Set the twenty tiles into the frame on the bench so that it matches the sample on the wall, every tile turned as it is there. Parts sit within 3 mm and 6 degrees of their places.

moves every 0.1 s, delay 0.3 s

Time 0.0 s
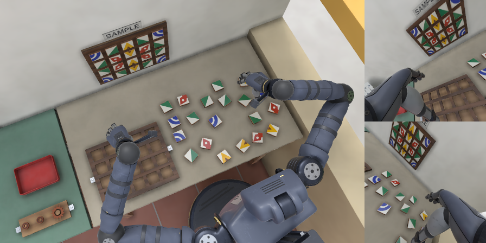C571 R571788379500600500444500583096t515488623i521606624m504606625r487607622l472604602e657774369 L449787327500600500556500417096t515512623i521394624m504394625r487393622l472396602e442780240

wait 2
Re501498499 Le499498499
R500501500e503495499 L500501500e500496497
Re504493499 Le500494495
Re505492498 Le499492494
Re506490497 Le499491494
Re505490498 Le499491494
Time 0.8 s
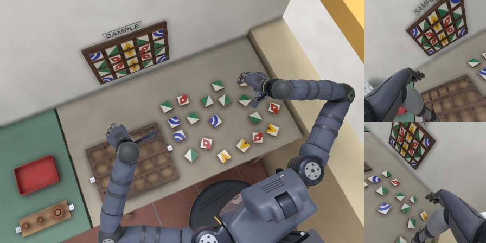C571 R571788379500600500444500583096t515488623i521606624m504606625r487607622l472604602e658773369 L449787327500600500556500417096t515512623i521394624m504394625r487393622l472396602e442778239

Re506488498 Le500489493
Re507486497 Le500487492
Re506486497 Le500487493
Re505487497 Le500488494
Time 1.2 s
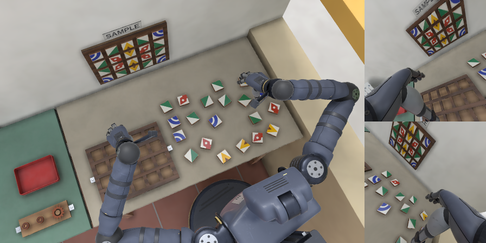C571 R571788379500600500444500583096t515488623i521606624m504606625r487607622l472604602e660768368 L449787327500600500556500417096t515512623i521394624m504394625r487393622l472396602e442774237

R500500500e505488497 Le501489494
Re504489498 L500499500e500490496
R500499500e503491498 Le501492497
Re502494499 Le500494497
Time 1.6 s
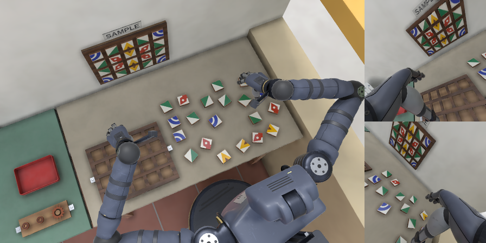C571 R571788379500600500444500583096t515488623i521606624m504606625r487607622l472604602e662762367 L449787327500600500556500417096t515512623i521394624m504394625r487393622l472396602e442769234

hold
hold
hold
hold
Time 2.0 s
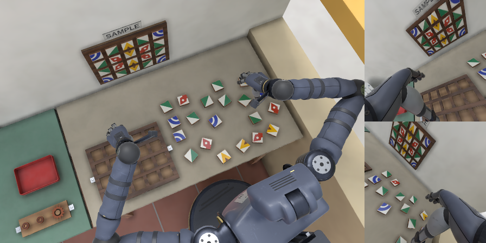C571 R571788379500600500444500583096t515488623i521606624m504606625r487607622l472604602e663759367 L449787327500600500556500417096t515512623i521394624m504394625r487393622l472396602e442766233

hold
Lr500504501
Li501500500m501500500r500524499l501512505
Li502500500m502500500r501557481l504543504
Li502500500r502558455l507562480
Lr503536450l505548456
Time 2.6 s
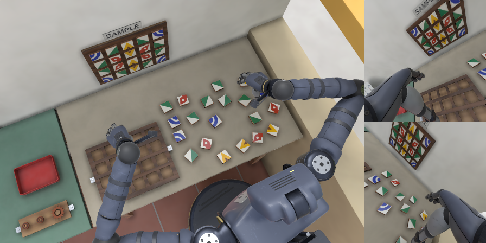C571 R571788379500600500444500583096t515488623i521606624m504606625r487607622l472604602e663759367 L449787327500600500556500417096t515512623i521394624m504394625r488396622l472396603e442766233

Lr501510469l502520458
Ll500501477
Lr500500498l501500495
R501500501 L504500503t500495501i500509501m500506500r500499496l501499497
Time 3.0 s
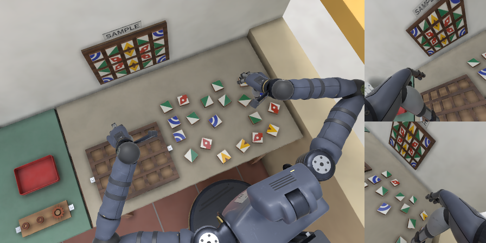C571 R571788379500600500444500583096t515488623i521606624m504606625r487607622l472604602e663759367 L449787327500600500556500417096t515512623i523394624m506394625r490460574l478462574e442766233

R503500505 L515501512t500488501i500515501m500512500
R506501510 L527503521500501500500t500488501i501513500m500512500
R508502514 L536506529t500487500i501511500m500512500
R509503516 L541510533500501500500t500490500i500505500m500510500
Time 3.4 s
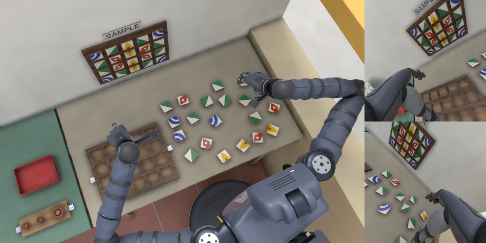C571 R571788379500600500444500583096t515488623i521606624m504606625r487607622l472604602e664760366 L450787328500600500556500417095t515509624i523401625m506398625r490460568l479461561e442766236

R510503517 L542514533500502500500t500494500i500504500m500505500e508503542
R510503517 L541516532t500498500i500501500m501500500
R509503516 L540517532500501500500t500493500i500505500m500503500r500500499l500500499
R509504516 L540519532500501500500t500499500i500501500m500501500l500501500
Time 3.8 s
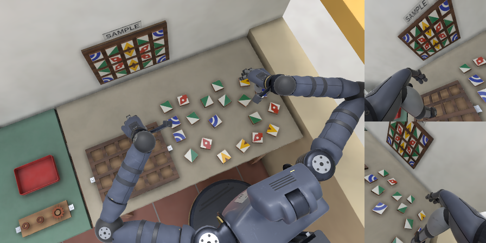C571 R574789385500600500444500583096t515488623i521606624m504606625r487607622l472604602e668760364 L466790341500600500555500416065t515493624i524414625m506413625r490460566l479461560e444768254

R509505517 L540520532m500502500
R510505517 L540521531501501500500t500502500i500498500
R510504517 L539522530501502500500e523508536
R510505517 L538523530e524508533
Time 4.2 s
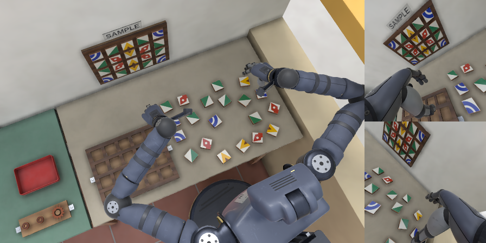C571 R578790392500600500444500583096t515488623i521606624m504606625r487607622l472604602e671761361 L483798355500600499553499415059t515490624i524417625m506414625r490460566l479461559e451771272

R509505516 L537524530500501500500e527508533
R509506516 L538527529500501500500
R509506517 L537529528
R509506516 L536530528501501500500
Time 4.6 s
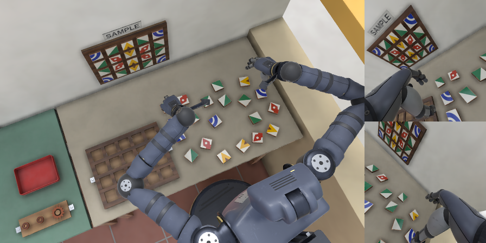C571 R582792400500600500444500583096t515488623i521606624m504606625r487607622l472604602e673761359 L499808368500600500552500414061t515491624i524415625m506415625r490460566l478461560e462775287

R509507514 L534531527501502500500
R507507513 L533533526
R505506510 L531536525501501500500e534513518
R503505506 L529539523501501500500e534513516
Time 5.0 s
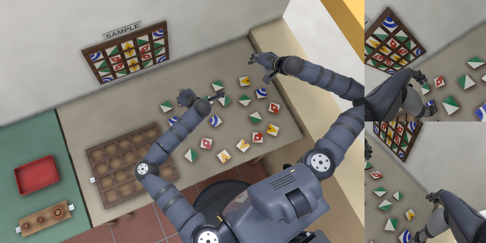C571 R586795407500600500444500583096t515488623i521606624m504606625r487607622l472604602e674762358 L515820380500600499550499413061t515491624i524415625m506415625r490460566l478461560e476781299

L526542521501501500500e534516512
L522542518501501500500e533517509
R500499500 L515534512500501500500
L508523506501501500500
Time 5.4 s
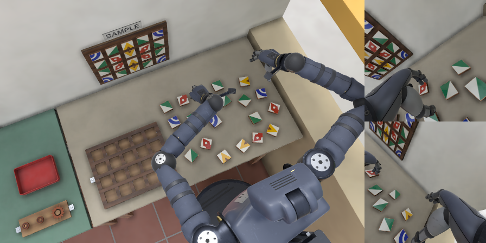C571 R588798410500600500444500583096t515488623i521606624m504606625r487607622l472604602e675763357 L528836391500600499549500413061t515491624i524415625m506415625r490460566l478461560e491787306

L503511502
hold
hold
hold
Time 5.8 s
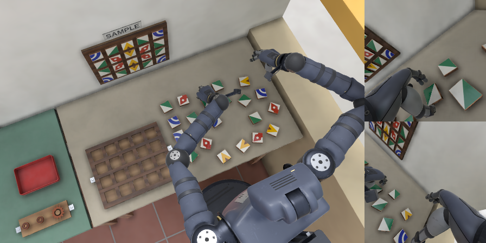C571 R588798411500600500444500583096t515488623i521606624m504606625r487607622l472604602e675763357 L534849396500600500547500412061t515491624i524415625m506415625r490460566l478461560e499792308

L499507500500501500500t500495500i500505500m500505500
L498513501
L498512500t500495500i500505500m500505500
L499506500t500496500i500505500m500505500
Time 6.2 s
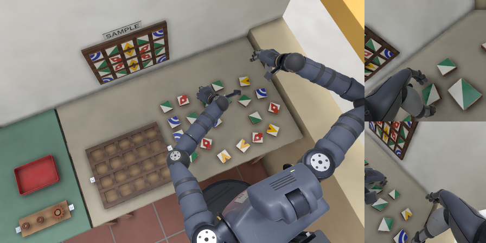C571 R588798411500600500444500583096t515488623i521606624m504606625r487607622l472604602e675763357 L534849396500600500547500412061t515491624i524415625m506415625r490460566l478461560e499792307

Lt500496500i500505500m500505500
Lt500496500i500505500m500505500
L500500500t500497500i500501500m500502500
Lt501489498i499504499m500504498r500500498l500499498
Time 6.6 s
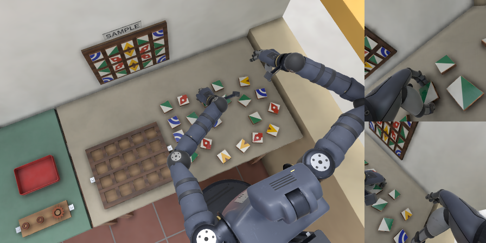C571 R588798411500600500444500583096t515488623i521606624m504606625r487607622l472604602e675763357 L534854396500600500547500411048t515485624i524422625m506422625r490460566l478461560e500794307

Lt501481497i499508499m500508498r500500497l501500497
L500499500t501479496i499509498m500509497r500500497l501499497
L500491500t501479496i499511498m500511497r500500497l501499497
L499483498500501500500r500500497
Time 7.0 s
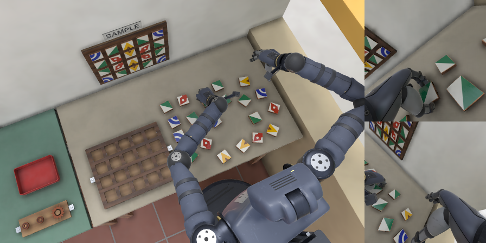C571 R588798411500600500444500583096t515488623i521606624m504606625r487607622l472604602e675763357 L534854396500600500547500411046t515484624i523423625m506423625r490460564l479461558e500794307

L492483489r500500497l500500498
L483487479r500499497l500500498
L475489469500501500500e458497481
L470491461r500499497l500499498e453497475
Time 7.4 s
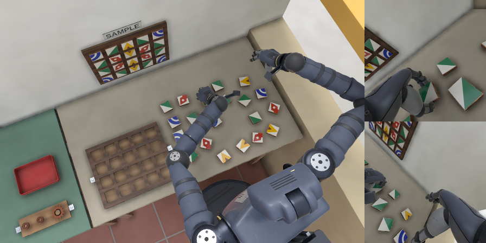C571 R589798411500600500444500583096t515488623i521606624m504606625r487607622l472604602e675763357 L533849394500600500546500411045t515484624i523424625m507424625r490460560l479460555e496792306

L467493457499501499500e452499468
L467495456499502499500e455499465
L467497456r500499499l500499499e459498463
L467498456499501500500e463499461
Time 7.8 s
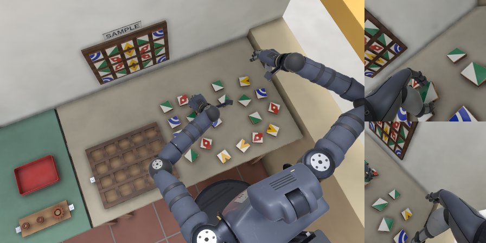C571 R588798411500600500444500583096t515488623i521606624m504606625r487607622l472604602e675763357 L521845379500600501545501411045t515484624i523424625m507424625r490459557l478459552e477792296

L467499456499501500500e465496459
L467499456499501500500
L467500457499501500500
L467501457499502500500
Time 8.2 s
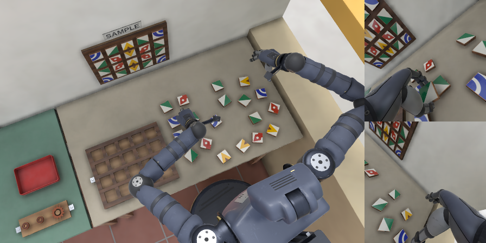C571 R588798411500600500444500583096t515488623i521606624m504606625r487607622l472604602e675763357 L507843360500600501543501410045t515484624i523424625m507424625r490458556l478458551e461791279

L467502457
L467503456e480489446
L467505457500501500500e484486445
L469506459500502500500
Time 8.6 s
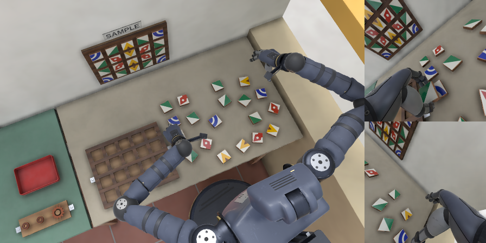C571 R588798411500600500444500583096t515488623i521606624m504606625r487607622l472604602e675763357 L493844342500600500541500409045t515484624i523424625m507424625r490458556l478458551e450789257

L475507467
L483506477
L492504489499500500500
hold
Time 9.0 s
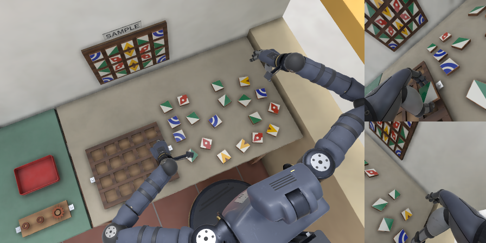C571 R588797410500600500444500583096t515488623i521606624m504606625r487607622l472604602e675762357 L480846325500600501539501408045t515484624i523424625m507424625r490458556l478458551e445784235

hold
hold
L500503501
L500507502
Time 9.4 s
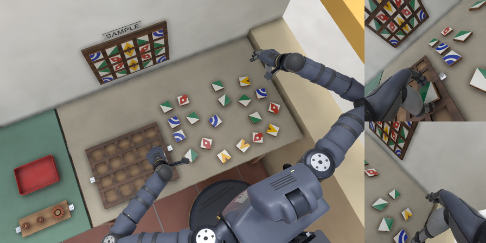C571 R588798411500600500444500583096t515488623i521606624m504606625r487607622l472604602e675762357 L478847322500600500539500408045t515484624i523424625m507424625r490458556l478458551e445783232

L500508501
L500506501
L500504500
hold
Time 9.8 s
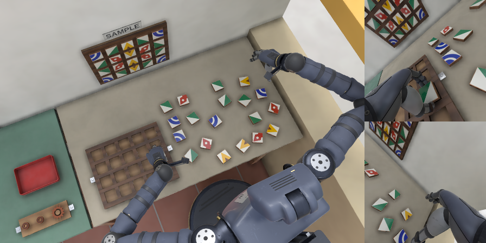C571 R588798411500600500444500583096t515488623i521606624m504606625r487607622l472604602e675762357 L478850322500600500539500408045t515484624i523424625m507424625r490458556l478458551e445784232

L500501500
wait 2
L500500500t502484497i500508499m499508498r500499499
L500499500t500495500i500503500m500503500r500499500
Lt500501500i500499500m500499500r500501500
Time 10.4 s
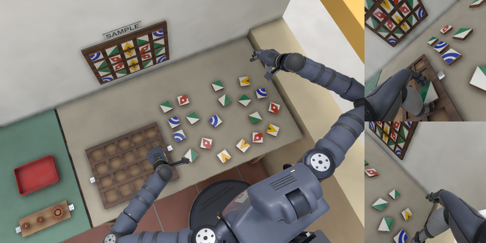C571 R588798410500600500444500583096t515488623i521606624m504606625r487607622l472604602e675762357 L478851322500600500539500408045t515484624i523424625m507424625r490458556l478458551e445785233

L500498500t500502500i500498500m500498500r500501500
L500494500t500503500i500497500m500497500
L500490499t500504500i500496500m500496500
L500487499t500505500i500494500m500494500r500501502l501502502
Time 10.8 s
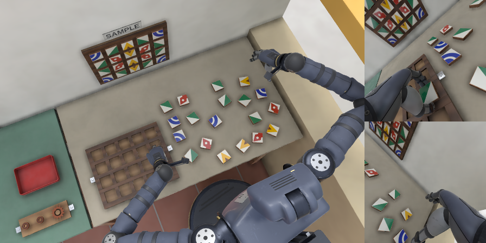C571 R588798411500600500444500583096t515488623i521606624m504606625r487607622l472604602e675762357 L478850322500600500539500408049t515486624i524422625m507422625r490458556l478458551e445785233

L501485503500499500500r500501506l500501503
L505487516500498500500i500497500m500497500r500501505l501502506
L511490530500498500500e502502536
L515494543500497500500r500500502l500500503e505504549
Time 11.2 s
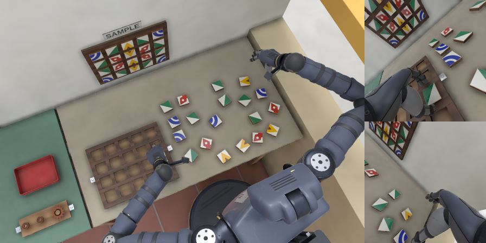C571 R588798410500600500444500583096t515488623i521606624m504606625r487607622l472604602e675762357 L478845323500600500540500408059t515491624i524417625m507416625r490459559l478460553e445783232

L517497551500497500500r500500502l500500502
L518500553500497500500l500500502
L518502553500497500500r500500502
R500500499 L518507552501497500500r500500502
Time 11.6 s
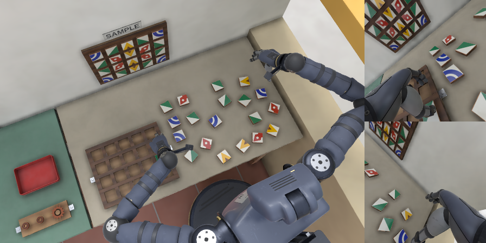C571 R588798411500600500444500583096t515488623i521606624m504606625r487607622l472604602e675763357 L484842339500600500544500410061t515491624i524416625m507416625r490460563l478460558e447785251

L517511549501497501500r500500502e525508545
L513515537e522507534
L507514524501498500500
L503510510
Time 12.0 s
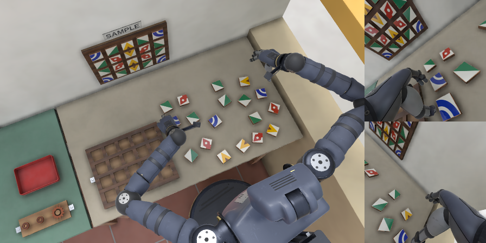C571 R588798410500600500444500583096t515488623i521606624m504606625r487607622l472604602e675763357 L491845362500600499547499412061t515492624i524416625m507415625r490460565l478461559e457789273

hold
hold
hold
L498507500t500496500i500504500m500504500
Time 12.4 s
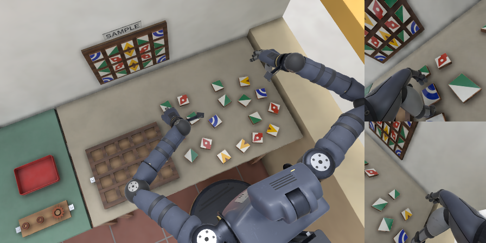C571 R588798410500600500444500583096t515488623i521606624m504606625r487607622l472604602e675763357 L493849368500600500549500413061t515492624i524416625m507415625r490460566l479461559e461791279

L497513500500501501500t500495500i500505500m500505500
L498512499t500495500i500505500m500505500
L500507499t500496500i500505500m500505500
L500503500t500496500i500505500m500505500
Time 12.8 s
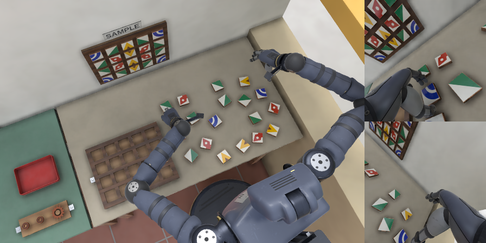C571 R588798410500600500444500583096t515488623i521606624m504606625r487607622l472604602e675763357 L493852368500600500549500413055t515489624i524419625m507419625r490460566l479461559e461792278

Lt500496500i500505500m500505500
Lt500497500i500501500m500501500
Lt501489499i499504500m500504499r500500498l500500499
Lt501481497i499507499m500507498r500500497l501500497
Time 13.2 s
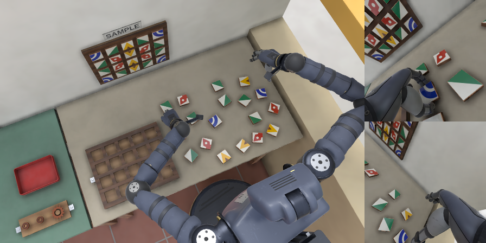C571 R588798410500600500444500583096t515488623i521606624m504606625r487607622l472604602e675763357 L493854368500600500548500412047t515486625i524424625m507424625r490460566l479461559e461793278

L500499500t501479496i499509498m499509497
L500492500t501479496i499511498m499511497r500500497l501499497
L500484499500501500500i499512498r500500497
L499483494500508500500l500500498
L499488488500515500500r499500497l500500498
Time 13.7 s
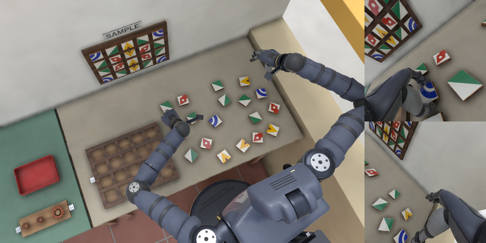C571 R588798410500600500444500583096t515488623i521606624m504606625r487607622l472604602e675763357 L493854368500600500548500412045t515484624i524424625m506424625r491460563l479461557e461793278

L497491482500518500500e482487479
L496492478500519499500r500499497l500499498
L496493475499520499500
L497494474500520500500
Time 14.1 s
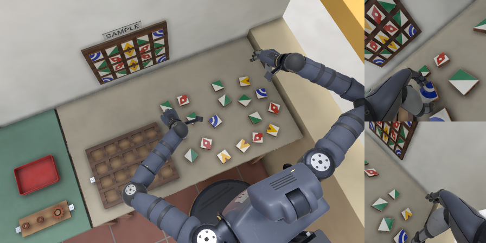C571 R588798410500600500444500583096t515488623i521606624m504606625r487607622l472604602e675763357 L492848365499600500535501406045t515484624i523424625m506424625r490460559l479460554e456789272

L497495473500519500500t501479496r500499499l500499499
L496497473499519500500
L496497473499519499500
L496497473500519499500r499499499l500500499
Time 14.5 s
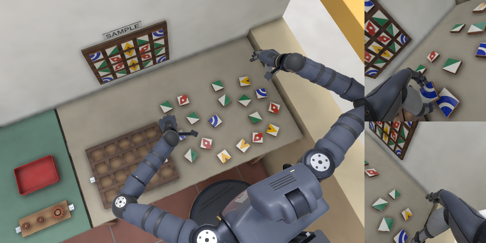C571 R588798410500600500444500583096t515488623i521606624m504606625r487607622l472604602e675763357 L491845354499600500506500400045t515484624i523424625m506424625r490459557l479459552e449784260

L496498473500519500500e491484475
L496499473500519500500e493485477
L497499473500519500500
L496500473499519500500
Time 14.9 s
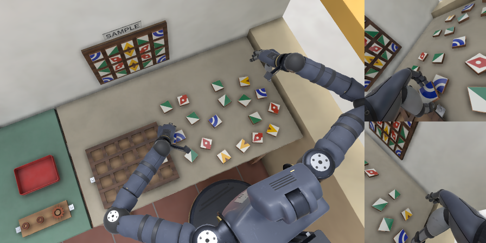C571 R588798410500600500444500583096t515488623i521606624m504606625r487607622l472604602e675763357 L489844342500600500478500402045t515484624i523424625m506424625r490458556l478458551e445778249

L496500473499519500500
L496501473500519499500
L496501473500520499500
L496502473500520500500
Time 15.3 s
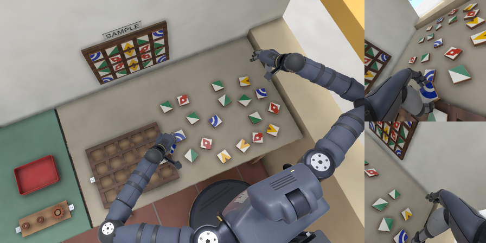C571 R588798410500600500444500583096t515488623i521606624m504606625r487607622l472604602e675762357 L488843331499600500452500412045t515484624i523424625m506424625r490458556l478458551e443774239

L497503473499520500500
L497504473499519500500
L496504476500519500500
L497505478500519500500
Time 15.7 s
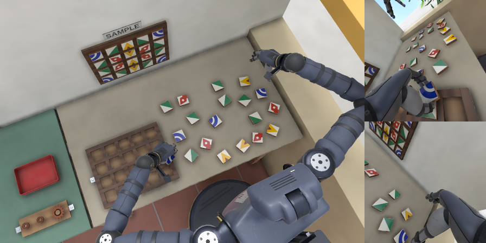C571 R588798410500600500444500583096t515488623i521606624m504606625r487607622l472604602e675762357 L486844319500600501429500430045t515484624i523424625m506424625r490458556l478458551e443774231

L497505482499517500500
L498505488499514500500
L499503494500508500500
L500501498500503500500
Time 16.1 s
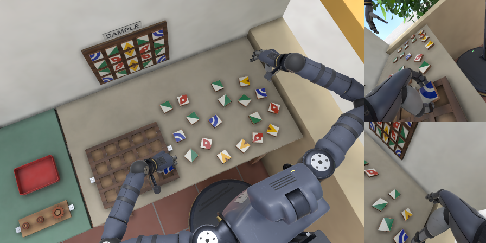C571 R588798410500600500444500583096t515488623i521606624m504606625r487607622l472604602e675762357 L485846309500600500412500452045t515484624i523424625m506424625r490458556l478458551e443775227

hold
hold
L501504501
L502508501
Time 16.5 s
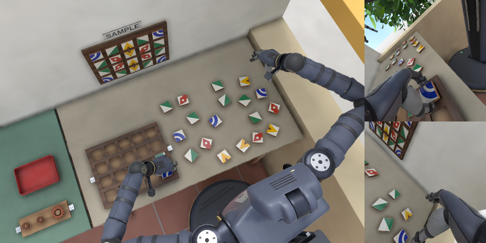C571 R588798410500600500444500583096t515488623i521606624m504606625r487607622l472604602e675762357 L485847306500600500408500461045t515484624i523424625m506424625r490458556l478458551e443776227

L502508500
L501506500
L500504499
hold
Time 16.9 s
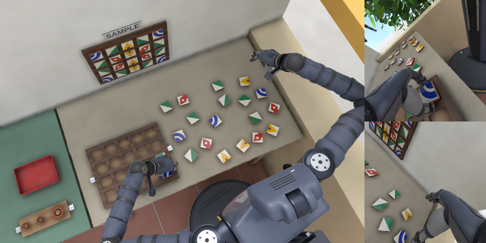C571 R588798410500600500444500583096t515488623i521606624m504606625r487607622l472604602e675762357 L485850307500600500408500461045t515484624i523424625m506424625r490458556l478458551e443777228

L499501500
hold
hold
Lt501484497i499508499m500508498
L500500500t500495500i500503500m500503500
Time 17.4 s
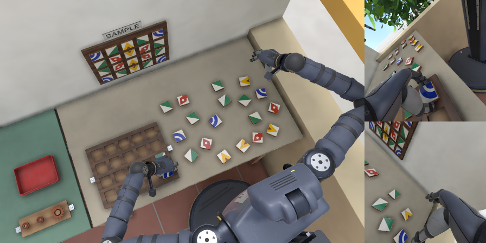C571 R588798410500600500444500583096t515488623i521606624m504606625r487607622l472604602e675762357 L485851307500600500408500461045t515484624i523424625m506424625r490458556l478458551e443777228

Lt500501500i500499500m500499500
L500498500t500502500i500498500m500498500
L500495500t500502500i500496500m500496500
L500491500t500503500i500496500m500496500e499494500
L500487500t500505500i500494500m500494500r500500503l501502504e498490499
L501484502i500495500m500495500r500501504l500501503e499493500
L505486514r500502507l501502506
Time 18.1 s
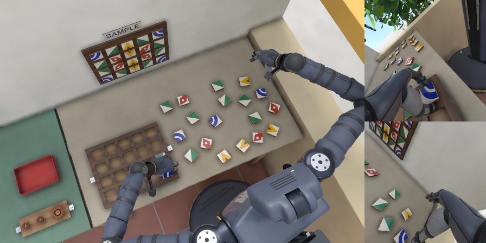C571 R588798410500600500444500583096t515488623i521606624m504606625r487607622l472604602e675762357 L485849307500600500408500461051t515487625i524421625m506421625r490458556l478458551e443776228

L510491529500499500500r500500504
L513495541r500500503l500500503
L516496548r500500502l500500502
L517499551500499500500r500500502e507504551
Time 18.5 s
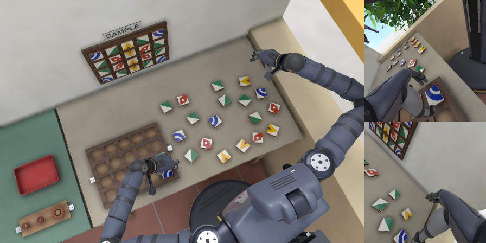C571 R588797410500600500444500583096t515488623i521606624m504606625r487607622l472604602e675762357 L487844311500600500408500461061t515491625i524416625m506416625r490459562l478461556e443775233

L517502551r500500502e511504552
L516507549l501500501e515507550
L515511546501499500500r500501501
L512515535
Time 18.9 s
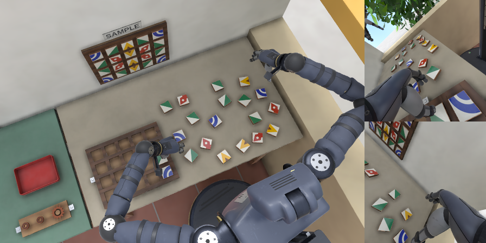C571 R588798410500600500444500583096t515488623i521606624m504606625r487607622l472604602e675763357 L493843331500600499409500460061t515492625i524415625m506415625r490459564l478461559e446777255

L507515522501499501500
L503509509
L501503502
hold
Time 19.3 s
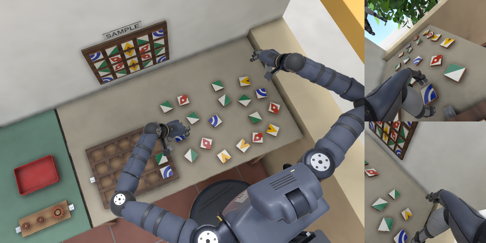C571 R588798411500600500444500583096t515488623i521606624m504606625r487607622l472604602e675762357 L499848349500600499409500459061t515492625i524415625m506415625r490460566l479461559e452781270

hold
L499507500t500496500i500504500m500504500
L500513501t500495500i500505500m500505500
L500512501i500505500m500505500
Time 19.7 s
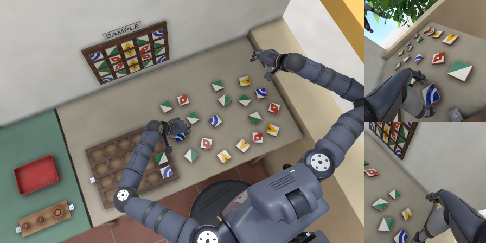C571 R588798410500600500444500583096t515488623i521606624m504606625r487607622l472604602e675762357 L499849350500600500409500458061t515492625i524415625m506415625r490460566l479461559e453782270

L500507500t500496500i500505500m500505500
Lt500496500i500505500m500505500
Lt500496500i500505500m500505500
Lt500498500i500501500m500501500
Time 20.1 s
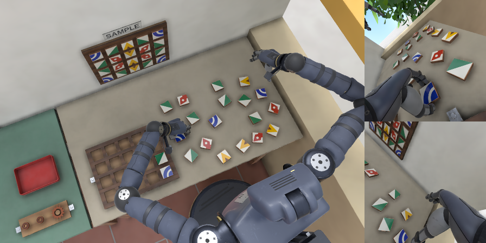C571 R588798410500600500444500583096t515488623i521606624m504606625r487607622l472604602e675762357 L499853351500600500409500458052t515487625i524421625m506420625r490460566l479461559e454784271

Lt501489499i500504500m500504499r500500498l500500499
Lt502481497i499507499m500507498r500500497l500500497
L500499500t502479496i499509498m500509497r500500497
L500491500t501479496i499512498m500511497r500500497l501499497
L499484499m500512497r500500497
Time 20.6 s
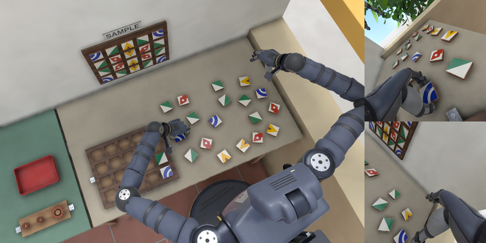C571 R588798410500600500444500583096t515488623i521606624m504606625r487607622l472604602e675762357 L499854350500600500409500458046t515485625i524424626m506424625r490460565l479461559e454784271

L491483492l501499498e492488490
L480486482t501479496r500500497l500500498e488489481
L470489473e485492470
L464491467500501499500m499511497r500499497l500500498e485493463
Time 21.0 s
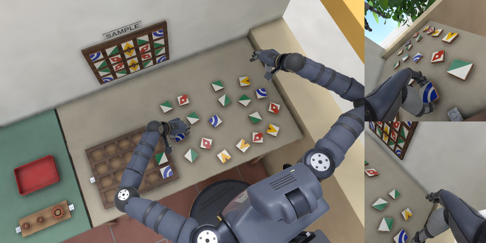C571 R588798411500600500444500583096t515488623i521606624m504606625r487607622l472604602e675762357 L499850350500600500409500459045t515484624i524424625m507424625r490460561l479460555e452782269

L460493464e487494462
L460495464e489493461
L461496464r500499499l500499499
L460496464
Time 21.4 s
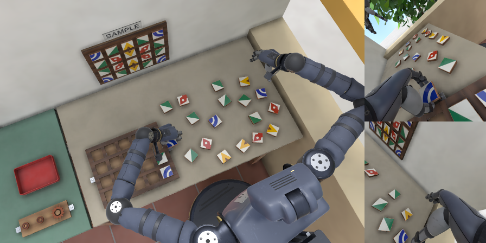C571 R588798410500600500444500583096t515488623i521606624m504606625r487607622l472604602e675762357 L485845338500600501409500459045t515484624i524424625m506424625r490459558l479460553e446778254

L460498463
L460499463499501500500r499499499l500499499
L460499464e499493471
L460499465e500492474
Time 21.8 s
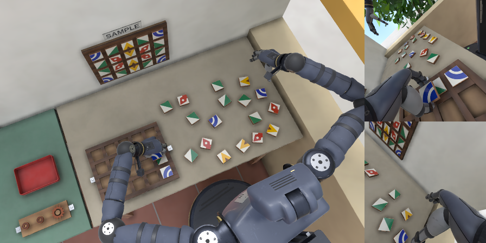C571 R588798410500600500444500583096t515488623i521606624m504606625r487607622l472604602e675763357 L468843322500600501409500459045t515484624i524424626m506424625r490458557l478459552e443776237

L460500464e501494475
L460501464e502496478
L460502464e502498482
L460503464e502497485
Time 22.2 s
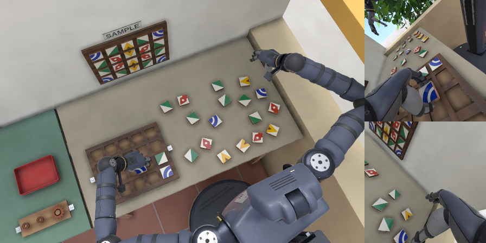C571 R588798410500600500444500583096t515488623i521606624m504606625r487607622l472604602e675763357 L451843307500600500408500460045t515484624i524424626m506424625r489458556l478458551e443774225

L460505463
L462505466500501500500
L470506473
L480506481
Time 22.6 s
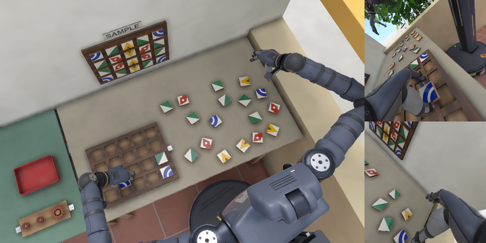C571 R588798410500600500444500583096t515488623i521606624m504606625r487607622l472604602e675762357 L434844291500600500408500460045t515484624i524424626m506424625r489458556l478458551e444773218

L490503491
hold
L500500500499500501500
hold
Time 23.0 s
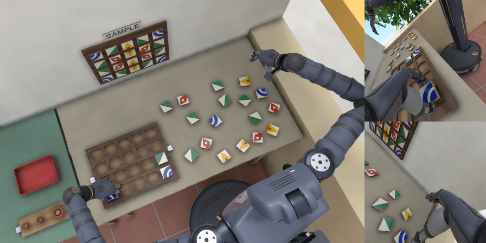C571 R588798410500600500444500583096t515488623i521606624m504606625r487607622l472604602e675762357 L422847280501600501408501461045t515484624i524424626m506424625r489458556l478458551e445773217

hold
L501505500
L501509500
L501509500
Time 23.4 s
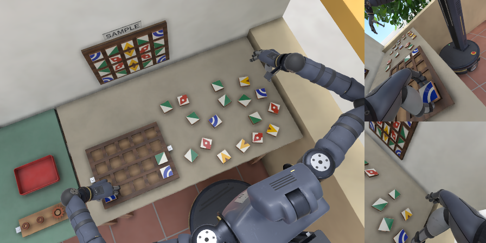C571 R588798410500600500444500583096t515488623i521606624m504606625r487607622l472604602e675762357 L422847280500600500408500461045t515484624i524424625m506424625r489458556l478458551e445773217

L501505501
L501503500
L500502500
hold
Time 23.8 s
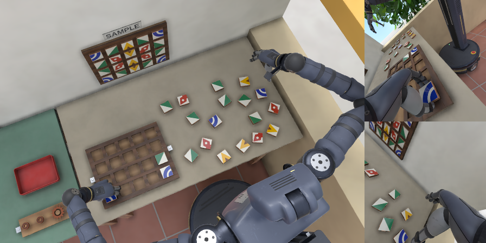C571 R588798410500600500444500583096t515488623i521606624m504606625r487607622l472604602e675762357 L423850280500600500408500461045t515484624i524424626m506424625r489458556l478458551e445775218

L500501500
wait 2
Lt500489498i499506499m500505499
L500500500t501500500i500501500m500501500
Lt500501500i500498500m500498500
L500499500t500502500i500497500m500497500
L500495500t500503500i500496500m500496500
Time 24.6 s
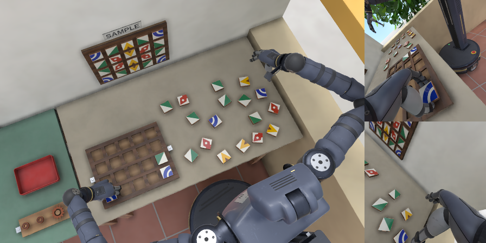C571 R588798410500600500444500583096t515488623i521606624m504606625r487607622l472604602e675762357 L423851280500600500408500461046t515485624i524424625m506424625r489458556l478458551e445775218

L500490500t500506500i500492500m500493500r500501502l500501501
L500486500t500505500i500494500r501503503l501503503
L502485501500501500500t500502500r500501506l500501504
L513488507500506500500r500501504l501501503
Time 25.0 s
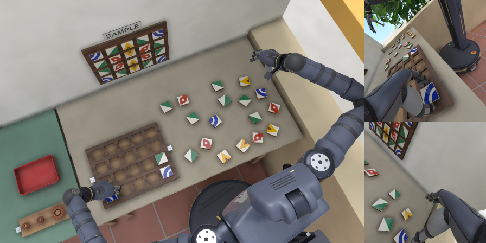C571 R588798410500600500444500583096t515488623i521606624m504606625r487607622l472604602e675762357 L423849280500600500408500461055t515489625i524419626m506419625r490458556l478458551e445774217

L527493513500512500500r500500503l500499504e499495503
L538496519500515500500r500500502l501501504
L544496522500515500500r500500502l501501504
L547497524500515500500r500500502
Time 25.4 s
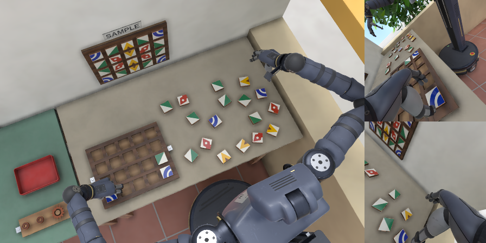C571 R588798410500600500444500583096t515488623i521606624m504606625r487607622l472604602e675762357 L428844283500600500405500469061t515491625i524415625m506415625r490460562l478460556e444772217

L547498524500515499500r500500502
L547499523500515499500r500500502e497501523
L547499523500515500500e498503524
L547499524500515500500e499506528
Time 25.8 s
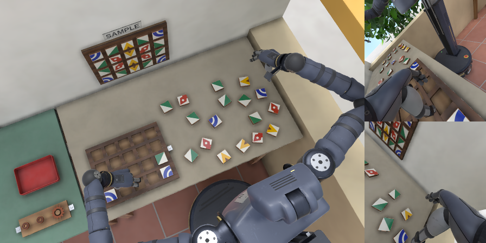C571 R588798410500600500444500583096t515488623i521606624m504606625r487607622l472604602e675762357 L448843293500600500400500491061t515491625i524415625m506415625r490460565l479461559e443773223

L547500523500515499500e500506533
L547500523500515499500
L547501523500515500500
L547502524500515500500
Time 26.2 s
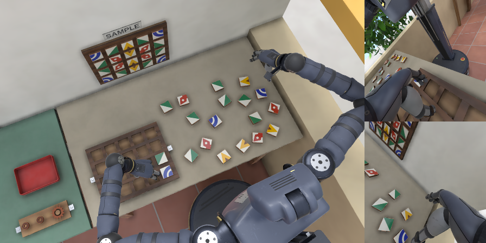C571 R588798410500600500444500583096t515488623i521606624m504606625r487607622l472604602e675763357 L468842303500600500401500514061t515491625i524415625m506415625r490460566l479461560e443775235

L547503524500515499500e509506543
L547504523500514499500
L546505523501514500500
L546508523501515500500
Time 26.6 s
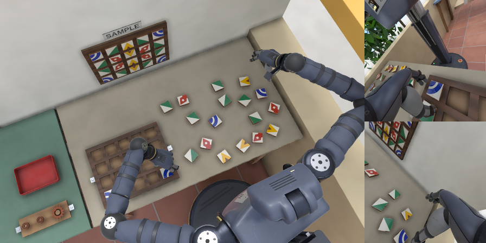C571 R588798410500600500444500583096t515488623i521606624m504606625r487607622l472604602e675763357 L488843313500600499407500536061t515491625i524415625m506415625r490460566l479461560e446778253

L544510522500515500500e524509545
L535511517500513500500e522507536
L523509511500511500500e517505525
L511506505
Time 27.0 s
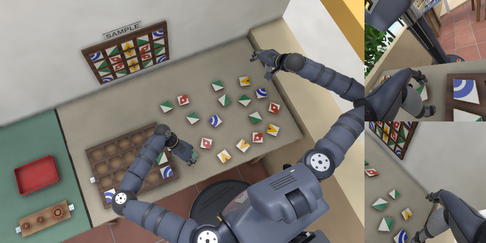C571 R588798410500600500444500583096t515488623i521606624m504606625r487607622l472604602e675763357 L508847323500600500417500555061t515491625i524415625m506415625r490460566l479461560e454783273

hold
hold
hold
L500507500501501500500t500496500i500504500m500504500
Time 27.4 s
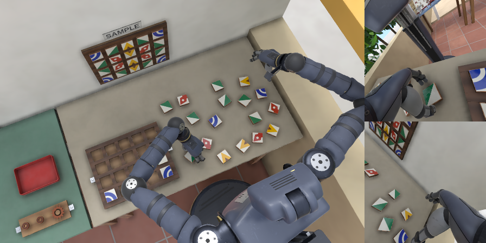C571 R588798410500600500444500583096t515488623i521606624m504606625r487607622l472604602e675763357 L514849326500600499423500563061t515491625i524415625m506415625r490460566l479461560e459784280

L499513500t500495500i500505500m500505500
L499512499i500505500m500505500
L499507499t500496500i500505500m500505500
Lt500496500i500505500m500505500
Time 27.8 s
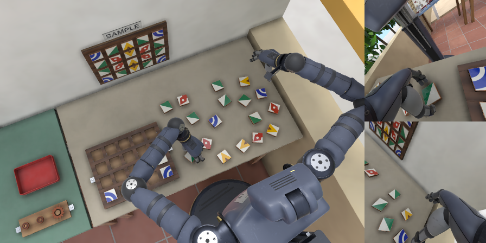C571 R588798410500600500444500583096t515488623i521606624m504606625r487607622l472604602e675763357 L514852326500600500423500564055t515488625i524419626m506419625r490460566l479461560e459786280

L500501500t500496500i500505500m500505500
Lt500497500i500502500m500501500
Lt501489498i499504499m500504498r500499498l500500498
Lt501481497i499508499m500507498r500500497
L500499500t501480496i499509498m500509497r500500497l501500497
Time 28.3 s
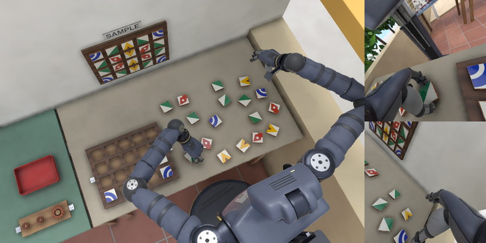C571 R588798410500600500444500583096t515488623i521606624m504606625r487607622l472604602e675763357 L514854326500600500423500564047t515486625i524424626m506423626r490460566l479461560e460787280

L500491500t501479496i499512498m500511498r500500497
L498483499500499500500r500500497l501499497
L489482494500492500500r500500497
L476486487500485500500r500500497l500500498e479490470
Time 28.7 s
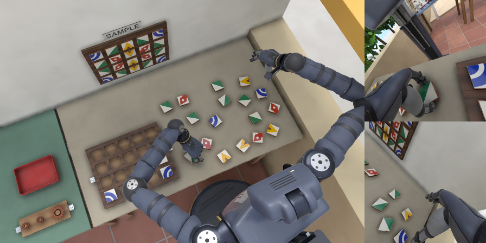C571 R588798410500600500444500583096t515488623i521606624m504606625r487607622l472604602e675763357 L514853326500600500423500564045t515484624i523424625m506424625r490460562l479461557e459786280

L462489480500481499500i499511498r500499497l500500498e474489457
L454490475500481499500e474489449
L450492473500481500500e478490446
L450494474500481500500r500499498l500499498e483489446
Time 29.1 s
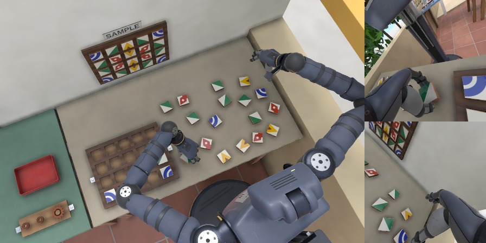C571 R588798411500600500444500583096t515488623i521606624m504606625r487607622l472604602e675762357 L504846321500600500413500549045t515484624i524424625m506424625r490460559l479460554e451782268

L450497474499481500500
L450498474499481500500
L449499474500481500500r499499499l500499499
L449500474500481500500
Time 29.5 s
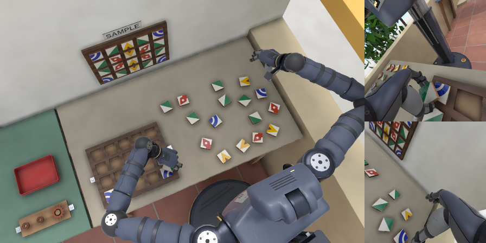C571 R588798410500600500444500583096t515488623i521606624m504606625r487607622l472604602e675762357 L483844310500600500402500522045t515484624i524424625m506424625r490458556l479459551e444777245

L450501473500481500500
L450502473500481500500e502491466
L450504474500481501500e503492471
L451506475500482501500e503495478
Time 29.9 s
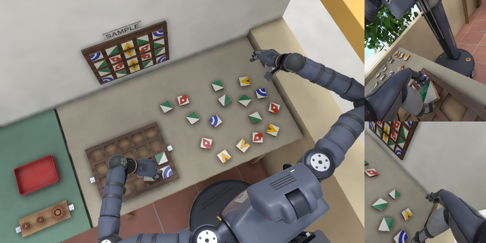C571 R588798410500600500444500583096t515488623i521606624m504606625r487607622l472604602e675762357 L461844299501600500400501493045t515484624i524424625m506424625r490458556l478458551e443775226

L462507480500484500500
L474507486499487500500
L487504494499492501500
hold
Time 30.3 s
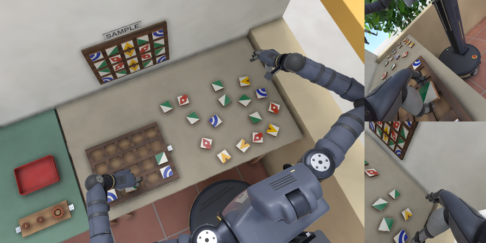C571 R588798410500600500444500583096t515488623i521606624m504606625r487607622l472604602e675762357 L441846288501600500406501467045t515484624i524424625m506424625r490458556l478458551e445773215

hold
hold
L501504499
L501508500
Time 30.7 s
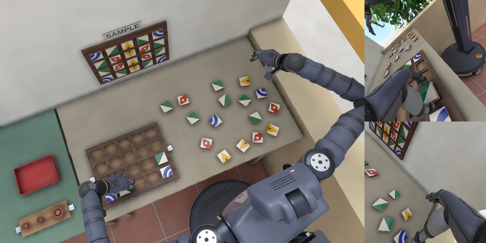C571 R588798410500600500444500583096t515488623i521606624m504606625r487607622l472604602e675762357 L438847287500600500408500461045t515484624i524424625m506424625r490458556l478458551e445773214

L501509500
L501506501
L501504500
L500502500
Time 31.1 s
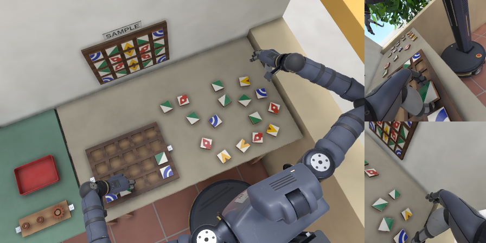C571 R588798410500600500444500583096t515488623i521606624m504606625r487607622l472604602e675762357 L438850286500600499408500461045t515484624i524424625m506424625r490458556l478458551e445773215

hold
hold
Lt501484498i500508499m500508498
L500500499t500495500i500503500m500503500
Lt500501500i500499500m500499500
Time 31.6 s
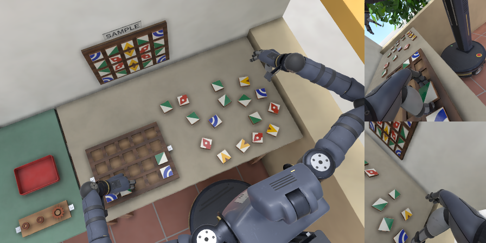C571 R588798410500600500444500583096t515488623i521606624m504606625r487607622l472604602e675762357 L438851287500600500408500461045t515484624i524424625m506424625r490458556l478458551e445774215

L500498500t500502500i500498500m500498500
L500495500t500502500i500496500m500496500
L500491500t500503500i500496500m500496500
L500486500t500505500i500494500m500493500r500500503l500501504
L503484501i500495500m500495500r500501503l500501503
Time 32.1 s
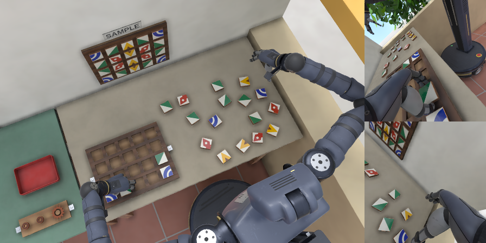C571 R588798410500600500444500583096t515488623i521606624m504606625r487607622l472604602e675762357 L438850286500600500408500461049t515487625i524422625m506422625r490458556l478458551e445773215

L515488505500499500500r500502507l501502505
L530493510500498500500r500500504l500500503
L543496515500497500500r500500503l500499503
L550497517500497499500r500500502l500500502e500498499
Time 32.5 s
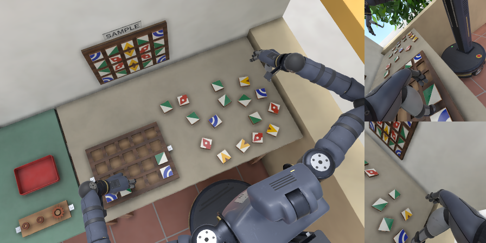C571 R588798410500600500444500583096t515488623i521606624m504606625r487607622l472604602e675762357 L440845287500600500408499461060t515491625i524416625m506416625r490458559l478459554e445772213

L553497517501497499500r500500502e499499503
L553497518501497500500r500500502e498500507
L553498518500497500500r500500502l501500501
L553499517500497499500
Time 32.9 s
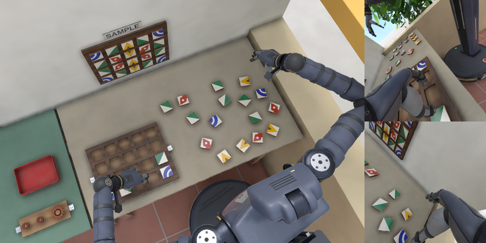C571 R588798410500600500444500583096t515488623i521606624m504606625r487607622l472604602e675762357 L458843293500600499410500457061t515492625i524415625m506415625r490459563l478460557e445771213

L553499517501497499500r500501501
L552499517501497500500l500501501
L553500517500497500500e497507531
L553501518500497500500e497506536
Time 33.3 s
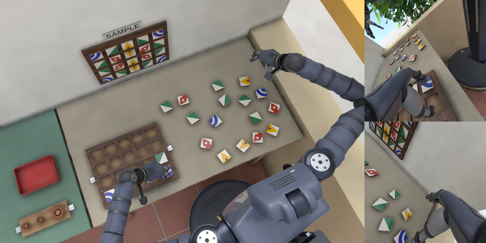C571 R588798410500600500444500583096t515488623i521606624m504606625r487607622l472604602e675763357 L481842301500600500412500453061t515492625i524415625m506415625r490459565l479460559e444774219

L552501518500497500500e499508539
L552501518500497499500e503512543
L553502517501497499500e507514546
L553503517501497500500
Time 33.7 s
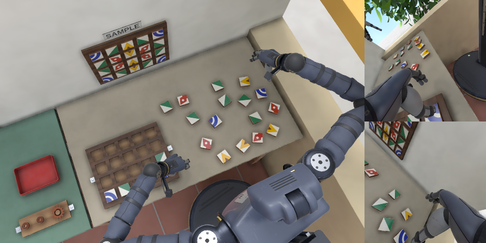C571 R588798410500600500444500583096t515488623i521606624m504606625r487607622l472604602e675763357 L504842309499600500414499449061t515492625i524415625m506415625r490460566l478461559e443777235

L553504517500497500500
L553505517500497499500
L552508518501497499500
L549510517501497500500
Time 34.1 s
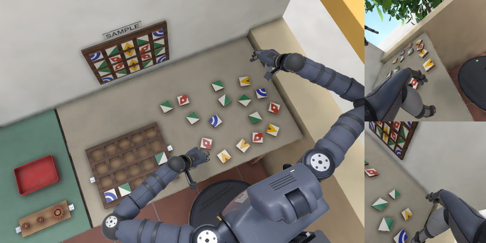C571 R588798410500600500444500583096t515488623i521606624m504606625r487607622l472604602e675763357 L526844316499600500416499446061t515492625i524415625m506415625r490460566l478461559e448784256

L539510512500497500500
L526509508
L512505504501499500500
L504502501
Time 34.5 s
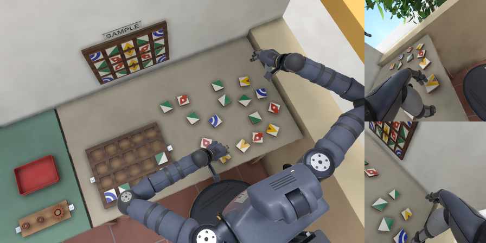C571 R588798410500600500444500583096t515488623i521606624m504606625r487607622l472604602e675763357 L548847324500600500418500442061t515492625i524415625m506415625r490460566l478461559e459794274

hold
hold
L498507499t500496500i500504500m500504500
L498513499i500505500m500505500
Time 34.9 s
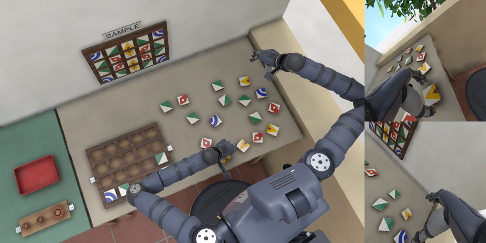C571 R588798410500600500444500583096t515488623i521606624m504606625r487607622l472604602e675763357 L553849326500600500419500441061t515492625i524415625m506415625r490460566l478461559e462796276

L498512499t500496500i500505500m500505500
L499507500t500496500i500505500m500505500
Lt500496500i500505500m500505500
Lt500496500i500505500m500505500
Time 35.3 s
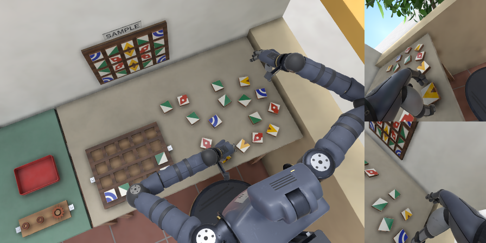C571 R588798410500600500444500583096t515488623i521606624m504606625r487607622l472604602e675763357 L552853325500600500419500441054t515489625i524419625m506419625r490460566l478461559e462798275

Lt500500499i500501500m500501500
Lt501492499i499503499m500503499r500500499l501500499
Lt501484498i499507499m500506498r500500497l501500497
L500498500t501479496i499509498m500509497
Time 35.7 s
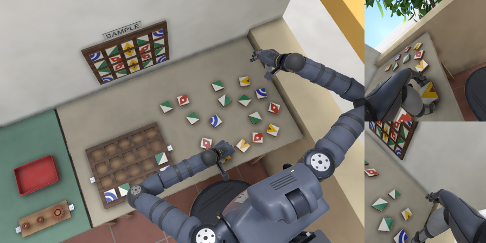C571 R588798410500600500444500583096t515488623i521606624m504606625r487607622l472604602e675763357 L552854325500600500419500441048t515487624i524424626m506424626r490460566l478461559e462799274

L500491500t501480497r500500497l501500497e498491504
L498484500500501500500t501479496i499511498m499511497r500500497e495487504
L487484498500502500500l501499498
L473487496499502500500r500500497l500500498
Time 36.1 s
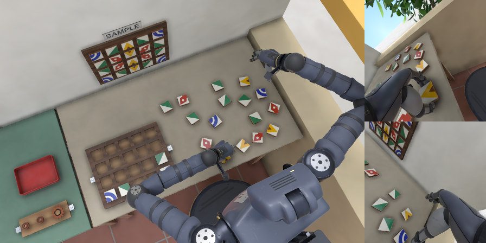C571 R588798410500600500444500583096t515488623i521606624m504606625r487607622l472604602e675763357 L552852325500600500419500441045t515484624i524424625m507424625r490460563l479461556e461797275

L460489493500503500500
L451491492500503500500r500499497l500500498
L446493491500503500500
L446494492499503500500
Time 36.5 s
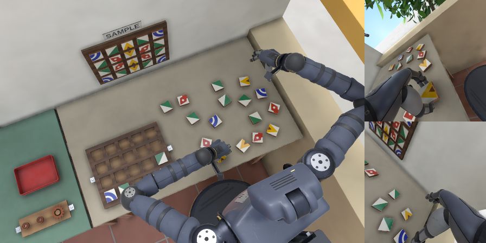C571 R588798411500600500444500583096t515488623i521606624m504606625r487607622l472604602e675763357 L542846324500600500417500444045t515484624i524424625m506424625r490460559l479461554e454790269

L446496492499503500500r500499499l500499499
L446497492500503500500
L445498492500503500500
L445499492500504500500r499499499l500499499e495490469
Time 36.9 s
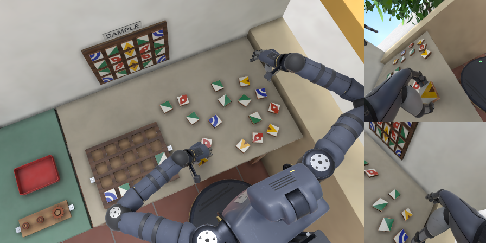C571 R588798410500600500444500583096t515488623i521606624m504606625r487607622l472604602e675763357 L519844320500600500415500448045t515484624i523424625m506424625r490459557l479460552e446781251

L446499492500504500500e497491473
L446500492499503500500e498493477
L446501491499503501500r500499499
L445501492500503501500
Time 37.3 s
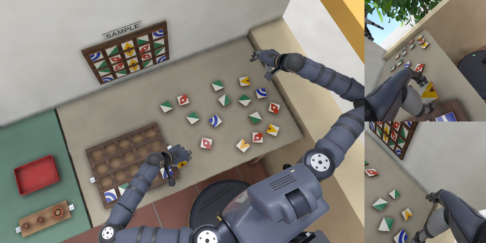C571 R588798410500600500444500583096t515488623i521606624m504606625r487607622l472604602e675762357 L495843316500600501412501452045t515484624i523424625m506425625r490458556l478459551e443777236

L446502492500503500500
L446503491500503500500
L446504491500503501500
L448506492499503501500e500499502
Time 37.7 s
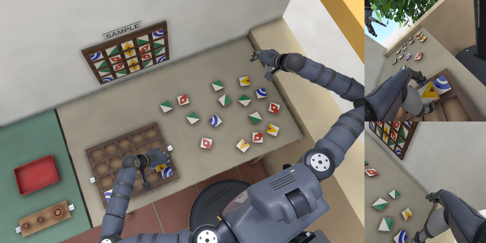C571 R588798410500600500444500583096t515488623i521606624m504606625r487607622l472604602e675763357 L472844313500600500410501455045t515484624i523424625m506425625r490457556l478459551e443776229

L459506494499503500500e500499506
L472505496500503500500
L486504498
hold
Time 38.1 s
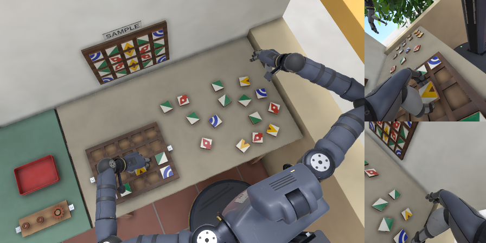C571 R588798410500600500444500583096t515488623i521606624m504606625r487607622l472604602e675762357 L451846309501600500409501459045t515484624i523424625m506425625r490457556l478459551e443776229

hold
hold
L501505500
L501509500
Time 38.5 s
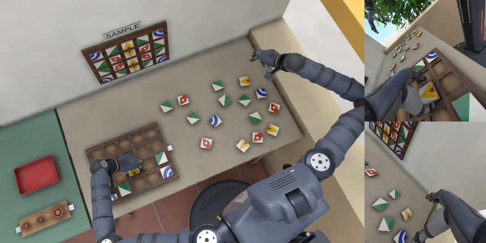C571 R588798410500600500444500583096t515488623i521606624m504606625r487607622l472604602e675762357 L447847309501600500408501461045t515484624i523424625m506425625r490457556l478459551e443777231

L501509500
L500506501
hold
L500502500
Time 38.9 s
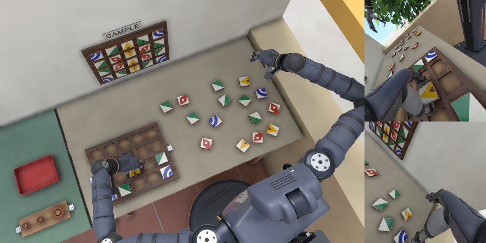C571 R588798410500600500444500583096t515488623i521606624m504606625r487607622l472604602e675762357 L447850309500600500408500461045t515484624i523424625m506425625r490457556l478459551e443778231

hold
Lt500479496
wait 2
Lt500490499i500505500m500505499
L500500500t501500500i500501500m500501500
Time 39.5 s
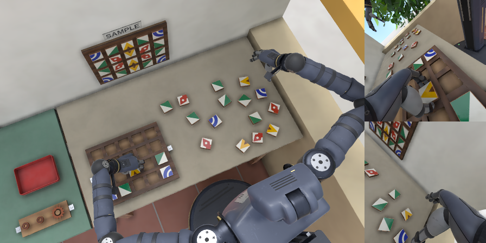C571 R588798410500600500444500583096t515488623i521606624m504606625r487607622l472604602e675762357 L447851309500600500408500461045t515484624i523424625m506424625r490457556l478459551e444778231

L500499500t500502500i500499500m500499500
L500498500t500502500i500497500m500497500
L500495500t500503500i500496500m500496500
L500491500t500506500i500493500m500493500r500501502l500501501
L500487500t500504500m500494500r500503503l501503503
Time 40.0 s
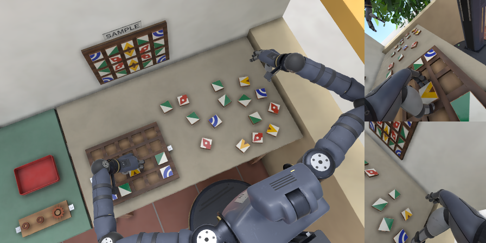C571 R588798410500600500444500583096t515488623i521606624m504606625r487607622l472604602e675762357 L447851309500600500408500461049t515487624i524423625m506423625r490457556l478459551e444778231

L502484501i500496500r500502506l501502505
L512487510500499500500r500501504
L523493521500498500500r500500503e499497512
L532496531500497500500r500500502l500500502
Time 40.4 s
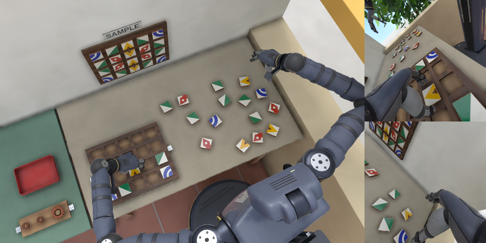C571 R588798410500600500444500583096t515488623i521606624m504606625r487607622l472604602e675762357 L448845309500600500408500461061t515491624i524416625m506416625r490460559l479461554e443777230

L537496536500496500500r500500502
L540497537500496500500r500500502l500500502
L540497537500496500500r500500502e503500531
L540498537500497500500r500500502l501500502
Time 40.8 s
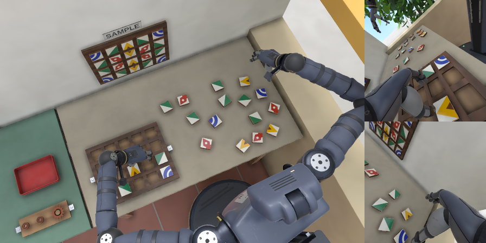C571 R588798410500600500444500583096t515488623i521606624m504606625r487607622l472604602e675763357 L460843321500600500410500457061t515492624i524415625m506416625r490460563l478461557e443777238

L540499537500497500500r500500502
L540500537501496500500
L539500537501496500500e511502536
L539502536501497500500e514501539
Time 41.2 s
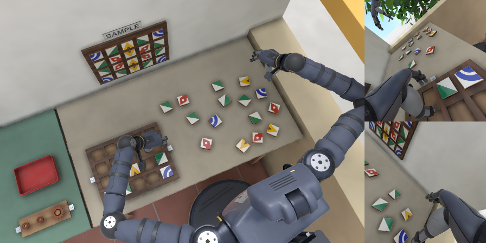C571 R588798410500600500444500583096t515488623i521606624m504606625r487607622l472604602e675763357 L477842337500600499412500453061t515492624i524415625m506416625r490460566l479461559e445778253

L540503536501497500500e517502540
L540504536500496500500
L539505537500496500500
L539508536501497500500
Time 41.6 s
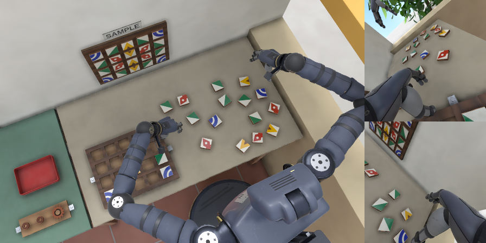C571 R588798410500600500444500583096t515488623i521606624m504606625r487607622l472604602e675762357 L494843353500600500415500448061t515492624i524415625m506416625r490460566l479461559e451779269

L537510534501497500500e527504535
L529511527501497500500
L519510518501497501500
L509507508
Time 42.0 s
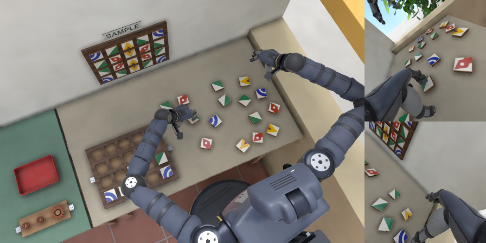C571 R588798410500600500444500583096t515488623i521606624m504606625r487607622l472604602e675763357 L511846369500600499417500444061t515492624i524415625m506416625r490460566l479461559e462781286

hold
hold
hold
L500507499t500495500i500504500m500504500
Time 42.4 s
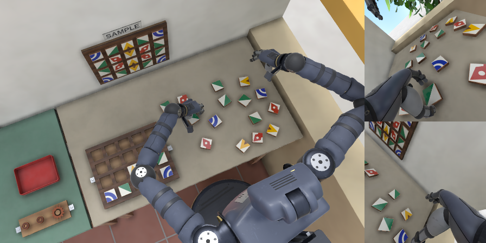C571 R588798410500600500444500583096t515488623i521606624m504606625r487607622l472604602e675763357 L516849374500600500419499442061t515492624i524415625m506416625r490460566l479461559e467782290

L501513499i500505500m500505500
L500512499t500495500i500505500m500505500
L500506500t500496500i500505500m500505500
L500503500t500496500i500505500m500505500
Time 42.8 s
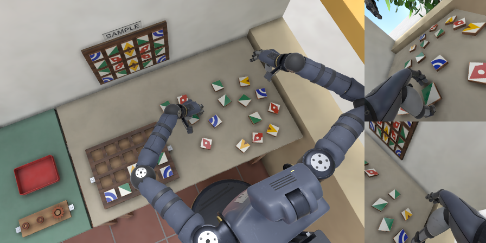C571 R588798410500600500444500583096t515488623i521606624m504606625r487607622l472604602e675763357 L516852373500600500419500442055t515488624i524419625m506419625r490460566l479461559e467784290

Lt500496500i500505500m500505500
Lt500498500i500501500m500501500
Lt501489499i500504500m500504499r500499498l500499498
Lt502481497i499507499m500507498r500500497l500500497
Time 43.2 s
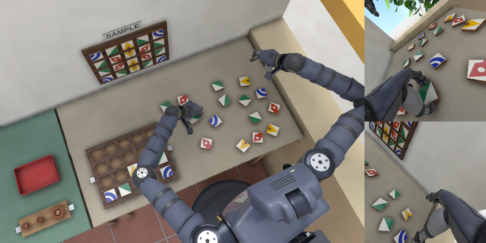C571 R588798410500600500444500583096t515488623i521606624m504606625r487607622l472604602e675763357 L516854373500600500419500442047t515486624i524423625m506423626r490460566l479461559e468785290

L499499499t502479496i499509498m500509497r500500497l501500497
L500491500t501479496i499512498m500511497r500500497l501500497
L499483499500499500500r500500497
L494483491500493500500r500500497l500500498
L488487482500486500500r500500497l500500498
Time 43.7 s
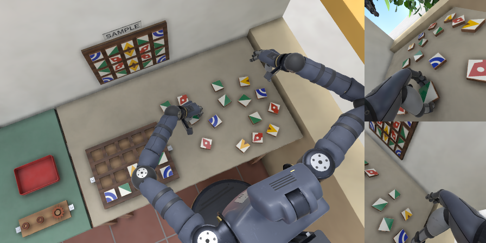C571 R588798410500600500444500583096t515488623i521606624m504606625r487607622l472604602e675763357 L516853373500600500419500442045t515483624i524424625m506424625r490460563l479461556e467785290

L482490473500482500500e472478472
L479491467500481499500t502479496i499511498r500499497l500499498e471476467
L477492463500481499500
L477494461500481499500
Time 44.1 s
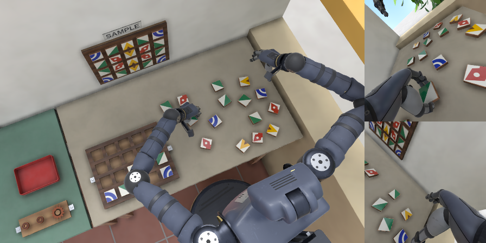C571 R588798411500600500444500583096t515488623i521606624m504606625r487607622l472604602e675763357 L511847366499600500430499428045t515484624i524424625m506424625r490460559l479461553e459777282

L476495461499481500500
L475497461499481500500r499499499l500499499
L475498461500481500500
L475499461500482500500
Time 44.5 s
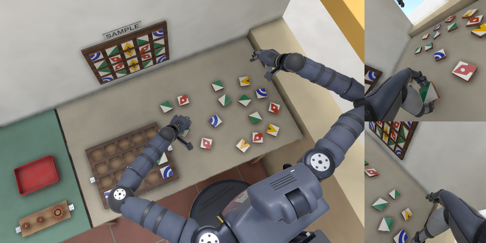C571 R588798410500600500444500583096t515488623i521606624m504606625r487607622l472604602e675763357 L501844350500600500453500412045t515484624i524424625m506424625r490459557l479460552e448771265

L475499461499482500500r500498499
L475499461499481500500
L475501461499481500500
L475502461499481500500e500499455
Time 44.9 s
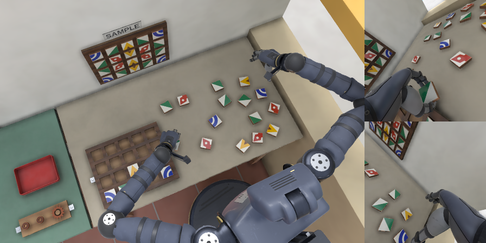C571 R588798410500600500444500583096t515488623i521606624m504606625r487607622l472604602e675763357 L490843333500600500479500402045t515484624i524424625m506424625r490458556l478459551e443772245

L475502461500482500500e503496456
L476503461500482500500
L477505463499481500500
L479506467499482500500
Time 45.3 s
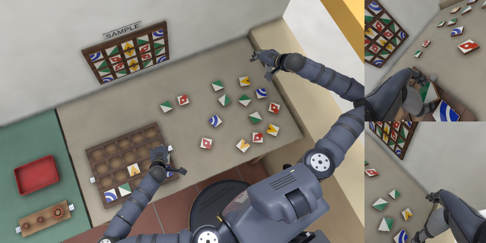C571 R588798410500600500444500583096t515488623i521606624m504606625r487607622l472604602e675763357 L480844316500600500507500400045t515484624i524424625m506424625r490457556l478459551e443772224

L483506474500484500500
L489505482500487500500
L494503491500492500500
L498501497
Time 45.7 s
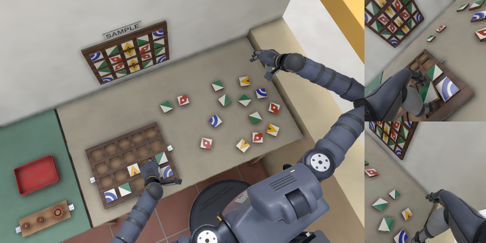C571 R588798410500600500444500583096t515488623i521606624m504606625r487607622l472604602e675763357 L471846302500600500533500406045t515484624i524424625m506424625r490457556l478459551e446771209

hold
hold
L500505500
L500509500500499500500
L500509500
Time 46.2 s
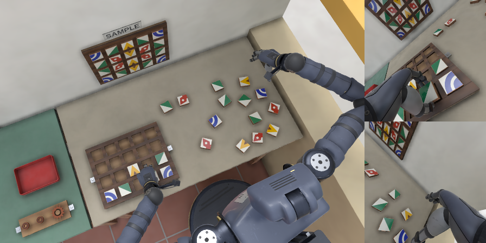C571 R588798410500600500444500583096t515488623i521606624m504606625r487607622l472604602e675763357 L469847300500600500539500408045t515484624i524424625m506424625r490457556l478459551e447771207

L499506501
L499504501
L500502500
hold
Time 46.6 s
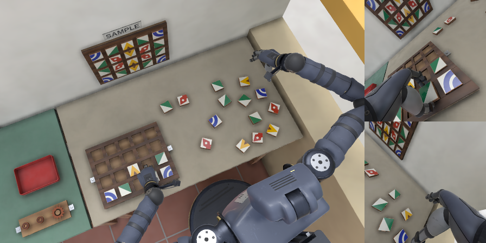C571 R588798410500600500444500583096t515488623i521606624m504606625r487607622l472604602e675763357 L469850300500600500540500408045t515484624i524424625m506424625r490457556l478459551e447772209

hold
Lt501489499i499505499m500505499
Lt501500500i500500501m500501500
L500500499t500502500i500499500m500499500
L500499500t500503500i500498500m500497500
L500495500t500503500i500496500m500496500
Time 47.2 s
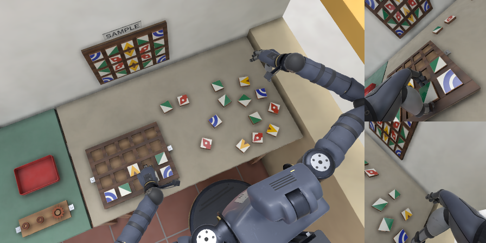C571 R588798410500600500444500583096t515488623i521606624m504606625r487607622l472604602e675763357 L469851300500600500540500408045t515484624i524424625m506424625r490457556l478459551e447773209

L500490500t500506500i500493500m500493500r500501502l500501502
L500486500t500505500r500504503l501503503
L502485501500501500500t500503500r500501505l501502505
L512488508500505500500r500501503
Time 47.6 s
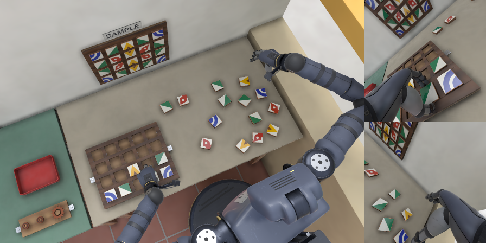C571 R588798410500600500444500583096t515488623i521606624m504606625r487607622l472604602e675763357 L469849300500600500540500408053t515488624i524420626m506420625r490457556l478459551e447772208

L524492516500508500500r500499505
L534495523499510500500t500499500l500500502e491506537
L539496526499511500500
L541497527500511501500r500500502l500500502
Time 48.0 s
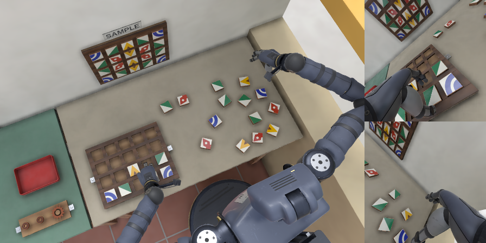C571 R588798410500600500444500583096t515488623i521606624m504606625r487607622l472604602e675763357 L473844302500600501536500407062t515492624i524416626m506415625r490459561l479461556e446772211

L542498527500510500500
L542499527500510500500r500501501l501500502
L542500527500511500500r500501501e504509552
L542501527500511500500l500500501e507508551
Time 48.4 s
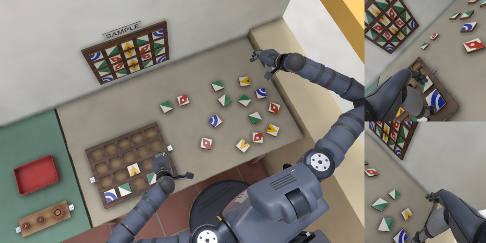C571 R588798411500600500444500583096t515488623i521606624m504606625r487607622l472604602e675763357 L489842313500600500521500402061t515491624i524416626m506415625r490459565l478461558e443777231

L542502527501510500500e511509550
L541503527501510500500
L541505527500511500500
L541508526500511499500
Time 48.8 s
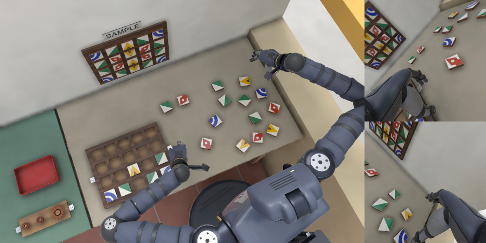C571 R588798410500600500444500583096t515488623i521606624m504606625r487607622l472604602e675763357 L507843325500600499505499400061t515491624i524416626m506415625r490460566l479461560e446781254

L539510525500510499500e521508539
L530511520501509500500
L520511513501508500500
L509507505
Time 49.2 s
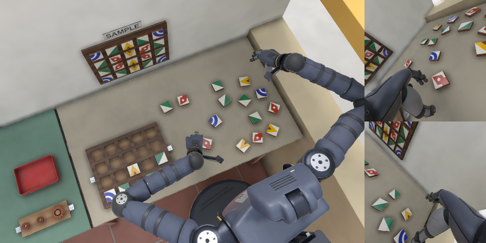C571 R588798410500600500444500583096t515488623i521606624m504606625r487607622l472604602e675763357 L525846337500600499489499401061t515491624i524416626m506415625r490460566l478461560e455785272

hold
L499500499
hold
L500501500t500496500i500504500m500504500
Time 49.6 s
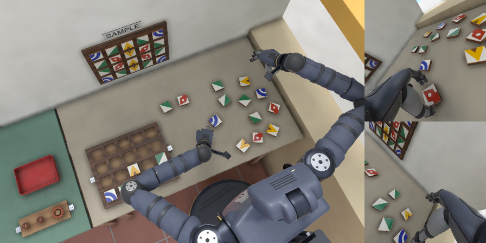C571 R588798410500600500444500583096t515488623i521606624m504606625r487607622l472604602e675763357 L532849342500600500480500402061t515491624i524416626m506415625r490460566l478461560e458787277

L499507500500501500500t500495500m500505500
L498513499i500505500m500505500
L498511499t500496500i500505500m500505500
L500507499t500496500i500505500m500505500
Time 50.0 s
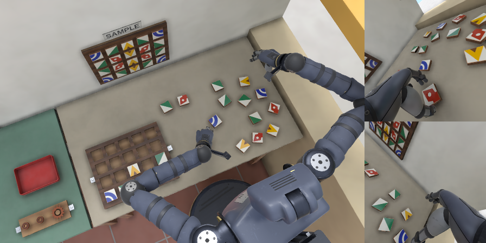C571 R588798410500600500444500583096t515488623i521606624m504606625r487607622l472604602e675763357 L532850341500600500480500402057t515489624i524418626m506417625r490460566l478461560e458787277

Lt500496500i500505500m500505500
Lt500497500i499502500m500501500
Lt501489499i499505499m500504499r500500498l501499498
Lt502481497i499508499m500508498r500500497
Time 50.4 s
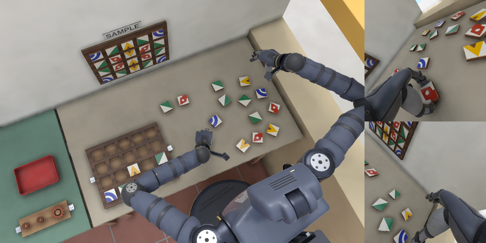C571 R588798410500600500444500583096t515488623i521606624m504606625r487607622l472604602e675763357 L532854341500600500480500402048t515485625i524423626m506423625r490460566l478461560e458789276

Lt502480496i499510498m500509497r500500497l501500497
L500499500t502479496i499512498m499511497r500500497l501500497
L500492500r500500497
L497484500500499500500t501479496r500500497l500500498
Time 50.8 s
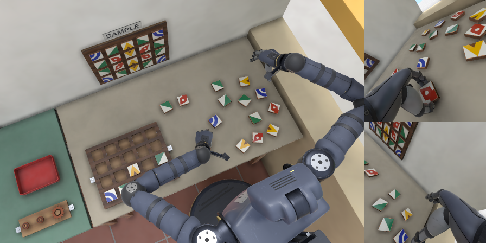C571 R588798410500600500444500583096t515488623i521606624m504606625r487607622l472604602e675763357 L532854341500600500480500402045t515483624i524423625m507423625r490460563l479461558e458789276

L486483497500496500500r500500497l500500498
L474486494500494500500e485486483
L460489491500492500500r500499497l500499498e480484472
L449491489500492500500e478483462
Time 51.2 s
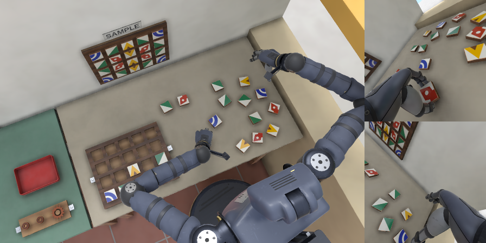C571 R588798411500600500444500583096t515488623i521606624m504606625r487607622l472604602e675763357 L529849341500600500482500402045t515484624i524424625m506424625r490460560l479461554e456787274

L445493488500492500500e480486457
L445495488500492500500r499499499l500499499e483486457
L445496488500491500500e487486459
L445496488500491500500e490486460
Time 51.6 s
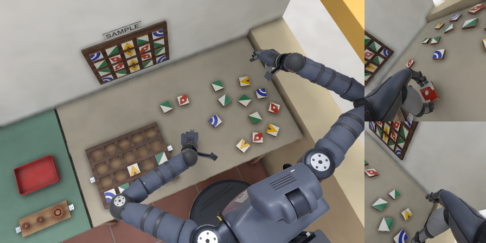C571 R588798410500600500444500583096t515488623i521606624m504606625r487607622l472604602e675763357 L509845336500600500494500400045t515484624i524424625m506424625r490459557l479460552e448780259

L445497488500492500500r500498499l500499499
L445498488500492500500
L445499488499492500500
L445500489499491500500
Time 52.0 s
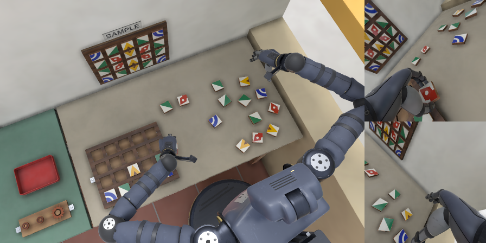C571 R588798410500600500444500583096t515488623i521606624m504606625r487607622l472604602e675763357 L486843331500600500507500400045t515484624i524424625m506424625r490458556l478458552e443774242

L445500489500491500500
L444501488500492501500e501492479
L444501488500492501500e501492483
L445502488500491500500e501493484
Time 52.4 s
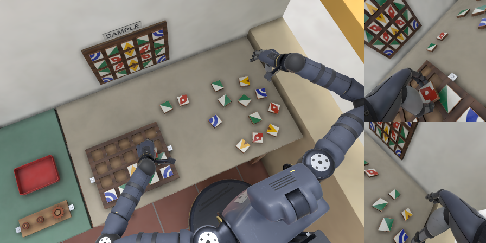C571 R588798410500600500444500583096t515488623i521606624m504606625r487607622l472604602e675763357 L462843326501600500519500402045t515484624i524424625m506424625r490457556l478458551e443771229

L446504488500491500500
L447506489500492501500
L458507491500493501500
L471506494500494500500
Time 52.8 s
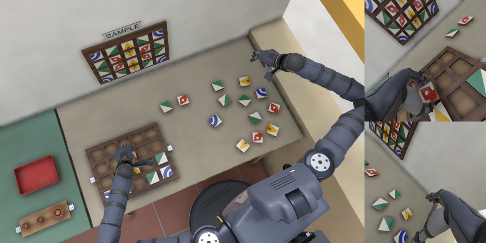C571 R588798410500600500444500583096t515488623i521606624m504606625r487607622l472604602e675763357 L438844321500600500531500405045t515484624i524424625m506424625r490457556l478458551e443769222

L486503497
L496500499
hold
hold
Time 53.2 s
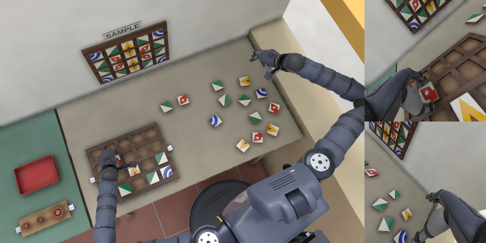C571 R588798410500600500444500583096t515488623i521606624m504606625r487607622l472604602e675763357 L425847318500600500539499408045t515484624i524424625m506424625r490457556l478458551e443769221

L500505500
L500509501t500479496m500510498
L500509501
L500506500
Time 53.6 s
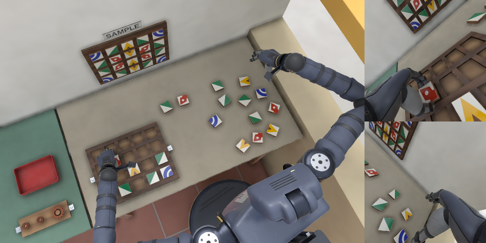C571 R588798410500600500444500583096t515488623i521606624m504606625r487607622l472604602e675763357 L425848318500600500539500408045t515484624i524424625m506424625r490457556l478458551e443770221

L500503499
L500502500
hold
hold
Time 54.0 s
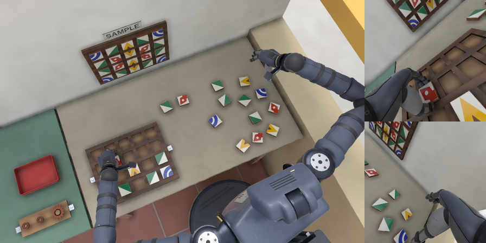C571 R588798410500600500444500583096t515488623i521606624m504606625r487607622l472604602e675763357 L425850318500600500539500408045t514484624i524424625m506424625r490457556l478458551e443771222

Lt501484497i500508499m500508498
L500500499t500495500i500503500m500503500
L500499499t500501500i500499500m500499500
L500498500t500502500i500498500m500498500
L500495500t500503500i500497500m500497500
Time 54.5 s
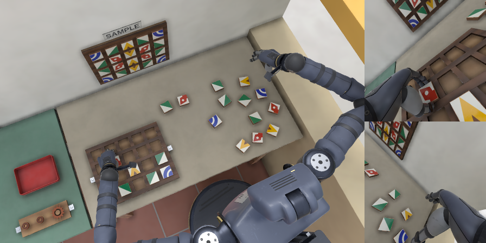C571 R588798410500600500444500583096t515488623i521606624m504606625r487607622l472604602e675763357 L425851318500600500539500408046t514484624i524424626m506424625r490457556l478458551e443771222

L500491500t500504500i500496500m500496500
L500486500t500506500i500493500m500494500r500502503l501502503
L502484501t501504500i500495500l500501503
L514488506500499500500r500502506l500501504e499494502
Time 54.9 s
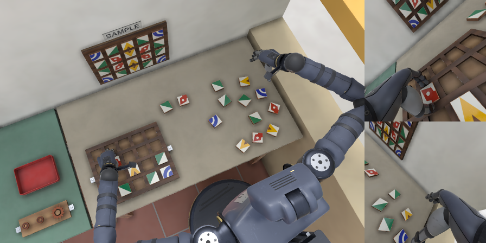C571 R588798410500600500444500583096t515488623i521606624m504606625r487607622l472604602e675763357 L425849318500600500539500408053t514488625i524420626m506420626r490457556l478458551e443770222

L529494512500498500500r500500504l500501502
L541496518500498500500r500500503l501502504
L548497521500497500500r500500502l501501504
L551497522500497500500r500500502l501501503
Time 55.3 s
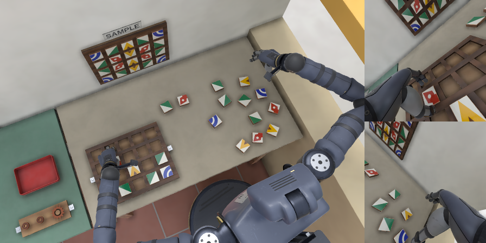C571 R588798410500600500444500583096t515488623i521606624m504606625r487607622l472604602e675763357 L431844320500600500540500408061t515492625i524416626m506416626r490459562l478460555e443768222

L550498521500497500500r500500502
L550498521500497500500r500500502l500500501e500506532
L550499522500497500500e502507537
L550499522500497500500r500501501e504507540
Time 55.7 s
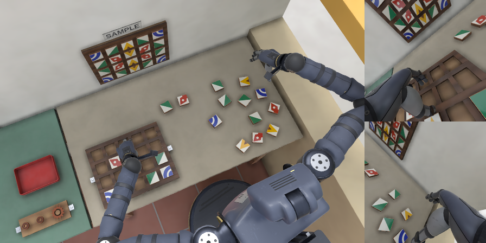C571 R588798410500600500444500583096t515488623i521606624m504606625r487607622l472604602e675763357 L451842329500600500544500410061t515492625i524416626m506416626r490459564l479461559e442771232

L551500521500497500500e507508543
L550500521500498500500
L550500522500498500500
L550501521500497500500
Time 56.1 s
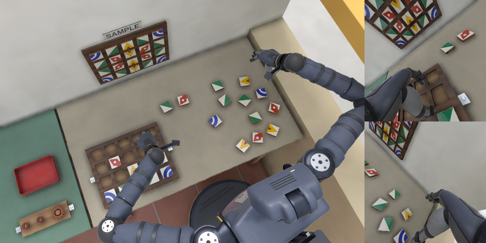C571 R588798410500600500444500583096t515488623i521606624m504606625r487607622l472604602e675763357 L473842339500600500548500413061t515492625i524416626m506416626r490460566l478461560e444775249

L550501521500497500500e522509548
L550501521500497500500e525508547
L550502522500497500500e529510545
L550503521500497500500e533511543
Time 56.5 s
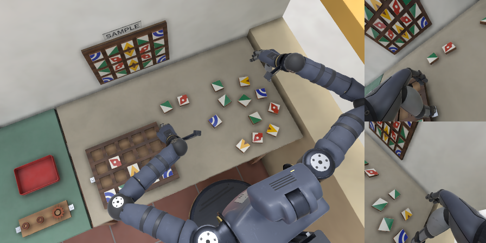C571 R588798410500600500444500583096t515488623i521606624m504606625r487607622l472604602e675763357 L494842348500600500552500414061t515492625i524416626m506416626r490460566l479461560e451780269

L550503521500498500500e536511540
L550504521500498500500e539510538
L550505521500497500500e542509535
L550508521500497500500e545509532
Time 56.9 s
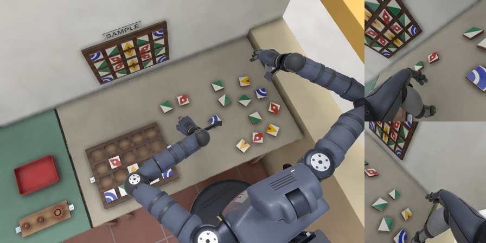C571 R588798410500600500444500583096t515488623i521606624m504606625r487607622l472604602e675763357 L516844358500600500555500417061t515492625i524416626m506416626r490460566l479461560e465784288

L547509520501497500500
L537510515501498500500e538516516
L525509510500498500500e528519507
L512505505e515513502
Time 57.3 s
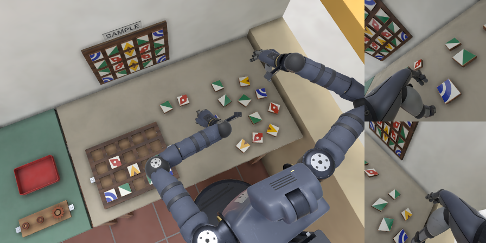C571 R588798410500600500444500583096t515488623i521606624m504606625r487607622l472604602e675763357 L537847367500600500559500419061t515492625i524416626m506416626r490460566l479461560e484788302

hold
hold
hold
L499507499t500496500i500503500m500504500e501510496
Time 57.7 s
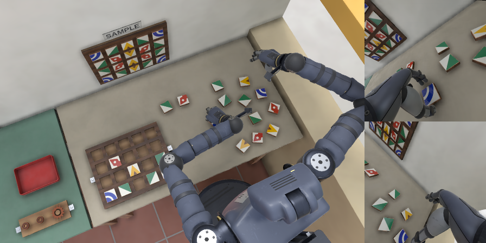C571 R588798410500600500444500583096t515488623i521606624m504606625r487607622l472604602e675763357 L544849370500600499561500420061t515492625i524416626m506416626r490460566l479461560e492793304

L498514499501499500500t500495500i500504500m500505500e503518492
L499513499i500504500m500505500e503515494
L499507500t500496500i500505500m500505500
Lt500496500i500505500m500505500
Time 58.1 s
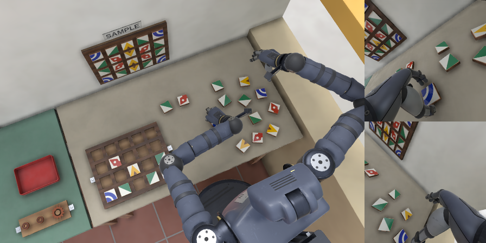C571 R588798410500600500444500583096t515488623i521606624m504606625r487607622l472604602e675763357 L543852369500600500561500421056t515489625i524418626m506419626r490460566l479461560e493797302

Lt500496500i500505500m500506500
L500500499t500501500i500506500m500501500
Lt500496499i500502499m500502499
Lt501487498i499504499m500505498r500499498l500499498
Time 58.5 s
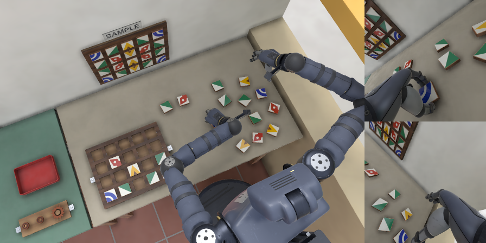C571 R588798410500600500444500583096t515488623i521606624m504606625r487607622l472604602e675763357 L543854370500600500561500421048t515486625i524423626m506424626r490460566l479461560e493799302

L500499500t501478496i499507498m500509497r500500497l501500497
L500491500t501479496i499509498r500500497l501499497
L498483499t501479496i499511498m499511497r500500497l501499497
L487484496500501500500r500500497
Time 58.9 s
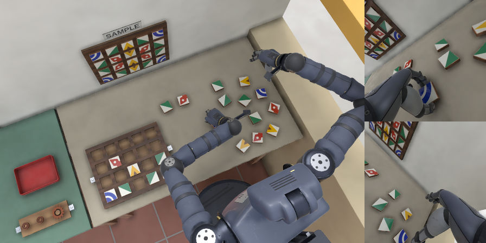C571 R588798410500600500444500583096t515488623i521606624m504606625r487607622l472604602e675763357 L543854369500600500561500421045t515485624i524424625m507424625r490460564l479461558e493799302

L473488492500502500500r500500497l500500498
L459491488499503500500r500500497l500500498
L449492485499503500500e456491474
L446493484500502499500r500499498l500499498e454488469
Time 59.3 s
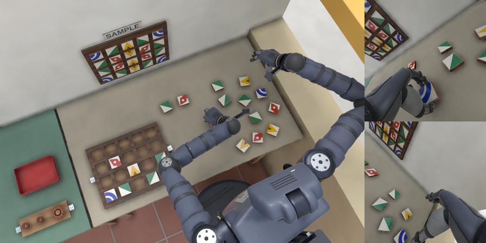C571 R589798411500600500444500583096t515488623i521606624m504606625r487607622l472604602e675763357 L538848368500600500560501420045t515484624i524425625m506425625r490460560l479460555e487797300

L446495483500502500500e457488466
L446496483500503500500e460490463
L445496484500503500500r500499499l500499499e464489461
L445497484500503500500e468489460
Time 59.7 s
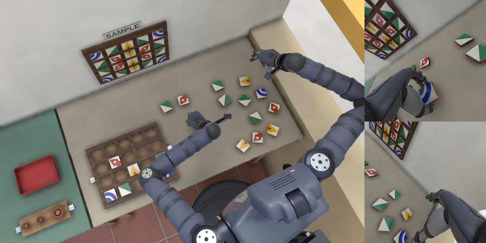C571 R588798410500600500444500583096t515488623i521606624m504606625r487607622l472604602e675762357 L515845361500600500557500418045t515484624i524425625m506425625r490459558l478459552e468792287

L445497484500503500500e472488459
L446498483r499499499e475488459
L445498484500502500500e479488459
L445499484500503500500e483488461
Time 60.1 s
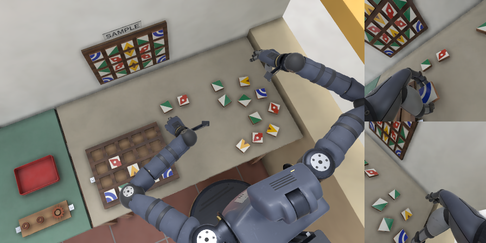C571 R588798410500600500444500583096t515488623i521606624m504606625r487607622l472604602e675763357 L492844354500600500553500415045t515484624i524425625m506425625r490458557l478458551e454788270

L445499484500503500500e486488462
L446499483500503500500e489489464
L446499483500502500500e492490468
L445500484500502500500e494490472
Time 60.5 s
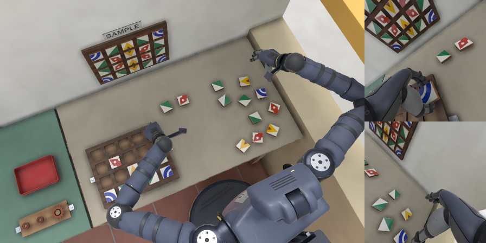C571 R588798410500600500444500583096t515488623i521606624m504606625r487607622l472604602e675763357 L468843347500600500550500413045t515484624i524425625m506425625r490458556l478458551e446782252

L445501484500503500500e495489473
L445501483500503500500
L445501483500502500500
L446502484500502500500
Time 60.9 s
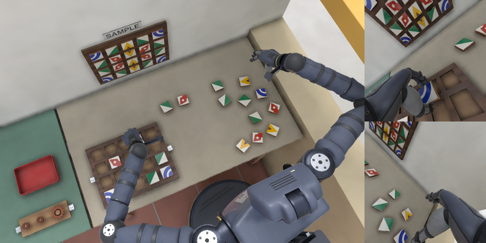C571 R588798410500600500444500583096t515488623i521606624m504606625r487607622l472604602e675763357 L445844340500600500546500411045t515484624i524425625m506425625r490458556l478458551e443778240

L446502484501503500500
L446504484500503501500
L447505484500502501500
L459506487500502500500
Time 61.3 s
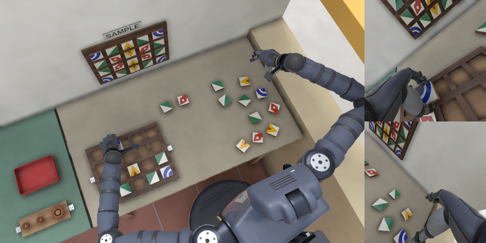C571 R588798410500600500444500583096t515488623i521606624m504606625r487607622l472604602e675763357 L422844333501600500543500410045t515484624i524425625m506425625r490458556l478458551e443776234

L472505491500502500500e500500505
L486502496500502501500
hold
hold
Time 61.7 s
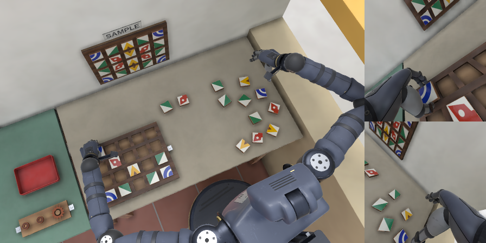C571 R588798410500600500444500583096t515488623i521606624m504606625r487607622l472604602e675763357 L404847327501600500540499408045t515484624i524425625m506425625r490458556l478458551e443777234

hold
L500505500
L500510500
L500510501
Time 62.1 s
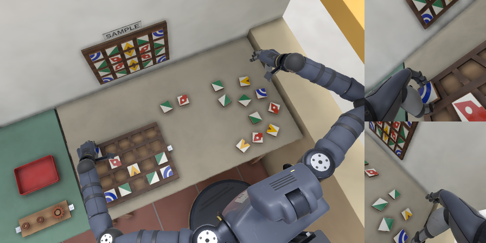C571 R588798410500600500444500583096t515488623i521606624m504606625r487607622l472604602e675763357 L402847327500600500539500408045t515484624i524425625m506425625r490458556l478458551e443777235

L500505501
L500503500
L500502499
L500501500500501500500
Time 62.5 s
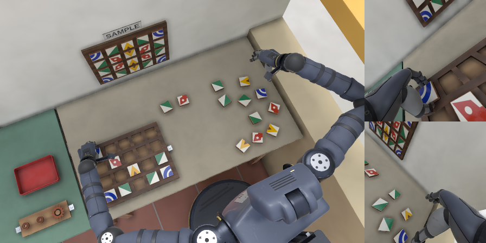C571 R588798410500600500444500583096t515488623i521606624m504606625r487607622l472604602e675763357 L402850327500600500539500408045t515484624i524425625m506425625r490458556l478458551e443778236

hold
L500501500500500500500
hold
hold
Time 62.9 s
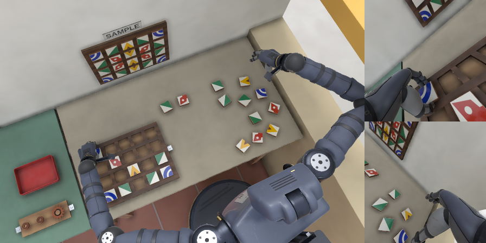C571 R588798410500600500444500583096t515488623i521606624m504606625r487607622l472604602e675763357 L402851327500600500538500408045t515484624i524425625m506425625r490458556l478458551e444779236

L500500500t500484498i499508499m500508498
Lt500495500i500503500m500503500
L500499500t500501500i500499500m500499500
L500498499t500502500i500498500m500498500
L500495500t500502500i500496500m500496500
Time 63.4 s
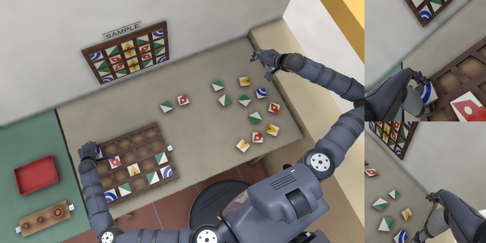C571 R588798410500600500444500583096t515488623i521606624m504606625r487607622l472604602e675763357 L402851327500600500539500408046t515485624i523425625m506425625r490458556l478458551e443779236

L500490500t500504500i500496500m500496500
L500486500t500505500i500494500m500493500r500501502l500502503
L502484501t500503500i500495500r500502506l500501503
L512488509500499500500r500500505l500501504
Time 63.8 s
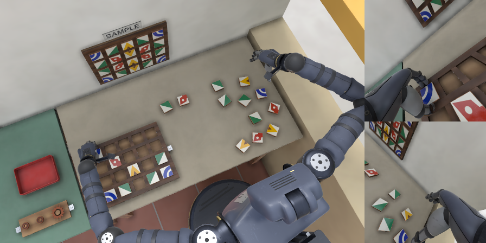C571 R588798410500600500444500583096t515488623i521606624m504606625r487607622l472604602e675763357 L402849327500600500539500408053t515488624i524421625m506421625r490458556l478458551e443778235

L524493518r500500503
L534496526500499500500i500499500r500500502l501502504
L540496530500498500500r500500502
L542497531500498500500r500500502l501501503e501499521
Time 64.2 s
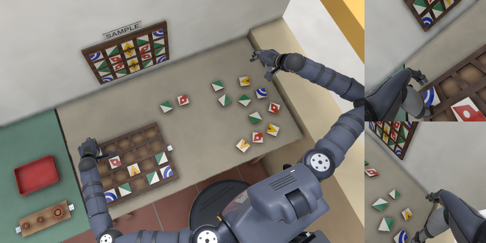C571 R588798410500600500444500583096t515488623i521606624m504606625r487607622l472604602e675763357 L407844330500600500539500408061t515491624i524416625m506416625r490459562l478459556e443776235

L542498531500498500500r500500502e502499524
L542498531500498500500e503500527
L542499531r500501501
L542500531500498500500r500501501
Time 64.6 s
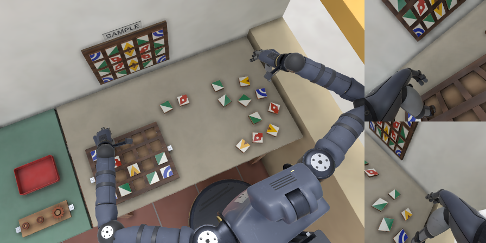C571 R588798410500600500444500583096t515488623i521606624m504606625r487607622l472604602e675762357 L425842344500600500542500409061t515491624i524415625m506415625r490459564l479461559e443776244

L542500531
L542501531500498500500
L542501531500498500500e513504535
L542502531500498500500e515503535
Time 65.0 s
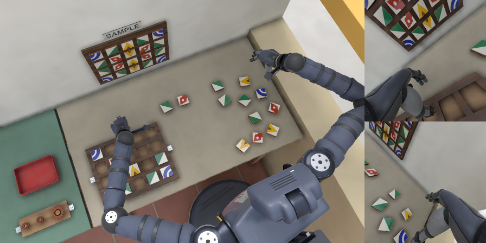C571 R588798410500600500444500583096t515488623i521606624m504606625r487607622l472604602e675763357 L442842357500600500544500410061t515491624i524415625m506415625r490460566l479461559e446778256

L541502531500498500500e518505536
L541505530e521507536
L541506530500499500500e524507537
L541508530500498500500e527508536
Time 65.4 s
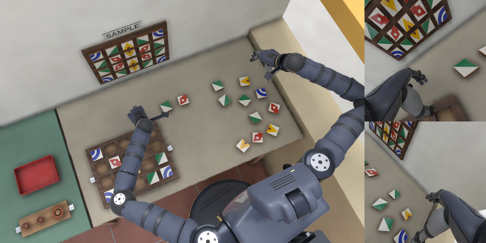C571 R588798410500600500444500583096t515488623i521606624m504606625r487607622l472604602e675763357 L460843371500600500547500412061t515491624i524415625m506415625r490460566l479461559e453780272

L540510529e529508534
L531510523501498500500
L520509515
L509506507
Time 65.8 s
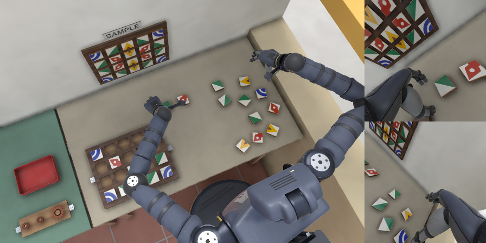C571 R588798410500600500444500583096t515488623i521606624m504606625r487607622l472604602e675762357 L478847384500600499549499413061t515491624i524415625m506415625r490460566l479461559e464783287

L503502502500500500500
hold
hold
L499507499t500495500i500505500m500504500
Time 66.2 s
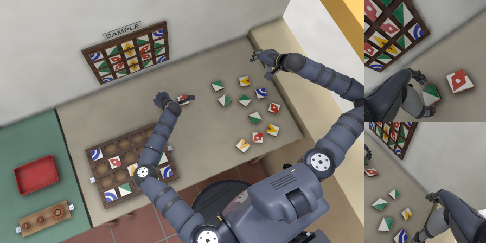C571 R588798410500600500444500583096t515488623i521606624m504606625r487607622l472604602e675762357 L483849388500600500550500414061t515491624i524415625m506415625r490460566l479461559e469785291

L498513499m500505500
L498512500t500495500i500505500m500505500
L499507500t500496500i500505500m500505500
Lt500496500i500505500m500505500
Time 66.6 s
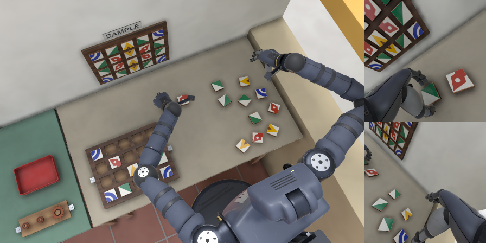C571 R588798410500600500444500583096t515488623i521606624m504606625r487607622l472604602e675762357 L483852388500600500550500414054t515488624i524419625m506419625r490460566l479461559e469786291

Lt500496500i500505500m500505500
Li500501500m500501500
Lt501488499i500504500m500504499r500499498l500499498
Lt502480497i499508499m500507498r500500497l501500497
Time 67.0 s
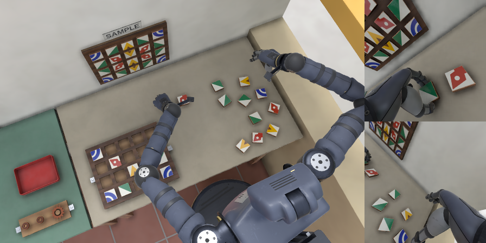C571 R588798410500600500444500583096t515488623i521606624m504606625r487607622l472604602e675762357 L483854388500600500550500414047t515486624i524423625m506423626r490460566l479461559e470787291

L500499500t502480496i499509498m500509497r500500497l501500497
L500491500t501479496i499512498m500511497r500500497l501500498
L498483499r500500497l501500498
L492483490500501500500t501479496l500500498
L485488479r500499497l500500498e478491480
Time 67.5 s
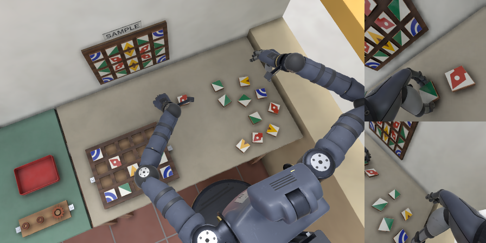C571 R588798411500600500444500583096t515488623i521606624m504606625r487607622l472604602e675762357 L483853388500600500550500414045t515483624i524424625m506424625r490460562l479461556e470787291

L477490468500502500500e471491470
L471491460i499511498r500499497l500499498e468491461
L468493457e469492455
L468495457500502500500e473493455
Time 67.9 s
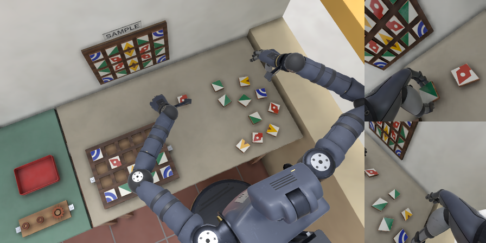C571 R588798411500600500444500583096t515488623i521606624m504606625r487607622l472604602e675763357 L477847380500600500549500413045t515483624i524424625m506424625r490459559l479461554e461783283

L469496457r500499499l500499499e477493455
L469496457499502500500e480491453
L469497457
L468498457499501499500r499499499l500499499
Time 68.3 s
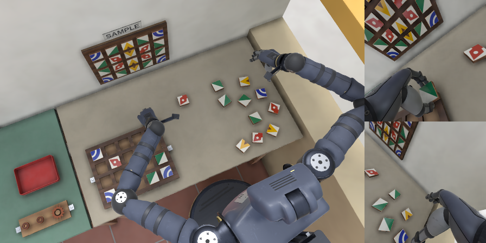C571 R588798410500600500444500583096t515488623i521606624m504606625r487607622l472604602e675763357 L463844361499600501547501412045t515484624i524424625m506424625r490459557l478459552e449780264

L469499457500502499500
L469499457500502500500
L469500457
L468500457500501500500e499489457
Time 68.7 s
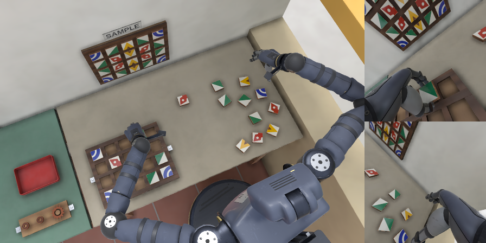C571 R588798410500600500444500583096t515488623i521606624m504606625r487607622l472604602e675763357 L450843343500600500545500411045t515484624i524424625m506424625r490457556l478458551e444777243

L468501457500502500500e501487458
L468501457
L469502457499502499500
L469503457
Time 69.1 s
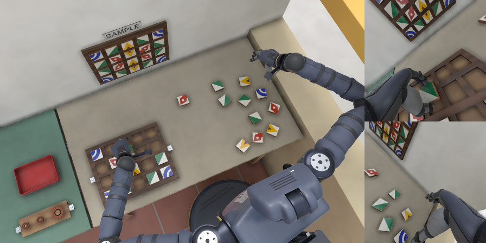C571 R588798410500600500444500583096t515488623i521606624m504606625r487607622l472604602e675763357 L437843324499600501543501410045t515484624i524424625m506424625r489457556l478458551e443773224

L469504457500501500500
L470505459500501500500
L476506467500502500500
L483505478
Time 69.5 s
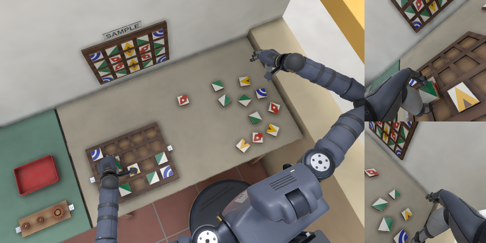C571 R588798410500600500444500583096t515488623i521606624m504606625r487607622l472604602e675763357 L423845306500600500541500409045t515484624i524424625m506424625r489457556l478458551e446769209

L492503489
L498501497
L500500500
hold
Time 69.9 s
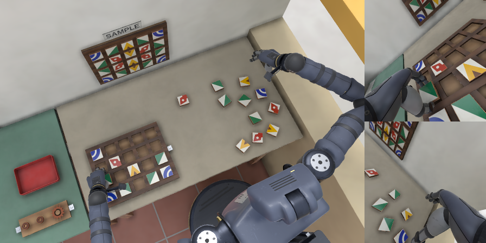C571 R588798410500600500444500583096t515488623i521606624m504606625r487607622l472604602e675763357 L416847295500600500539500408045t515484624i524424625m506424625r489457556l478458551e448768203

L500500500
L500504501
L500508501500499500500
L500508500t503479495
L500506500
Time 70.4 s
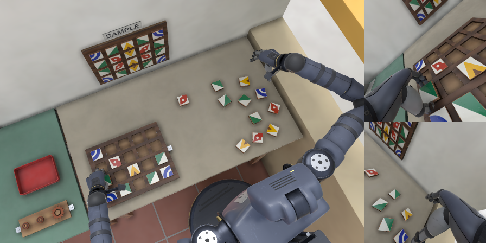C571 R588798410500600500444500583096t515488623i521606624m504606625r487607622l472604602e675763357 L416848295500600500539500408045t515484624i524424625m506424625r489457556l478458551e448768203

L500504500
L500503500
hold
hold
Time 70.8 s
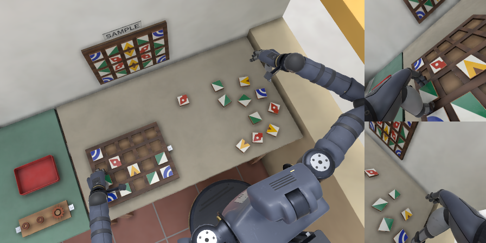C571 R588798410500600500444500583096t515488623i521606624m504606625r487607622l472604602e675763357 L415850295500600500540500408045t516484624i524424625m506424625r489457556l478458551e448769204

Lt501484498i499508499m500508499
L501500499t500495500i500503500m500503500
L501499499t500501500i500499500m500499500
L500499500t500502500i500498500m500498500
L500495500t501503500i500497500m500497500
L500490500t501504500i500496500m500496500
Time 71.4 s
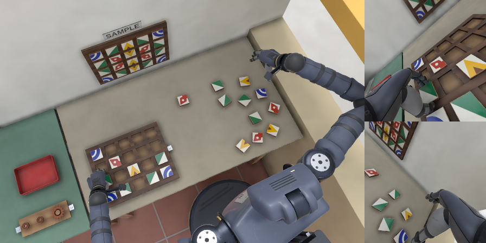C571 R588798410500600500444500583096t515488623i521606624m504606625r487607622l472604602e675763357 L416851295500600500540500408046t515485624i524424626m506423626r489457556l478458551e448769204

L500486500t500505500i500494500m500494500r500500503l501502503
L502485502r500501504l500501503
L511488513r501502507l501502505
L521493524500501500500r500501504l500501503
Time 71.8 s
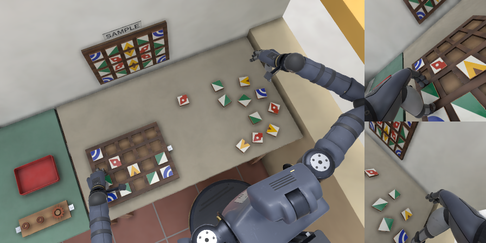C571 R588798410500600500444500583096t515488623i521606624m504606625r487607622l472604602e675763357 L416848295500600500540500408054t516488624i524419626m506419626r489457556l478458551e448768203

L530496535r500499503e492502522
L535497540500501500500r500500502l500500502
L537497543r500500502
L538498542500501500500
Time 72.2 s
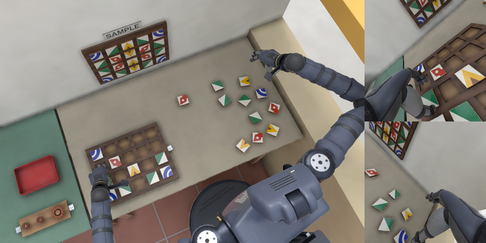C571 R588798410500600500444500583096t515488623i521606624m504606625r487607622l472604602e675763357 L422844302500600500539500408060t515491624i524416625m506416626r490459562l478460556e447769208

L538498542r500500502l501500502
L537498542500501500500r500501501
L537499542500502500500r500501501e498508544
L537499542e500506545
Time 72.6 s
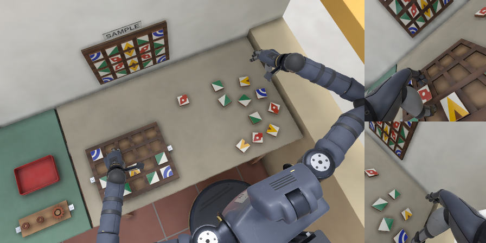C571 R588798410500600500444500583096t515488623i521606624m504606625r487607622l472604602e675763357 L437843320500600500538500408061t515491624i524416625m506416626r490459565l478460558e443772223

L537500542e503507546
L537500542500501500500e507510548
L538500542e510509548
L538501542500501500500e513507548
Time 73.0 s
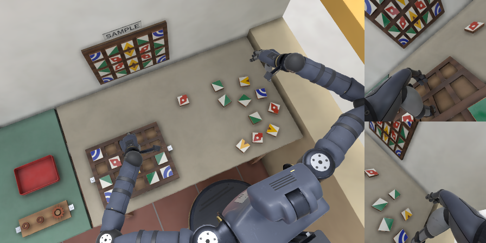C571 R588798410500600500444500583096t515488623i521606624m504606625r487607622l472604602e675763357 L453842339500600500537500407061t515491624i524416625m506416626r490460566l479461559e443776242

L537501542e516507547
L537501542501501500500e520507547
L537502542501502500500e523507545
L537503542e527506545
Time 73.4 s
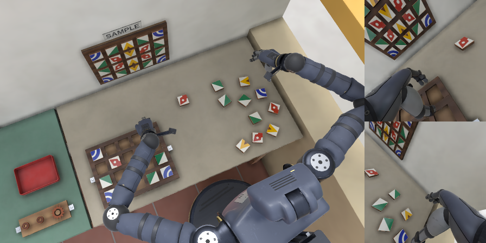C571 R588798410500600500444500583096t515488623i521606624m504606625r487607622l472604602e675763357 L469843357500600499535499406061t515491624i524416625m506416626r490460566l479461559e449779263

L537505541e531506545
L537505541500501501500
L537507541
L535509539501501500500
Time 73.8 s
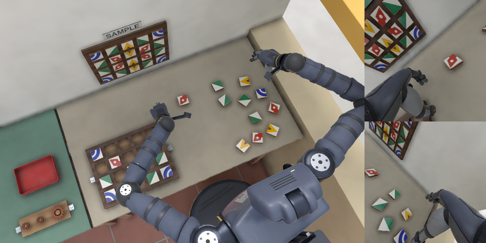C571 R588798410500600500444500583096t515488623i521606624m504606625r487607622l472604602e675762357 L485844375501600500534499406061t515491624i524416625m506416626r490460566l479461559e460782283

L527510531501501500500
L518509521
L509505510
hold
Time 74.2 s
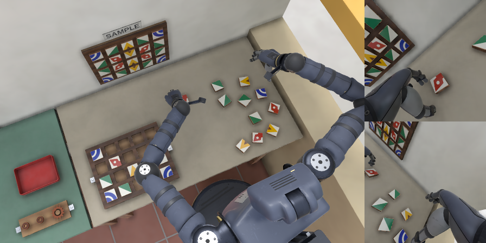C571 R588798411500600500444500583096t515488623i521606624m504606625r487607622l472604602e675763357 L500847393500600499532499405061t515491624i524416625m506416626r490460566l479461559e476785298

L499500500
hold
L500501500t500495500i500504500m500504500
L500507501t500494500i500505500m500505500
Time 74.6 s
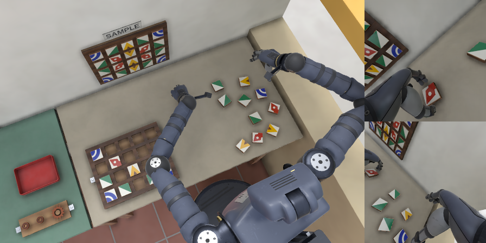C571 R588798410500600500444500583096t515488623i521606624m504606625r487607622l472604602e675763357 L504849396500600500532500405061t515491624i524416625m506416626r490460566l479461559e480786300

L499512502i500505500m500505500e504503501
L500512501t499496500i500505500m500505500e504502502
L499507500t499496500i500505500m500506500
Lt500496500i500505500m500506500
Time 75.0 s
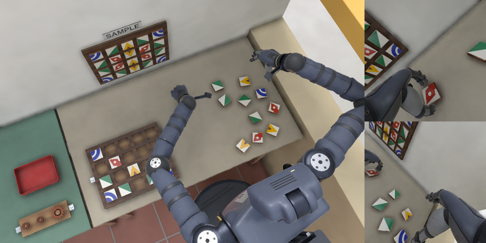C571 R588798410500600500444500583096t515488623i521606624m504606625r487607622l472604602e675763357 L504851397500600500532500405052t516487624i524420625m506420626r490460566l479461559e481787300

Li499502500m500502499
Lt501488498i499505499m500505498r500500498l500500498
Lt502480496i499508498m500508497r500500497
L500501500t502480496i499509498m500509497r500500497l501500497
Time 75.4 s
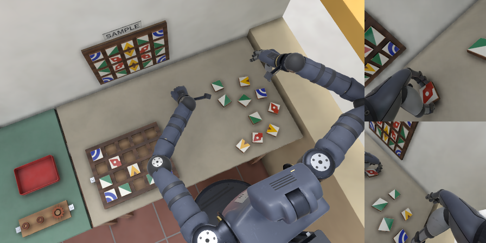C571 R588798410500600500444500583096t515488623i521606624m504606625r487607622l472604602e675763357 L504853397500600500532500405047t515486624i524424626m506424626r490460566l479461559e481787301

L500499500t501479496i499511498m499511497r500500497
L500492500r500500497l501499498
L498484498r500500497l500500498
L492483490m500510498r500500497l500500498
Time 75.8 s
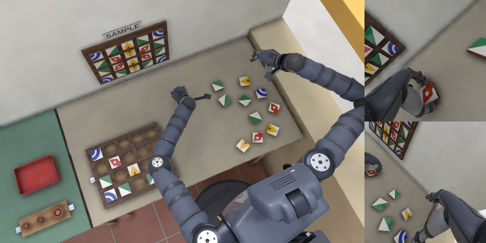C571 R588798410500600500444500583096t515488623i521606624m504606625r487607622l472604602e675763357 L504854397500600500532500405045t515484624i524424625m506424625r490460562l479460556e481787301

L484486479500499500500
L475490467r500499497l500499498
L468492459500499500500e460493465
L466493456e461493461
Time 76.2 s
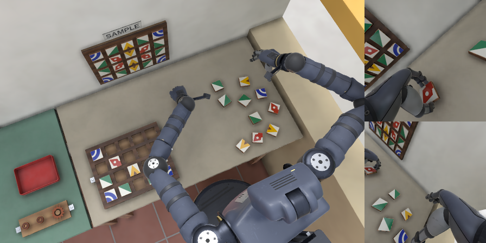C571 R588798411500600500444500583096t515488623i521606624m504606625r487607622l472604602e675763357 L500848393500600500532500405045t515484624i524424625m506424625r490460559l479460554e475785297

L466494456500499500500r500499499l500499498e465493459
L466496456e468494456
L466497456499499499500e472493455
L466497455r499499499e476494454
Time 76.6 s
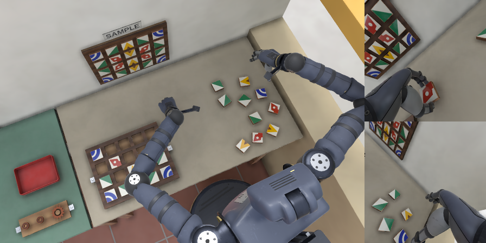C571 R588798410500600500444500583096t515488623i521606624m504606625r487607622l472604602e675763357 L487845375499600501534501406045t515484624i524424625m506424625r490459557l478459552e458782280

L466497456499499500500e479493452
L466499456e483492452
L466499456500499500500e486490451
L466500456
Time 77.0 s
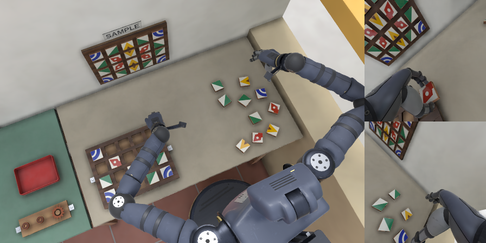C571 R588798410500600500444500583096t515488623i521606624m504606625r487607622l472604602e675763357 L472843356500600500535500406045t515484624i524424625m506424625r490458556l478458551e448780260

L466501456499499500500
L466501456
L467501456500499499500
L467502455500499499500
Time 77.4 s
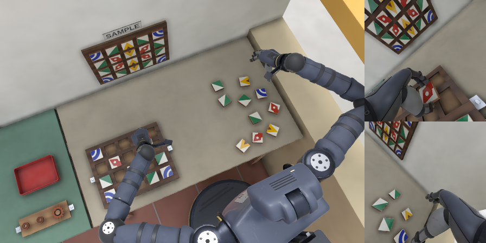C571 R588798410500600500444500583096t515488623i521606624m504606625r487607622l472604602e675763357 L457843337499600500537500407045t515484624i524424625m506424625r490458556l478458551e443776238

L466503455500499500500
L466504456500499500500
L468506458499499500500
L475506467499499500500
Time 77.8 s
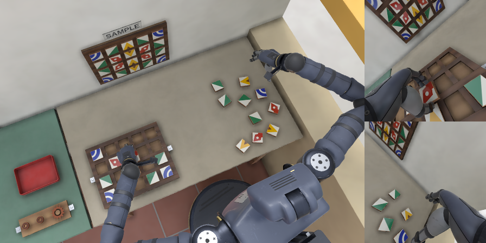C571 R588798410500600500444500583096t515488623i521606624m504606625r487607622l472604602e675763357 L443844317500600501538500407045t515484624i524424625m506424625r490458556l478458551e444772218

L482505477
L491503489500499500500
hold
L500500500
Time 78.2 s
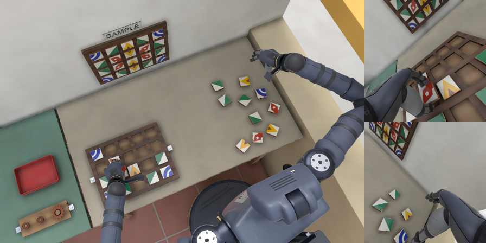C571 R588798410500600500444500583096t515488623i521606624m504606625r487607622l472604602e675763357 L432847303500600500539500408045t515484624i524424625m506424625r490458556l478458551e447769206

hold
L500500500
L500504500
L500507501
L500508501500501500500
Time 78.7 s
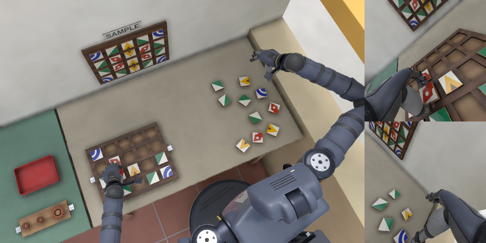C571 R588798410500600500444500583096t515488623i521606624m504606625r487607622l472604602e675763357 L431847302500600500540500408045t515484624i524424625m506424625r490458556l478458551e448769205

L500506501
L500504500
L500503499
hold
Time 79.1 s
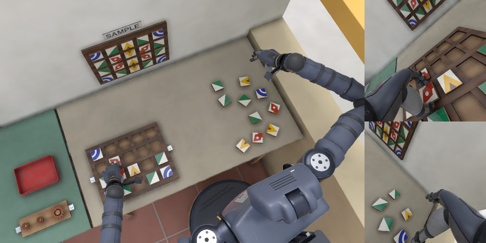C571 R588798410500600500444500583096t515488623i521606624m504606625r487607622l472604602e675763357 L431850302500600500539500408045t515484624i524424625m506424625r490458556l478458551e447770206

hold
Lt501484498i500508499m500508498r500499500
L500500500t500495500i500503500m500503500r500499500
L500499500t500501500i500499500m500499500r500501500
L501498500t500502500i500498500m500498500r500501500
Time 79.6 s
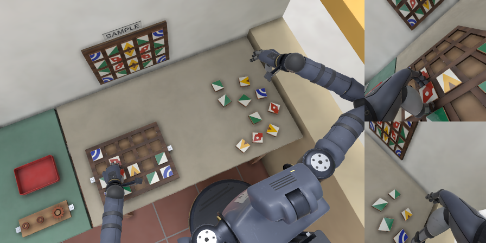C571 R588798410500600500444500583096t515488623i521606624m504606625r487607622l472604602e675763357 L431851302500600500539500408045t515484624i524424625m506424625r490458556l478458551e447770206

L501495500t500503500i500497500m500496500
L500491500t500504500i500496500m500496500
L500486500t500505500i500494500m500494500r500500503l500501503
L502484501m500495500r500501504
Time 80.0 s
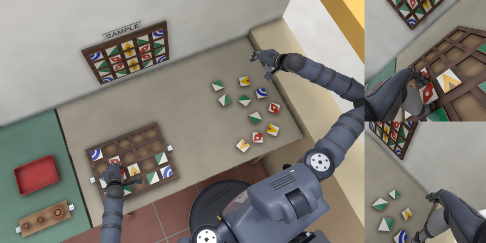C571 R588798410500600500444500583096t515488623i521606624m504606625r487607622l472604602e675763357 L431850302500600500539500408049t515486624i524422625m506422625r490458556l478458551e447770206

L515488504500504500500i500497500r500501507l501502506
L530494507500509500500l501501503e499498502
L542497510500511500500r500501504e497497507
L548497512500511500500r500500502l500500502e497502510
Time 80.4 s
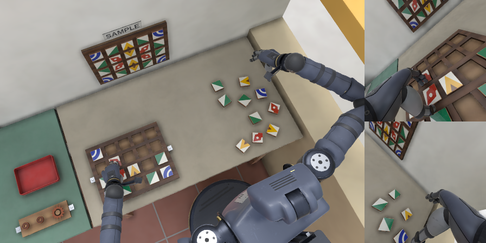C571 R588798410500600500444500583096t515488623i521606624m504606625r487607622l472604602e675763357 L432845302500600500538500408060t515491624i524416625m506416625r490459559l478459553e448769205

L551497513500511500500r500500502e496505513
L552498513500511500500r500500502
L551498513500512500500l500500502
L551499512500512499500
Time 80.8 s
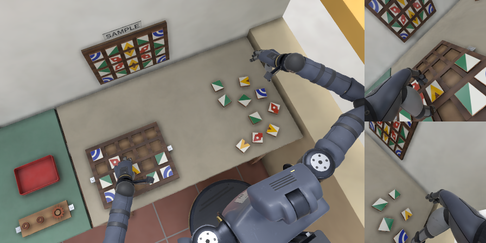C571 R588798410500600500444500583096t515488623i521606624m504606625r487607622l472604602e675763357 L451843307500600500523500403061t515491624i524416625m506415625r490460565l478461557e446769208

L551499513500511499500l501500501
L552499513500511500500
L552500513500511500500e496509535
L551500512500511500500
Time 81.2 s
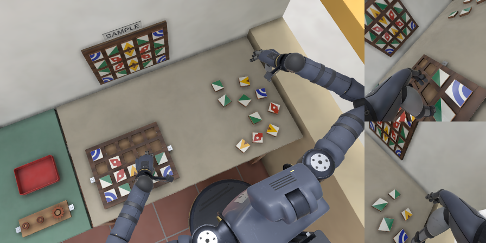C571 R588798410500600500444500583096t515488623i521606624m504606625r487607622l472604602e675763357 L473842313500600500506500400061t515491624i524416625m506415625r490460566l478461559e444773218

L551499512500511500500
L552500512500511499500
L551500513500511499500
L551501513500511500500e509513548
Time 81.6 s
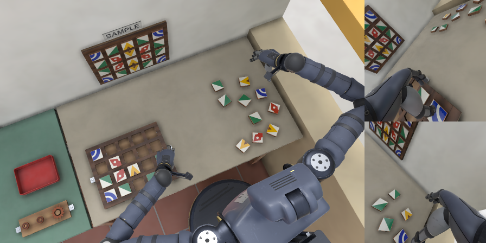C571 R588798410500600500444500583096t515488623i521606624m504606625r487607622l472604602e675762357 L495842318499600500490500401061t515491624i524416625m506415625r490460566l479461559e443778234

L551501513500511500500e513511550
L552501513500512500500
L552502512500512500500
L551502512500511500500
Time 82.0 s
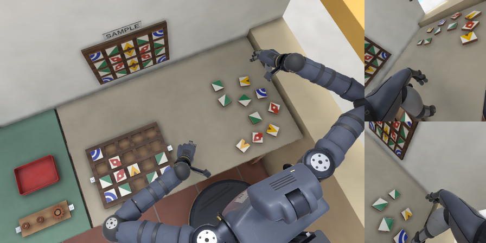C571 R588798410500600500444500583096t515488623i521606624m504606625r487607622l472604602e675763357 L517842324500600500474500404061t515491624i524416625m506415625r490460566l479461559e447784254

L551502512500511500500
L551503513500511500500e529508543
L551505513501511499500e533506541
L551505513501511499500
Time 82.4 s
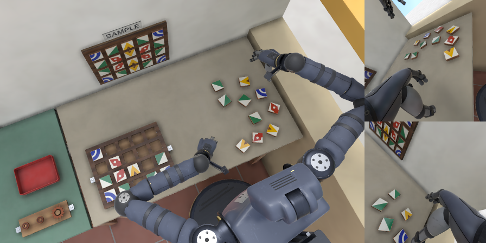C571 R588798410500600500444500583096t515488623i521606624m504606625r487607622l472604602e675763357 L539843329500600500458499409061t515491624i524416625m506415625r490460566l479461559e457789275

L550507512500511500500
L548508511500511500500
L538509509501510500500
L526508506501508499500
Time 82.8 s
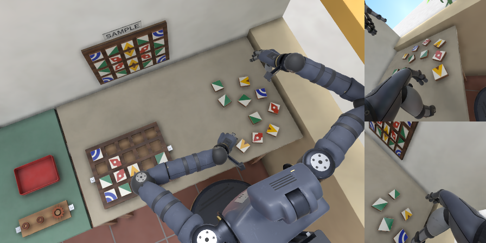C571 R588798410500600500444500583096t515488623i521606624m504606625r487607622l472604602e675763357 L561845335500600500443500418061t515491624i524416625m506415625r490460566l479461559e472792291

L512504503
L503501501
L500500500500500500500
hold
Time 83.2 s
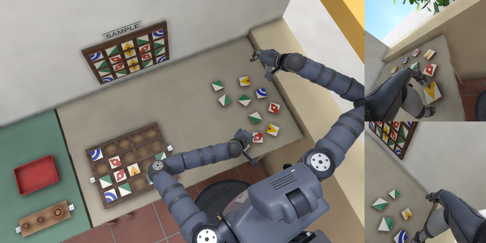C571 R588798411500600500444500583096t515488623i521606624m504606625r487607622l472604602e675763357 L576849339500600500433500426061t515491624i524416625m506415625r490460566l479461559e482794298

hold
L498507499t500496500i500505500m500504500
L498513498t500495500m500505500
L498512499500501500500t500495500i500505500m500505500
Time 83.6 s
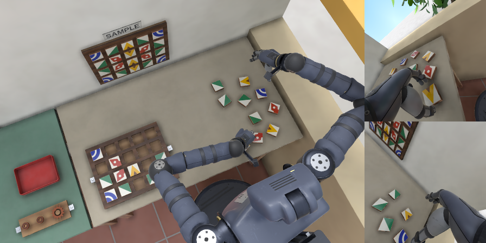C571 R588798410500600500444500583096t515488623i521606624m504606625r487607622l472604602e675763357 L576849339500600500432500426061t515491624i524416625m506415625r490460566l479461559e482794298

L500507500t500496500i500505500m500505500
Lt500496500i500505500m500505500
Lt500496500i500505500m500505500
Lt500499500i499500500m500501500
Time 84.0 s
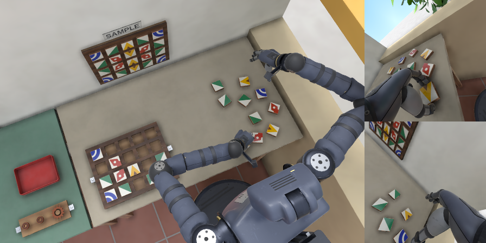C571 R588798410500600500444500583096t515488623i521606624m504606625r487607622l472604602e675763357 L575853339500600500432500427051t515487624i524421625m506420625r490460566l479461559e482797297

Lt501492499i499503500m500503499r500500499l500500499
Lt501484498i499507499m500507498r500500497l500500497
L499498500t502479496i499510498m500509497
L500491500r500500497l501500497e498492503
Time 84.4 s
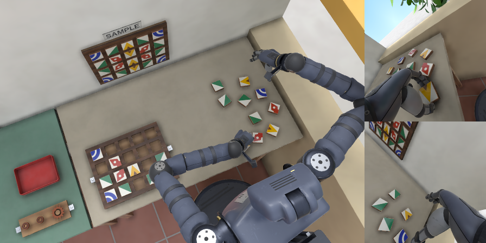C571 R588798410500600500444500583096t515488623i521606624m504606625r487607622l472604602e675763357 L576854339500600500432500427047t515486624i524423625m506423626r490460566l479461559e482797297

L498484499500499500500t501479496i499511498m499511497r500500497e496489503
L488484495500494500500r500500497l501499498e489493496
L475488490500489500500r500500497l500500498e479498486
L461491485500487500500e470499476
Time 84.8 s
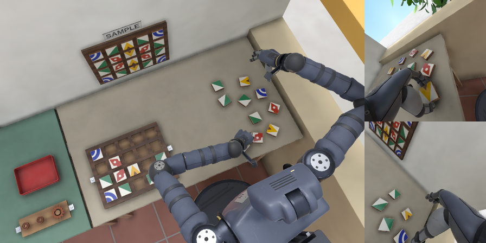C571 R588798411500600500444500583096t515488623i521606624m504606625r487607622l472604602e675763357 L575850338500600500432500426045t515484624i523424625m507424625r490460562l479460555e481794298

L452492483500487500500r500499497l500500498e463497468
L449493482500487500500e462496463
L449495481500487500500e465495460
L449496480499487500500r500499498l500499499e466493456
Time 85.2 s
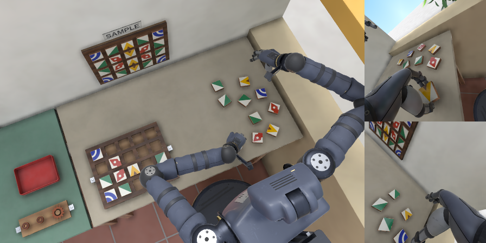C571 R588798410500600500444500583096t515488623i521606624m504606625r487607622l472604602e675762357 L560846333500600500446500416045t515484624i523424625m506424625r490460559l479460553e470793288

L448497481499487500500e469491453
L448498481500487501500e472490451
L449498481500487501500r499499499l500499499e476489449
L449498481499487500500e479486446
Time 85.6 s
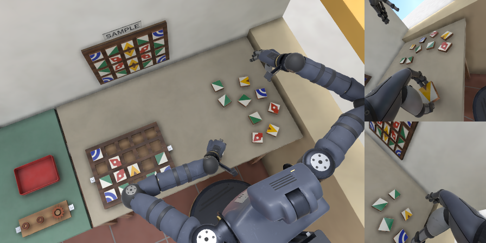C571 R588798411500600500444500583096t515488623i521606624m504606625r487607622l472604602e675763357 L538844325501600500464500407045t515484624i523424625m506424625r490459557l478459552e455791269

L449499481500487500500e483483445
L448500481500487501500
L449500481500487500500
L449500481499487500500
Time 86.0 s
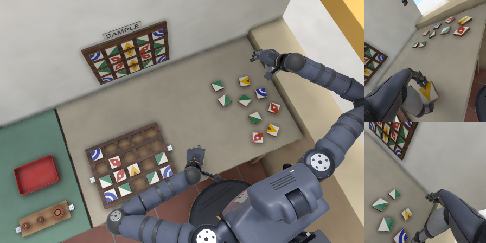C571 R588798410500600500444500583096t515488623i521606624m504606625r487607622l472604602e675763357 L516843316500600500483500402045t515484624i523424625m506424625r490458556l478458551e446785245

L449500481499487500500
L448501481500487500500
L448502481500487500500
L449502481500487501500
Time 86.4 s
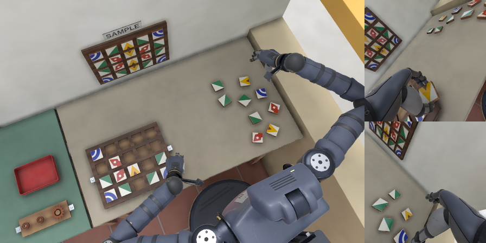C571 R588798410500600500444500583096t515488623i521606624m504606625r487607622l472604602e675763357 L494843308500600500502500400045t515484624i523424625m506424625r490458556l478458551e444777222

L449503481500487501500
L449504481500487500500t500479496i500511498r500499500
L450505482500487500500
L460505486500488500500
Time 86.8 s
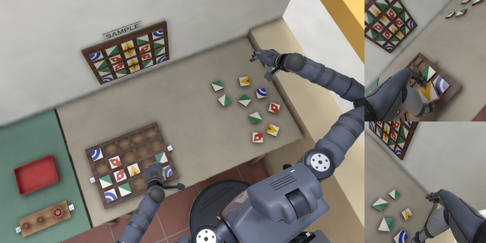C571 R588798410500600500444500583096t515488623i521606624m504606625r487607622l472604602e675763357 L472844300500600500521500402045t515484624i523424625m506424625r490458556l478458551e448771204

L473505490500490501500
L487503495
hold
L500500500
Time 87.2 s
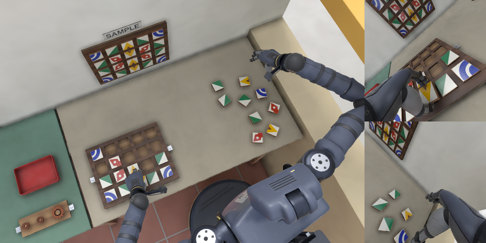C571 R588798410500600500444500583096t515488623i521606624m504606625r487607622l472604602e675763357 L455847293500600500538500407045t514484624i524424625m506424625r490457556l478458551e451767197

hold
L500501500500499500500
L500504500500498500500
L501508501500498500500
L501508501500498500500
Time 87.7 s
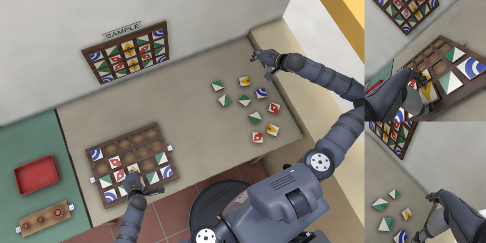C571 R588798410500600500444500583096t515488623i521606624m504606625r487607622l472604602e675763357 L454847293499600500539501408045t514484624i524424625m506424625r490457556l478458551e451767197

L501506501
L500504500
Lt503479496
L500501500
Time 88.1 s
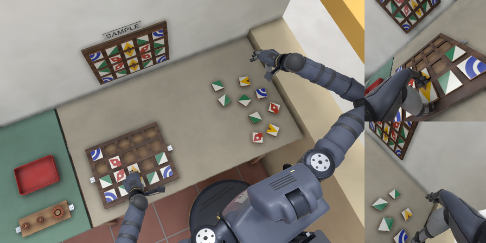C571 R588798410500600500444500583096t515488623i521606624m504606625r487607622l472604602e675763357 L454850293499600500542501409045t514484624i524424625m506424625r490457556l478458551e450769198

L500501500
hold
hold
Lt501489499i499505500m500505499
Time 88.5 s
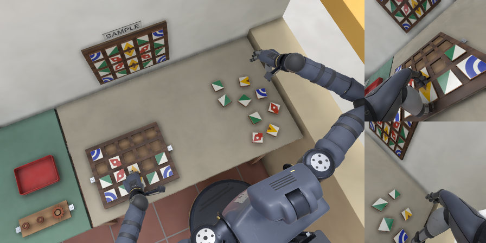C571 R588798410500600500444500583096t515488623i521606624m504606625r487607622l472604602e675763357 L454851293499600500542500409045t514484624i524424625m506424625r490457556l478458551e450769199

L500500500t500499500i500500501m500501500
Lt500502500i500499500m500499500
L500499500t500503500i500497500m500497500
L500495500t500503500i500496500m500496500
L500490500t500506500i500493500m500493500r500501502l500501501
L500486499t501504500r500503503l501503503
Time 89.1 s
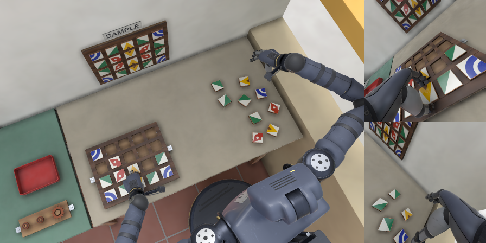C571 R588798410500600500444500583096t515488623i521606624m504606625r487607622l472604602e675763357 L454851293499600500542500409048t514486624i524423626m506423625r490457556l478458551e450769199

L502484501500502500500r500502506l500501504
L510486507500508500500r500501504l500501503
L520489513500514499500l501501505
L528491518500518499500r500500502l501501504
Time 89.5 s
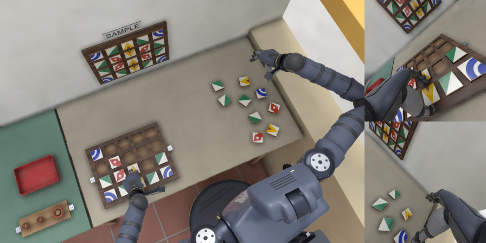C571 R588798410500600500444500583096t515488623i521606624m504606625r487607622l472604602e675763357 L454846293499600500542501409060t514491624i524416626m506416625r490459558l478460553e451767197

L531492521500519500500r500500502l501500504e491503521
L534494523500519500500r500500502l500500502
L536494524500519500500r500500502
L537495524500518500500r500500502
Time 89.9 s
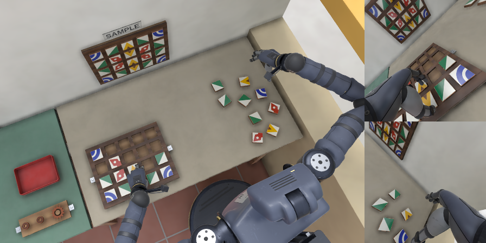C571 R588798410500600500444500583096t515488623i521606624m504606625r487607622l472604602e675763357 L463842299500600500521500402061t515491624i524416626m506415625r490460563l479461558e449768202

L537495524500518500500r500500502
L537496524500518500500
L537497524500519500500
L537497524500519500500e495502542
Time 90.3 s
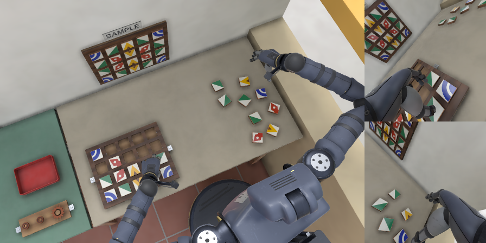C571 R588798410500600500444500583096t515488623i521606624m504606625r487607622l472604602e675762357 L478839310500600500494500400061t515491624i524416626m506415625r490460565l478461560e445772216

L537497524500518499500
L537497524500518499500
L536497524500518500500
L536497523500518500500
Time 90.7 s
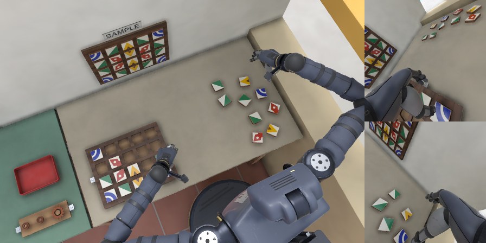C571 R588798410500600500444500583096t515488623i521606624m504606625r487607622l472604602e675763357 L494838320499600500466500406061t515491624i524416626m506415625r490460566l478461560e443773234

L537498523500518500500
L537498524501519500500e512499546
L537497524501519499500e515499545
L537498524500518499500e517500543
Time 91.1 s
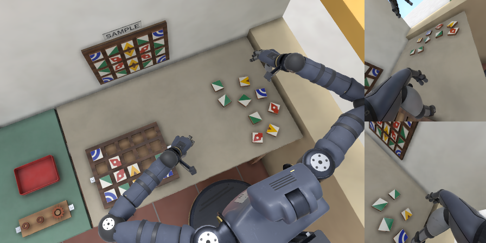C571 R588798410500600500444500583096t515488623i521606624m504606625r487607622l472604602e675763357 L510837330500600499442499418061t515491624i524416626m506415625r490460566l478461560e445775254

L537498524500518500500
L537498524501518500500
L537499524501518500500
L536499524500518500500
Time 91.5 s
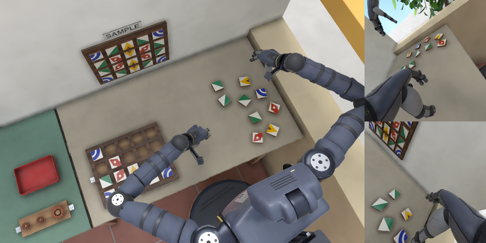C571 R588798410500600500444500583096t515488623i521606624m504606625r487607622l472604602e675762357 L526836341500600499422500437061t515491624i524416626m506415625r490460566l478461560e453775274

L536499523500519500500
L535499522500519500500
L532499520500518500500e535506530
L525499516501516499500e530503524
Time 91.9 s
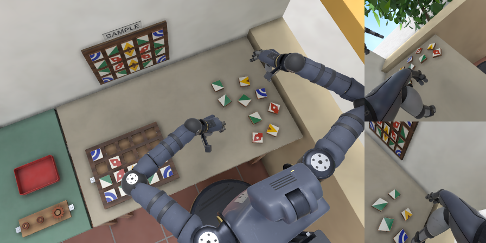C571 R588798410500600500444500583096t515488623i521606624m504606625r487607622l472604602e675762357 L542835351500600500408499461061t515491624i524416626m506415625r490460566l478461560e466778290

L518499511501513499500
L509499506500507500500
L503500502500502500500
hold
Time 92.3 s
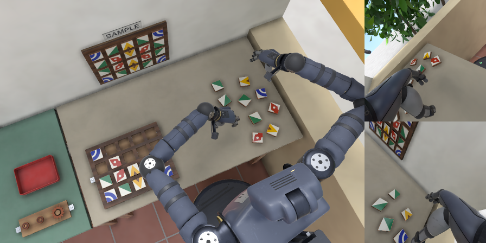C571 R588798411500600500444500583096t515488623i521606624m504606625r487607622l472604602e675763357 L554835359500600500401500486061t515491624i524416626m506415625r490460566l478461560e479780301

hold
hold
hold
B500500497
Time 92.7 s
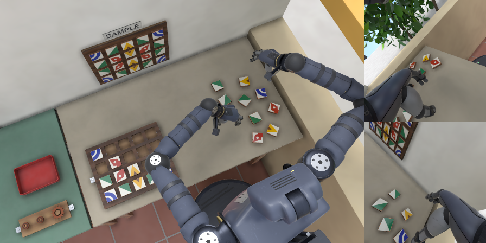C571 R588798410500600500444500583096t515488623i521606624m504606625r487607622l472604602e675763357 L556835360500600500401500490061t515491624i524416626m506415625r490460566l478461560e480780302

B500500487
B500500472
R502500500 B500500457
R503500500 L503500500 B500500445
B500500436
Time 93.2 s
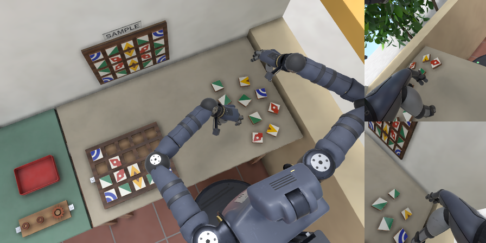C571 R592798410500600500446500584096t515488623i521606624m504606625r487607622l472604602e679763354 L558835361500600500400500492061t515491624i524416626m506415625r490460566l478461560e482780306

R501500499 B500500430
R501499499 B500500426
B500500426
B500500429
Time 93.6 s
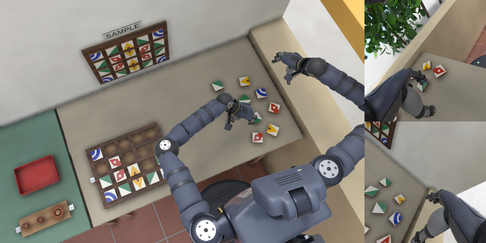C571 R619798406500600500461500592096t515488623i521606624m504606625r487607622l472604602e696763334 L578835363500600500400500509061t515491624i524416626m506415625r490460566l478461560e494780323

B500500436
R499500500 B500500445
R498500500 B500500456
B500500469
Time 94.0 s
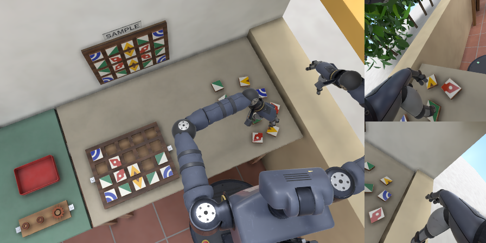C571 R652798394500600500482500598096t515488623i521606624m504606625r487607622l472604602e711763308 L602835361500600500405500530061t515491624i524416626m506415625r490460566l478461560e511780340

R498500501 B500500484
R497500501 L498499500
hold
L498500501
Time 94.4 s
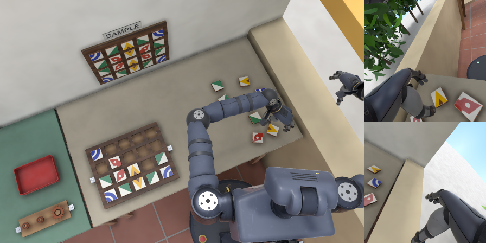C571 R668798385500600500494500600096t515488623i521606624m504606625r487607622l472604602e716763295 L615835358500600500409500541061t515491624i524416626m506415625r490460566l478461560e520780346

R500499500
hold
hold
hold
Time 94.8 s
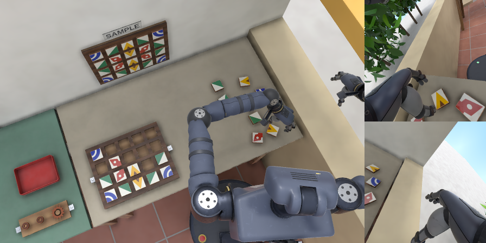C571 R668798385500600500494500600096t515488623i521606624m504606625r487607622l472604602e715763295 L614835358500600500409500541061t515491624i524416626m506415625r490460566l478461560e519780346

L498516500
L497532500
L498535500
L499527501
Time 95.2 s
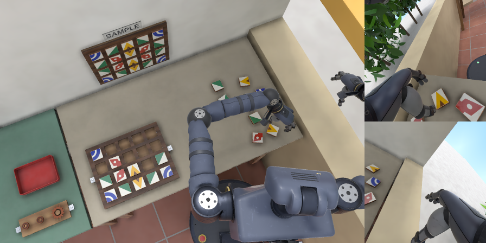C571 R668798385500600500494500600096t515488623i521606624m504606625r487607622l472604602e715763295 L614836358500600500409500541061t515491624i524416626m506415625r490460566l478461560e519782346

L499515500
hold
hold
hold
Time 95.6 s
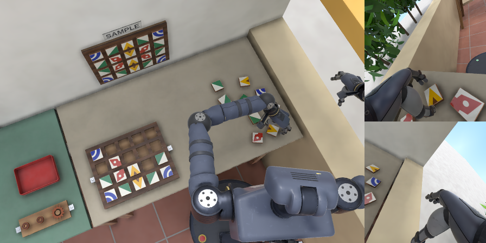C571 R668798385500600500494500600096t515488623i521606624m504606625r487607622l472604602e715763295 L613849359500600499409500541061t515491624i524416626m506415625r490460566l478461560e520789344

L500506500t500496500i500504500m500504500
L500512500t500495500i500505500m500505500
L500512500t500495500i500505500m500505500e502503499
L500507500t500496500i500505500m500505500
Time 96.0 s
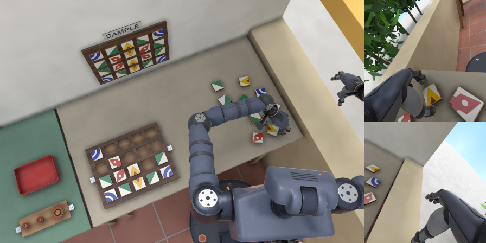C571 R668798385500600500494500600096t515488623i521606624m504606625r487607622l472604602e715763295 L613850358500600500409500541059t515491624i524416626m506416625r490460566l478461560e520789344

L500503500t500496500i500505500m500505500
Lt500496500i500506500m500505500
Lt500498500i499502500m500501500
Lt501489499i499504499m500504499r500500498l501499498
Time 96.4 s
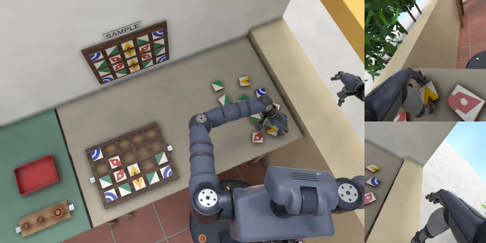C571 R668798385500600500494500600096t515488623i521606624m504606625r487607622l472604602e715763295 L613854358500600500409500541048t515486624i524423626m506422625r490460566l478461560e521790343

Lt502481497i499508499m500507498r500500497
L499499500t502479496i499510498m500509497r500500497l501500497
L500491499t502479496i499512498m500511497r500500497l501500497
L498484499r500500497
L487484498501503500500t501479496r500500497l500500498
L473489495500505500500r500500497l500500498
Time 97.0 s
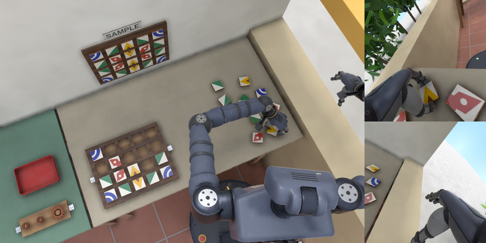C571 R668798385500600500494500600096t515488623i521606624m504606625r487607622l472604602e715763295 L613853358500600500409500541045t515484624i524424625m507424625r490460563l479461557e520790343

L459492492500506500500
L450493491500506500500r500499497l500499498e456494494
L447494490500506500500e454492491
L447495489499507500500e455495487
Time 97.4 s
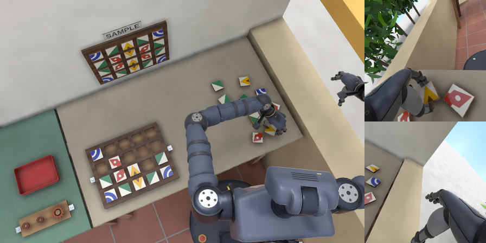C571 R668798385500600500494500600096t515488623i521606624m504606625r487607622l472604602e715763295 L606847357500600500411500546045t515484624i524424625m507424625r490460559l479461554e510787343

L446496489499507500500r500499499l500499499e456495484
L446497490499506501500
L446498490500506501500
L446498490500507500500r499499499l500499499
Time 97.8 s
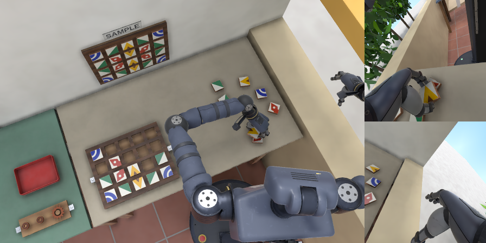C571 R668798385500600500494500600096t515488623i521606624m504606625r487607622l472604602e715763295 L583845352501600501416500554045t515484624i524424625m507424625r490459557l479460552e490785338

L446498490499507500500e463492476
L447498490499506501500
L447498490499506501500
L446499489500506501500
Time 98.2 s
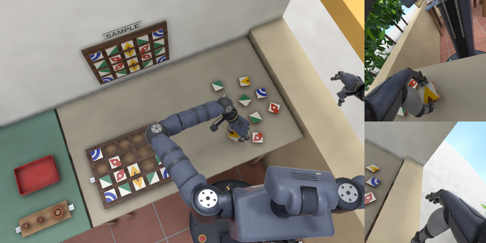C571 R668798385500600500494500600096t515488623i521606624m504606625r487607622l472604602e715763295 L560844348501600501421500562045t515484624i524424625m507424625r490458556l478458551e473782327

L446499489500507500500
L446499490499507500500e475488471
L446500490499506501500
L447500490500506501500
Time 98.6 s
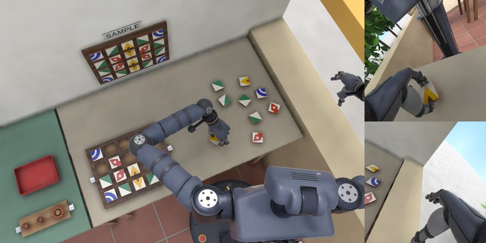C571 R668798385500600500494500600096t515488623i521606624m504606625r487607622l472604602e715763295 L537843343500600501427500568045t515484624i524424625m507424625r489458556l478458551e459779314

L447500490500506501500
L446500490499506501500
L446501490499507500500
L447501490500507500500
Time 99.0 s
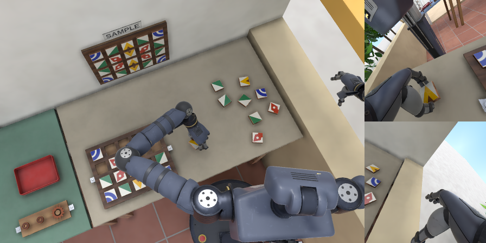C571 R668798385500600500494500600096t515488623i521606624m504606625r487607622l472604602e715763295 L514843339501600501434500575045t515484624i524424625m507424625r489458556l478458551e450775301

L447501490500506501500
L447501489500506501500
L447502489500506501500e494491482
L447502490500506501500
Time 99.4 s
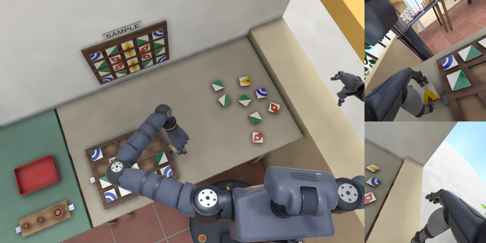C571 R668798385500600500494500600096t515488623i521606624m504606625r487607622l472604602e715763295 L491843334501600501442500581045t515484624i524424625m507424625r489458556l478458551e445772289

L447502491500507501500
L446503490499507501500
L447504490499506501500
L449505490500506501500
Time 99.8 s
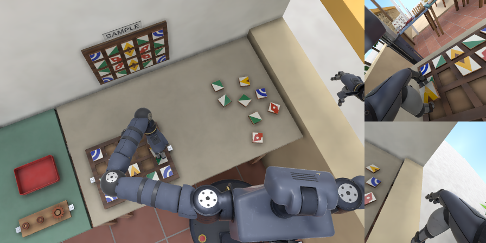C571 R668798385500600500494500600096t515488623i521606624m504606625r487607622l472604602e715763295 L468844330501600501449500586045t515484624i524424625m507424625r489458556l478458551e443769281

L459505492500506501500
L472504494500505501500
L486502498
hold
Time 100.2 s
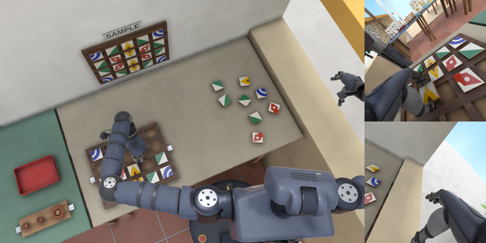C571 R667798385500600500494500600096t515488623i521606624m504606625r487607622l472604602e715763295 L446846325500600500457500590045t515484624i524424625m507424625r489458556l478458551e442769278

hold
hold
hold
hold
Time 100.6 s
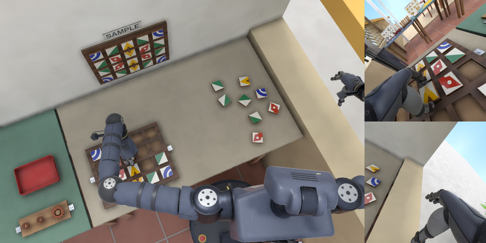C571 R668798385500600500494500600096t515488623i521606624m504606625r487607622l472604602e715763295 L440847324500600500460500592045t515484624i524424625m507424625r489458556l478458551e442769278

L502505500
L503509501500499500500
L502509501
L500506500
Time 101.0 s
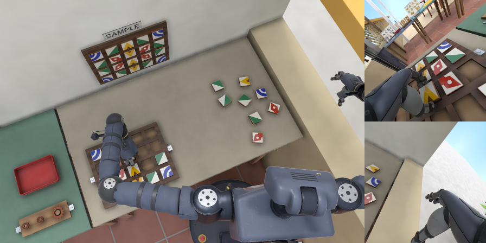C571 R668798385500600500494500600096t515488623i521606624m504606625r487607622l472604602e715763295 L441848324500600500460500592045t515484624i524424625m507424625r489458556l478458551e442769278

L500503500
L500502500
hold
Lt503479496i499511498m499510498r500499500
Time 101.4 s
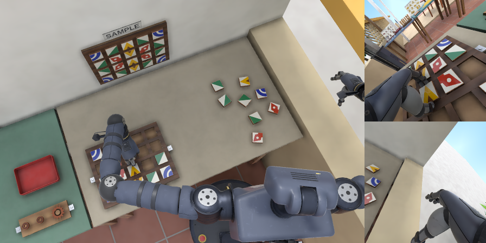C571 R668798385500600500494500600096t515488623i521606624m504606625r487607622l472604602e715763295 L441851324500600500460500591045t515484624i524424625m507424625r489458556l478458551e443770279

hold
hold
Lt501489498i500505499m500505499
L500500500t499500500i500501500m501500500r500501500
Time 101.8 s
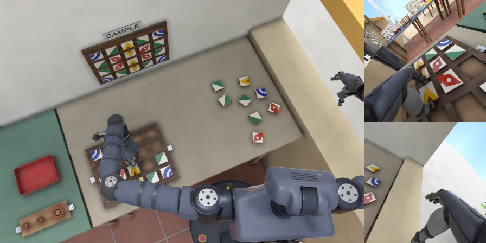C571 R668798385500600500494500600096t515488623i521606624m504606625r487607622l472604602e715763295 L441851324500600500460500591045t515484624i524424625m506424625r490457556l478458551e443770279

Lt499501500i500498500m500498500
L500499500t500502500i500497500m500497500
L500495500t500503500i500496500m500496500
L500490500t500506500i500493500m500493500r500501502l500501501
L500486500t500505500r500503503l501503503
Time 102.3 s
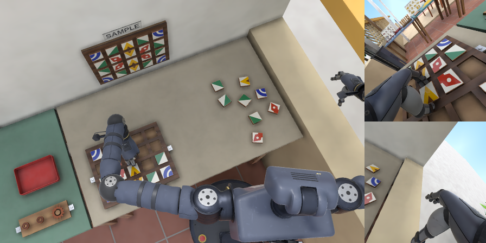C571 R668798385500600500494500600096t515488623i521606624m504606625r487607622l472604602e715763295 L441851324500600500460500591048t515486624i524423625m507423625r490458556l478458551e443770279

L502485501500499500500r500501506l500501504
L514489507500492500500l501501503
L527494513500485499500t501500500r500501503l501501505
L537497519500482499500t500499500r500500502
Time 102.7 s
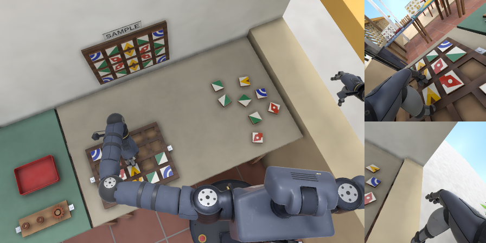C571 R668798385500600500494500600096t515488623i521606624m504606625r487607622l472604602e715763295 L441846324500600500459500591061t515491624i524416625m507416625r490460559l478460553e442769278

L543497523500481500500r500500502l500500504e502499513
L547497524500481500500r500500502l500500502
L547497524500481500500r500500502
L547499523500481499500
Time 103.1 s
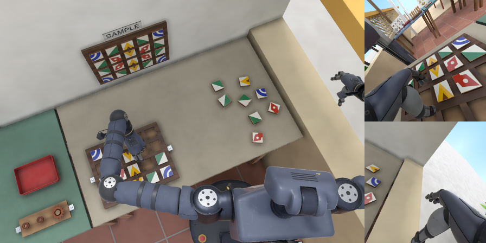C571 R668798385500600500494500600096t515488623i521606624m504606625r487607622l472604602e715763295 L453844331500600500441500581061t515491624i524415625m507415625r490460563l479461558e443769282

L546499523500481499500
L546499524501481499500
L547499524501481500500
L547499524501481500500
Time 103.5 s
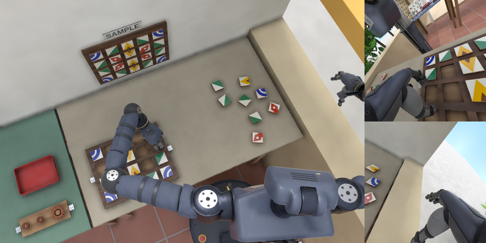C571 R668798385500600500494500600096t515488623i521606624m504606625r487607622l472604602e715763295 L473843341500600500421500561061t515491624i524415625m507415625r490460565l479461560e444771288

L547499524501481499500
L546500524500481499500e508503519
L546500524500481500500e509502520
L547500524501481500500e510503520
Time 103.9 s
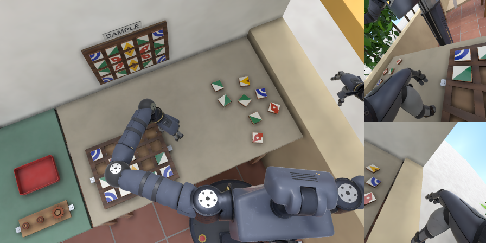C571 R668798385500600500494500600096t515488623i521606624m504606625r487607622l472604602e715763295 L493842351500600500407500537061t515491624i524415625m507415625r490460566l479461560e447773295

L547501524501481500500e511503521
L546501524501481500500
L546501524501481500500
L547501524501481500500
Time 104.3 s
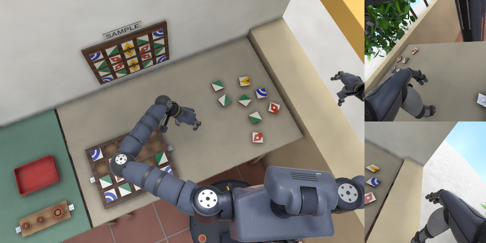C571 R668798385500600500494500600096t515488623i521606624m504606625r487607622l472604602e715763295 L513842362500600499400500509061t515491624i524415625m507415625r490460566l479461560e452774304

L547501524501481500500
L547502524502481500500e523498529
L546503525502481500500e526496530
L546503525501481500500e530497531
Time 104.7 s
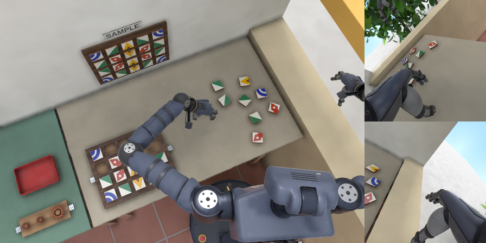C571 R668798385500600500494500600096t515488623i521606624m504606625r487607622l472604602e715763295 L533843372500600499402499481061t515491624i524415625m507415625r490460566l479461560e459776315

L546504524501481500500e533499530
L546504524501481500500e537502529
L546505525501481500500e540504527
L546507525502481500500
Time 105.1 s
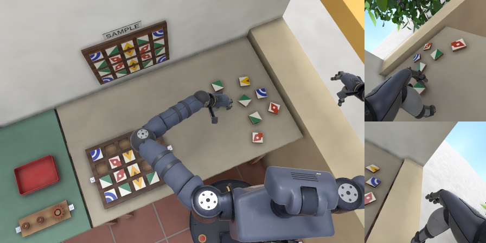C571 R668798385500600500494500600096t515488623i521606624m504606625r487607622l472604602e715763295 L553844382500600499411499455061t515491624i524415625m507415625r490460566l479461560e472775329

L544509523502482500500
L535509518501484500500
L523508513501486501500
L511505507501491501500
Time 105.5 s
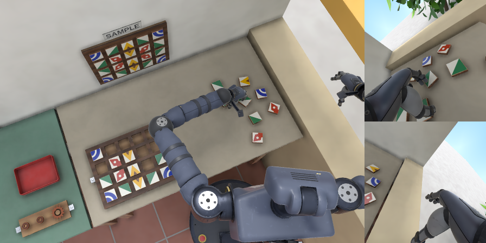C571 R668798385500600500494500600096t515488623i521606624m504606625r487607622l472604602e715763295 L573846393500600499427500432061t515491624i524415625m507415625r490460566l479461560e490778339

L503501502501497500500
L499499501
hold
L500502501t500496500i499504500m500504500
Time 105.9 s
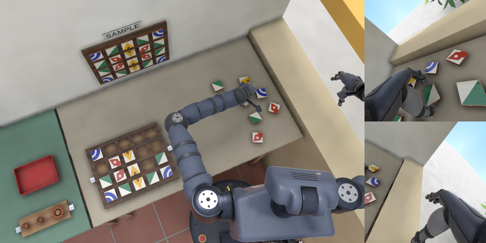C571 R668798385500600500494500600096t515488623i521606624m504606625r487607622l472604602e715763295 L582849397500600499439499421061t515491624i524415625m507415625r490460566l479461560e497781341

L500508500500501500500t500495500i499505500m500505500
L499513500t500495500i500505500m500505500
L499512500500501500500t500496500i500505500m500505500
L499507500t500496500i500505500m500505500
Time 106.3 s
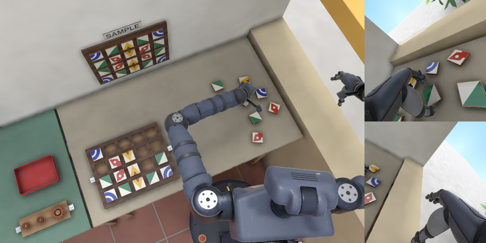C571 R668798385500600500494500600096t515488623i521606624m504606625r487607622l472604602e715763295 L581849398500600500439500421057t515489624i524418625m507417625r490460566l479461560e497782341

L500503500t500501500i500505500m500505500
Lt500497500i500501500m500501500
Lt501489499i500504500m499504499r500499498l500500498
Lt501480497i499507499m499507498r500500497l501500497
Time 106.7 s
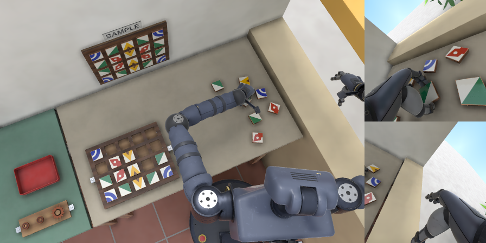C571 R668798385500600500494500600096t515488623i521606624m504606625r487607622l472604602e715763295 L581853398500600500438500422048t515486625i524423625m507423625r490460566l479461560e498784341

Lt502479496i499509498m500508497r500500497
L500499500t502478496i499511498m500510498r500500497l501499497
L500492500m500511498r500500497e499492502
L499484499500499500500r500500497l500500498
L491484497500492500500t501479496r500499497l500500498
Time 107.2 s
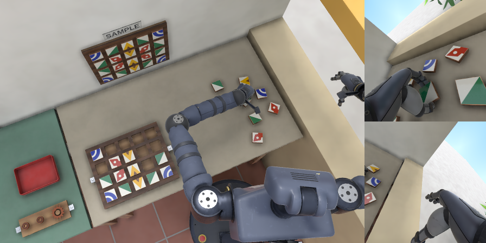C571 R668798385500600500494500600096t515488623i521606624m504606625r487607622l472604602e715763295 L581854397500600500438500422045t515484624i524424625m506424625r490460563l479461557e498784341

L483489494500485500500
L475493491500482500500r500499498l500499498
L471494489500481500500
L468495488500481500500r500499498l500499498
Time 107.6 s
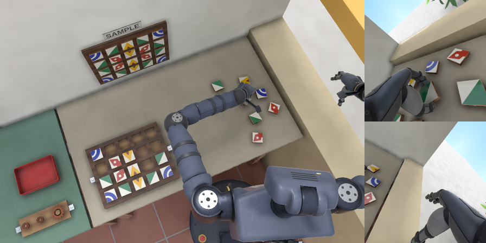C571 R668798385500600500494500600096t515488623i521606624m504606625r487607622l472604602e715763295 L579849397500600500444500417045t515484624i524424625m507424625r490459559l479460554e494781340

L467495487500481500500e478498489
L466496486500481500500
L466496487500481501500r499499499l500499499
L466498487499481501500
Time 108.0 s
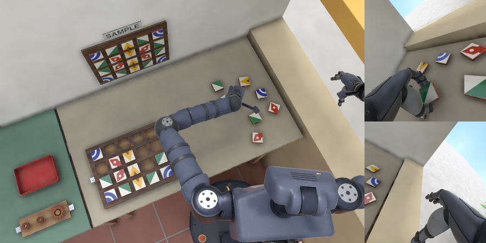C571 R668798385500600500494500600096t515488623i521606624m504606625r487607622l472604602e715763295 L566846392501600500470500405045t515484624i524424625m507424625r490458557l478459552e484781335

L465497487499482500500
L465498487500482500500
L466498487500481500500e483498487
L466498487499481501500e485497488
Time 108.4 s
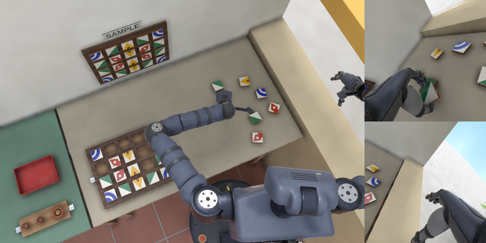C571 R668798385500600500494500600096t515488623i521606624m504606625r487607622l472604602e715763295 L551845386500600500498500400045t515484624i524424625m507424625r490457556l478458551e475782329

L465498487499481501500e485498487
L465499487500481500500e485499486
L466499487500482500500
L466499486499482500500
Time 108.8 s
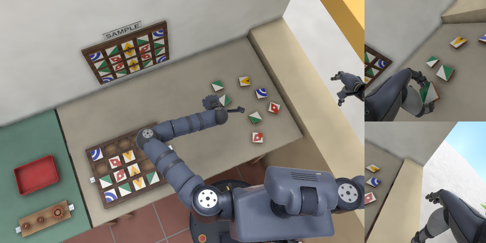C571 R668798385500600500494500600096t515488623i521606624m504606625r487607622l472604602e715763295 L536844380500600500525500403045t515484624i524424625m507424625r490457556l478458551e468781323

L466499486499481500500
L466500487500481501500
L466500488500481501500e488497486
L465500487499481500500e488495485
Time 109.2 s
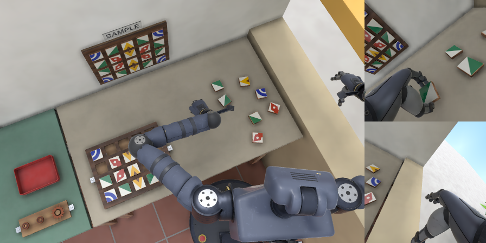C571 R668798385500600500494500600096t515488623i521606624m504606625r487607622l472604602e715763295 L522843374501600500551500414045t515484624i524424625m507424625r490457556l478458551e461781316

L465500487499481500500e488496484
L466500486500481500500e489497484
L466500487500481501500
L466500487500482501500
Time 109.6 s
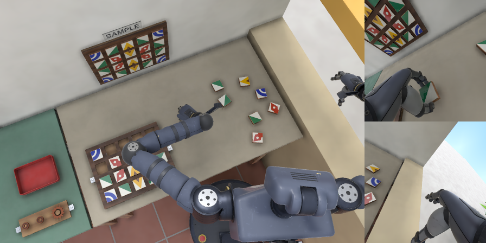C571 R668798385500600500494500600096t515488623i521606624m504606625r487607622l472604602e715763295 L507843369501600500573500432045t515484624i524424625m507424625r490457556l478458551e456780309

L465500487500482500500
L465501487500481500500
L465501487500481500500
L466501487499481500500
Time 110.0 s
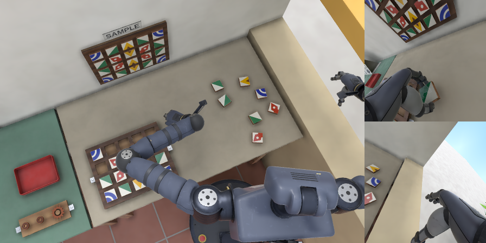C571 R668798385500600500494500600096t515488623i521606624m504606625r487607622l472604602e715763295 L492844363500600500589500455045t515484624i524424625m507424625r490457556l478458551e451779302

L466501487499481500500
L466501487500481500500e493492486
L465502487500481501500
L465502487500481501500
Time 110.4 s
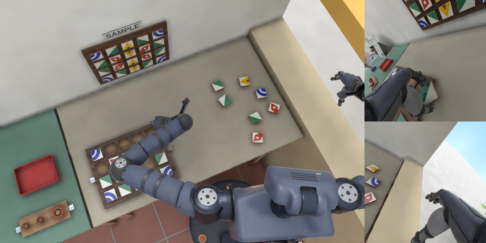C571 R668798385500600500494500600096t515488623i521606624m504606625r487607622l472604602e715763295 L477844357500600500598500482045t515484624i524424625m507424625r490457556l478458551e448777295

L466503487500481500500
L468503488500481500500
L471504489500482500500
L477504491500484500500
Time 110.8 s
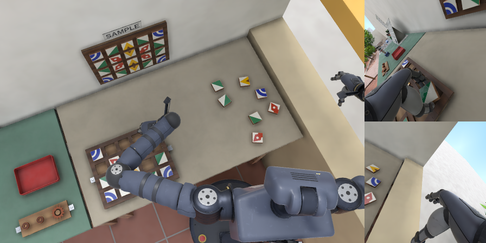C571 R668798385500600500494500600096t515488623i521606624m504606625r487607622l472604602e715763295 L462845352500600500599500510045t515484624i524424625m507424625r490457556l478458551e445775289

L483503493500487500500
L491501496500492501500
hold
hold
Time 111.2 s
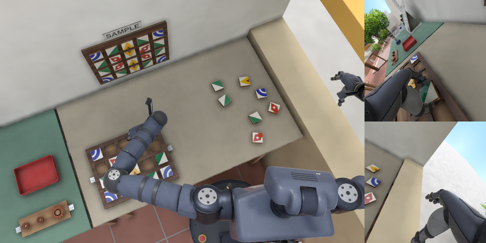C571 R668798385500600500494500600096t515488623i521606624m504606625r487607622l472604602e715763295 L451847347500600500594500535045t515484624i524424625m507424625r490457556l478458551e444774286

hold
hold
L500505500
L499509499
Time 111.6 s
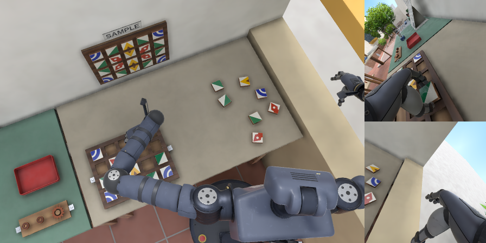C571 R668798385500600500494500600096t515488623i521606624m504606625r487607622l472604602e715763295 L449847347499600500592500539045t515484624i524424625m507424625r490457556l478458551e444775286

L499509499
L500506499
L500504500
L500502500
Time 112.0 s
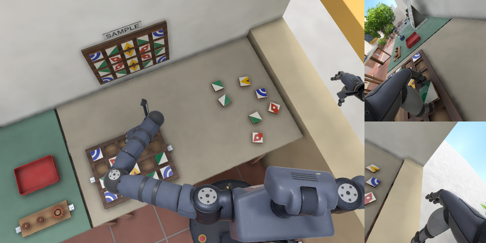C571 R668798385500600500494500600096t515488623i521606624m504606625r487607622l472604602e715763295 L449850346499600500592500539045t515484624i524424625m507424625r490457556l478458551e445775286

L500502500
hold
hold
Lt501489499i499505500m500505499
L500501500t499500500i500501500m500501500
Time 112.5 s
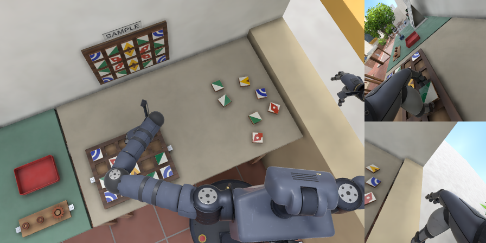C571 R668798385500600500494500600096t515488623i521606624m504606625r487607622l472604602e715763295 L449851346499600500592500539045t515484624i524424625m506424625r490457556l478458551e445776286

Lt500502500i500499500m500499500
L500499500t500502500i500497500m500497500
L500496500t500503500i500496500m500496500
L500491500t500506500i500493500m500492500r500501502l500501501
L500486499t500505500r500502506l501503503
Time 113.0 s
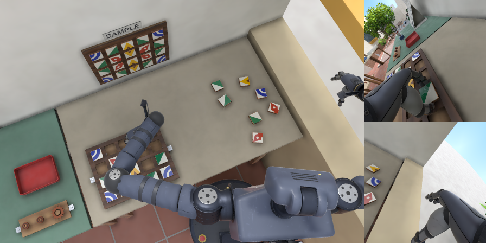C571 R668798385500600500494500600096t515488623i521606624m504606625r487607622l472604602e715763295 L449851346499600500592500539048t515486624i524423626m506423625r490457556l478458551e445776286

L502484500500501500500t500503500m500496500l500501504
L515488504500508500500r500500503l501501503
L530494508500516499500r500500505l501501505
L542497510499519499500t500499500e505503515
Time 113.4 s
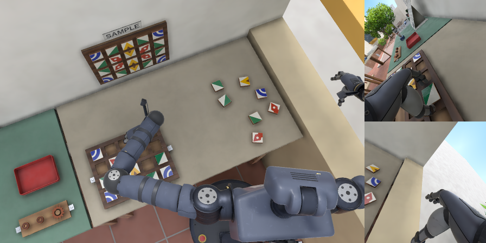C571 R668798385500600500494500600096t515488623i521606624m504606625r487607622l472604602e715763295 L449846346499600500592500539061t515491625i524416626m507415625r490459560l478460553e444774285

L549498511500519500500r500501503l500500504e507504521
L552498513500520500500r500500501
L552498513500520500500r500500501
L552498512500520500500
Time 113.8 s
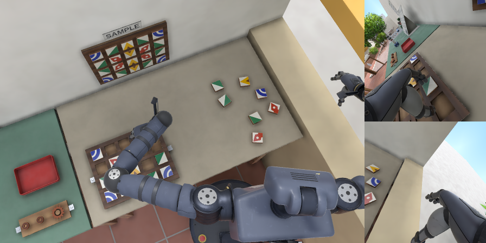C571 R668797385500600500494500600096t515488623i521606624m504606625r487607622l472604602e715763295 L463844350500600500598500518061t515492625i524416626m507415625r490459565l479461558e446775291

L552499512500519500500l501500500
L552499512500519500500e519508531
L552499512500520500500e521505532
L552499512500520500500
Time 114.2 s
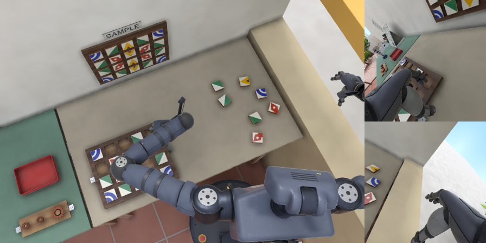C571 R668798385500600500494500600096t515488623i521606624m504606625r487607622l472604602e715763295 L485843355500600500599500488061t515491625i524416626m507415625r490460566l478461560e452780303

L552499512500520499500
L552499512500520499500
L551500512500519500500
L552500512500519500500e529504527
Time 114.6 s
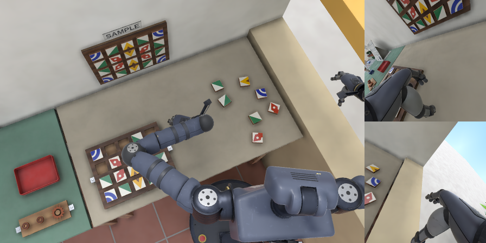C571 R668798385500600500494500600096t515488623i521606624m504606625r487607622l472604602e715763295 L508842361499600500591501460061t515491625i524416626m507415625r490460566l479461560e462783316

L552500513500520499500e530499526
L552500513500520499500e531499524
L551500512501519500500e532502521
L551500512501519500500e534500520
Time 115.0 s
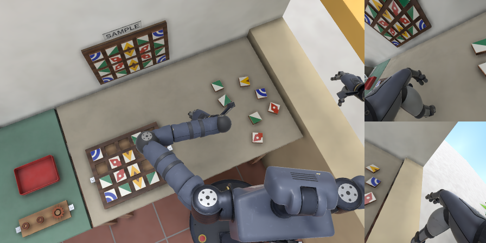C571 R668798385500600500494500600096t515488623i521606624m504606625r487607622l472604602e715763295 L530842366500600500576500435061t515491625i524416626m507415625r490460566l479461560e475785328

L552501512500520499500e533498518
L552501512500520499500e533498516
L551501512500520499500
L551502512500520499500
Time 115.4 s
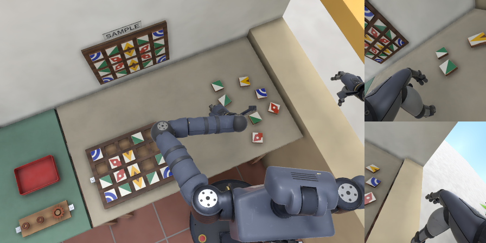C571 R668798385500600500494500600096t515488623i521606624m504606625r487607622l472604602e715763295 L552843372499600500554500416061t515491625i524416626m507415625r490460566l479461560e489785337

L552502512501519500500
L552503512501519500500e534498509
L552503512500520499500e534495508
L551504512500520499500e532498505
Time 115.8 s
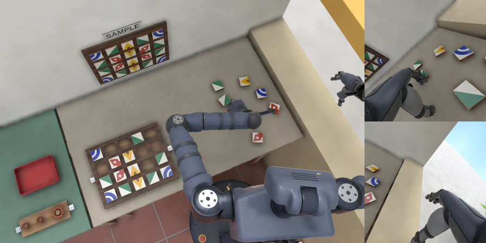C571 R668798385500600500494500600096t515488623i521606624m504606625r487607622l472604602e715763295 L575843377500600499527499404061t515491625i524416626m507415625r490460566l479461560e504785342

L551505512501520499500e534500503
L550507512501519499500e535503501
L549508512500519499500e534514496
L539508510500517499500e527520493
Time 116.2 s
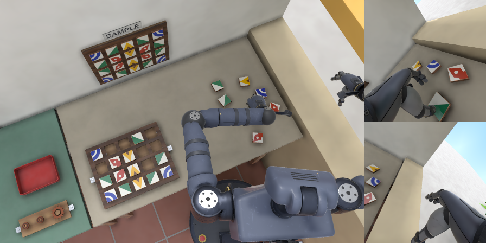C571 R668798385500600500494500600096t515488623i521606624m504606625r487607622l472604602e715763295 L597845382499600500498500400061t515491625i524416626m507415625r490460566l479461560e519784345

L526507507501514499500e515519492
L512504503501508499500
L502502501
hold
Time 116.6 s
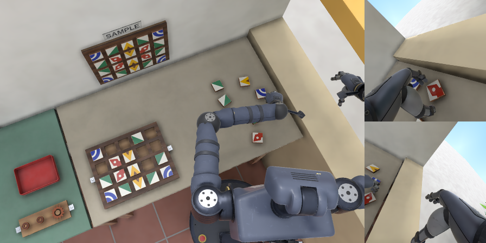C571 R668798385500600500494500600096t515488623i521606624m504606625r487607622l472604602e715763295 L616848387499600500471500404061t515491625i524416626m507415625r490460566l479461560e531790343

hold
L499507499t500496500i500504500m500504500
L498514498m500505500
L497513498499501500500t500496500i500505500m500505500
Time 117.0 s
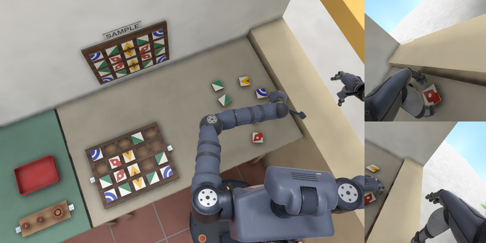C571 R668798385500600500494500600096t515488623i521606624m504606625r487607622l472604602e715763295 L618849388500600500467500406061t515491625i524416626m507415625r490460566l479461560e531791343

L498507499t500496500i500505500m500505500
L499502500500500500500t500496500i500505500m500505500
L500501500t500496500i500505500m500505500
Lt500498500i500502500m500502500
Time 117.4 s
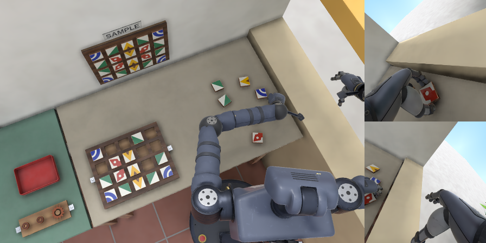C571 R668798385500600500494500600096t515488623i521606624m504606625r487607622l472604602e715763295 L617853387500600500466500406052t515487625i524420626m506420625r490460566l479461560e531793342

Lt501489498i500505499m500504498r500500498l500500498
Lt502481497i499508499m500508498r500500497
L500499500t502479496i499509498m500509497l501500497
L500491500t502479496i499511498m499511497r500500497
L498483499500501500500i499512498r500500497l501499498
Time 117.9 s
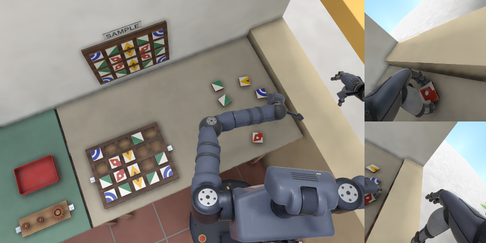C571 R668798385500600500494500600096t515488623i521606624m504606625r487607622l472604602e715763295 L617854387500600500466500406046t515485624i524424625m507424625r490460565l479461558e531793342

L489484495500508500500t501479496l500500498
L478490490500515500500i499511498m500510498r500500497l500500498
L465493485500519500500e451492502
L458493481500519500500r500499497l500499498e444489499
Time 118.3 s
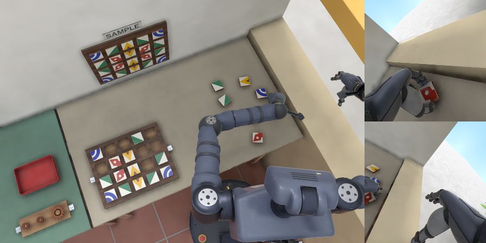C571 R668798385500600500494500600096t515488623i521606624m504606625r487607622l472604602e715763295 L617849386500600500464500407045t515484624i524424625m506424625r490460561l479460556e527791343

L455494480500519500500
L455495479499520500500
L454496479499520500500r500499498l500499498
L454497479499519500500
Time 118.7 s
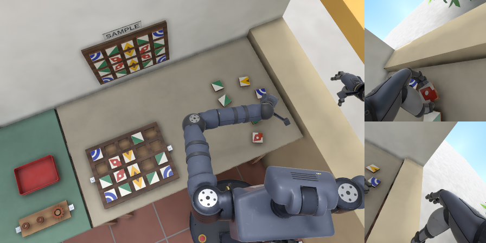C571 R668798385500600500494500600096t515488623i521606624m504606625r487607622l472604602e715763295 L602846380500600501441501419045t515484624i524424625m506424625r490459558l479460553e505788342

L454497479499519500500e453480482
L455497479499520500500r500499499
L455498480499520500500
L455499480499519500500
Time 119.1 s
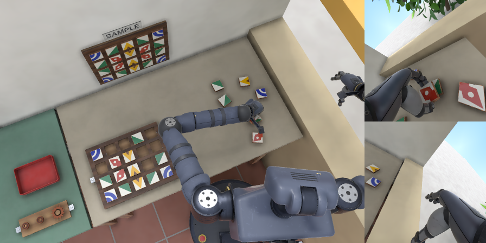C571 R668798385500600500494500600096t515488623i521606624m504606625r487607622l472604602e715763295 L582845371500600501420500439045t515484624i524424625m506424625r490458556l478459551e483782335

L454498480499519500500
L454499479500519500500
L454499479500520500500
L454499479499520500500
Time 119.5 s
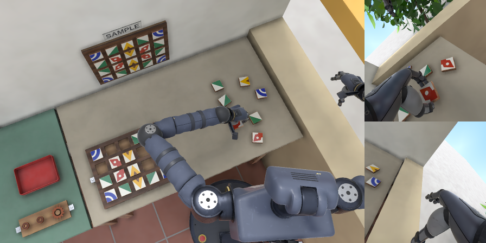C571 R668798385500600500494500600096t515488623i521606624m504606625r487607622l472604602e715763295 L563844362500600500407500464045t515484624i524424625m507424625r490458556l478459551e467775324

L455499480499519500500
L455500479499519501500
L454501479499520501500
L454501480499520500500e485494473
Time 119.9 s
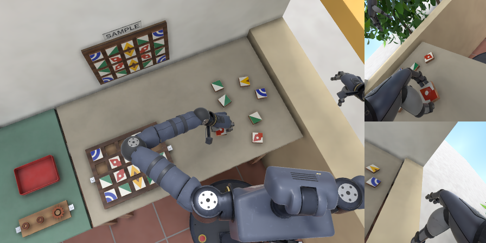C571 R668798385500600500494500600096t515488623i521606624m504606625r487607622l472604602e715763295 L544843353501600501400501492045t515484624i524424625m507424625r490458556l478459551e455773310

L454500480499520500500
L454500480499520500500
L454501479499519501500
L454501479499519501500
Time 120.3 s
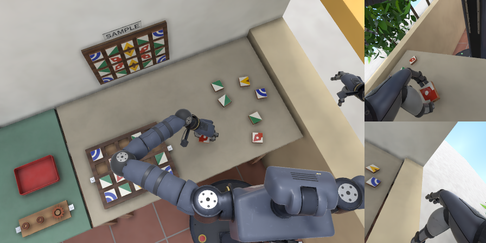C571 R668798385500600500494500600096t515488623i521606624m504606625r487607622l472604602e715763295 L524843344501600501402500521045t515484624i524424625m507424625r490458556l478459551e448771297

L454502479499520501500
L454502480499520500500
L454502480499519500500
L454502479499519501500
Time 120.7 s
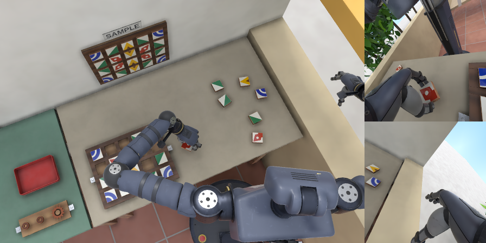C571 R668798385500600500494500600096t515488623i521606624m504606625r487607622l472604602e715763295 L505843335500600501412500548045t515484624i524424625m507424625r490458556l478459551e444770287

L454503479500520501500
L454504479500520501500
L454504479499519501500
L456505480499519501500
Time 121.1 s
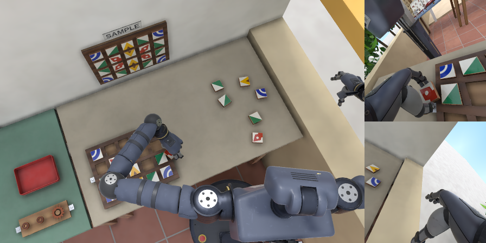C571 R668798385500600500494500600096t515488623i521606624m504606625r487607622l472604602e715763295 L486844326501600500429500571045t515484624i524424625m507424625r490458556l478459551e442768278

L464505484499517501500
L475504489499514501500
L487502495499509501500
hold
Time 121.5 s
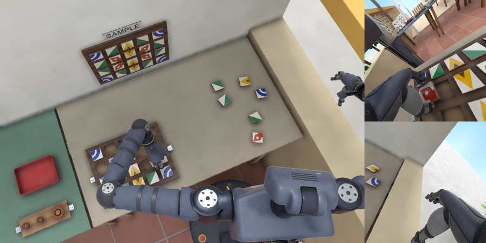C571 R668798385500600500494500600096t515488623i521606624m504606625r487607622l472604602e715763295 L467846317501600501452500588045t515484624i524424625m507424625r490458556l478459551e441767272

hold
hold
L500505499
L501509499
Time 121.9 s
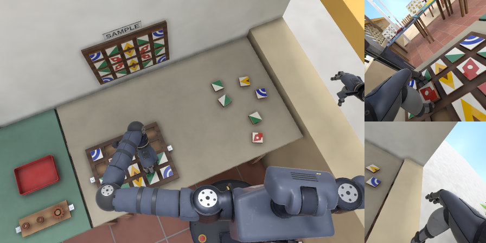C571 R668798385500600500494500600096t515488623i521606624m504606625r487607622l472604602e715763295 L463847315500600500461500592045t515484624i524424625m506424625r490458556l478459551e441767272

L501509500
L501506500
L500503500
L500502500
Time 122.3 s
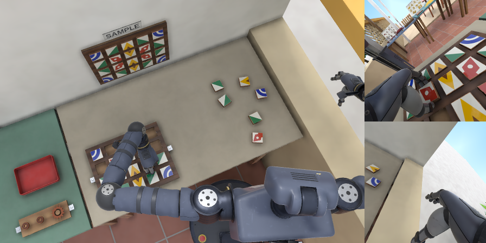C571 R668798385500600500494500600096t515488623i521606624m504606625r487607622l472604602e715763295 L463850315500600499461500592045t515484624i524424625m506424625r490458556l478459551e441767273

hold
hold
hold
Lt501489499i500505500m500505499
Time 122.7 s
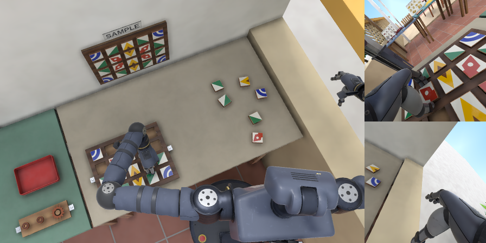C571 R668798385500600500494500600096t515488623i521606624m504606625r487607622l472604602e715763295 L463851315500600500461500592045t515484624i524424625m507424625r490458556l478459551e442767273

L500501500t500501500i500501500m500501500
L500500500t500502500i500499500m500499500
L500499500t500502500i500497500m500497500
L500495500t500502500i500496500m500495500
L500491500t500506500i500493500m500492500r500501502l500501501
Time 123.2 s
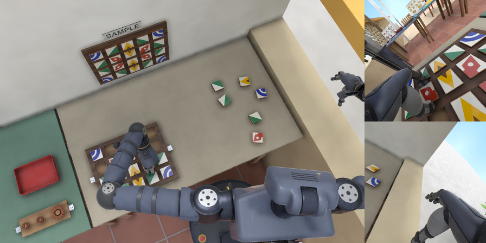C571 R668798385500600500494500600096t515488623i521606624m504606625r487607622l472604602e715763295 L463851315500600500461500592048t515487624i524424625m507424625r490458556l478459551e442768273

L500487500t500504500i500494500r500502506l501503503
L502485501r500501505l501502505
L514488506r500501503
L529493513500499500500r500500502l500500502e501501516
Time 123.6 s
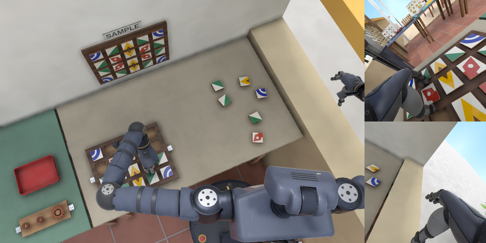C571 R668798385500600500494500600096t515488623i521606624m504606625r487607622l472604602e715763295 L463847315500600500461500592060t515491624i524417626m507416625r490459558l478460552e441767272

L541496519r500500502l500500502e503502527
L548497522r500500502
L550498522r500500502l500500502
L550498522500499499500r500500502
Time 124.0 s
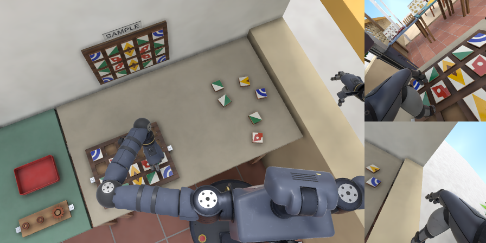C571 R667798385500600500494500600096t515488623i521606624m504606625r487607622l472604602e715763295 L474844320500600500460500592061t515491624i524416626m507415625r490459562l479461556e442767278

L550498522r500500502l501500502
L551499522
L550499522501499500500l500500501e519505540
L550499522e523504541
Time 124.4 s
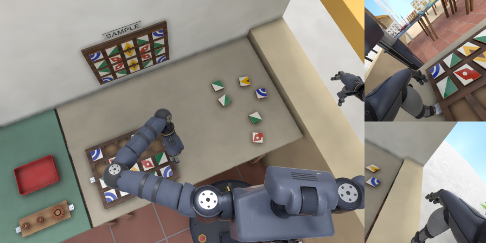C571 R668798385500600500494500600096t515488623i521606624m504606625r487607622l472604602e715763295 L495843330500600499460500591061t515491624i524416626m507415625r490460565l479461558e447771294

L550499523e526507540
L550499523500499499500e529507539
L550500522e532507537
L550500522e534505535
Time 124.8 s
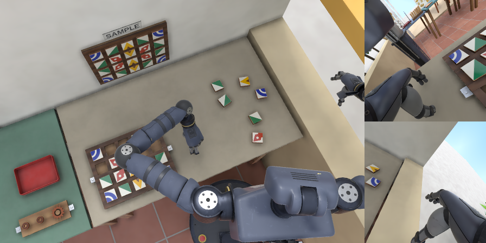C571 R668798385500600500494500600096t515488623i521606624m504606625r487607622l472604602e715763295 L517842340499600500459500591061t515491624i524416626m507415625r490460566l478461559e457773312

L550501522
L550501523501499500500
L550501522
L550502522e544505525
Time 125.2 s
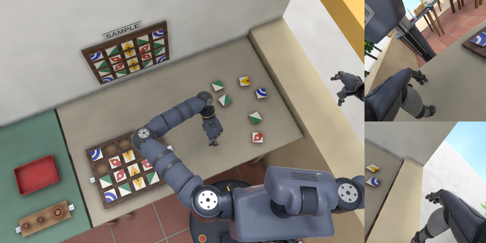C571 R668798385500600500494500600096t515488623i521606624m504606625r487607622l472604602e715763295 L539842349500600499458500591061t515491624i524416626m507415625r490460566l478461559e472776328

L550503522500499499500e547504523
L550503522e550505520
L549504522501499500500e551505516
L549505522e555505513
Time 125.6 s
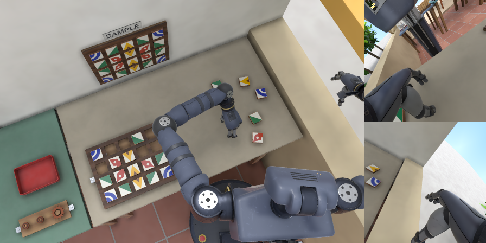C571 R668798385500600500494500600096t515488623i521606624m504606625r487607622l472604602e715763295 L560843359500600499457500590061t515491624i524416626m507415625r490460566l478461559e491779340

L549507522e559506509
L548509521e561504504
L537510517501499499500
L525509512
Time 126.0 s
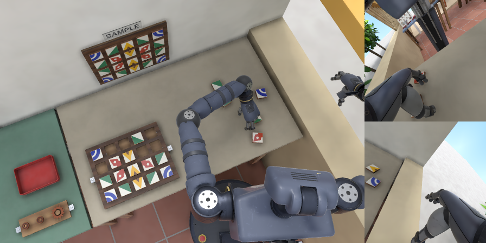C571 R668798385500600500494500600096t515488623i521606624m504606625r487607622l472604602e715763295 L581846369500600499456500590061t515491624i524416626m507415625r490460566l478461559e515781345

L511505506
hold
L499500501
hold
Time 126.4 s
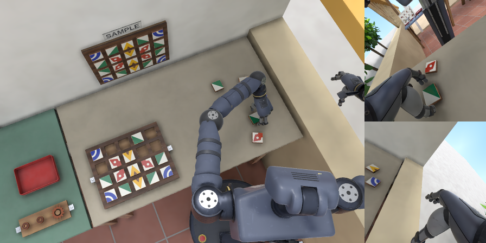C571 R668798385500600500494500600096t515488623i521606624m504606625r487607622l472604602e715763295 L594849374500600500455500589061t515491624i524416626m507415625r490460566l478461559e532783345

L500500500
L500501499t500496500i500504500m500504500
L498507498t500495500i500505500m500505500
L498513498t500495500i500505500m500505500
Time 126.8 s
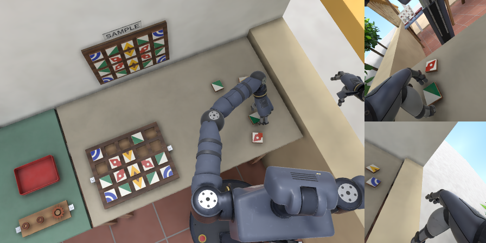C571 R668798385500600500494500600096t515488623i521606624m504606625r487607622l472604602e715763295 L594849375500600500455500589061t515491624i524416626m507415625r490460566l478461559e532783345

L498512498t500496500i500505500m500505500
L500507499t500496500i500505500m500505500
Lt500496500i500505500m500505500
Lt500498500i500502500m500501500
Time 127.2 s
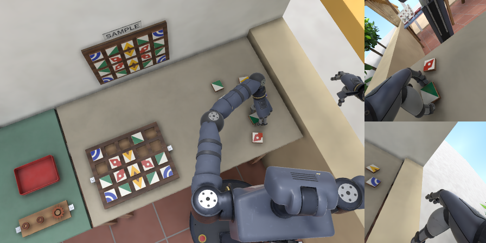C571 R668798385500600500494500600096t515488623i521606624m504606625r487607622l472604602e715763295 L593853374500600500455500589050t515486624i524421626m507421625r490460566l478461559e532785344

Lt501489499i499504499m499504499r500500499l501499498
Lt501481497i499508499m499507498r500500497
Lt501479496i499510498m500509497l501500497
L500499500t501479496i499512498m500511497r500500497l500500497
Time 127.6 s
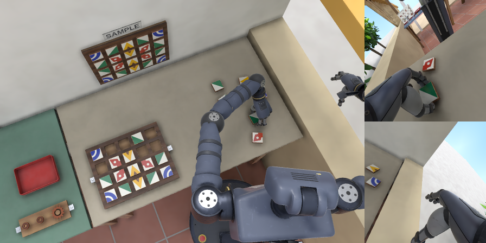C571 R668798385500600500494500600096t515488623i521606624m504606625r487607622l472604602e715763295 L593854374500600500455500589047t515485625i524424626m506423625r490460565l479461559e532786344

L500491500r500500497
L498484499l500500498
L487484496500501500500t502479496r500500497l501499498
L475488492e466491504
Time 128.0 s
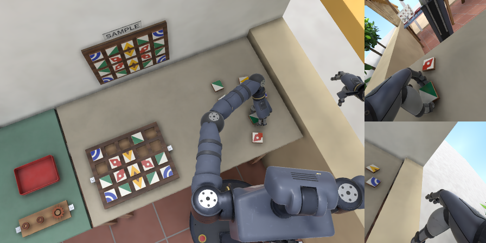C571 R668798385500600500494500600096t515488623i521606624m504606625r487607622l472604602e715763295 L593852374500600500455500589045t515484624i524424625m506424625r491460561l479461555e532785345

L461490489r499499497l500499498
L453492486
L449493485499501500500
L448494485r500499499l500499499e449494490
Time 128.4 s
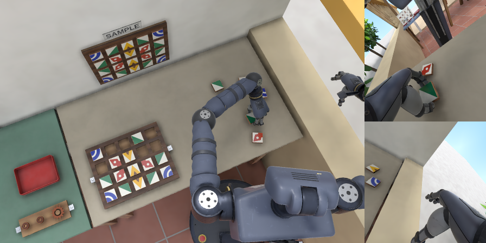C571 R668798385500600500494500600096t515488623i521606624m504606625r487607622l472604602e715763295 L583847371500600501456499590045t515484624i524424625m506424625r490459558l479460553e518781346

L448496485e451492487
L449497485e453495483
L449498485499501500500r500499499l500500499e457496481
L448498485e458495478
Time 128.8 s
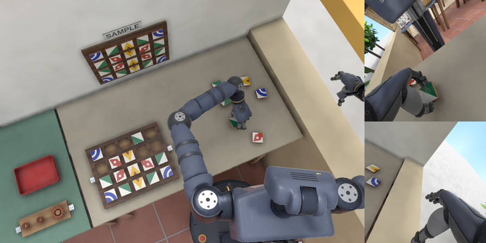C571 R668798385500600500494500600096t515488623i521606624m504606625r487607622l472604602e715763295 L561844364500600501457500590045t515484624i524424625m506424625r490458557l478458552e495779341

L448498485e460494476
L449499485500501501500e463493475
L449499485e465493473
L449499485e468494472
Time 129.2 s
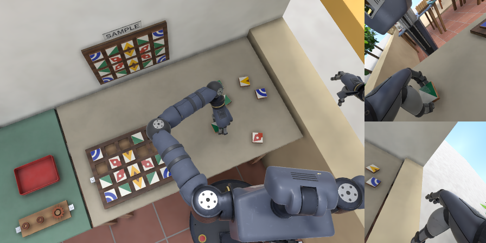C571 R668798385500600500494500600096t515488623i521606624m504606625r487607622l472604602e715763295 L539843358501600500457500590045t515484624i524424625m506424625r490457556l478458551e476777331

L449500485499501500500e471495471
L449501485e474495471
L449501485e475494469
L448501485e477494468
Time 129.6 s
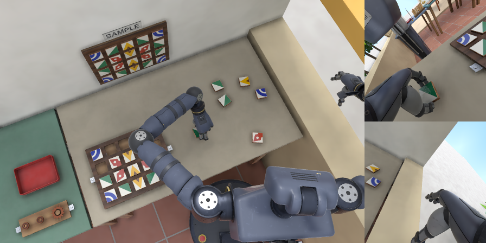C571 R668797385500600500494500600096t515488623i521606624m504606625r487607622l472604602e715763295 L517843351500600500459500591045t515484624i524424625m506424625r490457556l478458551e462774319

L449502485500501501500e480494469
L449503485e483496470
L449504485e486496473
L451505486500501500500
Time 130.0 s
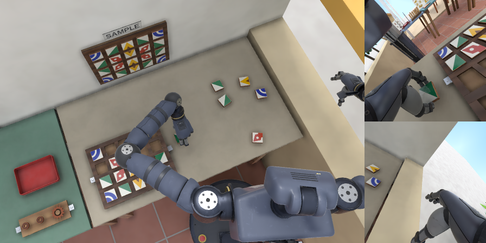C571 R668798385500600500494500600096t515488623i521606624m504606625r487607622l472604602e715763295 L495844344500600500459500591045t515484624i524424625m506424625r490457556l478458551e452772305

L461506489
L473505492
L487503496
hold
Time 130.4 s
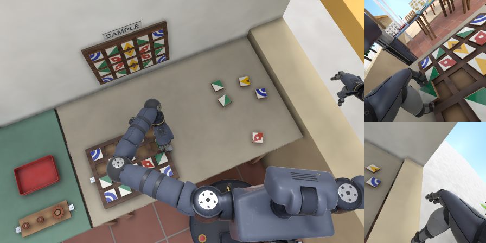C571 R667798385500600500494500600096t515488623i521606624m504606625r487607622l472604602e715763295 L475846339501600501460500592045t515484624i524424625m506424625r490457556l478458551e447770294

hold
hold
L500504500
L500508499500499500500
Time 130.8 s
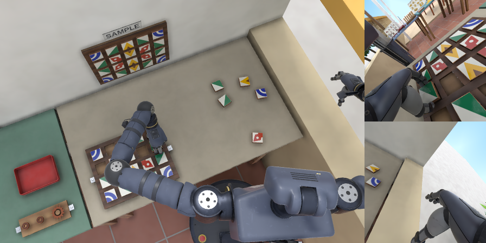C571 R668798385500600500494500600096t515488623i521606624m504606625r487607622l472604602e715763295 L472847338500600500461500592045t515484624i524424625m506424625r490457556l478458551e446771293

L500508499
L500506500
L500504500
L500503500
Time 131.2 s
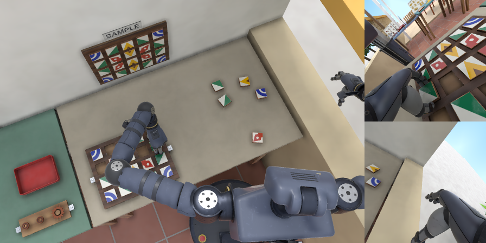C571 R668798385500600500494500600096t515488623i521606624m504606625r487607622l472604602e715763295 L472850337500600500460500592045t515484624i524424625m506424625r490457556l478458551e446771293

hold
hold
hold
L500501500t501489498i499506499m500505499
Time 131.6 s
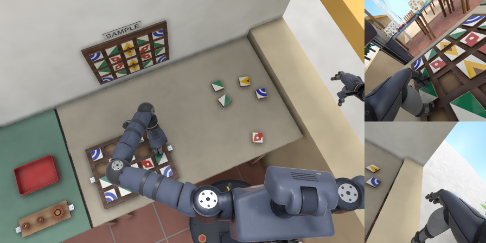C571 R668798385500600500494500600096t515488623i521606624m504606625r487607622l472604602e715763295 L472851337500600500460500592045t515484624i524424625m506424625r490457556l478458551e447772294

L500500500t500501500i500501500m500501500
Lt500501500i500498500m500498500
L500499500t500502500i500497500m500497500
L500495500t500503500i500496500m500496500
L500490500t500506500i500493500m500493500r500501502l500501501
L500486500t500505500r500503503l501502505
L502485500500499500500t500502500r500502506l500501504
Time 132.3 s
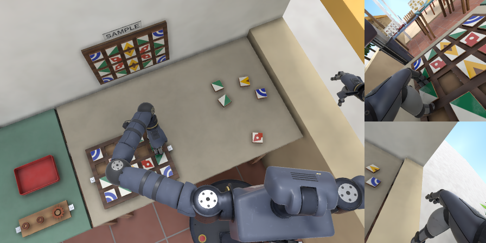C571 R668798385500600500494500600096t515488623i521606624m504606625r487607622l472604602e715763295 L472850337500600500460500592050t515487624i524422625m506421625r490457556l478458551e446772293

L510489500500492500500r500501504l501502504
L518494501499485500500r500500503l501501504
L524497502499482500500r500500502l501500504
L528498503500481500500r500500502e499497498
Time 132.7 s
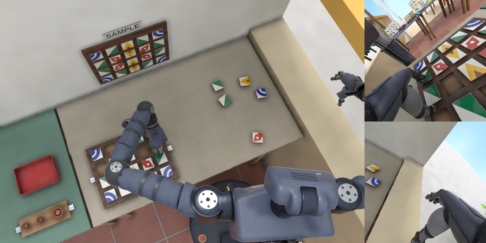C571 R668798385500600500494500600096t515488623i521606624m504606625r487607622l472604602e715763295 L472845338500600501458500591061t515491624i524416625m507415625r490460561l478460555e446770292

L530498503500480500500r500500502
L531498503500480500500r500500502l500500501
L532498502500481499500r500500502
L532499502501481499500
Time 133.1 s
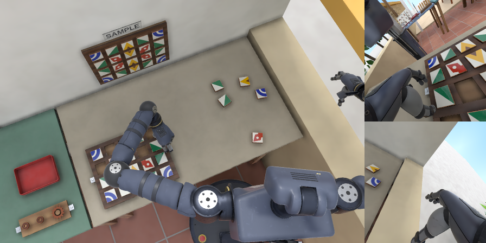C571 R668798385500600500494500600096t515488623i521606624m504606625r487607622l472604602e715763295 L483843339500600500435500576061t515491624i524416625m507415625r490460564l479461559e446770291

L532499502501481500500
L532498502500481500500
L532498503500481499500
L531499503501481499500
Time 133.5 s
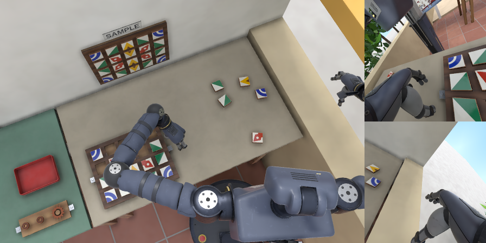C571 R668798385500600500494500600096t515488623i521606624m504606625r487607622l472604602e715763295 L497843340500600500416500555061t515491624i524416625m507415625r490460566l479461560e445770291

L531500502501481499500e501498502
L532500502500481499500
L532499503500481500500
L532500503500481500500
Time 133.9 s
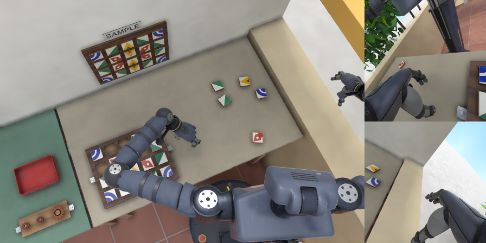C571 R668798385500600500494500600096t515488623i521606624m504606625r487607622l472604602e715763295 L511842341500600500404500529061t515491624i524416625m507415625r490460566l479461560e445770291

L532500503501481500500
L532500502501481500500
L532500502500481500500
L531500502500480499500
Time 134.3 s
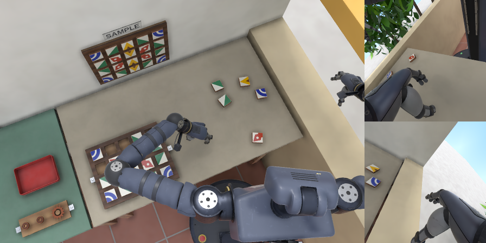C571 R668798385500600500494500600096t515488623i521606624m504606625r487607622l472604602e715762295 L524842343500600499400500501061t515491624i524416625m507415625r490460566l479461560e447771294

L532500503500480499500
L532500502500481500500e513506523
L532500502500481500500
L532501503501480500500
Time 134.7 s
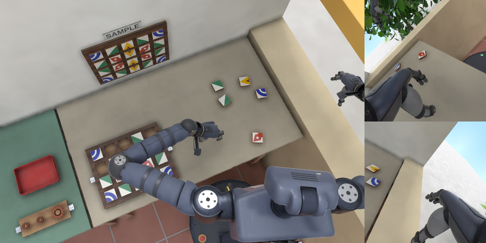C571 R668798385500600500494500600096t515488623i521606624m504606625r487607622l472604602e715762295 L538842344500600500404500472061t515491624i524416625m507415625r490460566l479461560e450773301

L532501503501480500500
L532501503501480499500
L532501503500480499500
L532502503500481500500
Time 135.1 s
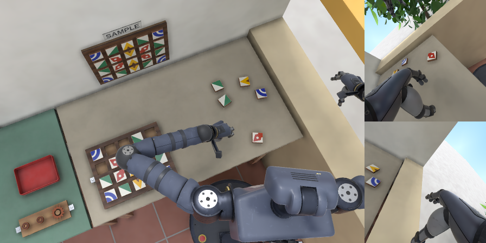C571 R668798385500600500494500600096t515488623i521606624m504606625r487607622l472604602e715763295 L552843345499600500415499447061t515491624i524416625m507415625r490460566l479461560e457780311

L532502503501481500500
L532502503501480500500e540523525
L532503503500480500500
L532504502500481500500
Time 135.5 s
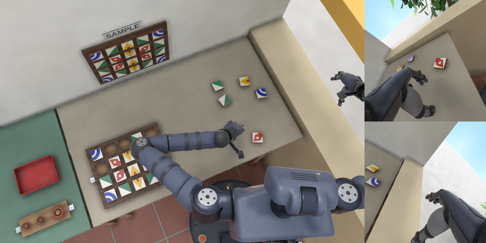C571 R668798385500600500494500600096t515488623i521606624m504606625r487607622l472604602e715763295 L566844346500600500434500425061t515491624i524416625m507415625r490460566l479461560e471791322

L532505502500481500500
L531505502500481500500
L529506502500481501500
L526507502501482501500e545514506
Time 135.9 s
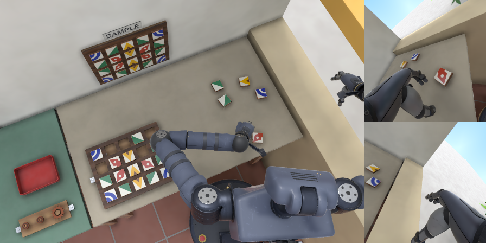C571 R668798385500600500494500600096t515488623i521606624m504606625r487607622l472604602e715763295 L579845347501600500458500409061t515491624i524416625m507415625r490460566l479461560e490801330

L520507502501484500500e536510503
L514506501500486500500
L507504500500492500500
hold
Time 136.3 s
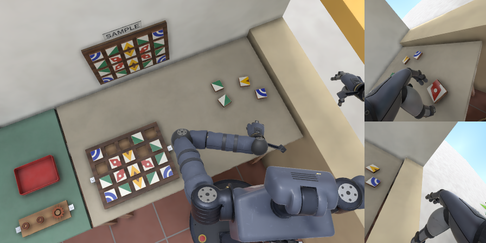C571 R668798385500600500494500600096t515488623i521606624m504606625r487607622l472604602e715763295 L591848349500600500485500401061t515491624i524416625m507415625r490460566l479461560e508807333

hold
hold
L499507500t500495500i500505500m500505500
L498513499
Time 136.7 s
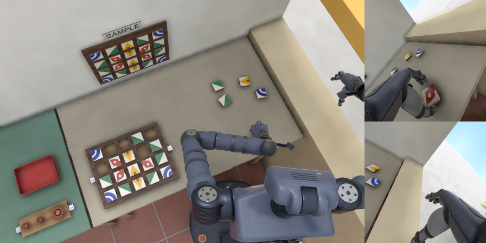C571 R668798385500600500494500600096t515488623i521606624m504606625r487607622l472604602e715763295 L594849349500600500495500400061t515491624i524416625m507415625r490460566l479461560e512809333

L498512499t500495500i500505500m500505500
L499507500t500496500i500505500m500505500
Lt500496500i500505500m500505500
Lt500501500i500505500m500505500
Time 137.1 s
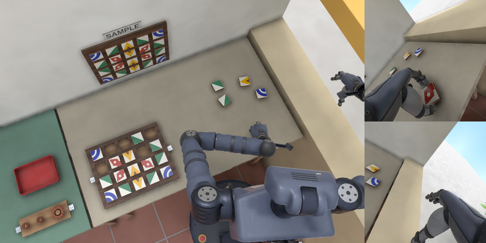C571 R668798385500600500494500600096t515488623i521606624m504606625r487607622l472604602e715763295 L594853349500600500495500400053t515487624i524420625m506419625r490460566l479461560e511811331

Lt501497500i500502500m500501500
Lt501488499i499504500m500504499r500499498l500500498
L500500499t502479497i499507499m500507498r500500497
L500499499t502479496i499509498m499508497r500500497l501500497
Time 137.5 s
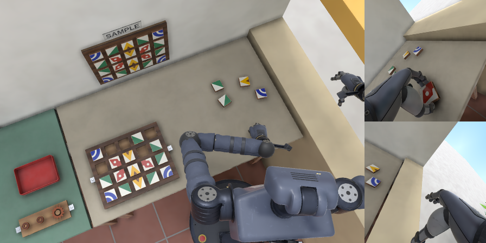C571 R668798385500600500494500600096t515488623i521606624m504606625r487607622l472604602e715763295 L593854349500600500494500400048t515487625i524424625m506424625r490460566l479461560e511811331

L500492500t501478496i499512498m499511497r500500497
L499484500500501500500r500500497l501499498
L492484499500508500500r500500497l500500498
L482490498500515500500r500500497l500500498
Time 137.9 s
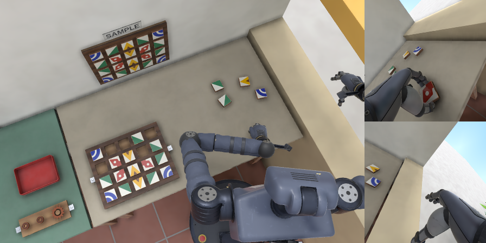C571 R668798385500600500494500600096t515488623i521606624m504606625r487607622l472604602e715763295 L593852349500600500494500400045t515483624i524424625m506424625r490460562l479461557e511811331

L474493497500518500500e457483499
L469494496500519500500r500499497l500499498e451479496
L466495496500520500500
L465496496499520500500
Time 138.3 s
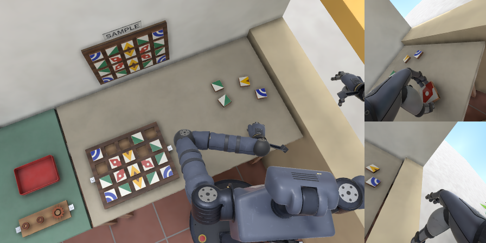C571 R668798385500600500494500600096t515488623i521606624m504606625r487607622l472604602e715763295 L587847348500600500477500403045t515484625i524424626m506424625r490460559l479460554e500806332

L464496495499519500500r499499499l500499498
L464496495500519500500
L464497496500519500500
L464497496500519500500r500498499e457469472
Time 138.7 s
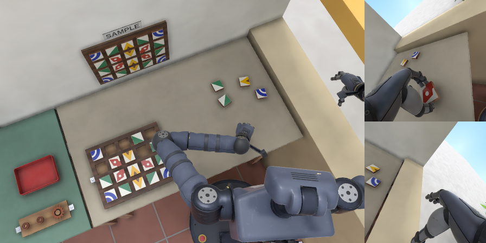C571 R668798385500600500494500600096t515488623i521606624m504606625r487607622l472604602e715763295 L572846346500600500449500414045t515484625i524424626m506424625r490459557l479459552e478796326

L463498495499519500500
L464498495499519500500
L464498496499519499500
L464498496500519499500
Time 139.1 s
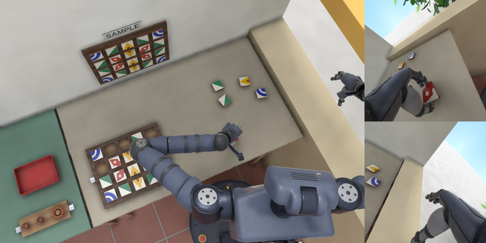C571 R668798385500600500494500600096t515488623i521606624m504606625r487607622l472604602e715762295 L557844344499600500427500432045t515484625i524424626m506424625r490457556l478459551e460784313

L463499496500519500500
L464499496500519501500
L464499496500519500500
L464499496499520500500
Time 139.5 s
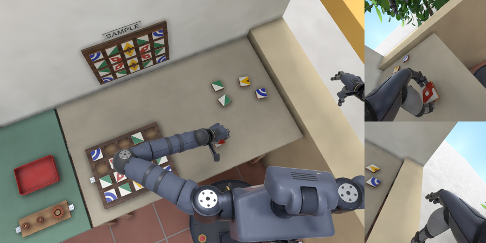C571 R668798385500600500494500600096t515488623i521606624m504606625r487607622l472604602e715762295 L541844342500600500411500455045t515484625i524424626m506424625r490457556l478459551e449773300

L464500496499520500500
L464500495500520500500
L464500495500520500500
L465499495500520500500
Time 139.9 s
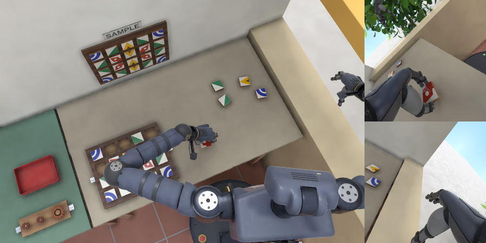C571 R668798385500600500494500600096t515488623i521606624m504606625r487607622l472604602e715762295 L526843340500600500402500481045t515484625i524424625m506424625r490457556l478459551e445768290

L465500495499520500500
L464500495499520501500
L464500496500520501500
L464501496500519501500
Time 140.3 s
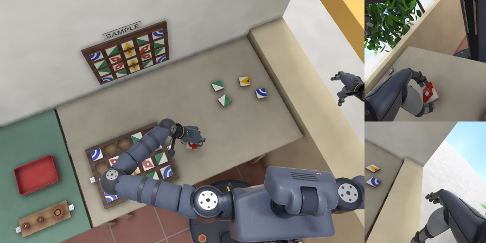C571 R668798385500600500494500600096t515488623i521606624m504606625r487607622l472604602e715762295 L510843338501600500401501510045t515484625i524424626m506424625r490457556l478459551e443768284

L464502495500519501500e500498501
L464501495500520501500e500496502
L464501496499520500500
L464502496499520500500
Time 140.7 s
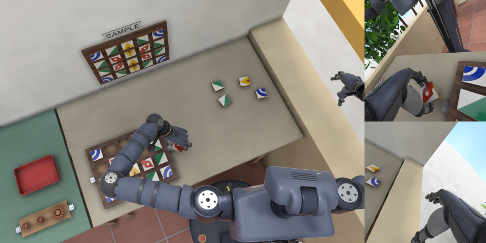C571 R668798385500600500494500600096t515488623i521606624m504606625r487607622l472604602e715763295 L495844336500600500407500538045t515484625i524424626m506424625r490457556l478459551e443767282

L464502496500519501500
L464502496500519501500t500479496m500510498
L464503495500520501500
L465504496500520501500
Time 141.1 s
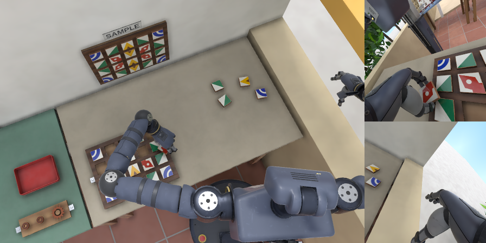C571 R668798385500600500494500600096t515488623i521606624m504606625r487607622l472604602e715763295 L479844334501600500422501562045t515484625i524424626m506424625r490457556l478459551e443767283

L466504496500519502500
L469504497500519502500
L475504497500517501500
L483504498499514501500
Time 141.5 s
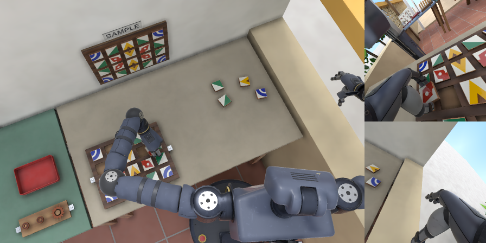C571 R668798385500600500494500600096t515488623i521606624m504606625r487607622l472604602e715763295 L464846332501600500443500582045t513484624i524424626m506424625r490457556l478459551e443767284

L491502499499508501500
Lt503479496
hold
hold
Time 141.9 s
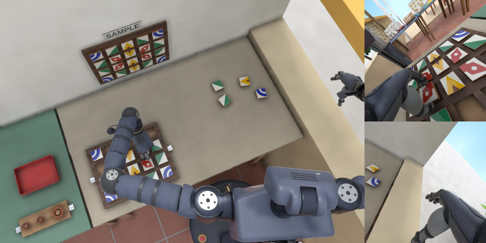C571 R668798385500600500494500600096t515488623i521606624m504606625r487607622l472604602e715763295 L456847331500600500460501592045t513484624i524424626m506424625r490457556l478459551e444768285

L500504500500499500500
L500509499500498500500
L500509499
L500506500e501499504
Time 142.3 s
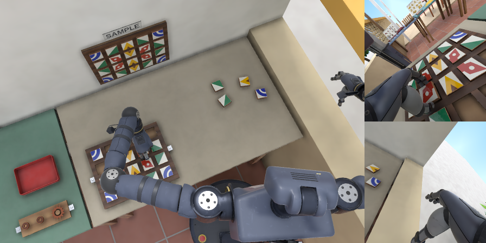C571 R668798385500600500494500600096t515488623i521606624m504606625r487607622l472604602e715763295 L456848331500600500460500592045t514484625i524424626m506424625r490457556l478459551e444768286

L500504500
L500503500
hold
hold
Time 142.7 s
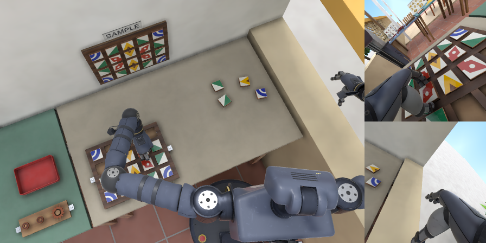C571 R668797385500600500494500600096t515488623i521606624m504606625r487607622l472604602e715762295 L456851331500600500459500591045t514484624i524424626m506424626r490457556l478459551e444768287

hold
Lt501489499i499506499m500505499
L500501499t500501500i500501500m500501500
Lt500502500i500498500m500498500
L499499500t500502500i500497500m500497500
L499496500t500503500i500496500m500495500
L500491500t500506500i500493500m500493500r500501502l500501501
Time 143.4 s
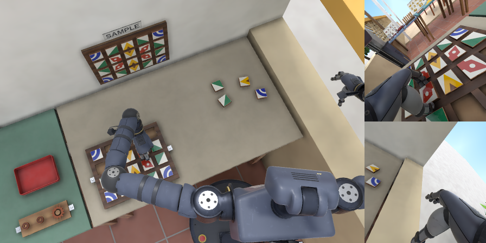C571 R668798385500600500494500600096t515488623i521606624m504606625r487607622l472604602e715762295 L456851331500600500459500591047t514486625i524424626m506424625r490457556l478459551e444768286

L501486500t501505500r500504504l501503503
L503485501500499500500r500501505l501502505
L514489507500495500500t501500500r500501503
L528494514500490500500r500500502l500500502
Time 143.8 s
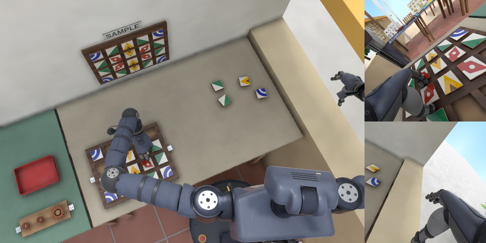C571 R668798385500600500494500600096t515488623i521606624m504606625r487607622l472604602e715762295 L456848331500600500459500591058t514490625i524418626m506417625r490458557l478459552e444767285

L539497520500488500500r500500502l500499503
L546497524500488500500r500500502e507501523
L549497525500488500500r500500502l500500503e509500526
L548497525501487500500r500500502e509502523
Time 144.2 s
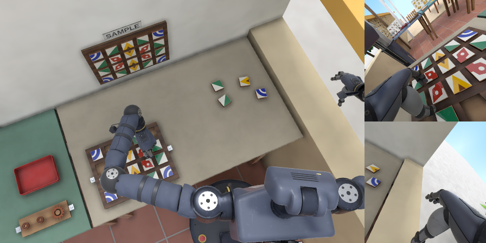C571 R667797385500600500494500600096t515488623i521606624m504606625r487607622l472604602e715762295 L464844335500600500450500586061t515491625i524416626m506415625r490459561l479461556e445768289

L548498524501487499500r500500502e510502523
L548499524500488499500r500500502
L548499525500488499500
L549499525500488500500
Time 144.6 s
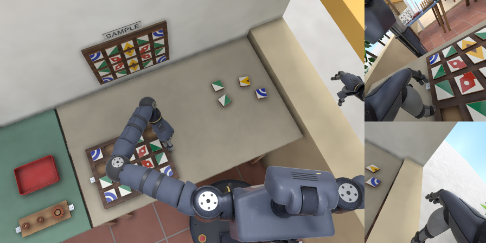C571 R668798385500600500494500600096t515488623i521606624m504606625r487607622l472604602e715763295 L485843346499600500435500576061t515491625i524416626m506415625r490459564l478461559e449768300

L549499525501487500500
L548499524501487500500e518501526
L548500524501488499500e519501525
L548500525501488499500e522504526
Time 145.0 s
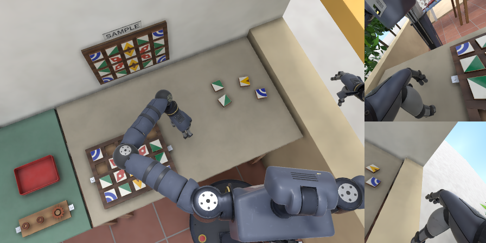C571 R668798385500600500494500600096t515488623i521606624m504606625r487607622l472604602e715763295 L506842356499600499422500563061t515491625i524416626m506415625r490459566l478461559e455771311

L548500525501488499500e524504526
L548500525501488500500
L548500524501487500500
L548501524501487500500
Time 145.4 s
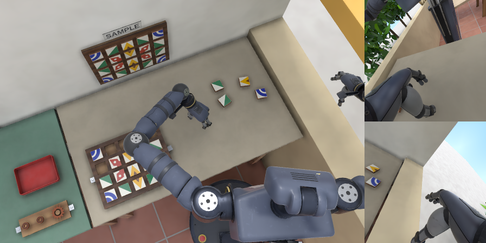C571 R668797385500600500494500600096t515488623i521606624m504606625r487607622l472604602e715763295 L526842367500600499412500548061t515491625i524416626m506415625r490459566l478461559e465771323

L548501525501488499500e531501523
L548502525500488499500
L548502525501488500500
L548503525501488500500
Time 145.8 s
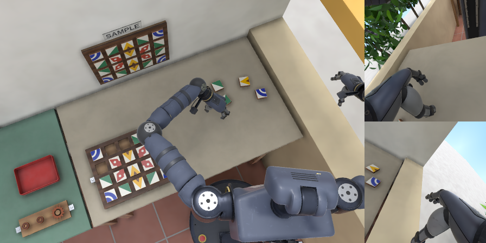C571 R668798385500600500494500600096t515488623i521606624m504606625r487607622l472604602e715763295 L547843378500600500405500530061t515491625i524416626m506415625r490459566l478461559e478773333

L548503525501487500500e540501517
L548503525501487500500e542500515
L547504525501488500500e544502512
L547506525501488500500e548505510
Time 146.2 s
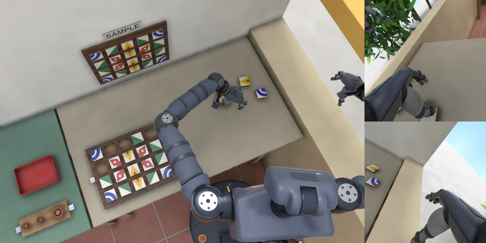C571 R668798385500600500494500600096t515488623i521606624m504606625r487607622l472604602e715763295 L568844389500600499401500513061t515491625i524416626m506415625r490459566l478461559e494774342

L547507525501488500500e552507507
L546509524501488500500
L536509519501489500500
L524508513501491500500
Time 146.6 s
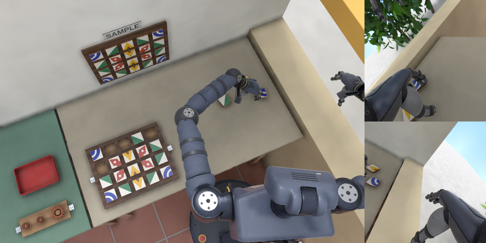C571 R668798385500600500494500600096t515488623i521606624m504606625r487607622l472604602e715763295 L589845399500600499400500494061t515491625i524416626m506415625r490459566l478461559e516776347

L511505507501494500500
L502502502501498500500
hold
hold
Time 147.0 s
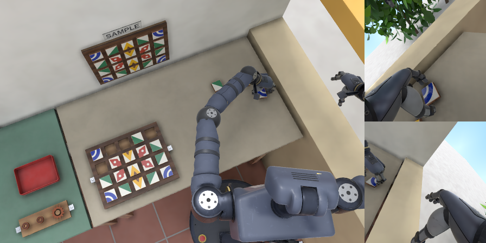C571 R668798385500600500494500600096t515488623i521606624m504606625r487607622l472604602e715763295 L603849406500600499402500480061t515491625i524416626m506415625r490459566l478461559e531780346

L500507501t500496500i500504500m500504500e503511497
L500513501m500505500e504517494
L499513499t500496500i500505500m500505500
L499507500t500496500i500505500m500505500
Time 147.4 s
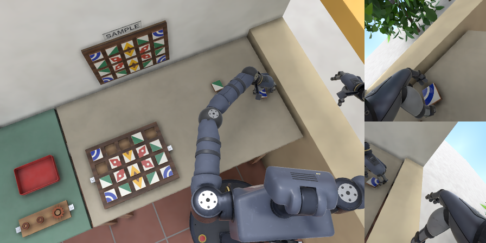C571 R668798385500600500494500600096t515488623i521606624m504606625r487607622l472604602e715763295 L603849407500600500402500479061t515491625i524416626m506415625r490459566l478461559e531781346

Lt500496500i500505500m500505500
Lt500496500i500505500m500505500
Lt500498500i500502500m500501500
Lt501489498i500504499m500504498r500500498l501500499
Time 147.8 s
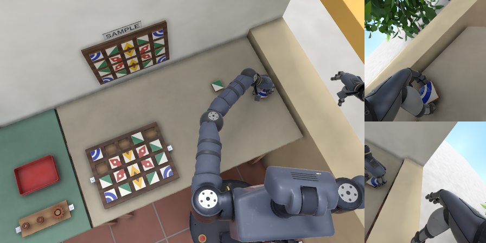C571 R668798385500600500494500600096t515488623i521606624m504606625r487607622l472604602e715763295 L602854407500600500402500479049t515486625i524422626m506422625r490459566l478461559e532785345

Lt501481497i499507499m500507498r500500497l501500497
L500499500t501480496i499509498m500509497
L500491500t501479496i499512498m499511497r500500497l501500497
L498483499r500500497
L487484495l500500498
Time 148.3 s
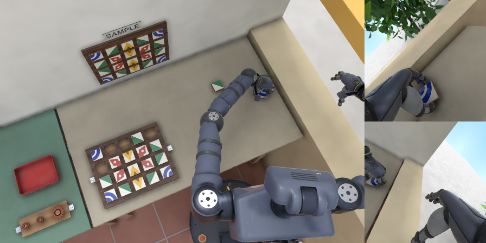C571 R668798385500600500494500600096t515488623i521606624m504606625r487607622l472604602e715763295 L602854407500600500402500479045t515484624i524423625m507423625r490459563l479461557e532785345

L473489490500499500500r500500497l500500498
L459491485500498500500e443487500
L450491481500498500500r500499497l500499498e437485495
L447493479499498500500e438487489
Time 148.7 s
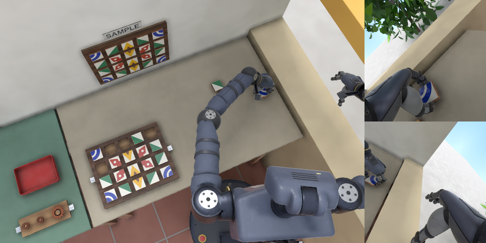C571 R668798385500600500494500600096t515488623i521606624m504606625r487607622l472604602e715763295 L599848405500600500402500479045t515484624i524424625m506424625r490460560l479461555e521781346

L447495479499498500500e442489484
L447496479499498500500m500511498r499499499l500499499e447493481
L446497479499498500500e449493477
L446498479500498500500e452494474
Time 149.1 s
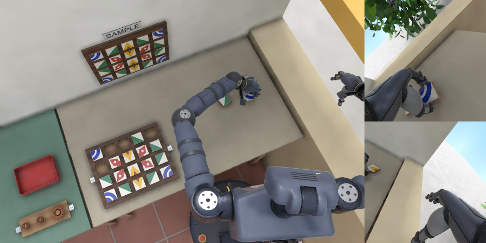C571 R667798385500600500494500600096t515488623i521606624m504606625r487607622l472604602e715763295 L578845397500600500403500476045t515484624i524424625m506424625r490459557l479460552e495775342

L446498480500498500500r500499499l500499499e455495471
L446497480499498500500e459496469
L447498480499498500500e462496467
L447499480499498500500e465497465
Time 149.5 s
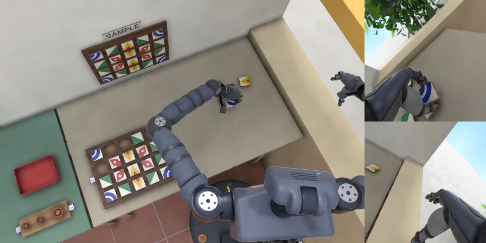C571 R668798385500600500494500600096t515488623i521606624m504606625r487607622l472604602e715763295 L555844388500600501404500472045t515484624i524424625m506424625r490458557l478459552e474772331

L446500479499498500500e467498462
L447500479500498500500e471498462
L447501479e474498461
L447500480499498500500e478497462
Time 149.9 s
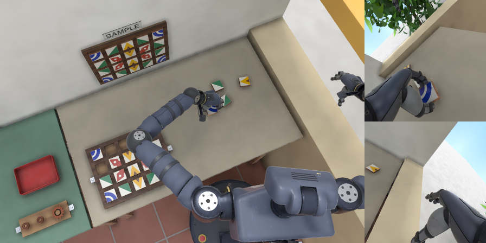C571 R668798385500600500494500600096t515488623i521606624m504606625r487607622l472604602e715763295 L532843379500600500405500469045t515484624i524424625m506424626r490457556l478458551e458771315

L447501480499498500500e481498462
L447501480500498501500e484496464
L446502479499498501500
L447502480499498500500
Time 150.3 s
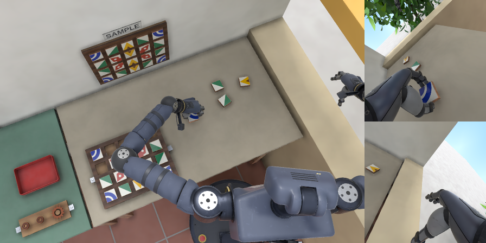C571 R668797385500600500494500600096t515488623i521606624m504606625r487607622l472604602e715763295 L510843370501600500406501467045t515484624i524424625m506424626r490457556l478458551e448770298

L447503480500498500500
L447504480500498500500
L449505480500498500500
L459506484499498500500
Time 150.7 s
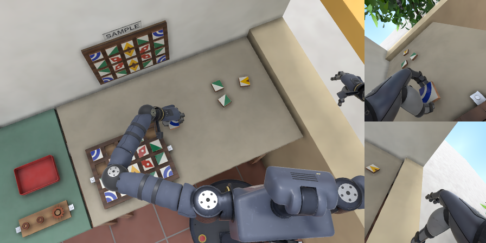C571 R668798385500600500494500600096t515488623i521606624m504606625r487607622l472604602e715763295 L487844361500600500407500464045t515484624i524424625m506424626r490457556l478458551e443769283

L472505489
L487503495500499501500
L496501498
hold
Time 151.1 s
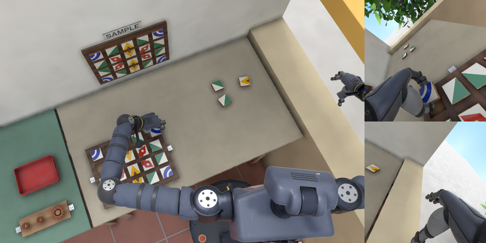C571 R667797385500600500494500600096t515488623i521606624m504606625r487607622l472604602e715763295 L467847354501600500408501461045t515484624i524424625m506424626r490457556l478458551e442768275

hold
L500504502
L500508503
L500509502
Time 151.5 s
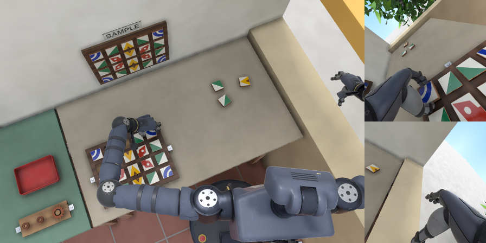C571 R668798385500600500494500600096t515488623i521606624m504606625r487607622l472604602e715763295 L465847353500600500408500460045t515484624i524424625m506424626r490457556l478458551e442767275

L500506500
L501504499
hold
L500501500
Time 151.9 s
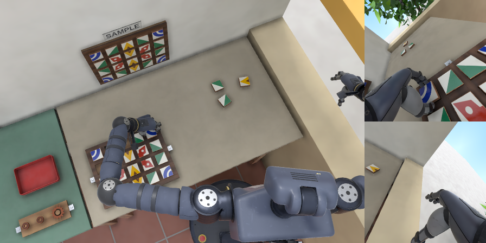C571 R668798385500600500494500600096t515488623i521606624m504606625r487607622l472604602e715763295 L465850354500600500408500460045t515484624i524424625m506424626r490457556l478458551e442769276

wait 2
Lt501489499i499505500m500505499
L500500500t499500500i500501500m500501500
Lt500501500i500498500m500498500
L500499500t500502500i500497500m500497500
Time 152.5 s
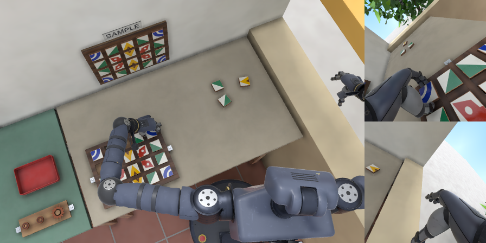C571 R668798385500600500494500600096t515488623i521606624m504606625r487607622l472604602e715763295 L465851354500600500408500460045t515484624i524424625m506424625r490457556l478458551e442769276

L500495500t500503500i500496500m500496500
L500491500t500506500i500493500m500492500r500501502l500501501
L500486500t500505500r500503503l500500503
L502484501500499500500t500502500m500496500r500502506l500501503
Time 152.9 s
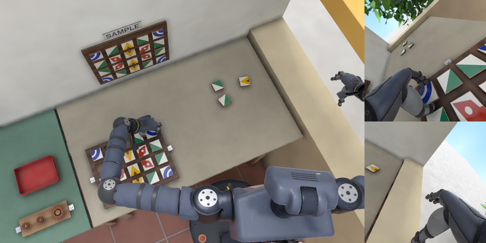C571 R668798385500600500494500600096t515488623i521606624m504606625r487607622l472604602e715763295 L465850354500600500408500460050t515487625i524422626m506422625r490457556l478458551e442768276

L513488508500494500500r500501504l501502506
L526494515500489500500r500500503
L537497522500487500500r500500502l500500503e501498513
L543497526500487500500r500500502l500500502
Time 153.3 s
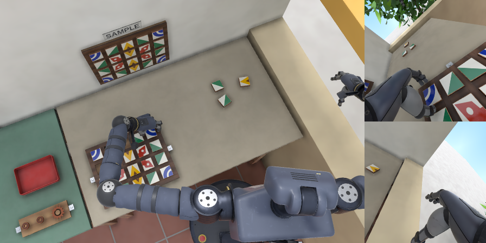C571 R668798385500600500494500600096t515488623i521606624m504606625r487607622l472604602e715763295 L466845354500600500409500459061t515492625i524416626m506415625r490460561l478459554e442767275

L546496527500486500500r500500502
L546498526500486500500r500500502
L546498526501486499500r500500502
L545498526500486499500
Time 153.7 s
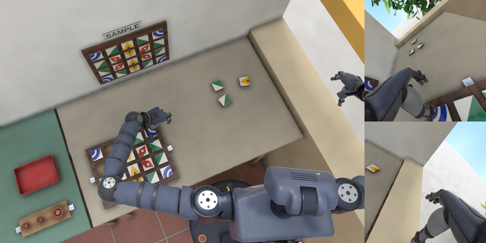C571 R668798385500600500494500600096t515488623i521606624m504606625r487607622l472604602e715763295 L482843364499600500418499442061t515491625i524416625m506415625r490460564l478460559e443767282

L545498526500486500500
L546499527501486500500e516500538
L546499527501486500500e519500539
L545499527500485500500e523504540
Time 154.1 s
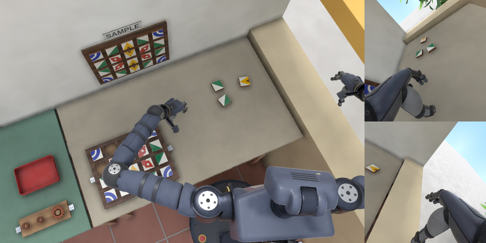C571 R668798385500600500494500600096t515488623i521606624m504606625r487607622l472604602e715763295 L501842375500600499432499427061t515491625i524416625m506415625r490460566l478461559e447769296

L545500527500485500500e527507540
L546501526500486500500e530508539
L545501526501486500500
L545501527501486500500
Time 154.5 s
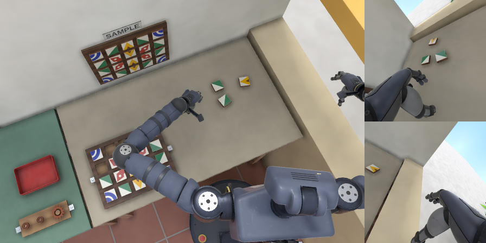C571 R668798385500600500494500600096t515488623i521606624m504606625r487607622l472604602e715763295 L521842387500600500448499414061t515491625i524416625m506415625r490460566l478461559e457770314

L545501527501486500500
L546502526500486500500
L545502526500486500500e548506530
L545503526501486500500
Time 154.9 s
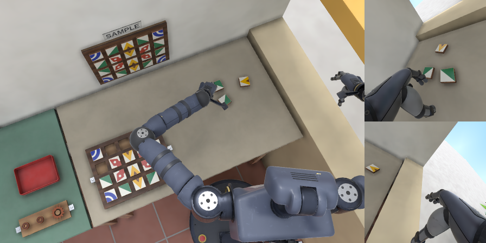C571 R668798385500600500494500600096t515488623i521606624m504606625r487607622l472604602e715763295 L541843399500600500467500406061t515491625i524416625m506415625r490460566l478461559e473775330

L545504527501486500500
L545506526500486500500
L544507526500486500500
L543509525501486500500e567507510
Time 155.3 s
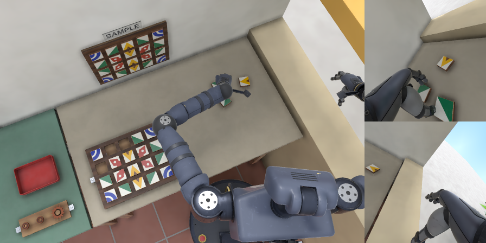C571 R668798385500600500494500600096t515488623i521606624m504606625r487607622l472604602e715763295 L560844410500600500487500401061t515491625i524416625m506415625r490460566l478461559e495778341

L534510520501488500500
L523508513501490500500
L510505506501494500500
hold
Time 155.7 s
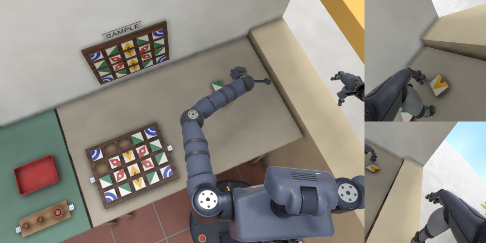C571 R668798385500600500494500600096t515488623i521606624m504606625r487607622l472604602e715763295 L579847421500600499507499400061t515491625i524416625m506415625r490460566l478461559e522782346

hold
hold
L498507499t500496500i500504500m500504500
L498513498i500505500m500505500
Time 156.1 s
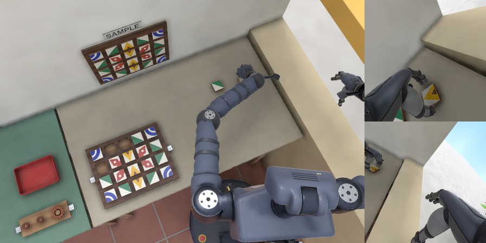C571 R668798385500600500494500600096t515488623i521606624m504606625r487607622l472604602e715763295 L583849424500600500515500401061t515491625i524416625m506415625r490460566l478461559e528783345

L498513498t500496500i500505500m500505500
L499507499t500496500i500505500m500505500
Lt500496500i500505500m500505500
L500500500t500496500i500505500m500505500
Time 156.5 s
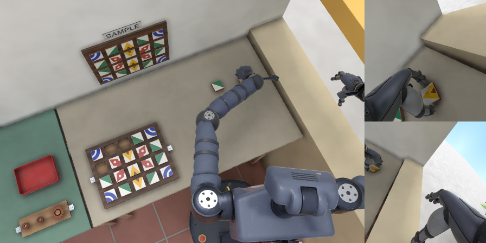C571 R668798385500600500494500600096t515488623i521606624m504606625r487607622l472604602e715763295 L582853423500600500514500401054t515488625i524420626m506419626r490460566l478461559e528785345

Lt500500499i500501500m500501500
L500500500t501492499i500503499m500503499r500500499
Lt501483498i499507499m500507498r500500497l501500498
L500498500t501478496i499510498m500509497
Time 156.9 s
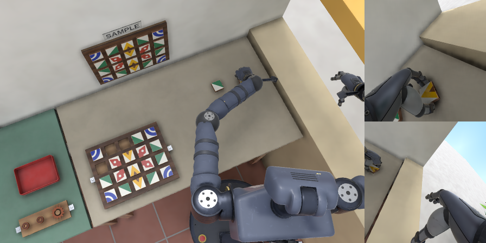C571 R668798385500600500494500600096t515488623i521606624m504606625r487607622l472604602e715763295 L582854423500600500514500401047t515486625i524424626m506424626r490460566l478461559e528785345

L500491500t501480496r500500497l501499497
L498484499500501500500t501479496i499512498m499511497r500500497
L487484493500505500500r500500497l500500498
L475488487500510500500r500500497l500500498
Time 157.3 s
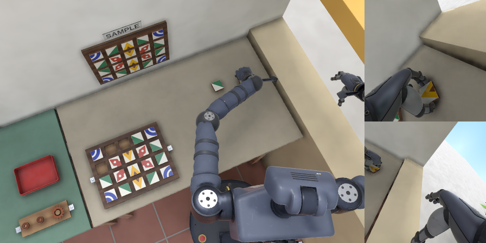C571 R668798385500600500494500600096t515488623i521606624m504606625r487607622l472604602e715763295 L582853423500600500514500401045t515484624i524424625m507424625r490460563l479460557e527785345

L462492480499512500500
L453493475499512500500i499511498r500499497l500499498
L450494472500512500500
L450495472500512500500e438491479
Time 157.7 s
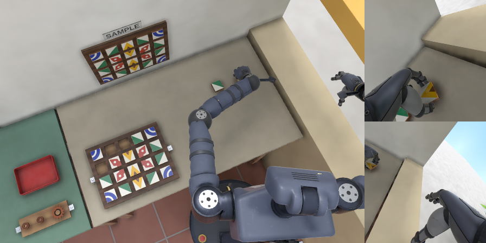C571 R668798385500600500494500600096t515488623i521606624m504606625r487607622l472604602e715763295 L575847419500600501505501400045t515484624i524424625m506424625r490460560l479460554e510782345

L450496472499512500500r500499499l500499498
L450496472499512500500
L450497471499512500500
L449498472499512500500r499499499e453489464
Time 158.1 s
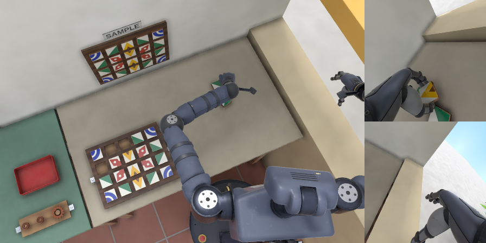C571 R668798385500600500494500600096t515488623i521606624m504606625r487607622l472604602e715763295 L554845408500600501487501401045t515484624i524424625m506424625r490459557l478459553e483779336

L450498472499512500500e457486462
L450498472499512500500e461485460
L450499473500512499500
L450499473500512499500
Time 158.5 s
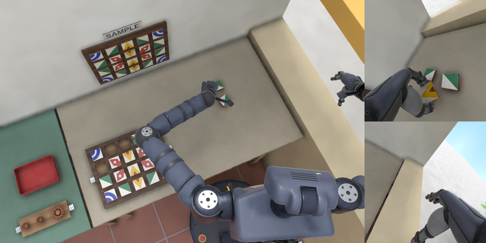C571 R668798385500600500494500600096t515488623i521606624m504606625r487607622l472604602e715763295 L533844396500600500470500405045t515484624i524424625m506424625r490458556l478458551e463775320

L451499472499512500500
L451499472499512500500
L451499473500512500500
L450500473500512500500
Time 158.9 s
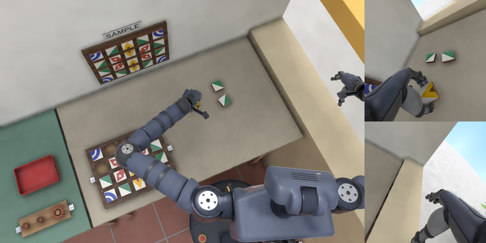C571 R668798385500600500494500600096t515488623i521606624m504606625r487607622l472604602e715763295 L512843384500600501454501411045t515484624i524424625m506424625r490458556l478458551e450770302

L450501473499513500500
L450501473499513500500
L451501473500512500500
L451501473500512500500
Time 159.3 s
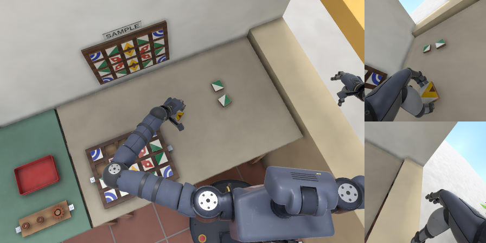C571 R668798385500600500494500600096t515488623i521606624m504606625r487607622l472604602e715763295 L491843372500600500439500421045t515484624i524424625m506424625r490458556l478458551e443768284

L451501472500513500500
L451502472500513500500
L451502473500512501500
L451503473499512501500
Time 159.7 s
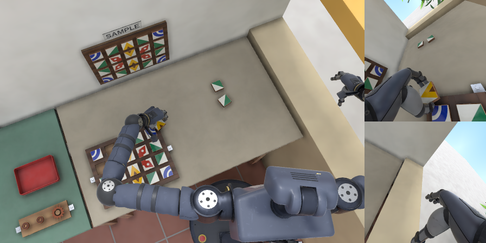C571 R668798385500600500494500600096t515488623i521606624m504606625r487607622l472604602e715763295 L469844360500600500426500433045t515484624i524424625m506424625r490458556l478458551e441766272

L451504473499512500500
L453505474500512500500
L462505479500511500500
L474505486500509501500
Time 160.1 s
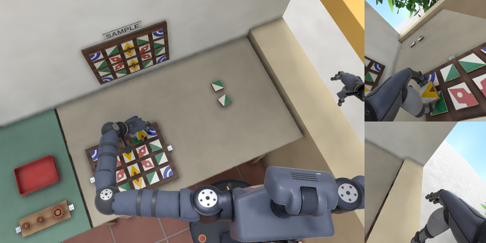C571 R668798385500600500494500600096t515488623i521606624m504606625r487607622l472604602e715763295 L448845348500600500415500447045t515484624i524424625m506424625r490458556l478458551e441765268

L488503493499505501500
L497501498
hold
hold
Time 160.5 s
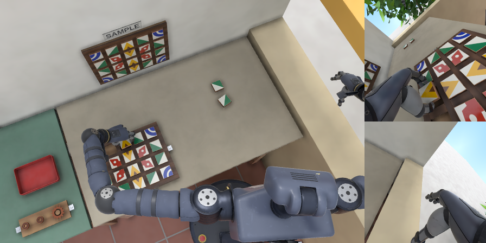C571 R667798385500600500494500600096t515488623i521606624m504606625r487607622l472604602e715763295 L434847340500600501408501460045t515484624i524424625m506424625r490458556l478458551e441767270

L501505501
L501509501
L501509501
L500506500
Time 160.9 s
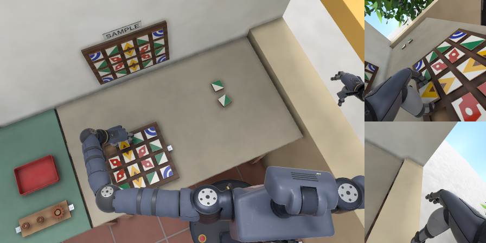C571 R668798385500600500494500600096t515488623i521606624m504606625r487607622l472604602e715763295 L434847340500600500408500460045t515484624i524424625m506424625r490458556l478458551e441767271

L500503500
L500502500
hold
hold
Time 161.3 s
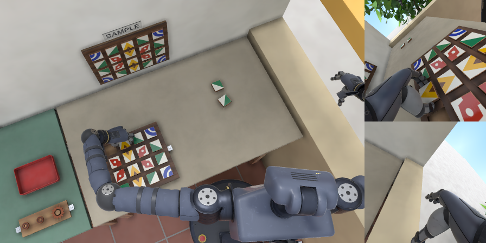C571 R668798385500600500494500600096t515488623i521606624m504606625r487607622l472604602e715763295 L434851340500600500408500460045t515484624i524424625m506424625r490458556l478458551e441768272

L500501500t501484498i499508499m500508499r500499500
L500500500t500495500i500503500m500503500
Lt500501500i500499500m500499500r500501500
L500499500t500501500i500498500m500497500r500501500
L500495500t500502500i500496500m500496500
L500491500t500503500i500496500m500496500
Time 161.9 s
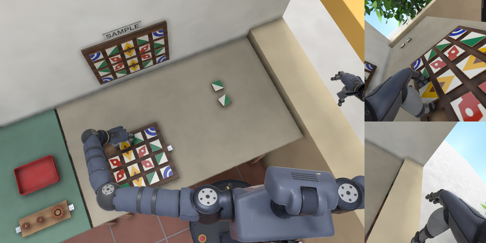C571 R668798385500600500494500600096t515488623i521606624m504606625r487607622l472604602e715763295 L434851340500600500408500460046t515486625i524424625m506425625r490457556l478458551e441768272

L500486500t500505500i500493500m500494500r500500503l501502502
L503485501500499500500m500495500r500501504l500501503
L513488508500493500500r500501507l501502505
L525493517500486500500l500501503
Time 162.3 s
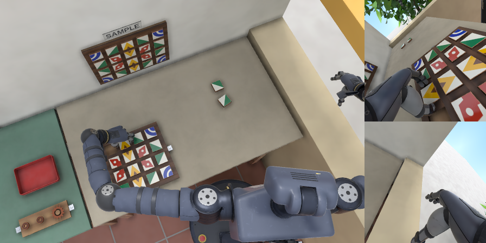C571 R668798385500600500494500600096t515488623i521606624m504606625r487607622l472604602e715763295 L434848340500600500408500461054t515488625i524420625m506420625r490458556l478458551e441767270

L535496524500483500500r500500504
L541497527500483500500r500500502l500500502
L544497529501483500500r500500502
L545497530501483500500
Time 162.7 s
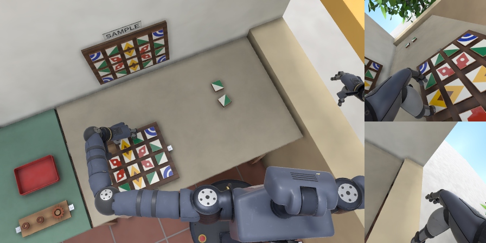C571 R668798385500600500494500600096t515488623i521606624m504606625r487607622l472604602e715763295 L441844345500600499414499448061t515492625i524415625m506416625r490460563l478460556e441765267

L544498530501483499500l500500502
L544498529500482499500
L544499529500482500500l501500501
L545499529501483500500
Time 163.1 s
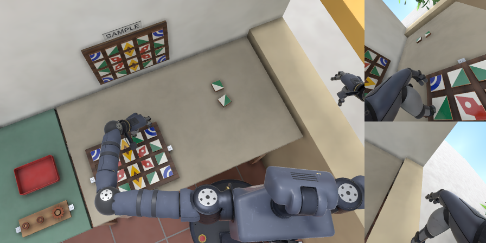C571 R668798385500600500494500600096t515488623i521606624m504606625r487607622l472604602e715763295 L460843358500600500430499429061t515492625i524415625m506416625r490460566l478460558e441766270

L545499529501483500500e505504530
L544499529500482500500
L543499530500482500500
L543501529500482500500
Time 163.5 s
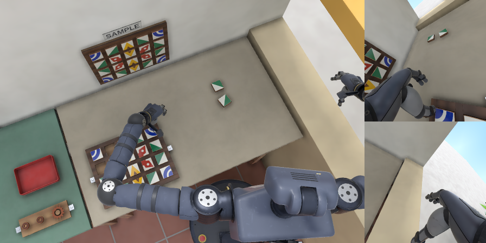C571 R668798385500600500494500600096t515488623i521606624m504606625r487607622l472604602e715763295 L479842370500600500450500413061t515492625i524415625m506416625r490460566l479460559e443769281

L544501529501482500500
L544501529501482500500
L543501530500482500500e527513546
L543502530500483500500e532513546
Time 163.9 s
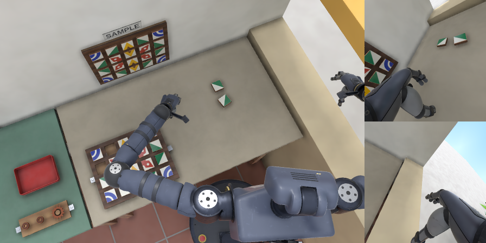C571 R668798385500600500494500600096t515488623i521606624m504606625r487607622l472604602e715763295 L498842383500600500474500403061t515492625i524415625m506416625r490460566l479460559e449773298

L544502530500483500500e537513545
L544504528500483500500e541512543
L544504529501483500500e546511541
L544505529501483500500
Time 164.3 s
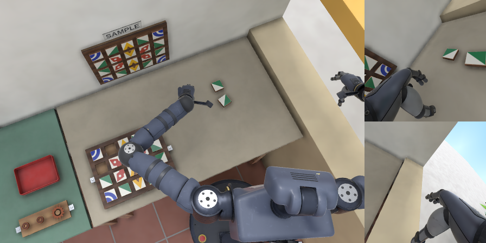C571 R668798385500600500494500600096t515488623i521606624m504606625r487607622l472604602e715763295 L516843396500600500499500400061t515492625i524415625m506416625r490460566l479460559e462779318

L543507528500482501500
L541510527500483501500
L533510521501485500500
L522508514501488500500
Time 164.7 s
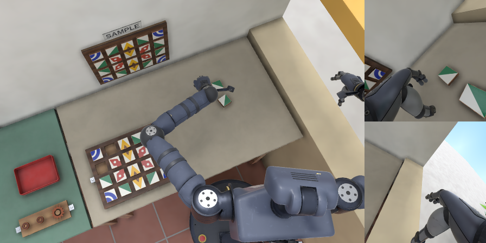C571 R668798385500600500494500600096t515488623i521606624m504606625r487607622l472604602e715763295 L535845409500600500525500403061t515492625i524415625m506416625r490460566l479460559e483784334

L510505507500493500500
hold
L499500500
hold
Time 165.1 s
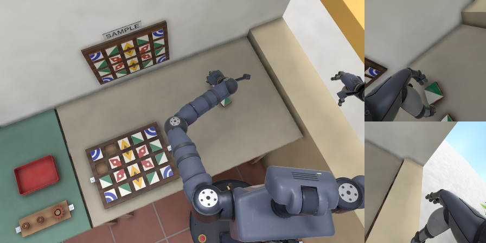C571 R668798385500600500494500600096t515488623i521606624m504606625r487607622l472604602e715763295 L548849417500600500544500410061t515492625i524415625m506416625r490460566l479460559e500787340

L500501500t500496500i500504500m500504500
L500507500500501500500t500495500i500505500m500505500
L499512500500502500500i500505500m500505500e500502499
L499511500t500496500i500505500m500505500
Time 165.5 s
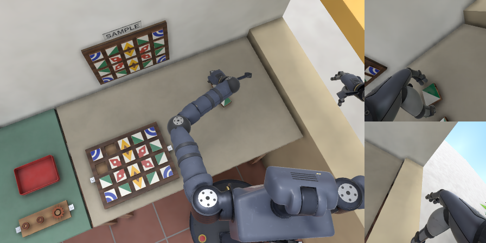C571 R668798385500600500494500600096t515488623i521606624m504606625r487607622l472604602e715763295 L548849417500600500545500411061t515492625i524415625m506416625r490460566l479460559e500787340

L499507500t500496500i500505500m500505500
Lt500496500i500505500m500505500
Lt500499500i500501500m500501500
Lt501492499i500503500m500503499r500500499
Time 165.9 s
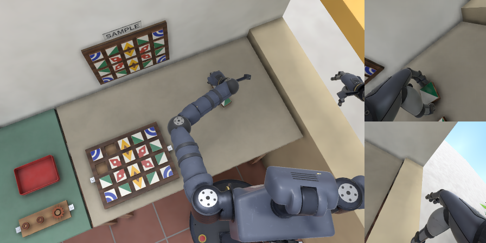C571 R668798385500600500494500600096t515488623i521606624m504606625r487607622l472604602e715762295 L548853417500600500543500410049t515486625i524422625m506422625r490460566l479460559e500788340

Lt501484498i499506499m500507498r500500497l500500497
Lt502479496i499509498m500509497
L500499500i499509498r500500497
L500492500t502479496i499511498m500511497r500500497l501499498
L498484499501501500500t501480496l501499498
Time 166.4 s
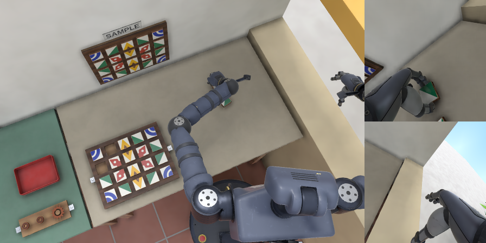C571 R668798385500600500494500600096t515488623i521606624m504606625r487607622l472604602e715762295 L548854417500600500543500410046t515484624i523424625m506424625r490460564l479460557e500789340

L488483493501507500500r500500497l501499498
L477488486500513500500l500500498
L465491478500515500500r500499497l500500498e450489480
L457492472500516500500
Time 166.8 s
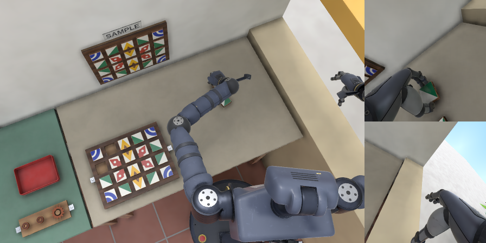C571 R668798385500600500494500600096t515488623i521606624m504606625r487607622l472604602e715762295 L547850417500600500541500409045t515484624i523424625m506424625r490460561l479459555e495787339

L453494470499516500500r500499498l500499498
L453495470499516499500
L454496470499516499500
L453497470500516500500r499499499e458486456
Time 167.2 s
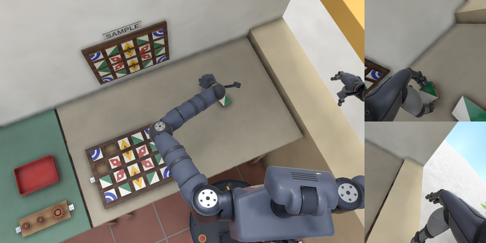C571 R668798385500600500494500600096t515488623i521606624m504606625r487607622l472604602e715763295 L531846407499600501520501402045t515484624i523424625m506424625r490459558l479459552e473782328

L453498470500515500500e463484455
L453497470499515500500e467483453
L454497470499516500500e473485454
L454498470500516500500e478485455
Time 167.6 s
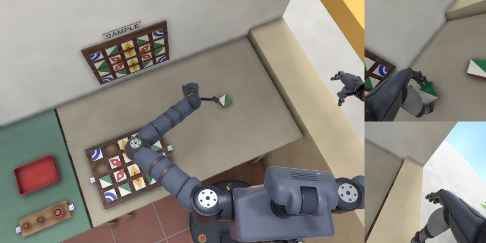C571 R668798385500600500494500600096t515488623i521606624m504606625r487607622l472604602e715763295 L511844394500600501496501400045t515484624i523424625m506424625r490458556l478458551e455777309

L454499470500516500500
L453499470499516500500
L453500471499516500500
L453500471500516500500
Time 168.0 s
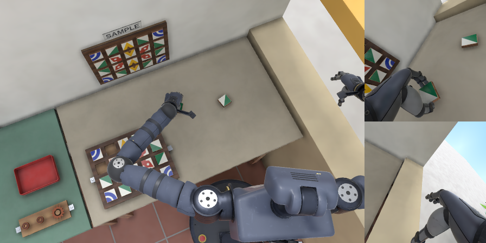C571 R668798385500600500494500600096t515488623i521606624m504606625r487607622l472604602e715762295 L492843381500600501473500404045t515484624i523424625m506424625r490458556l478458551e445770289

L454500470500516500500
L454500470500516500500
L454501470500516500500
L454501471500516499500
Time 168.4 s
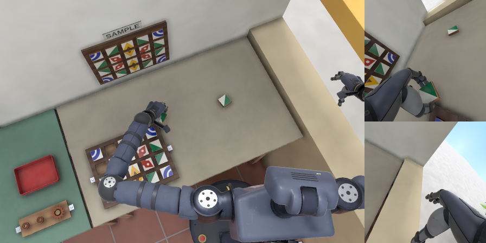C571 R668798385500600500494500600096t515488623i521606624m504606625r487607622l472604602e715762295 L472843368500600500452500412045t515484624i523424625m506424625r490458556l478458551e442767274

L455501471499516500500
L454501470499516500500
L454502470500517500500
L454503470500517500500
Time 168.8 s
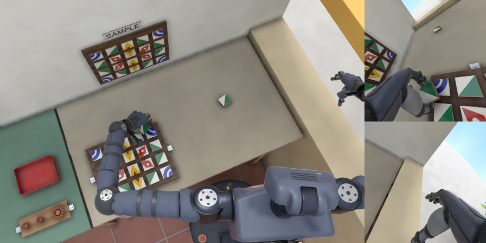C571 R668798385500600500494500600096t515488623i521606624m504606625r487607622l472604602e715762295 L452844355500600500433500425045t515484624i523424625m506424625r490458556l478458551e441765267

L454505471500516500500
L456506472499515500500
L465506478499514501500
L476505485499512501500
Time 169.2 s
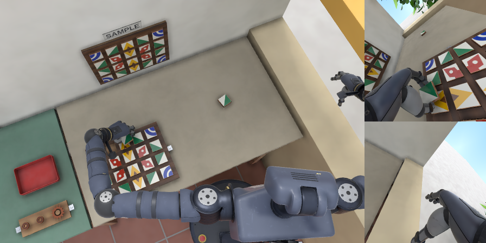C571 R668798385500600500494500600096t515488623i521606624m504606625r487607622l472604602e715762295 L432845342500600501417501444045t515484624i523424625m506424625r490458556l478458551e441766268

L488503492499507501500
hold
hold
hold
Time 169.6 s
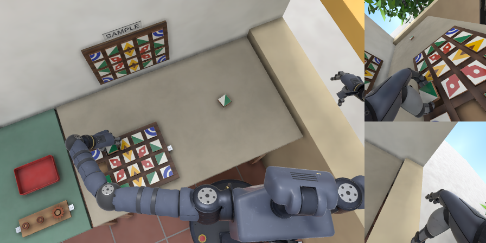C571 R667798385500600500494500600096t515488623i521606624m504606625r487607622l472604602e715762295 L418847333500600500408501460045t515484624i523424625m506424625r490458556l478458551e442769273

L501504501
L501508501
L500509500
L500506500
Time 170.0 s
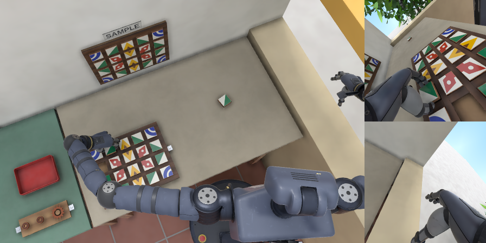C571 R668798385500600500494500600096t515488623i521606624m504606625r487607622l472604602e715762295 L418847333500600500408500460045t515484624i523424625m506424625r490458556l478458551e442769274

L500504500
hold
L500502500
hold
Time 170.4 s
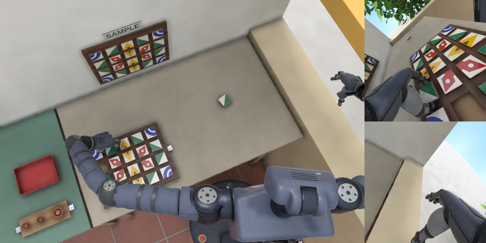C571 R668798385500600500494500600096t515488623i521606624m504606625r487607622l472604602e715762295 L418850333500600500408500460045t515484624i523424625m506424625r490458556l478458551e442770275

hold
Lt500484497i500508499m500508498r500499500
L500500499t500495500i500503500m500503500
Lt500501500i500499500m500499500r500501500
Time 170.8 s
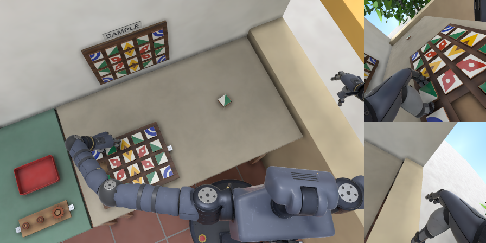C571 R668798385500600500494500600096t515488623i521606624m504606625r487607622l472604602e715762295 L418851333500600500408500460045t515484624i523424625m506424625r490458556l478458551e442771275

L500498500t500502500i500498500m500498500r500501500
L500495500t500502500i500496500m500496500
L500491500t500503500i500496500m500496500
L500486500t500505500i500494500m500494500r500500503l500500503
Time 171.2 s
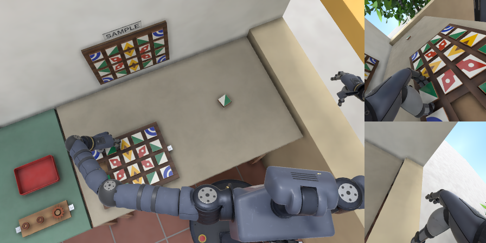C571 R668798385500600500494500600096t515488623i521606624m504606625r487607622l472604602e715762295 L418851333500600500408500460048t514486624i524423625m506423625r490458556l478458551e442770275

L502484501i500495500m500495500r500501504l500501503
L515488506500499500500r500501507l501502506
L529494513
L540496518500498500500r500500504l500500503
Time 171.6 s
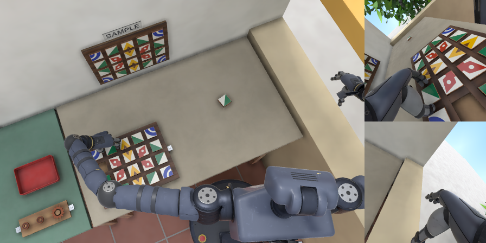C571 R668798385500600500494500600096t515488623i521606624m504606625r487607622l472604602e715762295 L418846333500600500408499460058t514490624i524418625m506417625r490459558l478459553e442768273

L546496521501497499500r500500502l500500502
L549497522501497499500r500500502
L549498522500498500500
L549498522500498500500l500501501
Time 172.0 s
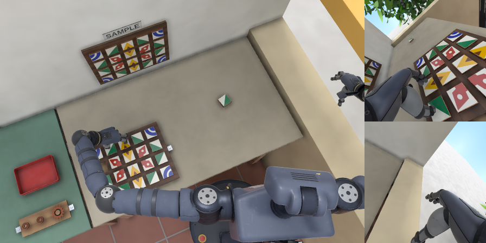C571 R668798385500600500494500600096t515488623i521606624m504606625r487607622l472604602e715762295 L431843339499600500409499458061t514492624i524416625m506415625r490460564l478460558e441766268

L549498522500498499500
L549499522500498499500
L549499522501497500500
L549499522
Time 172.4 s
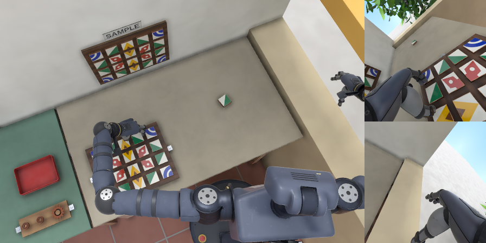C571 R668798385500600500494500600096t515488623i521606624m504606625r487607622l472604602e715762295 L453843349500600500411499455061t514492624i524416625m506415625r490460566l478461559e441766270

L549499522500498500500e503505522
L549500522500498499500e504504524
L549500523501497500500
L549501522
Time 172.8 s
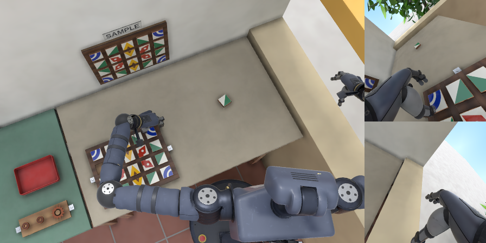C571 R668798385500600500494500600096t515488623i521606624m504606625r487607622l472604602e715762295 L474842359500600500412500452061t514492624i524416625m506415625r490460566l478461560e442769278

L549500522500498500500
L549500522500497499500
L549501522
L549502522501498500500
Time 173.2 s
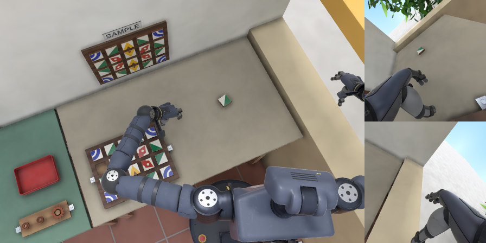C571 R668798385500600500494500600096t515488623i521606624m504606625r487607622l472604602e715763295 L495843368499600500414499449061t514492624i524416625m506415625r490460566l478461560e445772290

L549502522501497500500e520504537
L549502522e522503536
L549503522500498500500e526504537
L549505521500497500500e529506536
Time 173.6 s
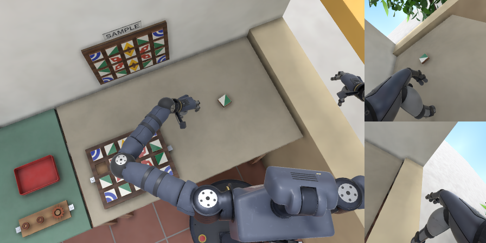C571 R668798385500600500494500600096t515488623i521606624m504606625r487607622l472604602e715763295 L516843378500600500416500446061t514492624i524416625m506415625r490460566l478461560e453775306

L548505522e531506534
L548507522501498500500e534508532
L546508521501498500500e536507530
L537509516501498500500
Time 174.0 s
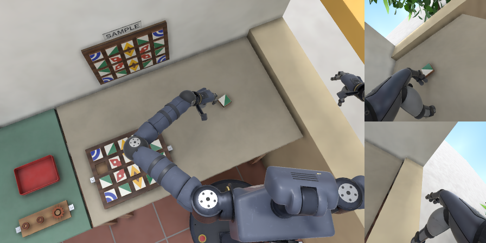C571 R668798385500600500494500600096t515488623i521606624m504606625r487607622l472604602e715762295 L537845388500600499418500443061t514492624i524416625m506415625r490460566l478461560e465777322

L525508511501498500500
L512505505
hold
hold
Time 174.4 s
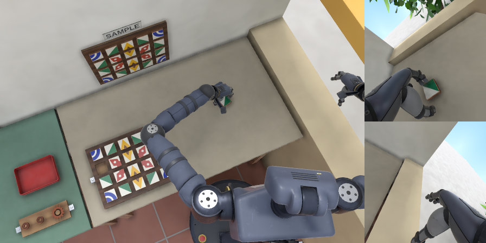C571 R668798385500600500494500600096t515488623i521606624m504606625r487607622l472604602e715762295 L555848396500600500419500441061t514492624i524416625m506415625r490460566l478461560e478780332

hold
L499507500t501496500i500504500m500504500
L499513500t501495500i500505500m500505500
L499512500t500495500i500505500m500505500
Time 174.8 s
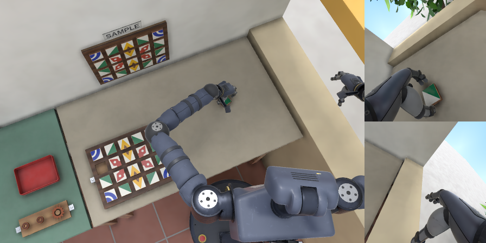C571 R667798385500600500494500600096t515488623i521606624m504606625r487607622l472604602e715762295 L556849397500600500420500440061t514492624i524416625m506415625r490460566l478461560e479781332

L499507500t500495500i500505500m500505500
L500503499t500496500i500505500m500505500
Lt500496500i500505500m500505500
Li500501500m500501500
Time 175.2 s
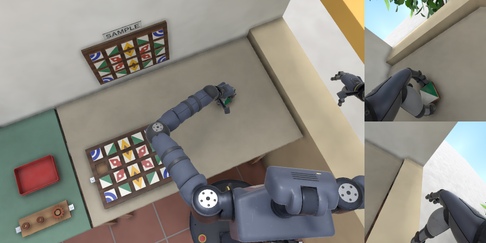C571 R668798385500600500494500600096t515488623i521606624m504606625r487607622l472604602e715762295 L556853397500600500420500440051t515487624i524421625m506421625r490460566l478461560e479783332

Lt501488499i499504500m500504499r500500498l501499498
Lt502481497i499507499m500507498r500500497
L500499500t502480496i499509498m500509497r500500497l501499497
L500491500t502479496i499511498m500511497r500500497
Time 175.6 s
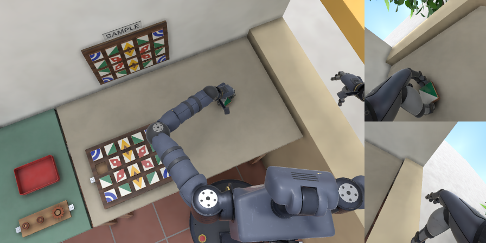C571 R668798385500600500494500600096t515488623i521606624m504606625r487607622l472604602e715762295 L556854397500600500420500440047t515485625i524423625m506423625r490460566l478461559e479783332

L498484499t501479496r500500497l501500498
L488484494500501500500r500500497l500500498
L476489486r500500497l500500498
L463491479499502500500
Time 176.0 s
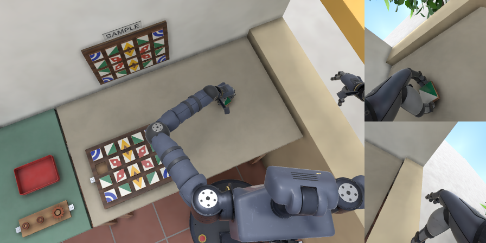C571 R668798385500600500494500600096t515488623i521606624m504606625r487607622l472604602e715762295 L556850397500600501420500440045t515483624i523424625m507424625r490460562l479460556e478782332

L455492474500503500500r500499497l500499498e463489470
L451494472
L451495472499502500500
L451496471499502500500r500499498l500499498
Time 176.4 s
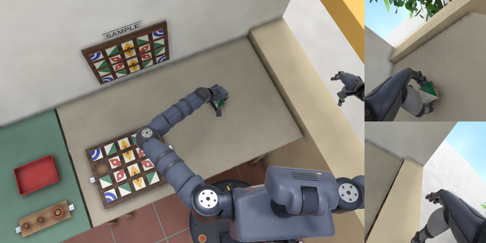C571 R668798385500600500494500600096t515488623i521606624m504606625r487607622l472604602e715762295 L541846388500600500418500443045t515483624i523424625m507424625r490459559l479460553e466778322

L451497472500502500500
L451498472499503500500
L451498472
L452498471499502500500
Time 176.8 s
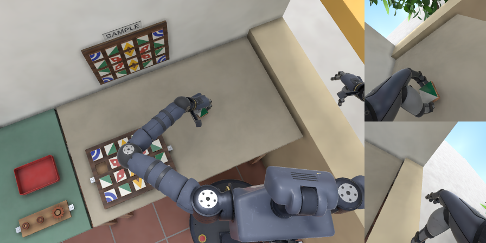C571 R668798385500600500494500600096t515488623i521606624m504606625r487607622l472604602e715763295 L520845376500600501417500445045t515483624i523424625m507424625r490458556l478458551e452775304

L452498472500502500500
L452498472500503500500
L451499472
L451500472499502500500
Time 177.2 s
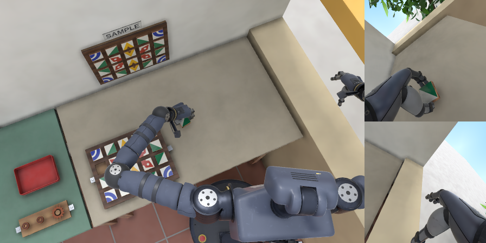C571 R668798385500600500494500600096t515488623i521606624m504606625r487607622l472604602e715763295 L500844364500600501415500448045t515483624i523424625m507424625r490458556l478458551e444772286

L451500472499502500500
L451499472499502500500
L451500472500502500500
L451500472500503500500
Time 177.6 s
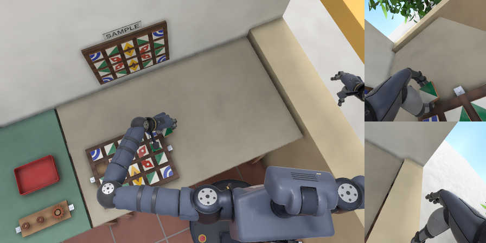C571 R668798385500600500494500600096t515488623i521606624m504606625r487607622l472604602e715763295 L479843352500600500413500451045t515483624i523424625m507424625r490458556l478458551e441767270

L451501472
L452501472499502501500
L452501471499502501500
L451501471500503500500
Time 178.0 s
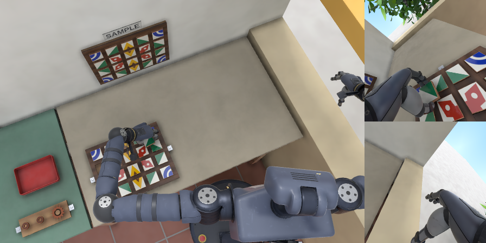C571 R668798385500600500494500600096t515488623i521606624m504606625r487607622l472604602e715763295 L458843339500600501412501453045t515483624i523424625m507424625r490458556l478458551e441762260

L451502472
L451503472499502500500
L452504472499502500500
L452504472500502501500
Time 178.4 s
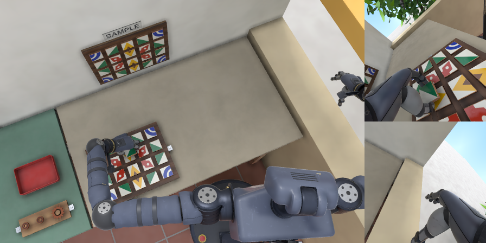C571 R668798385500600500494500600096t515488623i521606624m504606625r487607622l472604602e715763295 L437844327500600501410501456045t515483624i523424625m507424625r490458556l478458551e442760256

L454505473500502501500
L463505479499502501500
L475504486499502500500
L487503493
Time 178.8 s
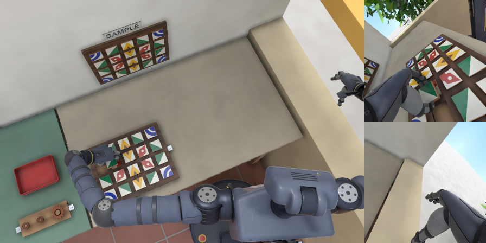C571 R668798385500600500494500600096t515488623i521606624m504606625r487607622l472604602e715763295 L416846315500600501409501459045t515483624i523424625m507424625r490458556l478458551e441762260

hold
L500500499500500501500
L501499500
hold
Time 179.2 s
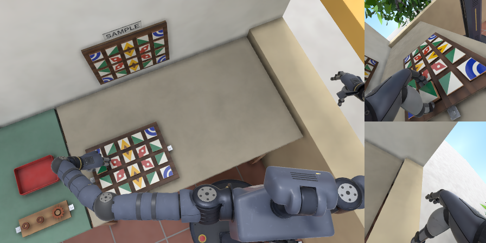C571 R667798385500600500494500600096t515488623i521606624m504606625r487607622l472604602e715763295 L409847311501600500408501460045t515483624i523424625m507424625r490458556l478458551e441765264

hold
L500500500
L500502500
L500507500
L500509501
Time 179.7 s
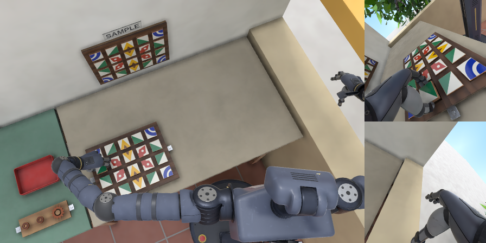C571 R668798385500600500494500600096t515488623i521606624m504606625r487607622l472604602e715763295 L409847311500600500408500461045t515483624i523424625m507424625r490458556l478458551e441765263

L500508501
L500505500
L500503499
hold
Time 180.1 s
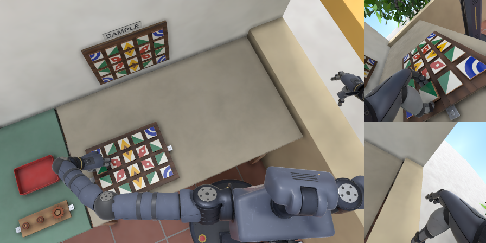C571 R668798385500600500494500600096t515488623i521606624m504606625r487607622l472604602e715763295 L409850311500600500408500460045t515483624i523424625m507424625r490458556l478458551e441766265

hold
hold
L500501500t501489498i500505499m499505499r500499500
Lt500501500i500501500m500501500r500500499
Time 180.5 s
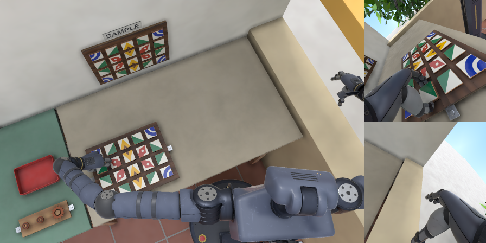C571 R668798385500600500494500600096t515488623i521606624m504606625r487607622l472604602e715763295 L409851311500600500408500460045t515483624i523424625m507424625r490458556l478458551e441766266

L500500500t500502500i500498500m500499500r500501500
L500499500t500502500i500497500m500497500r500501500
L500495500t500502500i500496500m500496500
L500490500t500504500i500496500m500495500r500501502l500501501
L500486499t500503500i500497500r500499504l501502505
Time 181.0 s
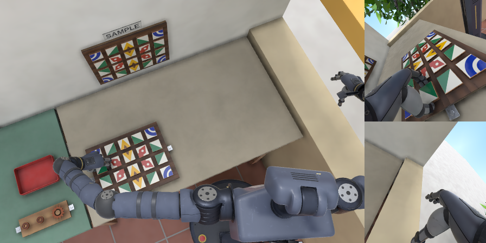C571 R668798385500600500494500600096t515488623i521606624m504606625r487607622l472604602e715763295 L409851311500600500408500460049t515486624i523423625m506423625r490459556l478458551e441766265

L499482499500499500500i500498500r500501505l500501504
L497475498500495500500l501502504
L493467495500490500500r500501505l500501504
L489462491500488500500l501501504
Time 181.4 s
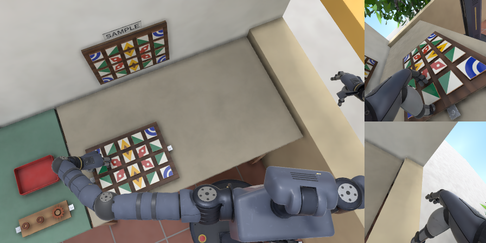C571 R668798385500600500494500600096t515488623i521606624m504606625r487607622l472604602e715763295 L409846311500600500408500460057t515489624i524418625m506418625r490459559l478460554e441764263

L485462488500488499500r499499503
L478464484500487499500r500500502
L473468481500487500500
L471474479500488500500r500500501
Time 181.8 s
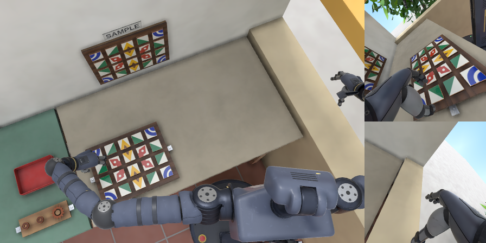C571 R668798385500600500494500600096t515488623i521606624m504606625r487607622l472604602e715763295 L406832308500600500415500448057t515490624i524418625m506417625r490460564l479461559e442758255

L472480478500488500500
L476487482500489500500
L482493487500491500500
L490497493
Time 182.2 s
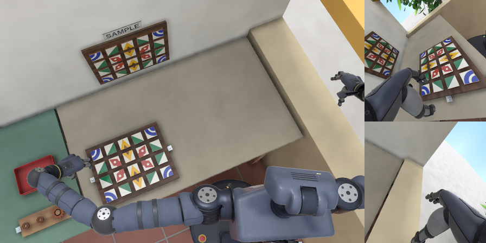C571 R668798385500600500494500600096t515488623i521606624m504606625r487607622l472604602e715763295 L394819300500600500426500433057t515490624i524418625m506417625r490460566l479461559e442757254

hold
hold
hold
hold
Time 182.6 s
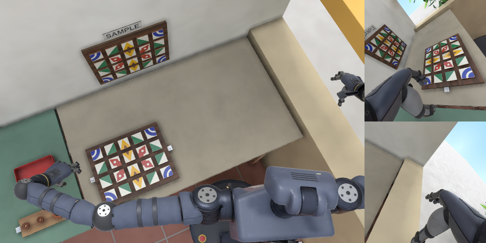C571 R667798385500600500494500600096t515488623i521606624m504606625r487607622l472604602e715763295 L388816295500600501433501425057t515490624i524418625m506417625r490460566l479461559e442759256

hold
hold
hold
hold
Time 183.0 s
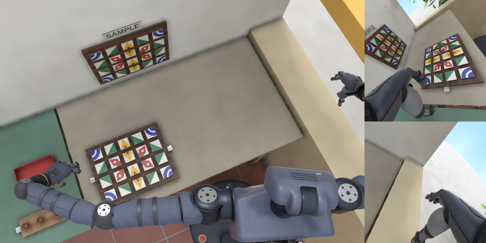C571 R668798385500600500494500600096t515488623i521606624m504606625r487607622l472604602e715763295 L388816295500600500433500426057t515490624i524418625m506417625r490460566l479461559e442759256

L500500500
hold
hold
hold
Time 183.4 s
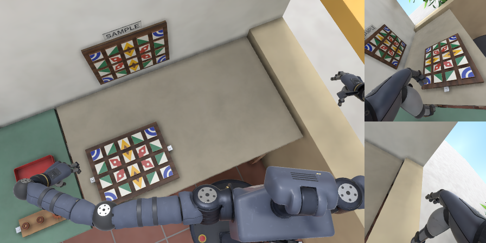C571 R668798385500600500494500600096t515488623i521606624m504606625r487607622l472604602e715763295 L388816295500600500433500426057t515490624i524418625m506417625r490460566l479461559e442759256

done
